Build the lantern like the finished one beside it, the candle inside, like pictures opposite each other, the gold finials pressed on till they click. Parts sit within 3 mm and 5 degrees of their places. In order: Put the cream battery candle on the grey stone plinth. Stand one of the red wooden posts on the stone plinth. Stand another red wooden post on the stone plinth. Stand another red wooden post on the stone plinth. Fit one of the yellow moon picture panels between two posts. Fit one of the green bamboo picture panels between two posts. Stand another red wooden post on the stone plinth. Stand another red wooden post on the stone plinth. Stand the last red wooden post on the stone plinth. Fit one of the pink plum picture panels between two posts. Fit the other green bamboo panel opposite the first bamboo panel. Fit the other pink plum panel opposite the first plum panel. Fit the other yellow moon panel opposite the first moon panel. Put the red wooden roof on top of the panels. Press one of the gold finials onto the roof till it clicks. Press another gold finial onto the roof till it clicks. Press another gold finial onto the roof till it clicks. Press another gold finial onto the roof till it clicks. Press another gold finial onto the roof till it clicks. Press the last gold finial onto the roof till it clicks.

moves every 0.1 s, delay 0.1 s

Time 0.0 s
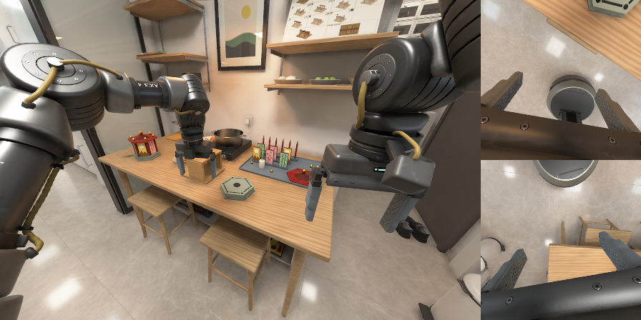C527 R544555298499600500402499518110e587472245 L461580374500600500598500481110e428505320 E511527

hold
E492502
E472506
E443513
E410520
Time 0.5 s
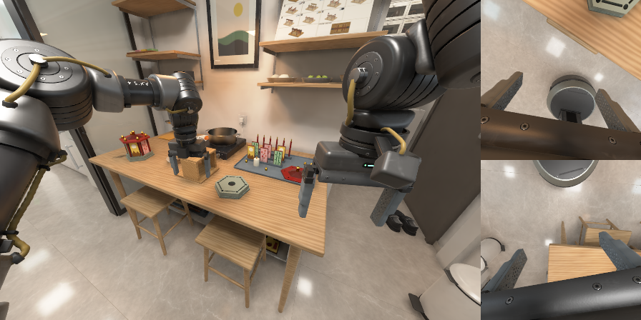C528 R537555302499600500400499509110e585472253 L447579369500600500600500491110e419504312 E505528

E382526
E360531
E347534
E343535
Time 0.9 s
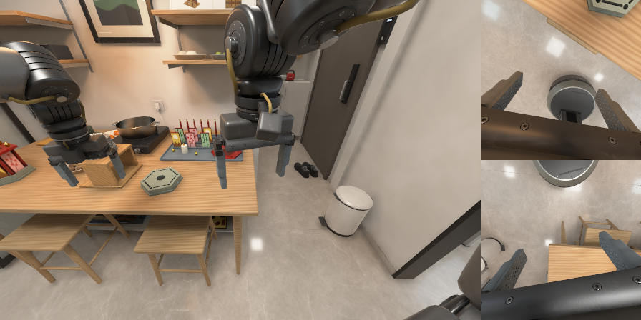C535 R491552312500600499411499455110e558469295 L379576321500600500589500545110e386502257 E473535

E350534
E366530
E391524
E423517
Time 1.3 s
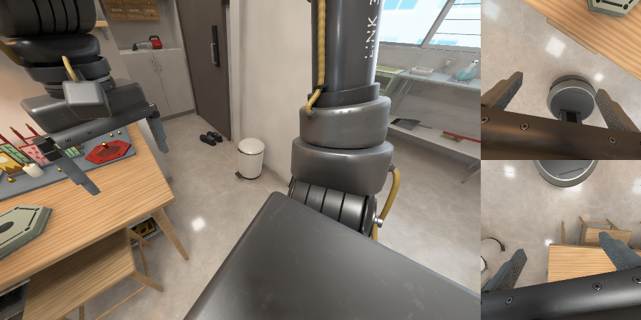C542 R448549296500600499448499415110e514466317 L348574245500600500553500585110e386499195 E442542

E457510
hold
hold
hold
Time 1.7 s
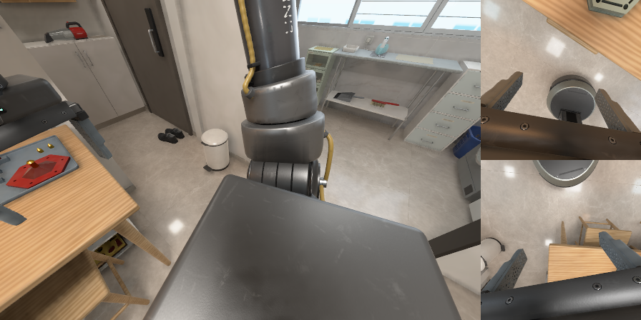C545 R436548285500600499466499406110e496465319 L348573215500600500535500594110e396498173 E430545

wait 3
R500499500 L500499500
R500493500e500493500 L500493500e500494500
R500485500e500485500 L500485500e500485500
R501478500e501479500 L501478500e501479500
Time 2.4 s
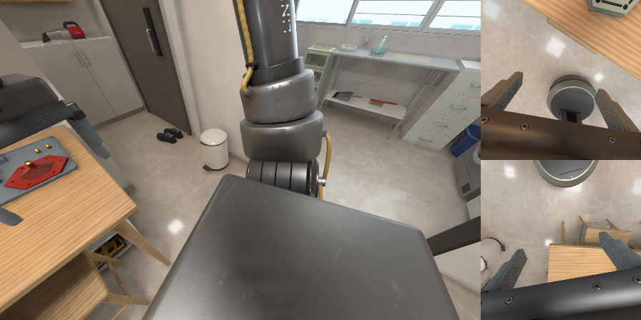C545 R436548285500600499466499406110e496464318 L348572214500600500535500594110e396497173 E430545

R501475500e501478499 L501475500e501477501
R500476500e501478499 L500475500e501477501
R500481500e499479500 L500481500e499480500
R500489500e497485502 L500489500e498486498
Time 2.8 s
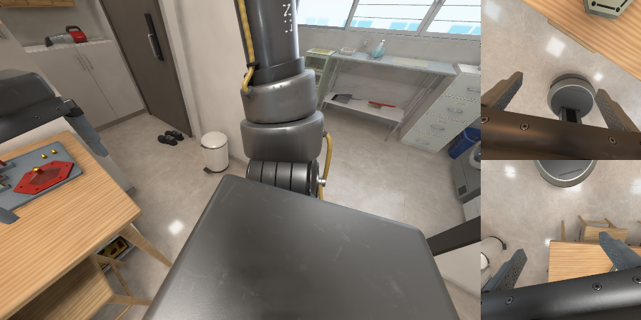C545 R436547285500600499466499406110e496464318 L348571214500600500535500594110e396496173 E430545

Re498493502
hold
hold
hold
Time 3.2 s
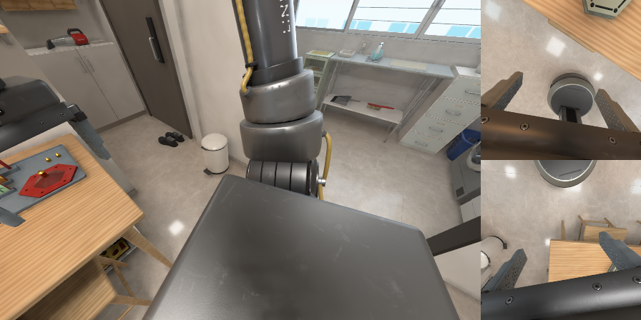C545 R436548285500600499466499406110e495465319 L348573214500600500535500594110e396498173 E430545

hold
B500500501
L500500500 B500500506
B500500512
B501500519
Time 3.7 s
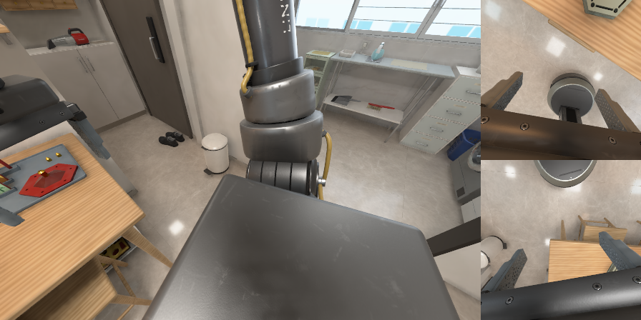C545 R436548285500600499466499406110e495465318 L348573214500600500535500594110e396498173 E430545

B501500525
L500500499 B501500531
R500500499 L500500499 B501500536
B502500541
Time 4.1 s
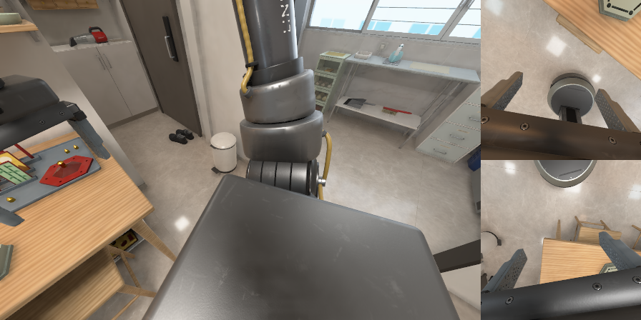C545 R436548285500600499466499406110e495465319 L348573214500600500535500594110e396498173 E430545

R500500499 L500500499 B502500547
B502500552
L500500499 B502500558
B502500563
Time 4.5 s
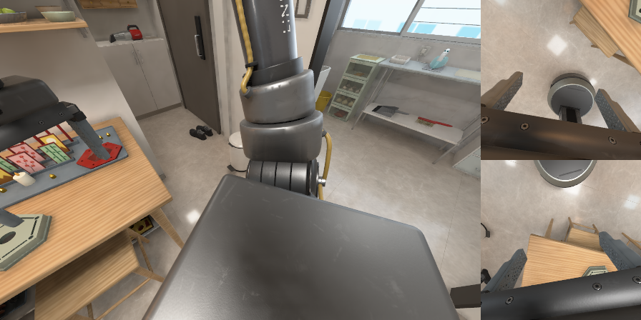C545 R436548284500600499466499406110e495465318 L348573214500600500535500594110e396498172 E430545

B502500566
L500499499 B502500571
B502500573
B503500576
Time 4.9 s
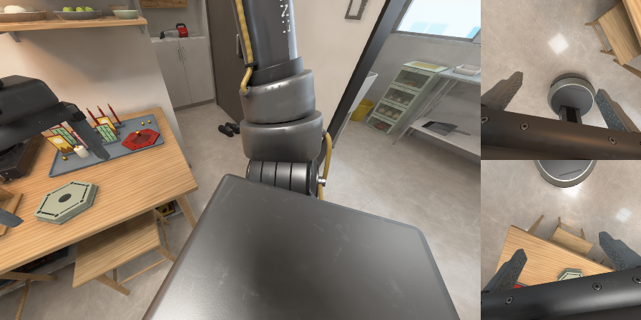C545 R436548284500600499466499406110e495465318 L348573214500600500535500594110e396498172 E430545

R500499499 L501500499 B503500579
B503500582
B503500583
B503500585
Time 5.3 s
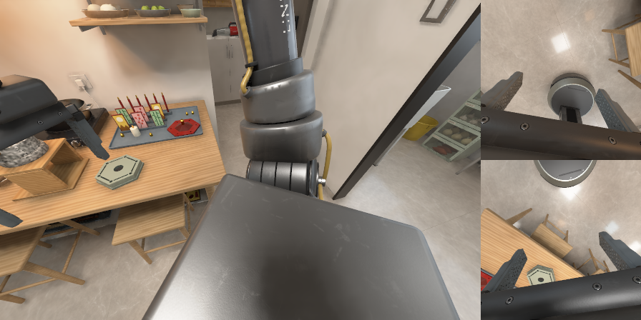C545 R435548284500600499466499406110e495465318 L348573213500600500535500594110e396498172 E430545

B503500585
R500500500 B503500585
B503500586
B503500586
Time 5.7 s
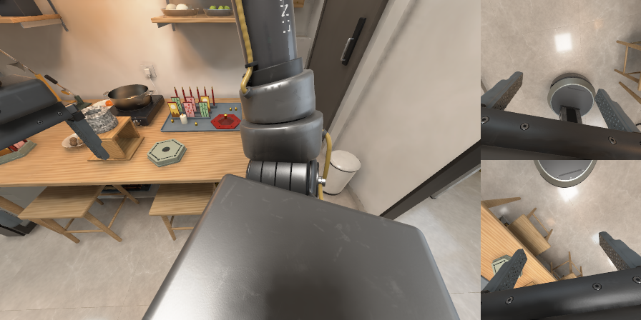C545 R435548284500600499466499406110e492465318 L348573213500600500535500594110e397498168 E430545

B503500583
B503500582
B503500582
B503500579
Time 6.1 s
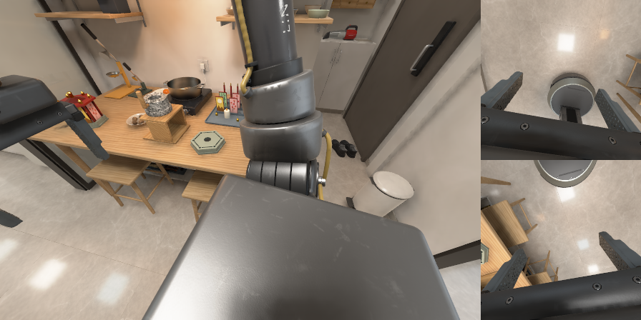C545 R435548284500600499466499406110e495465318 L348573213500600500535500594110e396498172 E430545

B503500575
R501500500 B503500573
B502500569
B502500565
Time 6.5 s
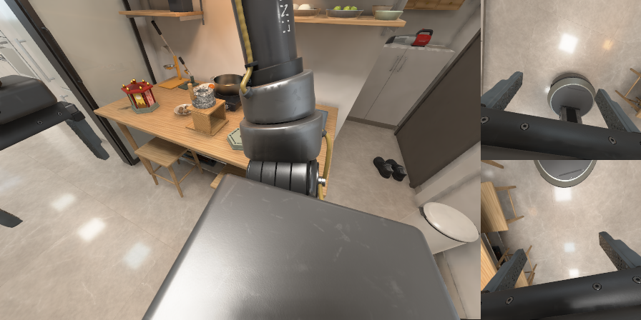C545 R435548284500600499466500406110e495465318 L348573214500600500535500594110e396498172 E430545

B502500560
L500499501 B502500555
B502500550
R501500501 B502500545
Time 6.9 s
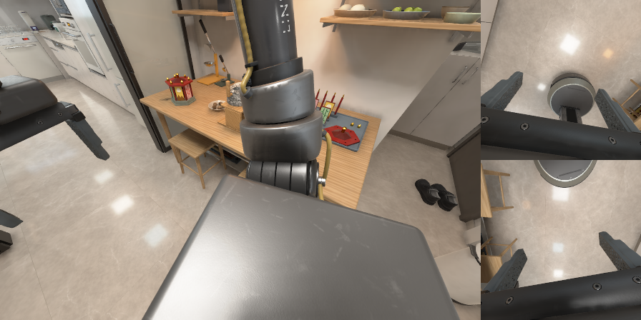C545 R435548284500600499466500406110e493465318 L348573214500600501535499594110e397498170 E430545

L501500501 B502500539
B501500534
B501500528
R501500501 B501500522
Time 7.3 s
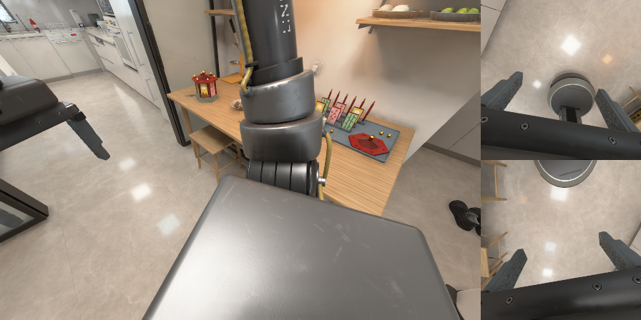C545 R436548284500600499466500406110e494465318 L348573214500600500535500594110e396498171 E430545

L500500501 B501500516
B500500509
L500500501 B500500504
B497500503
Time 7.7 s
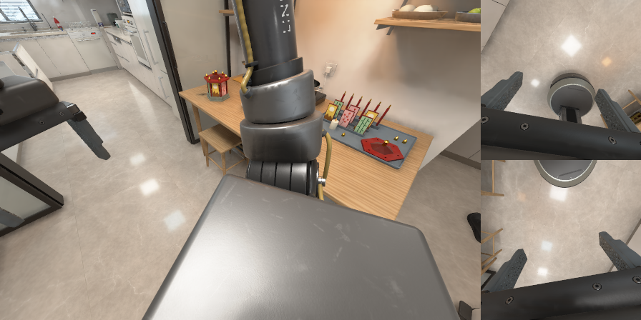C545 R436548285500600499466500406110e495465319 L348573214500600500535500594110e396498173 E430545

B492500507
R501499500 B485500512
B480500517
B474500522
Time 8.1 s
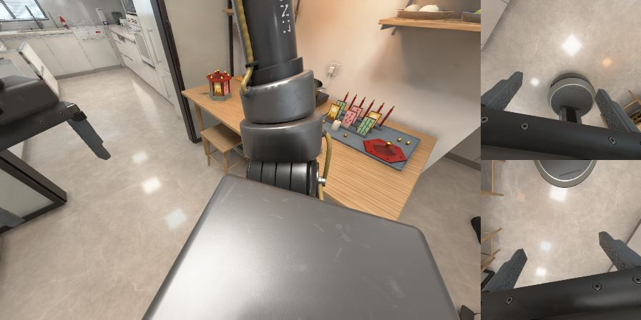C545 R436548285501600499466499406110e496465318 L348573214500600500535500594110e398498171 E430545

B469499527
B463499532
B459499535
B455499538
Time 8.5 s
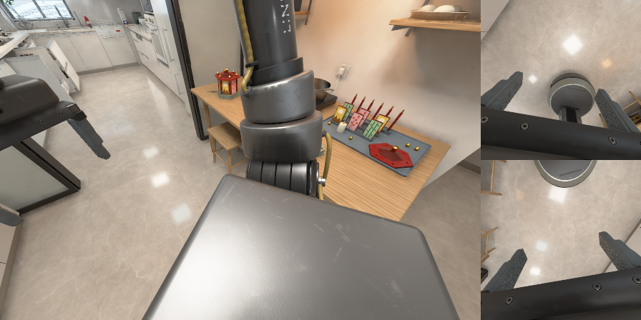C545 R436548285500600499466499406110e497465317 L348573214500600500535500594110e399498170 E430545

R501500499 L502499499 B450498543
B445498548
B442497551
L501498499 B438497554
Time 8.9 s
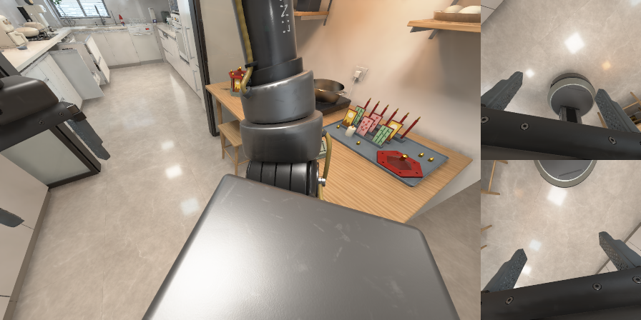C545 R436548285501600499466499406110e495465318 L348573214500600500535500594110e396498172 E430545

B436497555
B433497557
B431496560
B429496562
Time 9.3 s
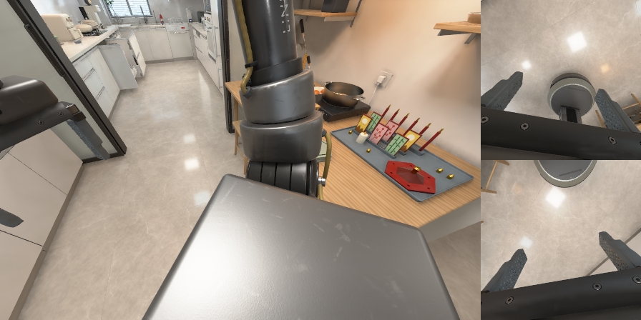C545 R435548285500600499466500406110e496465317 L348573214500600500535500594110e401498168 E430545

B427496562
R501499500 B426495563
B426495565
B425495564
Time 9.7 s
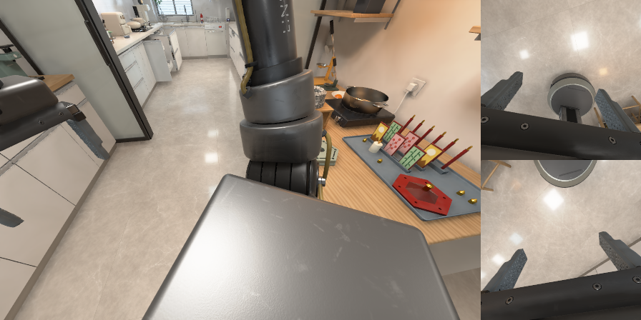C545 R435548285500600499466500406110e495465319 L348573214500600500535499594110e396498173 E430545

B427495561
B427495561
B428496560
B431496557
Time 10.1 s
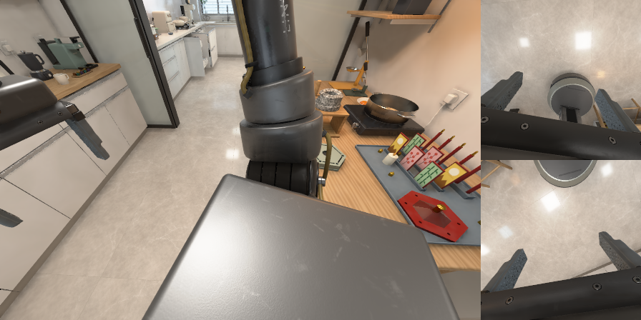C545 R435548285500600499466500406110e497465317 L348573214500600501535499594110e400498169 E430545

B433496558
B435496557
B439496552
B442496549
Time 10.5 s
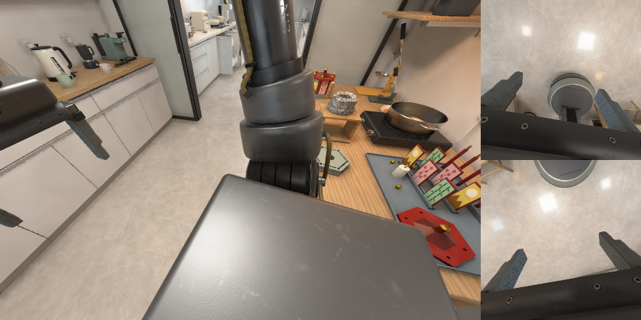C545 R435548285500600499466500406110e495465319 L348573214500600501535499594110e396498173 E430545

B445497545
B449497541
B454498538
L500500501 B460498533
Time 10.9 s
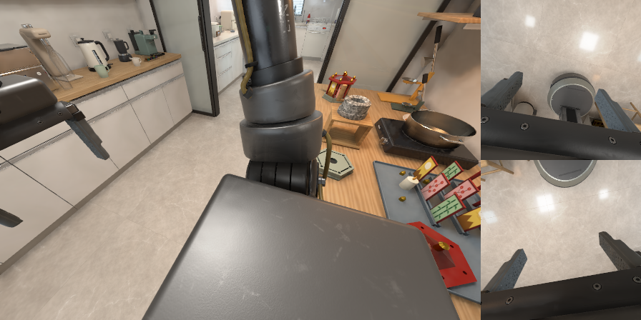C545 R435548284500600499466500406110e495465319 L348573214500600500535500594110e396498172 E430545

R499501502 B465498528
B469499524
B474499518
L500500502 B480499513
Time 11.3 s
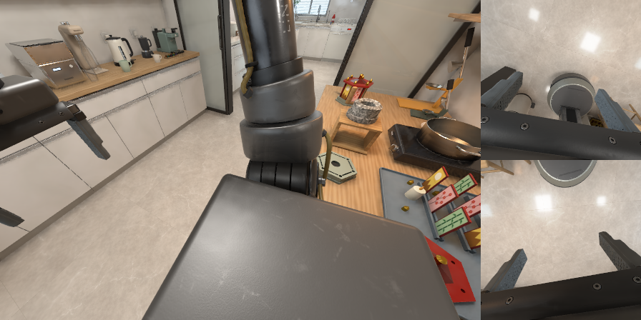C545 R436548285500600499466500406110e495465319 L348573214500600500535500594110e396498173 E430545

R500500501 B486499509
B492499505
B497499502
B500499494
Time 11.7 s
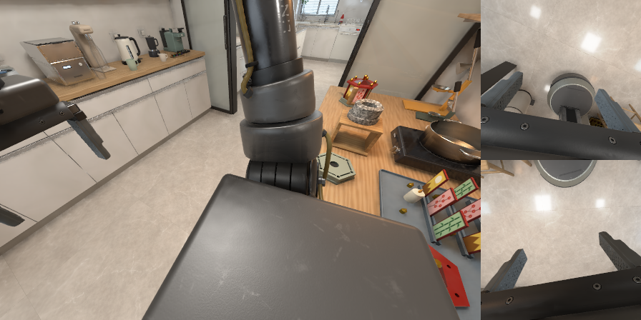C545 R436548285500600499466500406110e495465319 L348572214500600500535500594110e395498173 E430545

B501499483
B501499470
L501499502 B501499458
R501500502 B502499447
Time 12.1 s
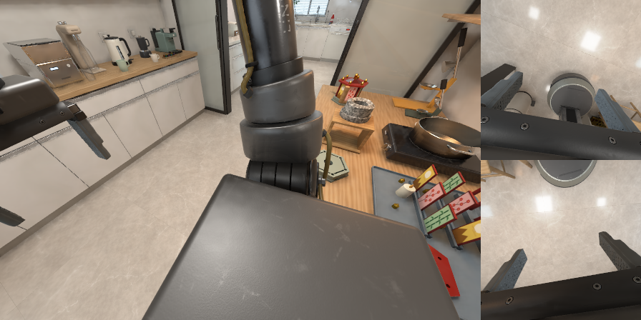C545 R436548285500600499466500406110e495465319 L348573214500600501535499594110e396498173 E430545

R501500502 L500500502 B502499438
B502499431
L501500501 B502499426
B502499424
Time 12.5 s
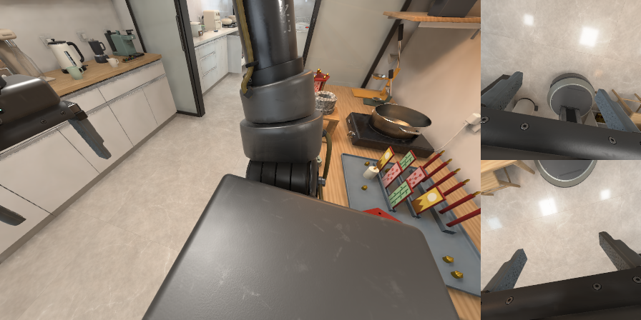C545 R436548285500600499466499406110e496465319 L348573215500600500535500594110e396498173 E430545

B502499424
B502499427
B501499432
B501499440
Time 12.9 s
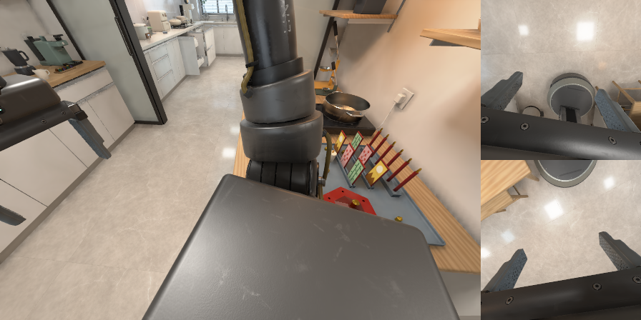C545 R436548285500600499466499406110e495465319 L348573215500600500535500594110e396498173 E430545

B501499447
L500500499 B501499457
B500499470
L500500498 B500499482
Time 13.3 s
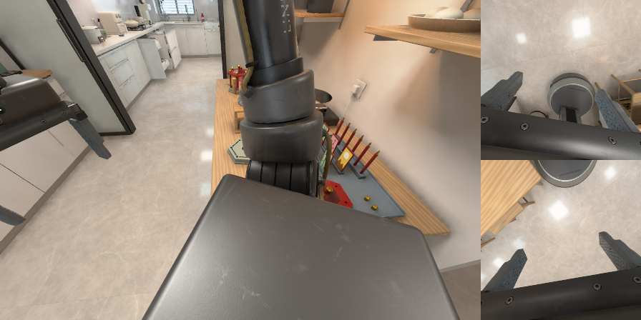C545 R436548285500600499466499406110e496465319 L348573215500600500535500594110e395498174 E430545

R500500498
L500499497
hold
hold
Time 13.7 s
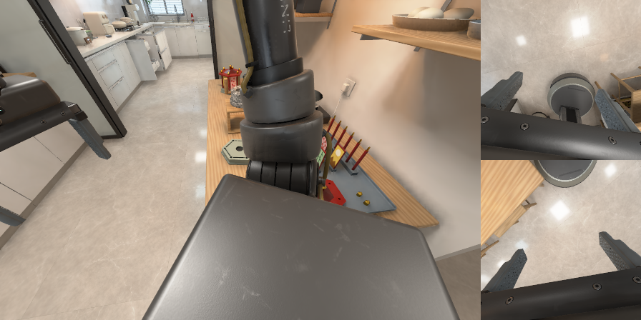C545 R436548285500600499466499406110e495465319 L348573214500600500535500594110e396498173 E430545

R500500500
hold
hold
hold
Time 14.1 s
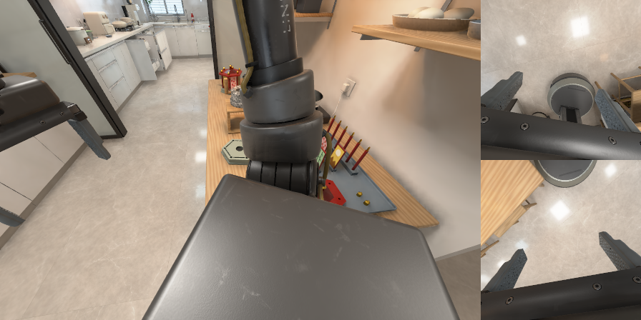C545 R436548285500600499466499406110e495465319 L348573214500600500535500594110e396498173 E430545

B500500500
R500500500499501500500
R499501499498502500500
R498502498497503499500
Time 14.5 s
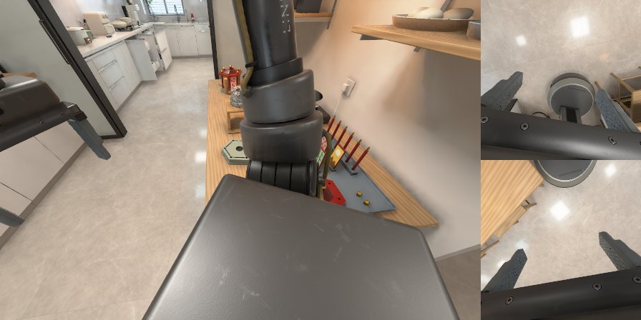C545 R436548285500600499466499406110e495465319 L348573214500600500535500594110e396498173 E430545

R497502498495505499500e492507515
R497503498493508499500
R496504498492509498500e488514525
R496504498491511497500e486517529
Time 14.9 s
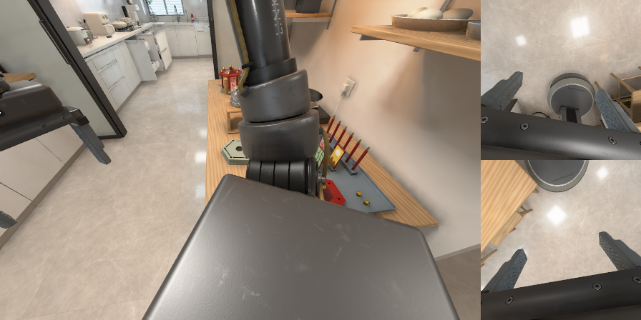C545 R435549284501600492458493409110e493468325 L348573214500600500535500594110e396498173 E430545

R495504498489514496500e486521532
R494504498488516495500e487525535
R493504501487518494500e487529537
R492504504486520493500e489533540
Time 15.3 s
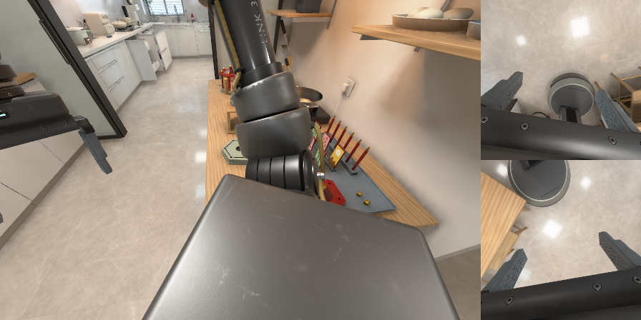C545 R432551283504597476440483421110e486477338 L348573214500600500535500594110e396498173 E430545

R491505507485522491500e491538542
R491506510484525489500e493543543
R490507514484527488500e498547542
R490508520483529485500e503552542
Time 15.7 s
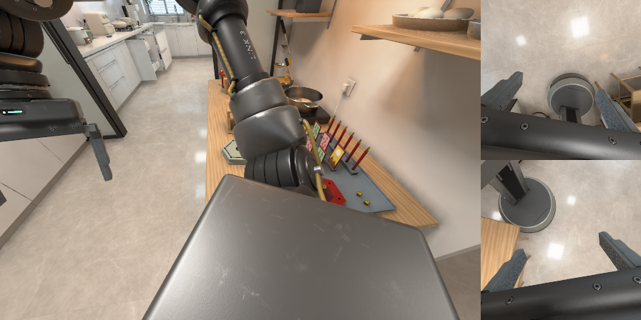C545 R429553286505589454416478450110e482493356 L348573214500600500535500594110e396498173 E430545

R490510525483531483500e508555540
R492513531483533481500e514557537
R494516536483534478500e521557534
R496519542484536476500e528555529
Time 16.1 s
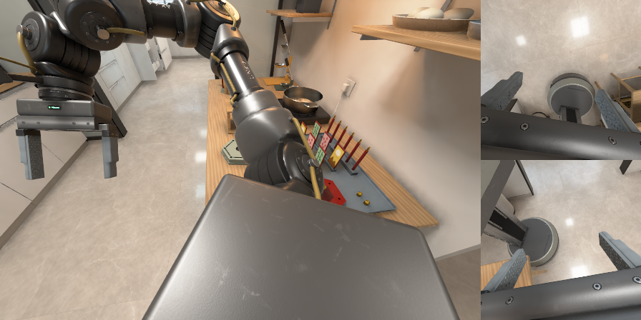C545 R424559298497572430400500504110e488522376 L348573214500600500535500594110e396498173 E430545

R499523548484537474500e535553525
R504526551484537473500e542548520
R510530556484538471500e547545514
R517532558485538469500e551539511
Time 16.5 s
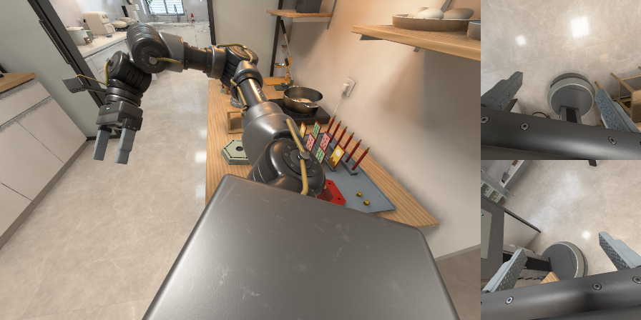C545 R424568316483559421419538545110e500539384 L348573214500600500535500594110e396498173 E430545

R524533560486539468500e555530505
R531533560487539468500e557522500
R538531559488538469500e557513496
R544529558489539468500
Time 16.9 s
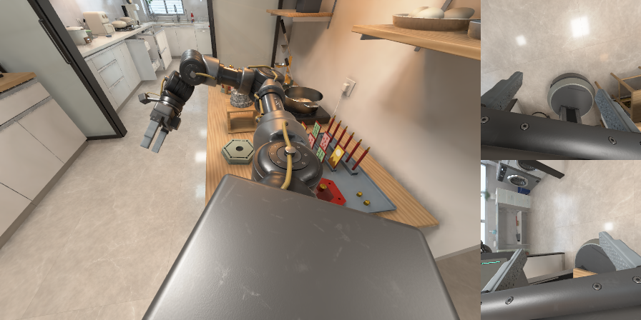C545 R436584346461555426489577563110e530553385 L348573214500600500535500594110e396498173 E430545

R550526556490538468500
R555521553491537470500
R558517549494536472500e548478482
R562514545496535473500e544468479
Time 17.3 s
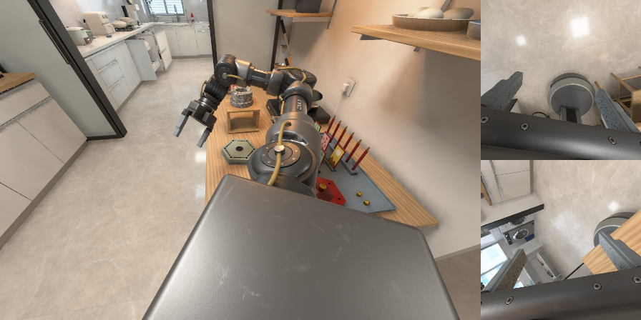C545 R455593367451564440549577542110e547551381 L348573214500600500535500594110e396498173 E430545

R566510541498534473500e538462477
R567505536501531475500e530462477
R565501531503527477500e525459476
R563498527505524478500e517456476
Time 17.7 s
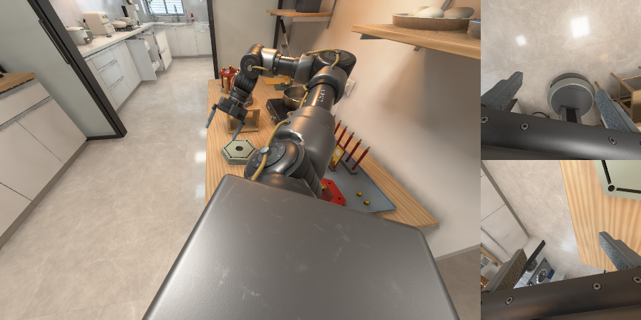C545 R486597387456583465589547500110e567531369 L348572214500600500535500594110e395498173 E430545

R559496521506521480500e511458477
R555493517506518481500e507460477
R550491513506516484500e502463479
R546490510506514485500e500465479
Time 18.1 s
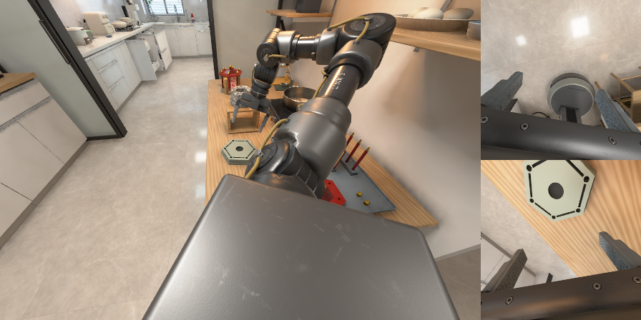C545 R509595395472594482594523476110e570518362 L348573214500600500535500594110e396498173 E430545

R542489508506511486500e498468481
R535489506506509488500e496473484
R530489505505508490500e495477485
R524490503504506492500e495482488
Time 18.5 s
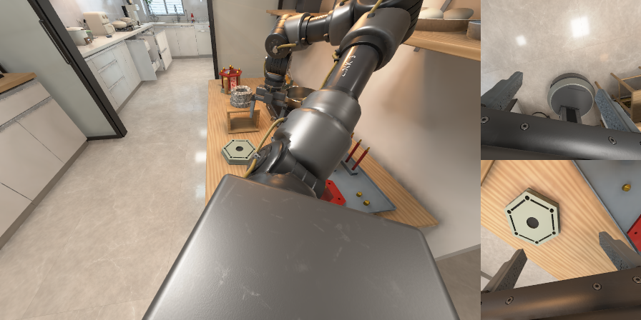C545 R527590399489599494592507461110e570504353 L348573214500600500535500594110e396498173 E430545

R519492502503505494500e496486491
R514494501502504495500e496489493
R508496501502502497500e497493496
R503498500
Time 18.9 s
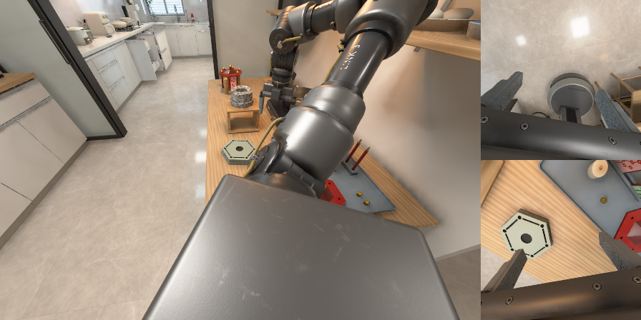C545 R536586400499600500588500453110e567497349 L348572214500600500535500594110e396498173 E430545

hold
R500500500
hold
hold
R500503501499501499500
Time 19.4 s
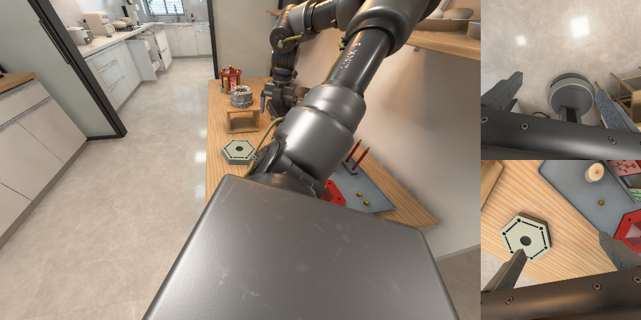C545 R536586400500600500589500453110e568497348 L348573214500600500535500594110e396498173 E430545

R499508503499503497500
R499513505498507496500
R499517508498511494460
R500519509498515494460
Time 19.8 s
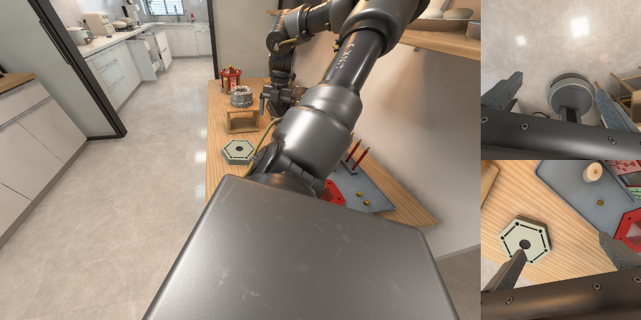C545 R536589401503600498586496449110e565498352 L348573214500600500535500594110e396498173 E430545

R501520508498517494460
R505522507499518494460
R508523507500518495468
R513526507500518496500
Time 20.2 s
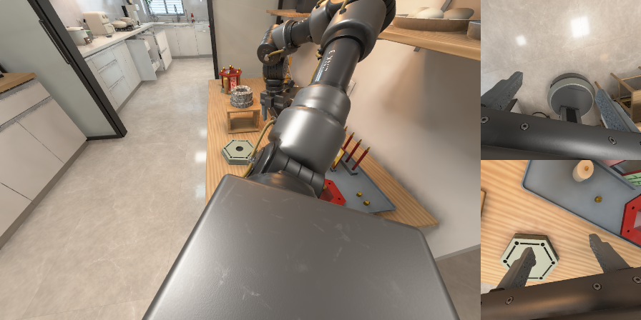C545 R537599405512599493568487428069e559506362 L348573214500600500535500594110e396498173 E430545

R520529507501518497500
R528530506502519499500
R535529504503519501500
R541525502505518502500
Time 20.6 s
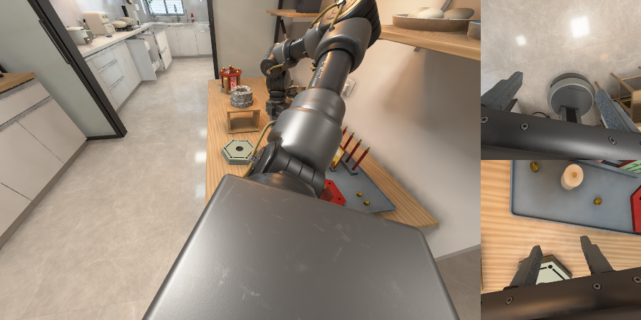C545 R547612408513599491545486412058e563514364 L348573214500600500535500594110e396498173 E430545

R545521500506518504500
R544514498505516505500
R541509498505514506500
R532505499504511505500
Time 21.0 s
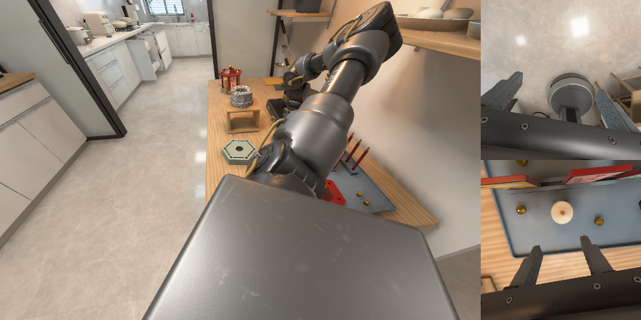C545 R563620408506600495524494403058e572517360 L348573214500600500535500594110e395498173 E430545

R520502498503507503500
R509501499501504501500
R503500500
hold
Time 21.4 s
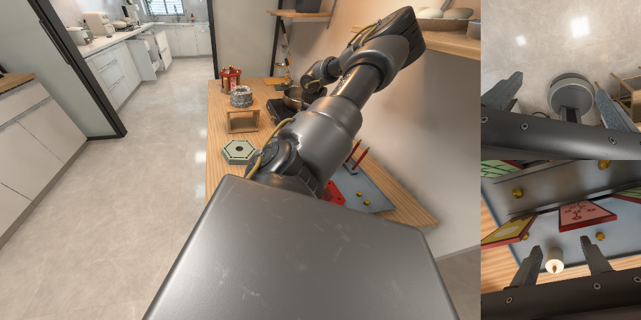C545 R573621408500600499512499401058e579518354 L348573214500600500535500594110e395498173 E430545

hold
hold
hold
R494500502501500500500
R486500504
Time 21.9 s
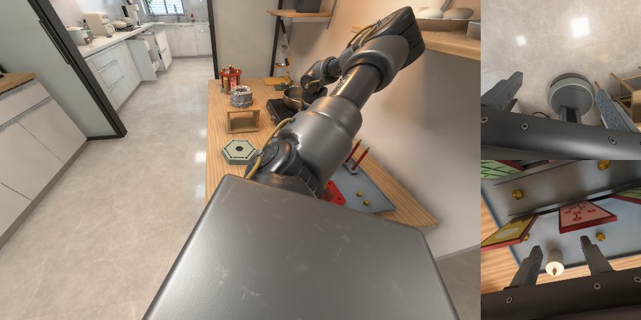C545 R572621408500600500512500401058e579518355 L348573214500600500535500594110e395498173 E430545

R474501507
R464503510
R465507510
R473511508
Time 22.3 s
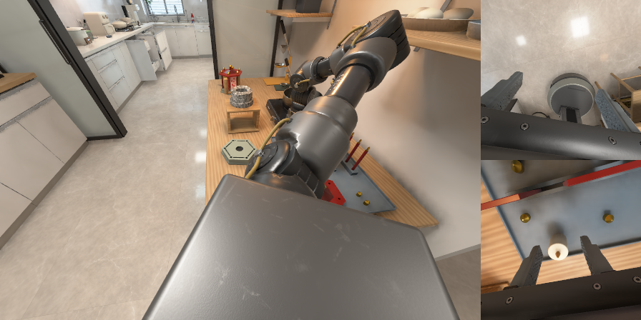C545 R560623412500600500512500401058e574521360 L348573214500600500535500594110e396498173 E430545

R486520504
R495527501
R499525500
R500516500
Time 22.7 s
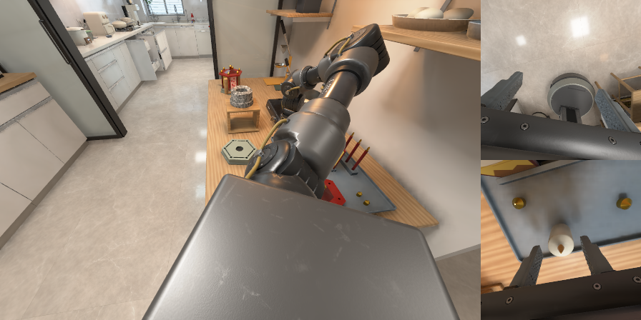C545 R556632413500600500512500401058e572527364 L348573214500600500535500594110e395498173 E430545

R500507500
hold
R501500499
R501500499500500500460
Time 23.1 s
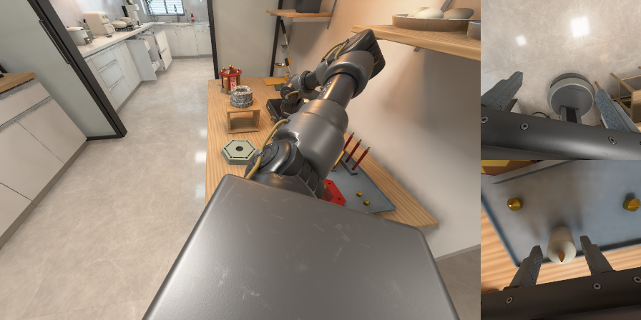C545 R556634413500600500512500401058e572528365 L348573214500600500535500594110e396498173 E430545

R500500500500500500460
R500500500500500500460
R500500500
R500499500500500500460
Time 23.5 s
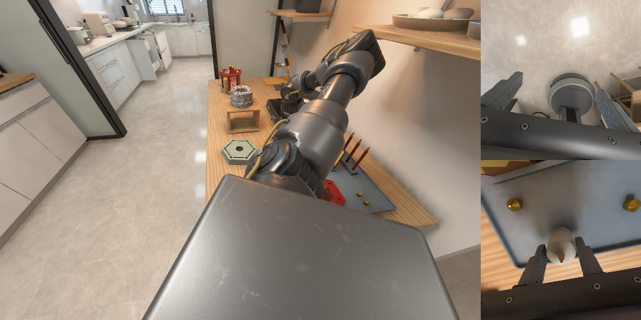C545 R556635413500600500512500401037e572528365 L348573214500600500535500594110e396498173 E430545

R500499500500500500490
R500499500500500500490
R500495500500500500490
R499488499
R493479498
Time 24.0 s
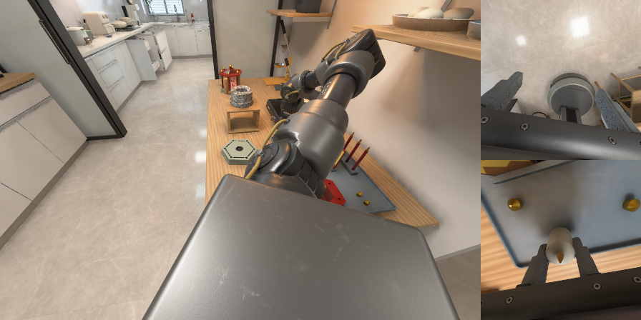C545 R556634413500600500512500401036e572527365 L348573214500600500535500594110e396498173 E430545

R485474497
R471477496
R460483494
R452489493
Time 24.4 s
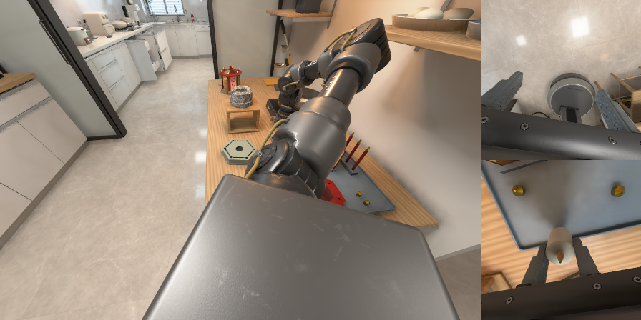C545 R549624412500600500512500401036e571523363 L348573214500600500535500594110e395498173 E430545

R450494493e488509512
R449497493
R450499493
R450501493
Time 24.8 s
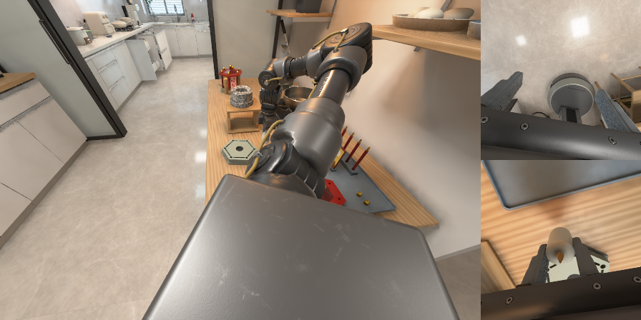C545 R528621409500600500512500401036e565525368 L348573214500600500535500594110e396498173 E430545

R449502493e474513518
R454503493e472508516
R461503493e475507513
R473502496e482506509
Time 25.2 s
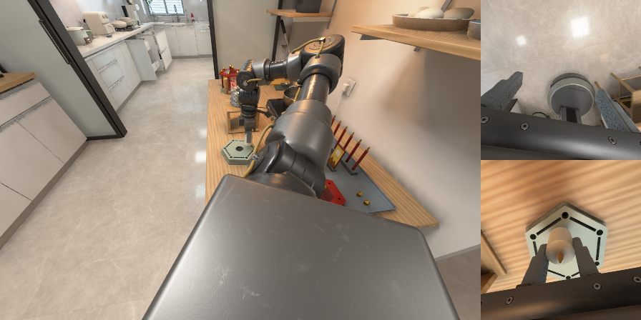C545 R505622405501600500512500401036e552532377 L348573214500600500535500594110e396498173 E430545

R483501498e488506506
R492500499e496502502
hold
hold
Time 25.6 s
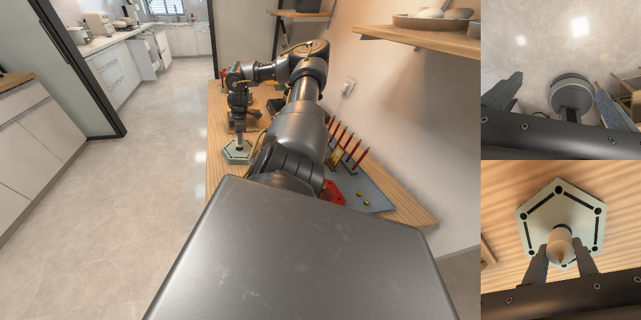C545 R498623405501600500512500401036e549533379 L348573214500600500535500594110e396498173 E430545

hold
R499504499
R498508498e498500501
R499511499e497499501
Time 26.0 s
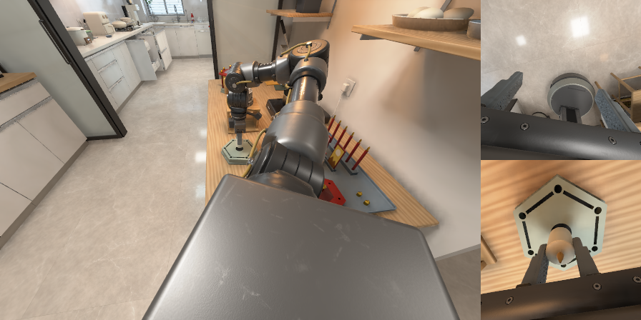C545 R498624404500600500512500401036e549533379 L348572214500600500535500594110e396498173 E430545

R500511500e496499501
R500511499
R500511500
R499511500
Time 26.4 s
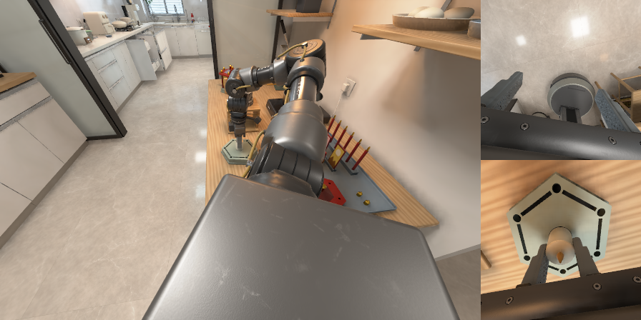C545 R498629404500600500512500401036e547534380 L348572214500600500535500594110e396498173 E430545

R500510500
hold
hold
hold
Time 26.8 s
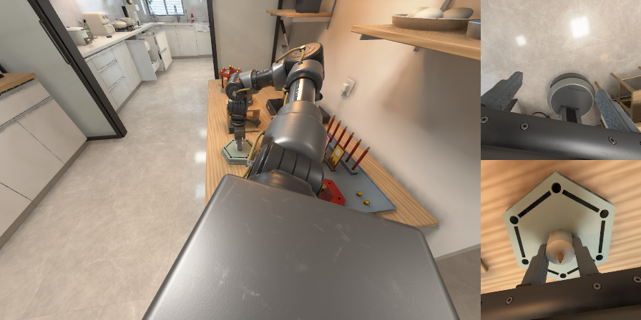C545 R498631404500600500512500401036e547536380 L348572214500600500535500594110e396498173 E430545

R500503500500500500516
hold
hold
hold
R500496500
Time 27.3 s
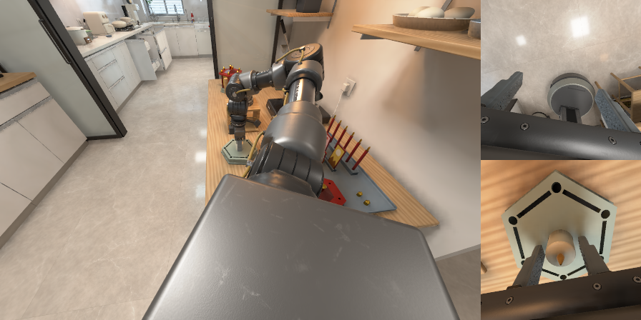C545 R498632404501600500512500401052e547536380 L348572214500600500535500594110e396498173 E430545

R500490499
R501481500
R503470500
R512468501500499498500
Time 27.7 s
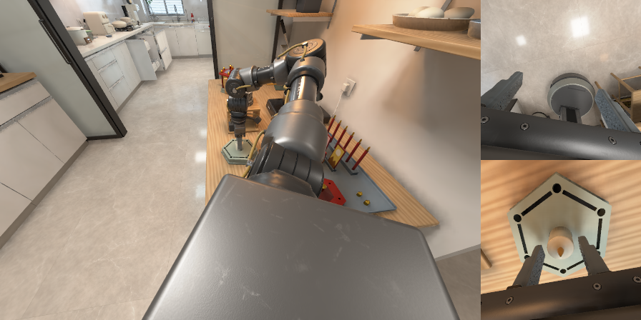C545 R498626404500600500512500401052e547533379 L348572214500600500535500594110e396498173 E430545

R526474503501498496500
R539483505501498494500
R548489506501497493500
R553491507501497492500
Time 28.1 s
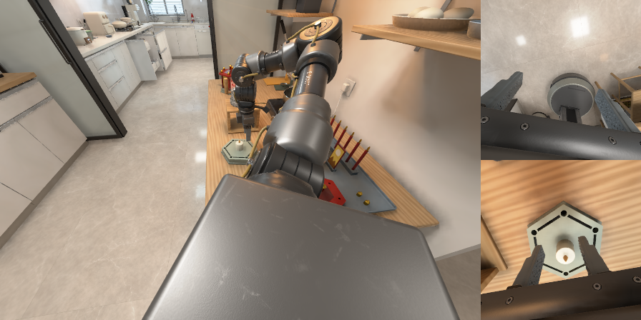C545 R511616406507600501515500401052e551522375 L348572214500600500535500594110e396498173 E430545

R554491507501497492500
R554491507501497492500
R554491507502497492500
R554491507502497491500
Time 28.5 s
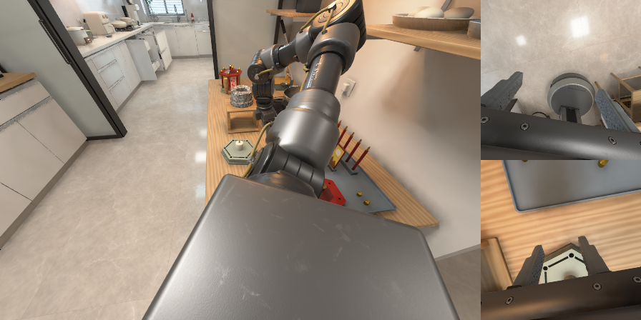C545 R537612409520598504520500402052e558512367 L348572214500600500535500594110e396498173 E430545

R554491507502497491500
R554491507502497492500
R553491507502497492500
R554491507502497492500
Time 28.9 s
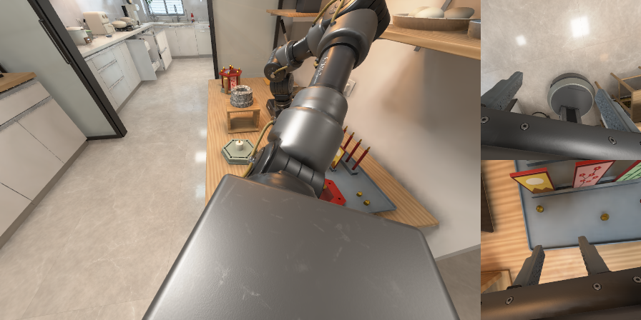C545 R557608412530595507524500403052e560508363 L348572214500600500535500594110e396498173 E430545

R553491507502497492500
R553491507502497492500
R554490507503497491500
R553490508503497492500
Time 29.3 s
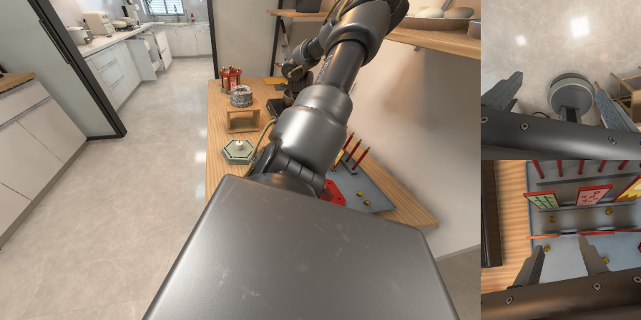C545 R583604416542590512529500404052e564505358 L348572214500600500535500594110e396498173 E430545

R553490508503497492500
R553491507503497492500
R553491507503497492500
R551491507503497492500
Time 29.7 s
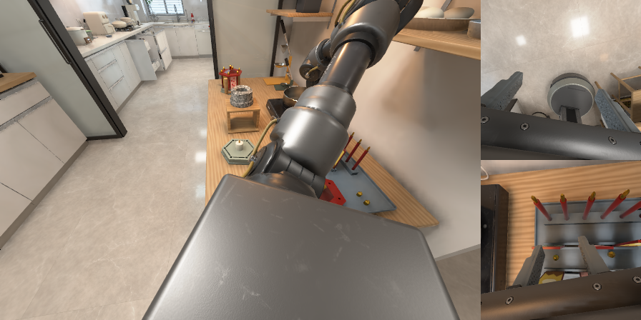C545 R604600418550585517533500405052e566505357 L348572214500600500535500594110e396498173 E430545

R546493507502498493500
R536496506502498494500
R524499504502498496500
R513499502
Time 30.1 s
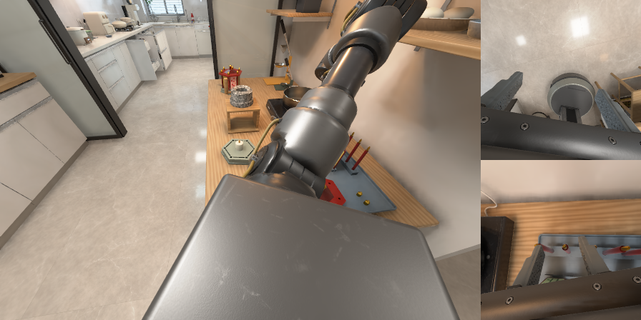C545 R622598421557579522536500407052e569508356 L348572214500600500535500594110e396498173 E430545

hold
hold
hold
hold
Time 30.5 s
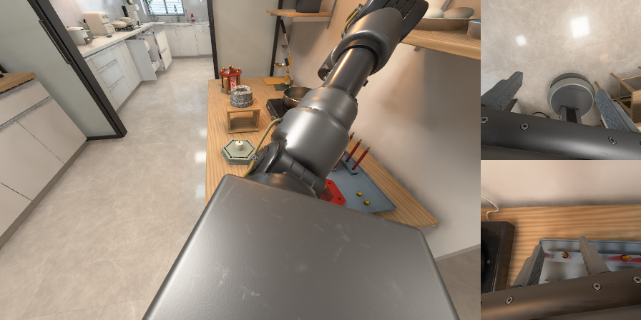C545 R624597421557579522536500407052e570508356 L348572214500600500535500594110e396498173 E430545

R500505500500500500478
R500512500
R499522500
R499530500
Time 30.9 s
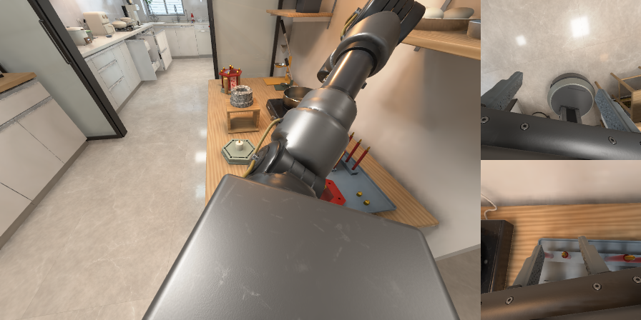C545 R624601422557579523536500407045e571510357 L348572214500600500535500594110e396498173 E430545

R500532500
R500529500
R500522499
R500513499
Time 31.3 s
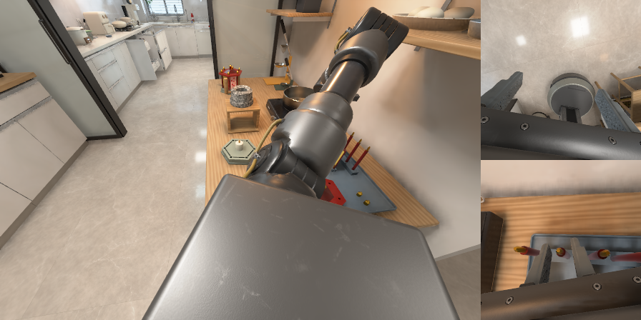C545 R624614421557579522536500407030e572518360 L348572214500600500535500594110e396498173 E430545

R499506500
hold
hold
R501499499500500500470
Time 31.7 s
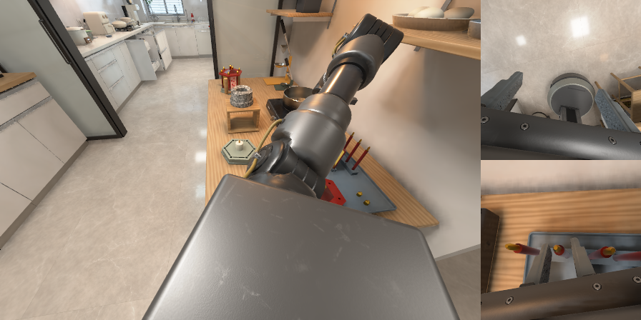C545 R624617422557579522536500407030e572520362 L348572214500600500535500594110e396498173 E430545

hold
hold
hold
R500499500
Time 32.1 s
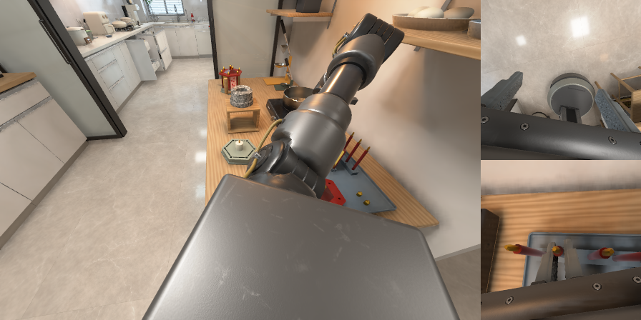C545 R624616421557579522536500407011e572520361 L348572214500600500535500594110e396498173 E430545

R500493500
R500485500
R500474500
R498465499
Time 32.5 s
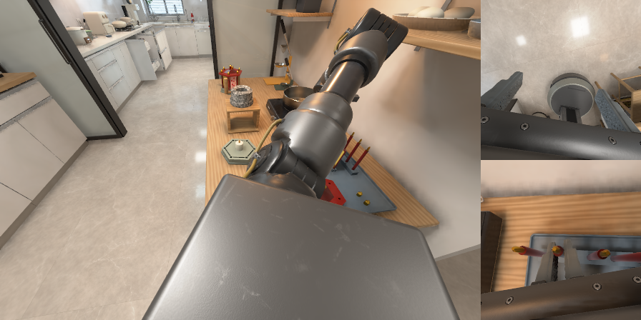C545 R624610421557579523536500407011e571516360 L348572214500600500535500594110e396498173 E430545

R492456496500499500500
R484452494500497500500
R475453491500494500500
R466458490500492500500
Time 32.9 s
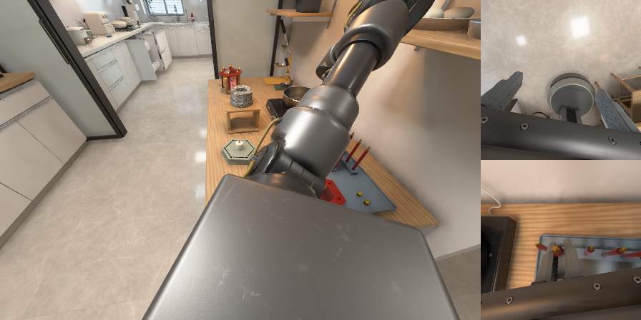C545 R617591419556579525541500409011e568501351 L348572214500600500535500594110e396498173 E430545

R456473490500491500500
R448487493499490500500
R444497497499489501500
R443501501500488501500
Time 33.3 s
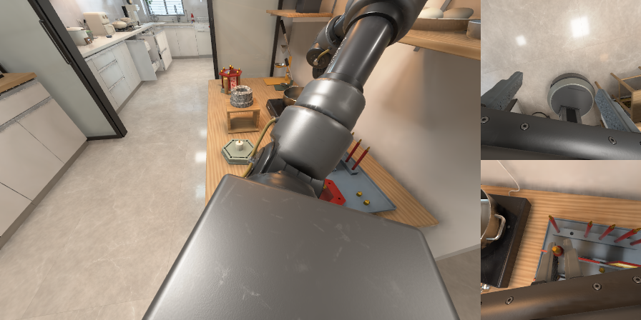C545 R599583416553578532552499415011e564491346 L348572214500600500535500594110e396498173 E430545

R443502503500488500500
R442502506500488500500
R442506508500488501500
R443510509500488501500
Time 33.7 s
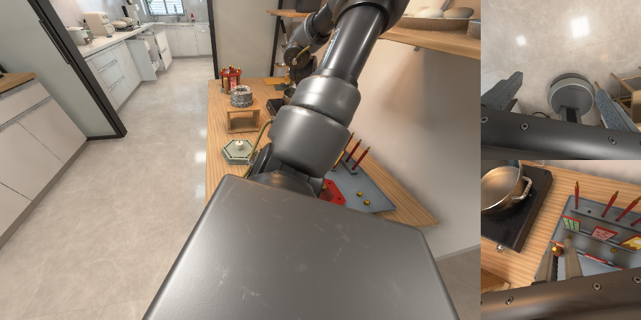C545 R574584418547578541566500425011e557487347 L348572214500600500535500594110e396498173 E430545

R444513510500489500500
R445513510500489500500
R444513509500488501500
R444512508500488501500
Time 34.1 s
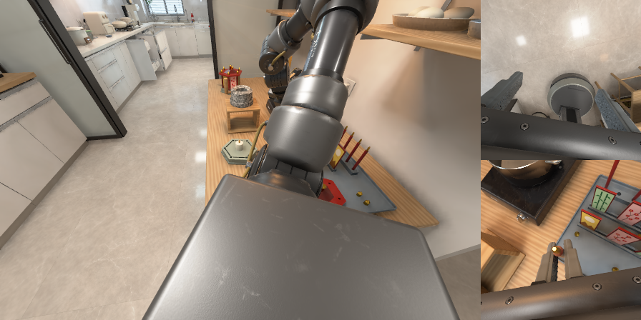C545 R550589422539579548578499438011e548489354 L348572214500600500535500594110e396498173 E430545

R444513506500489500500
R445513504500489500500
R444512500500489501500
R444512497500488501500
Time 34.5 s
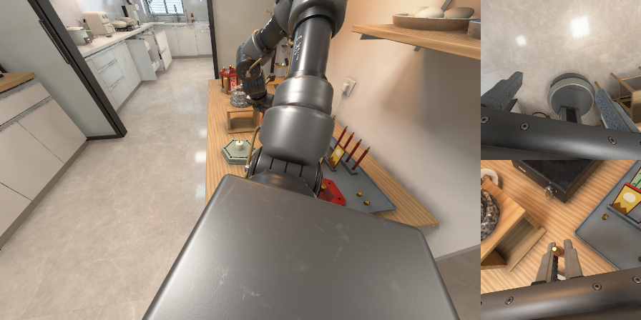C545 R526595424530579554588499452011e538493362 L348572214500600500535500594110e396498173 E430545

R445512492500488500500e468506512
R446512488500489500500e465505509
R446512482500489501500e464505507
R449512478500488501500e465504504
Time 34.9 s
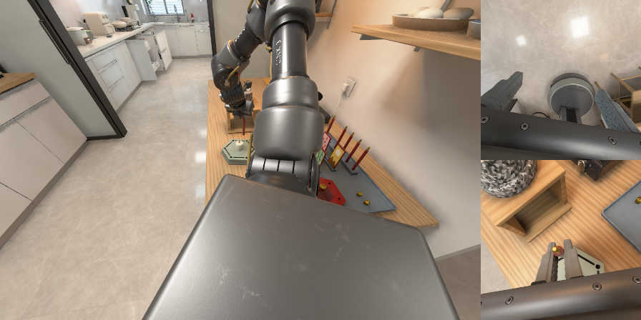C545 R499601419520579558595499469011e520497368 L348573214500600500535500594110e396498173 E430545

R454511475500489500500e467504503
R461511474500490500500e476510506
R473507481500493501500e486509505
R484505488500496501500e490504502
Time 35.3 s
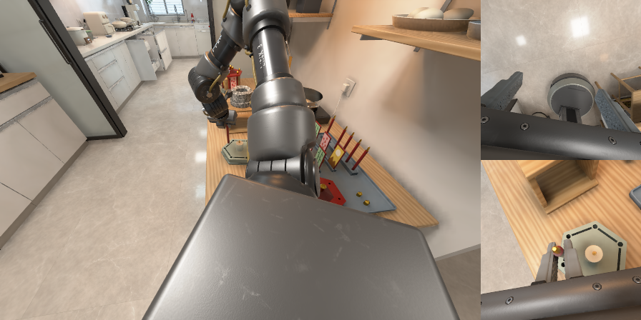C545 R482606409511579561599500483011e508500369 L348573214500600500535500594110e396498173 E430545

R493502494
R498500498500499500500
R500499500
hold
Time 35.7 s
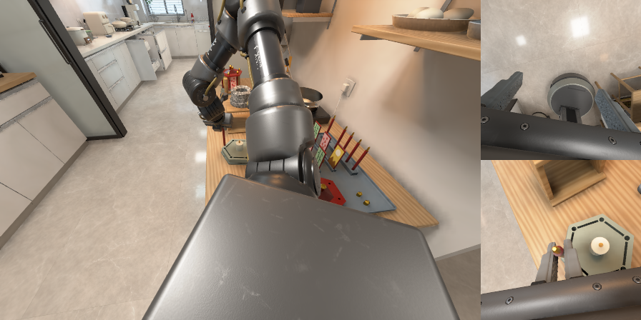C545 R480606408509579561599500485011e506500369 L348573214500600500535500594110e396498173 E430545

hold
hold
R500504500
R500508499
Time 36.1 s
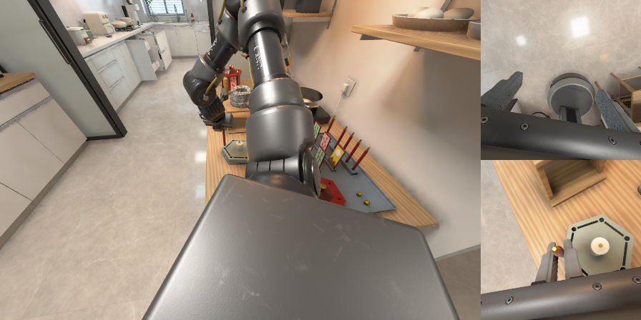C545 R480606408509579561599500485011e507500369 L348573214500600500535500594110e396498173 E430545

R500511500
R500512500
R500513500
R500513499
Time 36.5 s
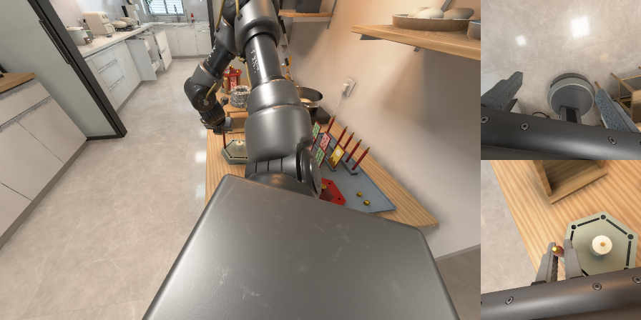C545 R480611407509579561599500485011e505503371 L348573214500600500535500594110e396498173 E430545

R500511500
R500509500
R501505500
hold
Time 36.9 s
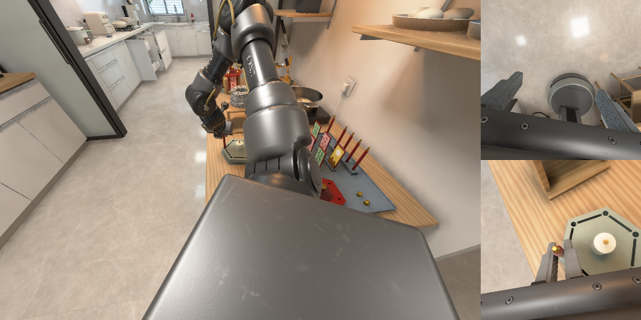C545 R480616407509579561599500485011e502507373 L348573214500600500535500594110e396498173 E430545

hold
R500500500500500500513
hold
hold
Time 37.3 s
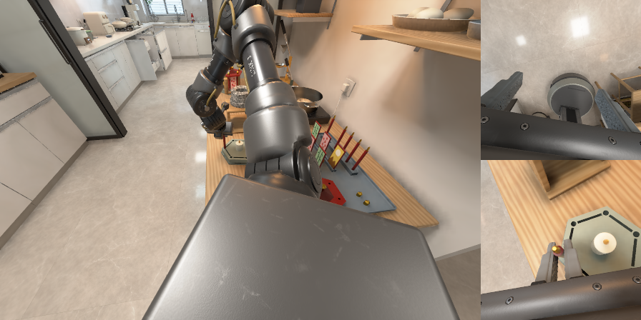C545 R480616408509579561599500485015e503507373 L348573214500600500535500594110e396498173 E430545

hold
R501499500
R502495503500501500500
R505490508
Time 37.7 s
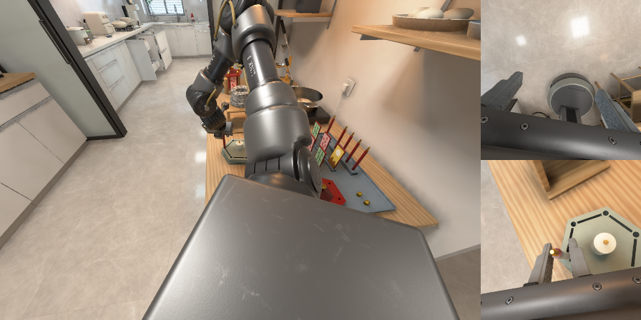C545 R480615408509579561599500485024e503507373 L348573214500600500535500594110e396498173 E430545

R513485518500503500500
R521482528500504500500
R530486535500505500500
R537493537500506500528e534503501
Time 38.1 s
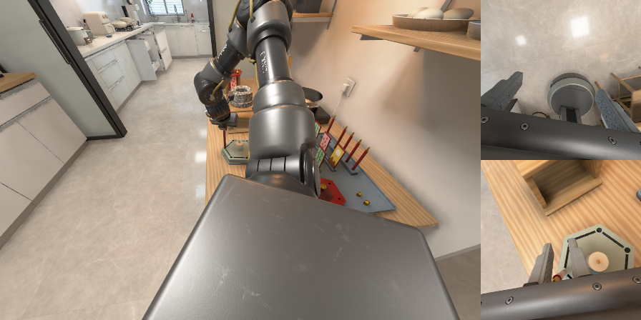C545 R489609419513579560598500479024e517505373 L348573214500600500535500594110e396498173 E430545

R543496534500507499500e533503500
R546495529500507499500e533502498
R550495521500507500500e533499495
R554495513501507500500e531496492
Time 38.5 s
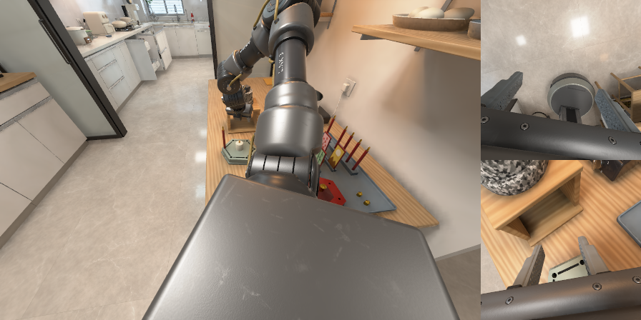C545 R506607431518579558596500470052e528506373 L348573214500600500535500594110e396498173 E430545

R555496505501507500500e529493489
R556496500500507500500e527491487
R555496495500506500500
R556495492500506500500
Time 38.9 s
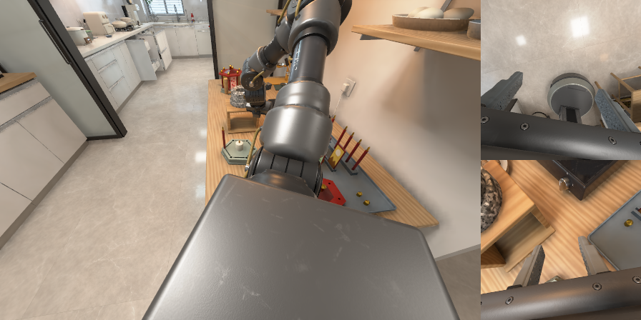C545 R529605433524579556592500461052e541503368 L348573214500600500535500594110e396498173 E430545

R556495488500507499500
R554495487500507499500
R554496486500507500500
R554496486500507500500
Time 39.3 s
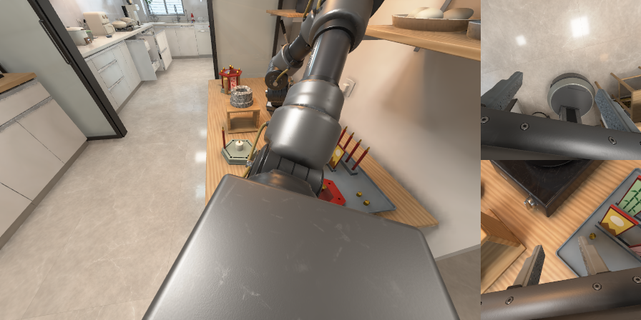C545 R553604428529579554588500452052e552499361 L348573214500600500535500594110e396498173 E430545

R555495486500507499500
R555495487500507499500
R555496490500507500500
R555496494500506500500
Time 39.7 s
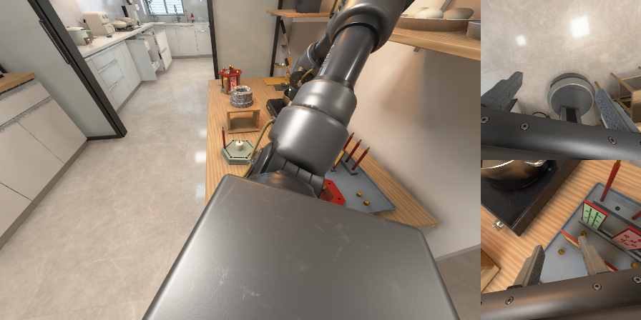C545 R577602423535579551582500443052e561496353 L348573214500600500535500594110e396498173 E430545

R556496499500506500500
R555496504500507500500
R554495511500507500500
R550496517500507499500
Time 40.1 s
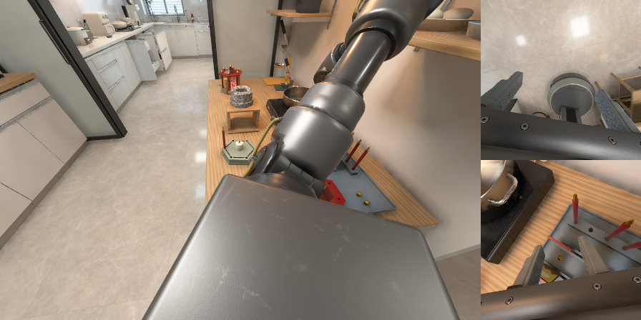C545 R601600423539579547576500436052e569498348 L348573214500600500535500594110e395498173 E430545

R545496522500506499500
R536497524500505500500
R525497520500504500500
R515498514500503499500
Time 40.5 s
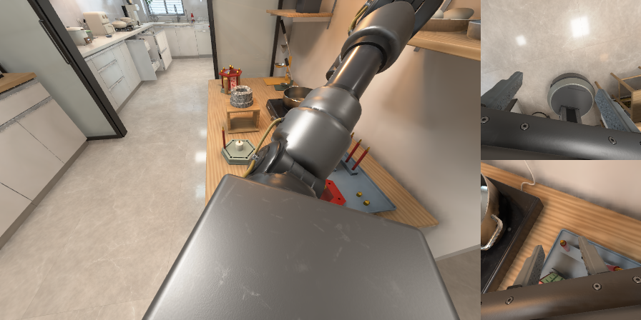C545 R619598432543579543571500429052e572506352 L348573214500600500535500594110e395498173 E430545

R506499506
hold
R500499500
hold
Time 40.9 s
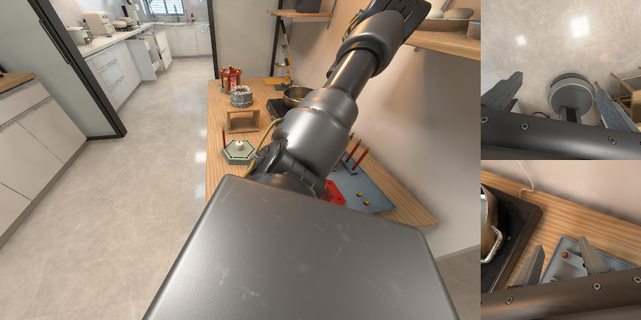C545 R622598435544579543570500428052e572510355 L348573214500600500535500594110e396498173 E430545

R500501500500500500478
R500505500
R499511500
R499521500
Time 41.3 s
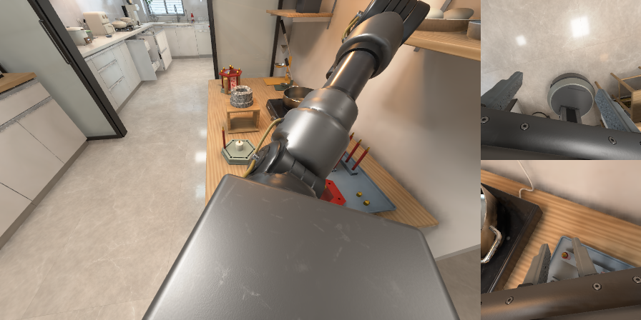C545 R622600435545579543570500428030e572510356 L348573214500600500535500594110e396498173 E430545

R499529500
R500532500
R500529500
R500521500
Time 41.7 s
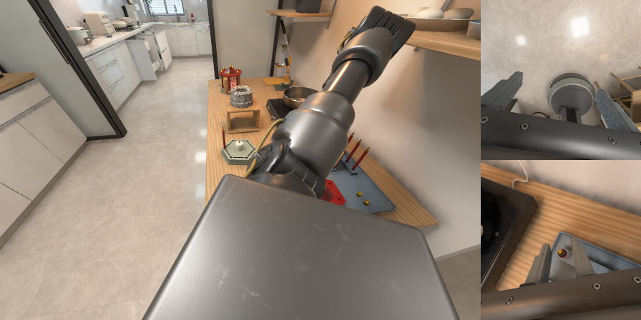C545 R622612435544579543570500428030e573517359 L348573214500600500535500594110e396498173 E430545

R500512499
R500505499
hold
hold
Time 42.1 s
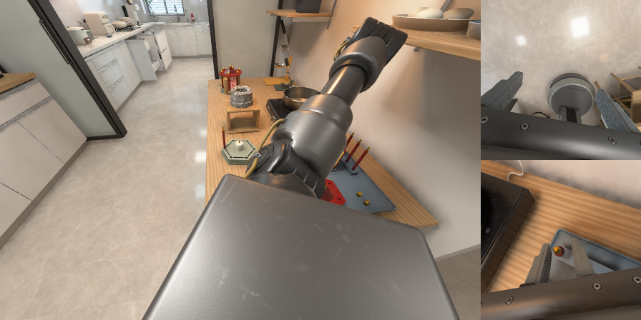C545 R622617435545579543570500428030e574521360 L348573214500600500535500594110e396498173 E430545

R500500500500500500470
hold
hold
hold
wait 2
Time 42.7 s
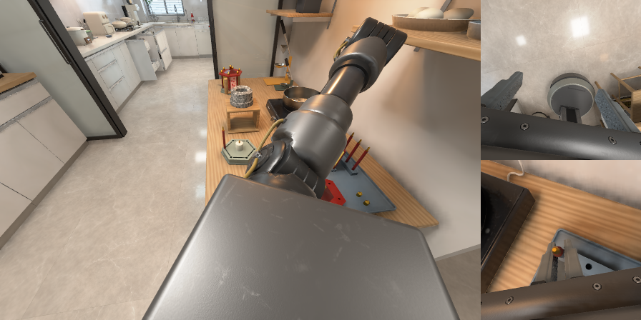C545 R622617435545579543570500428011e574521361 L348573214500600500535500594110e396498173 E430545

hold
Re508503494
R500499500e516507489
Re519510487
Re519512487
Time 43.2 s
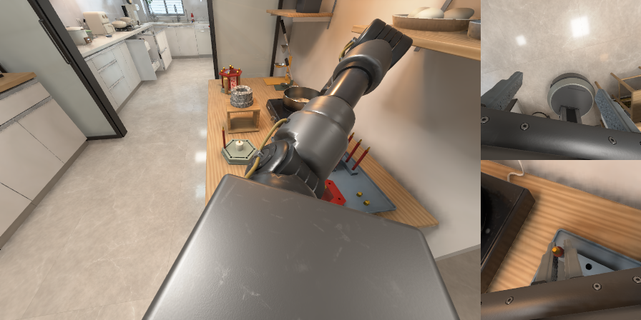C545 R622616435545579543570499428011e577523358 L348573214500600500535500594110e396498173 E430545

Re519515487
R499500500e517516488
Re516518489
R499499501e514518490
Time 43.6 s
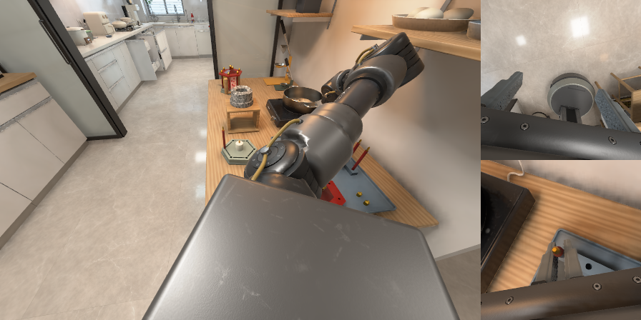C545 R622617435545579542569499428011e587531352 L348573214500600500535500594110e396498173 E430545

Re513519490
R500495500
R500489500e505501494
R500478500e502491494
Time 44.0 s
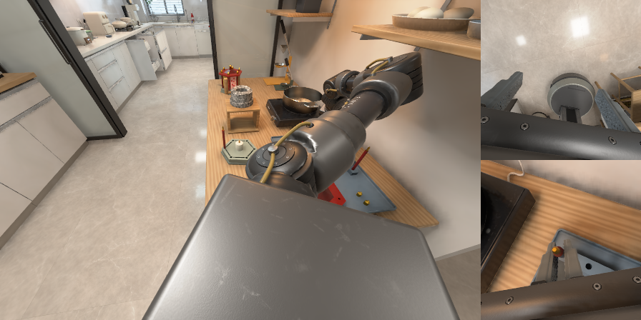C545 R622615435545579542569499428011e590535349 L348572214500600500535500594110e395498173 E430545

R500468499
R496460494
R491454488
R485453480
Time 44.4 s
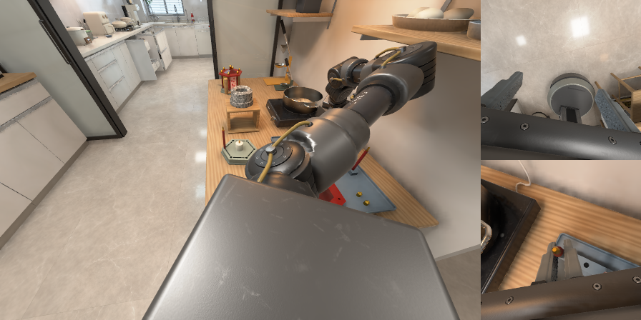C545 R621604434545579543569500428011e590528346 L348573214500600500535500594110e395498173 E430545

R479457474
R471467469
R502500499500500500500
hold
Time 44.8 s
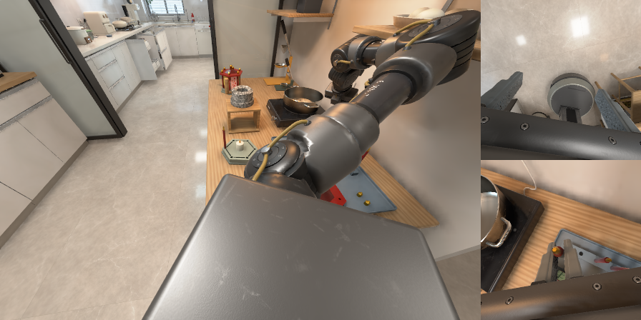C545 R617590428545579543570499428011e592519340 L348573214500600500535500594110e396498173 E430545

hold
hold
R500501500
hold
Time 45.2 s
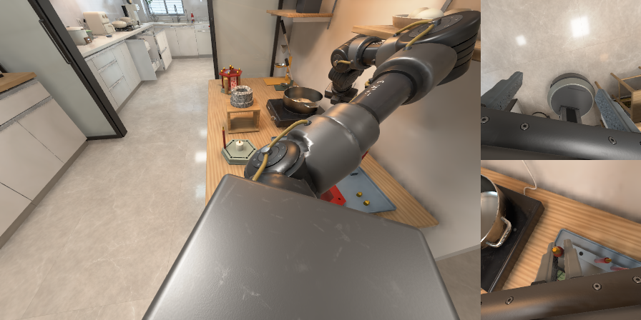C545 R616590428544579543570500429011e591519340 L348573214500600500535500594110e396498173 E430545

Re495492502
Re488482504
R501501500 L501499500
hold
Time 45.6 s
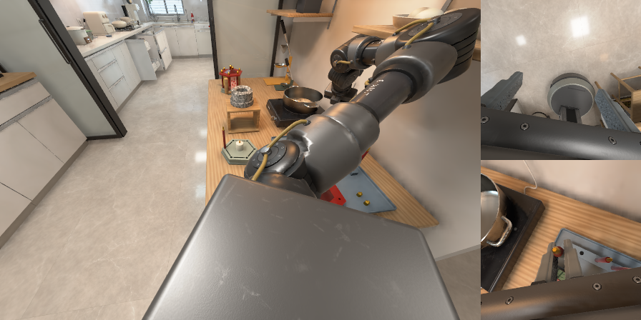C545 R616590428544579543570500429011e591518340 L348573214500600500535500594110e396498173 E430545

R501501500
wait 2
R500500506
R498499513
R496497517
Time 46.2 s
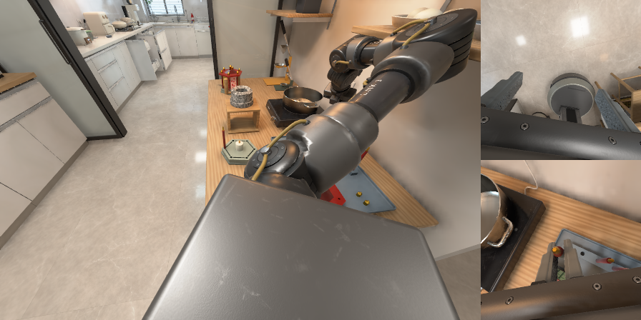C545 R615590431544579543570500429011e589518343 L348573214500600500535500594110e395498173 E430545

R492492519
R487487519
R483485520
R477487519
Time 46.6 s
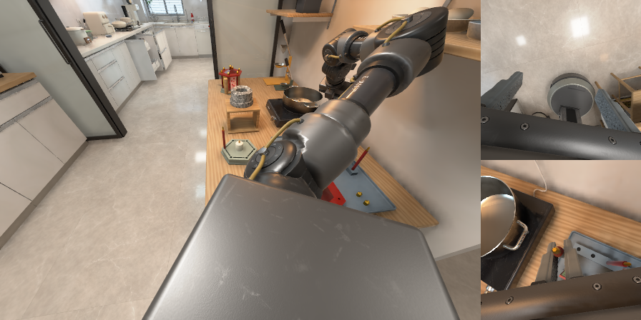C545 R610586439544579543570500429011e583517350 L348573214500600500535500594110e396498173 E430545

R469490516
R460495500
R454498483
R453499474
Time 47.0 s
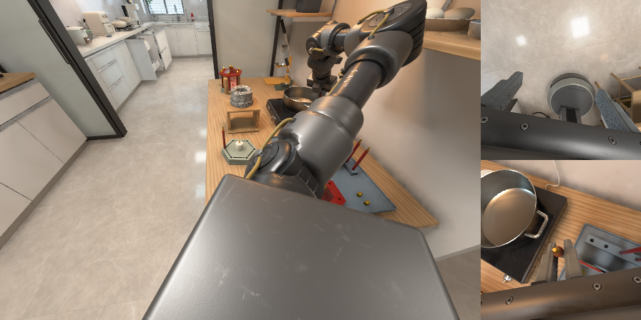C545 R596583441544579543570500429011e578515353 L348573214500600500535500594110e396498172 E430545

R454500472e496486494
R455503472e489481497
R455505472e482476499
R456507471e480479502
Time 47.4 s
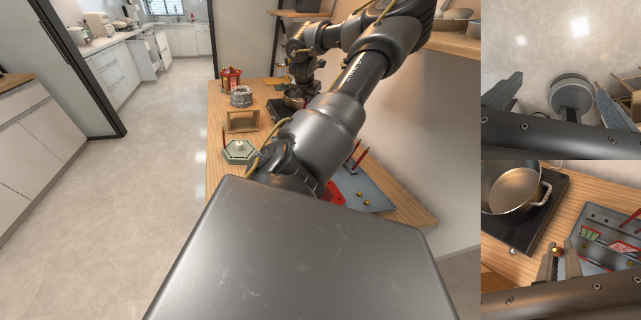C545 R576584429544578544570500429011e576509352 L348573214500600500535500594110e395498173 E430545

R456510470e475480505
R456512471e473483508
R457513472e467483511
R457513473e465486513
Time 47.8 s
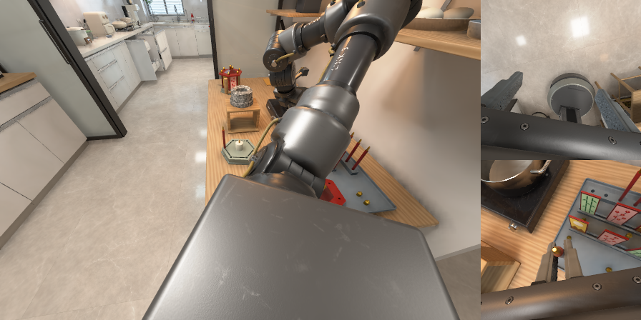C545 R557588417544578544570500429011e565500354 L348572214500600500535500594110e396498173 E430545

R456513473e458486513
R455513474e457491515
R454512474e451492515
R454513476e446493513
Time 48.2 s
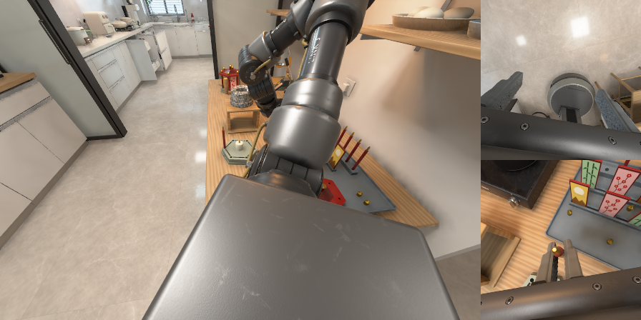C545 R535594405544578544570500429011e542494361 L348573214500600500535500594110e396498173 E430545

R453513478e445498512
R452513479500500501500e446503512
R452512481e446504509
R451512484e445505504
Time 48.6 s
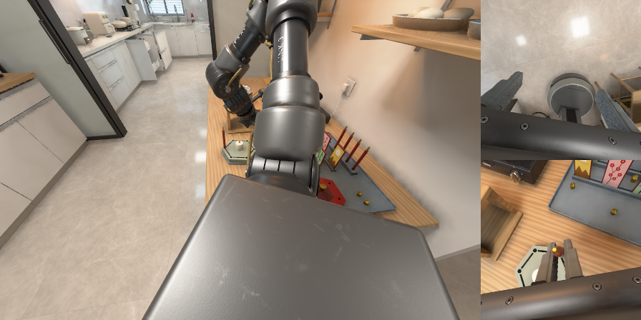C545 R518599397544578544570500429011e524494365 L348573214500600500535500594110e396498173 E430545

R450512486e448510503
R453511489e455511501
R460510493e460508498
R471507496
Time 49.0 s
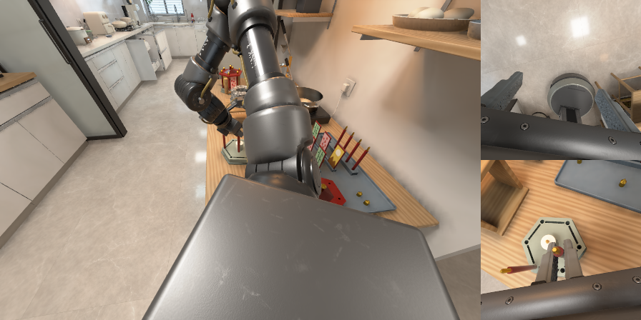C545 R497604391544578544570500429011e501498367 L348573214500600500535500594110e396498173 E430545

R482504497
R492502498
hold
hold
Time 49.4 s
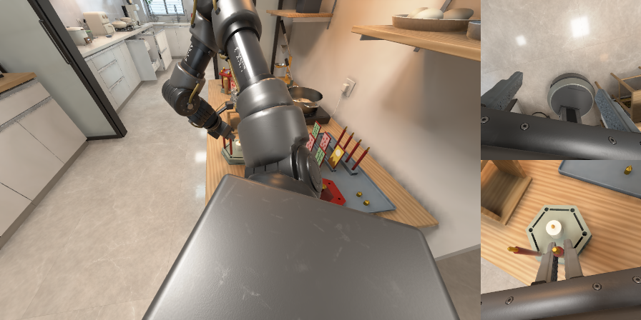C545 R490606390544579544570500429011e492500366 L348573214500600500535500594110e396498173 E430545

R500504500
R499508500
R499511500
R500513500
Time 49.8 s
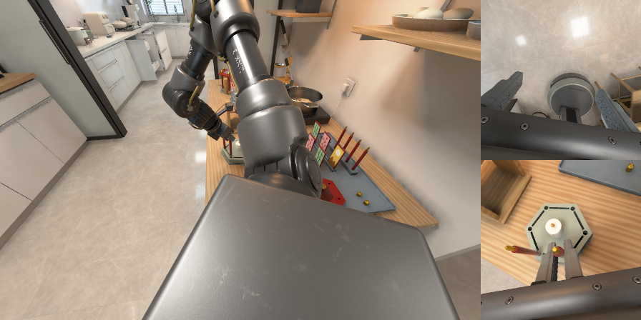C545 R490608390543579544570500429011e491501366 L348573214500600500535500594110e396498173 E430545

R501513500
R501512500
R500512499
R500510499
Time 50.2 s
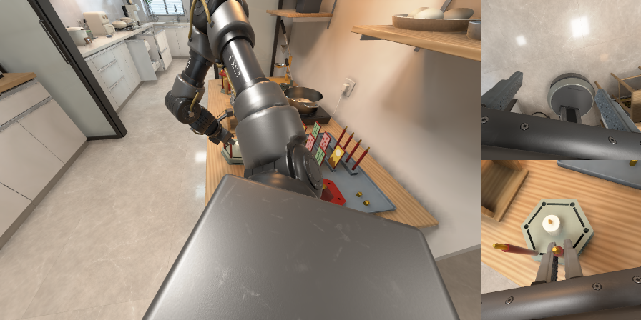C545 R490614390544579544570500429011e488505368 L348573214500600500535500594110e395498173 E430545

R500505500
R500502500
hold
hold
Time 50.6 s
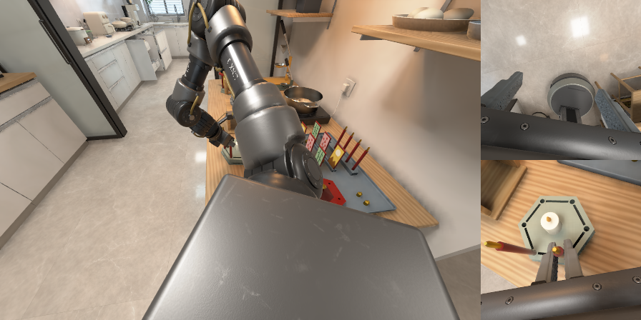C545 R490616390543579544570500429011e486507369 L348573214500600500535500594110e396498173 E430545

hold
R500499500500501500513
hold
hold
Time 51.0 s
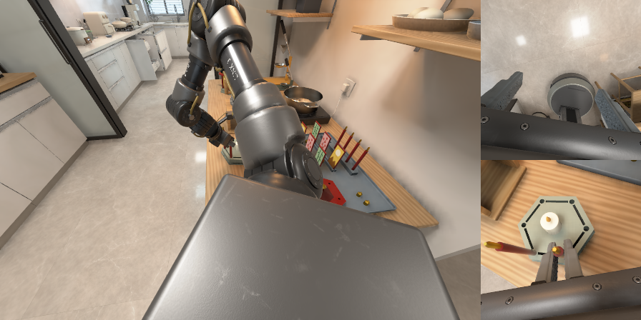C545 R490616390544579543570500428011e486507369 L348573214500600500535500594110e396498173 E430545

hold
hold
hold
hold
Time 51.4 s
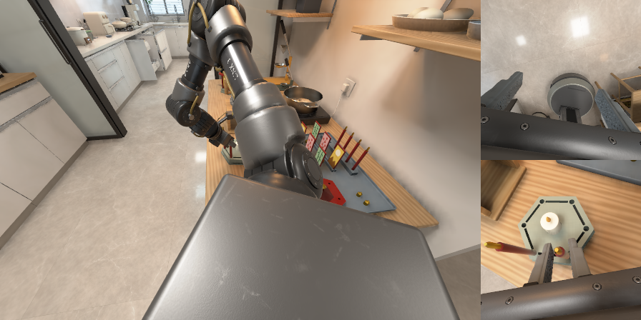C545 R490616390544579543570500428024e486507369 L348573214500600500535500594110e396498173 E430545

R502495503500500499500
R506489506500500498500
R511479512500500497500
R517470518501500496500
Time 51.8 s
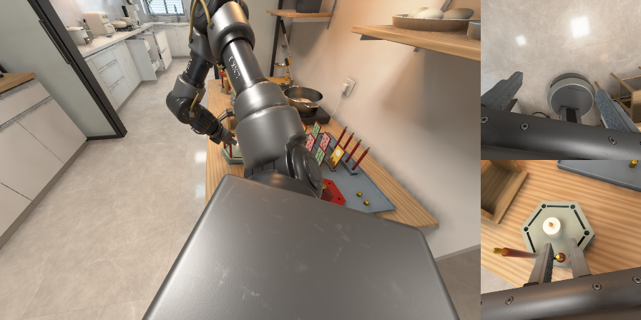C545 R492613392545578543570499429024e488506368 L348573214500600500535500594110e396498173 E430545

R523464522501500495500
R528462523502500494500
R533465523503501494500
R539470522503502494500
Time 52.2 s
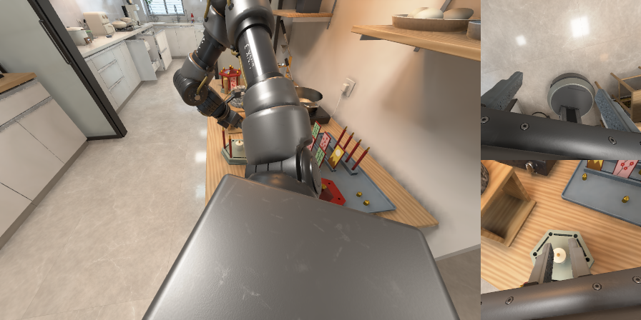C545 R502597402551573545570495428024e499498366 L348573214500600500535500594110e395498173 E430545

R545482517503503494500e522489494
R550494511503504495528e515493495
R553503504503504495500e517500502
R553508500504504495500e521507508
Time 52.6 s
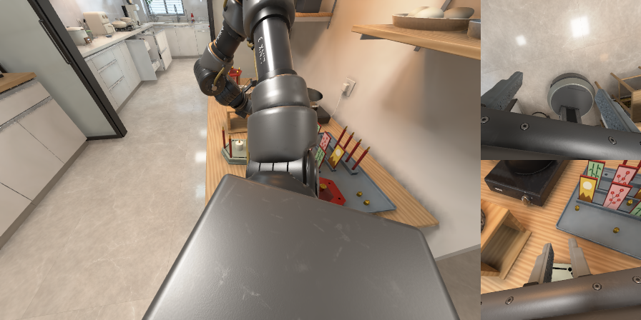C545 R525591408559567545565493424025e512493365 L348573214500600500535500594110e396498173 E430545

R553510499503504495500e523510509
R554508499502504495500e524510507
R555505499502503495500e525507504
R554503500502502495500
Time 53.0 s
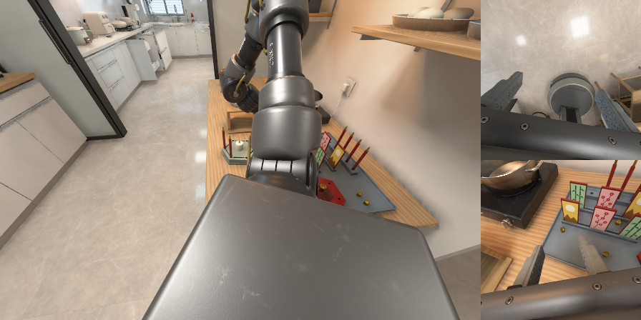C545 R549595408566561544560491421052e523497368 L348573214500600500535500594110e396498173 E430545

R553501502501502496500
R553502503501502497500
R554503504501502499500
R553503504500503501500
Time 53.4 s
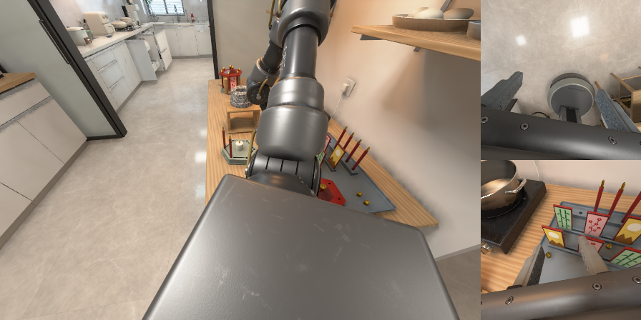C545 R572596409570557543557490419052e536498366 L348573214500600500535500594110e396498173 E430545

R552503503499503503500
R552503503499503505500
R552502501499503507500
R552501500498503509500
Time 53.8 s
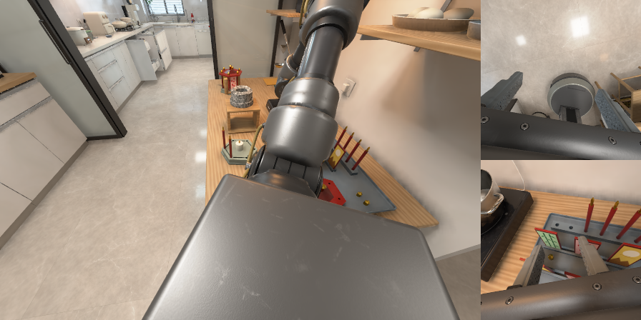C545 R592597411568562539554492416052e548498362 L348573214500600500535500594110e396498173 E430545

R552501498497504511500
R550501497497504512500
R547501496498504511500
R541501497498504509500
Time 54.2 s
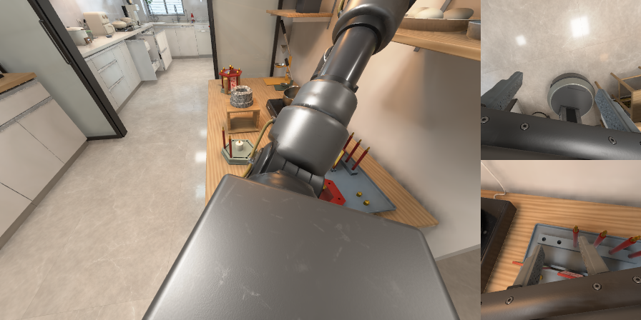C545 R614598410559573533551497414052e563497352 L348573214500600500535500594110e395498173 E430545

R529501498498504507500
R517501499
R508500500500501501500
hold
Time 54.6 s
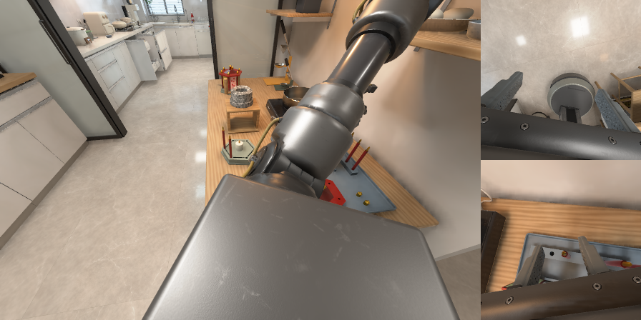C545 R625599409554579529547500412052e571499348 L348573214500600500535500594110e395498173 E430545

hold
hold
R500500500500500500478
hold
hold
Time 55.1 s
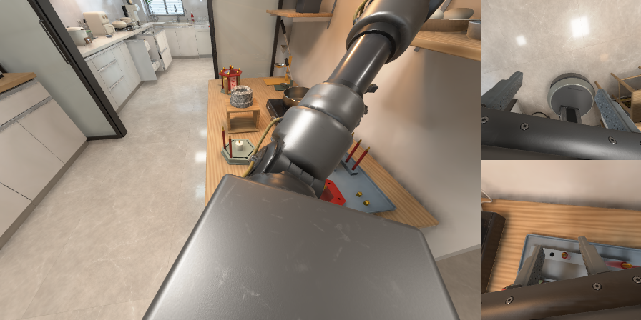C545 R626599409554579529547500412039e571500348 L348573214500600500535500594110e395498173 E430545

hold
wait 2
R500502500
R499507500
R499516500
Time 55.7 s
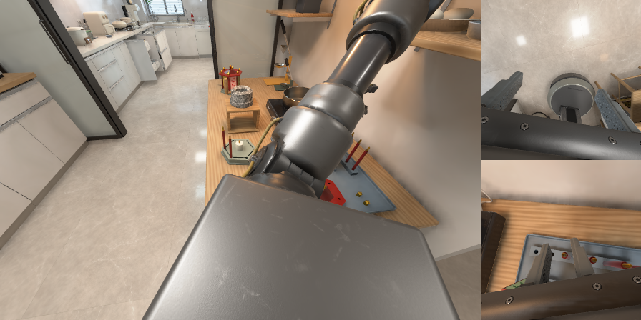C545 R626599409554579529547500412030e571501349 L348573214500600500535500594110e396498173 E430545

R499526500
R500530500
R500531500
R500524500
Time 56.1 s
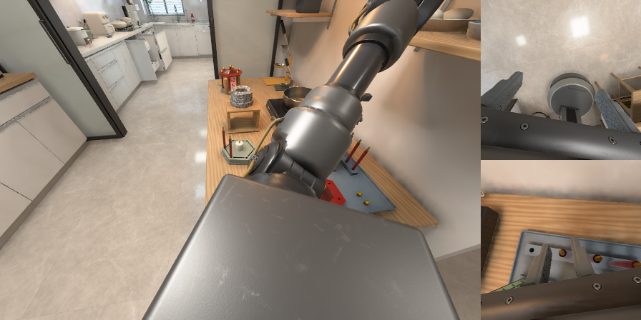C545 R625609409554579529547500412030e573506352 L348573214500600500535500594110e396498173 E430545

R499516500
R500508499
R500503499
hold
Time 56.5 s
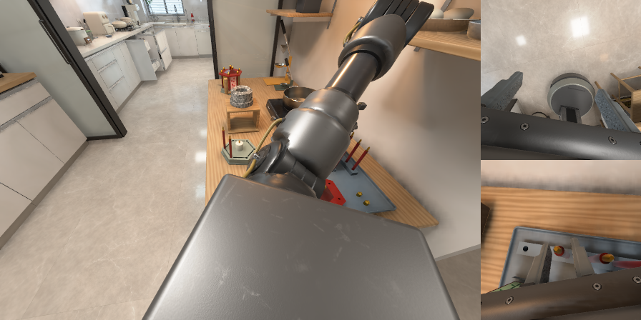C545 R625616409554579529547500412030e574511355 L348573214500600500535500594110e396498173 E430545

hold
R500500500500500500470
hold
hold
hold
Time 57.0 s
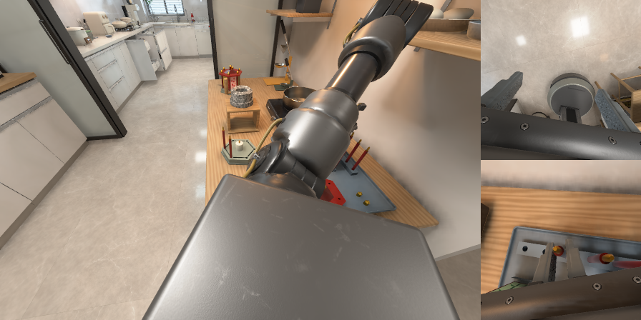C545 R625617409554579529547500412012e574512355 L348573214500600500535500594110e396498173 E430545

hold
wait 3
R500494500
R500487500
R500476499
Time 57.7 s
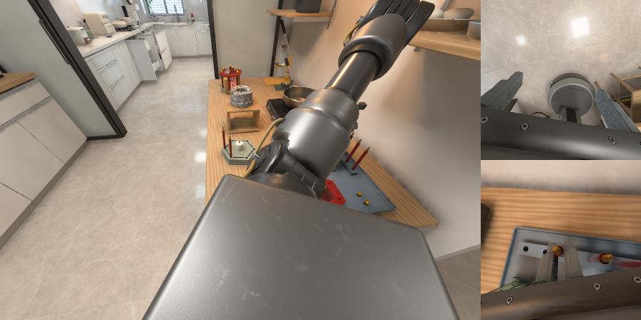C545 R625615409554579529547500412011e574511355 L348573214500600500535500594110e395498173 E430545

R499467499
R495458500500501500500
R490452501
R482451502500501500500
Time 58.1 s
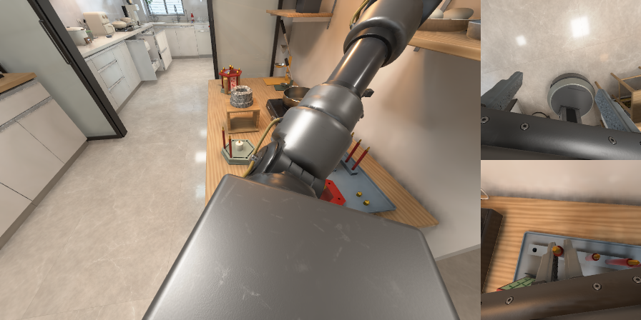C545 R624600409555579528546500411011e571502350 L348573214500600500535500594110e395498173 E430545

R474457502500502500500
R463471503500503500500
R455485505500504500500
R450495506499504500500
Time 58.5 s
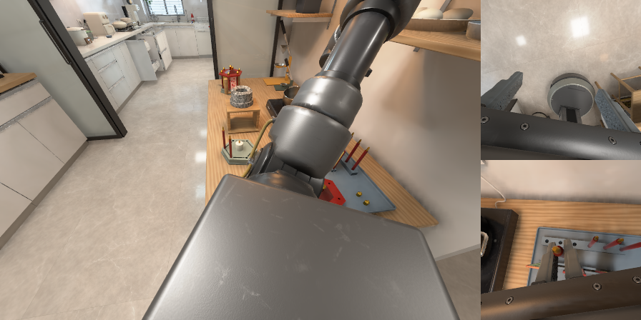C545 R608584411556579526542500409011e559488347 L348573214500600500535500594110e395498173 E430545

R448499505499504500500
R447500504500504500500
R447500504500504501500
R448503505500504501500
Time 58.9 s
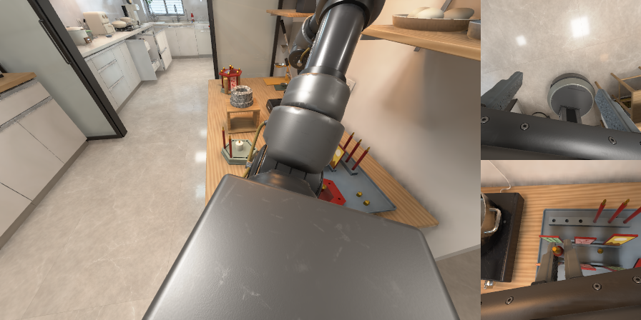C545 R588583413557579523538500407011e549486351 L348573214500600500535500594110e396498173 E430545

R448506505500504500500e466503516
R448510505500504500500
R449513505500504500500
R449514505500504500500
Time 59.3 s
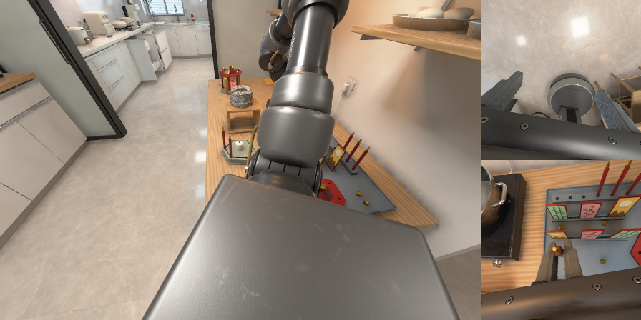C545 R562587415559579519531500405011e532489359 L348573214500600500535500594110e396498173 E430545

R450513504500504500500
R450513504500504501500
R449513505500504501500e462514513
R449513505500504500500
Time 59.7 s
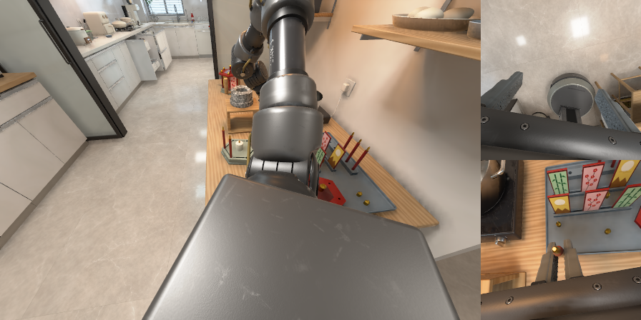C545 R540593417560579516525500403011e517494366 L348572214500600500535500594110e395498173 E430545

R449513505500503500500
R448513505500503501500e466520511
R448513505500504501500e467523510
R450513504500504500500
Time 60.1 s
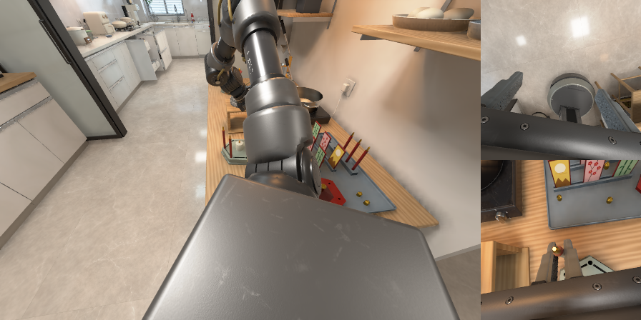C545 R517599419560579512520500402011e500503370 L348573214500600500535500594110e396498173 E430545

R451513504500504500500
R452512505500503500500
R459510504500503501500
R471507503500502501500
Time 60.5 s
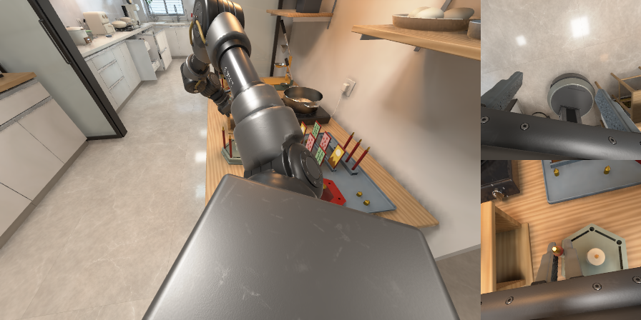C545 R499604421561578509515500401011e486511371 L348573214500600500535500594110e396498173 E430545

R483504502
R492502501500501500500
hold
R500500499500500500500
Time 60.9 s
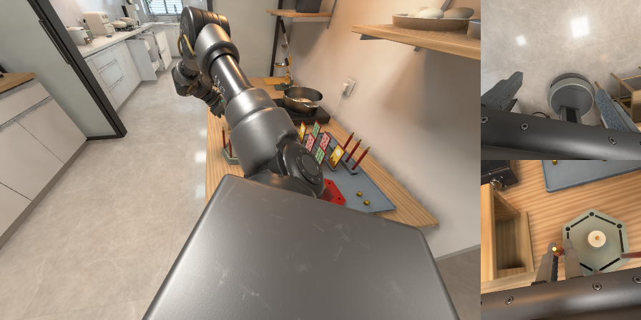C545 R492606421561579508513500401011e478516370 L348573214500600500535500594110e396498173 E430545

hold
hold
R501504500
R501508499
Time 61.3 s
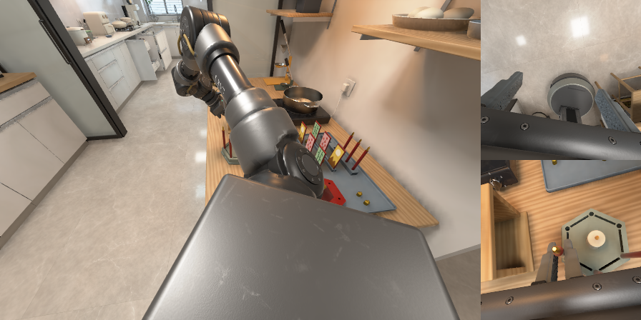C545 R492606421561579508513500401011e478516370 L348573214500600500535500594110e396498173 E430545

R501511499
R500512500
R500512500
R500512500
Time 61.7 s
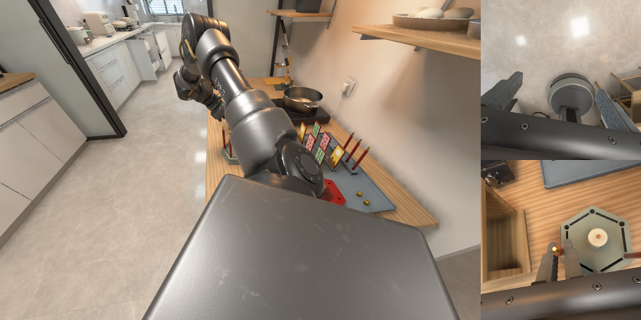C545 R492611421561579508513500401011e477519371 L348573214500600500535500594110e396498173 E430545

R500516500
R500519501
R501520502
hold
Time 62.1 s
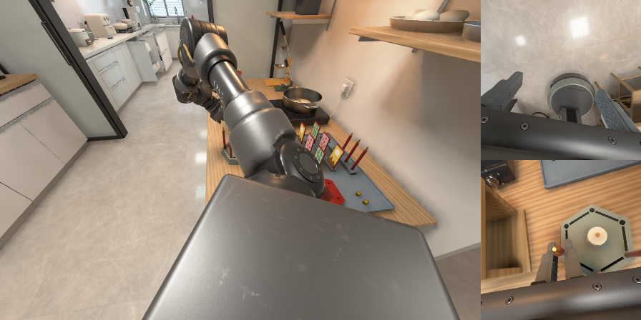C545 R491612422562578510513502401012e476521373 L348573215500600501535499594110e395498174 E430545

hold
hold
hold
hold
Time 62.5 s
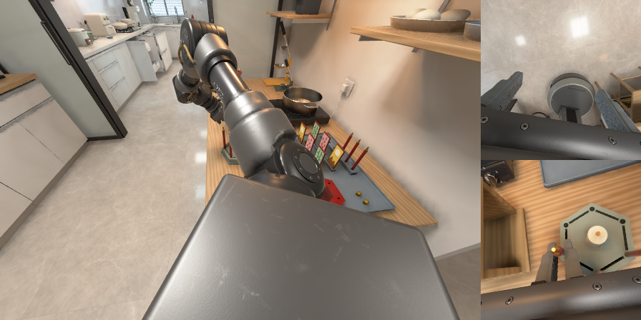C545 R491612422562578509513501401011e476521373 L348573215500600501535499594110e395498174 E430545

hold
R504512503
R504508503
R503501502e510499505
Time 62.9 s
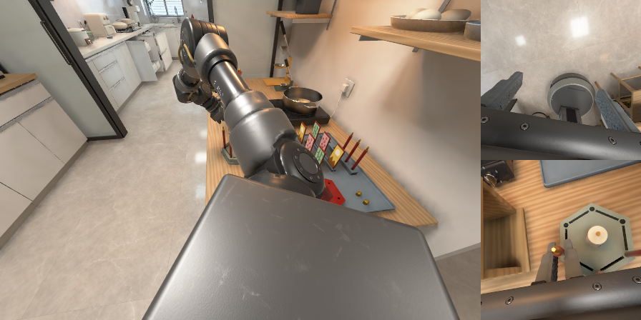C545 R491612422561578509513501401011e477521372 L348573215500600501535499594110e396498174 E430545

R503493502
R503489501
R500489499
R499493498
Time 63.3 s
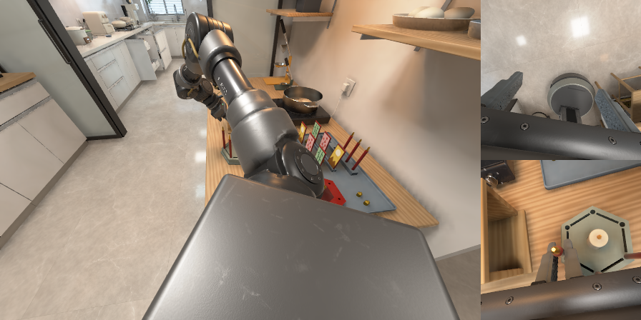C545 R492609421561579508513500401011e479519372 L348573214500600500535500594110e395498173 E430545

hold
hold
hold
R500502500500500501500
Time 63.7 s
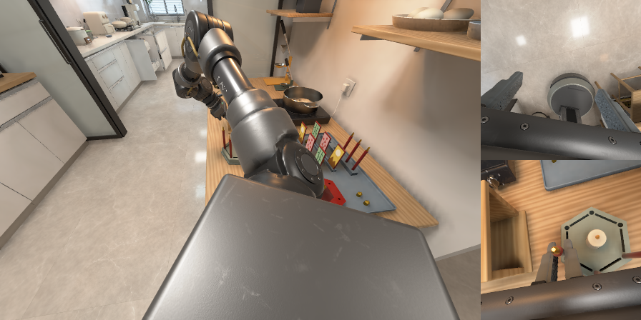C545 R492609421561579508513500401011e479518371 L348573214500600500535500594110e396498172 E430545

R499505500500500502500
R499506500500500503500
R499506500
R499504500
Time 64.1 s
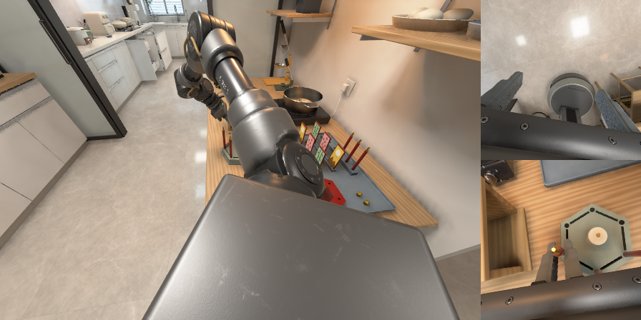C545 R492611421559581508513500401011e481519372 L348573214500600500535500594110e395498173 E430545

R500501500500500501500
hold
hold
R500505499
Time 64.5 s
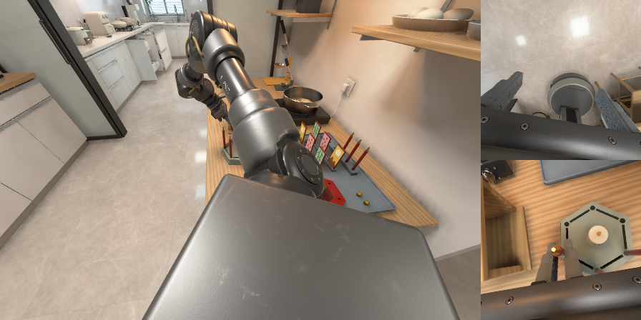C545 R492611421558581508513500401011e482519373 L348573214500600500535500594110e395498173 E430545

R500509499
R500512499
R500513500
R500512500
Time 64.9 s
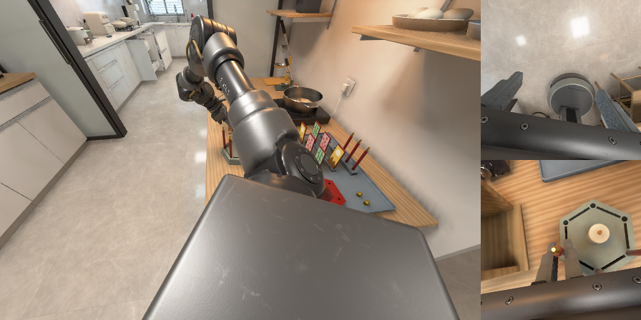C545 R492615421558581508513500401011e481521373 L348573214500600500535500594110e396498173 E430545

R500510500
R500506499
hold
hold
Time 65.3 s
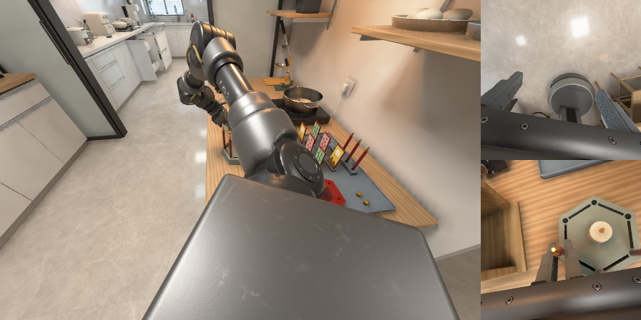C545 R492618421558581509513501401011e481523374 L348573214500600500535500594110e395498173 E430545

hold
R500503500499500500513
hold
R501503500
hold
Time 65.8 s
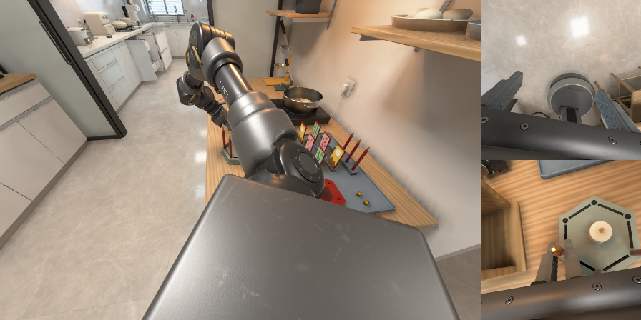C545 R491618421558581508514500401018e480524374 L348573214500600500535500594110e395498173 E430545

hold
hold
R500496500
R500491500
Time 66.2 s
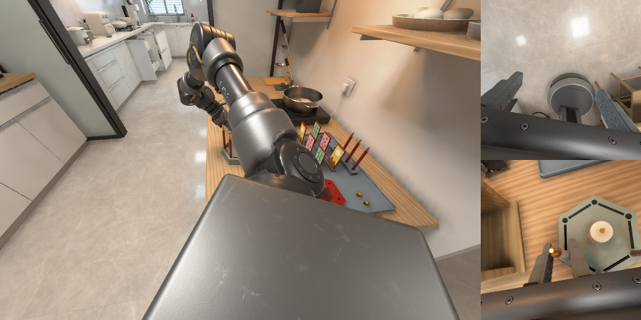C545 R492618421558581508513500401024e481524374 L348573214500600500535500594110e395498173 E430545

R500480500
R500466499
R501457499
R503455500500498501500
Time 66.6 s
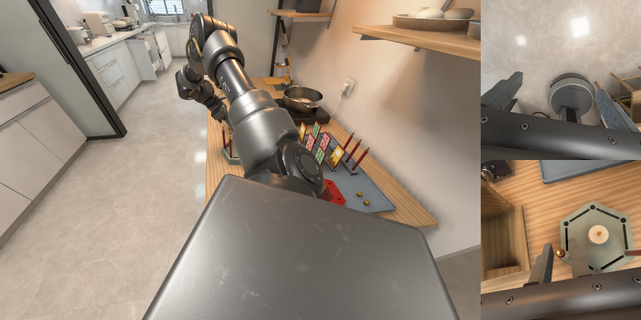C545 R492610421558581508513500401024e482518372 L348573214500600500535500594110e396498172 E430545

R509465501499495502500
R518481502499491503500
R526494503499488504500
R531502503498485506500
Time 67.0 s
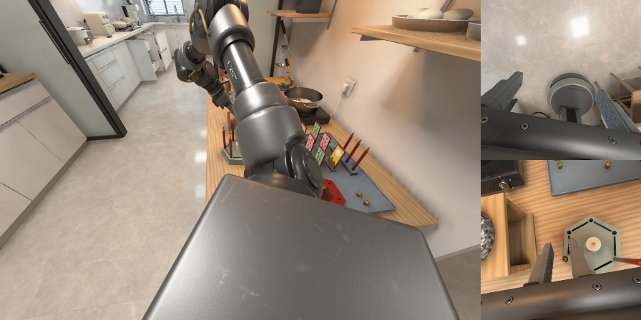C545 R496595421555583512521500402024e491506370 L348573214500600500535500594110e396498173 E430545

R534504503498483506512
R534505502497482506500
R533505502497483506500
R533505502497483506500
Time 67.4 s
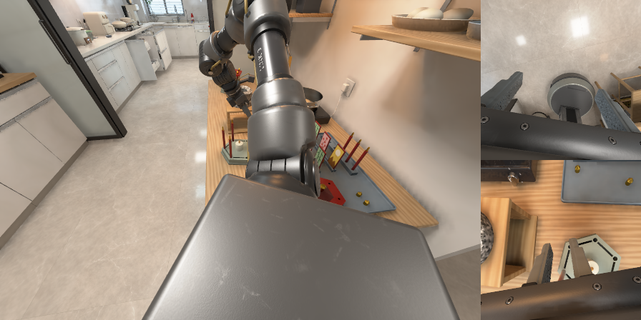C545 R510596423543588521544499410034e514500370 L348573214500600500535500594110e395498173 E430545

R534505502496483506500e549495490
R534505502496483506500
R534505501496482505500
R534505501495482505500
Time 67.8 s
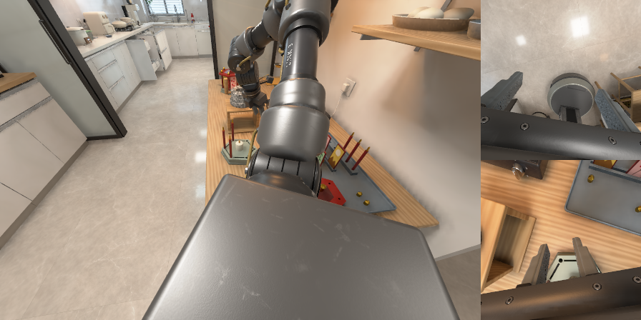C545 R525599424529592525565500424036e536498367 L348573214500600500535500594110e396498173 E430545

R534504501495483505500
R534504501495483504500
R534504500494483503500
R535504500494483503500
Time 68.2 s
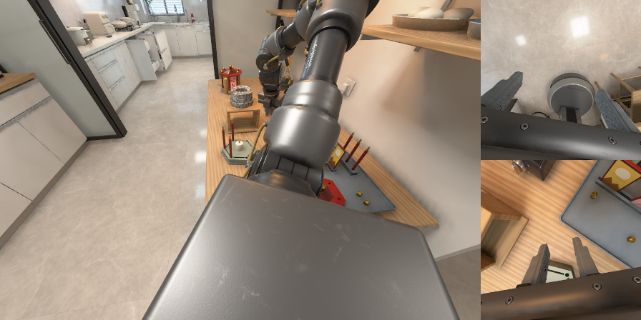C545 R541601424515596523585500447036e553499360 L348573214500600500535500594110e395498173 E430545

R535504501494482503500
R535504501494482503500
R535504500494483502500
R535504499493483501500
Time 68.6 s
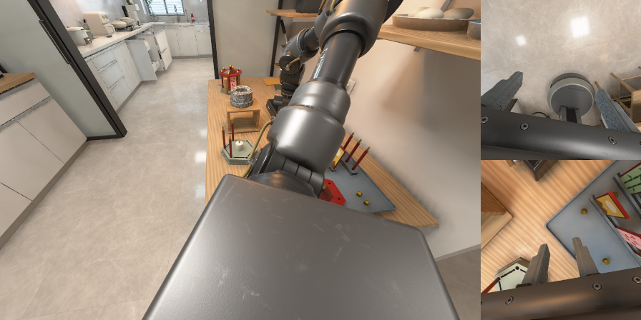C545 R555603425506598517595500468036e559501358 L348573214500600500535500594110e395498173 E430545

R535504500493483501500
R535505500493483501500
R534505500494484500500
R532504499494485500500
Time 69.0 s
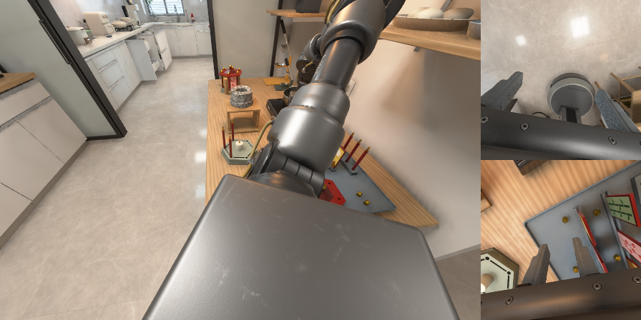C545 R572605424500600506600500496036e561506361 L348573214500600500535500594110e396498173 E430545

R526502499495487500500
R518501499497491499500
R509501500499496499500
hold
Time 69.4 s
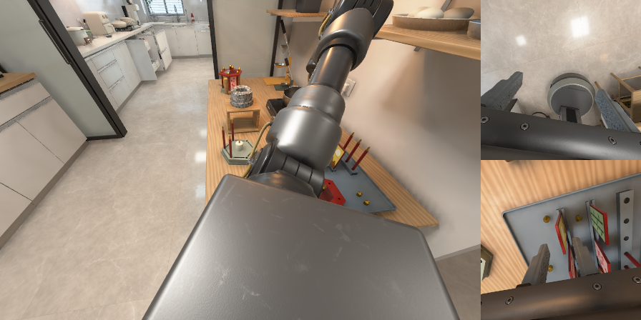C545 R582606424500600500599500512036e560509364 L348573214500600500535500594110e395498173 E430545

R500500500500500500500
hold
hold
R500506499
R500514498
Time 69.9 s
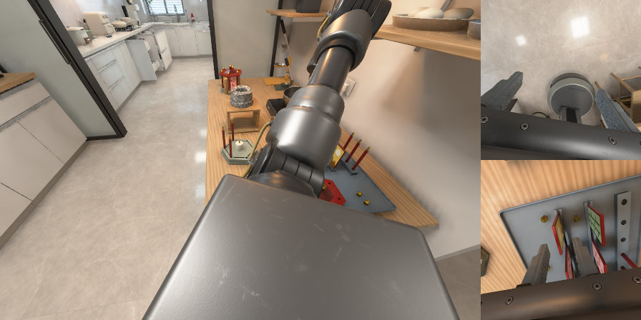C545 R582606424500600500599500513036e560510364 L348573214500600500535500594110e396498173 E430545

R499523498
R500528499
R500524500
R500516500
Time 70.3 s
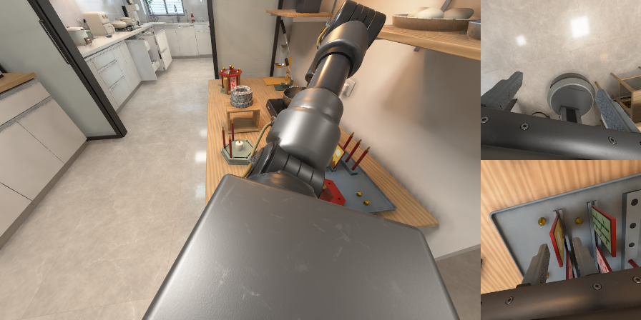C545 R582616424500600500599500513036e562514366 L348573214500600500535500594110e396498173 E430545

R500507499500501500500
hold
R500499500
R500500500500500500464
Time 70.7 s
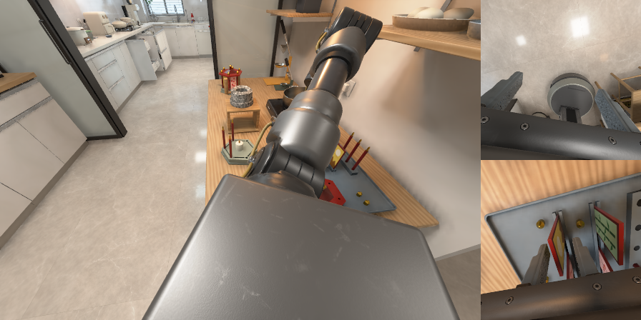C545 R582619424500600500599500512036e562517367 L348573214500600500535500594110e396498173 E430545

R500500500
hold
hold
hold
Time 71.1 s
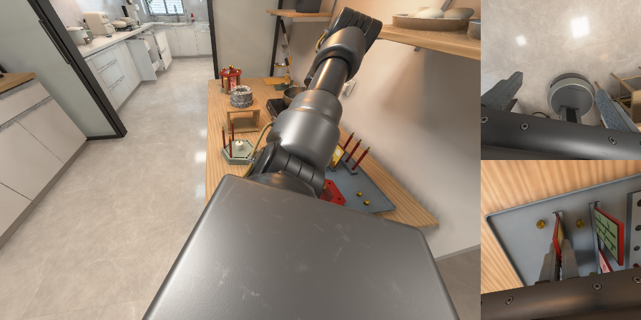C545 R582619424500600500599500512004e562517367 L348573214500600500535500594110e395498173 E430545

hold
R500498500
R500493500
R500485500
R500475499
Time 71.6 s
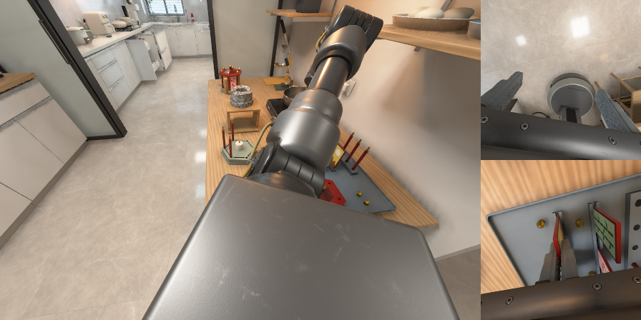C545 R582617424500600500599500512004e562517366 L348573214500600500535500594110e395498173 E430545

R498466499
R489463497500499500500
R478466493500497500500
R464474489500496500500
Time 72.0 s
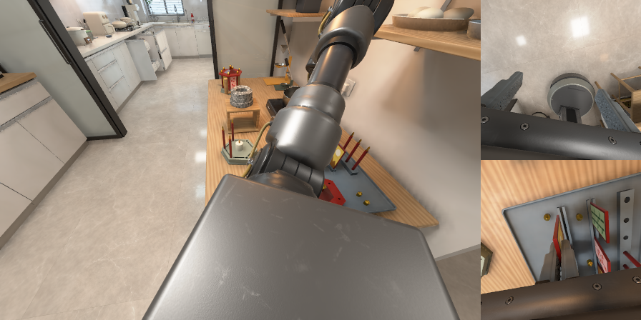C545 R577602422500600500599500514004e558504362 L348573214500600500535500594110e395498173 E430545

R454481487500495500500
R448484486499494500500
R448485486499495501500
R448485486500495501500
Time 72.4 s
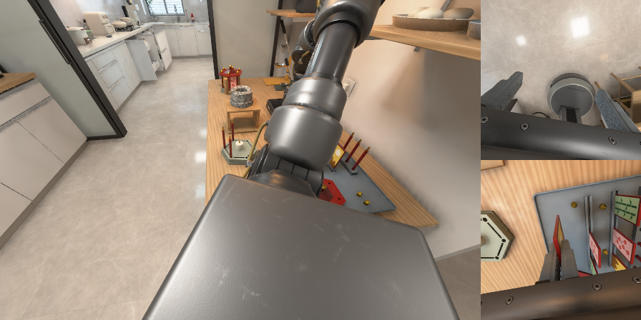C545 R556594417501600500598499521004e551493357 L348573214500600500535500594110e396498173 E430545

R448485485500494501500
R448484485500494501500
R447484485500495500500
R447485486499495500500e485488494
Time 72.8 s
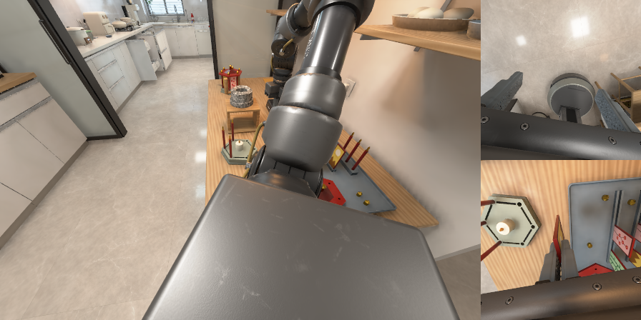C545 R536588411500600500596500529004e545487353 L348573214500600500535500594110e396498173 E430545

R447485486499494501500e494495497
R448485486500494501500e501501501
R449486486500495500500e501506506
R448485485500494500500e497508510
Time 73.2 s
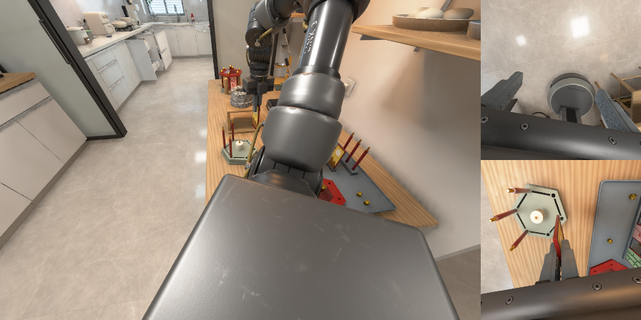C545 R510581404500600500593499537004e541485353 L348573214500600500535500594110e395498173 E430545

R448486485499494500500e492510513
R450488487499495501500e486508513
R455491488500496501500e482506512
R467495491500497501500e486506510
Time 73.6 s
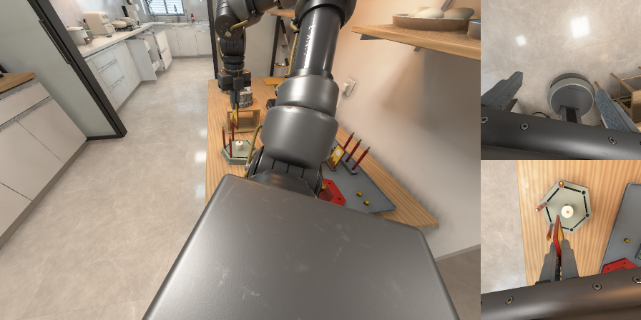C545 R489576398500600500590500544004e536488357 L348573214500600500535500594110e396498173 E430545

R480498494500497500500e491504507
R491499497e495502503
Re499500500
hold
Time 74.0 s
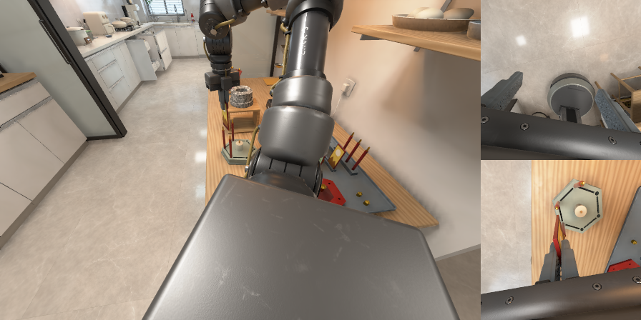C545 R484576397500600500588500547004e533489359 L348573214500600500535500594110e396498173 E430545

hold
R500507500
R500515499
R500529499
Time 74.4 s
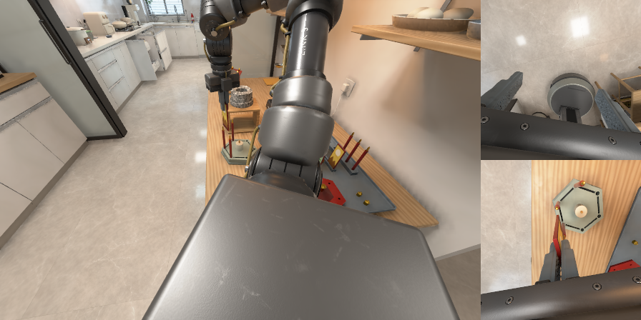C545 R484579397500600500588500547004e534490361 L348573214500600500535500594110e396498173 E430545

R500541500
R500550500
R500553500500500501500
R500547500
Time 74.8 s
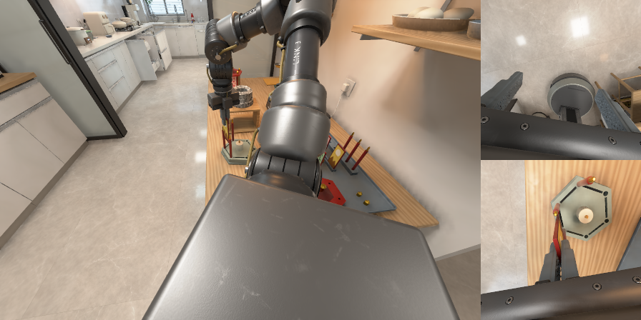C545 R484599396500600500588500547004e534501369 L348573214500600500535500594110e396498173 E430545

R500538499
R500526499
R500517499
R501512500
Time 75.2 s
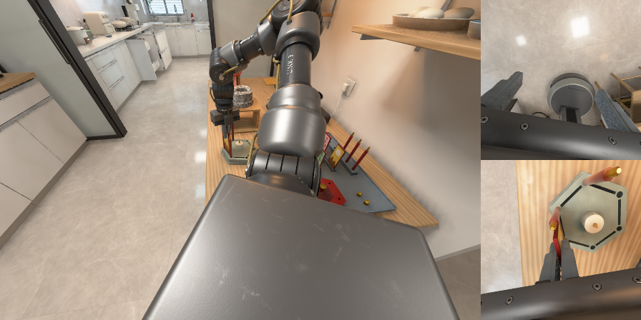C545 R484612396500600500588500547004e533510374 L348573214500600500535500594110e396498173 E430545

R500510500
R500510500500498500500
R500513500500496500500
R501514500
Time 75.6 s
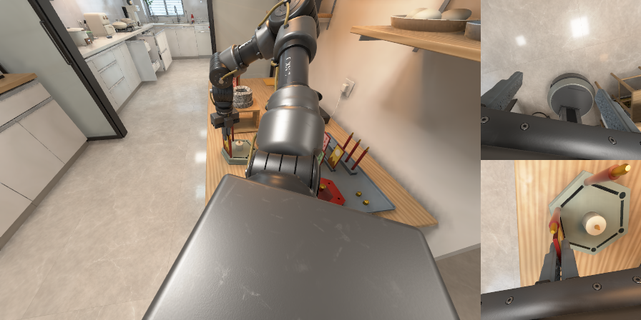C545 R483613397500600500587500549004e531511376 L348573215500600501535499594110e395498174 E430545

hold
hold
hold
hold
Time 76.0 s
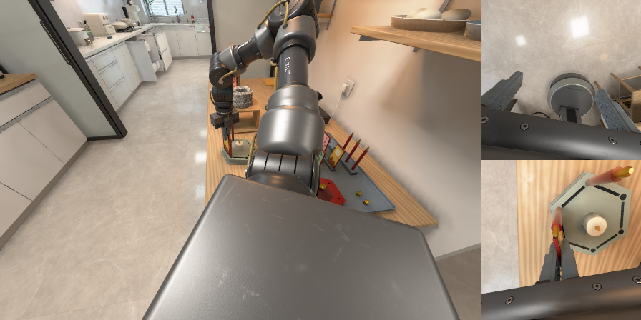C545 R483613397500600500587500550004e531511376 L348573214500600501535499594110e395498174 E430545

hold
hold
hold
hold
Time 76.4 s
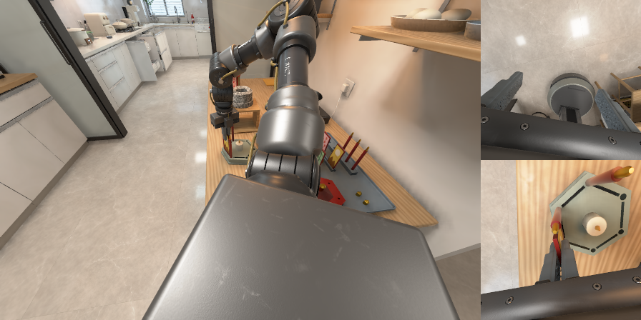C545 R483613397500600500587500550004e531511376 L348573214500600501535499594110e395498174 E430545

hold
R502509501500501500500
R502503501500502500500
R501492501500503500500
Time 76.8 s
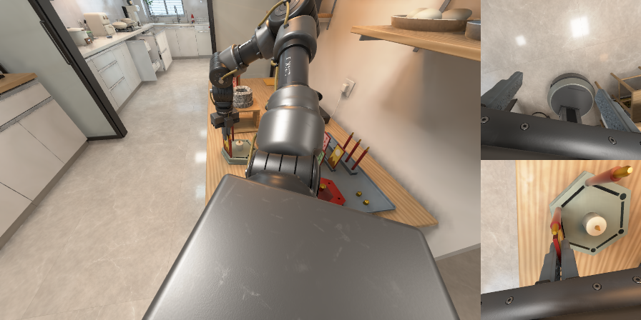C545 R484613397500600500587500549004e532510375 L348573214500600500535500594110e396498173 E430545

R501479500
R500464499500501500500
R500455499
R500451500
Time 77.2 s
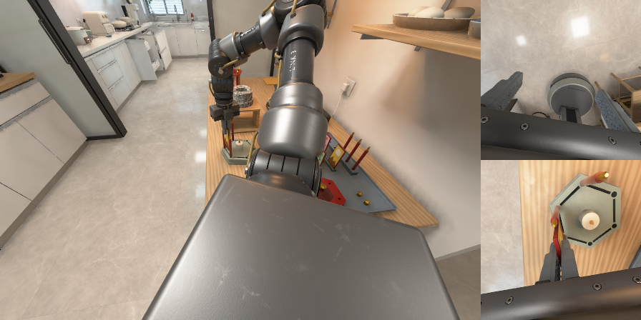C545 R484600396500600500588500547004e534502370 L348572214500600500535500594110e396498173 E430545

R500453500
R500457500
R500462500
R500474500
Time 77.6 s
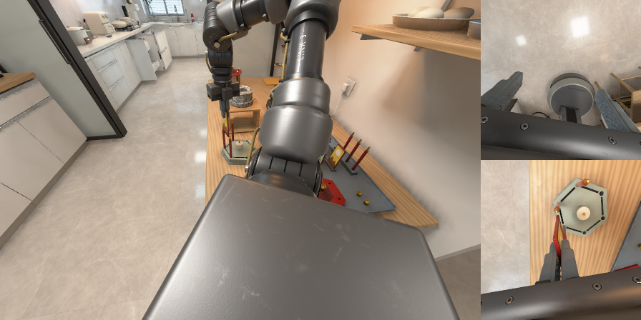C545 R484583396500600500588500547004e535494363 L348572214500600500535500594110e396498173 E430545

R500484500
R500493500
hold
hold
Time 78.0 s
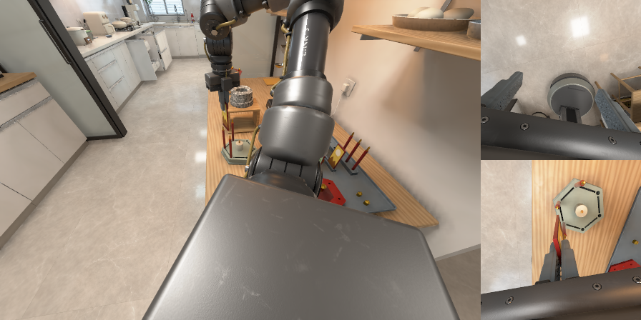C545 R484576396500600500588500547004e534490360 L348573214500600500535500594110e396498173 E430545

hold
hold
hold
hold
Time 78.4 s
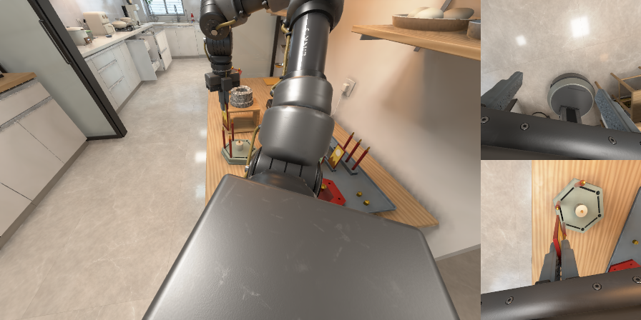C545 R484576396500600500588500547004e534490360 L348573214500600500535500594110e396498173 E430545

R500507501
R500515502
R501528501
R500540500e500519516
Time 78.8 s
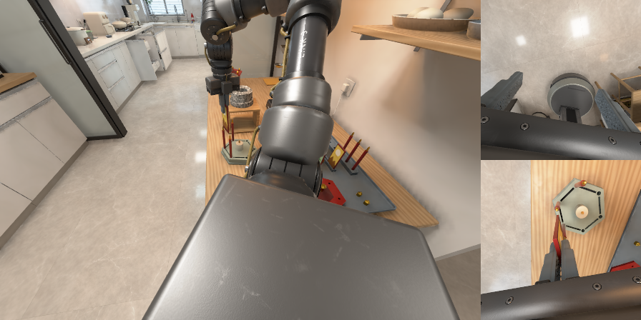C545 R484581397500600500588500547004e534491362 L348573214500600500535500594110e396498173 E430545

R500549500
R500552500
R500547500
R500537500
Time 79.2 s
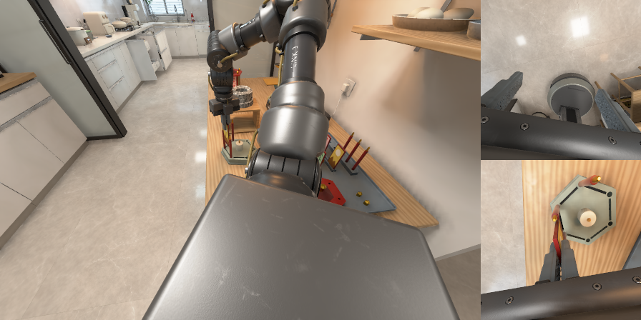C545 R484604397500600499588500547004e533505371 L348573214500600500535500594110e396498173 E430545

R500525499
R500517499
R500512499
R500510500
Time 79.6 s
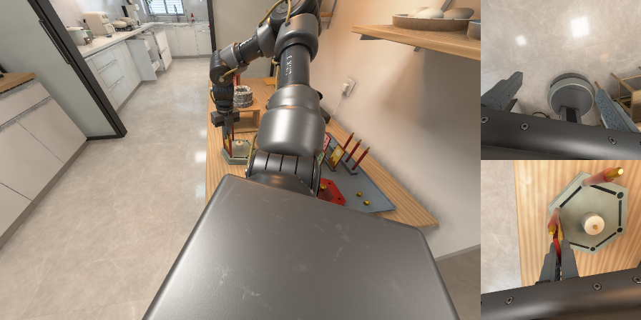C545 R484613397500600500588500547004e532510374 L348573214500600500535500594110e396498173 E430545

R500509500500498500500
R500508500500496500500
R500505500
hold
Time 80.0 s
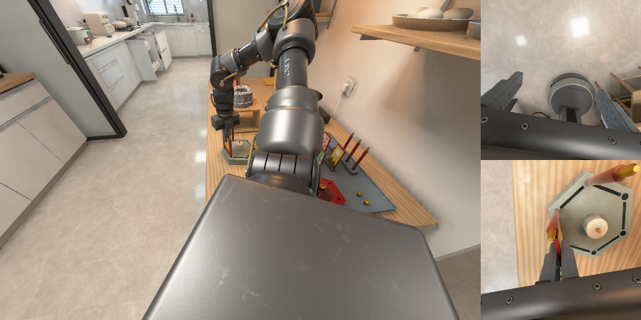C545 R484616397500600500587500549004e532512376 L348573214500600500535500594110e396498173 E430545

hold
hold
hold
hold
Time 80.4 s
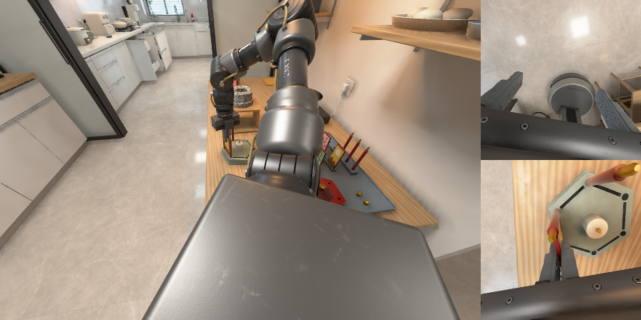C545 R484616397500600500587500549004e532512376 L348573214500600500535500594110e395498173 E430545

hold
hold
hold
hold
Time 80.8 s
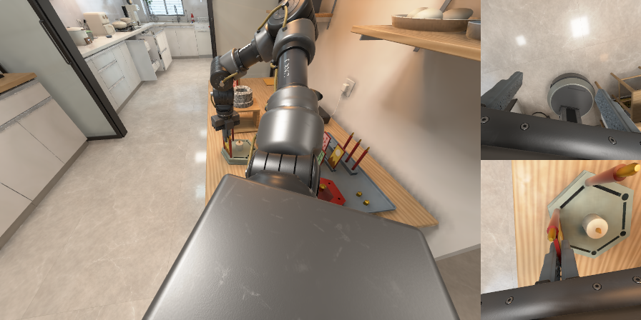C545 R484616397500600500587500549004e532512376 L348573214500600500535500594110e395498173 E430545

R500503501500498500510
R500503501500498500505
R500500500
R500492500
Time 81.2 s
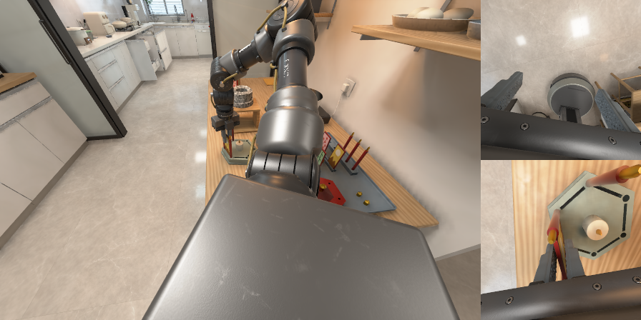C545 R484617397500600500587500550014e531512376 L348573214500600500535500594110e396498173 E430545

R500482499
R501471500
R505466503500501500500
R513472508500502500500
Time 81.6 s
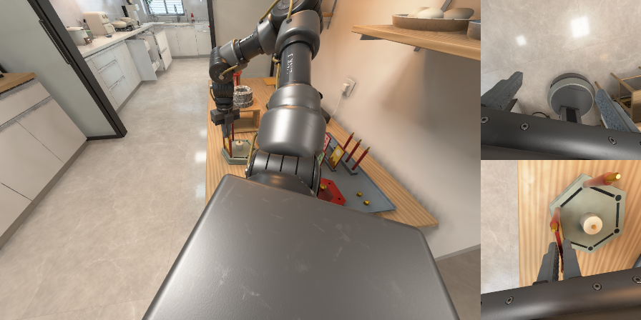C545 R484608397500600500586500550008e533508373 L348573214500600500535500594110e396498173 E430545

R523482514500502500500
R535493520500503500500
R544500522500505500528
R548503521500505500500
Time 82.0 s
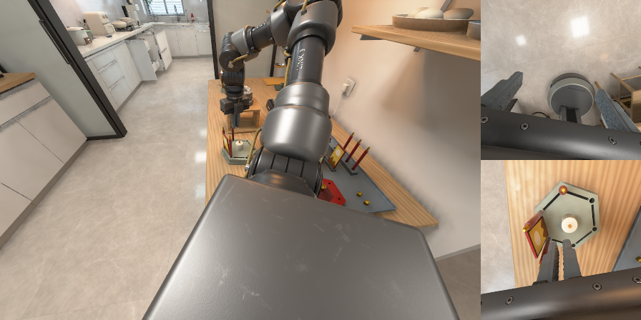C545 R499601405500600500589500545008e543504369 L348573214500600500535500594110e396498173 E430545

R549503519500505500500
R549502516500505499500
R551502515500505499500
R552502513500505499500
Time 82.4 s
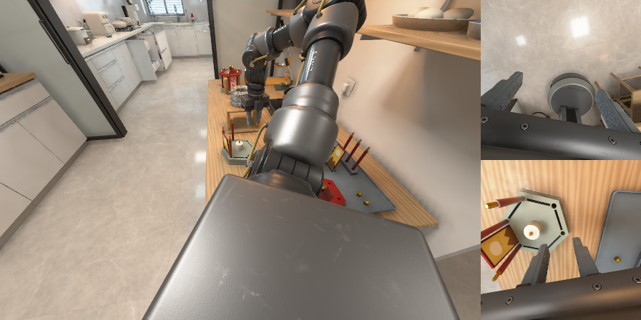C545 R517602412500600499592500539036e550505366 L348573214500600500535500594110e396498173 E430545

R552502512501505500500
R552502510501504500500
R552502509500504499500
R552503508500505499500
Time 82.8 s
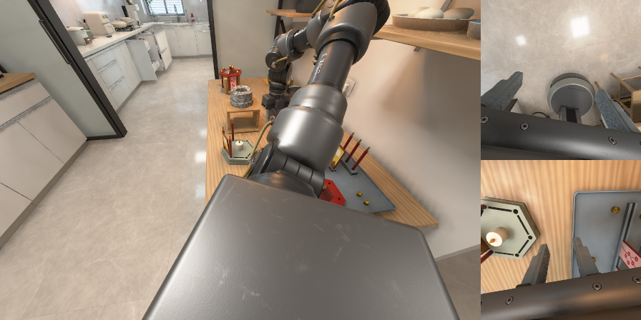C545 R540603417499600500594501533036e558505362 L348573214500600500535500594110e395498173 E430545

R552503508500505500500
R552502507500505500500
R552502507500505499500
R553502507500505499500
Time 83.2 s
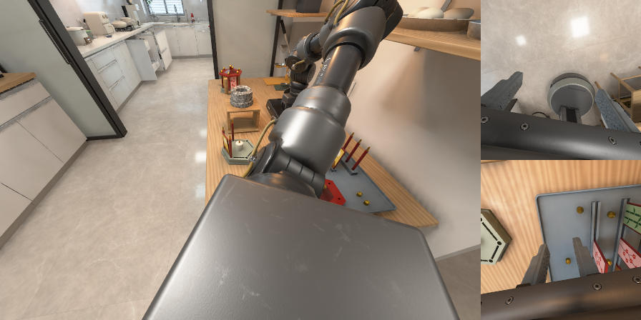C545 R563604420499600500597501526036e563507360 L348573214500600500535500594110e395498173 E430545

R551502508500505500500
R552503508500505500500
R551503509501505499500
R545502509501504499500
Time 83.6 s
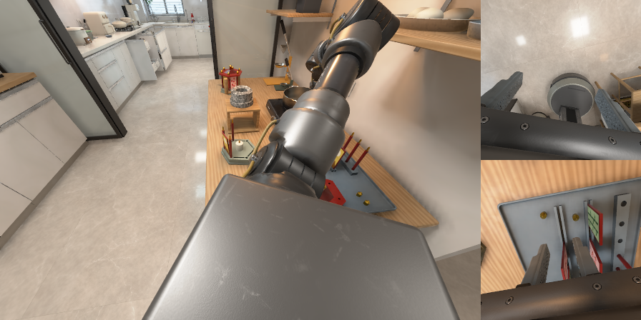C545 R585605423499600499598501518036e566513362 L348573214500600500535500594110e396498173 E430545

R538501508500503499500
R526501506500503499500
R515501503
R506500501
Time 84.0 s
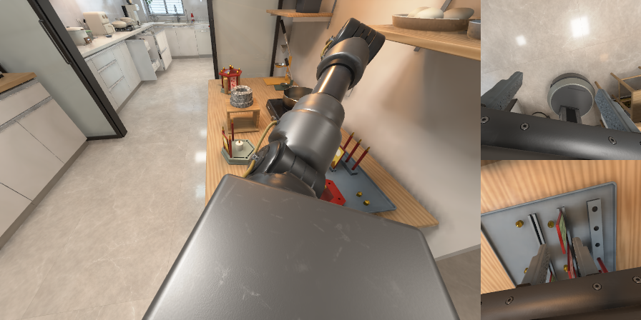C545 R600606426500600500599500514036e567523366 L348573214500600500535500594110e395498172 E430545

hold
hold
hold
R500506500500501500500
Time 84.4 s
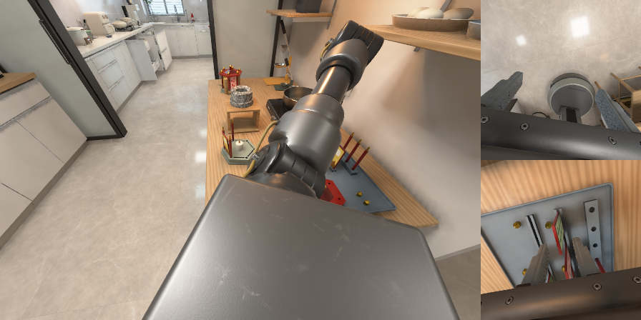C545 R601606427500600500599500514036e567523367 L348573214500600500535500594110e396498173 E430545

R500513499
R500523499500501500500
R500528499
R499523500
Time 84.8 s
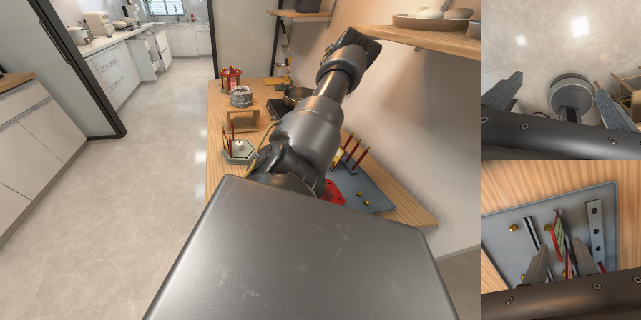C545 R601613426500600500599500512036e568526367 L348573214500600500535500594110e396498173 E430545

R499515500
R500507500
hold
hold
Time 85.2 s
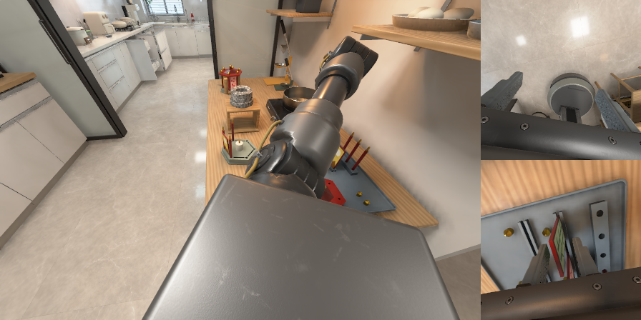C545 R600619426500600500599500512036e569531368 L348573214500600500535500594110e396498173 E430545

R500499500500500500464
hold
hold
hold
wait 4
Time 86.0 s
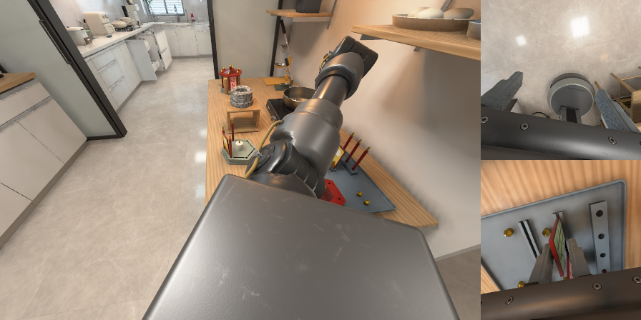C545 R600619426500600500599500512016e569530368 L348573214500600500535500594110e396498173 E430545

hold
hold
R500499499
R500494499
R500488500
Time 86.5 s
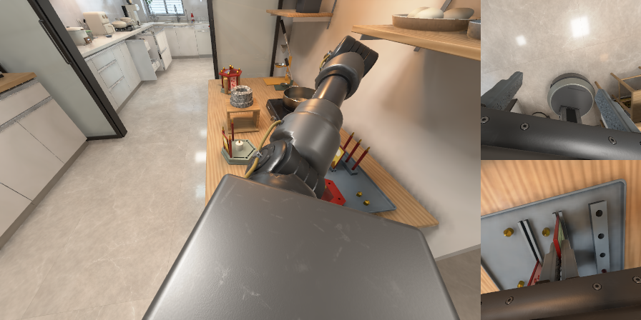C545 R600618426500600500599500512004e569530367 L348573214500600500535500594110e395498173 E430545

R499482500
R496478499499501500500
R486479497497504500500
R476481495494507499500
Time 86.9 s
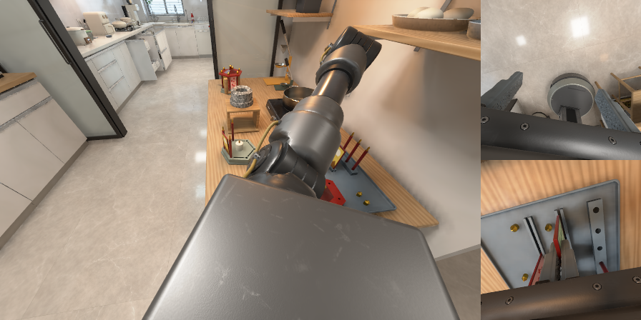C545 R598610426501600498600500509004e566524367 L348573214500600500535500594110e395498173 E430545

R464482493492510499500
R455483492492512499500
R451483492493512499500
R450483492495510499500
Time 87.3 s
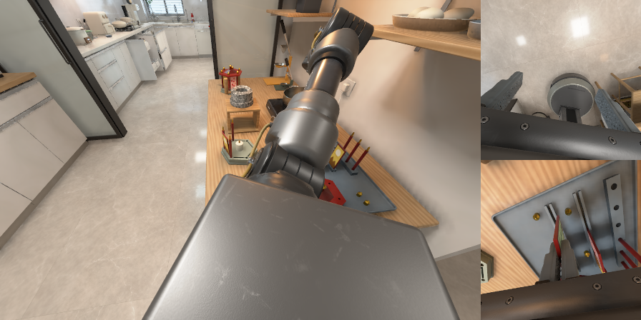C545 R580602423502599487600497494004e557516369 L348573214500600500535500594110e396498173 E430545

R450484492498509499500
R450484492500508499500
R450484493502507499500e499484491
R450484494503506499500
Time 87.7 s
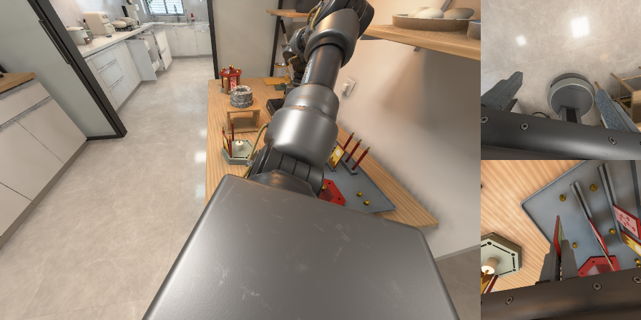C545 R559596420502599487598495482004e554507366 L348573214500600500535500594110e396498173 E430545

R450483494502506499500
R450484493502505499500
R450484493502505499500
R451484494501506500500
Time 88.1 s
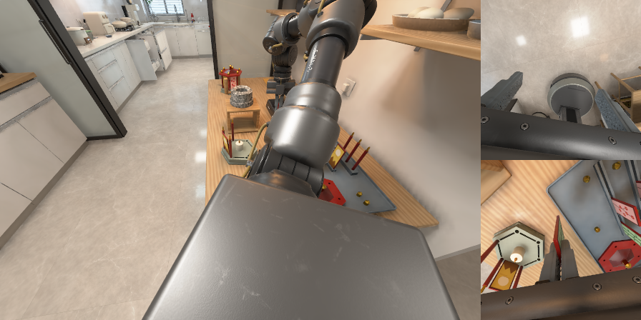C545 R539590417504599490597494475004e552503364 L348573214500600500535500594110e396498173 E430545

R451484494501506500500
R450485493501506499500
R450485493501506499500
R450485494501507499500e470488501
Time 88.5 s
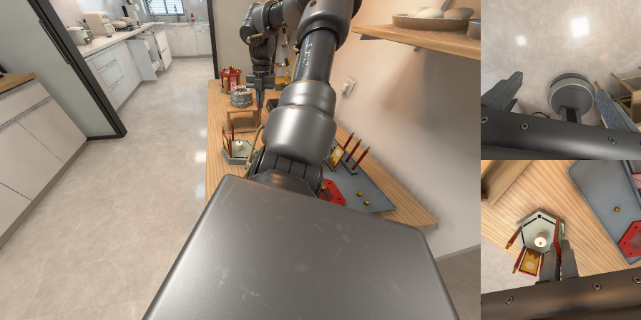C545 R515582414505600492593493465004e541498365 L348573214500600500535500594110e396498173 E430545

R449486495502508500500e468486498
R450488496504508501500
R453490498504509502500
R459493500504509503500
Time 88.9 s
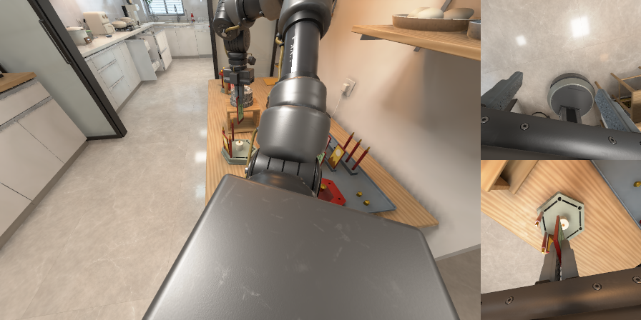C545 R496577413504600495589494455004e531494365 L348573214500600500535500594110e396498173 E430545

R469496501504507503500
R482498501503505503500
R492499501
hold
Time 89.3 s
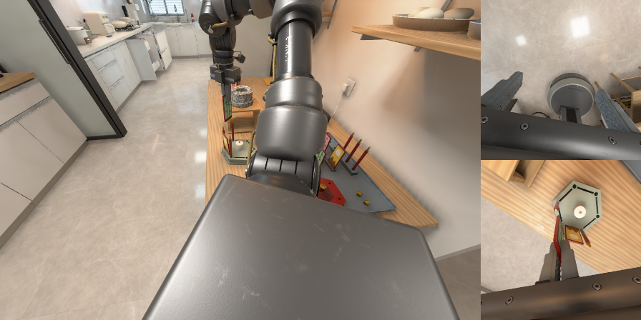C545 R485576413500600500584500446004e527494365 L348573214500600500535500594110e396498173 E430545

R500500500
hold
R500501500
R500506500
R500514500500499500500
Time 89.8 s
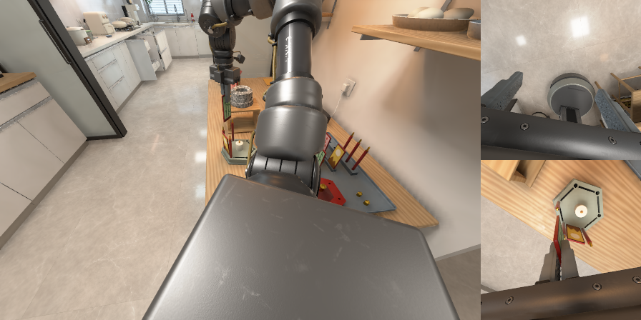C545 R484576413500600500584500446004e526495366 L348573214500600500535500594110e396498173 E430545

R500528500
R500541500
R500550500
R500553500
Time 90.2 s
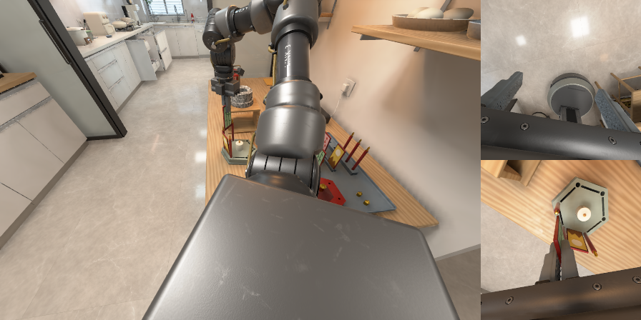C545 R484590413500600500585500447004e528501370 L348573214500600500535500594110e396498173 E430545

R500546500
R500537499
R500526499
R500517499
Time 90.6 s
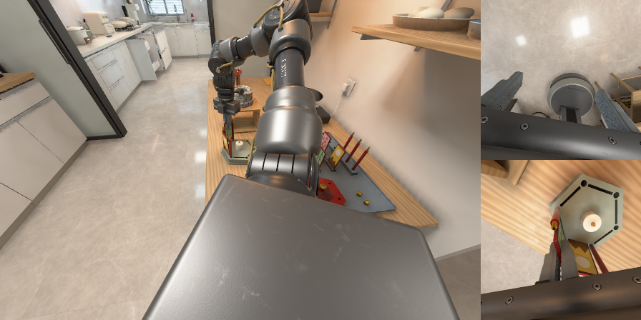C545 R484609413500600500585500447004e529512376 L348573214500600500535500594110e396498173 E430545

R500512500
R500511500
R500510500500498500500
R500508500500496500500
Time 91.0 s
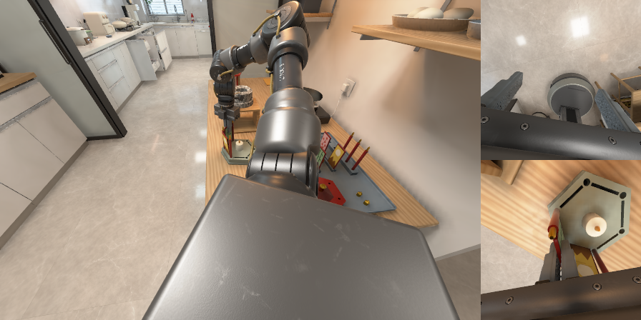C545 R484615413500600500585500447004e529517378 L348573214500600500535500594110e396498173 E430545

R500504500
hold
R500503500500498500500
hold
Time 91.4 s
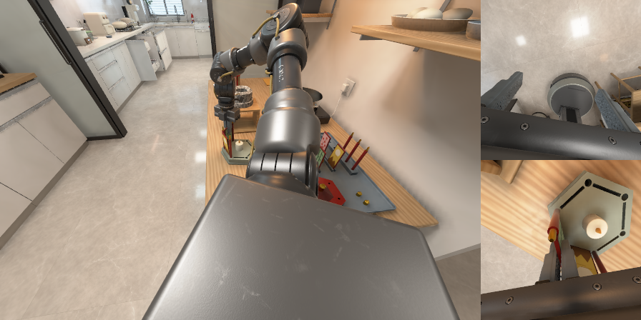C545 R484616413500600500586500449004e528517379 L348573214500600500535500594110e395498173 E430545

R500503500500498500510
R500503500500498500505
R500502500
R500496501
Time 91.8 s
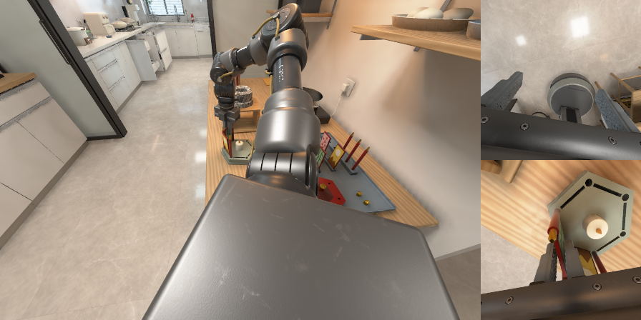C545 R484616413500600500586500450013e528517379 L348573214500600500535500594110e396498173 E430545

R500487500
R500475499
R500467499500499500500
R500468497500496500500
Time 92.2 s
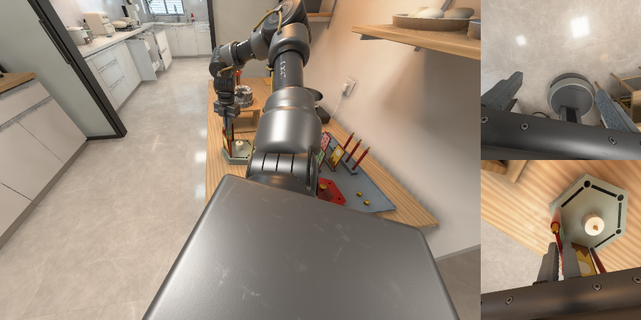C545 R484609413500600500587500451008e529514377 L348573214500600500535500594110e396498173 E430545

R500474495500492500500
R500484493500488500500
R500491492500485500500
R500496491500483500500
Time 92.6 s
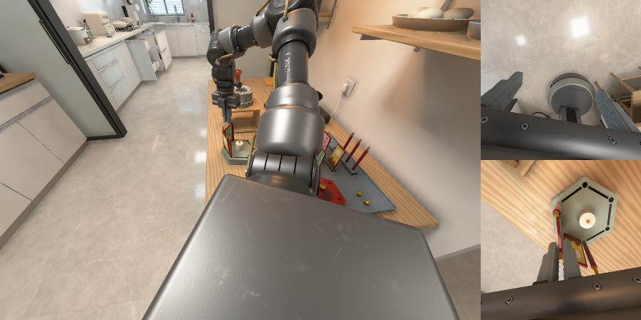C545 R484600411500600500593500463008e530507374 L348573214500600500535500594110e396498173 E430545

R499498490500483500500
R499500489500482500500
R500500490500482500526
R500500490500482500500
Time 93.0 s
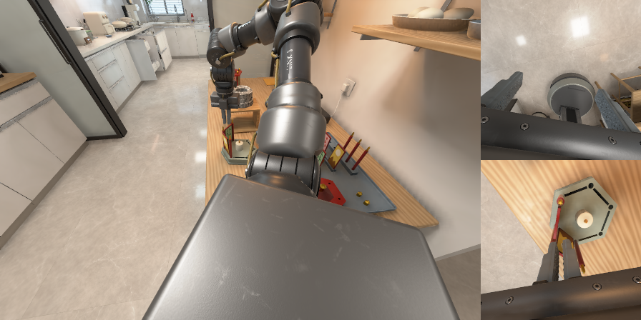C545 R484599406500600500599500489008e531504372 L348573214500600500535500594110e396498173 E430545

R500500490500483500500
R500500489500482500500
R500499489500482500500
R499499490500483500500
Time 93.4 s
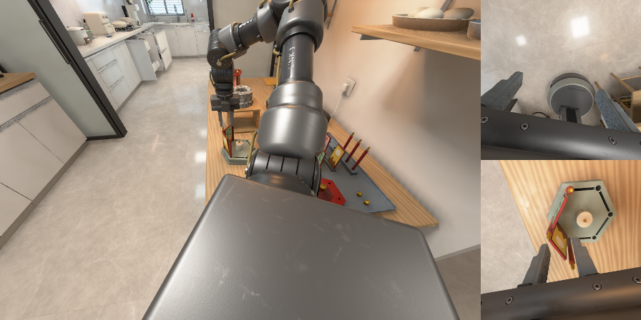C545 R484599401500600500598500519034e532502370 L348573214500600500535500594110e396498173 E430545

R499500490500483500500
R500501491500484500500
R500502492500486500500
R500502494500490500500
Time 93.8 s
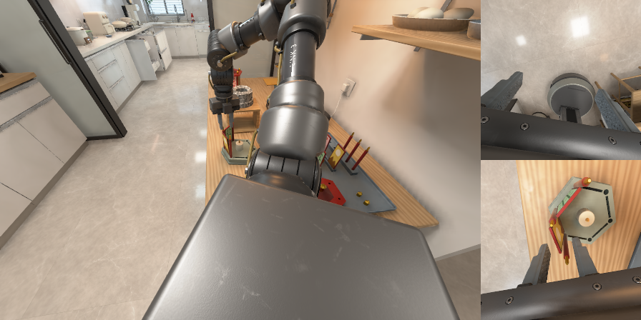C545 R484599398500600500591500541034e532500369 L348573214500600500535500594110e396498173 E430545

R500503496500494500500e498497499
R500507498500497500500
R500513500
R500523500
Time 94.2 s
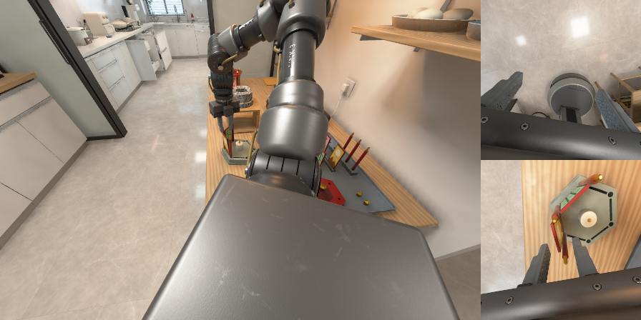C545 R484603397500600500588500547034e531501370 L348573214500600500535500594110e395498173 E430545

R500531500
R500527500
R500518500
R500508499
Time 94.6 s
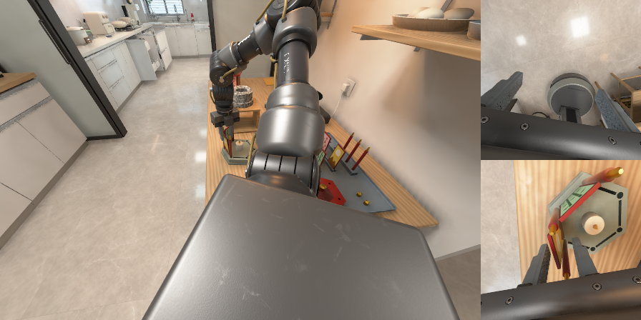C545 R484613397500600500588500547034e530507373 L348573214500600500535500594110e395498172 E430545

hold
R500499500
R500499500500500500475
hold
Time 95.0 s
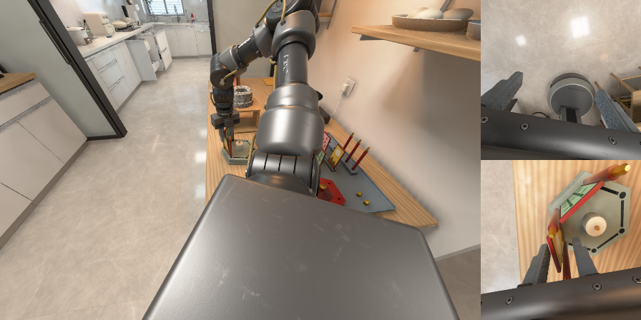C545 R484614397500600500588500547034e530508374 L348573214500600500535500594110e395498173 E430545

R500500500
hold
hold
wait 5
R500495500
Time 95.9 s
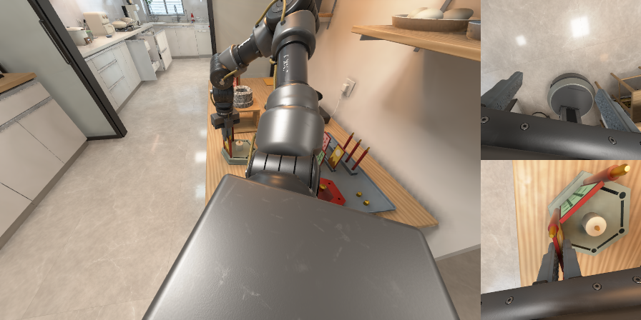C545 R484614397500600500588500547009e530508374 L348573214500600500535500594110e395498173 E430545

R500488500
R501476501
R505467502500501500500
R515467508500504500500
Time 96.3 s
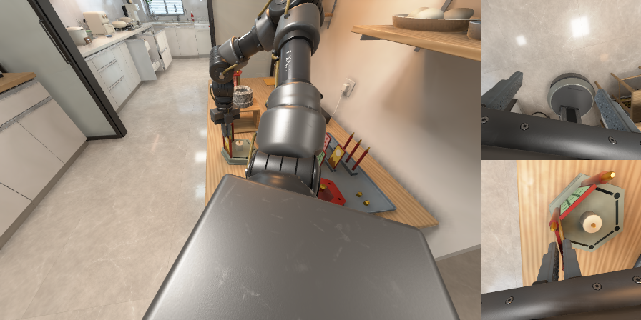C545 R484607397500600500588500547009e531505372 L348573214500600500535500594110e396498172 E430545

R525473514500507500500
R534477520500509500500
R539481523499510500522
R540482524499511500500
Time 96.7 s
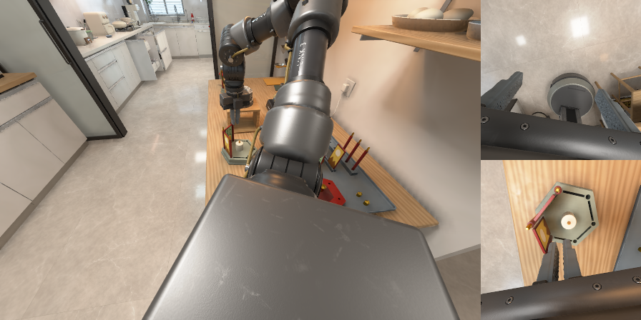C545 R496595404500600500593500537009e539499366 L348573214500600500535500594110e395498173 E430545

R540482523500511499500
R537483521501510499500
R531486518500508499500
R522490513500505500500
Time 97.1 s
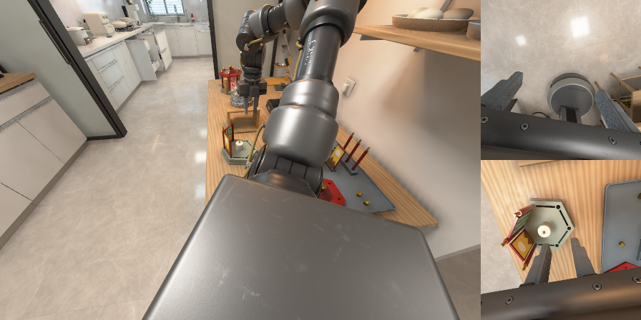C545 R514587414500600500598500521031e545496362 L348573214500600500535500594110e395498173 E430545

R514494508500503500500
R507497504
R502499501500501499500
hold
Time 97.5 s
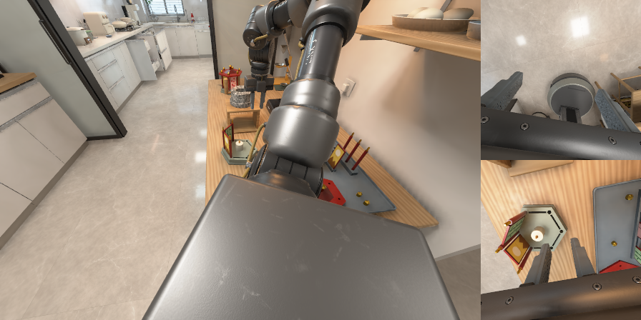C545 R518585417500600500598500518031e546496362 L348573214500600500535500594110e395498173 E430545

hold
B500500501
B500500507
B499500519
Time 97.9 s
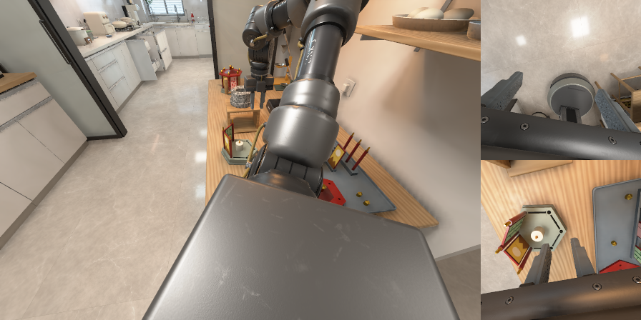C545 R518586416500600500599500517031e546496362 L348573214500600500535500594110e395498173 E430545

R498499499 L500500498 B498500533
B497500546
R498499498 B496500557
L500500498 B496500566
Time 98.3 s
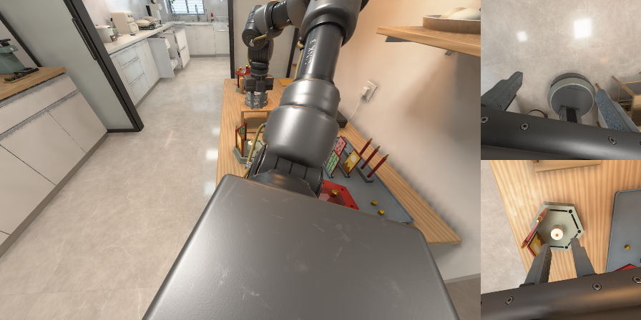C545 R517586416500600500598500517031e548496361 L348573214500600500535500594110e394498175 E430545

R499500500 B496500571
L500500499 B495500574
B495500575
B496500573
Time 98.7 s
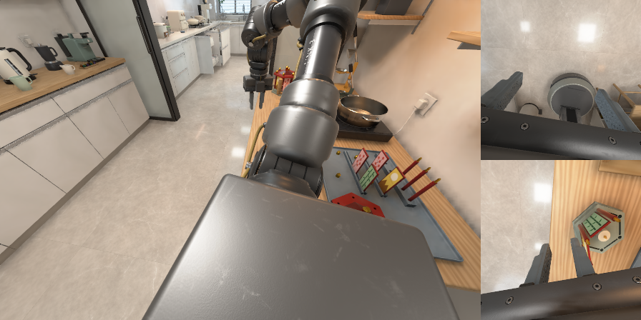C545 R517586416500600499598500517031e545496362 L348573214500600500535500594110e396498172 E430545

B496500568
B496500562
B496500552
B497500541
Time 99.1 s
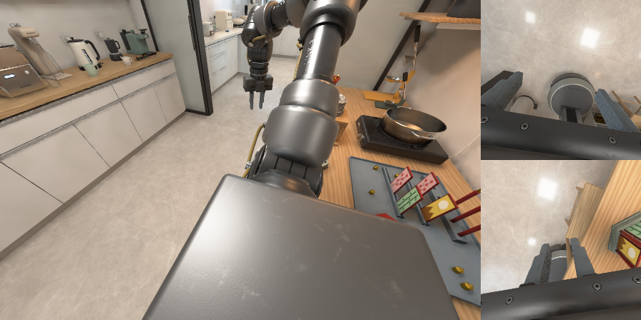C545 R517586417500600500598500517031e548496361 L348573214500600500535500594110e394498174 E430545

R502500500 L500500501 B498500528
L500500502 B499500514
R502500501 L500500503 B504500502
B516500496
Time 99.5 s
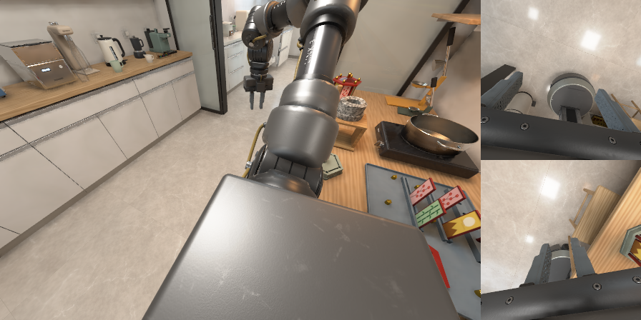C545 R517585417500600500598500517031e545496362 L348573214500600501535499594110e396498172 E430545

B531500492
B545499488
B554499485
B558499486
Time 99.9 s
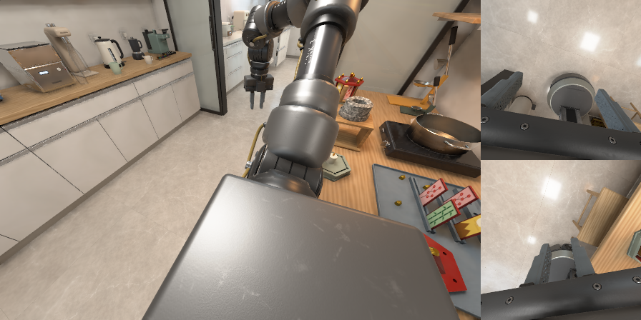C545 R517585417500600500598500517031e545496362 L348573214500600501535500594110e395498173 E430545

B555499488
B550499488
B540499491
B526500495
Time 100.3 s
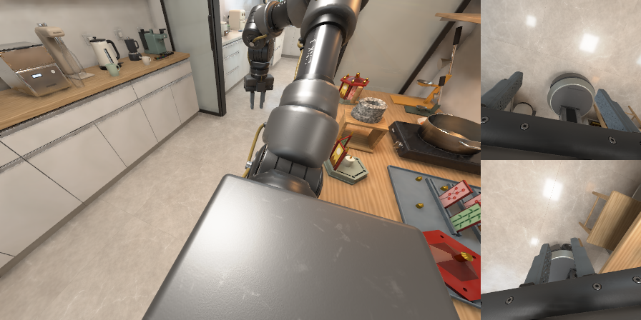C545 R518586416500600499598500517031e546496361 L348573214500600500535500594110e396498172 E430545

B511500498
B502500496
B500500488
B501500477
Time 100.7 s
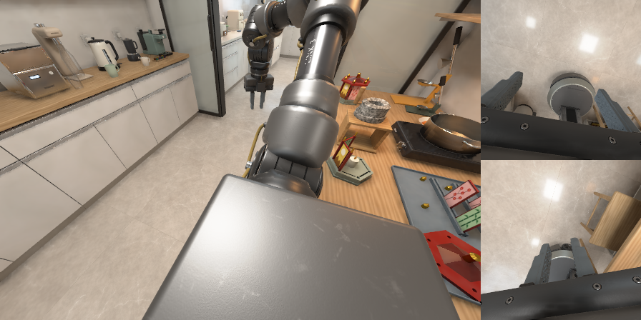C545 R517585417500600500598500517031e545496362 L348573214500600500535500594110e395498173 E430545

R499502501 B502500466
R500502501 L499501503 B504500458
B505500450
B505500444
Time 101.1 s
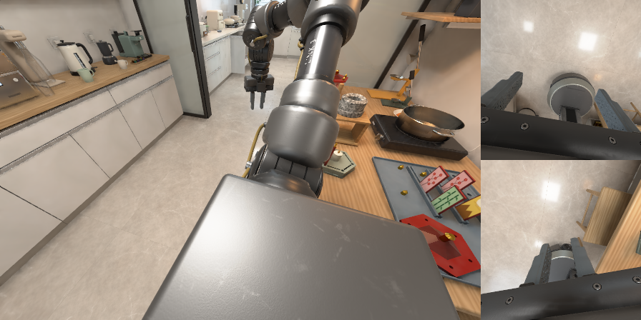C545 R518586416500600500598500517031e546496362 L348573215500600500535500594110e396498173 E430545

B504500437
R501500500 L500500501 B505499431
B506499426
B507499423
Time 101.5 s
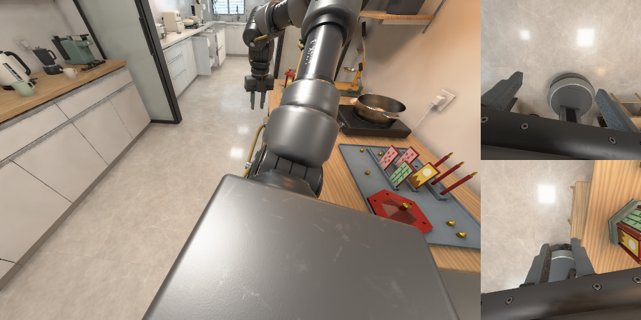C545 R518585416500600500598500517031e546496362 L348573215500600500535500594110e395498173 E430545

R501500500 B506499421
B506499419
B506499419
B507499419
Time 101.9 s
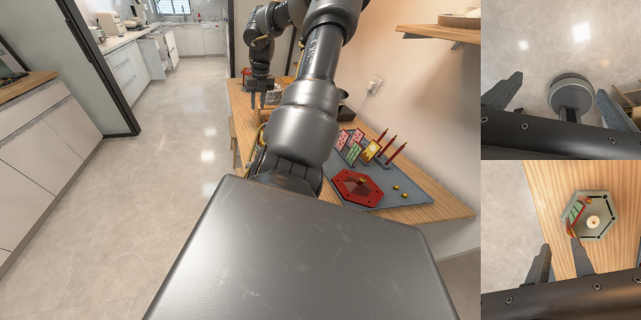C545 R518585416500600500598500517031e546496362 L348573215500600500535500594110e395498173 E430545

B506499422
B506499425
B506499429
B505499434
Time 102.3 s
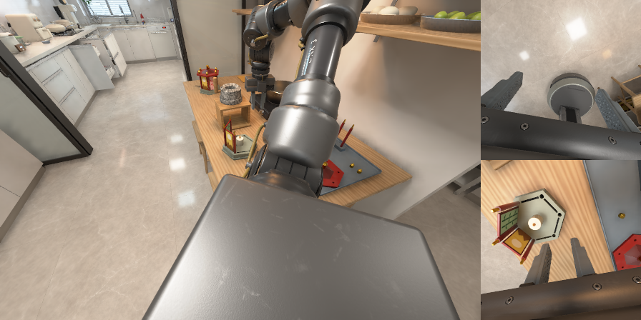C545 R518586416500600500598500517031e546496361 L348573215500600500535500594110e395498173 E430545

B504499442
R499499500 L500500499 B504499449
B504499456
B503500465
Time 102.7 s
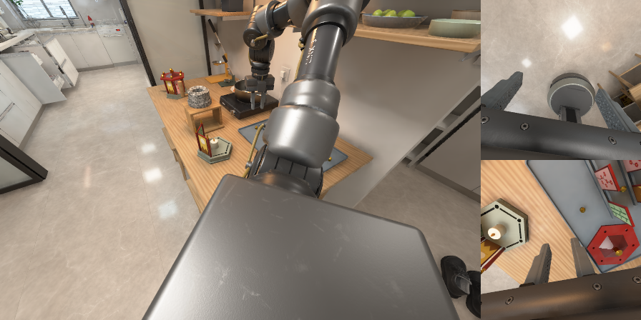C545 R518585416500600500598500517031e543496362 L348573215500600500535500594110e396498171 E430545

R499500499 L499500499 B502500475
R499500499 L500500498 B501500484
R498499499 L500500497 B500500492
hold
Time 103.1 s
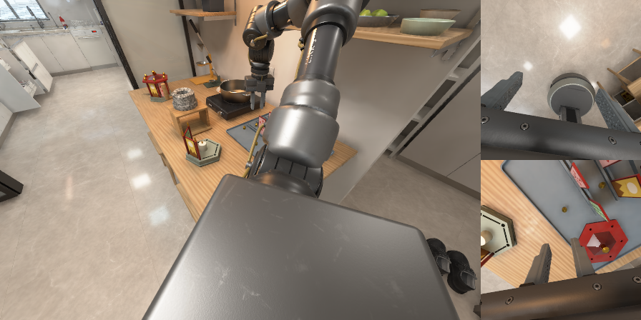C545 R518586416500600500598500517031e545496361 L348573214500600500535500594110e395498172 E430545

L500500499
hold
hold
R504501503501502500500
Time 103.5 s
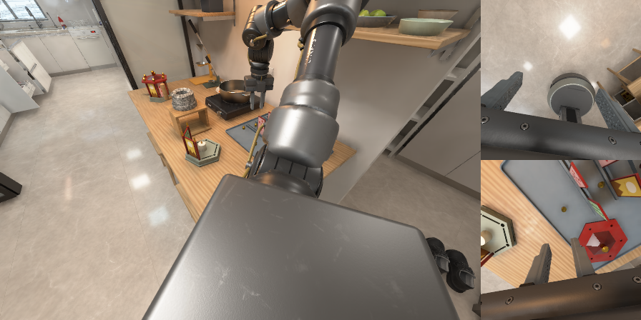C545 R517585416500600500598500517031e545496362 L348573214500600500535500594110e395498172 E430545

R508502507503504501500
R516505514507507501500
R523507521509511501500
R528508525511514500500
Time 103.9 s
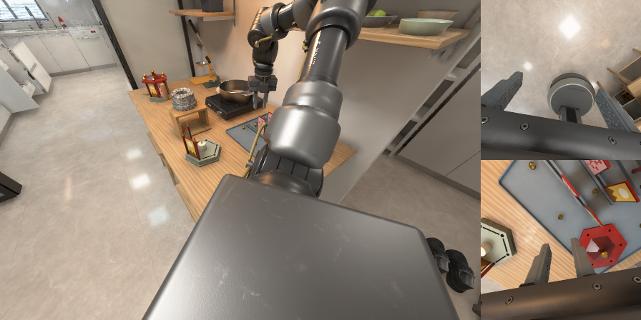C545 R522587421499600507600500509031e549497361 L348573214500600500535500594110e396498173 E430545

R531509527512515500522
R531509528512515499500
R532508528512515498500
R532508528513515497500
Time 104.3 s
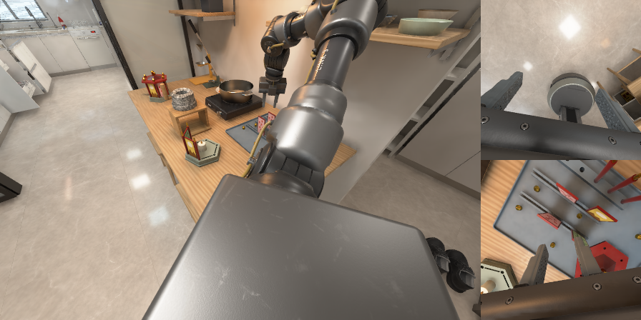C545 R535591433503597523599500487048e556503361 L348573214500600500535500594110e395498173 E430545

R533508527513515497500
R533508527512515496500
R533508527512515496500
R533508527512514495500
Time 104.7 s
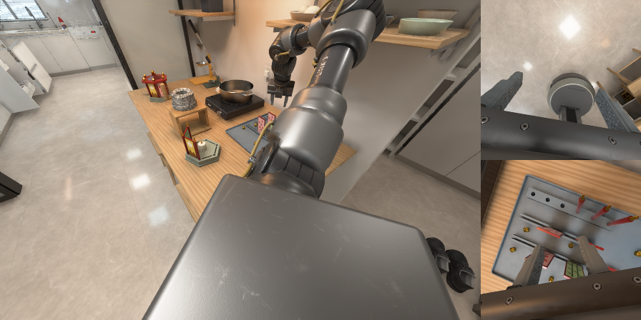C545 R551595446516590540593500463053e560509364 L348573214500600500535500594110e395498172 E430545

R534508526512515494500
R532507524510514494500
R528506522509512494500
R520504515507509495500
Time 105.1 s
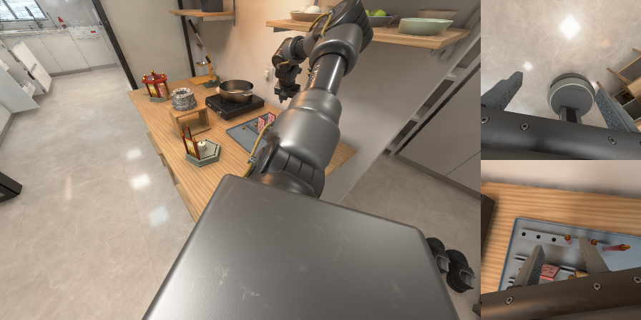C545 R564598456530583547584500446053e558514368 L348573214500600500535500594110e395498172 E430545

R513502509504506497500
R507500504
R502500501501501499500 L500500499
hold
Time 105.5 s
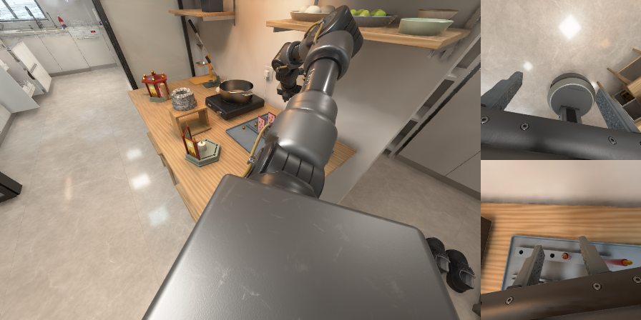C545 R569598459536579549580500440053e556518370 L348573214500600500535500594110e395498172 E430545

hold
R499500500500500500478
hold
R500504499
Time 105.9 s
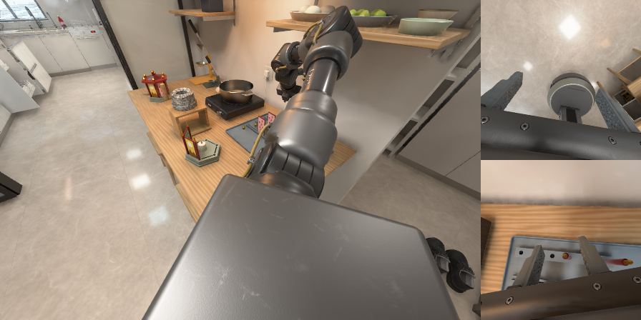C545 R568599459537579549580500440038e556518371 L348573214500600500535500594110e395498172 E430545

R499510499
R499521499
R499529499
R499532500
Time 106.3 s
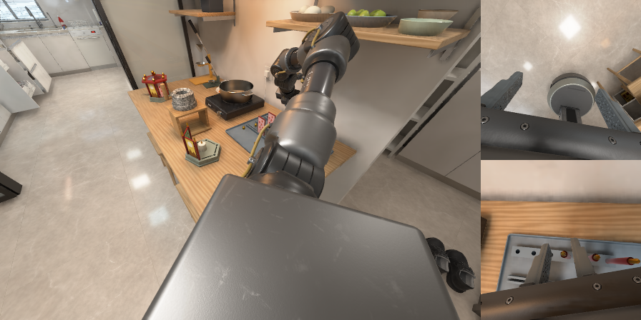C545 R568605459537579549580500440031e556521372 L348573214500600500535500594110e395498173 E430545

R500529500
R500520500
R500512499
R500505499
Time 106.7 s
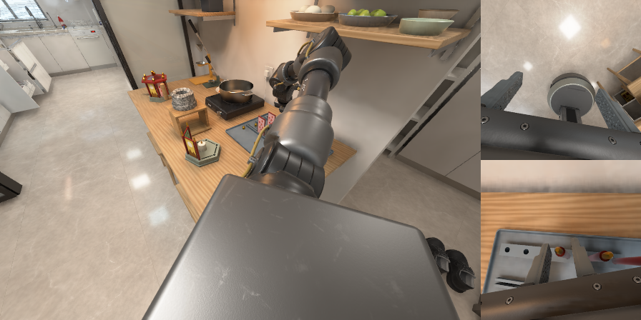C545 R568616459537579549580500440031e555527374 L348573214500600500535500594110e395498172 E430545

hold
hold
R500500500500500500470
hold
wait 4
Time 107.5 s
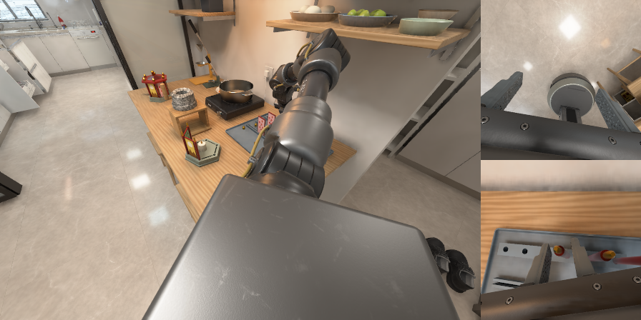C545 R568617459537579549580500440026e555528375 L348573214500600500535500594110e395498172 E430545

hold
hold
hold
hold
R500496500
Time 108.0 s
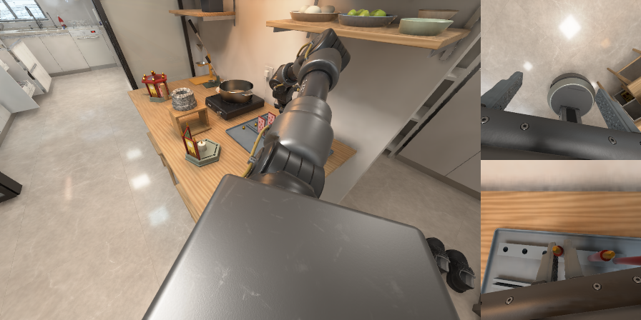C545 R568617459537579549580500440011e555528375 L348573214500600500535500594110e395498172 E430545

R500490500
R500480500
R500469499
R500459497
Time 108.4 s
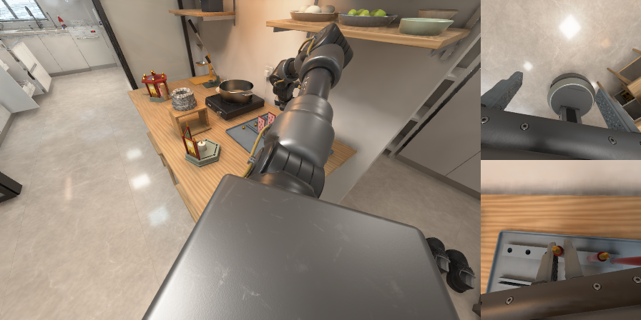C545 R568609459537579549580500440011e556524373 L348573214500600500535500594110e395498172 E430545

R500450494500499500500
R501447490500498500500
R501449484500497500500
R500459475500496500500
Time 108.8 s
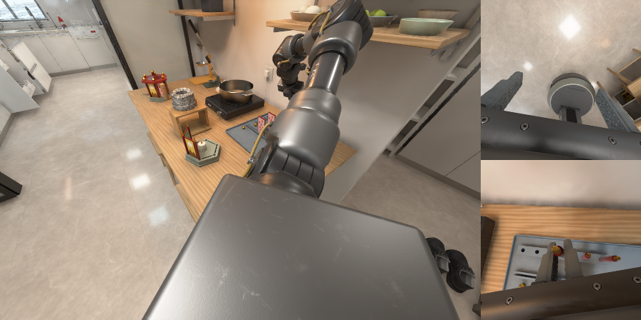C545 R568587455536578551582500442011e559509365 L348573214500600500535500594110e395498172 E430545

R499476463499495500500
R496491454499494500500
R492501448500492501500
R486506446500492501500
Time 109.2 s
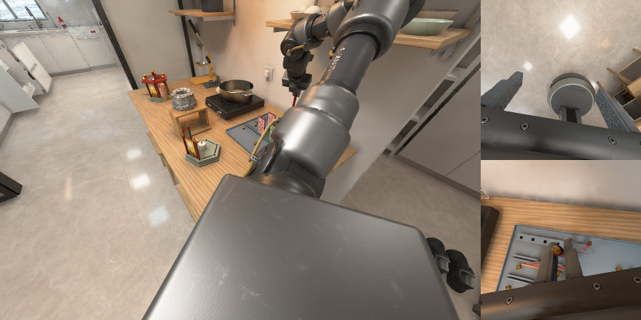C545 R566581436531578554587500450011e568498350 L348573214500600500535500594110e395498172 E430545

R480508447499492500500
R472510452499492500500
R465512459499492500500
R458513465499492500500
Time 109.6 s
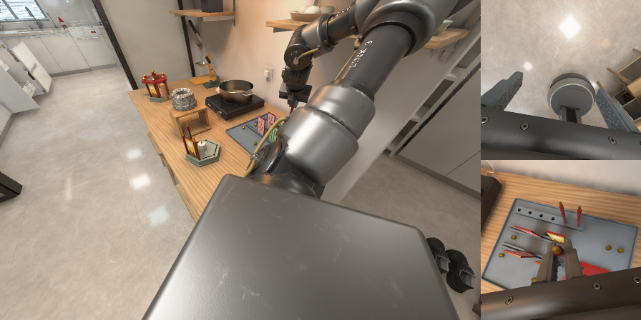C545 R557584418525578557591500460011e572494341 L348573214500600500535500594110e395498173 E430545

R452514472500492500500
R447514480500492501500
R445514486499491501500
R445513491499492500500
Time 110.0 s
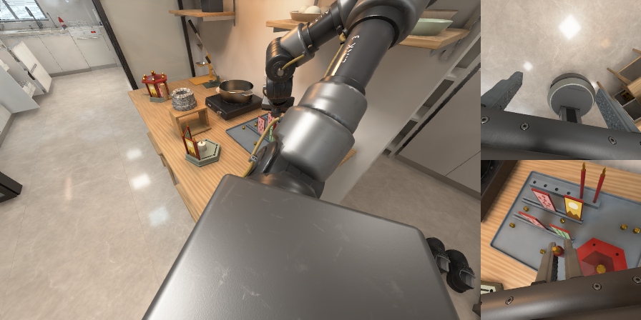C545 R533591406517579559596500473011e562492349 L348573214500600500535500594110e395498173 E430545

R444513494500492500500
R444513496500492501500
R444513497500492501500
R444512497500492500500
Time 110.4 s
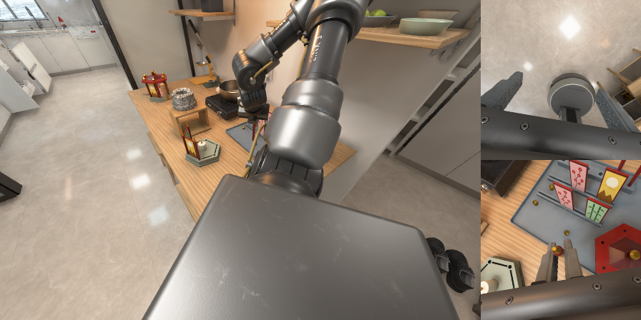C545 R509596404510579560599500484011e542495362 L348573214500600500535500594110e395498172 E430545

R444512496500491500500
R444512495500491501500
R444512493501492501500e444505509
R447512489500492501500e442502502
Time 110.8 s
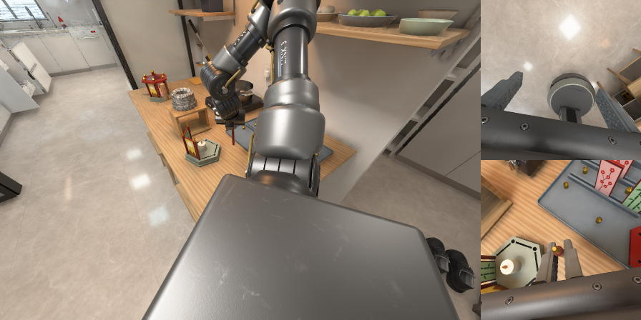C545 R488601402504579561600499495011e525498368 L348573214500600500535500594110e395498172 E430545

R451511485500492500500e448504499
R461508485500494500500e465509502
R475505489500496501500e481510504
R488502495
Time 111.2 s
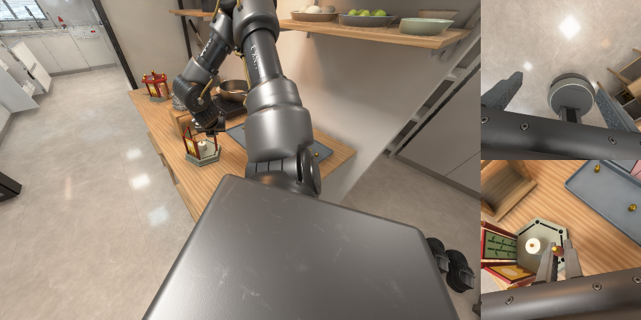C545 R469606396498579561600499504011e503500369 L348573214500600500535500594110e396498173 E430545

R496501498
R499500499500499500500
hold
hold
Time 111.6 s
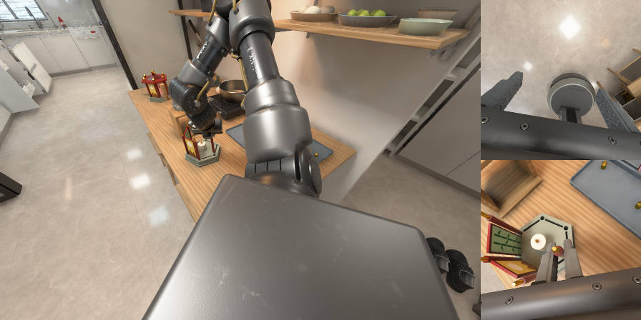C545 R467606395496579561600500506011e501501369 L348573214500600500535500594110e395498173 E430545

R501504500
R501508500
R501511500
R500512500
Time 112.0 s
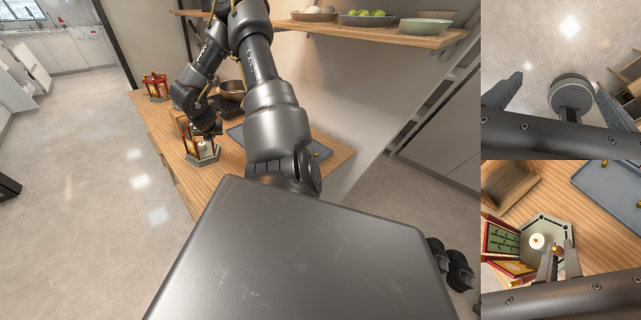C545 R467609395496579561600500506011e500503370 L348573214500600500535500594110e395498172 E430545

R500513500
R500512499
R500511499
R500510500
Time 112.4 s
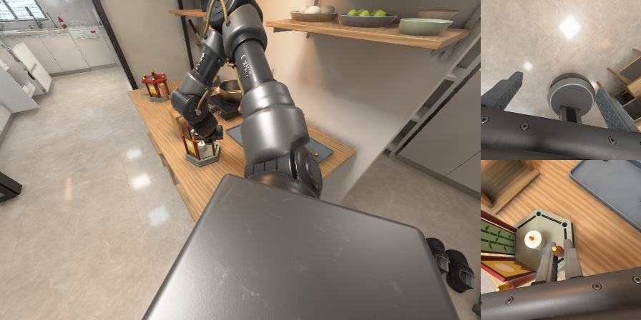C545 R467615395496579562600500506011e495507372 L348573214500600500535500594110e395498172 E430545

R500506500
hold
hold
hold
hold
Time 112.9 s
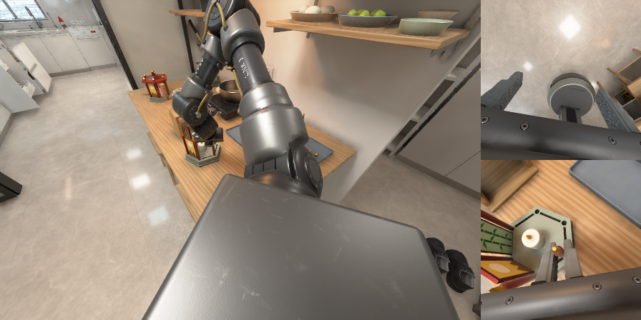C545 R467616395496579561600500506011e495509372 L348573214500600500535500594110e395498172 E430545

R500500500500500500513
hold
hold
hold
hold
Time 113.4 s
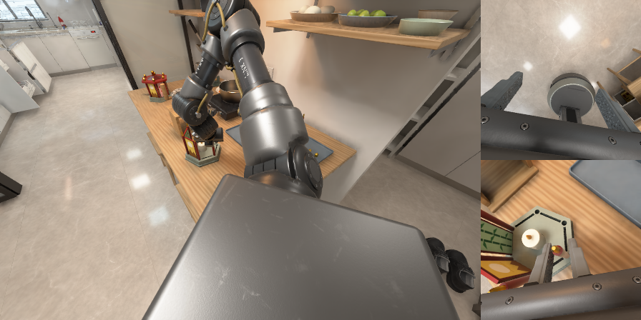C545 R467616395496579561600500506024e495509372 L348573214500600500535500594110e395498172 E430545

hold
R500496500
R501491500
R501483502500501500500
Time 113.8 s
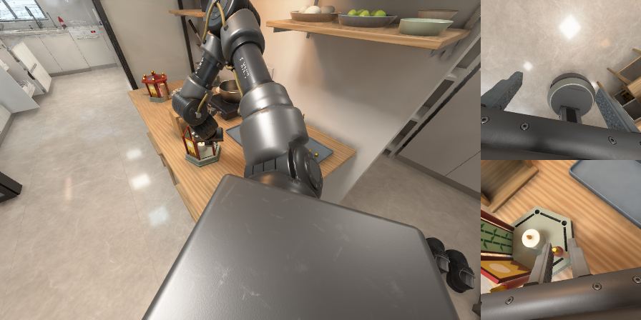C545 R467616395496579561600500506024e495508372 L348573214500600500535500594110e395498172 E430545

R503476507500502500500
R507477519500503500500
R513486534500506500500
R519494543500508500500
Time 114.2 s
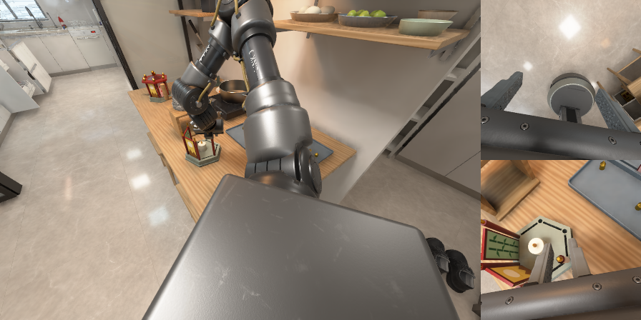C545 R469607399498579561600500503024e504503371 L348573214500600500535500594110e396498173 E430545

R525496546500509500500
R531496542500509500528
R537496538501509500500
R541496531501509499500
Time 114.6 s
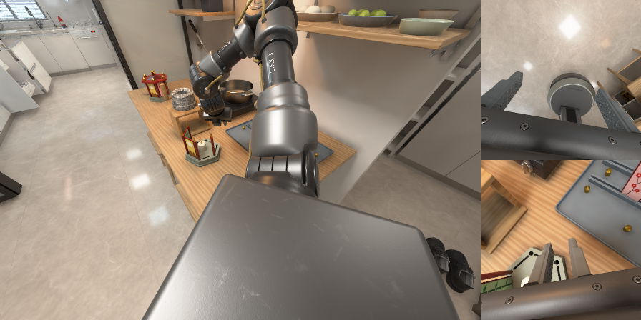C545 R481605420506579561599500489024e523509375 L348573214500600500535500594110e395498172 E430545

R546497526501509499500e531503498
R549497521500509500500e532501495
R552497516500509500500e532498492
R553496511501509500500
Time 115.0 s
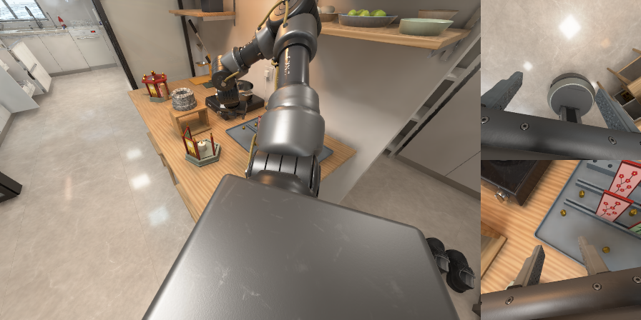C545 R498603430514579560597500478052e534510374 L348573214500600500535500594110e395498172 E430545

R553495508501509499500
R553496506500509499500
R553496504500509500500
R554496504500509500500
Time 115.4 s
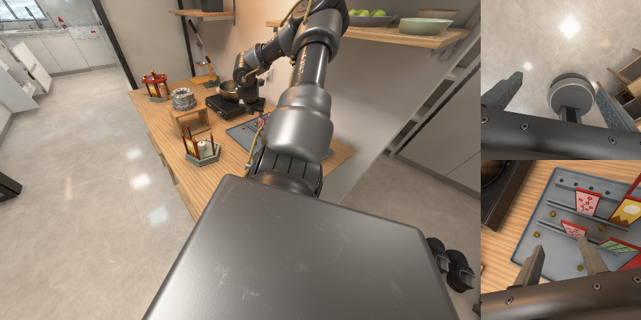C545 R521602434522579558594500465052e546507369 L348573214500600500535500594110e395498173 E430545

R554497504500509500500
R553496505500509499500
R553496507500509499500
R552496512500509500500
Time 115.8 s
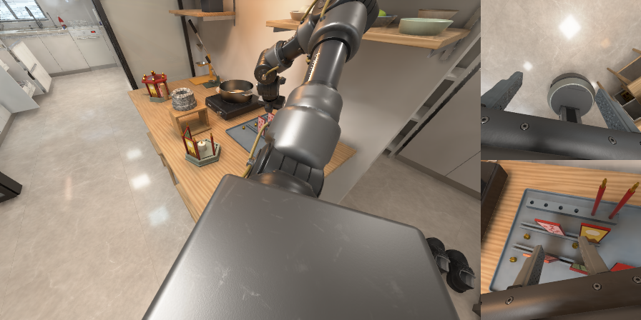C545 R544600436529579554588500453052e555505364 L348573214500600500535500594110e395498173 E430545

R551497516500509500500
R546497519500509500500
R540498521500508500500
R530498519500506499500
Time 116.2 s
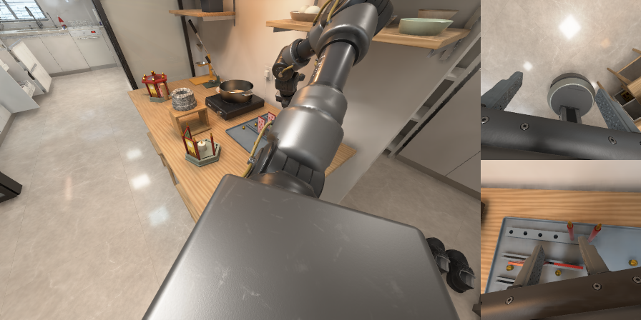C545 R566599443536579550581500441052e559506363 L348573214500600500535500594110e395498173 E430545

R519498514500504499500
R510499508
R504499503501501500500
hold
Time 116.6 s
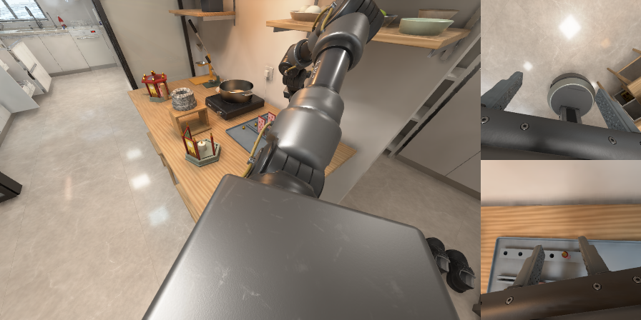C545 R576598449539579547577499436052e559510365 L348573214500600500535500594110e395498172 E430545

hold
hold
R499505500500500500478
R499511499
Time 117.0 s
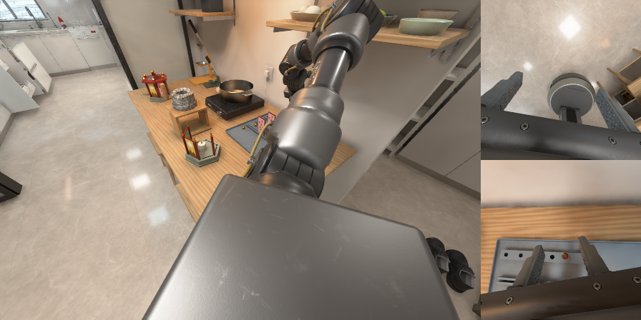C545 R576599449540579547577500436052e559511365 L348573214500600500535500594110e395498173 E430545

R499522499
R499530500
R499532500
R500529500
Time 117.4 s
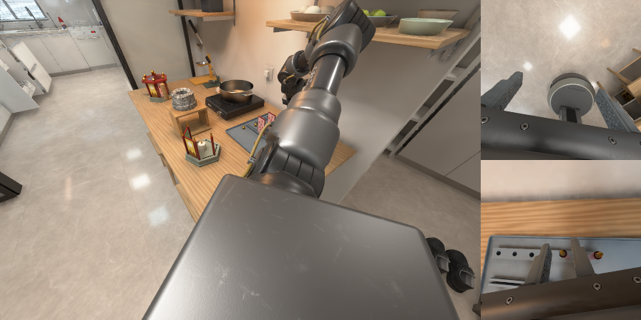C545 R576610449540579547577500436030e559517369 L348573214500600500535500594110e395498172 E430545

R499521499
R500512499
R500506499
hold
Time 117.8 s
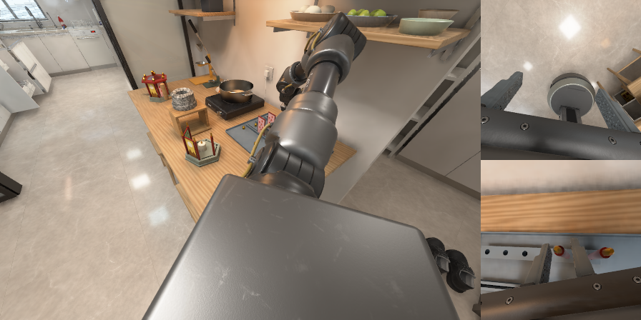C545 R576617449540579547577500436030e558521371 L348573214500600500535500594110e395498173 E430545

hold
R500499500500500500470
hold
hold
hold
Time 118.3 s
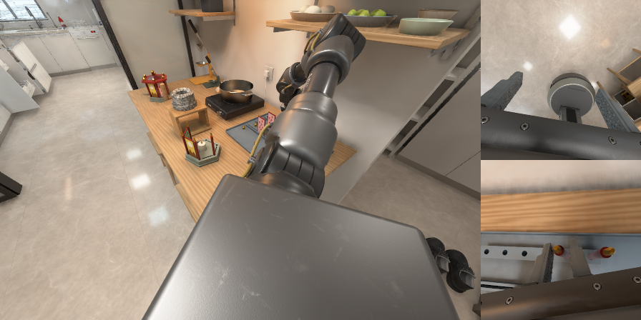C545 R576617449540579547577500436017e558521371 L348573214500600500535500594110e395498172 E430545

hold
hold
R500499500
R500493500
R500485500
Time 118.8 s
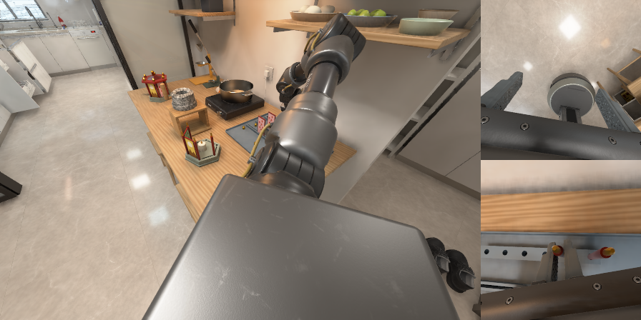C545 R576617449540579547577500436011e558521371 L348573214500600500535500594110e395498172 E430545

R500475500
R500465498
R498456492500498500500
R494451485500495500500
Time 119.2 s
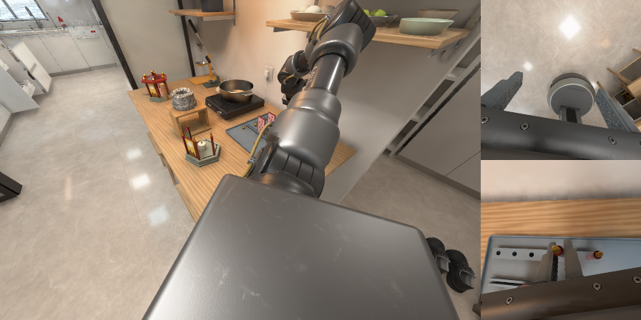C545 R575602447539579548577500437011e559511365 L348573214500600500535500594110e395498172 E430545

R490451476500492500500
R486458468499489500500
R481472461499486500500
R475487456500484501500
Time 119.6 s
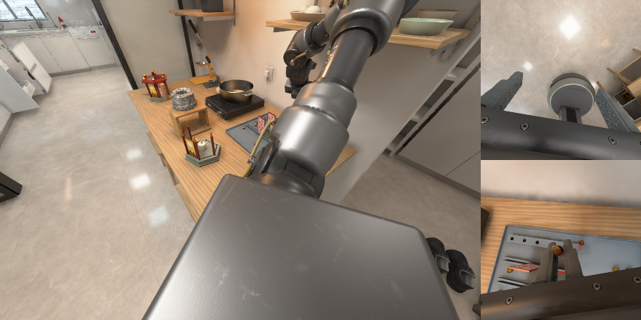C545 R570585437533578552585499447011e562498354 L348573214500600500535500594110e395498173 E430545

R471498454500483501500
R466504455499482501500
R461508459499482500500
R456511464500483500500
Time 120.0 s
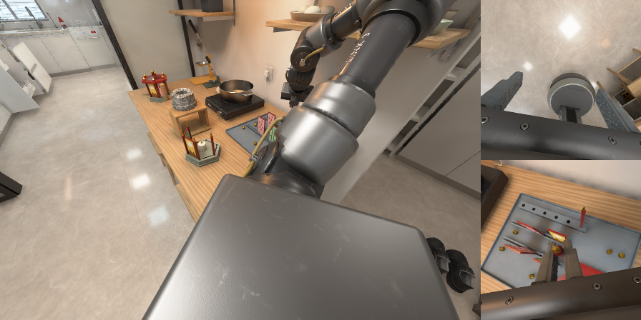C545 R557585418519579559595500470011e569490339 L348573214500600500535500594110e395498173 E430545

R450512471500483501500e507506500
R447512478499482501500e507513509
R444512487499482500500e498513519
R443511495500483500500e488511526
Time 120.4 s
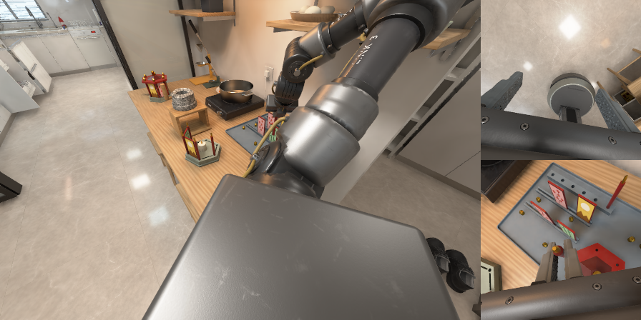C545 R536589406503579561600500496011e572491338 L348573214500600500535500594110e395498173 E430545

R441511501500483501500e484512530
R442511506500482501500
R444511511500482500500
R444511513500483501500
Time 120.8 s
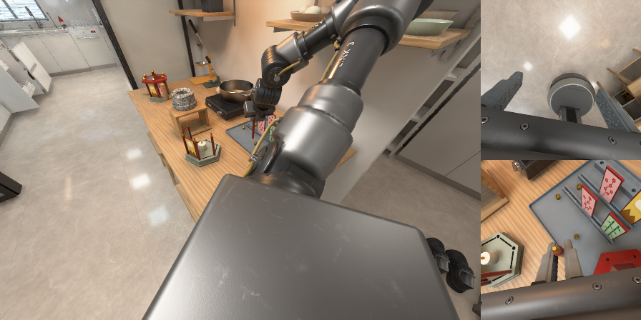C545 R511594407487579560598500522011e566496350 L348573214500600500535500594110e396498173 E430545

R444511515500483501500
R445510517501483500500
R445510517501483500500
R446510517500483501500
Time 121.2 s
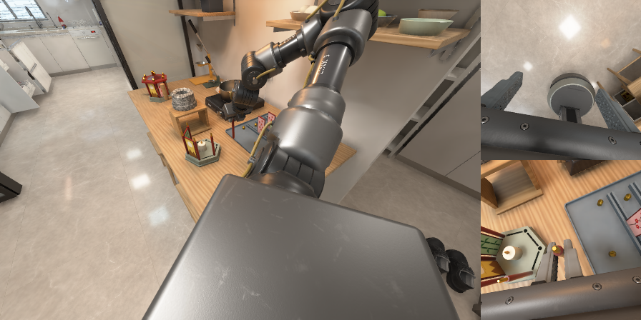C545 R487599414473579555589499546011e557507364 L348573214500600500535500594110e395498172 E430545

R447510517500483501500
R447510516500483501500e479532523
R449510513500483500500
R454508510501485500500
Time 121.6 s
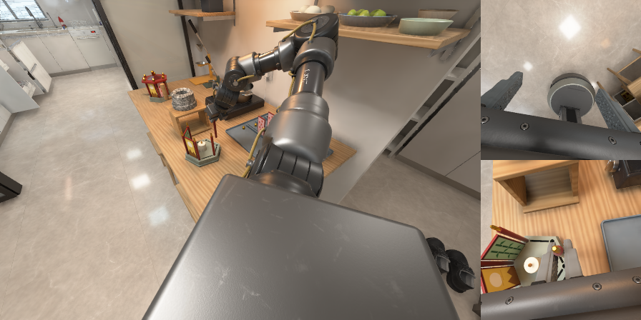C545 R461604421458579544572500569011e546524377 L348573214500600500535500594110e395498172 E430545

R467506506501490501500
R480503503500494501500
R491500501
hold
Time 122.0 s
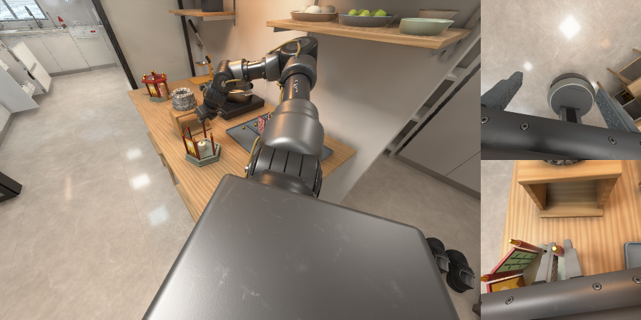C545 R451606423453579539565500576011e541532381 L348573214500600500535500594110e395498172 E430545

R500500500
hold
hold
R501503500
R501506500
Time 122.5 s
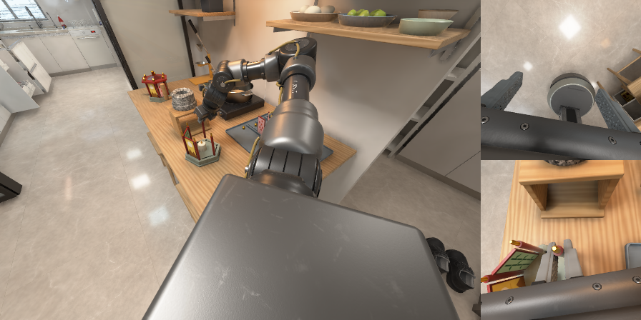C545 R451607423453579540565500576011e541533381 L348573214500600500535500594110e395498172 E430545

R501508501
R501507501
R500504500
hold
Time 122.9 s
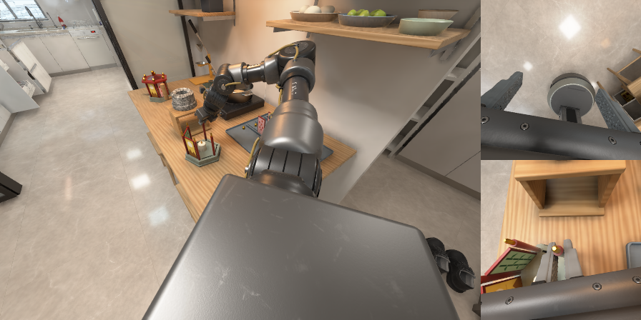C545 R451610424453579539565500576011e541535381 L348573214500600500535500594110e395498172 E430545

hold
hold
R501505500
R501509500
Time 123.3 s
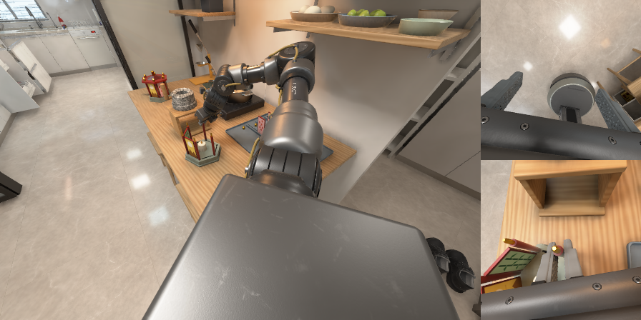C545 R451610424453579540565500576011e541535382 L348573214500600500535500594110e395498173 E430545

R501512500
R500512500
R500512499
R500510500
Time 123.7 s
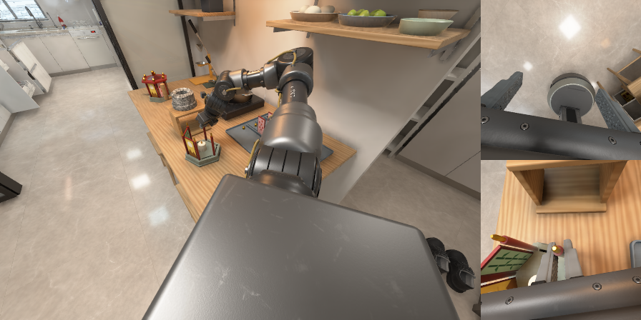C545 R451615424453579539565500576011e541538382 L348573214500600500535500594110e395498172 E430545

R500506500
hold
hold
hold
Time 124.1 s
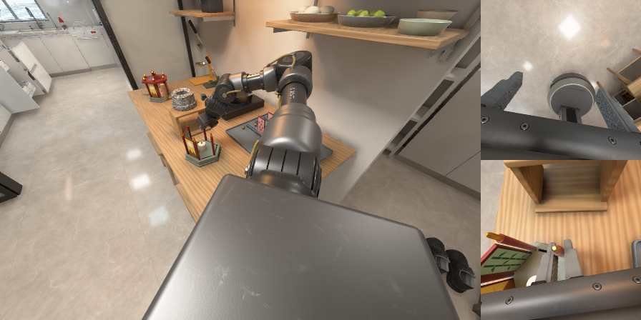C545 R451616424453579540565500576011e541540383 L348573214500600500535500594110e395498173 E430545

hold
hold
hold
hold
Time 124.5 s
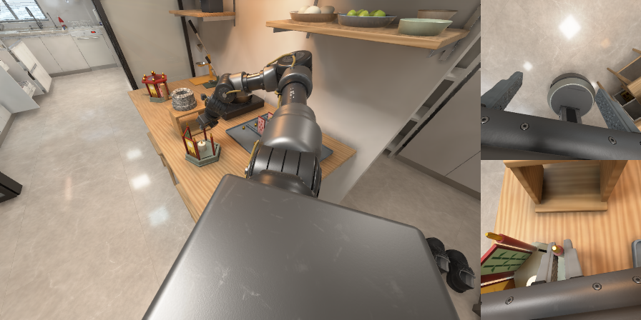C545 R451616424453579540565500576011e541540383 L348573214500600500535500594110e395498173 E430545

hold
hold
hold
hold
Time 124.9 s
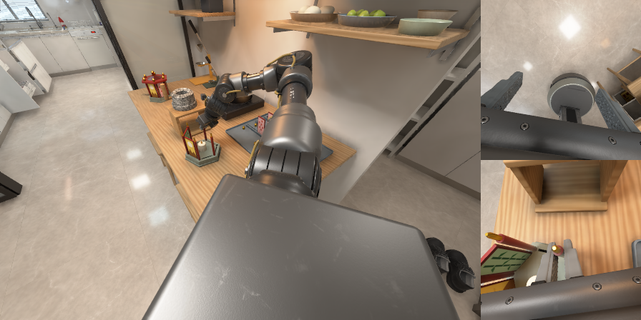C545 R451616424453579540565500576011e541540383 L348573214500600500535500594110e395498173 E430545

hold
hold
hold
hold
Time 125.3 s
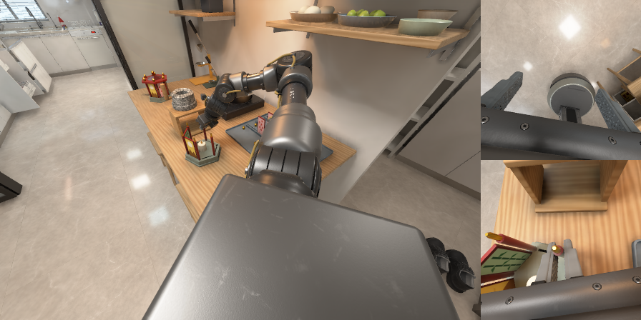C545 R451616424453579540565500576011e541540383 L348573214500600500535500594110e395498173 E430545

hold
hold
hold
hold
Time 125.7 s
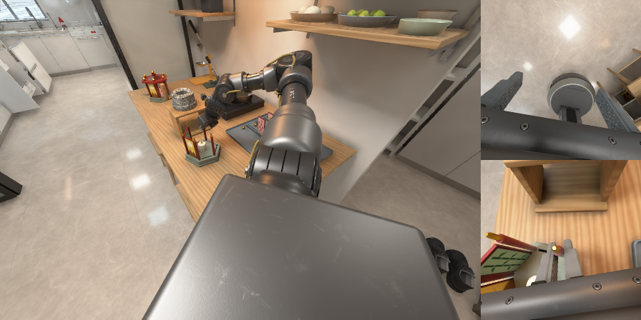C545 R451616424453579540565500576011e541540383 L348573214500600500535500594110e395498173 E430545

hold
hold
hold
hold
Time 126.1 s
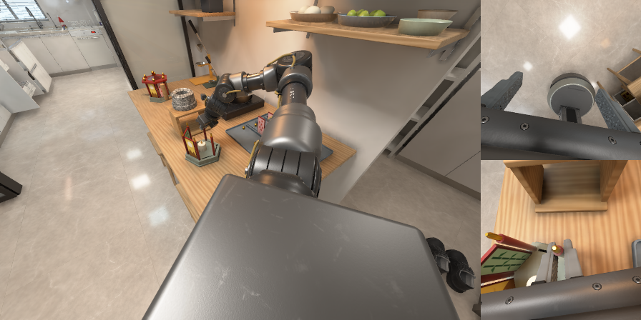C545 R451616424453579540565500576011e541540383 L348573214500600500535500594110e395498173 E430545

hold
hold
hold
hold
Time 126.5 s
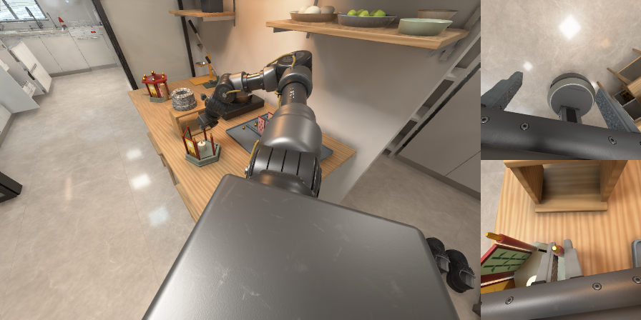C545 R451616424453579540565500576011e541540383 L348573214500600500535500594110e395498173 E430545

R500503500500500499513
hold
hold
hold
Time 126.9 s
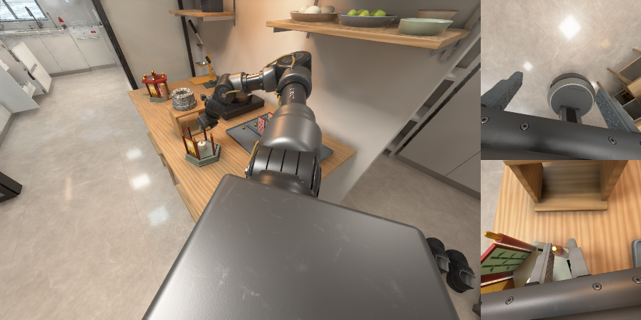C545 R451617424454579540565499576024e540540383 L348573214500600500535500594110e395498173 E430545

hold
R503495498
R505490496500501500500
R511482490500504501500
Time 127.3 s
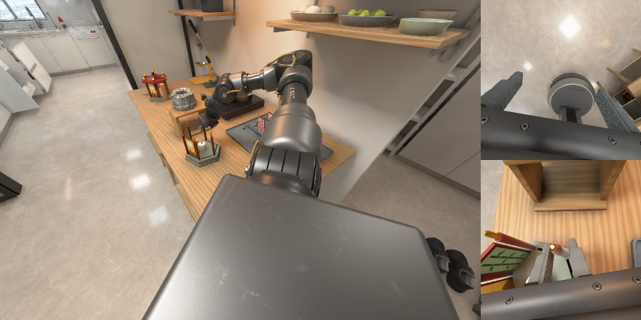C545 R452616423454579540565499576024e541540382 L348573214500600500535500594110e395498172 E430545

R521478483500507500500
R533481477500510500500
R542489474500513500528
R548494476500515500500
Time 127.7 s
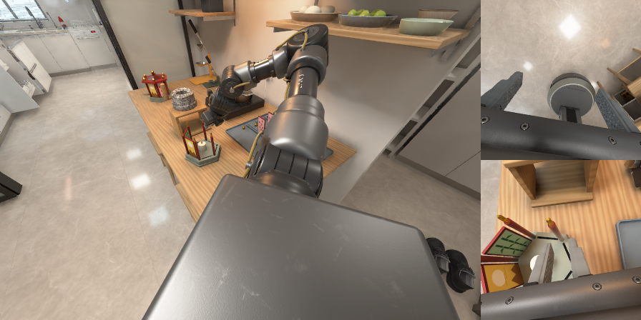C545 R463608416458579546574500568024e545526378 L348573214500600500535500594110e395498173 E430545

R550496480499515500500
R553496485499514499500
R554496491500514499500
R554496498500514500500
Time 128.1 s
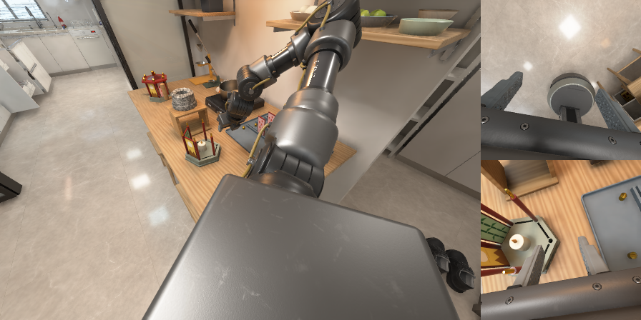C545 R488606407471579554588500548052e556509366 L348573214500600500535500594110e395498173 E430545

R555496504500514500500
R555496510500515499500
R554496514500515499500
R552496518500514500500
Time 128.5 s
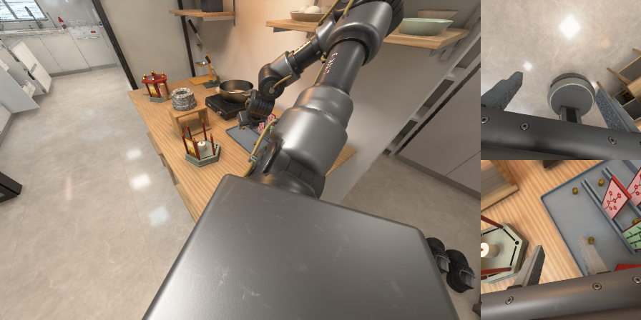C545 R509604410482579559595500530052e563504359 L348573214500600500535500594110e395498173 E430545

R553495521500514500500
R552495523500515499500
R551495524500515499500
R550496525500515500500
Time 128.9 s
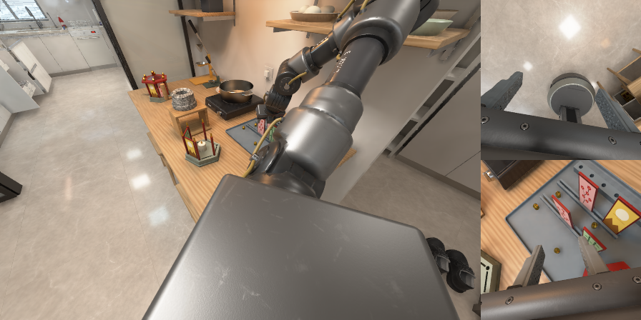C545 R531602419495579562600500509052e569502352 L348573214500600500535500594110e395498173 E430545

R550496525500515500500
R550495524500514499500
R550495523500514499500
R551495522500515500500
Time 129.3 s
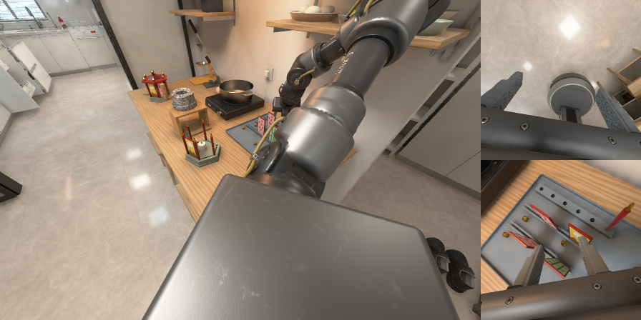C545 R553600430508579561599500487052e571502350 L348573214500600500535500594110e395498172 E430545

R552496520500515500500
R549497515500513500500
R545498511500512499500
R533498507500509499500
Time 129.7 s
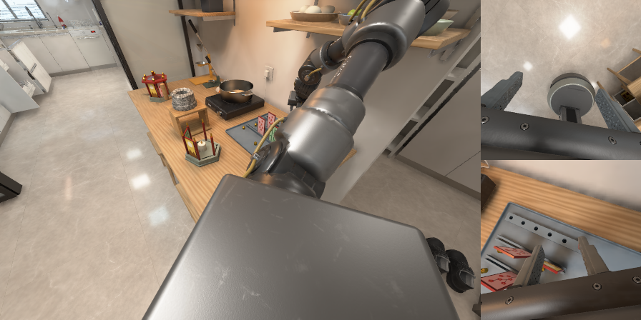C545 R575599438520579558594500467052e573504350 L348573214500600500535500594110e395498172 E430545

R521498504500506500500
R510499502
hold
hold
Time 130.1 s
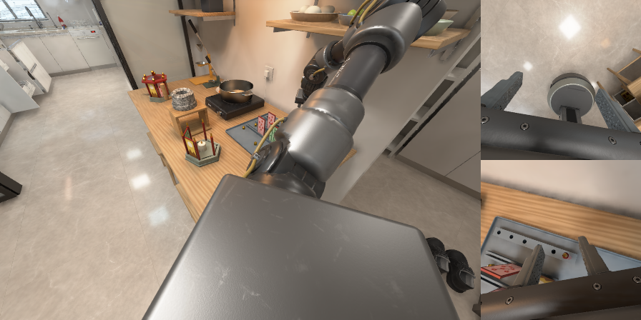C545 R583598439524579556592500460052e573506351 L348573214500600500535500594110e395498172 E430545

hold
hold
R500504499501500500478
R500511499
R500522499500500500500
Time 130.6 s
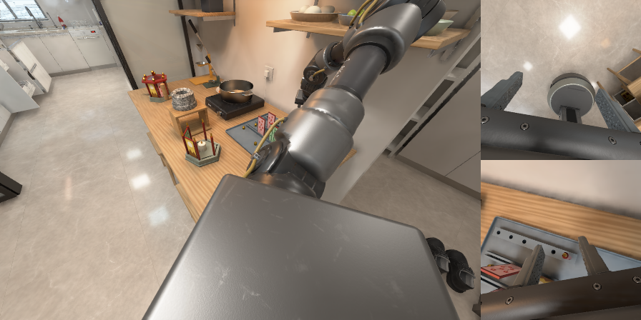C545 R583601439524579557592500460048e574507352 L348573214500600500535500594110e395498173 E430545

R500530500
R499532500
R500529500
R500521499
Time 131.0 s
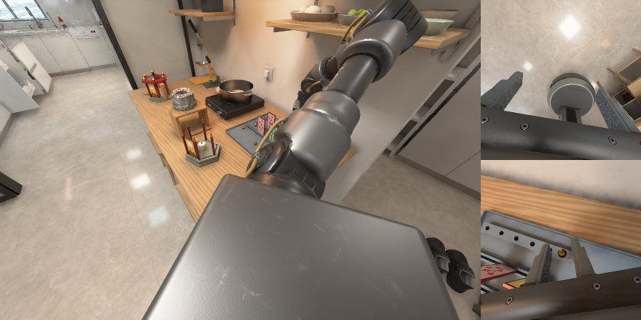C545 R583614439525579556592500460030e574514356 L348573214500600500535500594110e395498172 E430545

R500512499
R500506499
hold
hold
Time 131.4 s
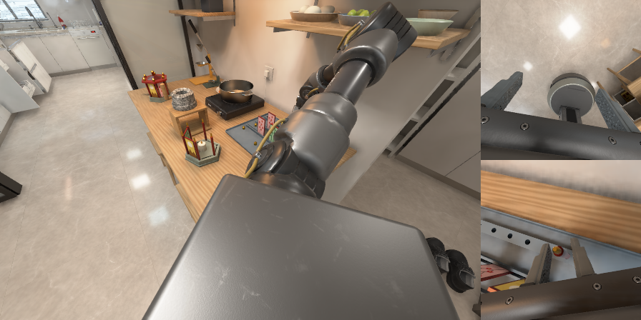C545 R583617439525579557592500460030e574517358 L348573214500600500535500594110e395498172 E430545

R500499500500500500470
hold
hold
hold
hold
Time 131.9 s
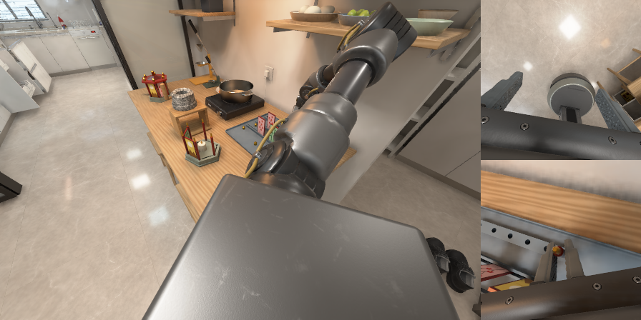C545 R583617439525579557592500460011e574516358 L348573214500600500535500594110e395498172 E430545

hold
R500499500
R500494500
R500487500
R499482500
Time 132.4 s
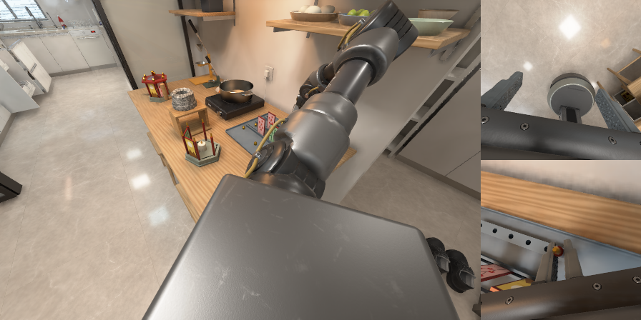C545 R583615439525579556592500460011e574516357 L348573214500600500535500594110e395498172 E430545

R496480503500498499500
R490481510500495498500
R483483518500491497500
R474486526500487496500
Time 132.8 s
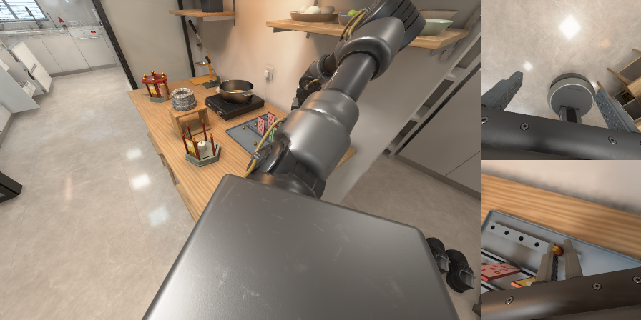C545 R578606443523578558594497467011e572511357 L348573214500600500535500594110e395498173 E430545

R469485531501484496500
R466485532502482496500
R465486530502482496500
R464487529502482496500
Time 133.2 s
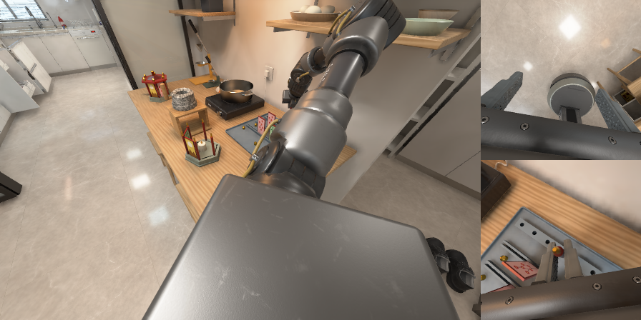C545 R564600457512576564599491491011e566512362 L348573214500600500535500594110e395498172 E430545

R463488527502481496500
R463489523501482497500
R461489520501482499500
R459490513501481500500
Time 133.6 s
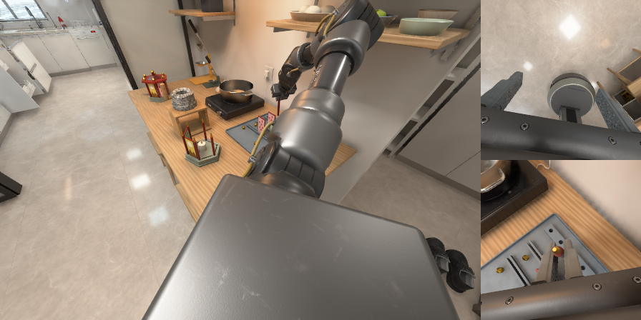C545 R550596466500575566598487515011e561513365 L348573214500600500535500594110e395498172 E430545

R458491506501481501500
R455493497499481502500
R453495489497482502500
R452497482497482502500
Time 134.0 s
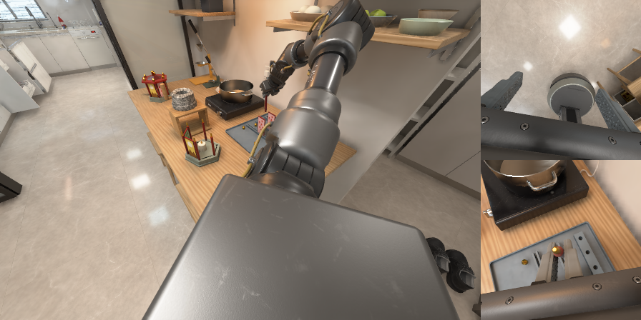C545 R531593467481575563590488542011e558514367 L348573214500600500535500594110e395498172 E430545

R452499478497482502500
R451500476496482501500
R451501474496482500500
R452503471497481499500
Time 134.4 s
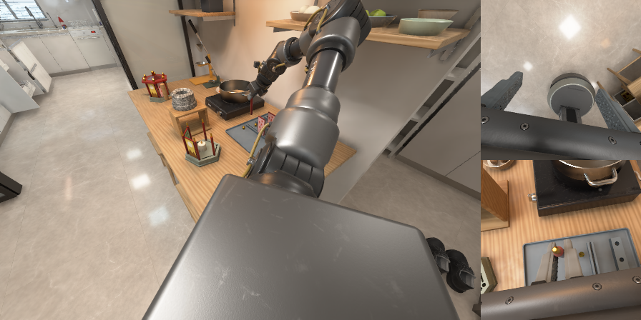C545 R510593458464578551576492564011e555512368 L348573214500600500535500594110e395498173 E430545

R454505468498481499500
R457507465498482500500
R459508463498482500500
R461510461498481501500
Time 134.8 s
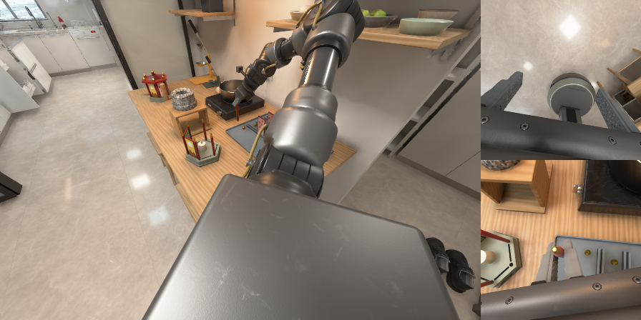C545 R488596442452580536552494585011e551510369 L348573214500600500535500594110e395498173 E430545

R464512459498481501500
R466514457498481502500
R469515457498482502500
R473514460498483502500
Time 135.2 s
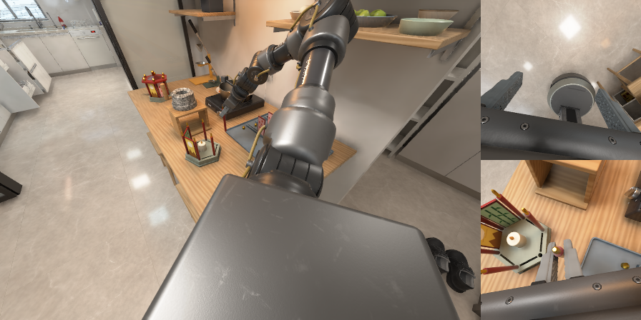C545 R473602424443580519527497596011e550511370 L348573214500600500535500594110e395498173 E430545

R477512465498485502500
R484510475498489501500
R491506484499493501500
R497502493
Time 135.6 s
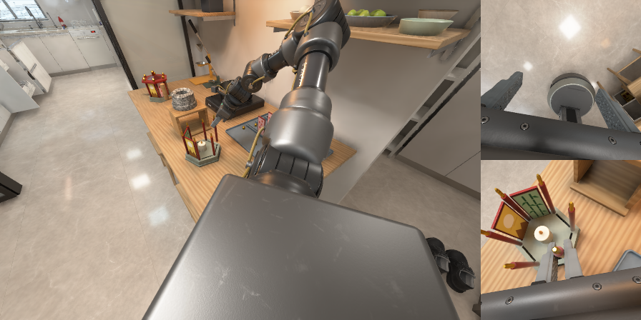C545 R466606412439579507510499599011e548514372 L348573214500600500535500594110e395498172 E430545

hold
hold
R500500500
R500501500
R499504500499500500500
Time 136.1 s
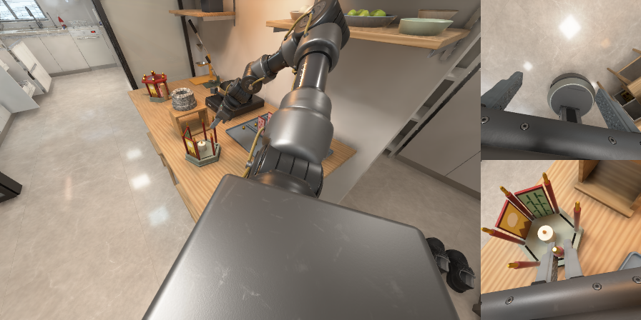C545 R466606412439579507510499600011e548514372 L348573214500600500535500594110e395498172 E430545

R499509500
R500512501
R500513501
R500513500
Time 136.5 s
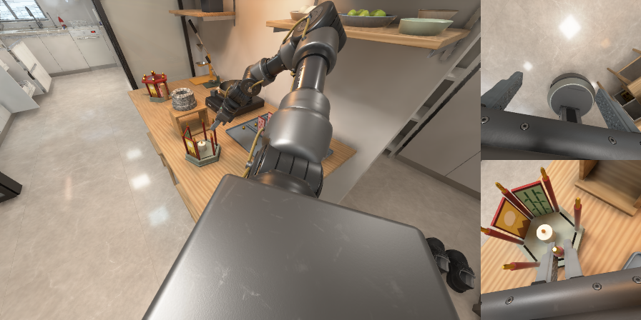C545 R466610412439579506510500600011e548518374 L348573214500600500535500594110e395498172 E430545

R501515499
R501520500
R500524501
R500525501
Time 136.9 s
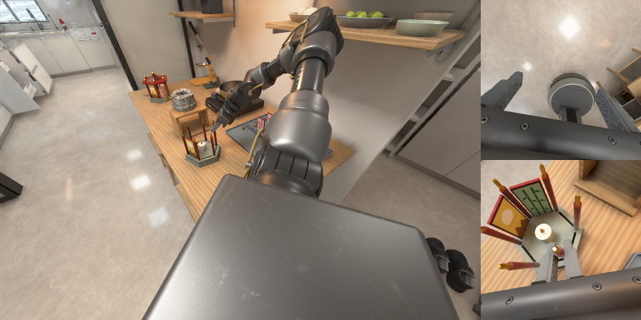C545 R465611413437577507510499600011e547520376 L348573215500600501535499594110e395499174 E430545

hold
hold
R502520500
R502519500
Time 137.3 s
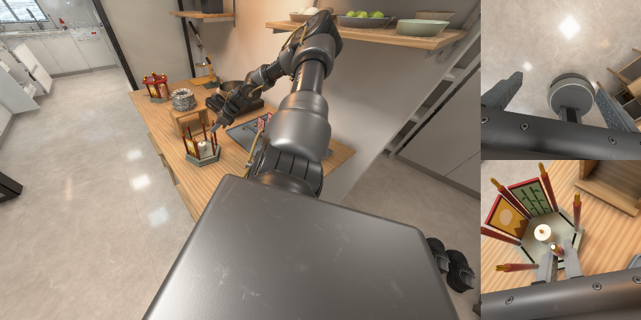C545 R465612413437577507510499600011e547520376 L348573215500600501535499594110e395498174 E430545

R502517500
R502512500
R502505500
R502498500
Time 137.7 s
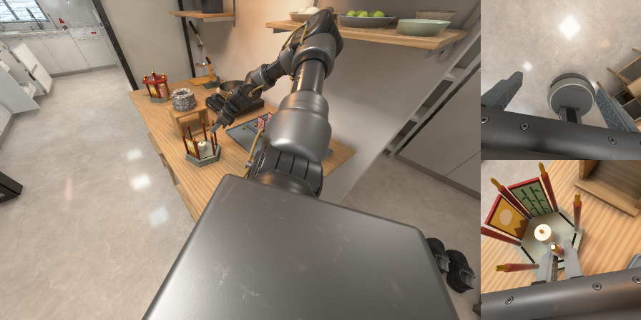C545 R465612413437577507510499600011e548520376 L348573214500600501535499594110e395498173 E430545

R502494500
R500491500
R500493499
hold
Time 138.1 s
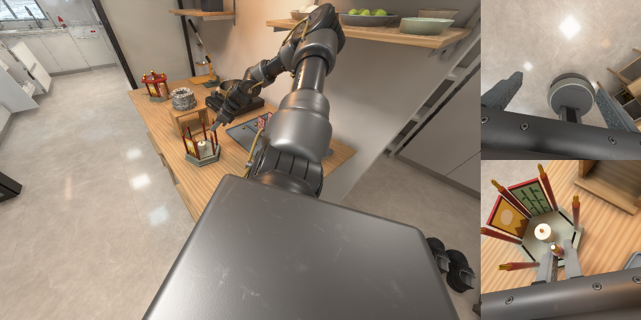C545 R465610412439579506510500600011e548517374 L348573214500600500535500594110e395498173 E430545

hold
hold
R500501500500500501500
R501502500501500502500
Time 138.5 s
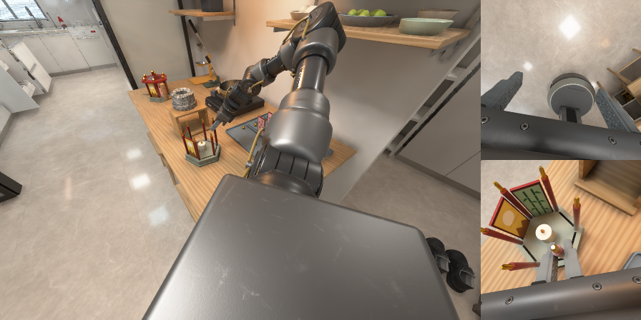C545 R466610412439579506510500600011e548517374 L348573214500600500535500594110e395498172 E430545

R501502500501500502500
R501502500500500502500
R500502501
hold
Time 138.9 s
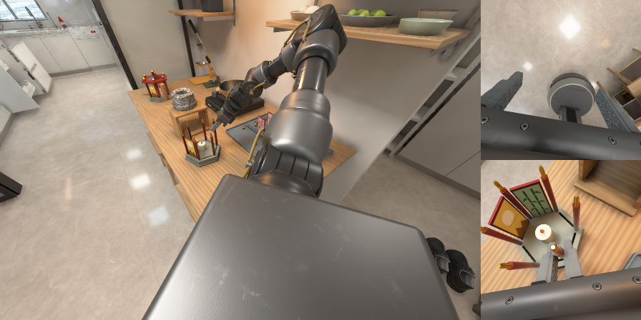C545 R466610412437577506510500600011e549518374 L348573214500600500535500594110e395498172 E430545

hold
R500500499
hold
R501504499
R501508499
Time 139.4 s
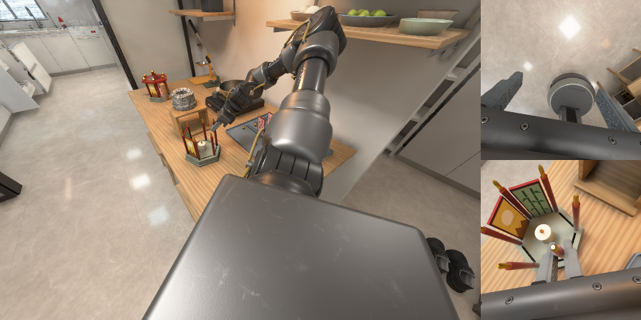C545 R466611412436577506510500600011e549518374 L348573214500600500535500594110e395498173 E430545

R500512499
R500513500
R500512500
R500510500
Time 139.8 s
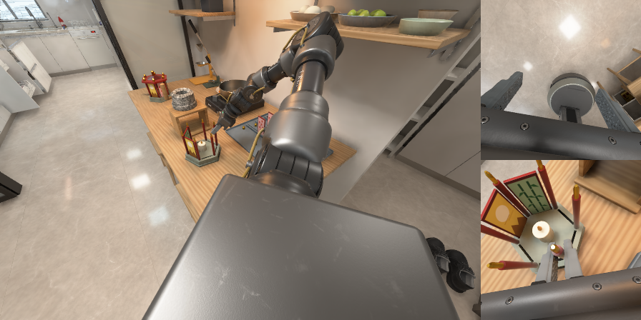C545 R466615412436577506510500600011e549521375 L348573214500600500535500594110e395498172 E430545

R500506500
hold
R501502499
hold
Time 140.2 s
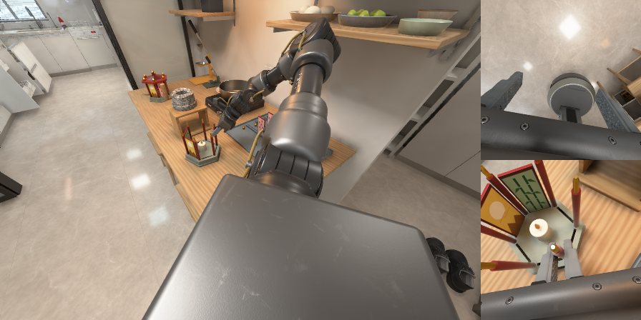C545 R466618412436577506510500600011e548523376 L348573214500600500535500594110e395498173 E430545

R500502500500500500513
hold
R500502500
hold
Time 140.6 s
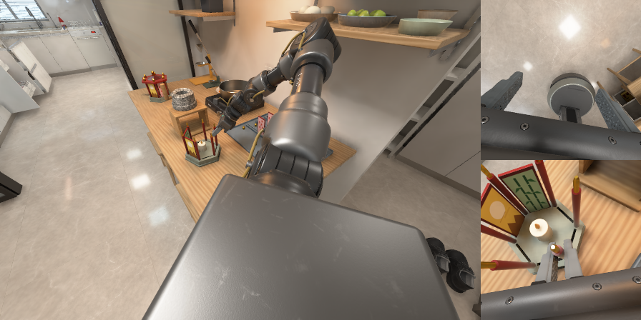C545 R466618412436577507510500600023e548524376 L348573214500600500535500594110e395498173 E430545

R500499500
R500493499
R500485499
R500473500
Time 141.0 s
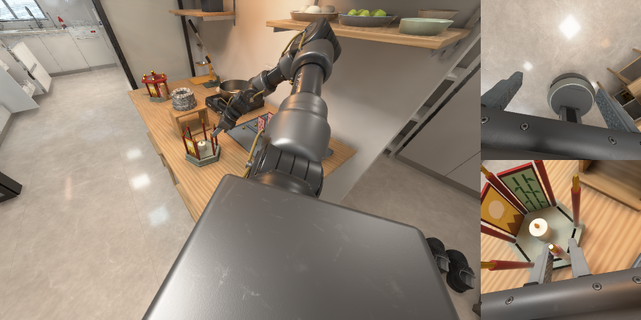C545 R466617412436577506510500600024e548523376 L348573214500600500535500594110e395498172 E430545

R501463500
R502457501500501499500
R505459502500502498500
R513473506499504496500
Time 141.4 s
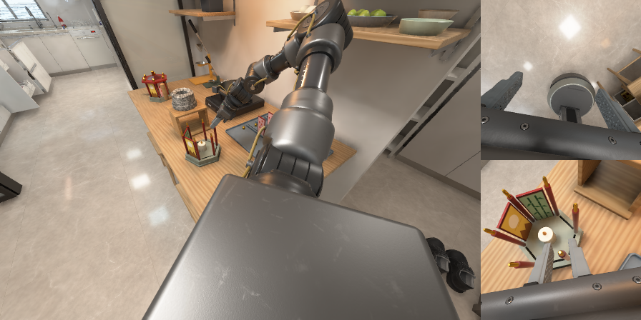C545 R466603412437577507511500599024e550513371 L348573214500600500535500594110e395498172 E430545

R521488511498508493500
R530500516498511491500
R535506519498513489512
R537508519497514489500
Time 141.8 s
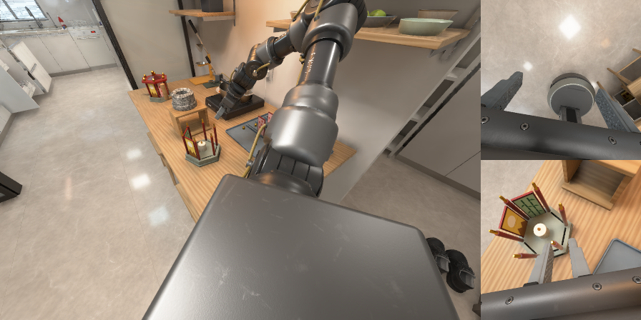C545 R475596416445583512521500598024e550505366 L348573214500600500535500594110e395498172 E430545

R538508518496514489500
R539508518495514489500
R538508518495514489500
R538508518495514489500
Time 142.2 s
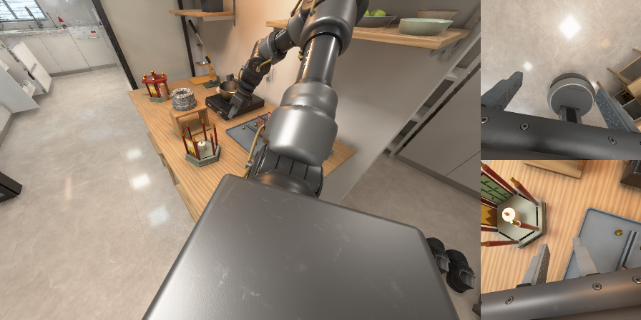C545 R493599426464592517543501590036e546502366 L348573214500600500535500594110e395498173 E430545

R538507517494514489500
R538507517493515489500
R537507517493514490500
R537508516493514491500
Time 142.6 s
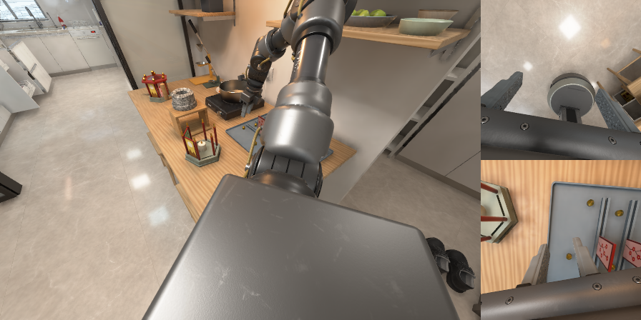C545 R510602433483598513562500579036e540504369 L348573214500600500535500594110e395498172 E430545

R537507516493514491500
R535506515493513492500
R530505512493511493500
R521504508495508495500
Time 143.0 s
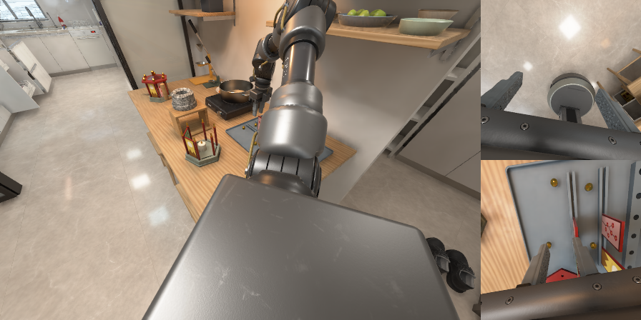C545 R525605440496600504576500565036e534511375 L348573214500600500535500594110e395498172 E430545

R513502505497505497500
R506500502
hold
R500500500500500500500
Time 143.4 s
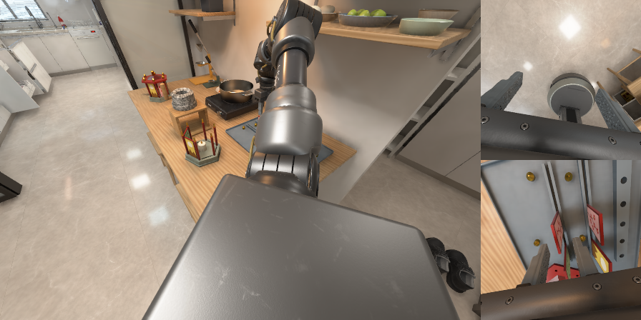C545 R530606442500600500580500560036e532513376 L348573214500600500535500594110e395498172 E430545

R500500500
R500501500
R499506500
R499513499500501500500
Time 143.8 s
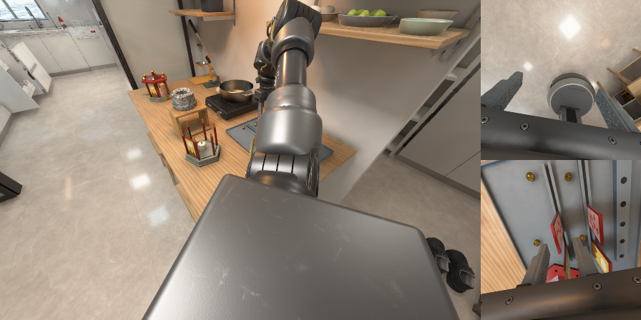C545 R530607442500600500580500560036e532514377 L348573214500600500535500594110e395498172 E430545

R499522499
R499528500
R499525500
R500516500
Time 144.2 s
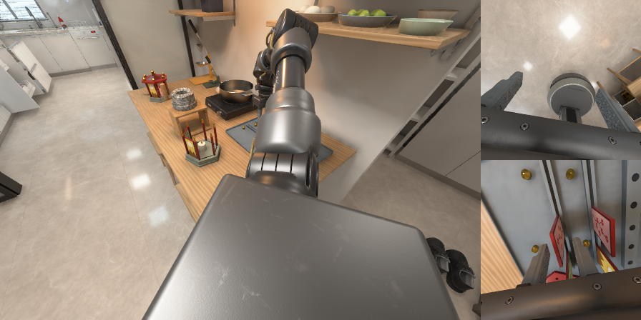C545 R529616442500600500581500559036e532519378 L348573214500600500535500594110e395498172 E430545

R500507499
hold
hold
R500500500500500500464
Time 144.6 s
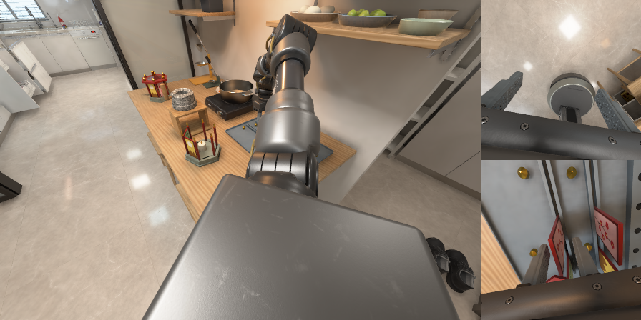C545 R529619442500600500581500559036e533521380 L348573214500600500535500594110e395498173 E430545

hold
hold
hold
hold
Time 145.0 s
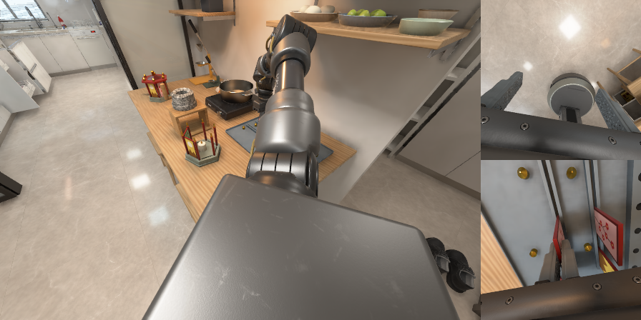C545 R529619442500600500581500559005e533521379 L348573214500600500535500594110e395498172 E430545

hold
R500498500
R500493500
R500485500
R500474500
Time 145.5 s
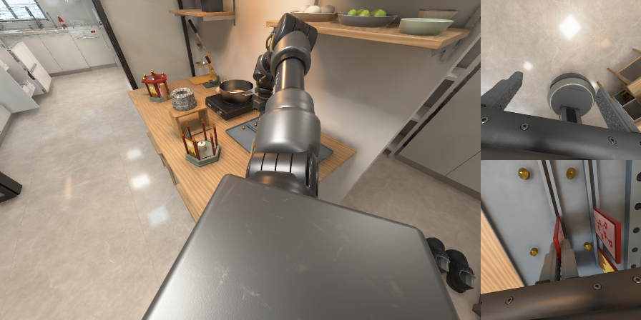C545 R529618442500600500581500559004e533521379 L348573214500600500535500594110e395498172 E430545

R498466498500499500500
R490464495500496500500
R481467490500492500500
R470475482500487500500
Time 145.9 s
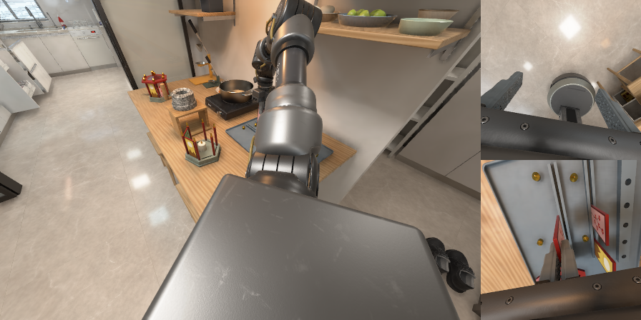C545 R525602440500600501577499564004e530509374 L348573214500600500535500594110e395498172 E430545

R463482475499482500500
R461485470499480500500
R463487467500481500500
R465487465500481501500
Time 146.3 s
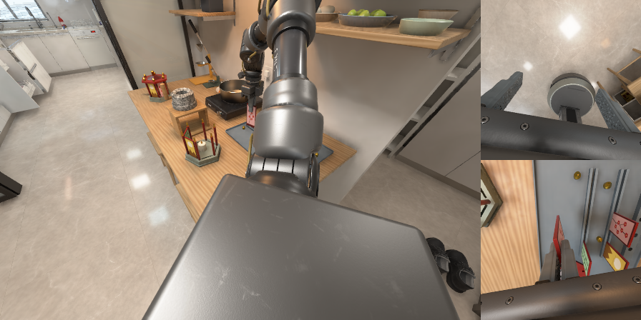C545 R511596429501600500559499581004e526500369 L348573214500600500535500594110e395498172 E430545

R466486465500481501500
R465487465499481500500
R463487466499480500500e497486488
R461487469500480500500e504494494
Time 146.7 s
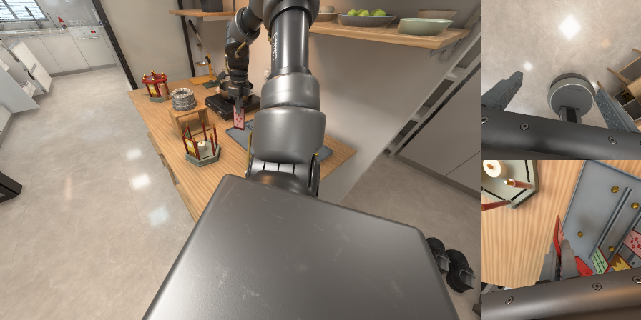C545 R494590412501600500530499595004e522488360 L348573214500600500535500594110e396498173 E430545

R460487473500481500500e502499499
R458487480499481500500e493504504
R454487487499481500500e484507507
R451487497500481500500e475510509
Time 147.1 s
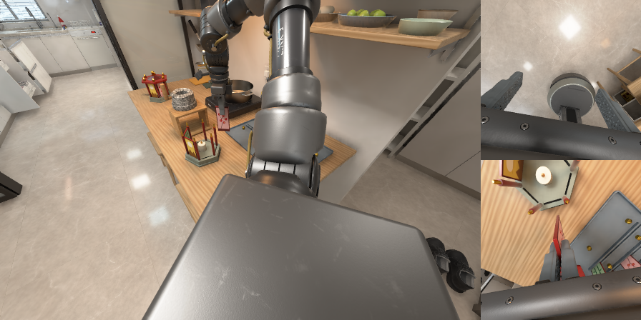C545 R475584403500600500502500600004e519489361 L348573214500600500535500594110e395498173 E430545

R452487507500481500500e466509507
R455487516500481500500e458510505
R458488522500481501500
R463490525500482501500
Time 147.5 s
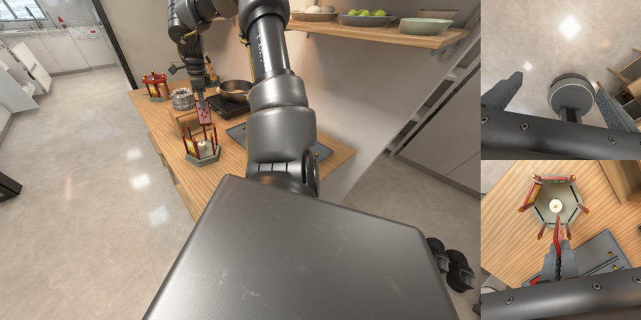C545 R458579407501600500477500597004e507492363 L348573214500600500535500594110e395498172 E430545

R468491525500484500500
R478494520501489500500
R486497513501493501500
R495499506500496501500
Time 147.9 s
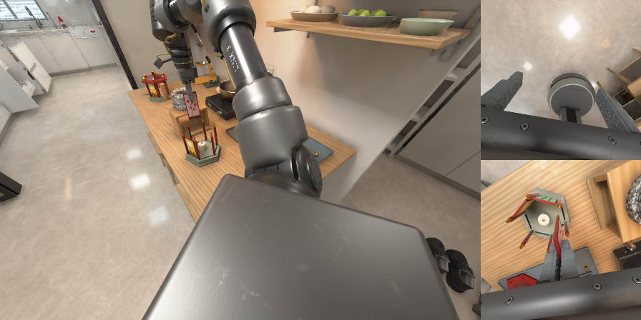C545 R445576417500600500456500590004e487497362 L348573214500600500535500594110e396498172 E430545

hold
hold
hold
R500506500
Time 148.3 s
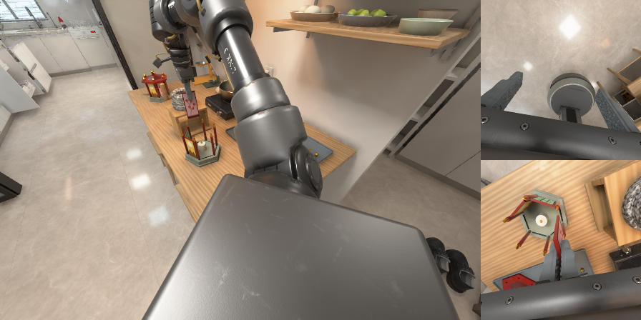C545 R444576418500600500455500589004e486498362 L348573214500600500535500594110e395498172 E430545

R500515500
R500529500500501500500
R500540500
R500549500
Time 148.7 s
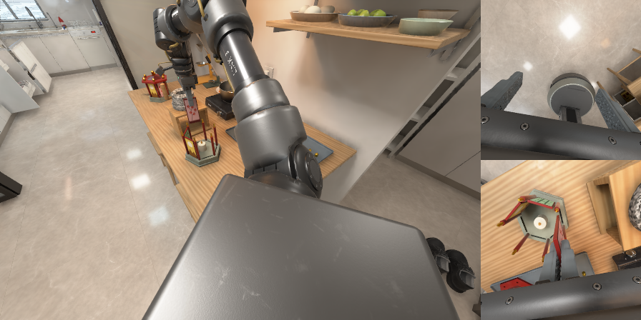C545 R444585418500600500456500590004e486500364 L348573214500600500535500594110e395498173 E430545

R500553500
R501547500
R500538499
R500526499
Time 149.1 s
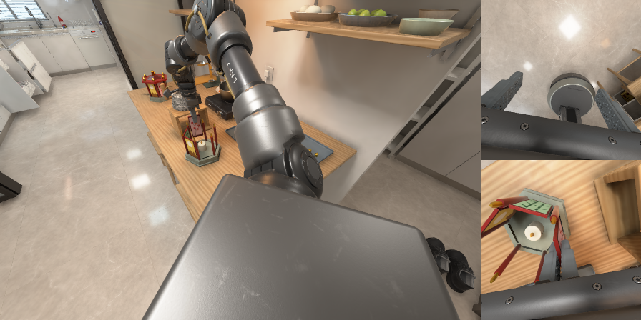C545 R445608418500600500456500590004e486512371 L348573214500600500535500594110e395498172 E430545

R500517499e501512506
R500512500e501509505
R501511500e500507504
R500509500500498500500e499505502
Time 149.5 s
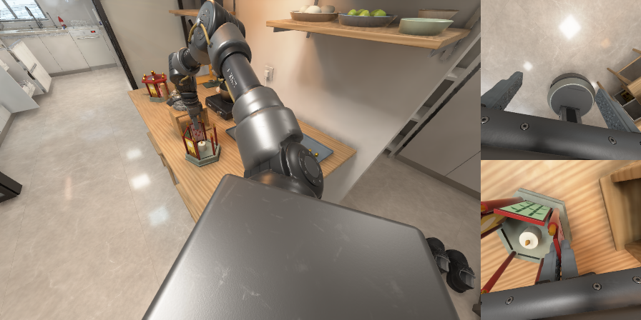C545 R444614418500600500456500590004e486516373 L348573214500600500535500594110e395498172 E430545

R500508500501496500500
R500504500
R500502500500498500500
hold
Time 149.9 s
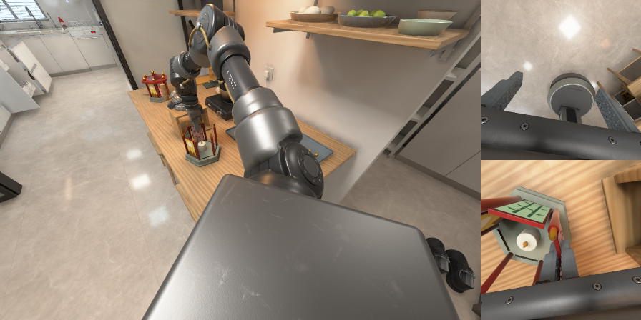C545 R444616418500600501453500588004e486517374 L348573214500600500535500594110e395498173 E430545

hold
hold
R500502500500499500510
R500502500500499500505
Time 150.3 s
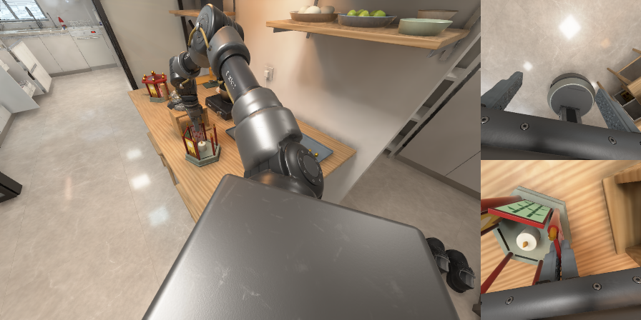C545 R444616418500600500453500588004e485517374 L348573214500600500535500594110e395498173 E430545

R500501500
R500494500
R500484500
R501471500
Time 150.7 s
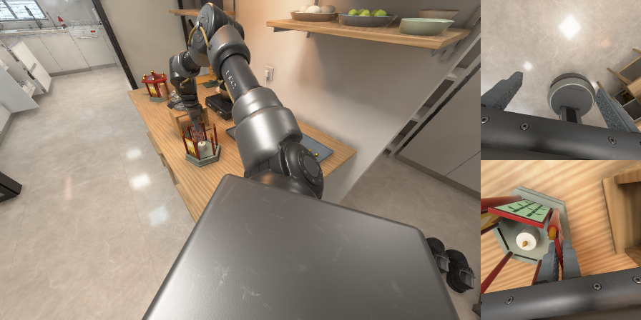C545 R444614418500600500452500588008e486515373 L348573214500600500535500594110e395498172 E430545

R504462501500502500500
R514465504500506500500
R525476508500510500500
R536489510500515500500
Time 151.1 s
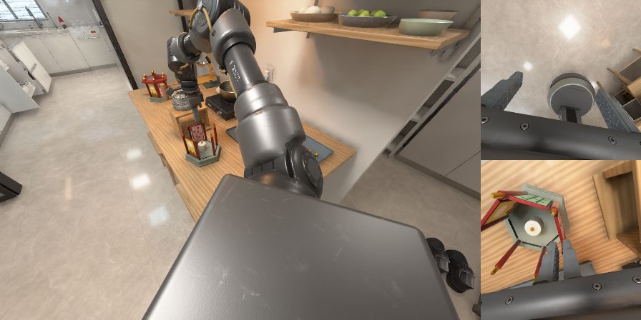C545 R450600420500600500459500591008e492508371 L348573214500600500535500594110e396498173 E430545

R543497512500519500528
R546502510499519500500
R546503507500519500500
R546504504500519499500e540505507
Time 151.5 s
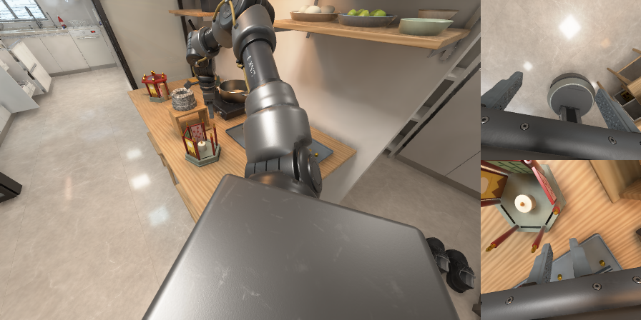C545 R469600424499600500487500599036e507507374 L348573214500600500535500594110e395498172 E430545

R547504503500519499500
R547505502500519500500
R547504500500519500500
R546504498500519499500
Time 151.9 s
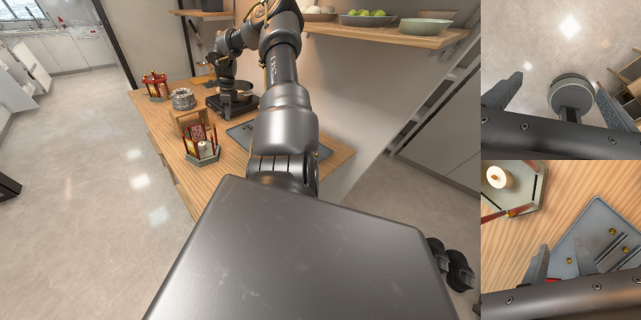C545 R490602425499600500516500599036e526510375 L348573214500600500535500594110e395498172 E430545

R546504497500519499500
R546504497499519499500
R547503497499519500500
R547503497500519500500
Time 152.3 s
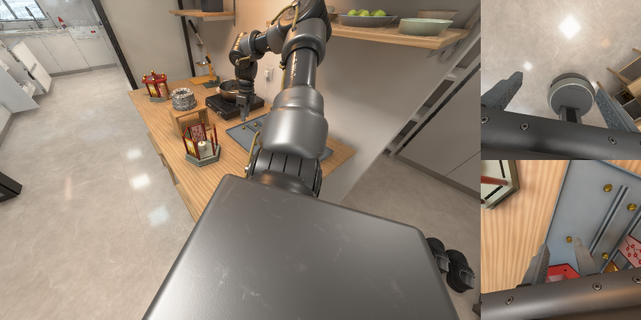C545 R507603424500600500540500592036e538512374 L348573214500600500535500594110e395498173 E430545

R547504497500520499500
R547503497500520499500
R546503498500519499500
R543503499500517499500
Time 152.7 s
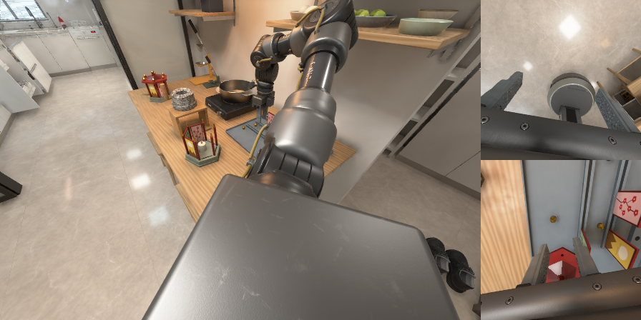C545 R528605423500600500565500576036e552513370 L348573214500600500535500594110e395498172 E430545

R539503500500516500500
R529502501500512500500
R518501500500507499500
R508501500500503499500
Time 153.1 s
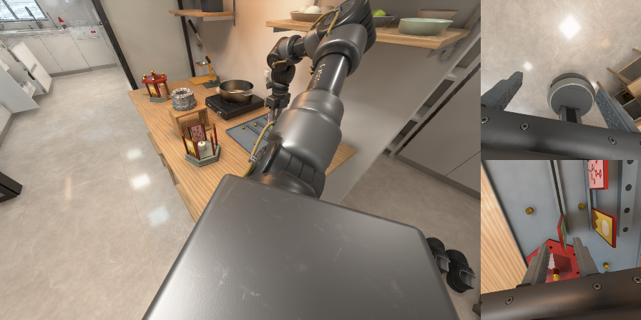C545 R542606423500600500579500561036e560514366 L348573214500600500535500594110e395498172 E430545

hold
hold
hold
R500505499500501500500
R500513499500502500500
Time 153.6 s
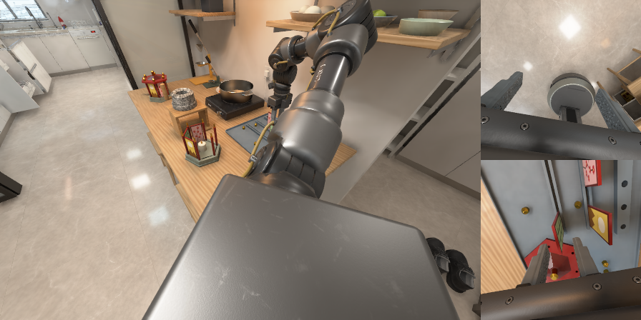C545 R544606423500600500580500560036e561514366 L348573214500600500535500594110e395498172 E430545

R500522500500502500500
R500527500
R500524500
R500516500
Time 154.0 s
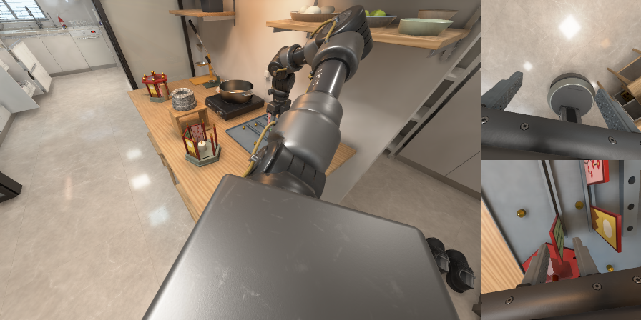C545 R544616423500600500582500558036e561520369 L348573214500600500535500594110e395498172 E430545

hold
R500501499
hold
R500500500500500500464
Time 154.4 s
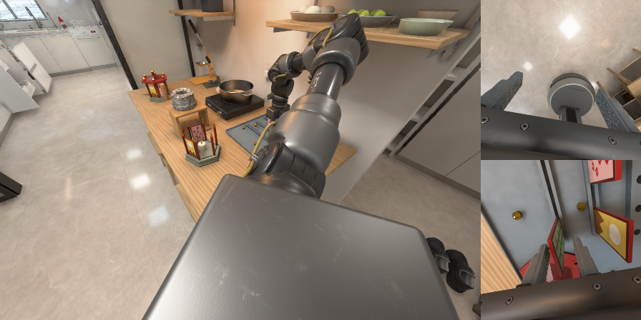C545 R544619423500600500582500558036e561521369 L348573214500600500535500594110e395498172 E430545

hold
hold
hold
hold
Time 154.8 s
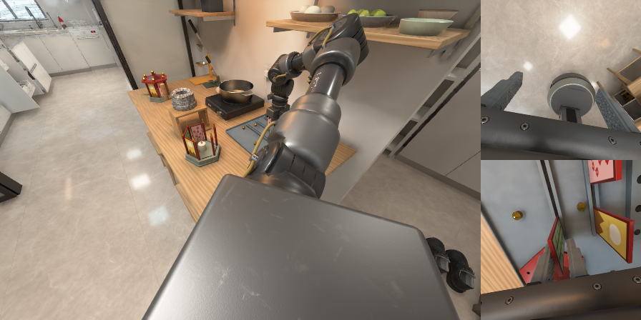C545 R544619423500600500582500558012e561521369 L348573214500600500535500594110e395498172 E430545

hold
R500497500
R500491500
R501482500
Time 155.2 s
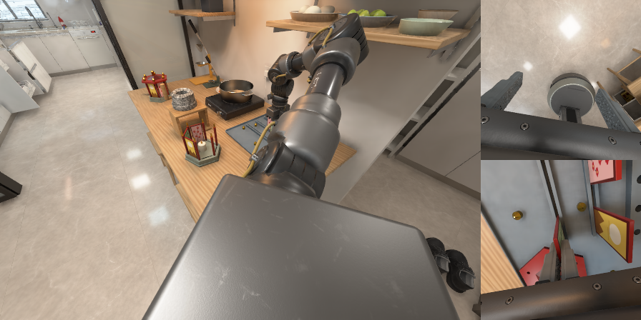C545 R544619423500600500582500558004e561521369 L348573214500600500535500594110e395498172 E430545

R501474499
R497468498500501500500
R490463497500503500500
R479465494500506500500e495485495
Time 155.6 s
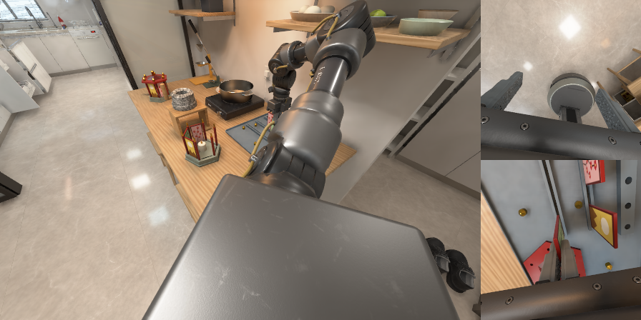C545 R543609422500600500582500557004e561515366 L348573214500600500535500594110e395498172 E430545

R465474490500509500500
R456480488500511500500
R454482488499511500500e483490503
R453482487499512500500e478486502
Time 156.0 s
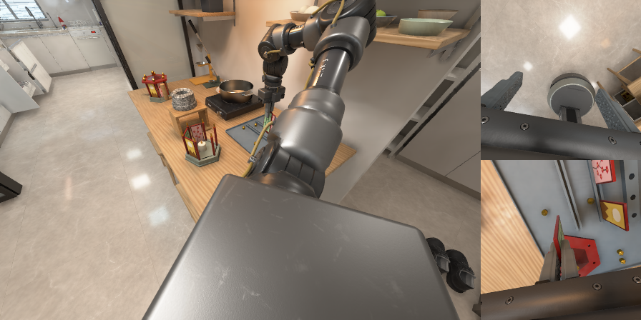C545 R527595418500600501589499545004e556508366 L348573214500600500535500594110e395498172 E430545

R452483487500512500500e478488503
R452482487500512501500e476486502
R453482487500512501500e473483500
R454482487500512501500e472485500
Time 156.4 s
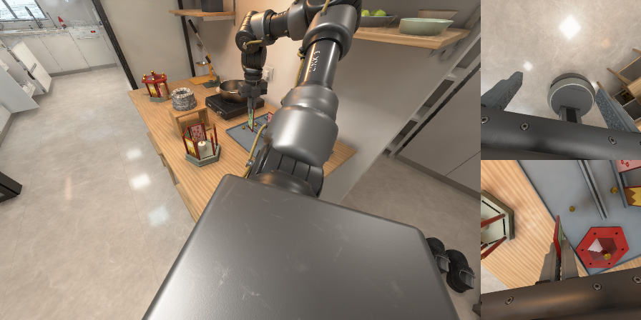C545 R509589413501600500595499530004e548504366 L348573214500600500535500594110e395498172 E430545

R453482487500512501500
R453482487500512500500
R453483488500512500500
R454485488500512501500
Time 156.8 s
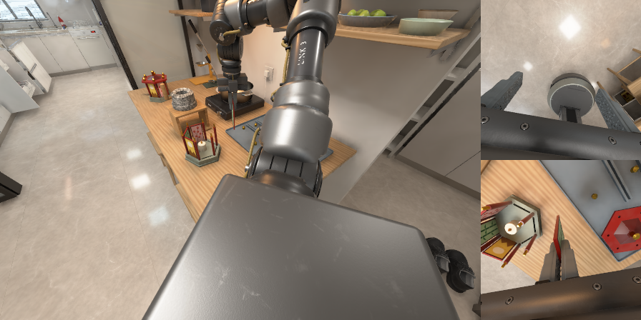C545 R486580407501600501599499511004e531497366 L348573214500600500535500594110e395498172 E430545

R458489489499511501500
R467493491499509501500
R478497494500506501500
R489499497
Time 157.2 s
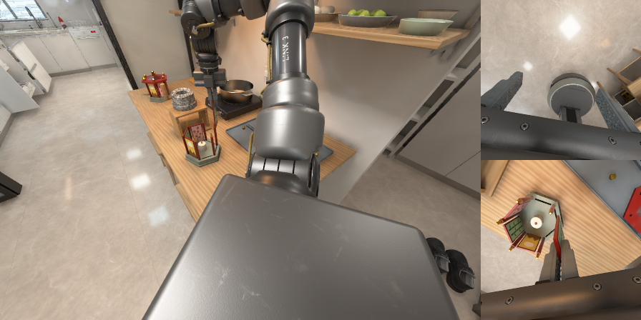C545 R471576403501600500600499497004e522495366 L348573214500600500535500594110e396498173 E430545

R497500499500501500500
R500500500
hold
hold
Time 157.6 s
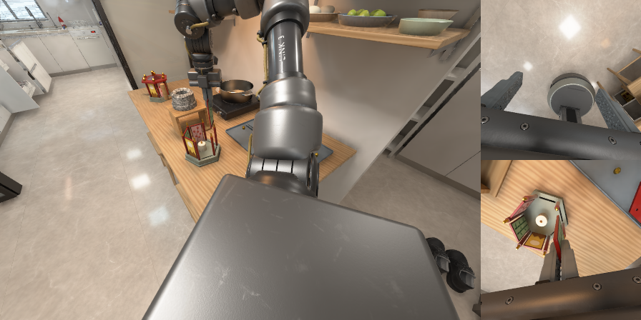C545 R468576402500600500600500494004e519495366 L348573214500600500535500594110e395498172 E430545

R500506500
R500514500
R500528500
R500540501
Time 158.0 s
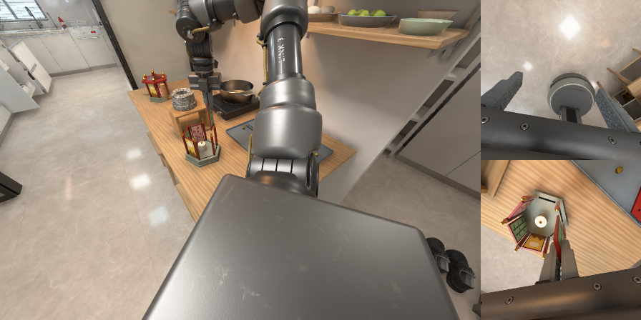C545 R468582402500600500600500494004e520498369 L348573214500600500535500594110e395498173 E430545

R500550501
R500552500
R500545499
R500536500
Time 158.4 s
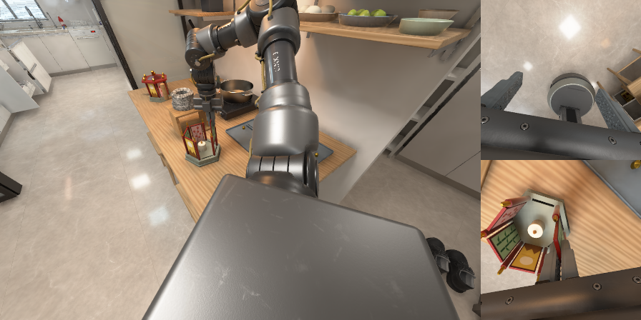C545 R468602402501600500600499494004e519507374 L348573214500600500535500594110e395498172 E430545

R500525500
R500517499
R500512499
R500510500
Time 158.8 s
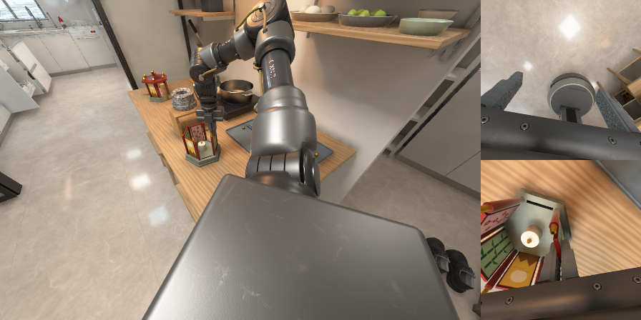C545 R468613402500600500600500494004e518514378 L348573214500600500535500594110e395498172 E430545

R500509500500498500500
R500508500500496500500
R500505500
hold
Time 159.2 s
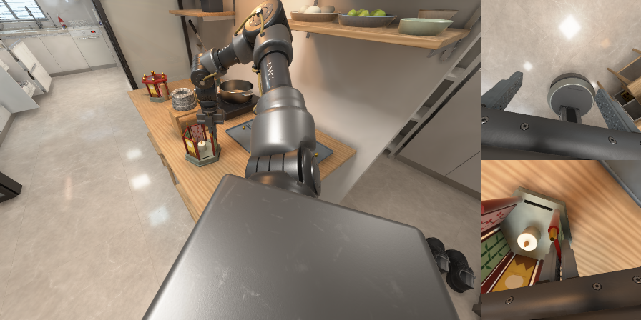C545 R468615402500600500600500497004e517515379 L348573214500600500535500594110e395498173 E430545

R500502500500498500500
hold
R500502500500498500510
R500502500500498500505
R500501500
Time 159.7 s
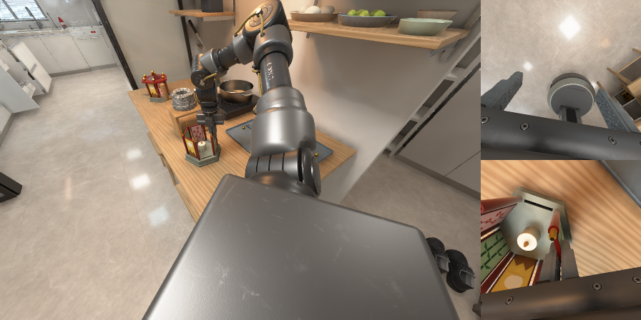C545 R468616402500600500600500497011e517515379 L348573214500600500535500594110e395498173 E430545

R500493500
R500484500
R502473500
R506466500500499500500
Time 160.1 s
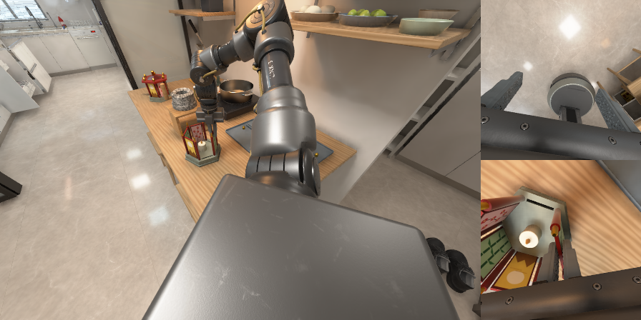C545 R468610402500600500600500498008e519512377 L348573214500600500535500594110e395498172 E430545

R517472500500497500500
R531484501500494500500
R544495506500491500500
R551501512500489500528
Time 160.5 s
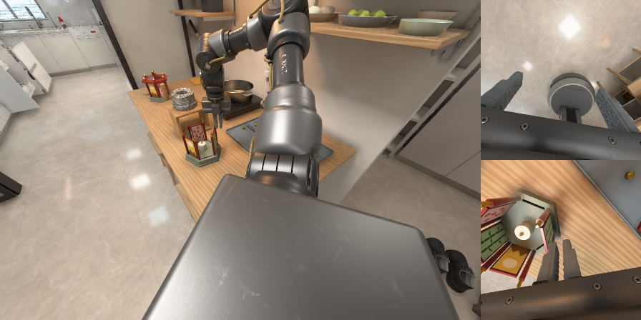C545 R480601404500600501600500507008e531509374 L348573214500600500535500594110e396498173 E430545

R553504517500489500500
R551503523500489499500
R547503528500489499500
R545503533500489499500
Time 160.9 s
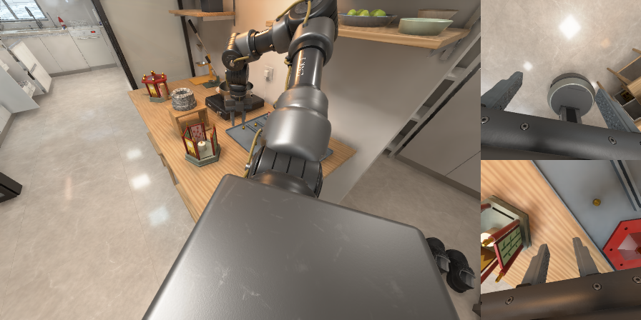C545 R499603411500600500598500521036e542511372 L348573214500600500535500594110e395498173 E430545

R543503537500489499500
R541503539501489500500
R539504540501489500500
R538503541500489500500
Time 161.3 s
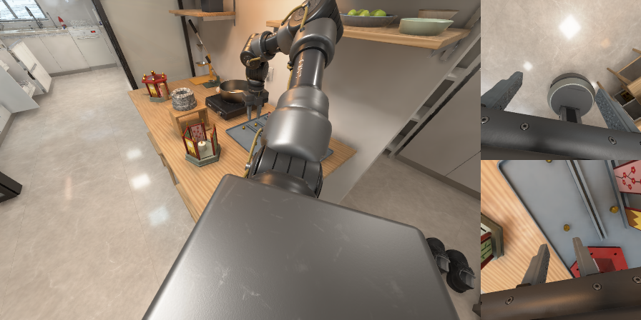C545 R518604427499600500593501537036e544512372 L348573214500600500535500594110e395498172 E430545

R539503542500488499500
R540504540501489499500
R539504536501490500500
R536503532501491500500
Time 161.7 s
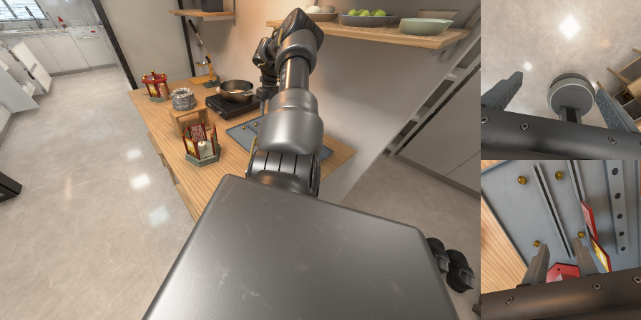C545 R535605445500600500585500552036e536519378 L348573214500600500535500594110e396498172 E430545

R526502522501493500500
R517501513501496500500
R508500505501498499500
hold
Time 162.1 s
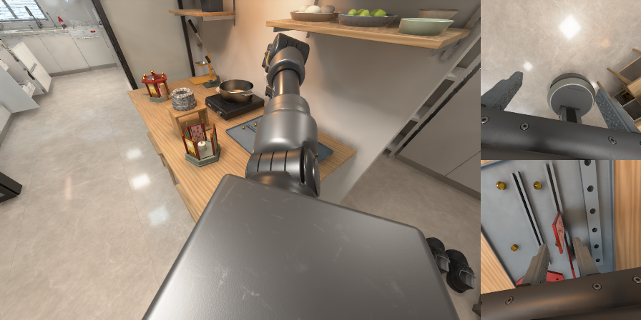C545 R545606453500600500580500559036e532530382 L348573214500600500535500594110e395498172 E430545

R499499500500500500500
hold
hold
R500507500500501500500
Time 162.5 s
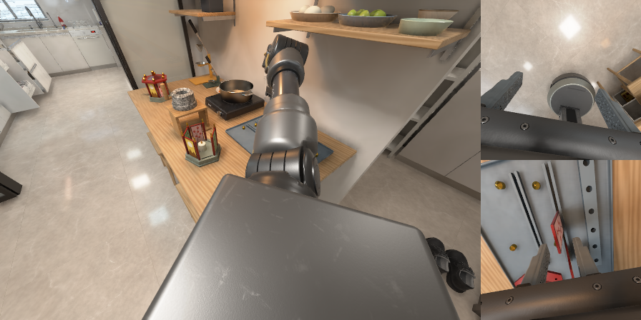C545 R545606453500600500580500560036e532531383 L348573214500600500535500594110e395498172 E430545

R499514500
R499523499500501500500
R499528500
R500525500
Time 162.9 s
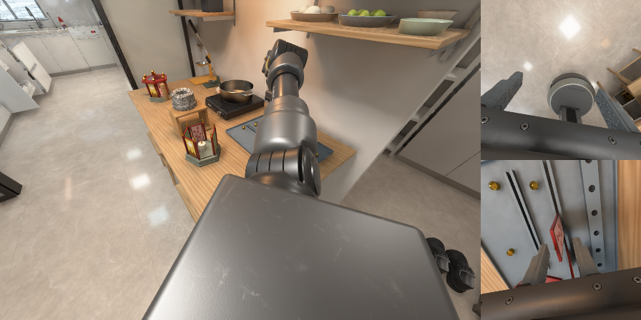C545 R544615453500600500581500559036e532535383 L348573214500600500535500594110e395498172 E430545

R500516500
R500507499
hold
hold
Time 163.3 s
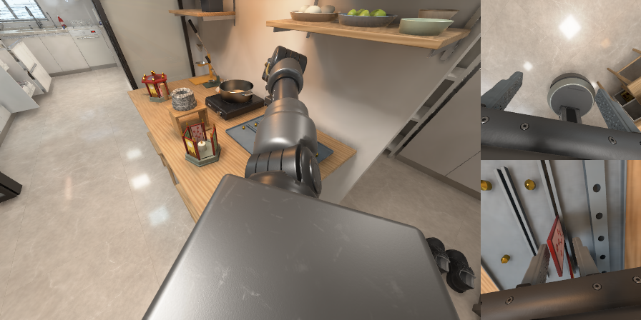C545 R544619453500600500581500559036e533537384 L348573214500600500535500594110e395498172 E430545

R500500500500500500464
hold
hold
R500499500
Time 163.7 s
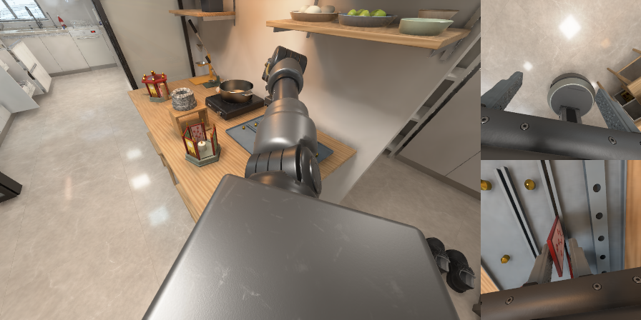C545 R544619453500600500581500559011e533537384 L348573214500600500535500594110e395498172 E430545

hold
hold
R500499500
R500493500
R500485500
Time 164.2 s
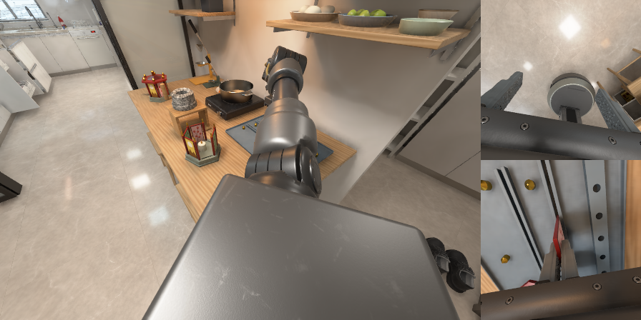C545 R544619453500600500581500559004e533537384 L348573214500600500535500594110e395498172 E430545

R500474500
R498466498
R490463492500496500500
R481465486500491500500
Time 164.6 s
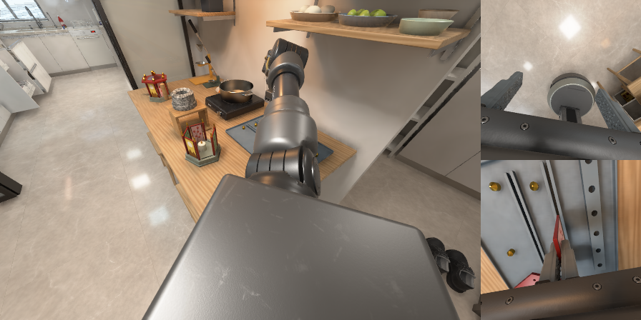C545 R543607452500600500581500559004e532528382 L348573214500600500535500594110e395498172 E430545

R471473478500486500500
R463480471500482500500
R459483469500481500500
R459484469499481500500
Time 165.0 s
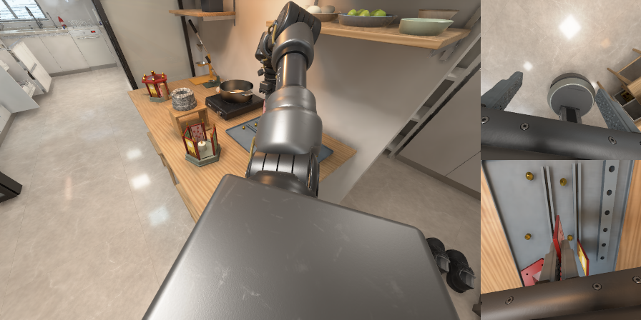C545 R532598444500600501568499573004e533513376 L348573214500600500535500594110e395498172 E430545

R459485469499481500500e498473484
R459485469499481500500
R459484469499480501500
R459484469500480501500
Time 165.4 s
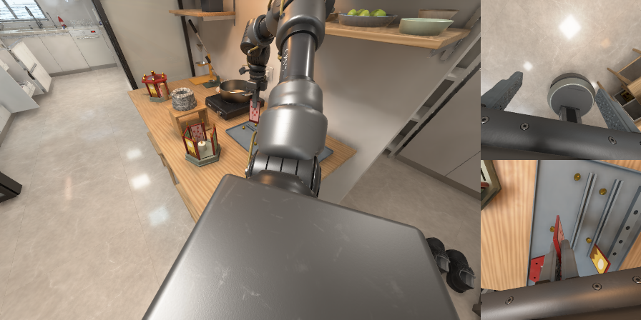C545 R515591431501600501544499590004e532500369 L348573214500600500535500594110e395498172 E430545

R458485469500481500500
R459485470499481500500
R459485470499481501500
R459485469500481501500e493489492
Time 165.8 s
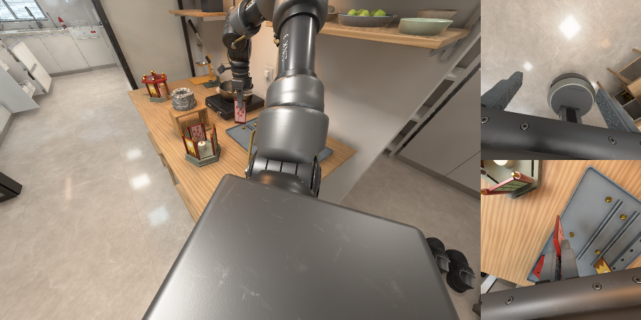C545 R497584417501600501516499599004e527491362 L348573214500600500535500594110e395498173 E430545

R459485469500481500500e497497498
R459485469499480500500e495501501
R459490470499480500500e490502502
R460494470499481500500e487501502
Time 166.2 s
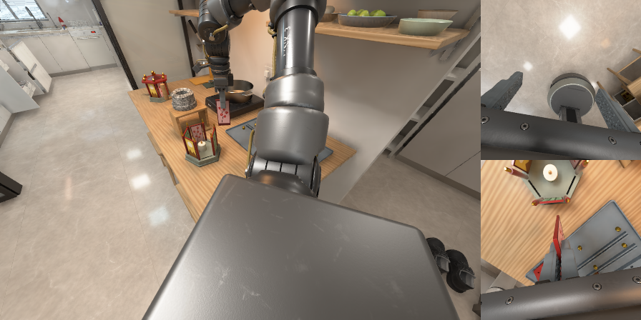C545 R479578404500600501487499599004e524488360 L348573214500600500535500594110e395498173 E430545

R462497471500482500500e485503504
R466498475500484501500e485502503
R476499482499489501500e488503503
R485499488499493500500e493505504
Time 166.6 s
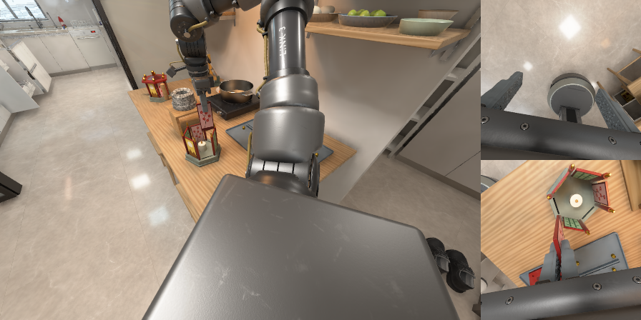C545 R462576391500600501459500591004e516489361 L348573214500600500535500594110e395498173 E430545

R493500495500497500500e498505504
hold
hold
hold
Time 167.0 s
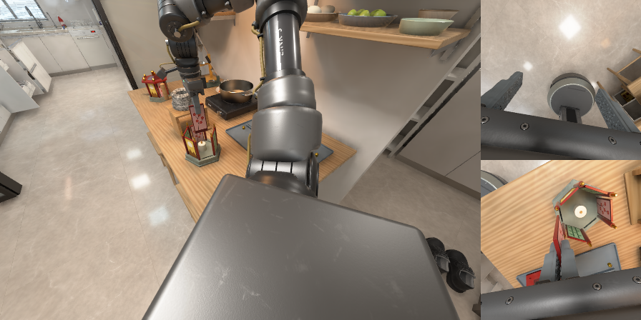C545 R459576389500600500455500589004e516490362 L348573214500600500535500594110e395498172 E430545

R501506499
R501514499
R500528500
R500540500
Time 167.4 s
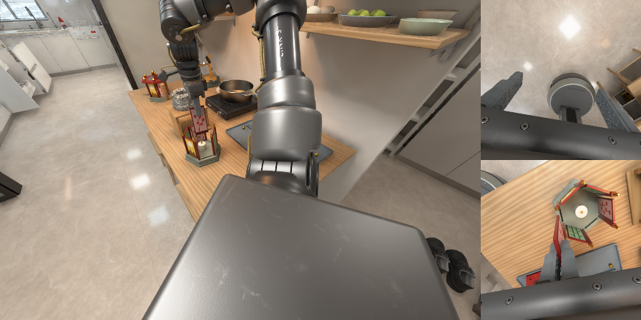C545 R459579389500600500456500590004e516491364 L348573214500600500535500594110e395498173 E430545

R500549500
R500552500
R500546500
R500536500
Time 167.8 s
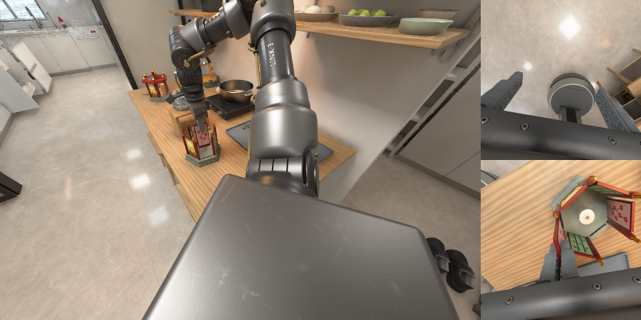C545 R459602388501600500455500590004e512504372 L348573214500600500535500594110e395498172 E430545

R500525499
R500517499
R500512500
R500510500500499501500
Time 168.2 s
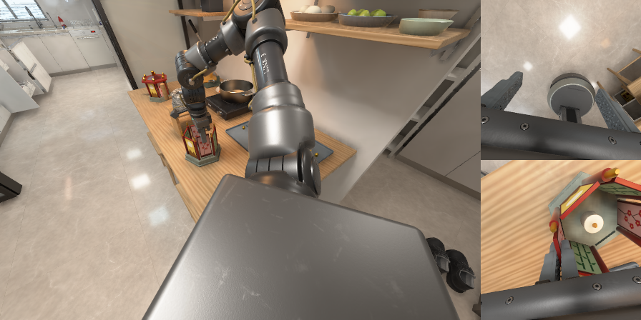C545 R459611388500600500455500590004e510508375 L348573214500600500535500594110e395498172 E430545

R500509500500497500500
R500508500500496500500
hold
R500503500
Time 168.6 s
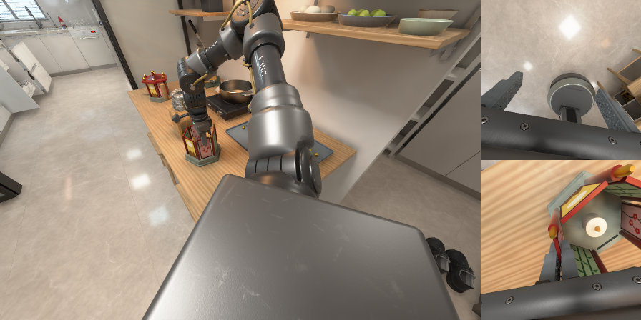C545 R459615389500600500453500588004e509510376 L348573214500600500535500594110e395498173 E430545

R500502500
hold
R500501500500498500510
R500501499500498500505
R500500499
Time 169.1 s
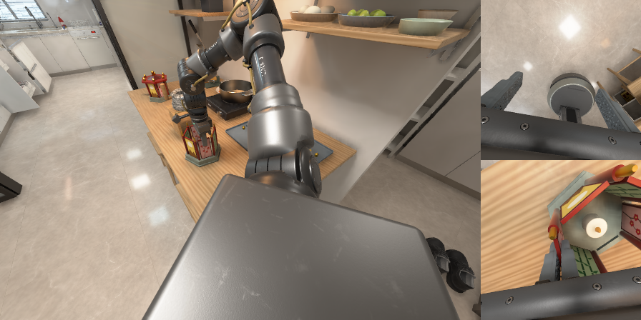C545 R459616389500600500453500588004e509510376 L348573214500600500535500594110e395498173 E430545

R500494500
R500485500500500500500
R501474500
R505466502500502500500
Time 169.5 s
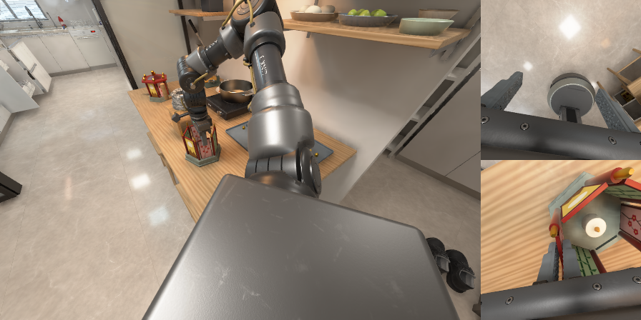C545 R459613388500600500452500588008e510508375 L348573214500600500535500594110e395498172 E430545

R516469507500508499500
R528477513500514499500
R535487516500517499500
R537493518500519498528
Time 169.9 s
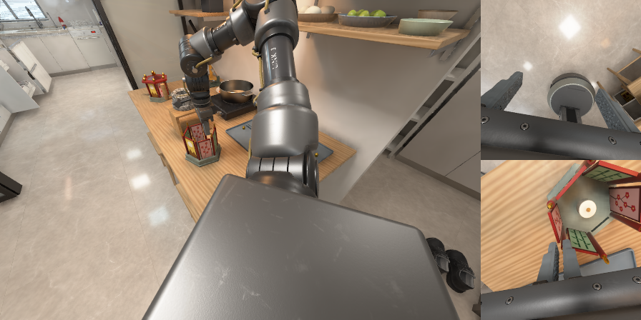C545 R466600392500600500462500592008e519503372 L348573214500600500535500594110e396498173 E430545

R539496519500519498500
R539497518500519498500
R541499518501519498500
R544501520501519497500
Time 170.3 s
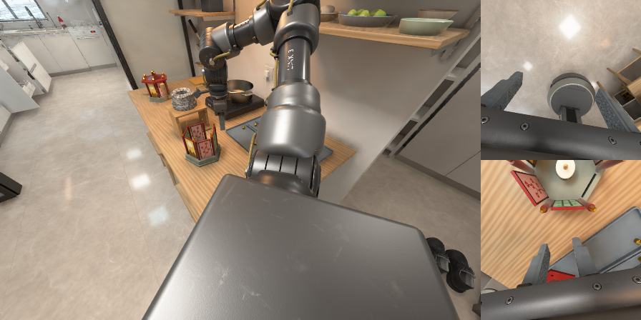C545 R484598400503600500493500600036e535506372 L348573214500600500535500594110e395498172 E430545

R546503522500519497500
R547505523500519497500
R549506522500519498500
R551507522501519498500
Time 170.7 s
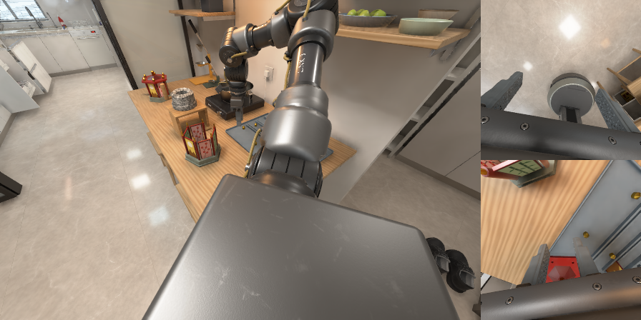C545 R504600410506600499522500598036e544509371 L348573214500600500535500594110e395498172 E430545

R551508522501519498500
R551508523502519497500
R550508523503518498500
R550508522503518499500
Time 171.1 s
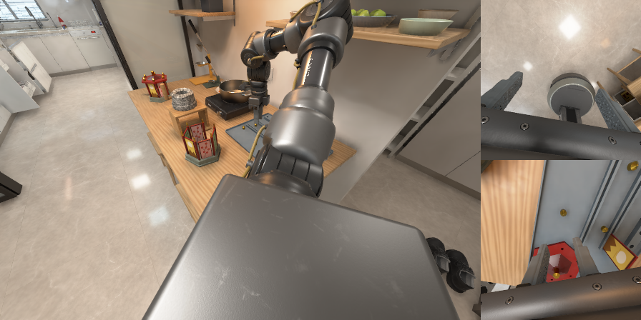C545 R526603420508600498548498587036e551512370 L348573214500600500535500594110e395498172 E430545

R550507522502519500500
R550505522502519502500
R545503521502517504500
R540502518501515504500
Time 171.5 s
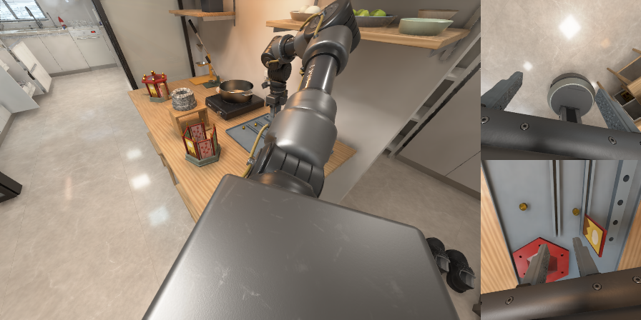C545 R548606429505600499571497570036e556517370 L348573214500600500535500594110e395498172 E430545

R529501512501511503500
R517500508501506502500
hold
hold
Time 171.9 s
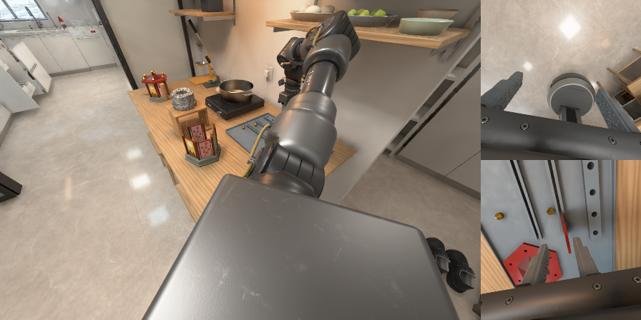C545 R558606434500600500580500560036e556520371 L348573214500600500535500594110e395498172 E430545

R500500500
hold
R500501499500501500500
R499506499
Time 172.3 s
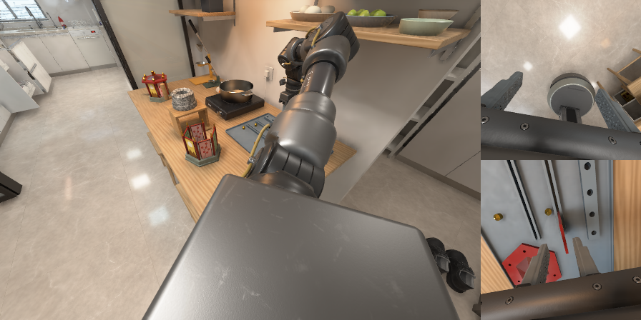C545 R559606434500600500580500560036e556521372 L348573214500600500535500594110e395498172 E430545

R499512499500502500500
R499522499500502500500
R500527499
R500524499e507517502
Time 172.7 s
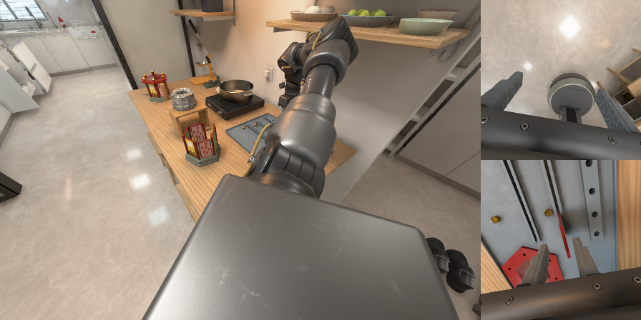C545 R559611434500600500582500558036e557524372 L348573214500600500535500594110e395498173 E430545

R500516500
R499507500
hold
hold
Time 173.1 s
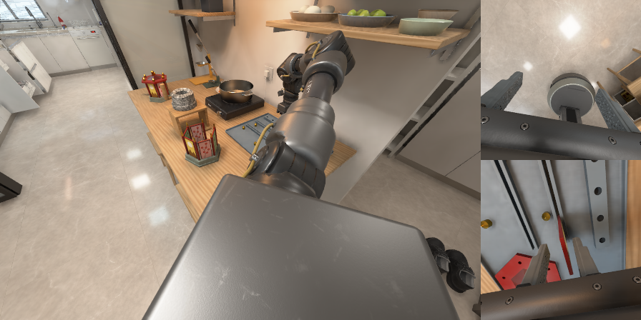C545 R558619434500600500582500558036e559529373 L348573214500600500535500594110e395498172 E430545

R501500500500500500464
R501500500
hold
hold
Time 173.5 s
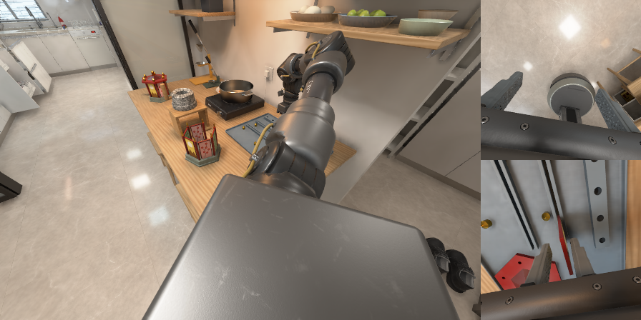C545 R559619434500600500582500558022e559529373 L348573214500600500535500594110e395498172 E430545

hold
hold
R499498499
R499493499
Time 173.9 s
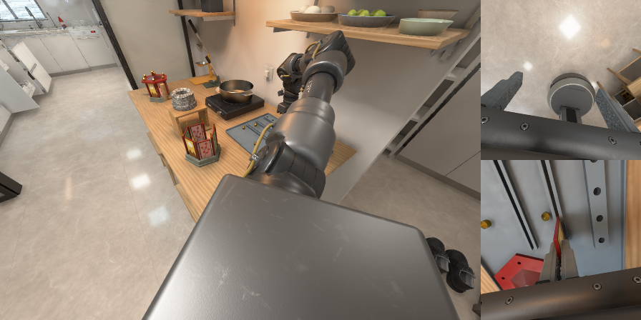C545 R559619434500600500582500558004e559529373 L348573214500600500535500594110e395498172 E430545

R499487499
R497481498500500500500
R493479497500500499500
R484484495500498496500
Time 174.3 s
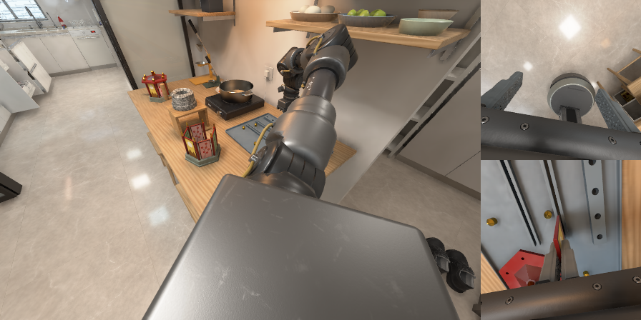C545 R558613433501600500582499558004e559526372 L348573214500600500535500594110e395498172 E430545

R473490494499496493500
R461493492499494492500
R452493490500493492500e476487505
R449489489500494494500e473484504
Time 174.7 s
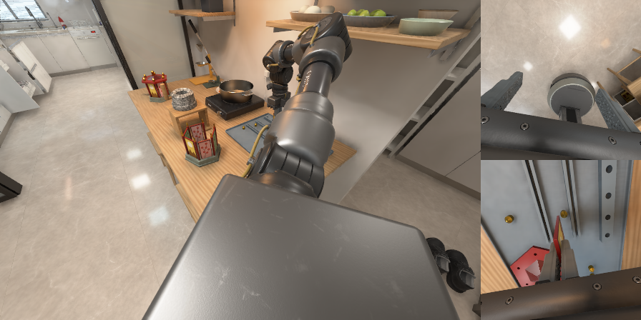C545 R541608430512599500576490564004e551519373 L348573214500600500535500594110e395498172 E430545

R449484490500495497500e473484503
R449480491500495501500e473479500
R450477492500495503500e475479497
R451475493499496504500e476483497
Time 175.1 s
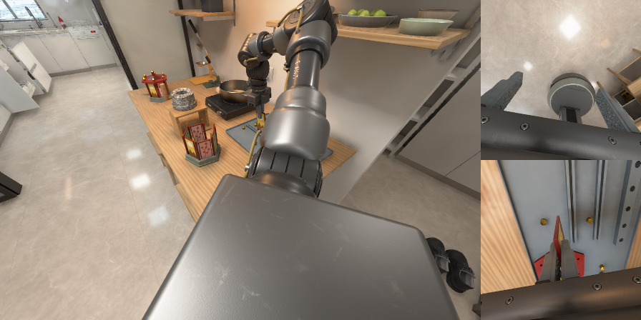C545 R522602426514599501571489569004e542513374 L348573214500600500535500594110e395498172 E430545

R451474492499496504500
R450474492499496503500
R451475492499497502500
R450476492498497502500
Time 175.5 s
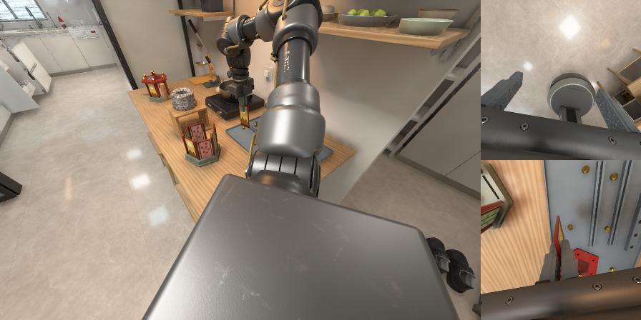C545 R500591423510599501567492574004e530506372 L348573214500600500535500594110e395498172 E430545

R450477492498496502500
R450477493499495502500
R451478493500495502500
R452481492500494503500
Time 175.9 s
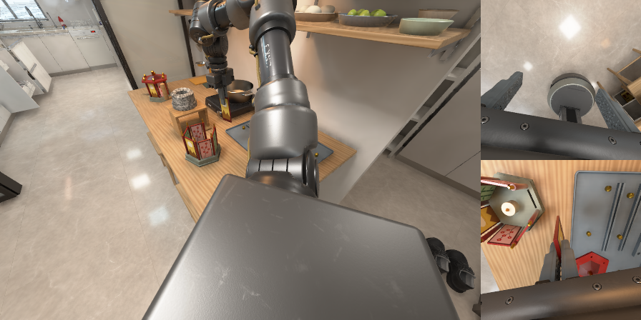C545 R479581420508600500562495578004e514500370 L348573214500600500535500594110e396498172 E430545

R456486493500494505500e478498496
R468492495500495506500e491502500
R481497498500496505500
R492499499
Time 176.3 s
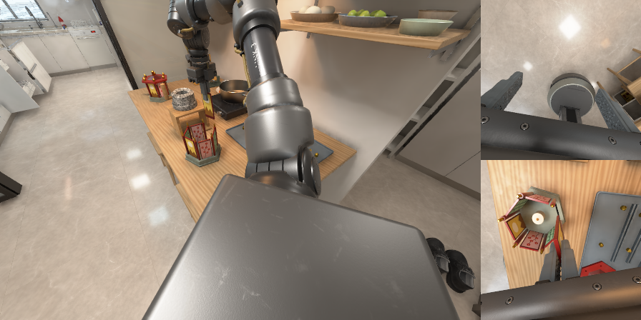C545 R461576417501600500556499583004e503498367 L348573214500600500535500594110e396498173 E430545

hold
hold
hold
R500507500
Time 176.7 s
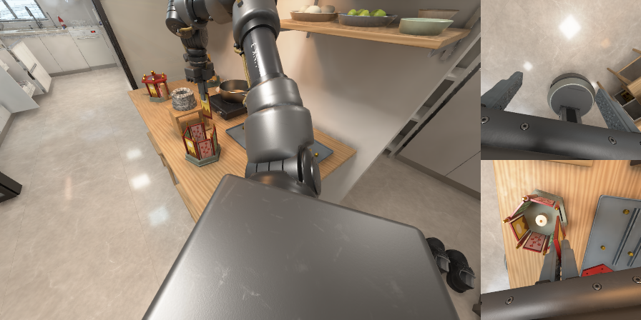C545 R461576417500600500555500583004e503498368 L348573214500600500535500594110e396498173 E430545

R499515500
R499528500
R499539500
R500549500500500501500
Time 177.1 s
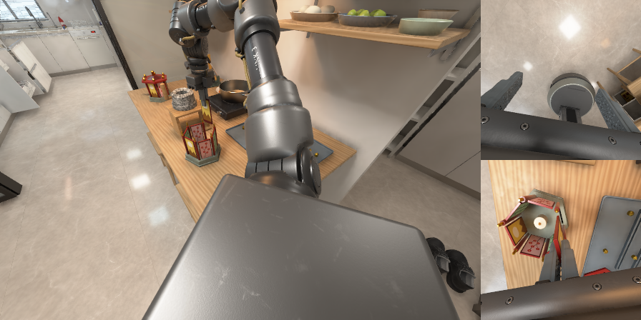C545 R460587417501600500555500583004e504504371 L348573214500600500535500594110e395498173 E430545

R500552500
R501546500
R500537500
R500525500
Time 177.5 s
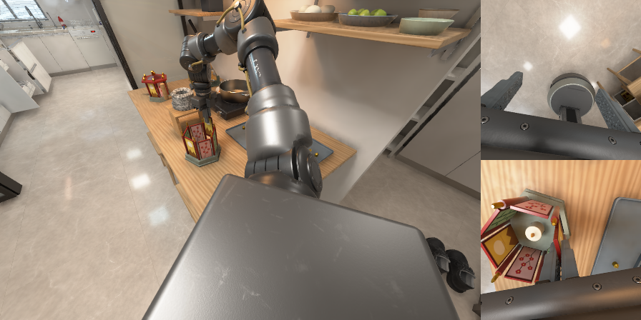C545 R460606417500600500555500583004e505512376 L348573214500600500535500594110e395498172 E430545

R500517499
R500512499
R501510500500499500500
R500509500500498500500
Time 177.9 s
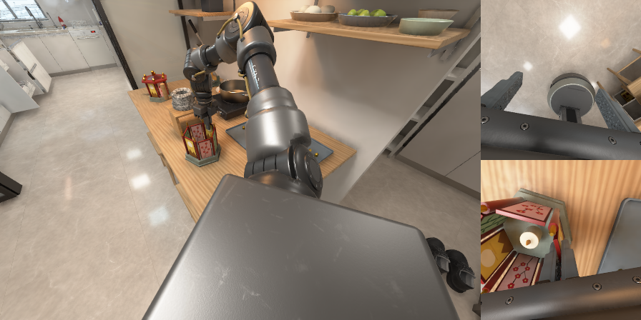C545 R461614417500600500555500584004e505517378 L348573214500600500535500594110e395498172 E430545

R499508500500496500500
hold
R500502500
hold
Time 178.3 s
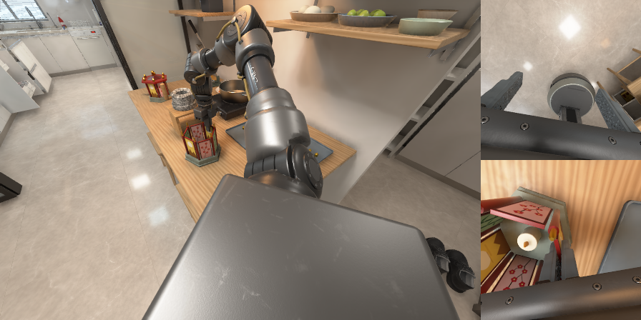C545 R460616417500600500553500585004e504518379 L348573214500600500535500594110e395498173 E430545

hold
R500502500500499500510
R500502500500499500505
R500498500
R500491500
R500481500
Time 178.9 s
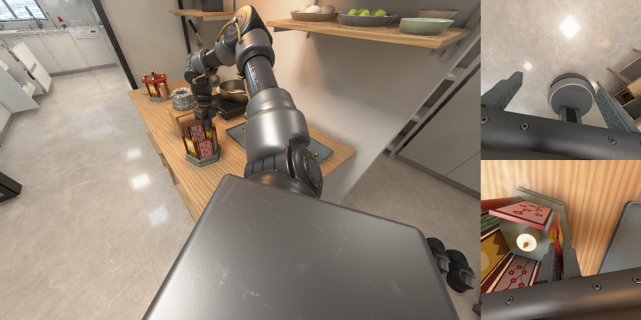C545 R460616417500600500552500585008e505518379 L348573214500600500535500594110e396498172 E430545

R501470500
R500462499500499500538
R500461499e502481491
R500466500e501485493
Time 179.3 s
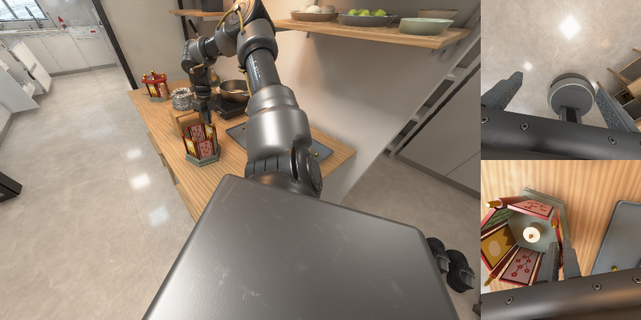C545 R460602417500600500551500586014e506510375 L348573214500600500535500594110e395498173 E430545

R500478500
R500488500
hold
R500499500
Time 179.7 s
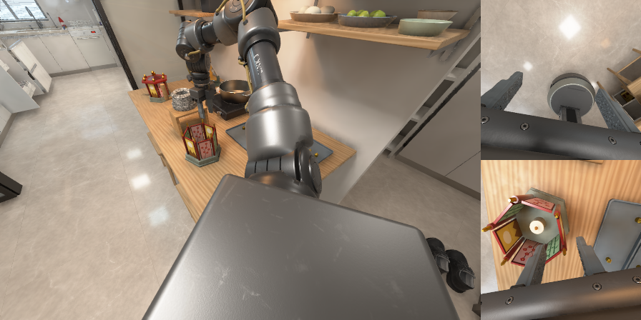C545 R460594417500600500551500586046e506507374 L348573214500600500535500594110e395498172 E430545

hold
hold
R505501498
R512503496
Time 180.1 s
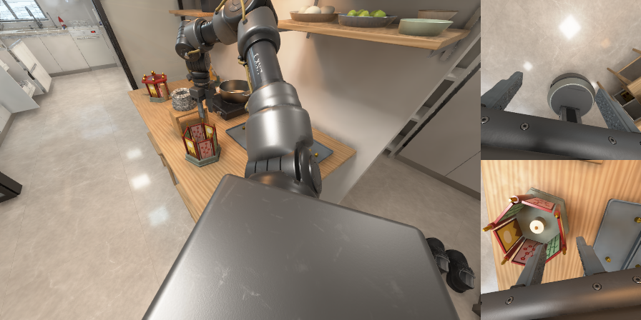C545 R461594417500600500551500586046e506507374 L348573214500600500535500594110e395498172 E430545

R524507493
R534510490
R541512487
R545514485
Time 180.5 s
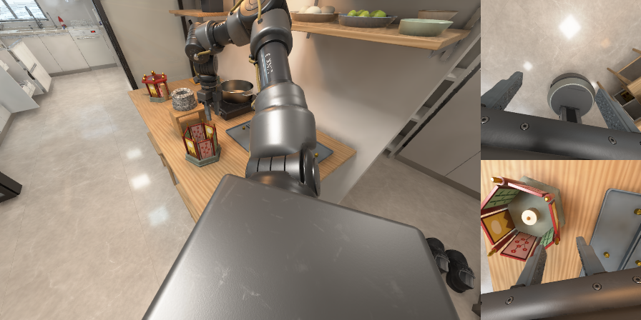C545 R470597414500600500551500586046e517508375 L348573214500600500535500594110e395498172 E430545

R547515484
R547514484
R547514484
R547514484
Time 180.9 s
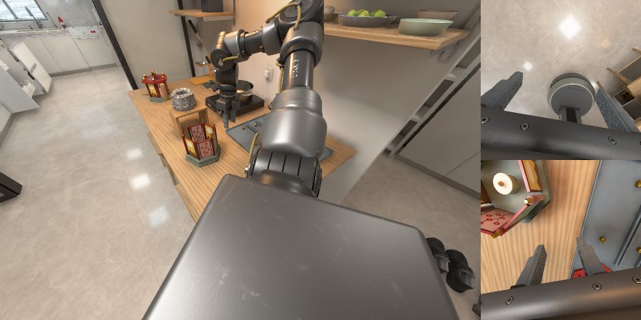C545 R492603407499600500551500586046e544515374 L348573214500600500535500594110e395498172 E430545

R548514484
R548513485
R548514485
R548514485
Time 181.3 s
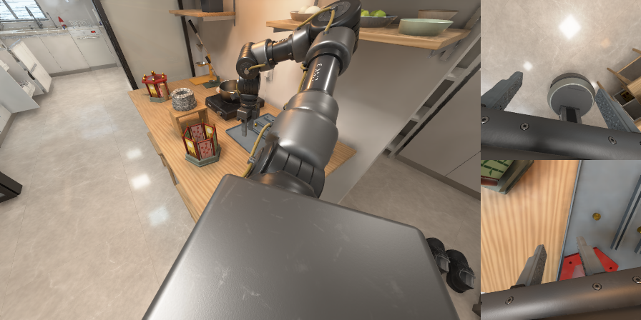C545 R513610400500600500552500586046e560514366 L348573214500600500535500594110e395498172 E430545

R548514485
R548514485
R547513485
R547513485
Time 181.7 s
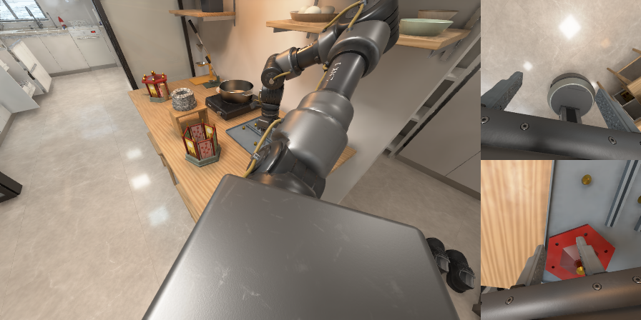C545 R531615394500600500552500586046e569511359 L348573214500600500535500594110e395498172 E430545

R543512486
R537511488
R527508492
R516504495
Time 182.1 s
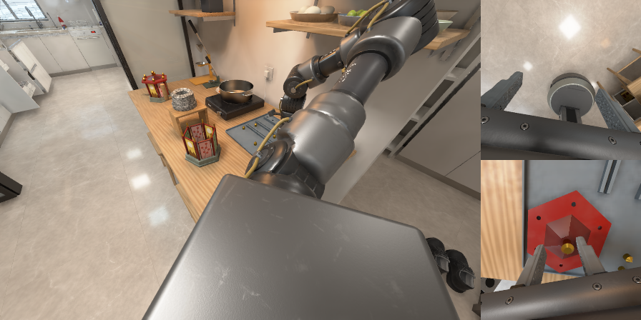C545 R551621388500600500552500586046e578510350 L348573214500600500535500594110e395498172 E430545

R507502498
hold
R500500500
hold
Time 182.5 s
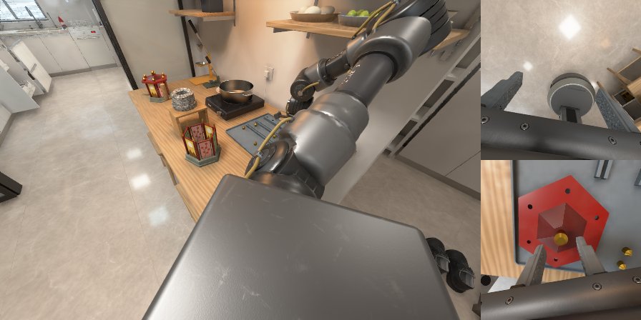C545 R554622387500600500552500586046e579510349 L348573214500600500535500594110e395498172 E430545

hold
R500504500
R500511500e502510504
R500519500
R500524500
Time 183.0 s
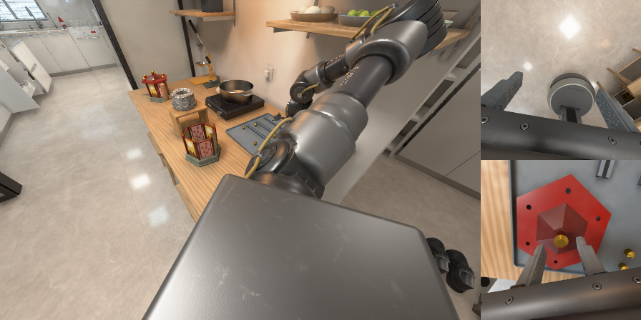C545 R554625387500600500552500585046e579511350 L348573214500600500535500594110e395498173 E430545

R500521500
R500514500
hold
R500501499
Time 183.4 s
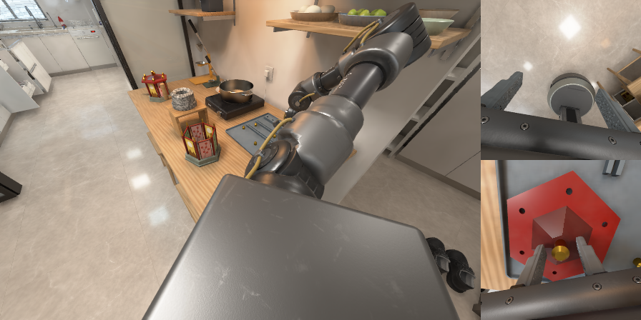C545 R554633387500600500552500585046e579517353 L348573214500600500535500594110e395498172 E430545

hold
R500500500500500500460
R500500500500500500460
R500500500500500500460
R500500500500500500460
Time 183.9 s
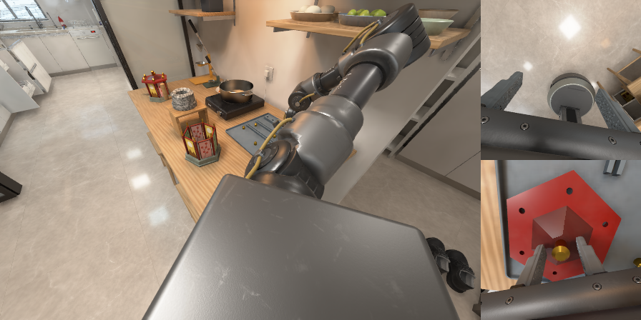C545 R554633387500600500552500585036e579517354 L348573214500600500535500594110e395498172 E430545

R500500500500500500471
hold
R500496500
R500490500
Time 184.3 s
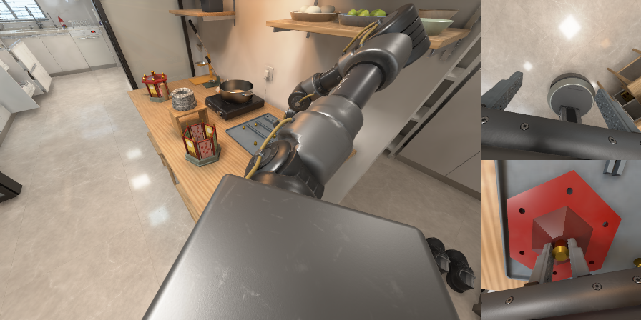C545 R554633387500600500552500585023e579517353 L348573214500600500535500594110e395498173 E430545

R496481500500499500500
R488470501
R476465503500498500500
R463468505500496500500
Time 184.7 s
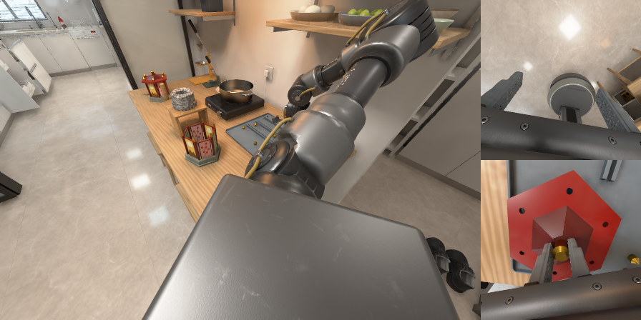C545 R550623388500600500551500586023e577510351 L348573214500600500535500594110e395498172 E430545

R455471507500495500500e483492511
R453473508500495500500
R453473507500496500500
R453472507500496500500
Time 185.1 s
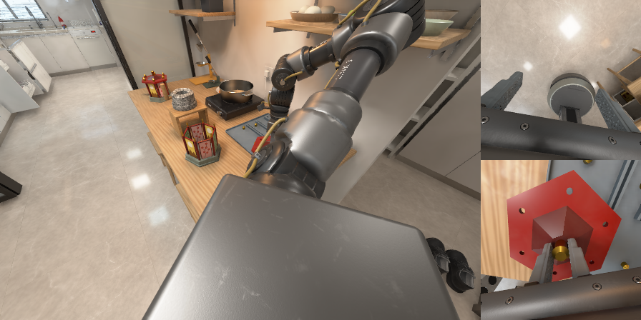C545 R532611391500600500545500589023e569507356 L348573214500600500535500594110e395498172 E430545

R454472507500495501500
R454473507500495501500
R454473507500495500500
R452473507500495500500
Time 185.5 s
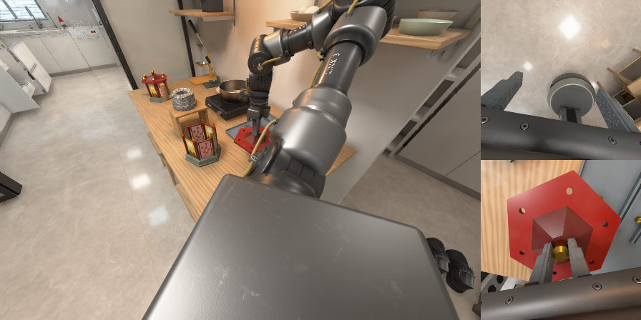C545 R514601393500600500539500592023e560505361 L348573214500600500535500594110e395498172 E430545

R451477508500495501500
R449484508500495501500
R448491508500495501500
R447496509500495501500
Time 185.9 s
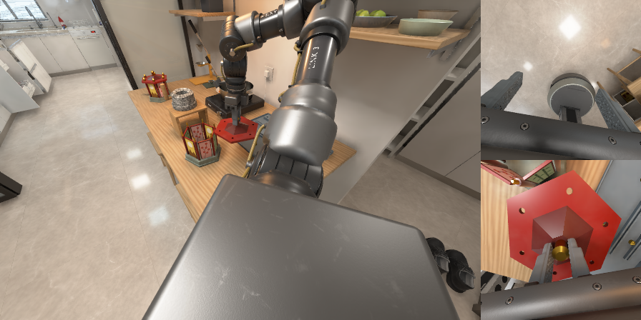C545 R493591397501600500532500595023e543502367 L348573214500600500535500594110e395498172 E430545

R446497509501495501500
R446498509501495500500
R448498508501495500500
R451498507500495501500
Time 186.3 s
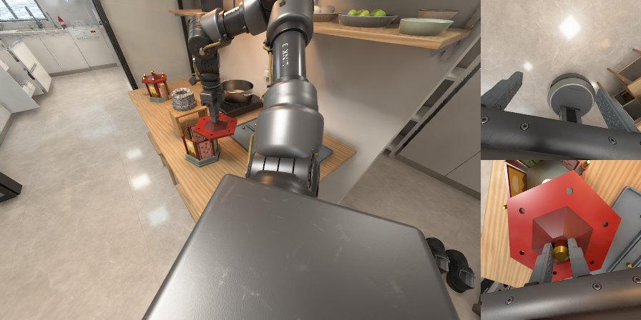C545 R467590401501600500524500597023e515499370 L348573214500600500535500594110e395498172 E430545

R462497506500496501500
R476497505501497501500
R487498503
R495498501
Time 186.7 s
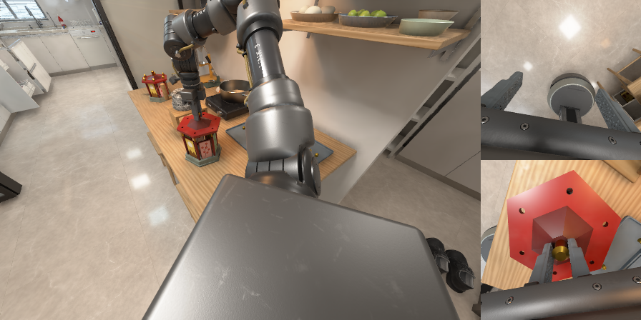C545 R453590403501600500519500598023e504499369 L348573214500600500535500594110e396498172 E430545

hold
hold
R501499500
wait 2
R501499500
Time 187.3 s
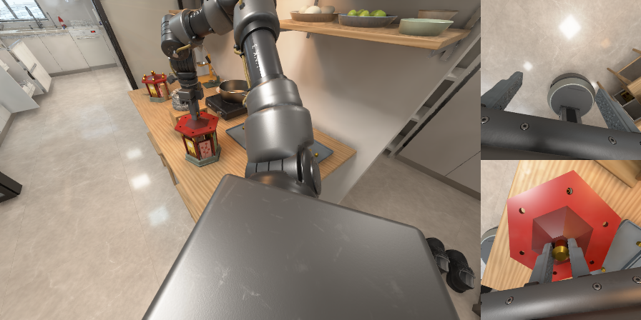C545 R452590403500600500519500598023e503500368 L348573214500600500535500594110e395498172 E430545

hold
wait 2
R500503499
R500507499
R500510500
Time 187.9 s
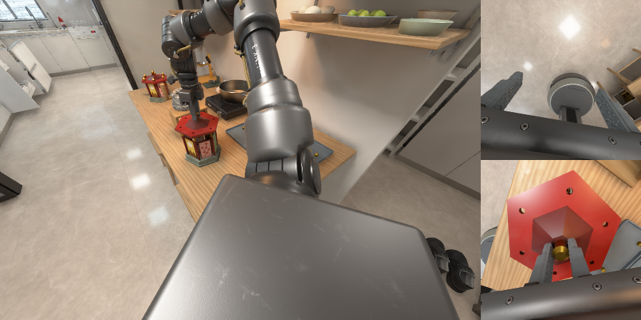C545 R452591403500600500519500598023e503500369 L348573214500600500535500594110e395498172 E430545

R500511500
R500512500
R500512500
R500511499
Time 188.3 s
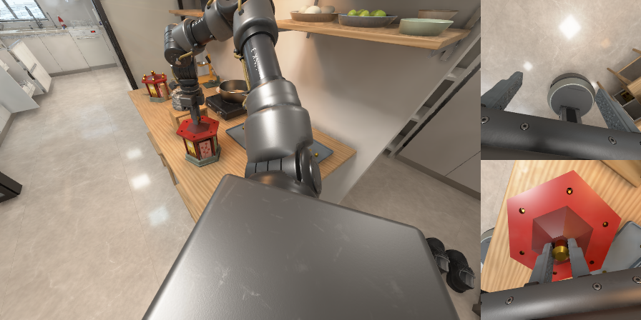C545 R452596403500600500519500598023e503502370 L348573214500600500535500594110e395498172 E430545

R500509499
hold
hold
hold
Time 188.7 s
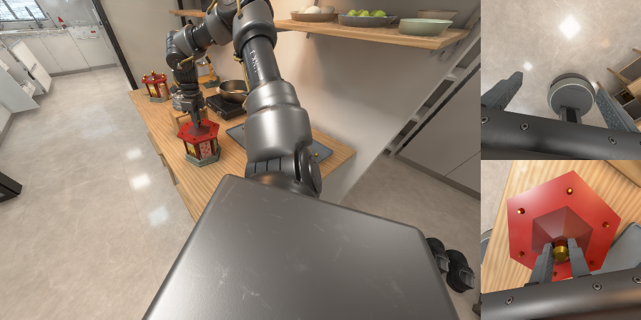C545 R452599403500600500519500598023e502504371 L348573214500600500535500594110e395498172 E430545

hold
R500501500500500500515
hold
hold
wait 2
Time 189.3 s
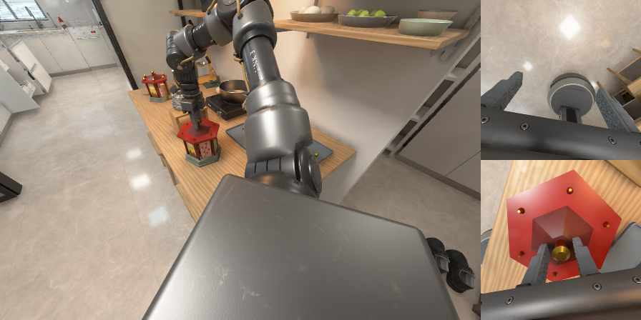C545 R452600403500600500519500598038e502504371 L348573214500600500535500594110e395498172 E430545

hold
R500496500
R500490500
R501481500
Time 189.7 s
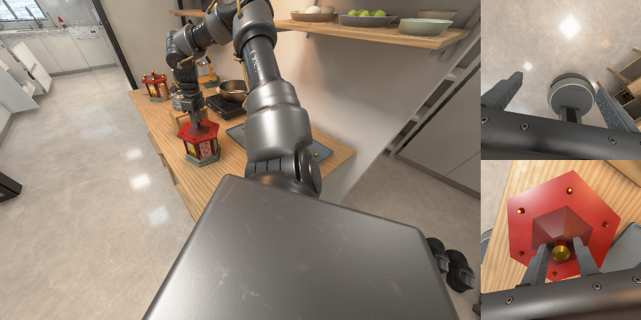C545 R452598403500600500519500598038e503504371 L348573214500600500535500594110e395498172 E430545

R503470501
R511472502
R522486505
R534503509
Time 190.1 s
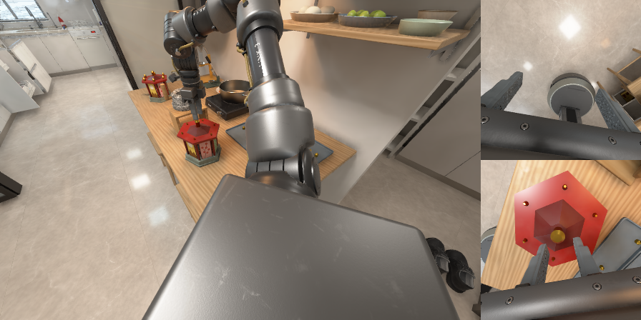C545 R455588404500600501519500598038e505499369 L348573214500600500535500594110e396498173 E430545

R544516512
R548524512499500500492
R548527511
R547529511
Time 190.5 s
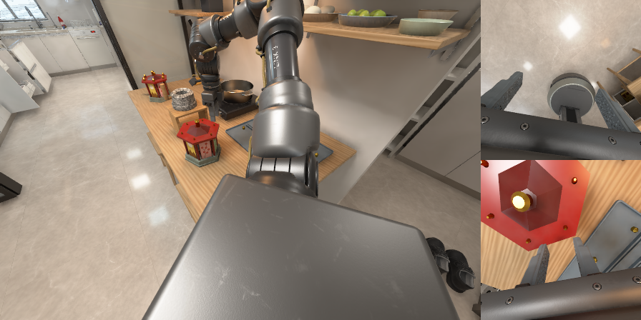C545 R473595409499600500519500598035e519502371 L348573214500600500535500594110e395498172 E430545

R546530511
R545531511
R544532511
R545533511
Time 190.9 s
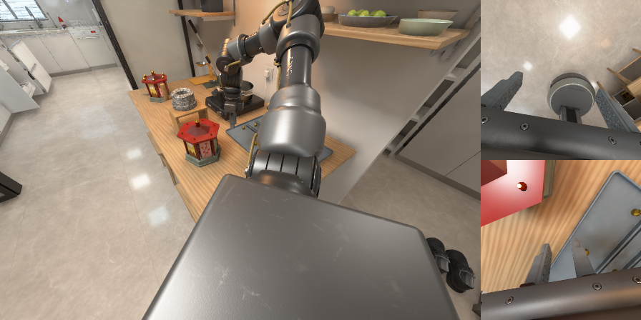C545 R493608414499600500519501598030e534510374 L348573214500600500535500594110e395498172 E430545

R544533511
R542531511
R540529510
R531523508
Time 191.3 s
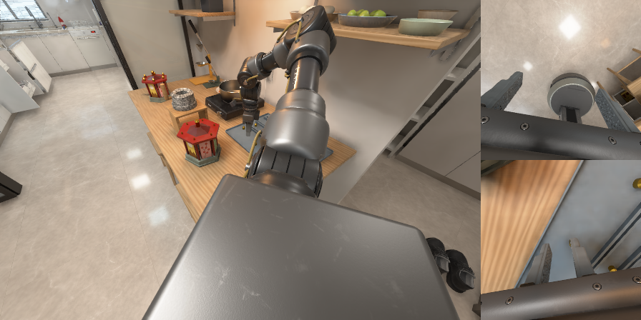C545 R512622419499600499519501598030e544518376 L348573214500600500535500594110e395498172 E430545

R522516505
R511508502
R504502501
hold
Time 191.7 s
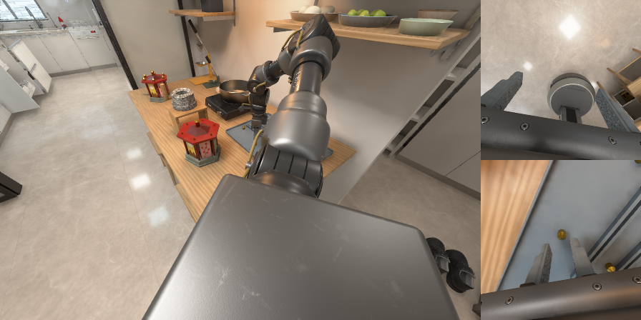C545 R520628421500600500519500598030e547522376 L348573214500600500535500594110e395498172 E430545

hold
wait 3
R499500499
hold
hold
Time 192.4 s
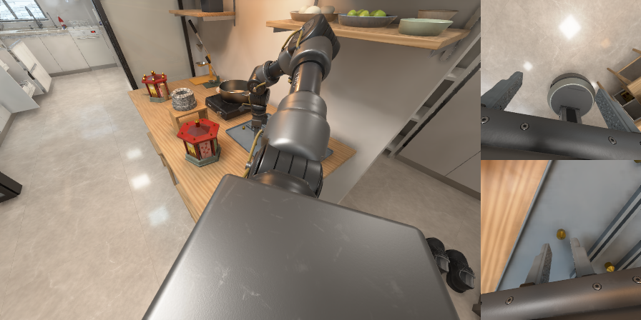C545 R520628421500600500519500598030e547522376 L348573214500600500535500594110e395498172 E430545

hold
R500506500
R500513500
R500522501
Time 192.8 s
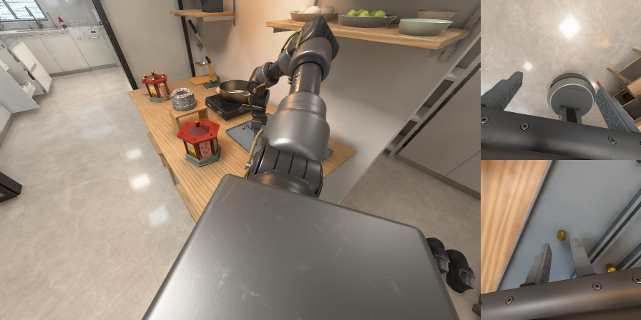C545 R520631421500600500519500598030e547524377 L348573214500600500535500594110e395498173 E430545

R500527501
R500523500
R500515500
R501507499
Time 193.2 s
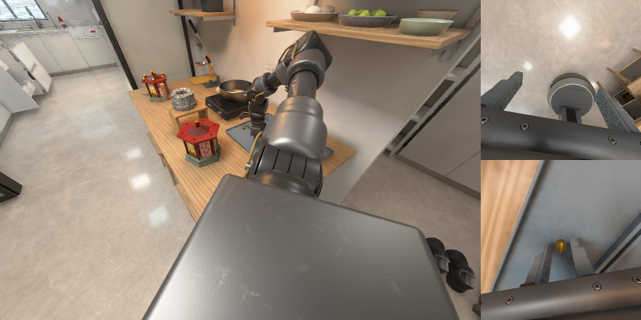C545 R520640421500600500519500598030e546531379 L348573214500600500535500594110e395498172 E430545

hold
hold
R500499500500500500470
hold
R500500500
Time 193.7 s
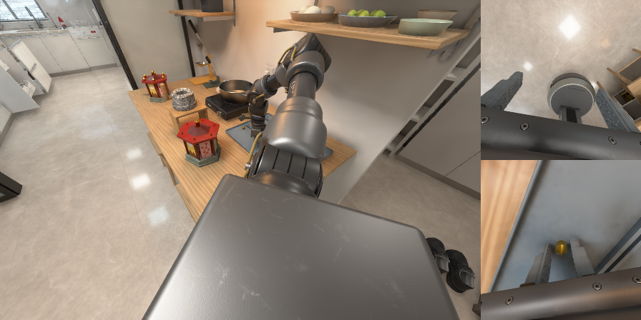C545 R520641421500600500519500598030e546531379 L348573214500600500535500594110e395498172 E430545

hold
hold
hold
R500499500
R500494500
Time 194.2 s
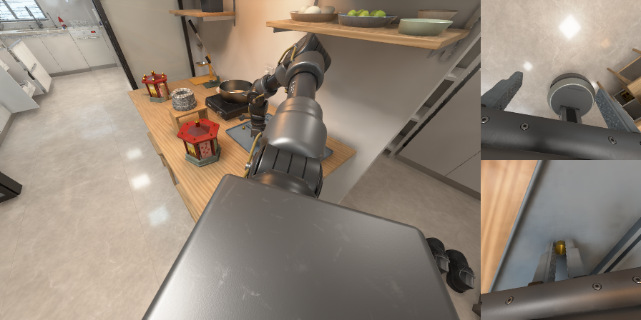C545 R520641421500600500519500598016e546531379 L348573214500600500535500594110e395498172 E430545

R500487499
R499476495
R497469488500499500500
R493471473500498500500
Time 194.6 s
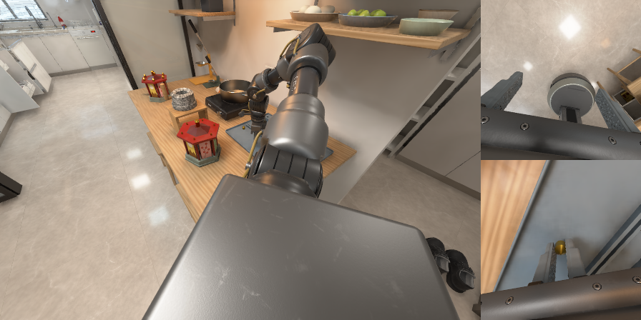C545 R520633419500600500519500598016e547526377 L348573214500600500535500594110e395498172 E430545

R490477460
R487482454500498500500
R484483452
R481483452499498500500
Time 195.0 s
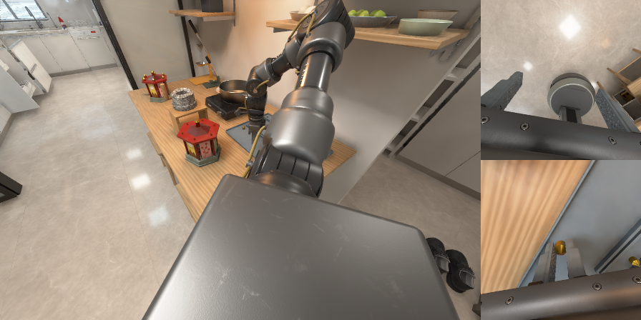C545 R514623400500600501516499599016e551512370 L348573214500600500535500594110e395498172 E430545

R478483453499498500500
R475483456499498500500
R472483458499498500500
R467484462499498500500
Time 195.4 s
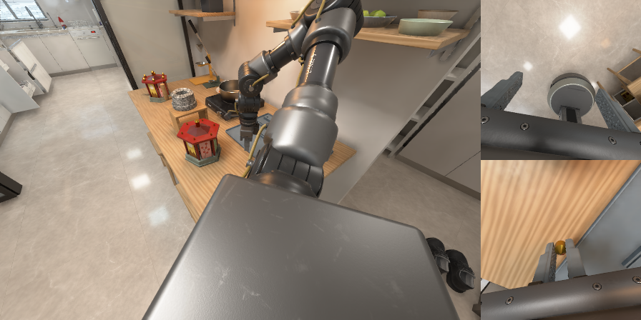C545 R504616381500600500513500599016e549506367 L348573214500600500535500594110e395498173 E430545

R462484467500498500500
R457484475500498500500
R453483483499498500500
R451483494499498501500
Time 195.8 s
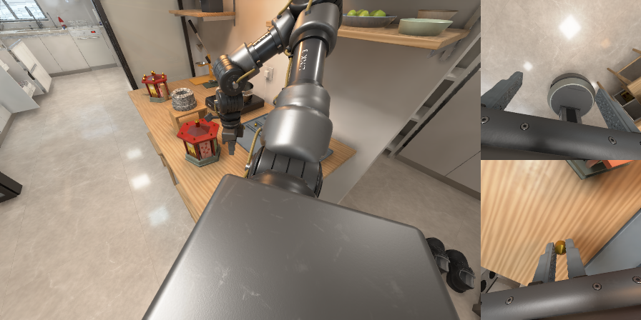C545 R486609369501600500510500600016e536503370 L348573214500600500535500594110e395498172 E430545

R450483503500498501500
R450483511500498501500
R451483516500498501500
R454484522500498501500
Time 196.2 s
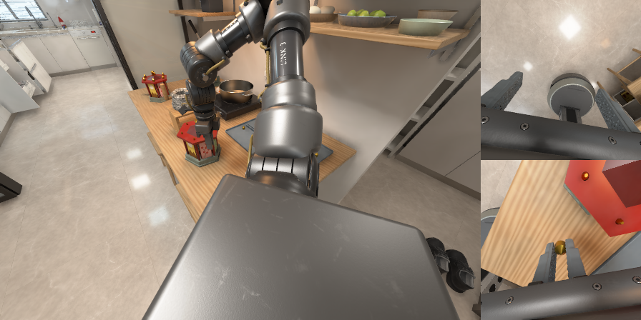C545 R467602372500600500507500600016e522499369 L348573214500600500535500594110e395498172 E430545

R456486527500498500500
R456489530500498500500
R457492532500498501500e461507498
R462494531501498501500e466511500
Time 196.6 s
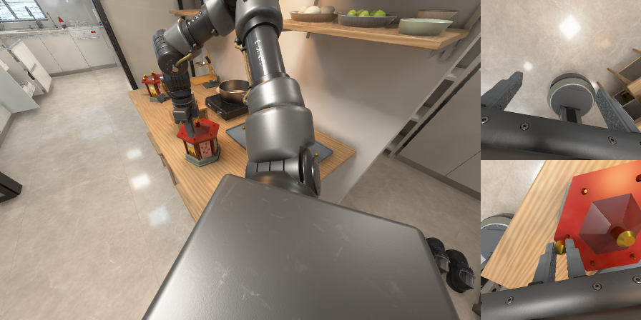C545 R445597385501600499504501600016e500498367 L348573214500600500535500594110e395498172 E430545

R469495529501498501500e470512500
R479496521e478510500
R487497513e486508501
R494498506e494504501
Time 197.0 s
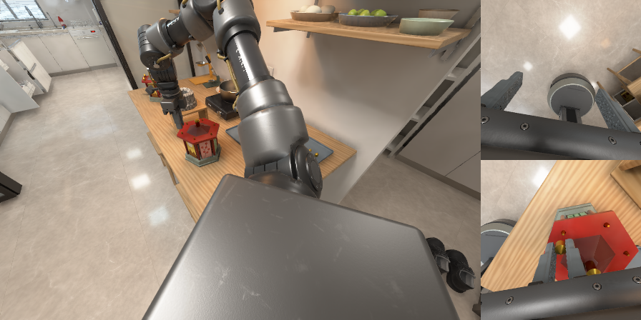C545 R436595394500600500502500600016e491501366 L348573214500600500535500594110e396498172 E430545

Re498502501
R501500500500499500500
hold
hold
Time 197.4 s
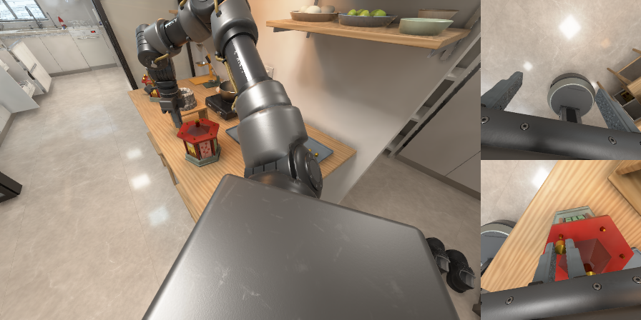C545 R435595395500600500501500600016e489502367 L348573214500600500535500594110e395498173 E430545

R500506499
R501511499
R501515500
R500516501
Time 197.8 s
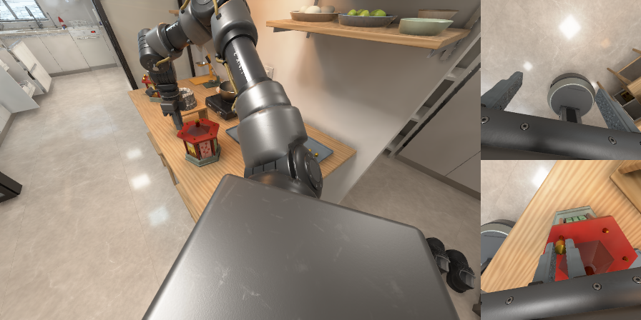C545 R435599395500600500501500600016e489504368 L348573214500600500535500594110e395498173 E430545

R500515500
R500513500
R500514500
R501515500
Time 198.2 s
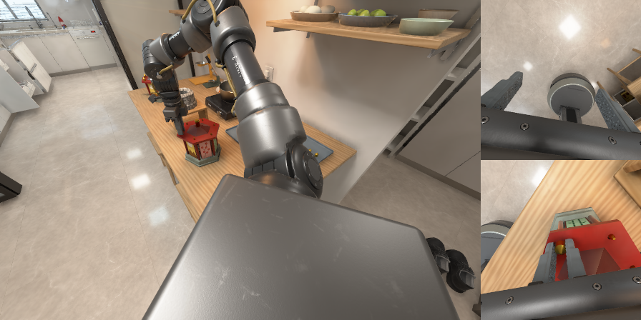C545 R434604395499600500501500600016e488507370 L348573214500600500535500594110e395498173 E430545

R502514500
hold
hold
R501512502
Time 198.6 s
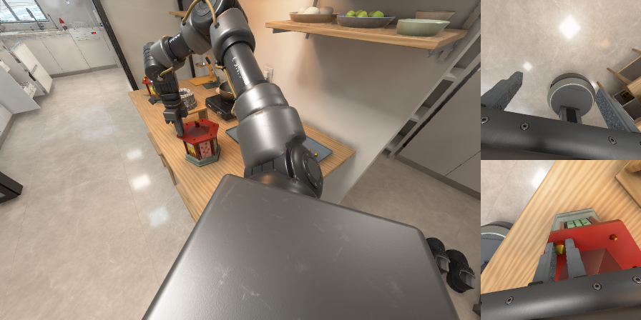C545 R434605395499600501501499600016e488508370 L348573214500600501535499594110e395498173 E430545

R502504502
R502496502
R501495502
hold
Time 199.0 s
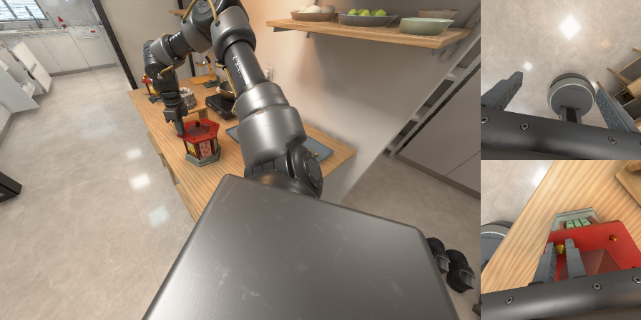C545 R435604394500600500501500600016e489507369 L348573214500600500535500594110e396498172 E430545

hold
R500498499
hold
hold
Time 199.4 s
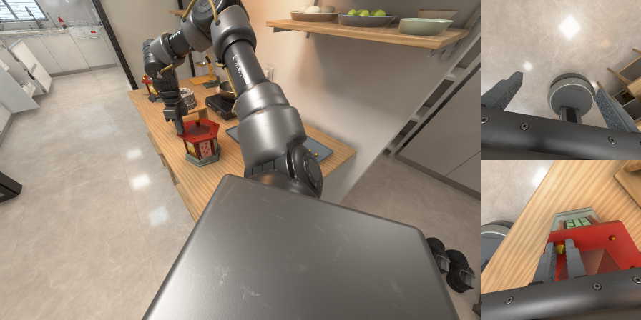C545 R435603395500600500501500600016e489507369 L348573214500600500535500594110e396498173 E430545

hold
hold
R500501500
R500504500500500500510
R500503500500501500509
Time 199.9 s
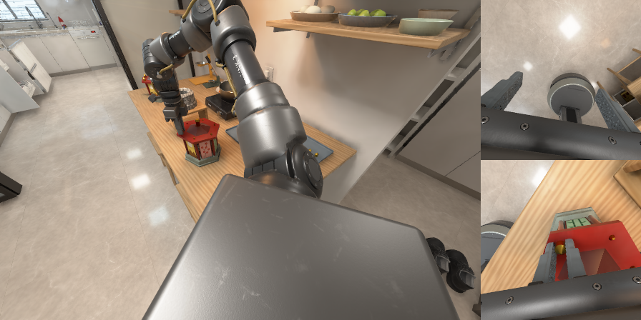C545 R435603395500600500501500600016e489507369 L348573214500600500535500594110e395498173 E430545

hold
hold
hold
R500493500
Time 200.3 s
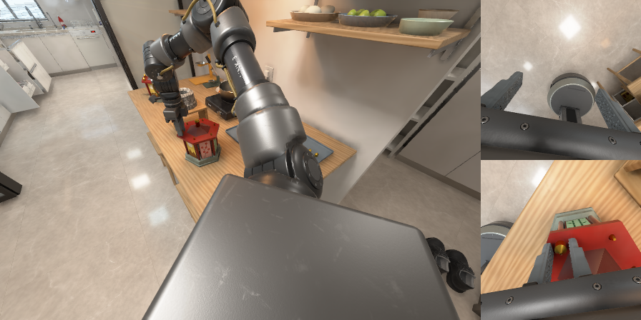C545 R435604395500600500502500600025e488507369 L348573214500600500535500594110e395498173 E430545

R500486501
R500476503500501500500
R499471508500503501500
R497480519500508502500
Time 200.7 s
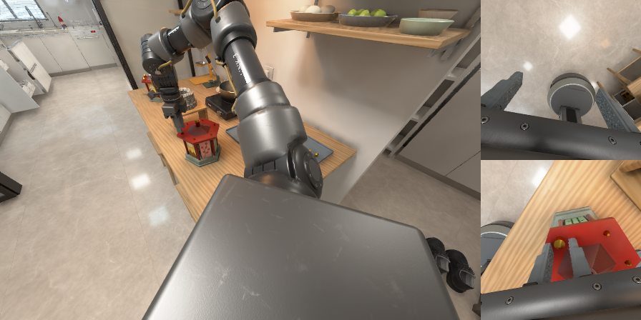C545 R435598395500600500502500600025e489504368 L348573214500600500535500594110e395498172 E430545

R496493532501513503500
R497504541501516505500
R500507546501517506514
R506508545502518507500
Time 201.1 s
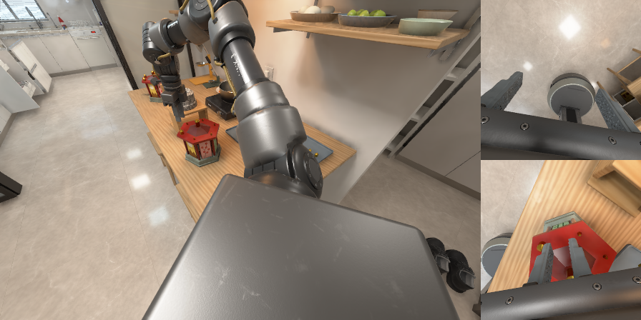C545 R434594410494600501523500597025e488508370 L348573214500600500535500594110e396498172 E430545

R511507543503518507500
R518507538504518508500
R524506535505517508500
R532507529505517508500e542513516
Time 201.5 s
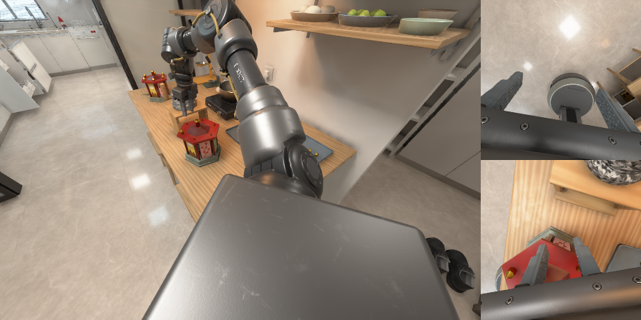C545 R439597428484598509548500588039e496515376 L348573214500600500535500594110e396498173 E430545

R536507524505517507500
R539507519506518507500
R541508515506518506500
R543512511506517505500
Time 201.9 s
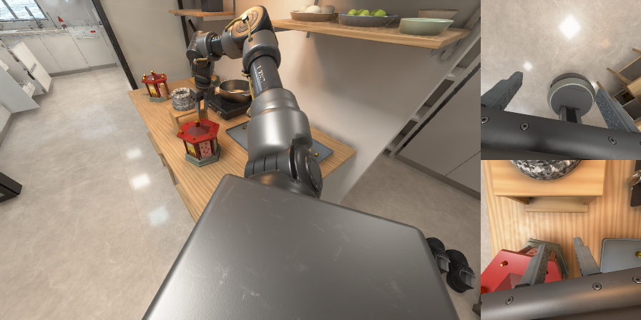C545 R455600438477595521569500572039e518521381 L348573214500600500535500594110e395498172 E430545

R542516510506517505500
R537518508506515504500
R531516507505513503500
R528514506504512502500
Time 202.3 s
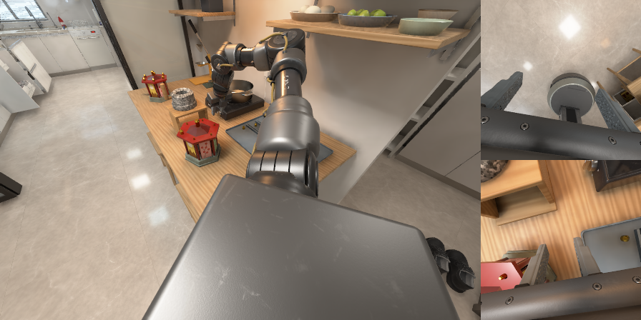C545 R472607442477591535584500554039e537533382 L348573214500600500535500594110e395498172 E430545

R528515507505512502500e524516497
R530516509506512502500e520499494
R534518511506513502500
R538521514506515502500
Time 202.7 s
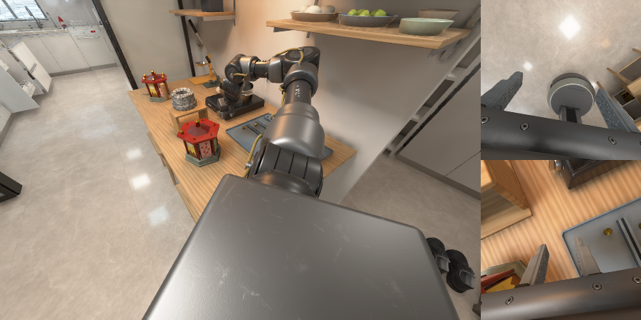C545 R485614446482587545593500538039e546536380 L348573214500600500535500594110e395498172 E430545

R540524519508517502500
R536523524508516502500
R528520524507514501500
R519514518505510500500
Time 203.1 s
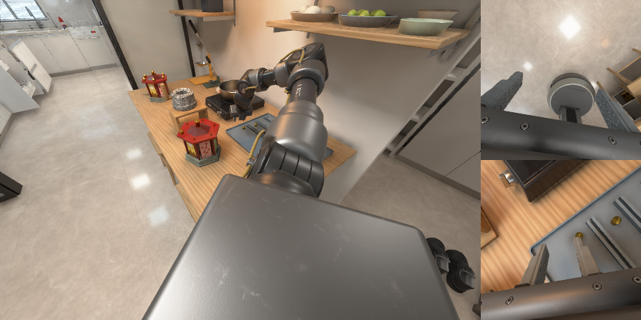C545 R500623455491581558599500515039e548538380 L348573214500600500535500594110e395498172 E430545

R511508511503506500500
R504502505
hold
hold
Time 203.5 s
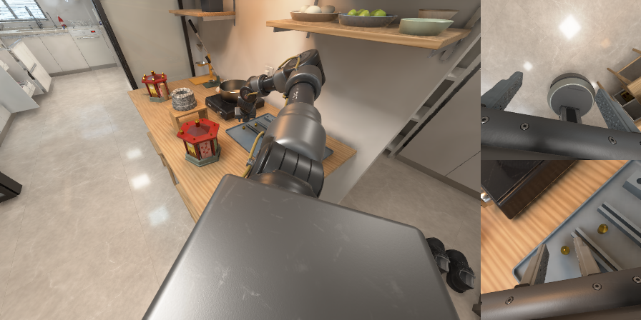C545 R504627459495579561600500508039e547540380 L348573214500600500535500594110e395498172 E430545

hold
R500500500500500500488
hold
hold
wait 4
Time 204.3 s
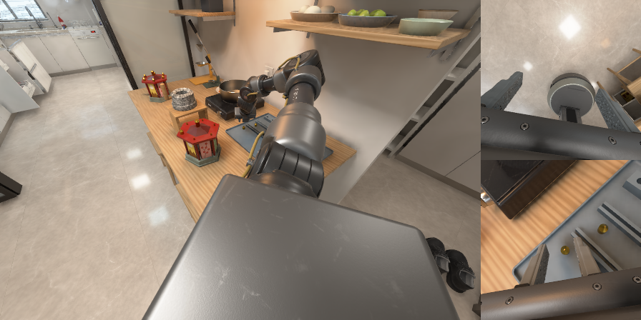C545 R504627459495579561600500508036e547540380 L348573214500600500535500594110e395498172 E430545

hold
R500501500
R500506500
R501514500
R501523501
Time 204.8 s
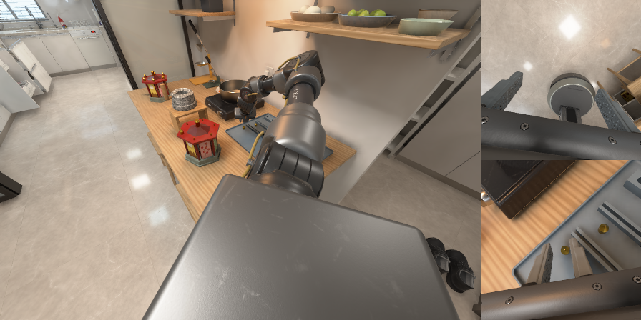C545 R504628459495579561600500508027e547541381 L348573214500600500535500594110e395498173 E430545

R500527501
R500522500
R500513500
R500505499
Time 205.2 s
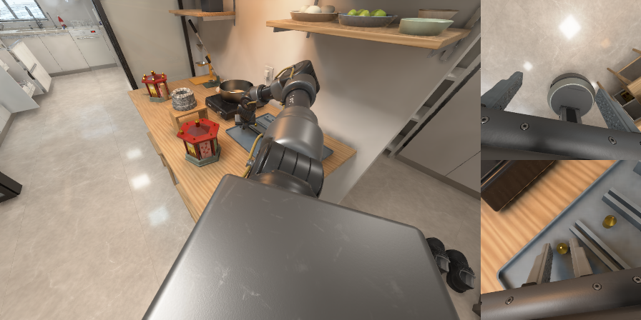C545 R505638459495579561600500508027e546547382 L348573214500600500535500594110e395498172 E430545

hold
hold
R500500500500500500473
hold
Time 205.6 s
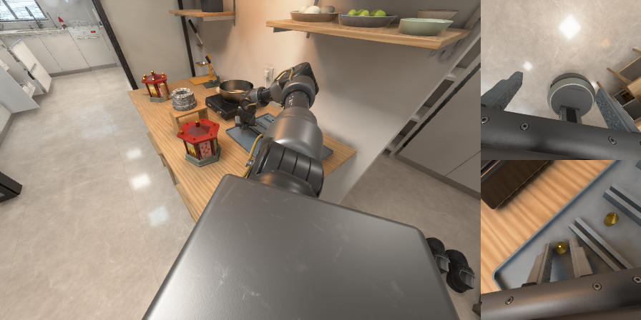C545 R505639459495579561600500508027e546548382 L348573214500600500535500594110e395498172 E430545

hold
hold
R500498500
R500493500
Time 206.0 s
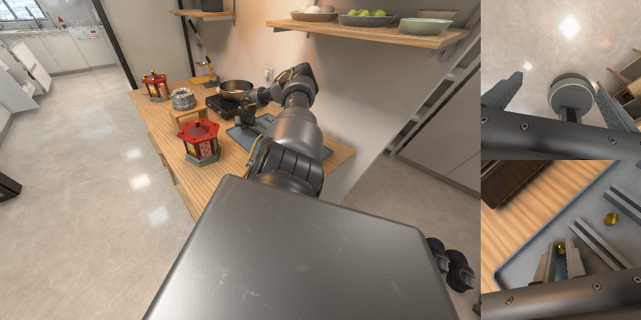C545 R505639459495579561600500508016e546548382 L348573214500600500535500594110e395498172 E430545

R499484498
R497473493
R494465486500499500500
R486462478
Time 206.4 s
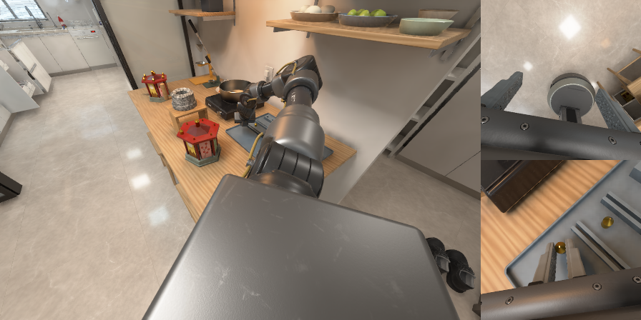C545 R503629456495579561600500508016e547540380 L348573214500600500535500594110e395498172 E430545

R478464473500498500500
R470466474
R464469480500498500500
R456475485500497500500
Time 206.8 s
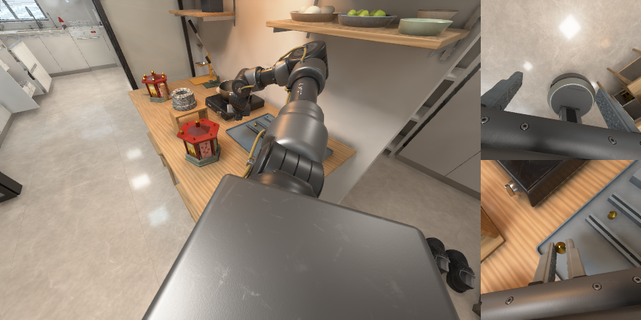C545 R493615447493579562599500510016e548534379 L348573214500600500535500594110e395498173 E430545

R457482490
R470490494
R483496497499499499500e484546506 Le500500500
R488498499e485521504
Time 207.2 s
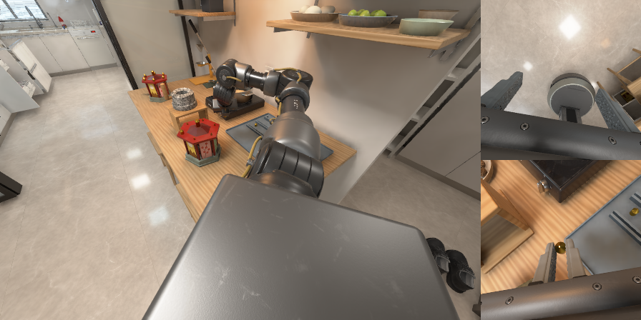C545 R478609443492579561599500513016e542552383 L348573214500600500535500594110e396498172 E430545

R486496498e487507503 Le500499499
R486497497501499500500e488502503
R486496499e489500503
R486497499e489497502 Le501499500
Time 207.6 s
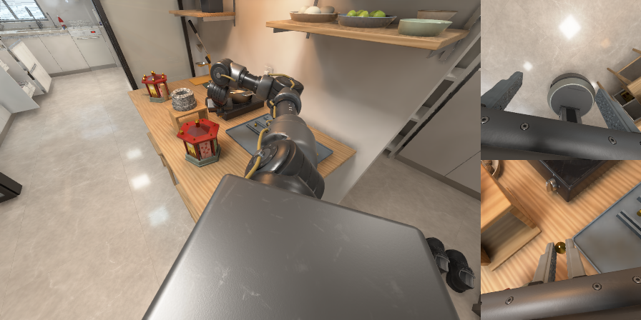C545 R472608442491579561599499515016e535558385 L348573214500600500535500594110e395498172 E430545

R486496498e488494502 Le502499500
R482494498500499500500e485492503 Le501500502
R478493497e482491503 Le500500502
R477493497500499500500e481491502 Le500500500
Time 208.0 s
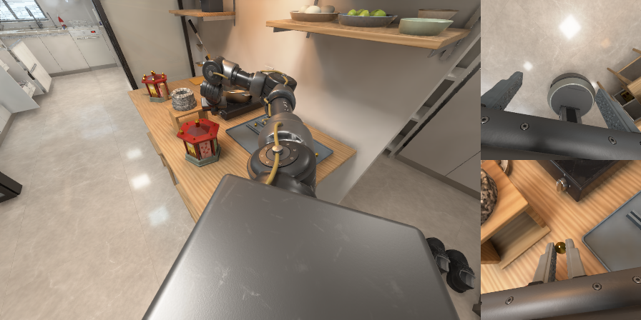C545 R466606442491579561599500515016e531555385 L348573214500600500535500594110e396498173 E430545

R477493497500498500500e480491502
R469492492500498500500e473488501
R459489486500498500500e464482500
R456486477500497500500e464472498
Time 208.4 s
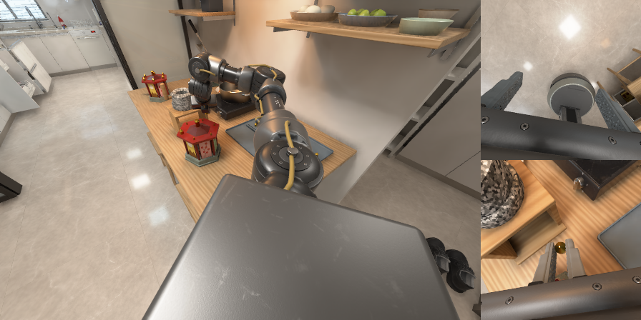C545 R453603439489579560598500518016e521551386 L348573214500600500535500594110e395498172 E430545

R461486469500497500500e467469496
R472487460500498500500e475464493
R482488454500498500500e481461491
R493489454500498500500e488462490
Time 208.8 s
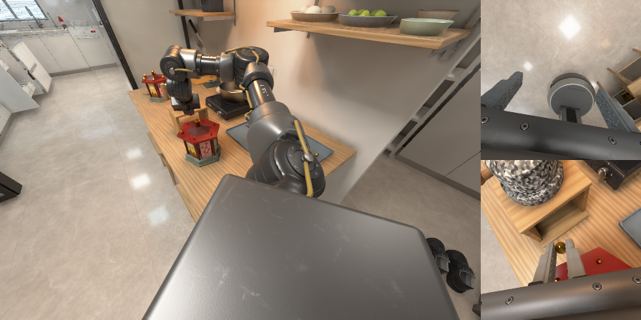C545 R438596422486578560598500522016e506533384 L348573214500600500535500594110e396498173 E430545

R500491457500498499500e491466490
R503494467499498499500e495475492
R503497478e497484494
R502499489e498492497
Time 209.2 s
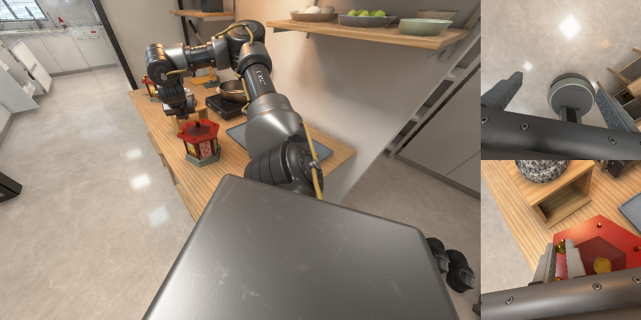C545 R438593408485578560597500525016e503524381 L348573214500600500535500594110e396498173 E430545

hold
hold
R500501500
hold
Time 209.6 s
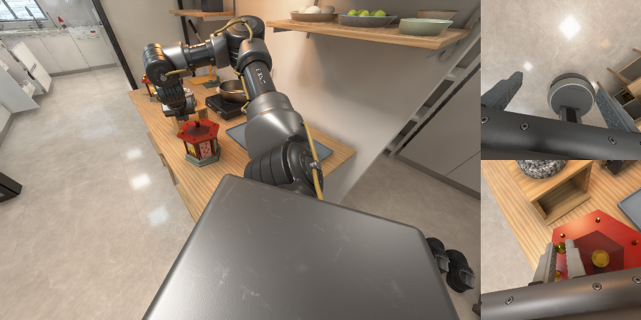C545 R438593406485579559597500525016e503522380 L348573214500600500535500594110e396498173 E430545

hold
R499500506
R497501513
R497504517
R497507517
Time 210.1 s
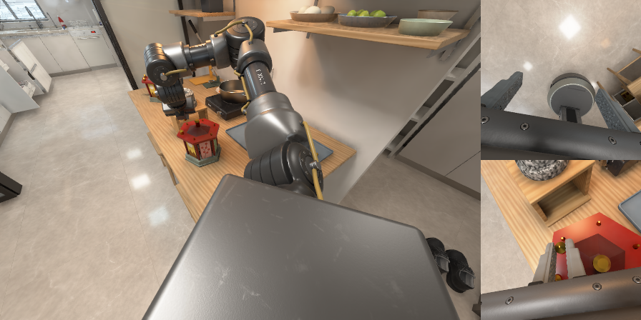C545 R437594409485579559597500525016e503523380 L348573214500600500535500594110e396498173 E430545

R498512511
R499517504
R500517500
R500513499
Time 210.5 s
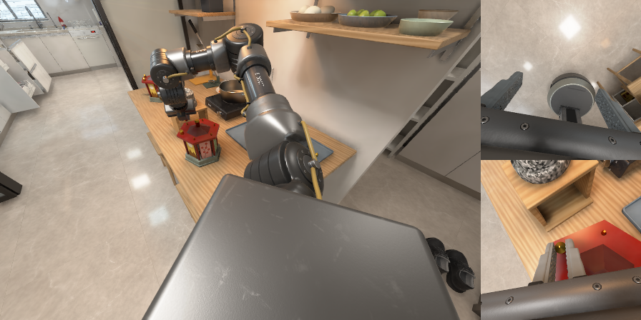C545 R436599414485579559597500525016e503526381 L348573214500600500535500594110e396498172 E430545

R500507499
hold
hold
hold
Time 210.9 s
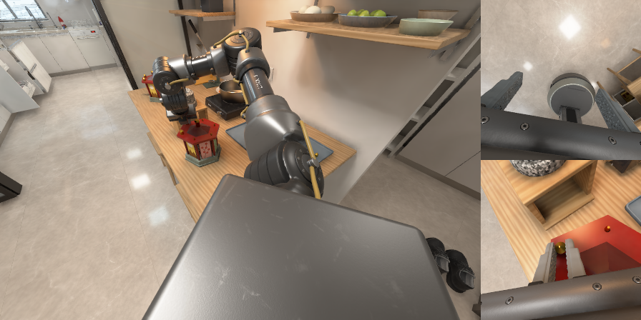C545 R436603414485579560597500525016e502528382 L348573214500600500535500594110e396498173 E430545

R500499500500500500510
hold
hold
hold
R500500500499499500500
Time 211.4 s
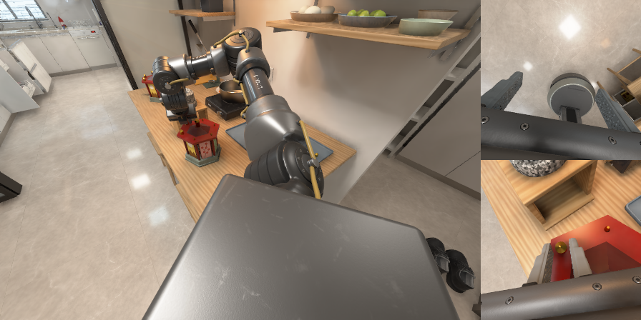C545 R436602414485579560597500525026e502528382 L348573214500600500535500594110e396498173 E430545

R500500500498499499500
R500500500494498498500
R500499500490497497500
R500499500487497496500
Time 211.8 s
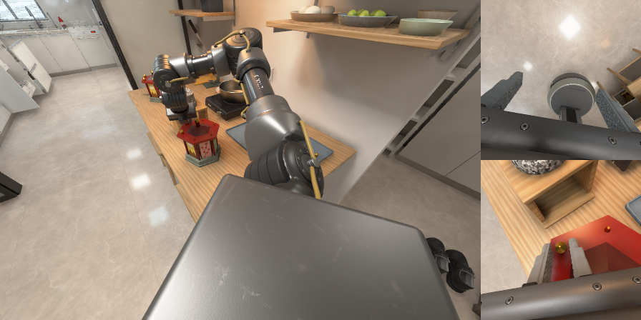C545 R436603414485582556596500526026e503528382 L348573214500600500535500594110e396498173 E430545

R500500500485496495500
R500501500484496495500
R500501500484496495500
R500501499483495494500
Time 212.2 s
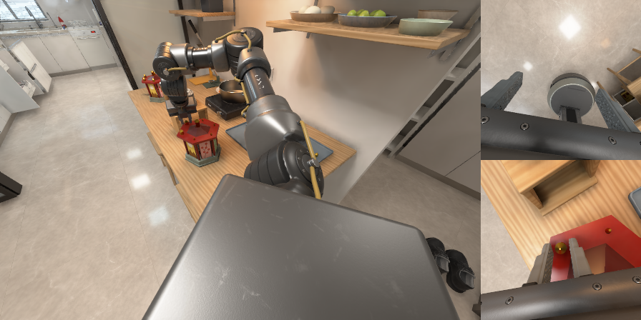C545 R436603414489594533595500532026e501527381 L348573214500600500535500594110e396498173 E430545

R500502499483495494500e478493493
R500502498485496494500
R500502498487496494500
R500502498489497495500
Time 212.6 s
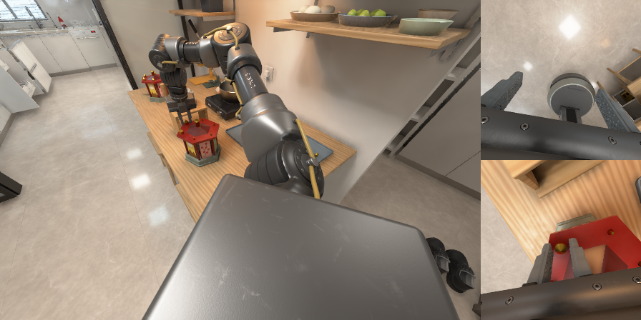C545 R436603414495599512592500538026e494525379 L348573214500600500535500594110e396498173 E430545

R501501499493498497500
R501500500496499499500
R501500500
hold
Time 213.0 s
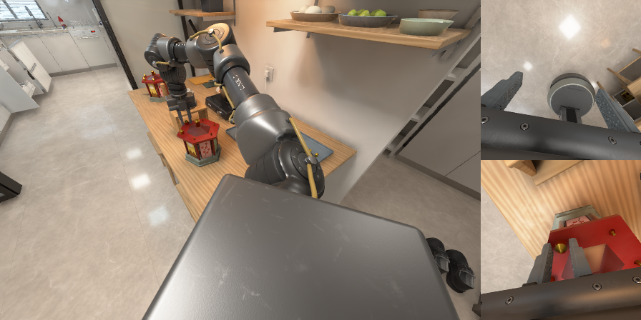C545 R437604413500600500591500541026e486526377 L348573214500600500535500594110e396498173 E430545

hold
R500500500501500499474
hold
R500500500500500500500
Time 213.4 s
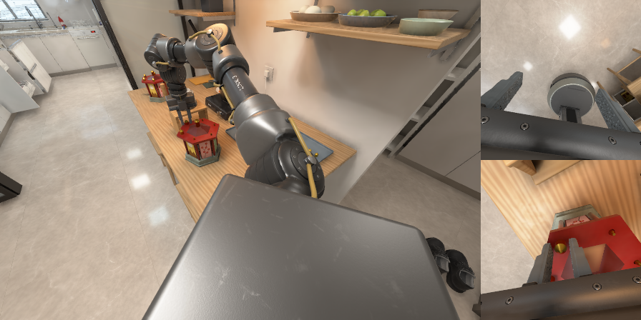C545 R437604413500600500591500541026e485526376 L348573214500600500535500594110e396498173 E430545

hold
hold
hold
hold
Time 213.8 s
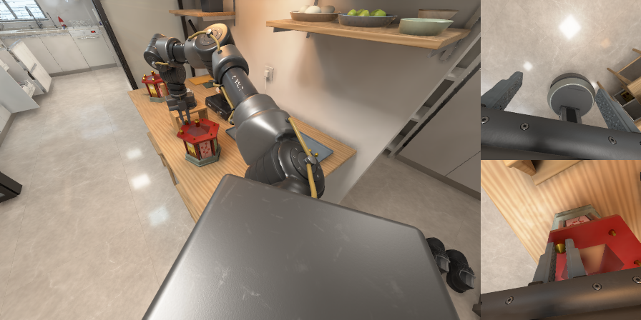C545 R436604413500600500591500541016e485526376 L348573214500600500535500594110e396498173 E430545

hold
R500504499
R500511499
R501514500
R501514502
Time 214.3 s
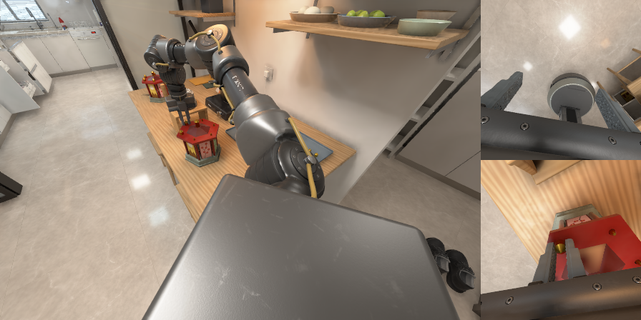C545 R436605414499600501591500541016e485527378 L348573214500600501535499594110e395498174 E430545

hold
hold
R501508502
R501499502
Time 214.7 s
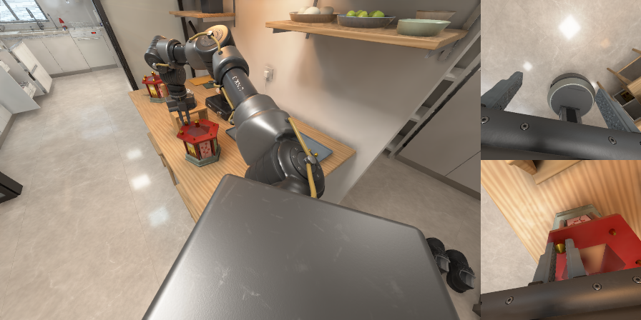C545 R436604414500600501591500541016e485527378 L348573214500600501535499594110e395498174 E430545

R501495502
R500495501
R500496499
hold
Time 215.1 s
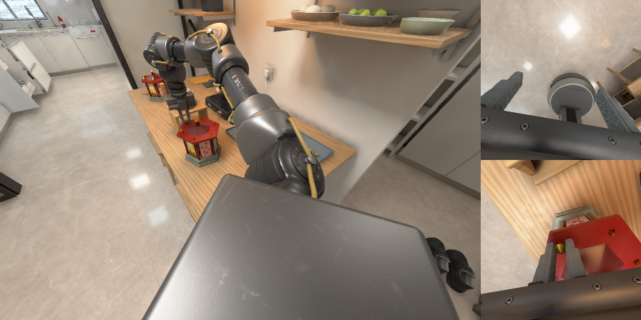C545 R437603413500600500591500541016e485526376 L348573214500600500535500594110e396498172 E430545

hold
hold
R500502500
R500503499500500500510
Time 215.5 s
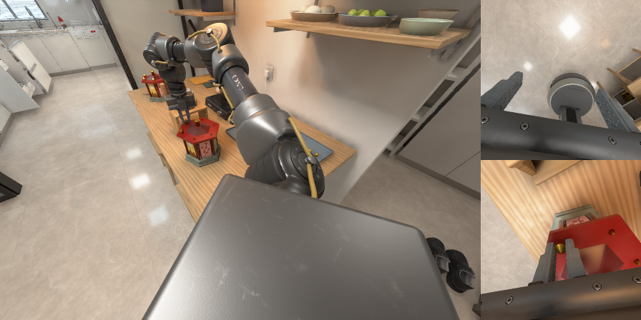C545 R437603413500600500591500541016e485526376 L348573214500600500535500594110e396498172 E430545

R500502499500500500509
hold
hold
R500499500
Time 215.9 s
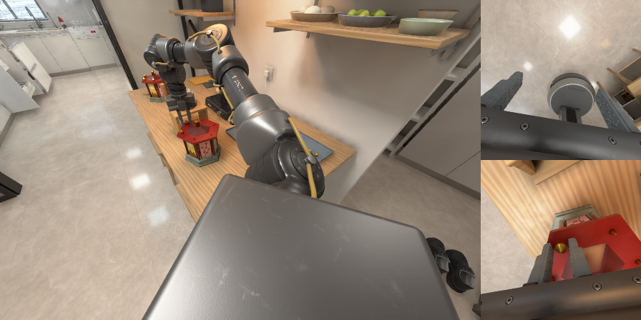C545 R436604413500600500591500541025e485526377 L348573214500600500535500594110e396498173 E430545

R501493500
R501486500
R503481502500501501500
R507480505500503503500
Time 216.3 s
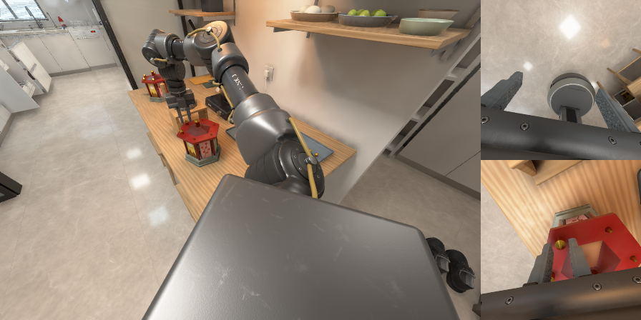C545 R437600413500600500591500541025e485525376 L348573214500600500535500594110e396498173 E430545

R516487513499507507500
R525497520499510510500
R532505526500512512500
R533508526500513513500
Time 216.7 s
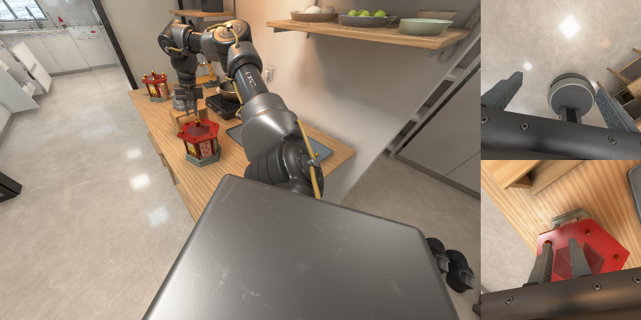C545 R446597421486599500595513528025e502526381 L348573214500600500535500594110e396498173 E430545

R534511525500515513500
R535513523501515512500
R539516521502515511500
R541519518503516510500
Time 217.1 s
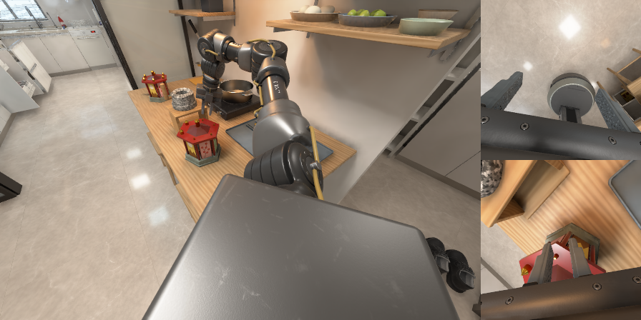C545 R462602432469595507595530507025e527538385 L348573214500600500535500594110e396498173 E430545

R544523511502516508500
R547526504501516505500
R548528494499516499500e541538489
R546527487497514495500e532520489 Le500499499
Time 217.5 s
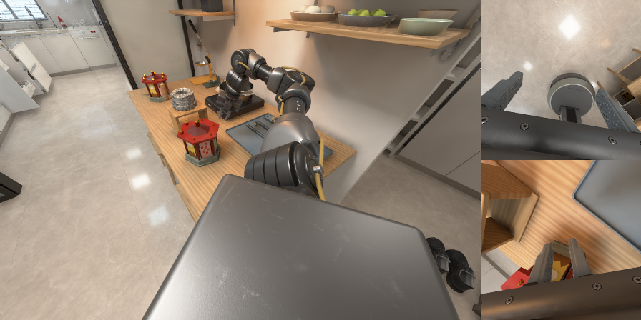C545 R479612434464592515592538488025e543553382 L348573214500600500535500594110e396498172 E430545

R542523486494511492500e522504492
R536518488493509491500e511495497
R530515491492508492500e504489499 Le500500501
R528513493492508492500e501486500 Le500500500
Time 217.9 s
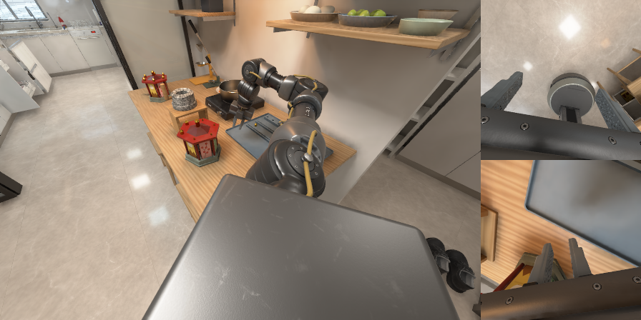C545 R497621429477597513592526470025e554558379 L348573214500600500535500594110e396498173 E430545

R526511495492508492500e497485501 Le500500500
R525508496493507492500e496486501
R525506496493507493500e495486502 Le500499499
R524504497494507493500e495486502 Le501500500
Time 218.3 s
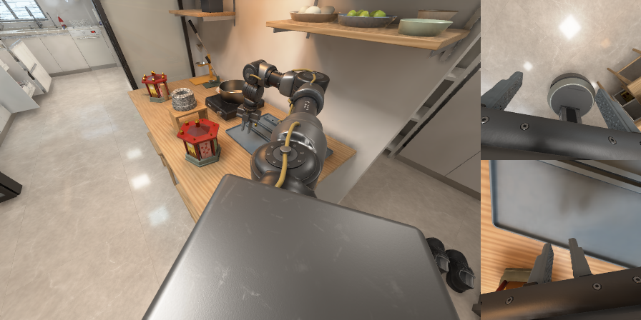C545 R508625427489599504590512457025e554552379 L348573214500600500535500594110e396498173 E430545

R524504497495507493500e493488501
R530502499495510492500e494487501
R541501501495513491500e495485501 Le498503500
R549502505496516492500e499482498
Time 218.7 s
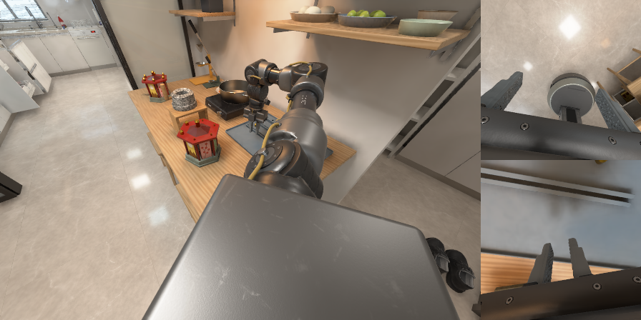C545 R520626427500600496584498445025e552546380 L348573214500600500535500594110e396498173 E430545

R552503511499518495500e501482497
R550504517502517499500e504484496
R543505520504515502500
R532504517505512503500
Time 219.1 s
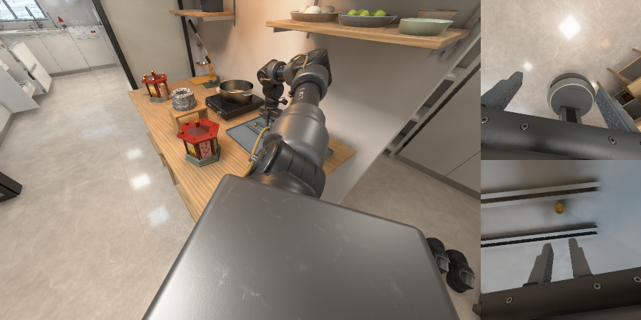C545 R541627432503600495567494426025e552539379 L348573214500600500535500594110e395498172 E430545

R520503511504507502500
R510502506502503501500
hold
R500500500
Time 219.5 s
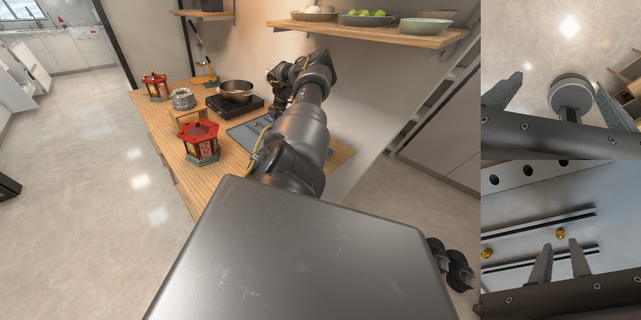C545 R549628437500600500560500420025e554539378 L348573214500600500535500594110e395498172 E430545

hold
R500500500501500500505
R500504500
R500510500
R500519500
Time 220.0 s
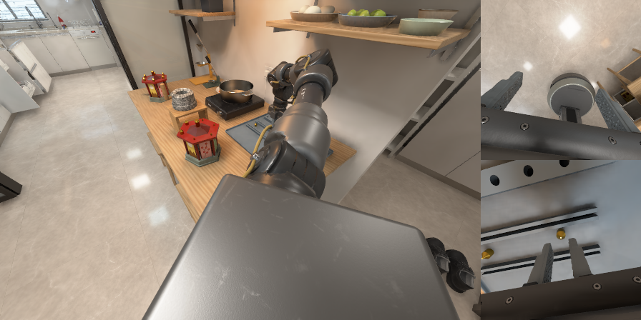C545 R549629437500600500560500420026e555539378 L348573214500600500535500594110e395498173 E430545

R500526500
R500525500
R500518500
R500509500
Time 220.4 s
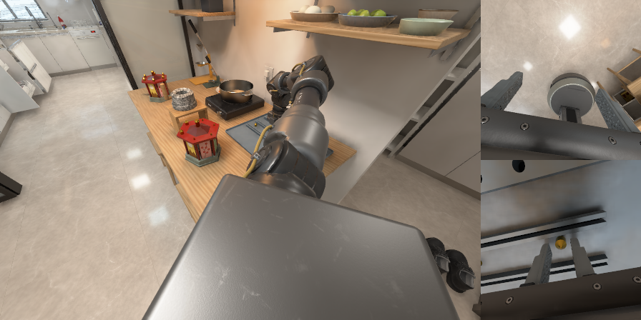C545 R549638437500600500560500420030e553544379 L348573214500600500535500594110e395498172 E430545

hold
hold
R500499500500500500470
R500500500
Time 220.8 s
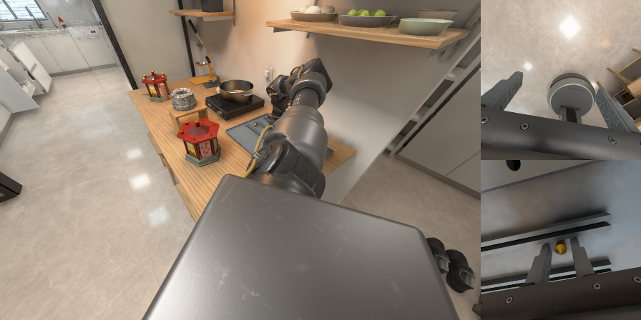C545 R549641437500600500560500420030e553545379 L348573214500600500535500594110e395498172 E430545

hold
hold
hold
R500495500
R500488500
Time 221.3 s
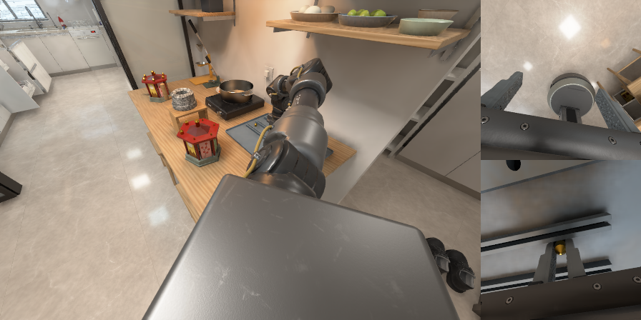C545 R549641437500600500560500420016e553545379 L348573214500600500535500594110e395498172 E430545

R498478497
R494469492
R486469481500499500500
R477477467499497500500
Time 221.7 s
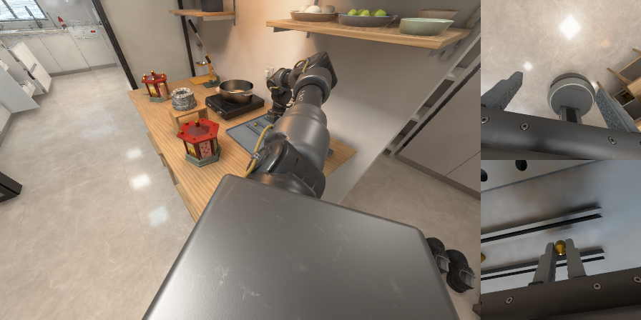C545 R548632435500600501560500420016e555539377 L348573214500600500535500594110e395498172 E430545

R472482458499496500500
R471485454500496500500
R471486453500496501500
R472486452499496501500
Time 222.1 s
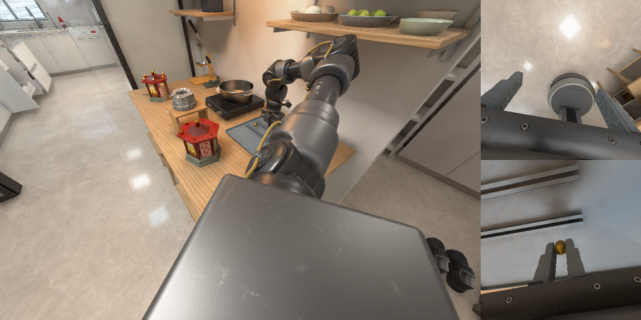C545 R535623417501600501564500424016e566528368 L348573214500600500535500594110e395498172 E430545

R472486452499496500500e512494490
R471486452499495500500
R470486454499496500500e500489496
R469487455499496500500e493486499
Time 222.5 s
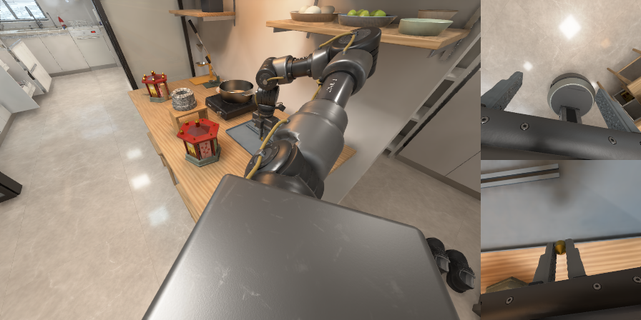C545 R524617399500600501569501427016e570525365 L348573214500600500535500594110e395498173 E430545

R465487457499496501500e486485503
R462486460499496501500e479485507
R458486464498496500500e470487513
R454487471498496500500e462489516
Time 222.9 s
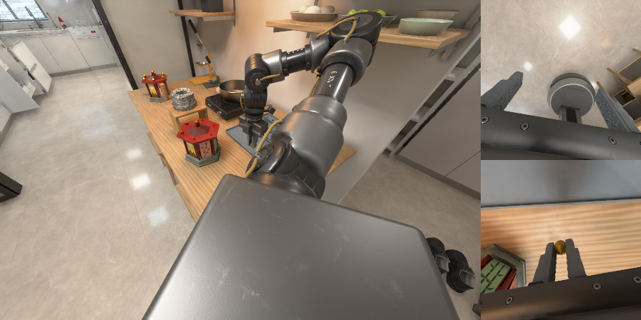C545 R510611381500600502573501432016e564519366 L348573214500600500535500594110e395498173 E430545

R449487480499496500500e456494519
R446487488499496501500e453497518
R446487497499496501500e450490512
R446486506500496501500
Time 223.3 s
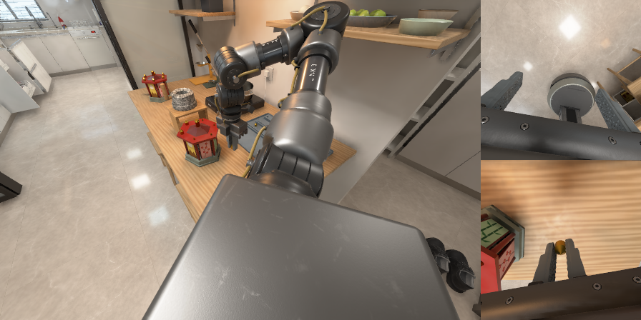C545 R489605372501600501577500436016e546515373 L348573214500600500535500594110e395498172 E430545

R446486513500496501500
R447486518499496501500
R451486521499496501500
R457487523500497501500
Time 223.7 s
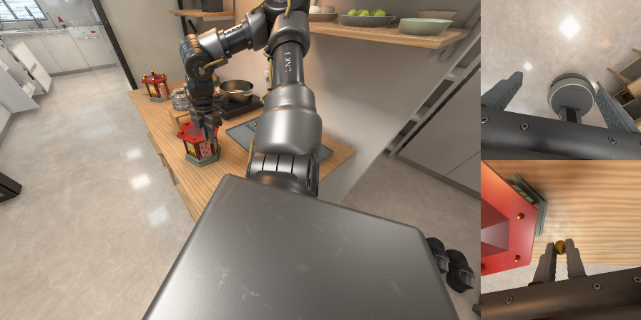C545 R466599376501600500581499441016e523506374 L348573214500600500535500594110e395498173 E430545

R467490519501498501500e469496497
R479494513501498501500
R490496508
R497498503
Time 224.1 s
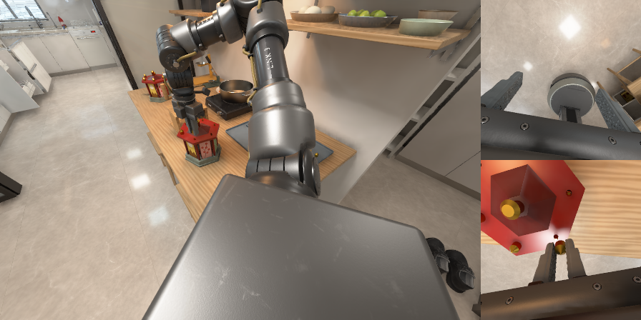C545 R451595384500600500584500445016e509503372 L348573214500600500535500594110e395498172 E430545

hold
R500500500
hold
R500504500
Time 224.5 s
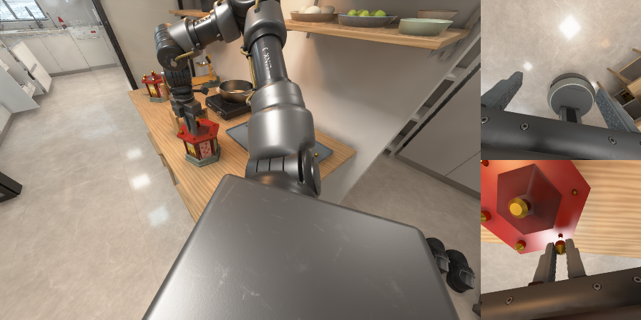C545 R451595384500600500584500445016e509503372 L348573214500600500535500594110e395498172 E430545

R500509500
R500513501
R500516501
R500515500
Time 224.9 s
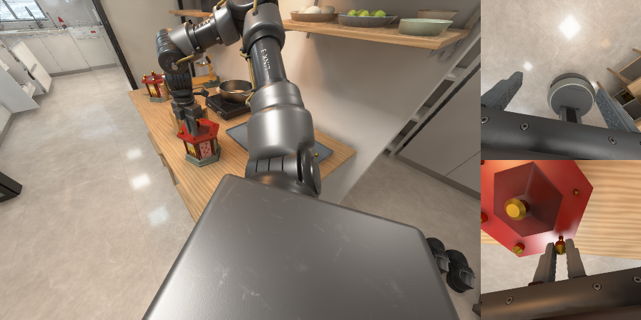C545 R450599385500600500584500445016e507506373 L348573214500600500535500594110e395498172 E430545

R501513499
R501513499
R501519500
R501521502
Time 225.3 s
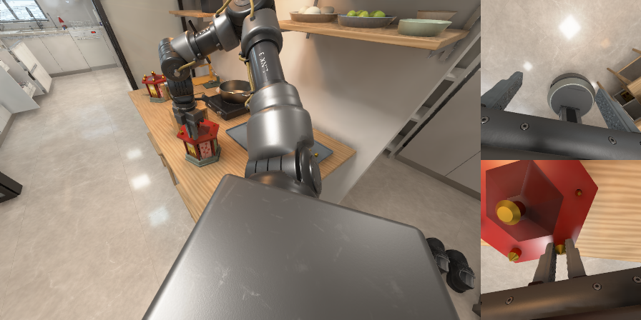C545 R450603385499600501584501445016e507507375 L348573214500600501535499594110e395498173 E430545

hold
R501510503
R502510502
R502504502
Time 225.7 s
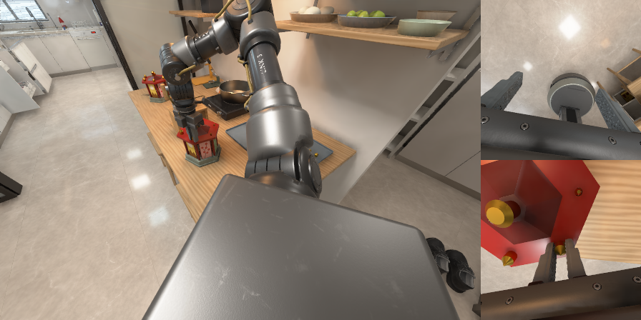C545 R450605385500600501584501445016e506509375 L348573214500600501535499594110e395499173 E430545

R501495502
R501492502
hold
hold
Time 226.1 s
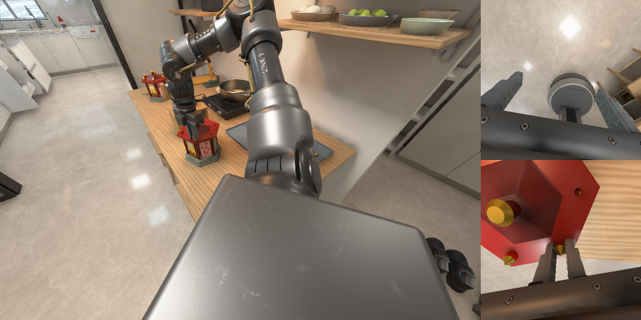C545 R451604384500600500584500445016e507507374 L348573214500600500535500594110e396498172 E430545

hold
hold
hold
hold
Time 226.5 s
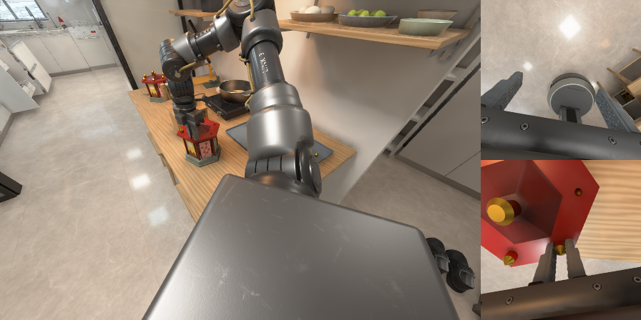C545 R451603384500600500584500445016e507507374 L348573214500600500535500594110e395498172 E430545

hold
R500501500
R500503500500500500510
hold
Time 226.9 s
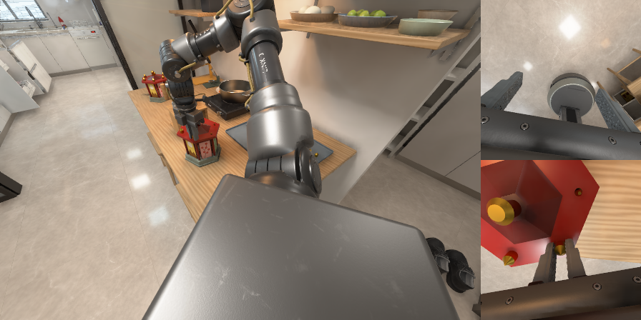C545 R451604384500600500584500445016e507507374 L348573214500600500535500594110e395498172 E430545

R500501500
hold
R500499499
R501494500
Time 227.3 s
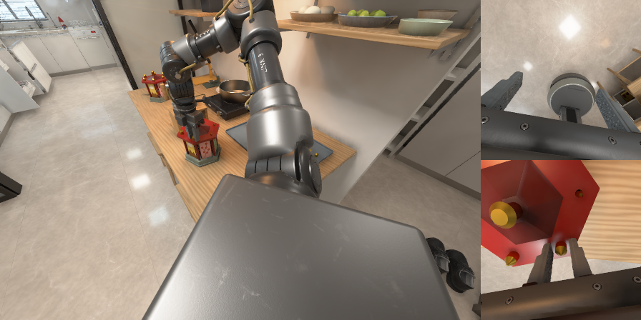C545 R451604384500600500584500445026e507508374 L348573214500600500535500594110e395498172 E430545

R505489500500499499500
R518485501499497498500
R533485501497495497500
R545493502495493496500
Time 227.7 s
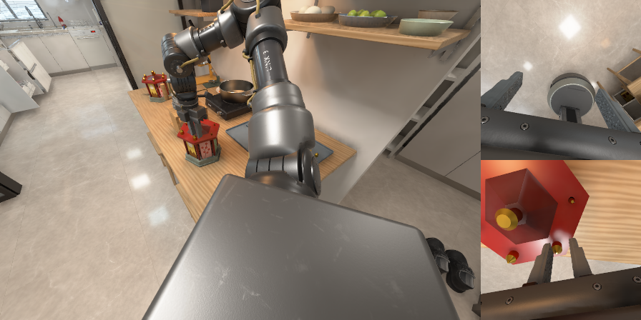C545 R456599385502600499585498448026e510506373 L348573214500600500535500594110e396498173 E430545

R553502503495492495505
R554509504495492494500
R553513503495492494500e526503499
R553516503495493493500e522501497
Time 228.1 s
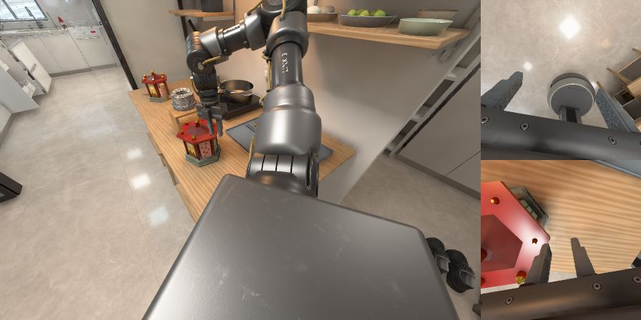C545 R477601386509599492590488458031e525508374 L348573214500600500535500594110e395498172 E430545

R552518504496495493500e521506499
R550521506497496494500e520511502
R549523508498496494500
R548524509499496495500
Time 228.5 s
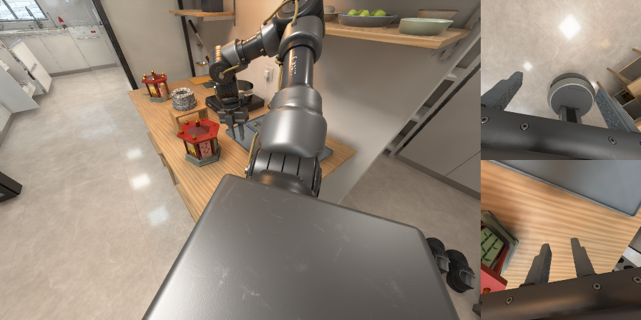C545 R502610389519597487592477467031e537512374 L348573214500600500535500594110e395498172 E430545

R547525509499496497500
R546525510501496498500
R546525511502496499500
R546523512502496500500
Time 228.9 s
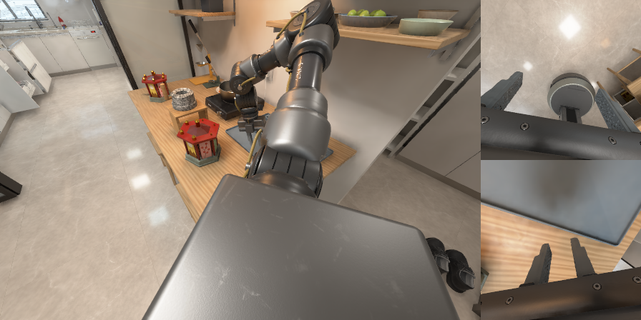C545 R520620393523597488592474472031e544515374 L348573214500600500535500594110e395498172 E430545

R547522513502496501500
R548519513503496502500
R549515512503496502500
R550511510503496503500
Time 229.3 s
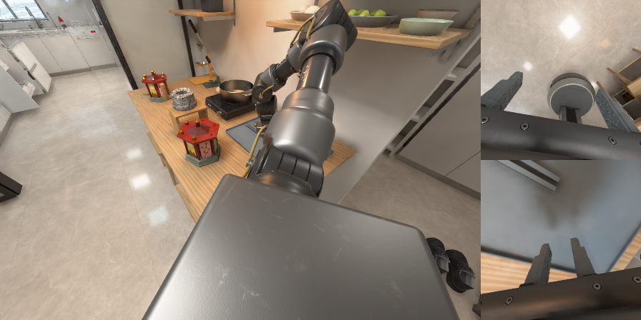C545 R541629398521597492595477476031e552515371 L348573214500600500535500594110e395498172 E430545

R552507509503496503500
R553503508502495504500
R552499507502495505500
R551497505502495506500
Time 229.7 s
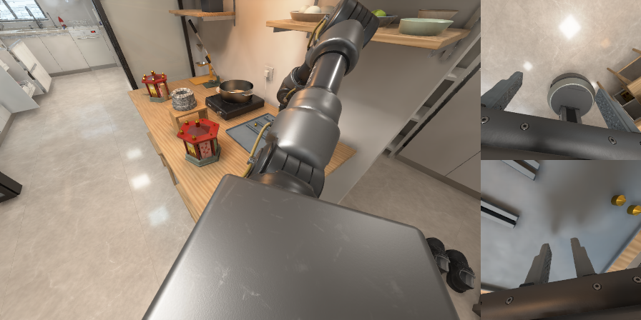C545 R566631403515599497597485483031e561513365 L348573214500600500535500594110e395498172 E430545

R551495505501495507500
R546494504501494508500
R540493504501494508500
R529494503501496506500
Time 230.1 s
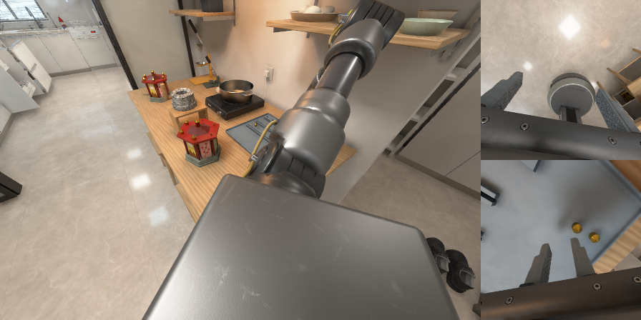C545 R584629404505600499599495491031e567513361 L348573214500600500535500594110e395498172 E430545

R518497501501497504500
R508499500
hold
hold
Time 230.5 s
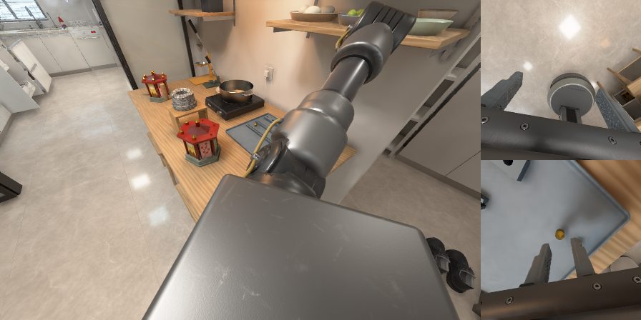C545 R590628405500600500600500495031e572515359 L348573214500600500535500594110e395498172 E430545

R499505500
R498512501
R498522501
R499527501
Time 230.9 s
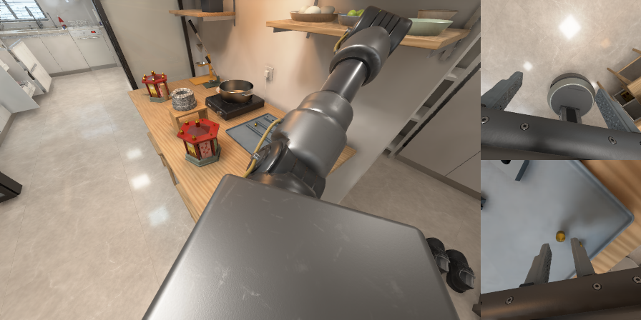C545 R590633405500600500600500494031e572518361 L348573214500600500535500594110e395498173 E430545

R500524500
R499515500
R499507500
hold
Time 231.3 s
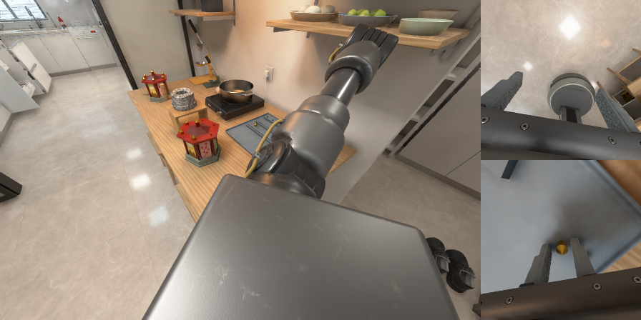C545 R590641405500600500600500494031e572524362 L348573214500600500535500594110e395498172 E430545

hold
R500499499500500500469
hold
hold
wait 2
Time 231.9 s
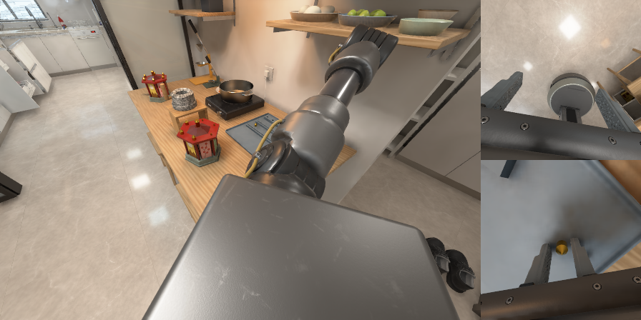C545 R590641405500600500600500494031e572524363 L348573214500600500535500594110e395498172 E430545

hold
hold
hold
R500499500
R500494500
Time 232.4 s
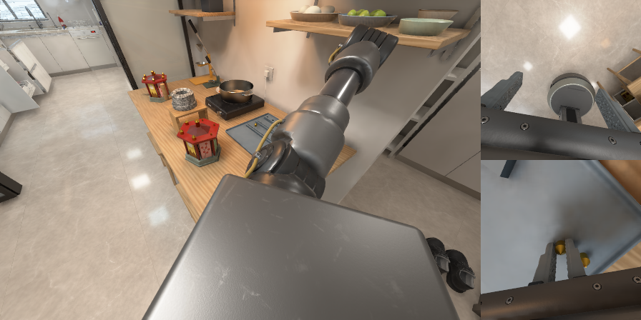C545 R590640405500600500600500494016e572524363 L348573214500600500535500594110e395498172 E430545

R499487500
R493479501
R483474502
R469476503
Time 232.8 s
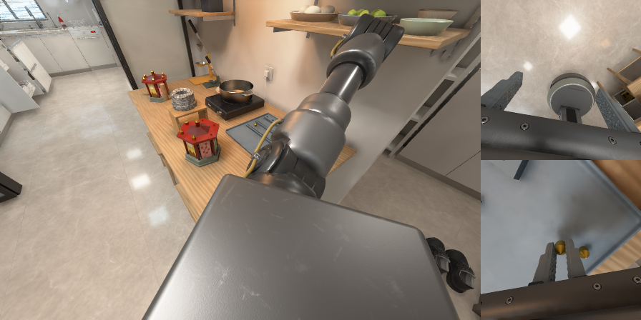C545 R586632406500600500600500494016e571517361 L348573214500600500535500594110e395498172 E430545

R456481504
R450484506
R449486506
R449486506
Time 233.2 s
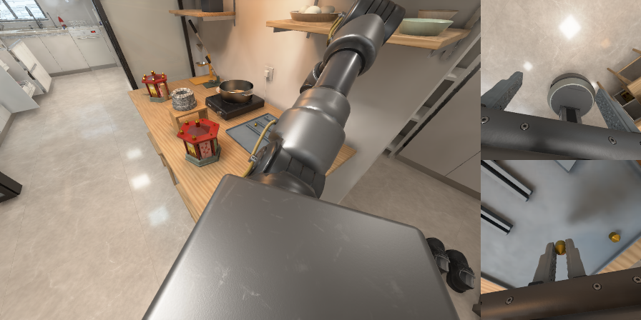C545 R566625408500600500600500494016e564510361 L348573214500600500535500594110e395498172 E430545

R450486506
R450485506
R449485506
R450486506
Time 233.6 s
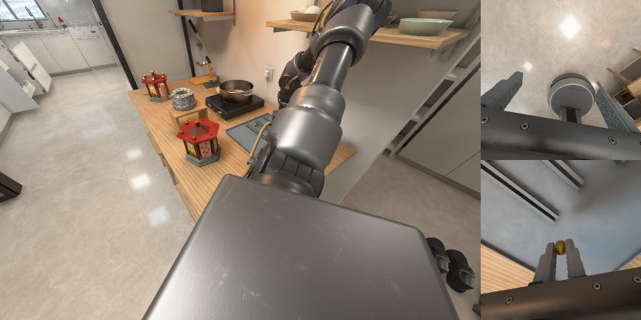C545 R547619410500600500600500494016e558507363 L348573214500600500535500594110e395498172 E430545

R450486506
R449486507
R449485507
R449486506
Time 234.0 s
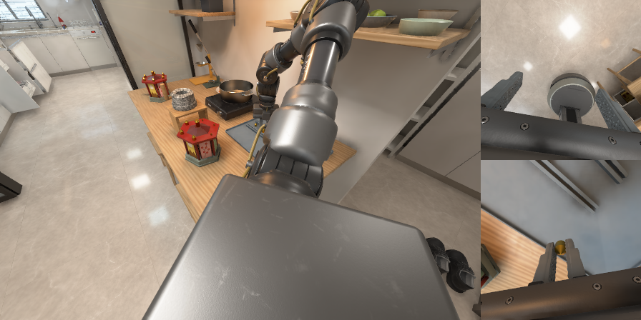C545 R525613413500600500600500494016e550505367 L348573214500600500535500594110e395498172 E430545

R449486505
R449485506
R449485507
R449485507
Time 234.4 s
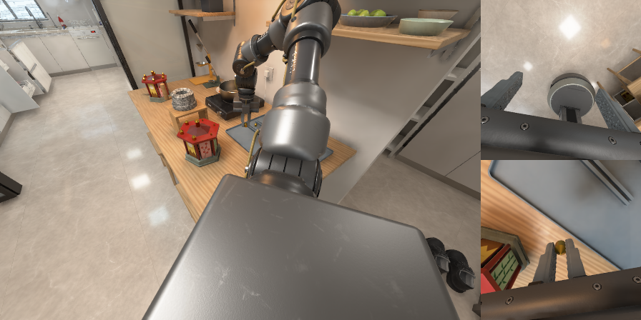C545 R503607416501600500600499494016e538505371 L348573214500600500535500594110e395498172 E430545

R449486506
R449486506
R450486507
R449486507
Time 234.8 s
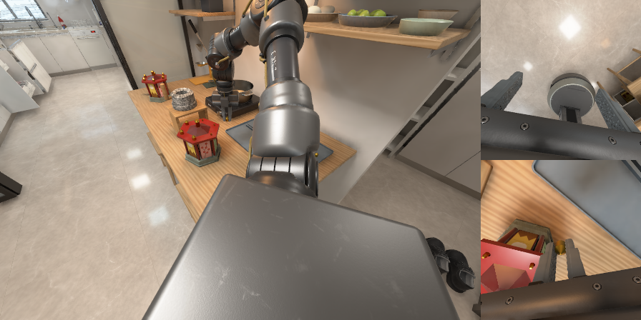C545 R481601418501600500600499495016e521505373 L348573214500600500535500594110e395498172 E430545

R450487506
R453489506
R459491505
R470493504
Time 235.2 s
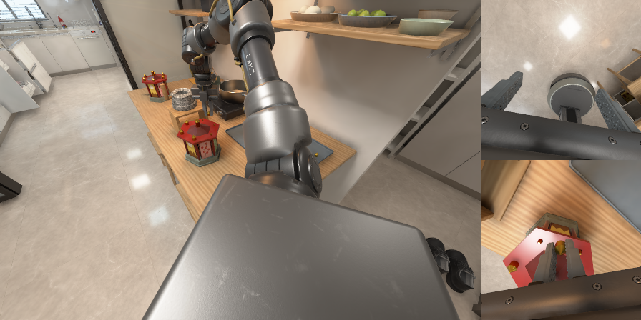C545 R458596421501600500600499495016e497506371 L348573214500600500535500594110e395498172 E430545

R482496503
R492498501
R499499500500501500500
hold
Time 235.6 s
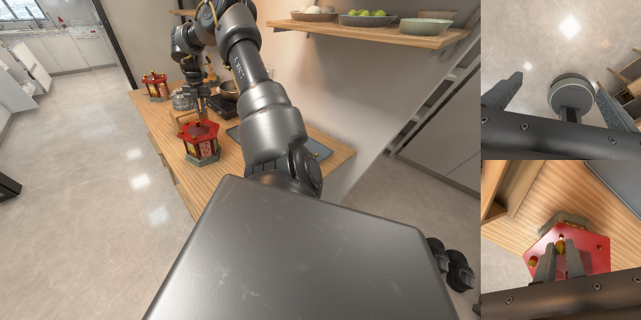C545 R453595422500600500600500495016e493507370 L348573214500600500535500594110e395498172 E430545

hold
R500505499
R500511499
R501515499
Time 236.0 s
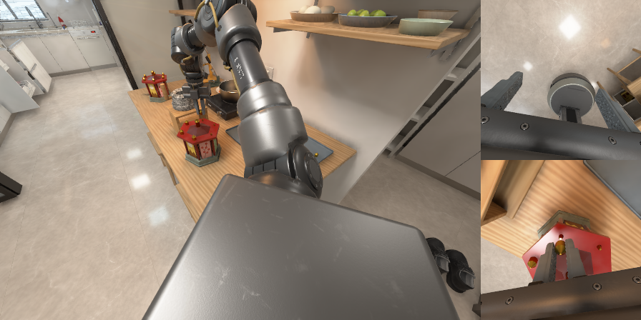C545 R453597422500600500600500494016e493508371 L348573214500600500535500594110e395498173 E430545

R501516500
R500515500
R500513500
R500514500
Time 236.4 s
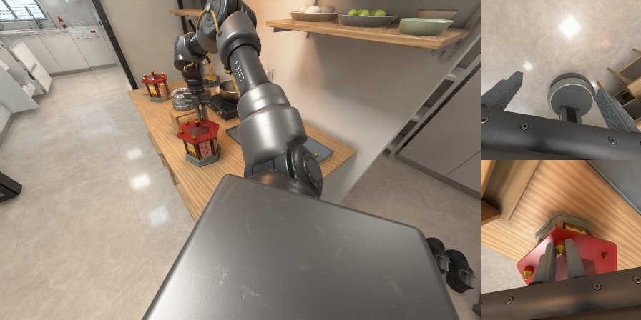C545 R453604422500600500600500494016e493511373 L348573214500600500535500594110e395498172 E430545

R500514500
R502514500500500500500
hold
hold
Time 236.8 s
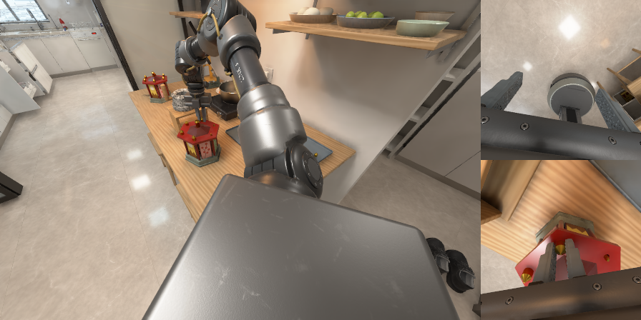C545 R452605422499600501600501494016e492512375 L348573214500600501535499594110e395498174 E430545

R502512502
R502504501
R501496501
R501495501
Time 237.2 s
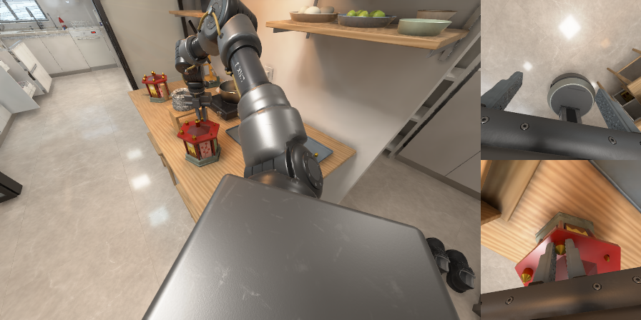C545 R453604422500600500600500494016e493511373 L348573214500600500535500594110e395498172 E430545

hold
hold
hold
hold
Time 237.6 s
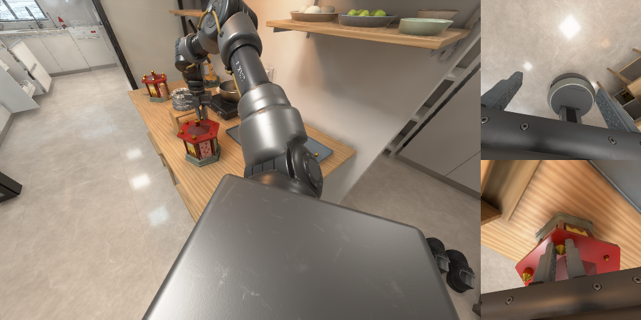C545 R453603422500600500600500494016e494510373 L348573214500600500535500594110e395498173 E430545

R500502500
R500504500500500499510
hold
hold
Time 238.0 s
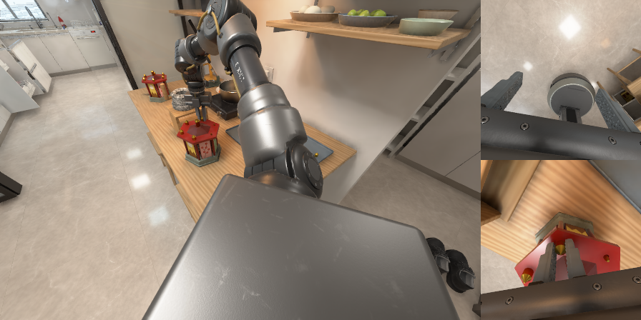C545 R453604422500600500600500494018e493511373 L348573214500600500535500594110e395498172 E430545

R501500500500500500500
R501499500
R500494500
R500487500
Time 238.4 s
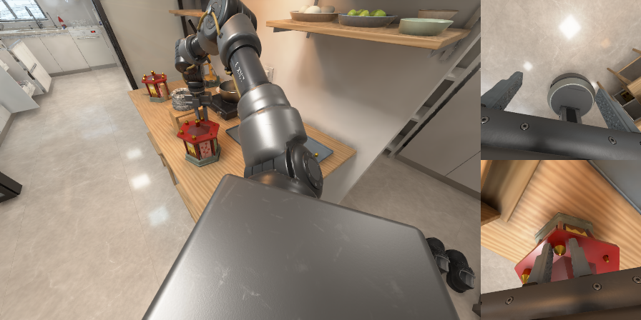C545 R453604422500600500600500494026e493511373 L348573214500600500535500594110e395498172 E430545

R502477499
R507472498500499500500
R519481496500496500500
R532495495500494500500
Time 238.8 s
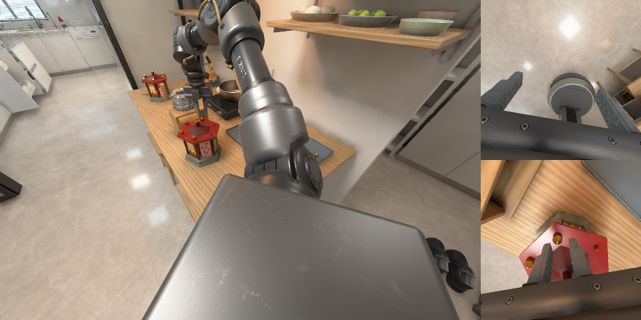C545 R457594421500600500600500497026e497504371 L348573214500600500535500594110e396498173 E430545

R543506495500493500500
R550511495500492500505
R552513495500491500500
R552513495500491500500
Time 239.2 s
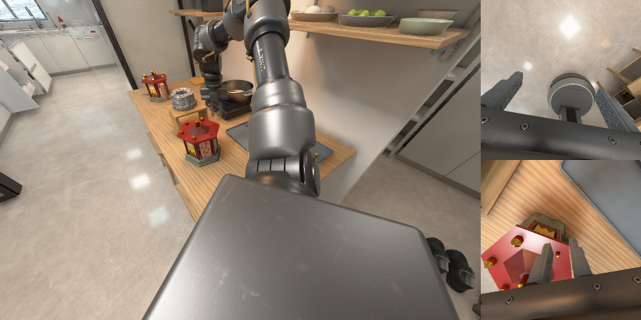C545 R474597419500600500600500507030e510502371 L348573214500600500535500594110e395498172 E430545

R552513496500491499500
R552513497500491499500
R552513497500491500500
R552513497500491500500
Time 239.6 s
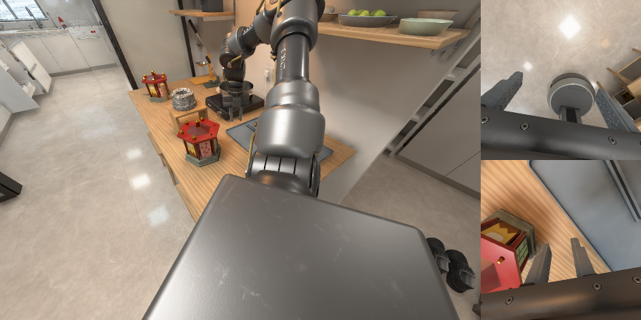C545 R497603418500600501598500520031e529503371 L348573214500600500535500594110e395498172 E430545

R553513497500491499500
R553513497500491499500
R552512497500491499500
R552512496500491500500
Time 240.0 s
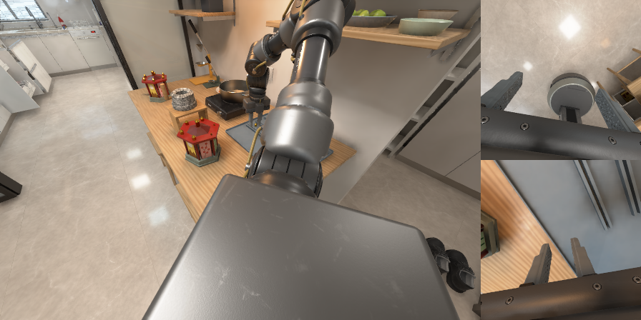C545 R520609417500600500594500533031e543504368 L348573214500600500535500594110e395498172 E430545

R552512495500491500500
R552513494500491499500
R553513493500491499500
R553513492500492500500
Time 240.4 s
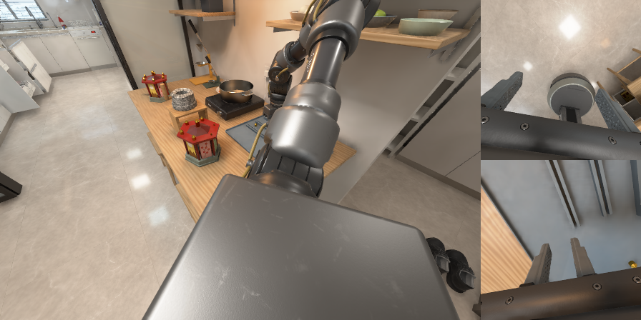C545 R542614414500600500589500546031e553504365 L348573214500600500535500594110e395498172 E430545

R551513491500492500500
R552513489500491500500
R551512487500491499500
R551512486500491499500
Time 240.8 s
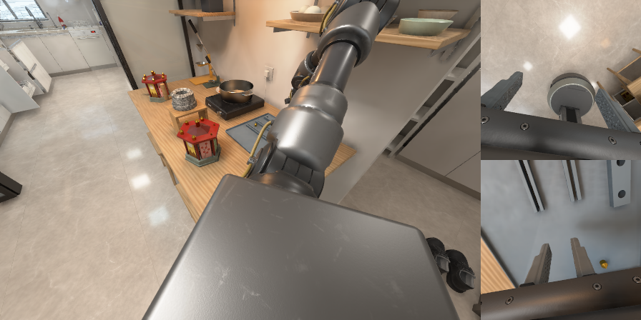C545 R565620410500600500582500557031e560506362 L348573214500600500535500594110e395498172 E430545

R549513484500491500500
R549513482500491500500
R544511481500492500500
R539510482501493500500
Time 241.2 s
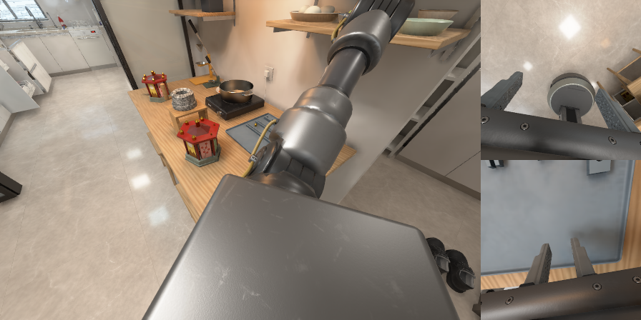C545 R586625403500600500574500568031e568510359 L348573214500600500535500594110e395498172 E430545

R528507486501495500500
R517504492500497499500
R508502496
hold
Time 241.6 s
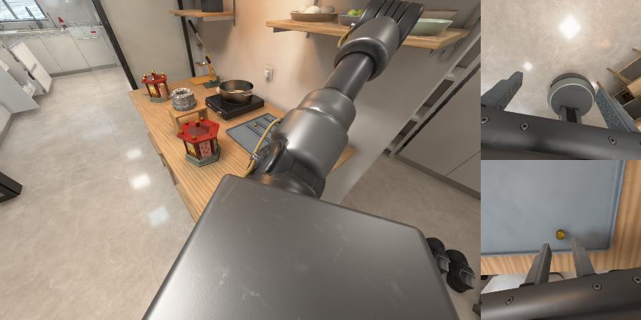C545 R597628398500600500569500573031e573512357 L348573214500600500535500594110e395498172 E430545

hold
hold
R499505500
R498512500
R499522500
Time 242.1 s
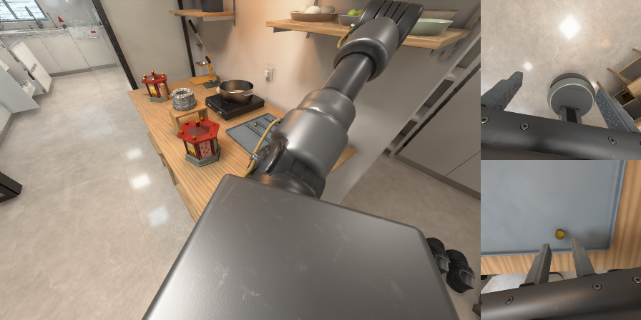C545 R597630398500600500569500573031e573514358 L348573214500600500535500594110e395498173 E430545

R500527500
R499523500
R500515500
hold
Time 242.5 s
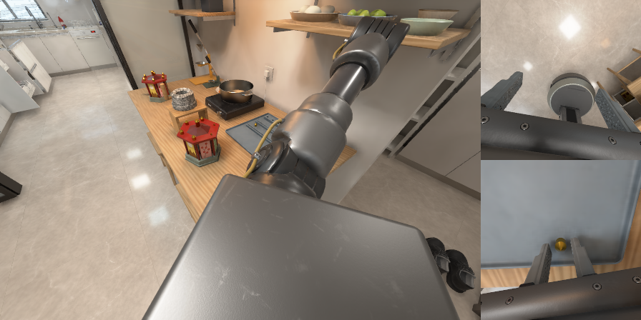C545 R596640398500600500569500573031e574521360 L348573214500600500535500594110e395498172 E430545

R500501499
hold
R500500500500500500470
hold
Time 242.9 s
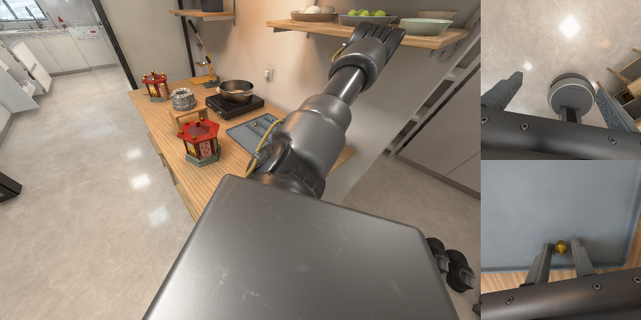C545 R597641398500600500569500572031e574522361 L348573214500600500535500594110e395498173 E430545

hold
hold
hold
hold
R500497500
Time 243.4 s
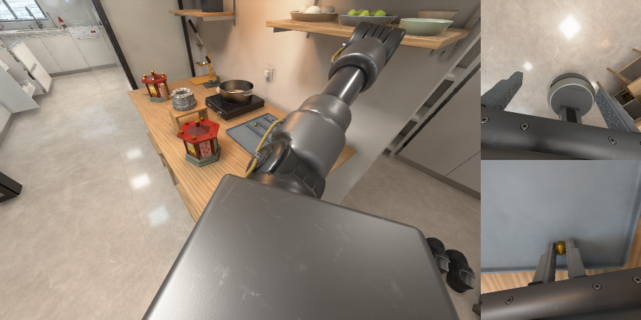C545 R597641398500600500569500572016e574522361 L348573214500600500535500594110e395498172 E430545

R500491500
R495482499
R487474499
R475473498
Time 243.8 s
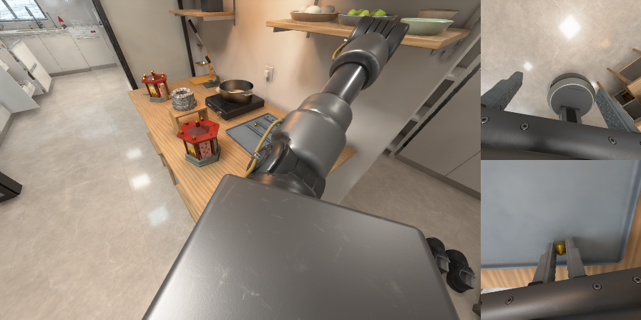C545 R595635398500600500569500572016e572515359 L348573214500600500535500594110e395498172 E430545

R461478498
R451483498
R448485498
R449485498
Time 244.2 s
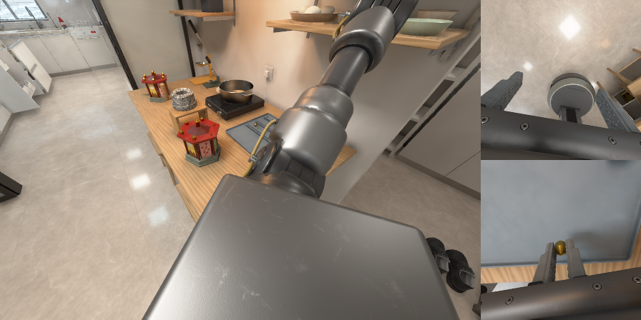C545 R578626397501600500569499573016e565505358 L348573214500600500535500594110e395498172 E430545

R449485498
R448485498
R448485498e486488499
R448485498
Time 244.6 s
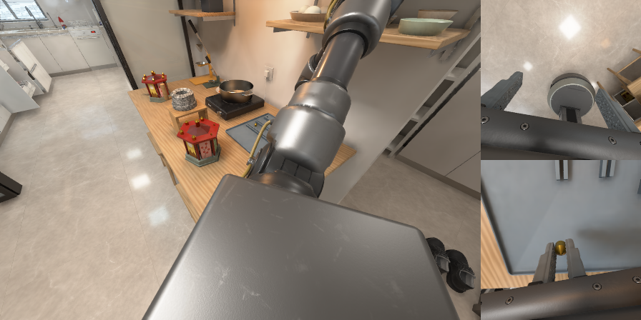C545 R558621396501600500569499573016e559499358 L348573214500600500535500594110e395498172 E430545

R448485498
R448485498
R447485498
R448485498
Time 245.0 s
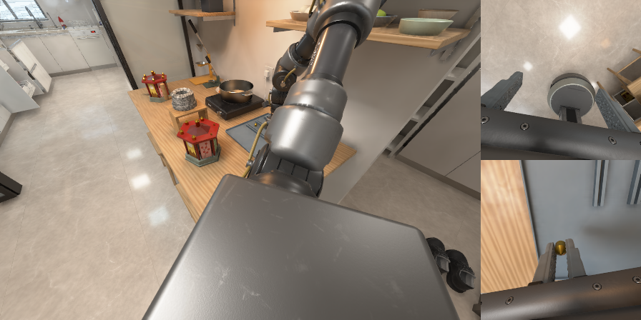C545 R535614396501600500569499573016e552495358 L348573214500600500535500594110e395498172 E430545

R449485498
R449485498
R448485498
R448485498e470494504
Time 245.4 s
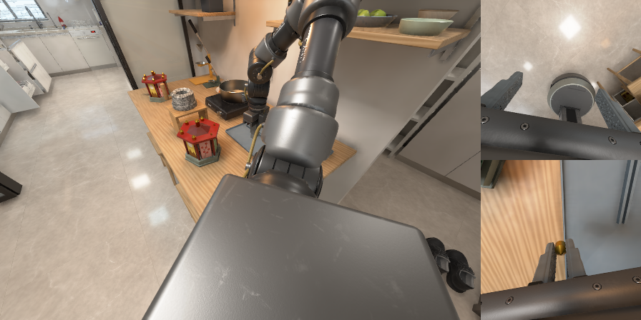C545 R510607394501600500569499573016e539492361 L348573214500600500535500594110e395498172 E430545

R448485498e468494503
R448485498e473499505
R448485498e476503507
R450486498e474502505
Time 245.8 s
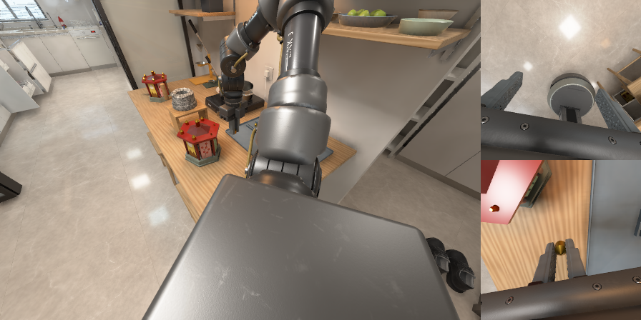C545 R487601394501600500569499573016e526491363 L348573214500600500535500594110e396498173 E430545

R454487499e476505506
R463489499e480504505
R476493499
R487496499
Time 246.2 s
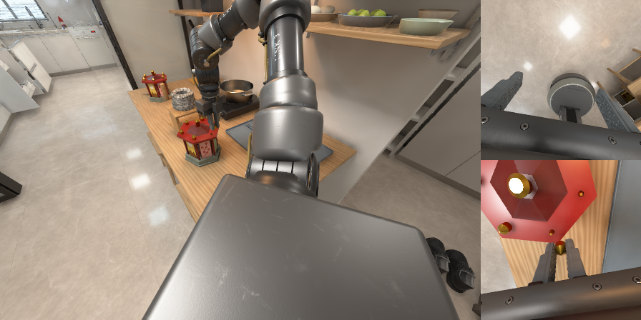C545 R470596393501600500569500573016e517492364 L348573214500600500535500594110e396498172 E430545

hold
hold
hold
hold
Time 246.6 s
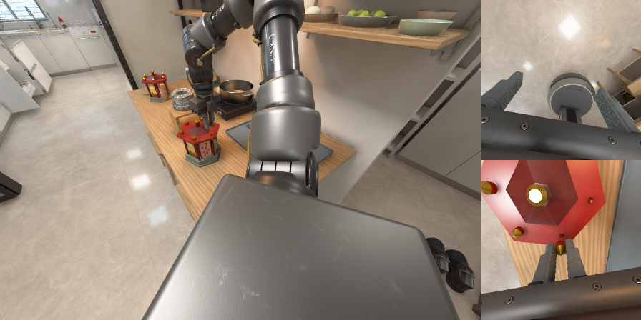C545 R467595393500600500569500573016e515492364 L348573214500600500535500594110e395498172 E430545

R501505501
R501510501
R501515501
R500516500
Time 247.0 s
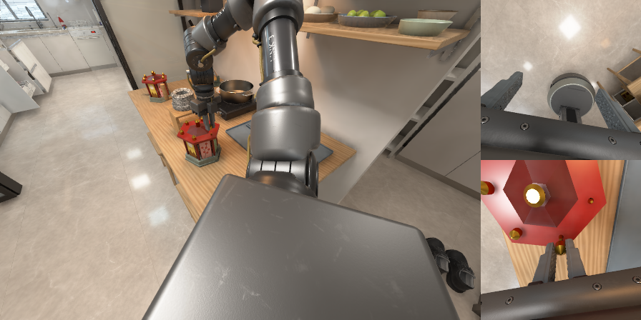C545 R467598393500600500569500573016e515495366 L348573214500600500535500594110e395498172 E430545

R500515500
R500513500
R500514500
R500514500
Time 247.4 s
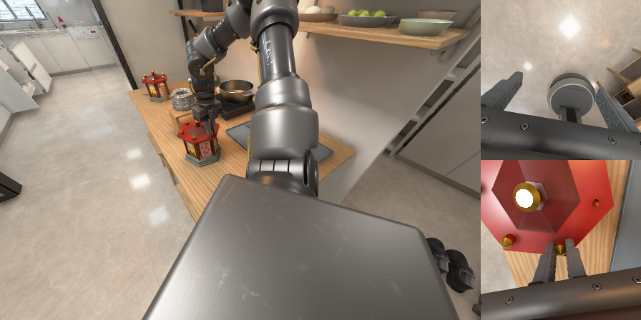C545 R468604393500600500569500573016e514497368 L348573214500600500535500594110e395498172 E430545

R501513499
R502513501
hold
R502511502
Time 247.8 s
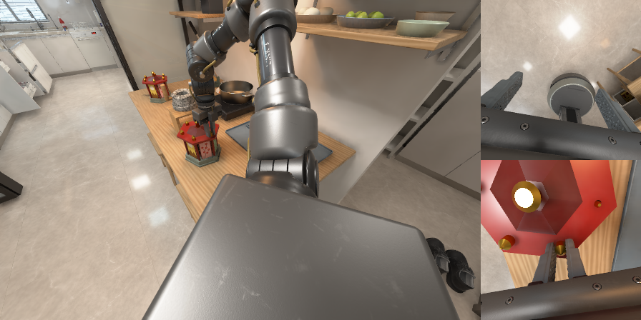C545 R467605394500600501569499573016e513498370 L348573214500600501535499594110e395499173 E430545

R502503501
R502496501
R501494501
hold
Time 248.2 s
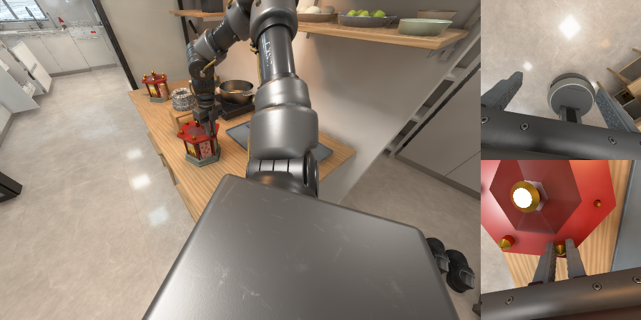C545 R468604393500600499569500573016e515497368 L348573214500600500535500594110e395498172 E430545

hold
hold
hold
R500502500
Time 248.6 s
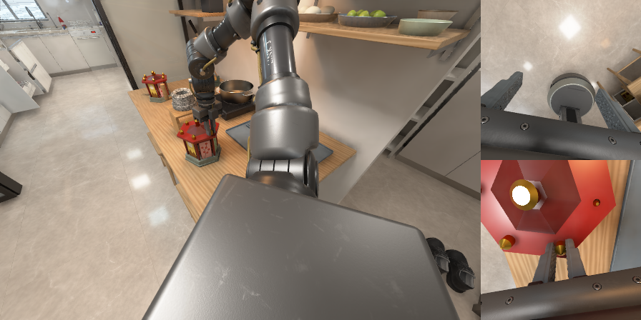C545 R468603393500600500569500573016e514497368 L348573214500600500535500594110e395498172 E430545

R500504500500500500510
R500503500501500500509
hold
R500500500500500500500
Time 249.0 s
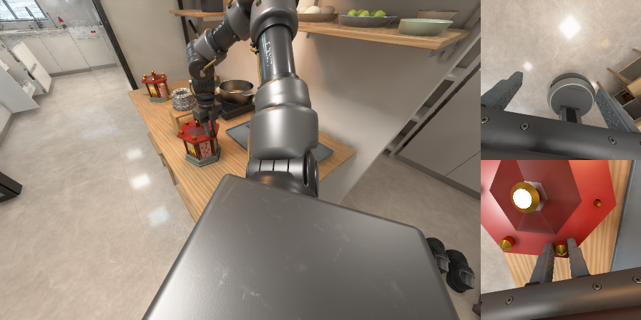C545 R467605393500600500569500573026e514498368 L348573214500600500535500594110e395498172 E430545

R500499500
R501494499
R501486500
R501477502500501501500
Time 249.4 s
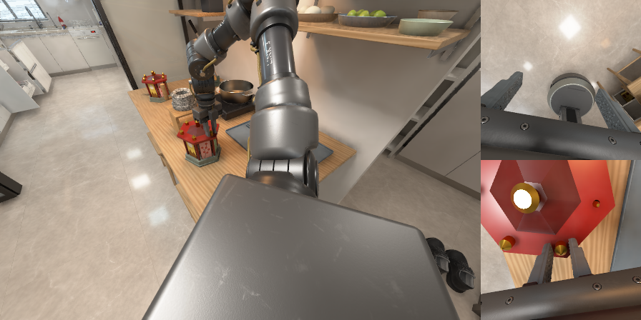C545 R468603393500600500569500573025e515496367 L348573214500600500535500594110e395498172 E430545

R502472506501503501500
R507481513502507502500
R512493520504511503500
R518503526505515504500
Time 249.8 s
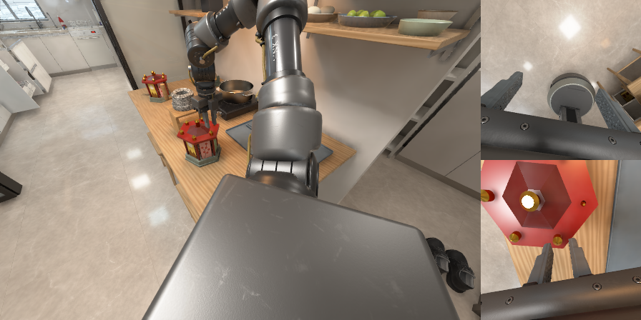C545 R469594396498600502572500569025e518493365 L348573214500600500535500594110e395498173 E430545

R521507526505516504500
R514506516503510502500e521516509
Re518522513
R500500500501500500500e517526515
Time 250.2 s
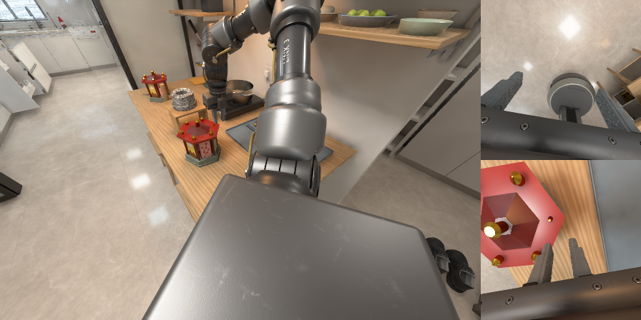C545 R476596406494599509585500553025e529500369 L348573214500600500535500594110e395498172 E430545

Re515528515
R500500500e511529514
Re508531514
R507503504501504500517
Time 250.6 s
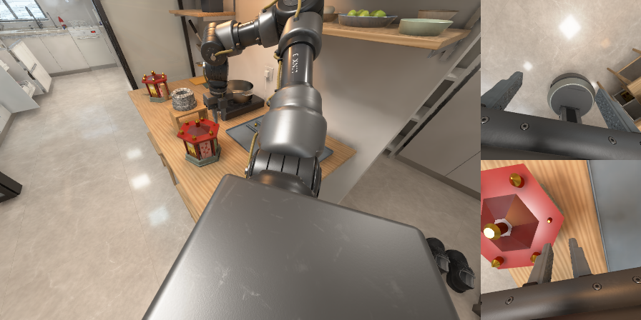C545 R476595406494599509585500553025e534509374 L348573214500600500535500594110e395498172 E430545

R519508513504511502500e518512501
R528511518506516503500e524503495
R533512518507517503500e523497492
R535513517507517502500e523500492
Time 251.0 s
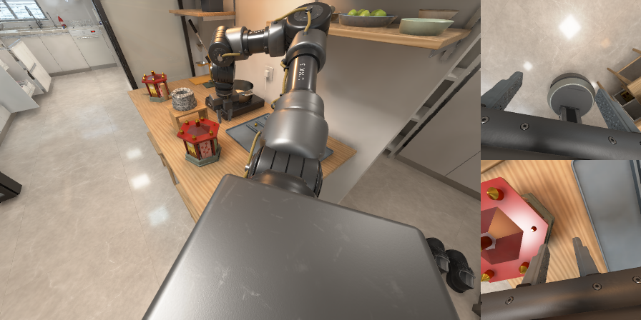C545 R485599411493598516592500538042e544516374 L348573214500600500535500594110e395498172 E430545

R535513517507518502500
R534513516507518501500
R535513516507517500500
R535513516507517500500
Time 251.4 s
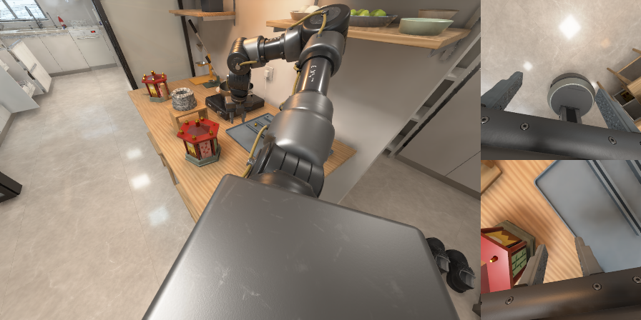C545 R498604418496596527599500516042e552517372 L348573214500600500535500594110e395498172 E430545

R535513517507518500500
R534512519507518500500
R532512521507517499500
R531512524508517498500
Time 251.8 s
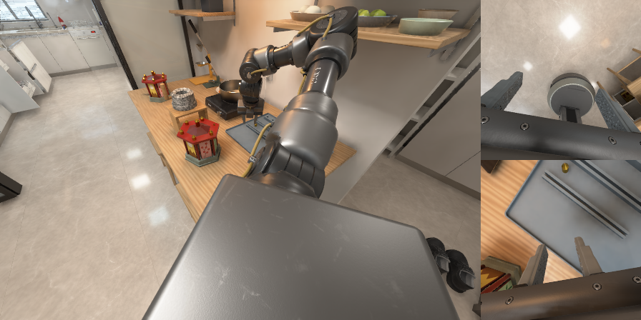C545 R515610427505593537599500487042e557519371 L348573214500600500535500594110e395498173 E430545

R527513527508517498500
R522513530507518497500
R518513533507518497500
R511512536507517497500
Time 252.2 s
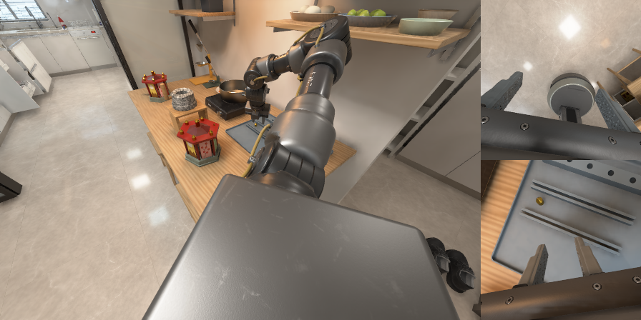C545 R525615437517588544593500464042e554523374 L348573214500600500535500594110e395498173 E430545

R506512538507517496500
R502510530505515497500e482549516
R500507518503510498500e489542510
R499504510501505499500
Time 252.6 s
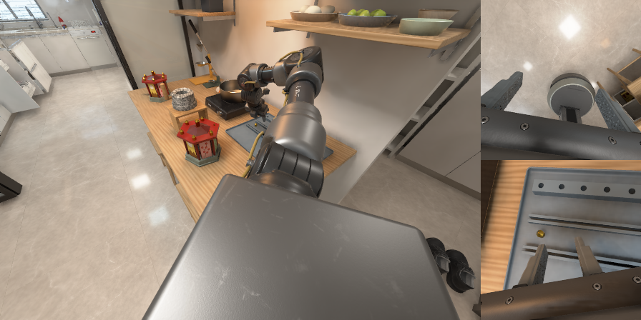C545 R528620453532583545581501441042e546544381 L348573214500600500535500594110e396498172 E430545

R499502508501504499500
R498501508502504499500
R498504508501504499500
R500506507500504499500e489522503
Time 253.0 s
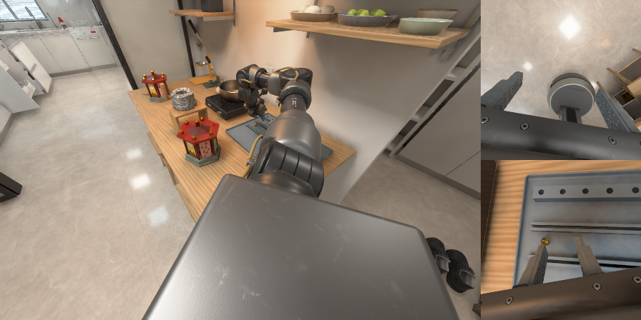C545 R528621456536582544577501437042e543552383 L348573214500600500535500594110e395498173 E430545

R500506507501504499500e486514503
R497502510502505499500e483507504 Le500500500
R493503518503508498500e467513506
R490505526503512497500
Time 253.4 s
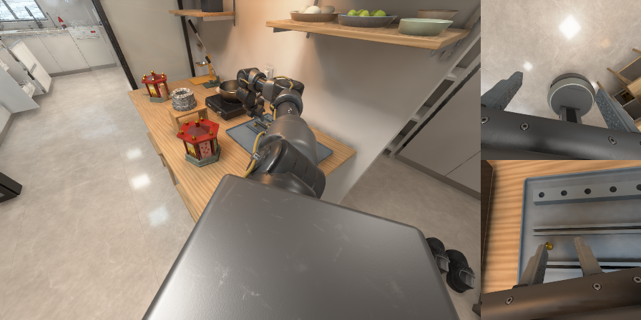C545 R528624459540581542573500432042e537559384 L348573214500600500535500594110e395498172 E430545

R490507521502511498500
R494506512501507499500
R499501506501503499500
hold
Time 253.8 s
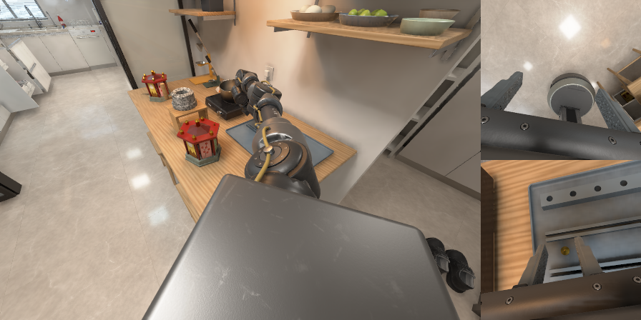C545 R525627468548579537562499421042e518564386 L348573214500600500535500594110e396498172 E430545

R500500500501500500500
hold
hold
R500499500500500500488
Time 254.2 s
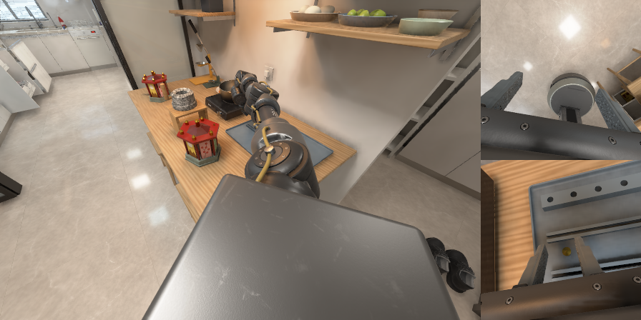C545 R525627468549579538562500421042e518564386 L348573214500600500535500594110e395498172 E430545

hold
hold
hold
R500501500
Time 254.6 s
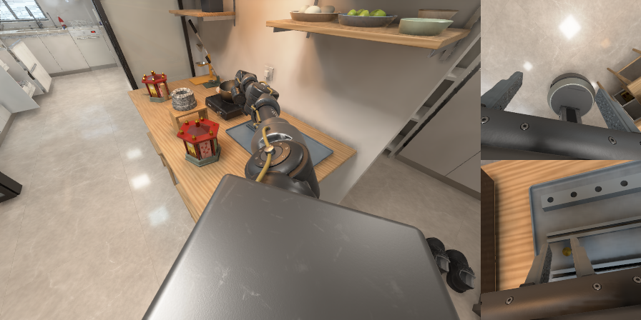C545 R525626468549579538562500421030e518564386 L348573214500600500535500594110e395498173 E430545

R501505499
R503511498
R503520499
R502527500
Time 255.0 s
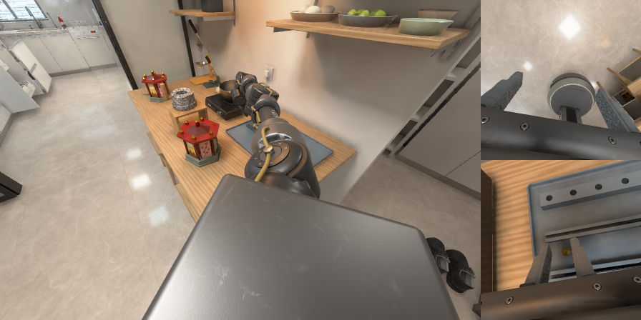C545 R525630468549579538562500421030e518566386 L348573214500600500535500594110e395498173 E430545

R500525499
R499517499
R500507500
hold
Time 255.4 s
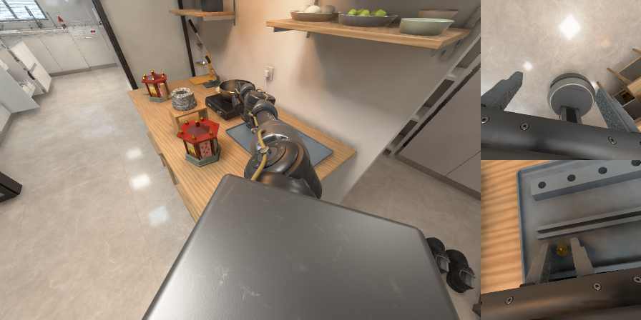C545 R526639468549579538562500421030e516570385 L348573214500600500535500594110e395498172 E430545

hold
R500500499500500500470
hold
hold
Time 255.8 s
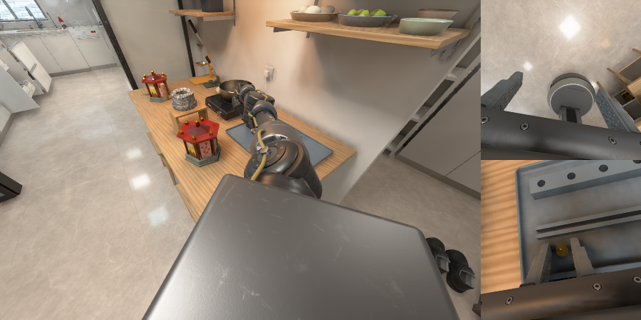C545 R526639468549579538562500421022e516570385 L348573214500600500535500594110e395498172 E430545

R500499500
R500498500
R500494500
R500487500
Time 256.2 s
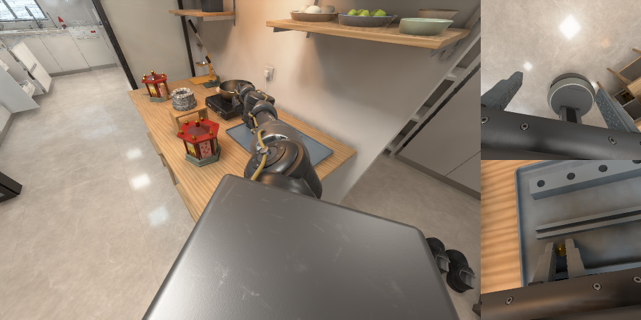C545 R526639468549579538562500421016e516570385 L348573214500600500535500594110e395498172 E430545

R501476497500498500500
R503468493500495500500
R506471487500490500500
R508479480500485500500
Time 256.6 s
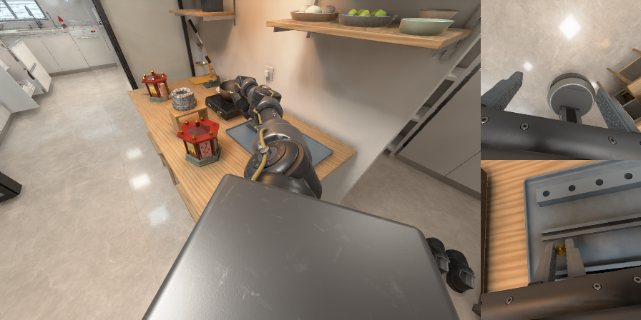C545 R526628466546578541566500425016e528564385 L348573214500600500535500594110e396498172 E430545

R507485475500483500500
R505487472499482500500
R501488470498481500500
R498489469498480500500
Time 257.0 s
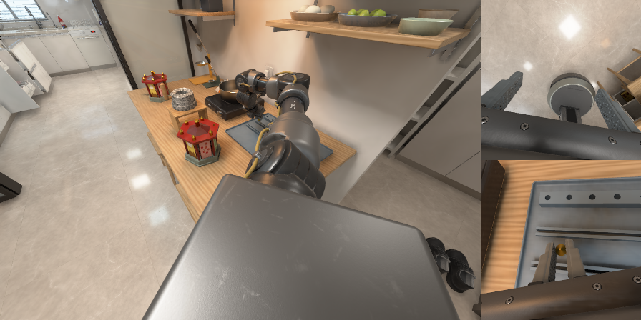C545 R528622457537578551581501441016e544551382 L348573214500600500535500594110e395498172 E430545

R495489470499480501500
R491490472499481501500
R485489473499480501500
R481489475499480500500
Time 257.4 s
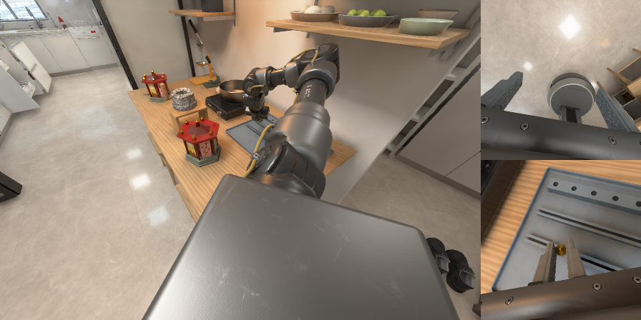C545 R525617444519578559595500470016e558531374 L348573214500600500535500594110e395498173 E430545

R478488478499480500500
R474488481500480500500e512490490
R472488483500481500500e511494492
R471488485500481500500
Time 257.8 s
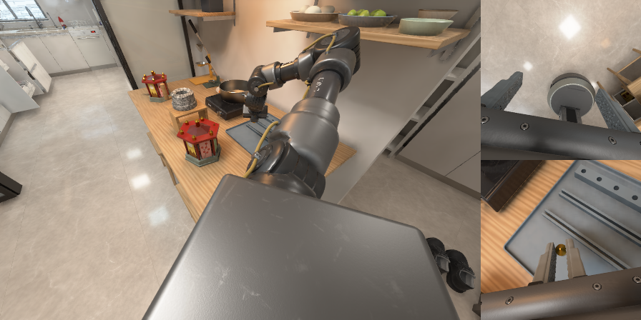C545 R515612435501578562600500499016e564526370 L348573214500600500535500594110e395498173 E430545

R470488487500480500500
R470488487500480501500
R469488487499481501500
R469488488499481500500
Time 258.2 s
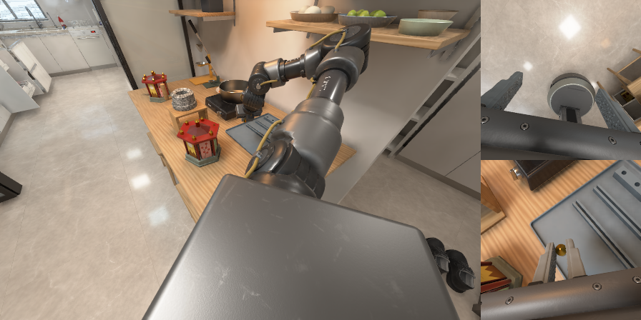C545 R502607429483579559596500528016e566524368 L348573214500600500535500594110e395498172 E430545

R470488488500481500500
R470488486500481501500
R471487485500481501500
R472487484500481500500
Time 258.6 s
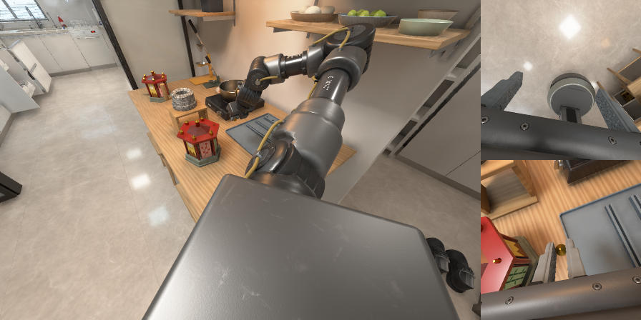C545 R491602424469579553586500550016e566524367 L348573214500600500535500594110e395498172 E430545

R474488481500481500500
R476488479500481500500
R480489478500482500500
R484489478500484500500
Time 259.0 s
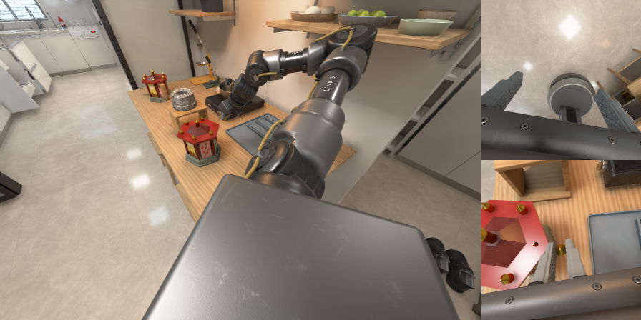C545 R479597416456579542569500573016e566524367 L348573214500600500535500594110e395498172 E430545

R489492483500488501500
R493495489500492501500
R497498495500496500500
hold
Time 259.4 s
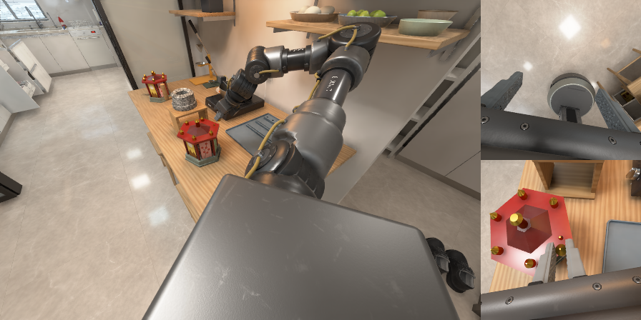C545 R474594409448579534554500584016e567524367 L348573214500600500535500594110e395498173 E430545

hold
hold
hold
R495501503
R489502507
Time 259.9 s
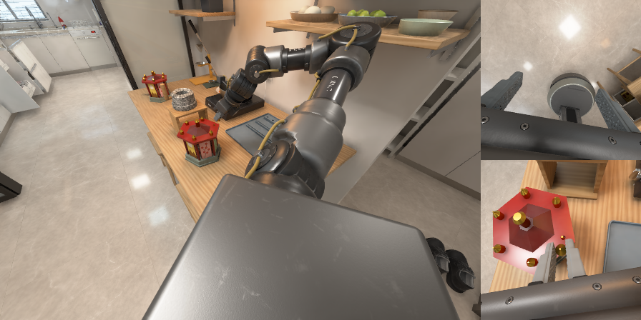C545 R474593408448579533553500585016e566524367 L348573214500600500535500594110e395498172 E430545

R486504510
R486507510
R491512506
R498516502
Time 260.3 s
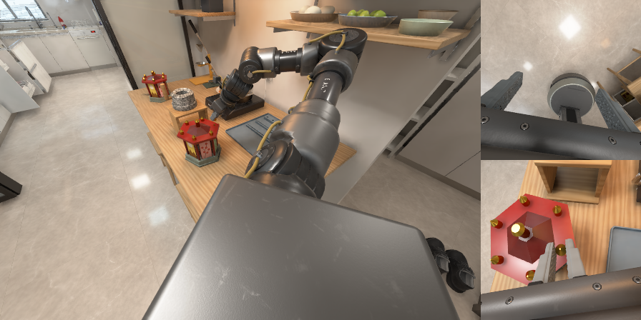C545 R469595412448579533553500585016e562527371 L348573214500600500535500594110e395498172 E430545

R500517500
R500513499
R500507499
hold
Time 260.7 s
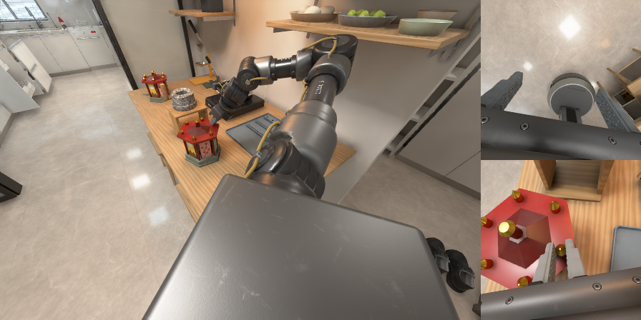C545 R468602412448579533553500585016e561530372 L348573214500600500535500594110e395498172 E430545

hold
R500500500500500500510
R500500500500500500509
hold
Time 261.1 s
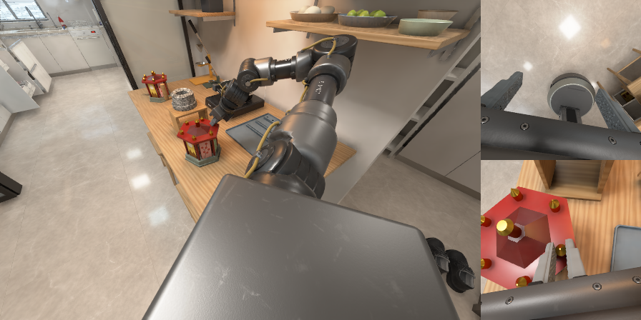C545 R468602412448579533553500585021e561530372 L348573214500600500535500594110e395498172 E430545

R500500500
R500500500499499499500
R500500500498499498500
R500500500497497495500
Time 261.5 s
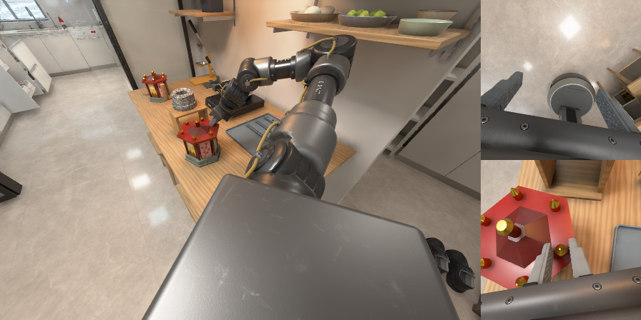C545 R468603412449580531552500585025e560530373 L348573214500600500535500594110e395498172 E430545

R500499500495494491500
R500499500493493487500
R499500500493492485500e471524518
R499500500494492486500
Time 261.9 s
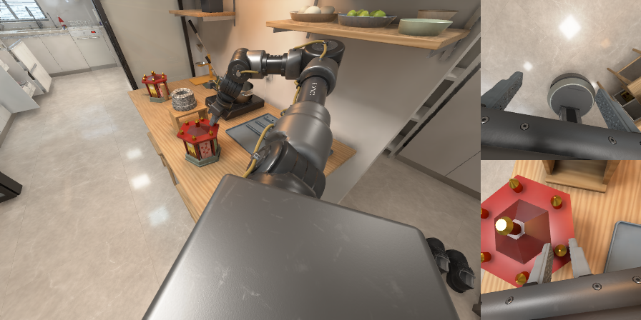C545 R468602413459588521545500589025e555532376 L348573214500600500535500594110e395498172 E430545

R501501499495494490500e476519512
R503502499496496492500e483502506
R504500499497497493500
R502500499497496492500
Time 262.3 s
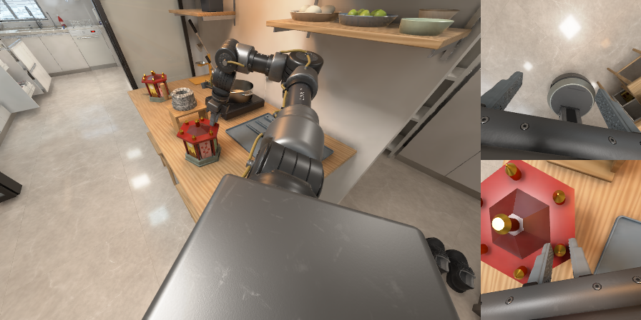C545 R468603412472595511537500593025e543538381 L348573214500600500535500594110e395498172 E430545

R501500499497494489500e472456497
R501502499496492486500
R501502499495492486500
R502503499496493487500
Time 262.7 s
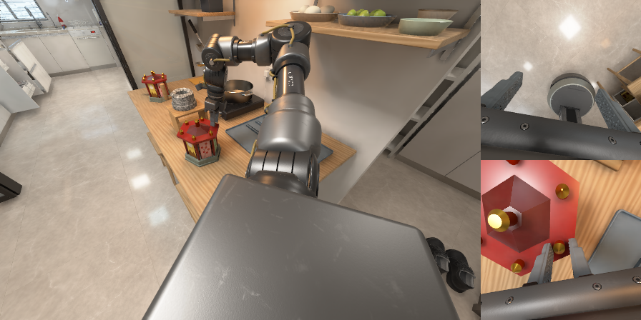C545 R469603412487599504528500596025e533524381 L348573214500600500535500594110e395498173 E430545

R502502500498495490500
R502501500499497494500
R501500500499498497500
hold
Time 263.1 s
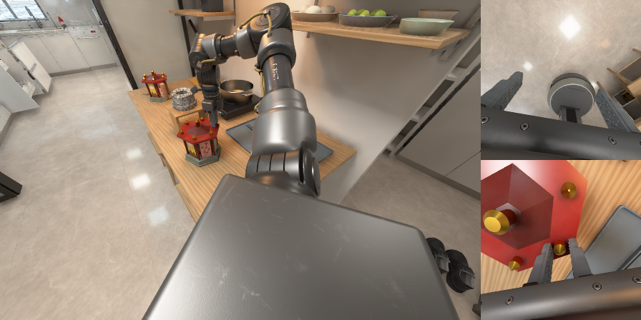C545 R469604412500600500521500598025e519516379 L348573214500600500535500594110e395498172 E430545

hold
R501500500500500500475
hold
R500500499
hold
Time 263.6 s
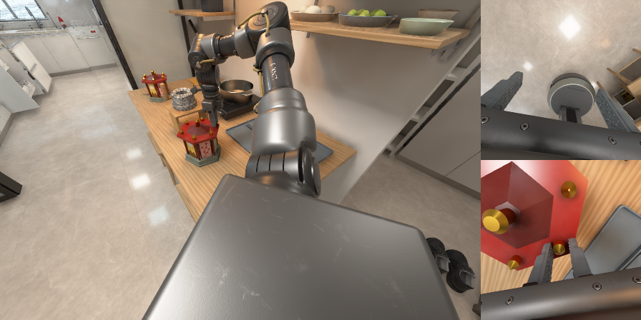C545 R469604412500600500520500598022e519516379 L348573214500600500535500594110e395498172 E430545

hold
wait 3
R500501500
R500507500
R501514500
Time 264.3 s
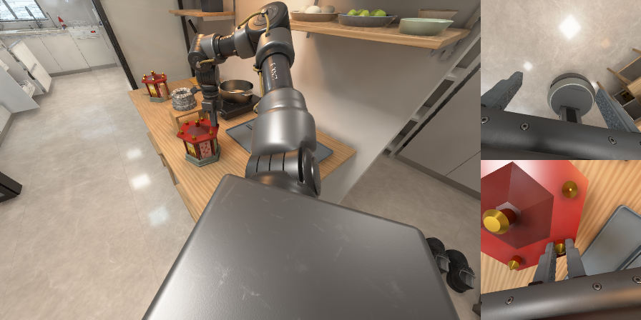C545 R469604412500600500520500598016e519517379 L348573214500600500535500594110e395498173 E430545

R501514500
hold
hold
R502512502
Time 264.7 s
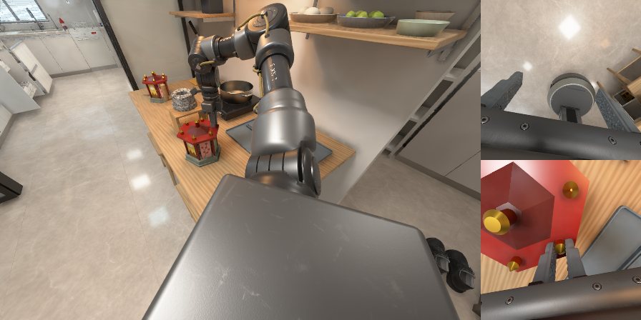C545 R468604412500600501520499598016e518517380 L348573214500600501535499594110e395498174 E430545

R502505502
R502497501
R501495501
hold
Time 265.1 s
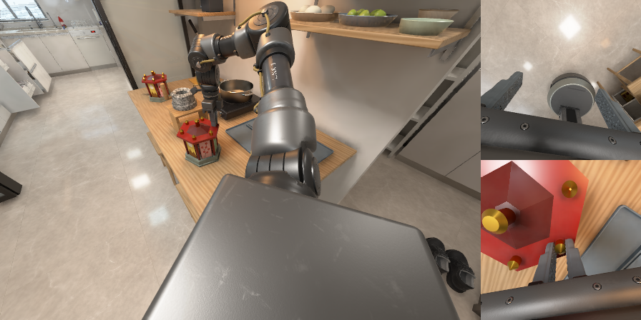C545 R469603411500600500521500598016e519516378 L348573214500600500535500594110e396498172 E430545

hold
hold
hold
R500502500
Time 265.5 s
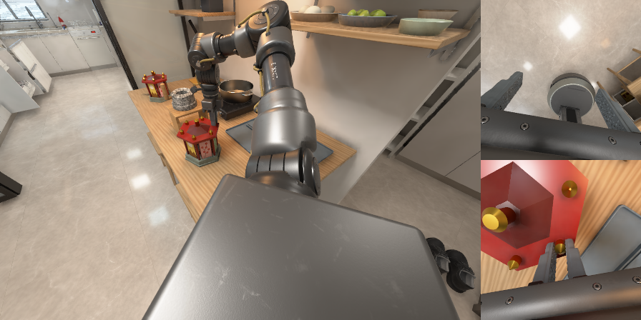C545 R469603412500600500521500598016e519516379 L348573214500600500535500594110e395498172 E430545

R500503500500500500510
R500502500
hold
hold
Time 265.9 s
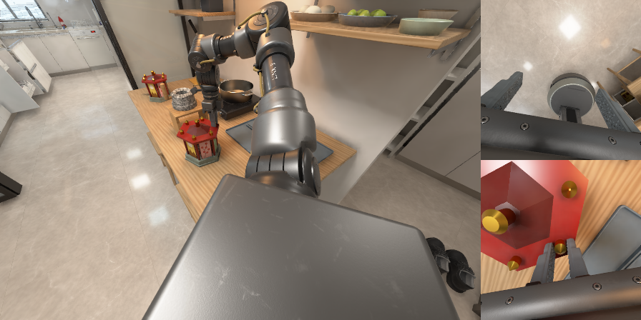C545 R469604412500600500521500598025e519516379 L348573214500600500535500594110e395498172 E430545

R501499500
R501494500
R500485499
R500471498e498478490
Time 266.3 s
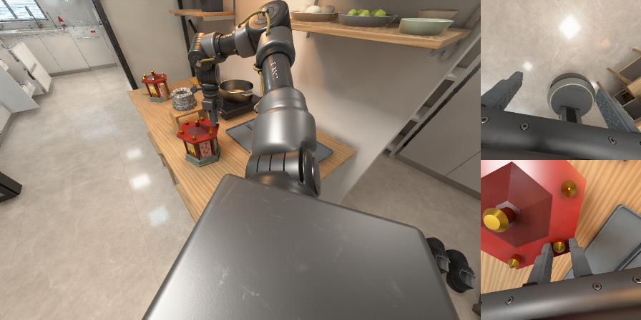C545 R469602412500600500521500598026e519516379 L348573214500600500535500594110e395498172 E430545

R500459495e497466483
R503454483e506464480
R507457470500500500534e516467479
R509465464e520469477
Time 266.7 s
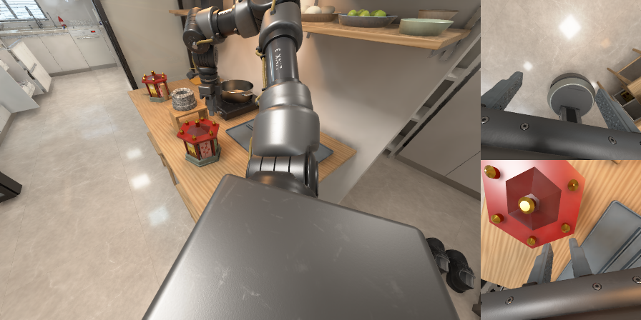C545 R470585407500600500521500598026e520504373 L348573214500600500535500594110e396498172 E430545

R509473464e518474478
R507482471e514483485
R504489481
R501496491
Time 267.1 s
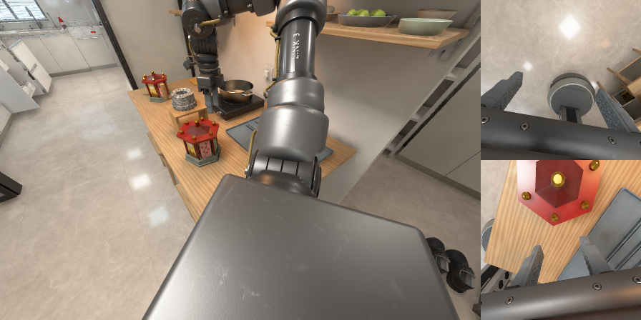C545 R473574393500600500521500598060e529492364 L348573214500600500535500594110e395498173 E430545

hold
hold
hold
hold
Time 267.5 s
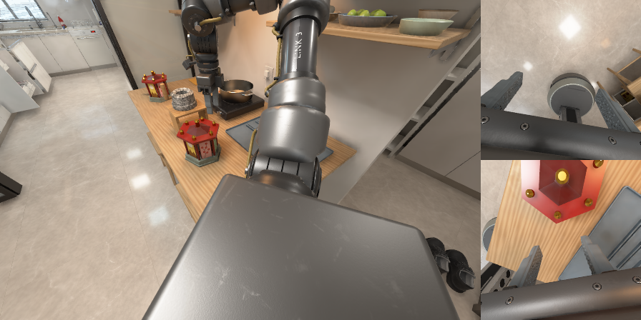C545 R473574392500600500521500598060e529492363 L348573214500600500535500594110e395498172 E430545

hold
hold
hold
hold
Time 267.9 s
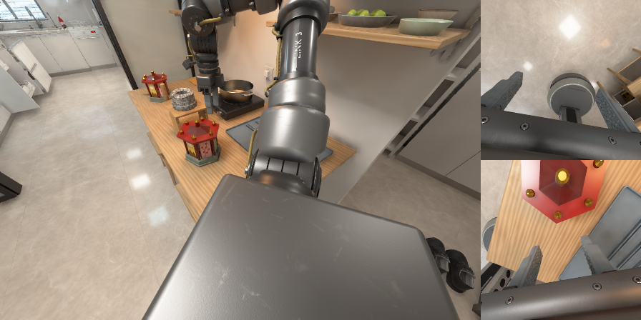C545 R473574392500600500521500598060e529492363 L348573214500600500535500594110e395498172 E430545

hold
hold
hold
hold
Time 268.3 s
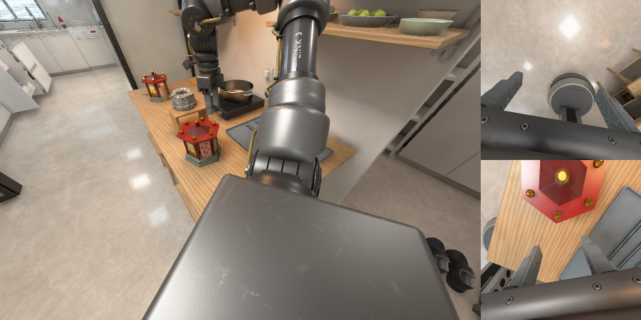C545 R473574392500600500521500598060e529492363 L348573214500600500535500594110e395498172 E430545

done
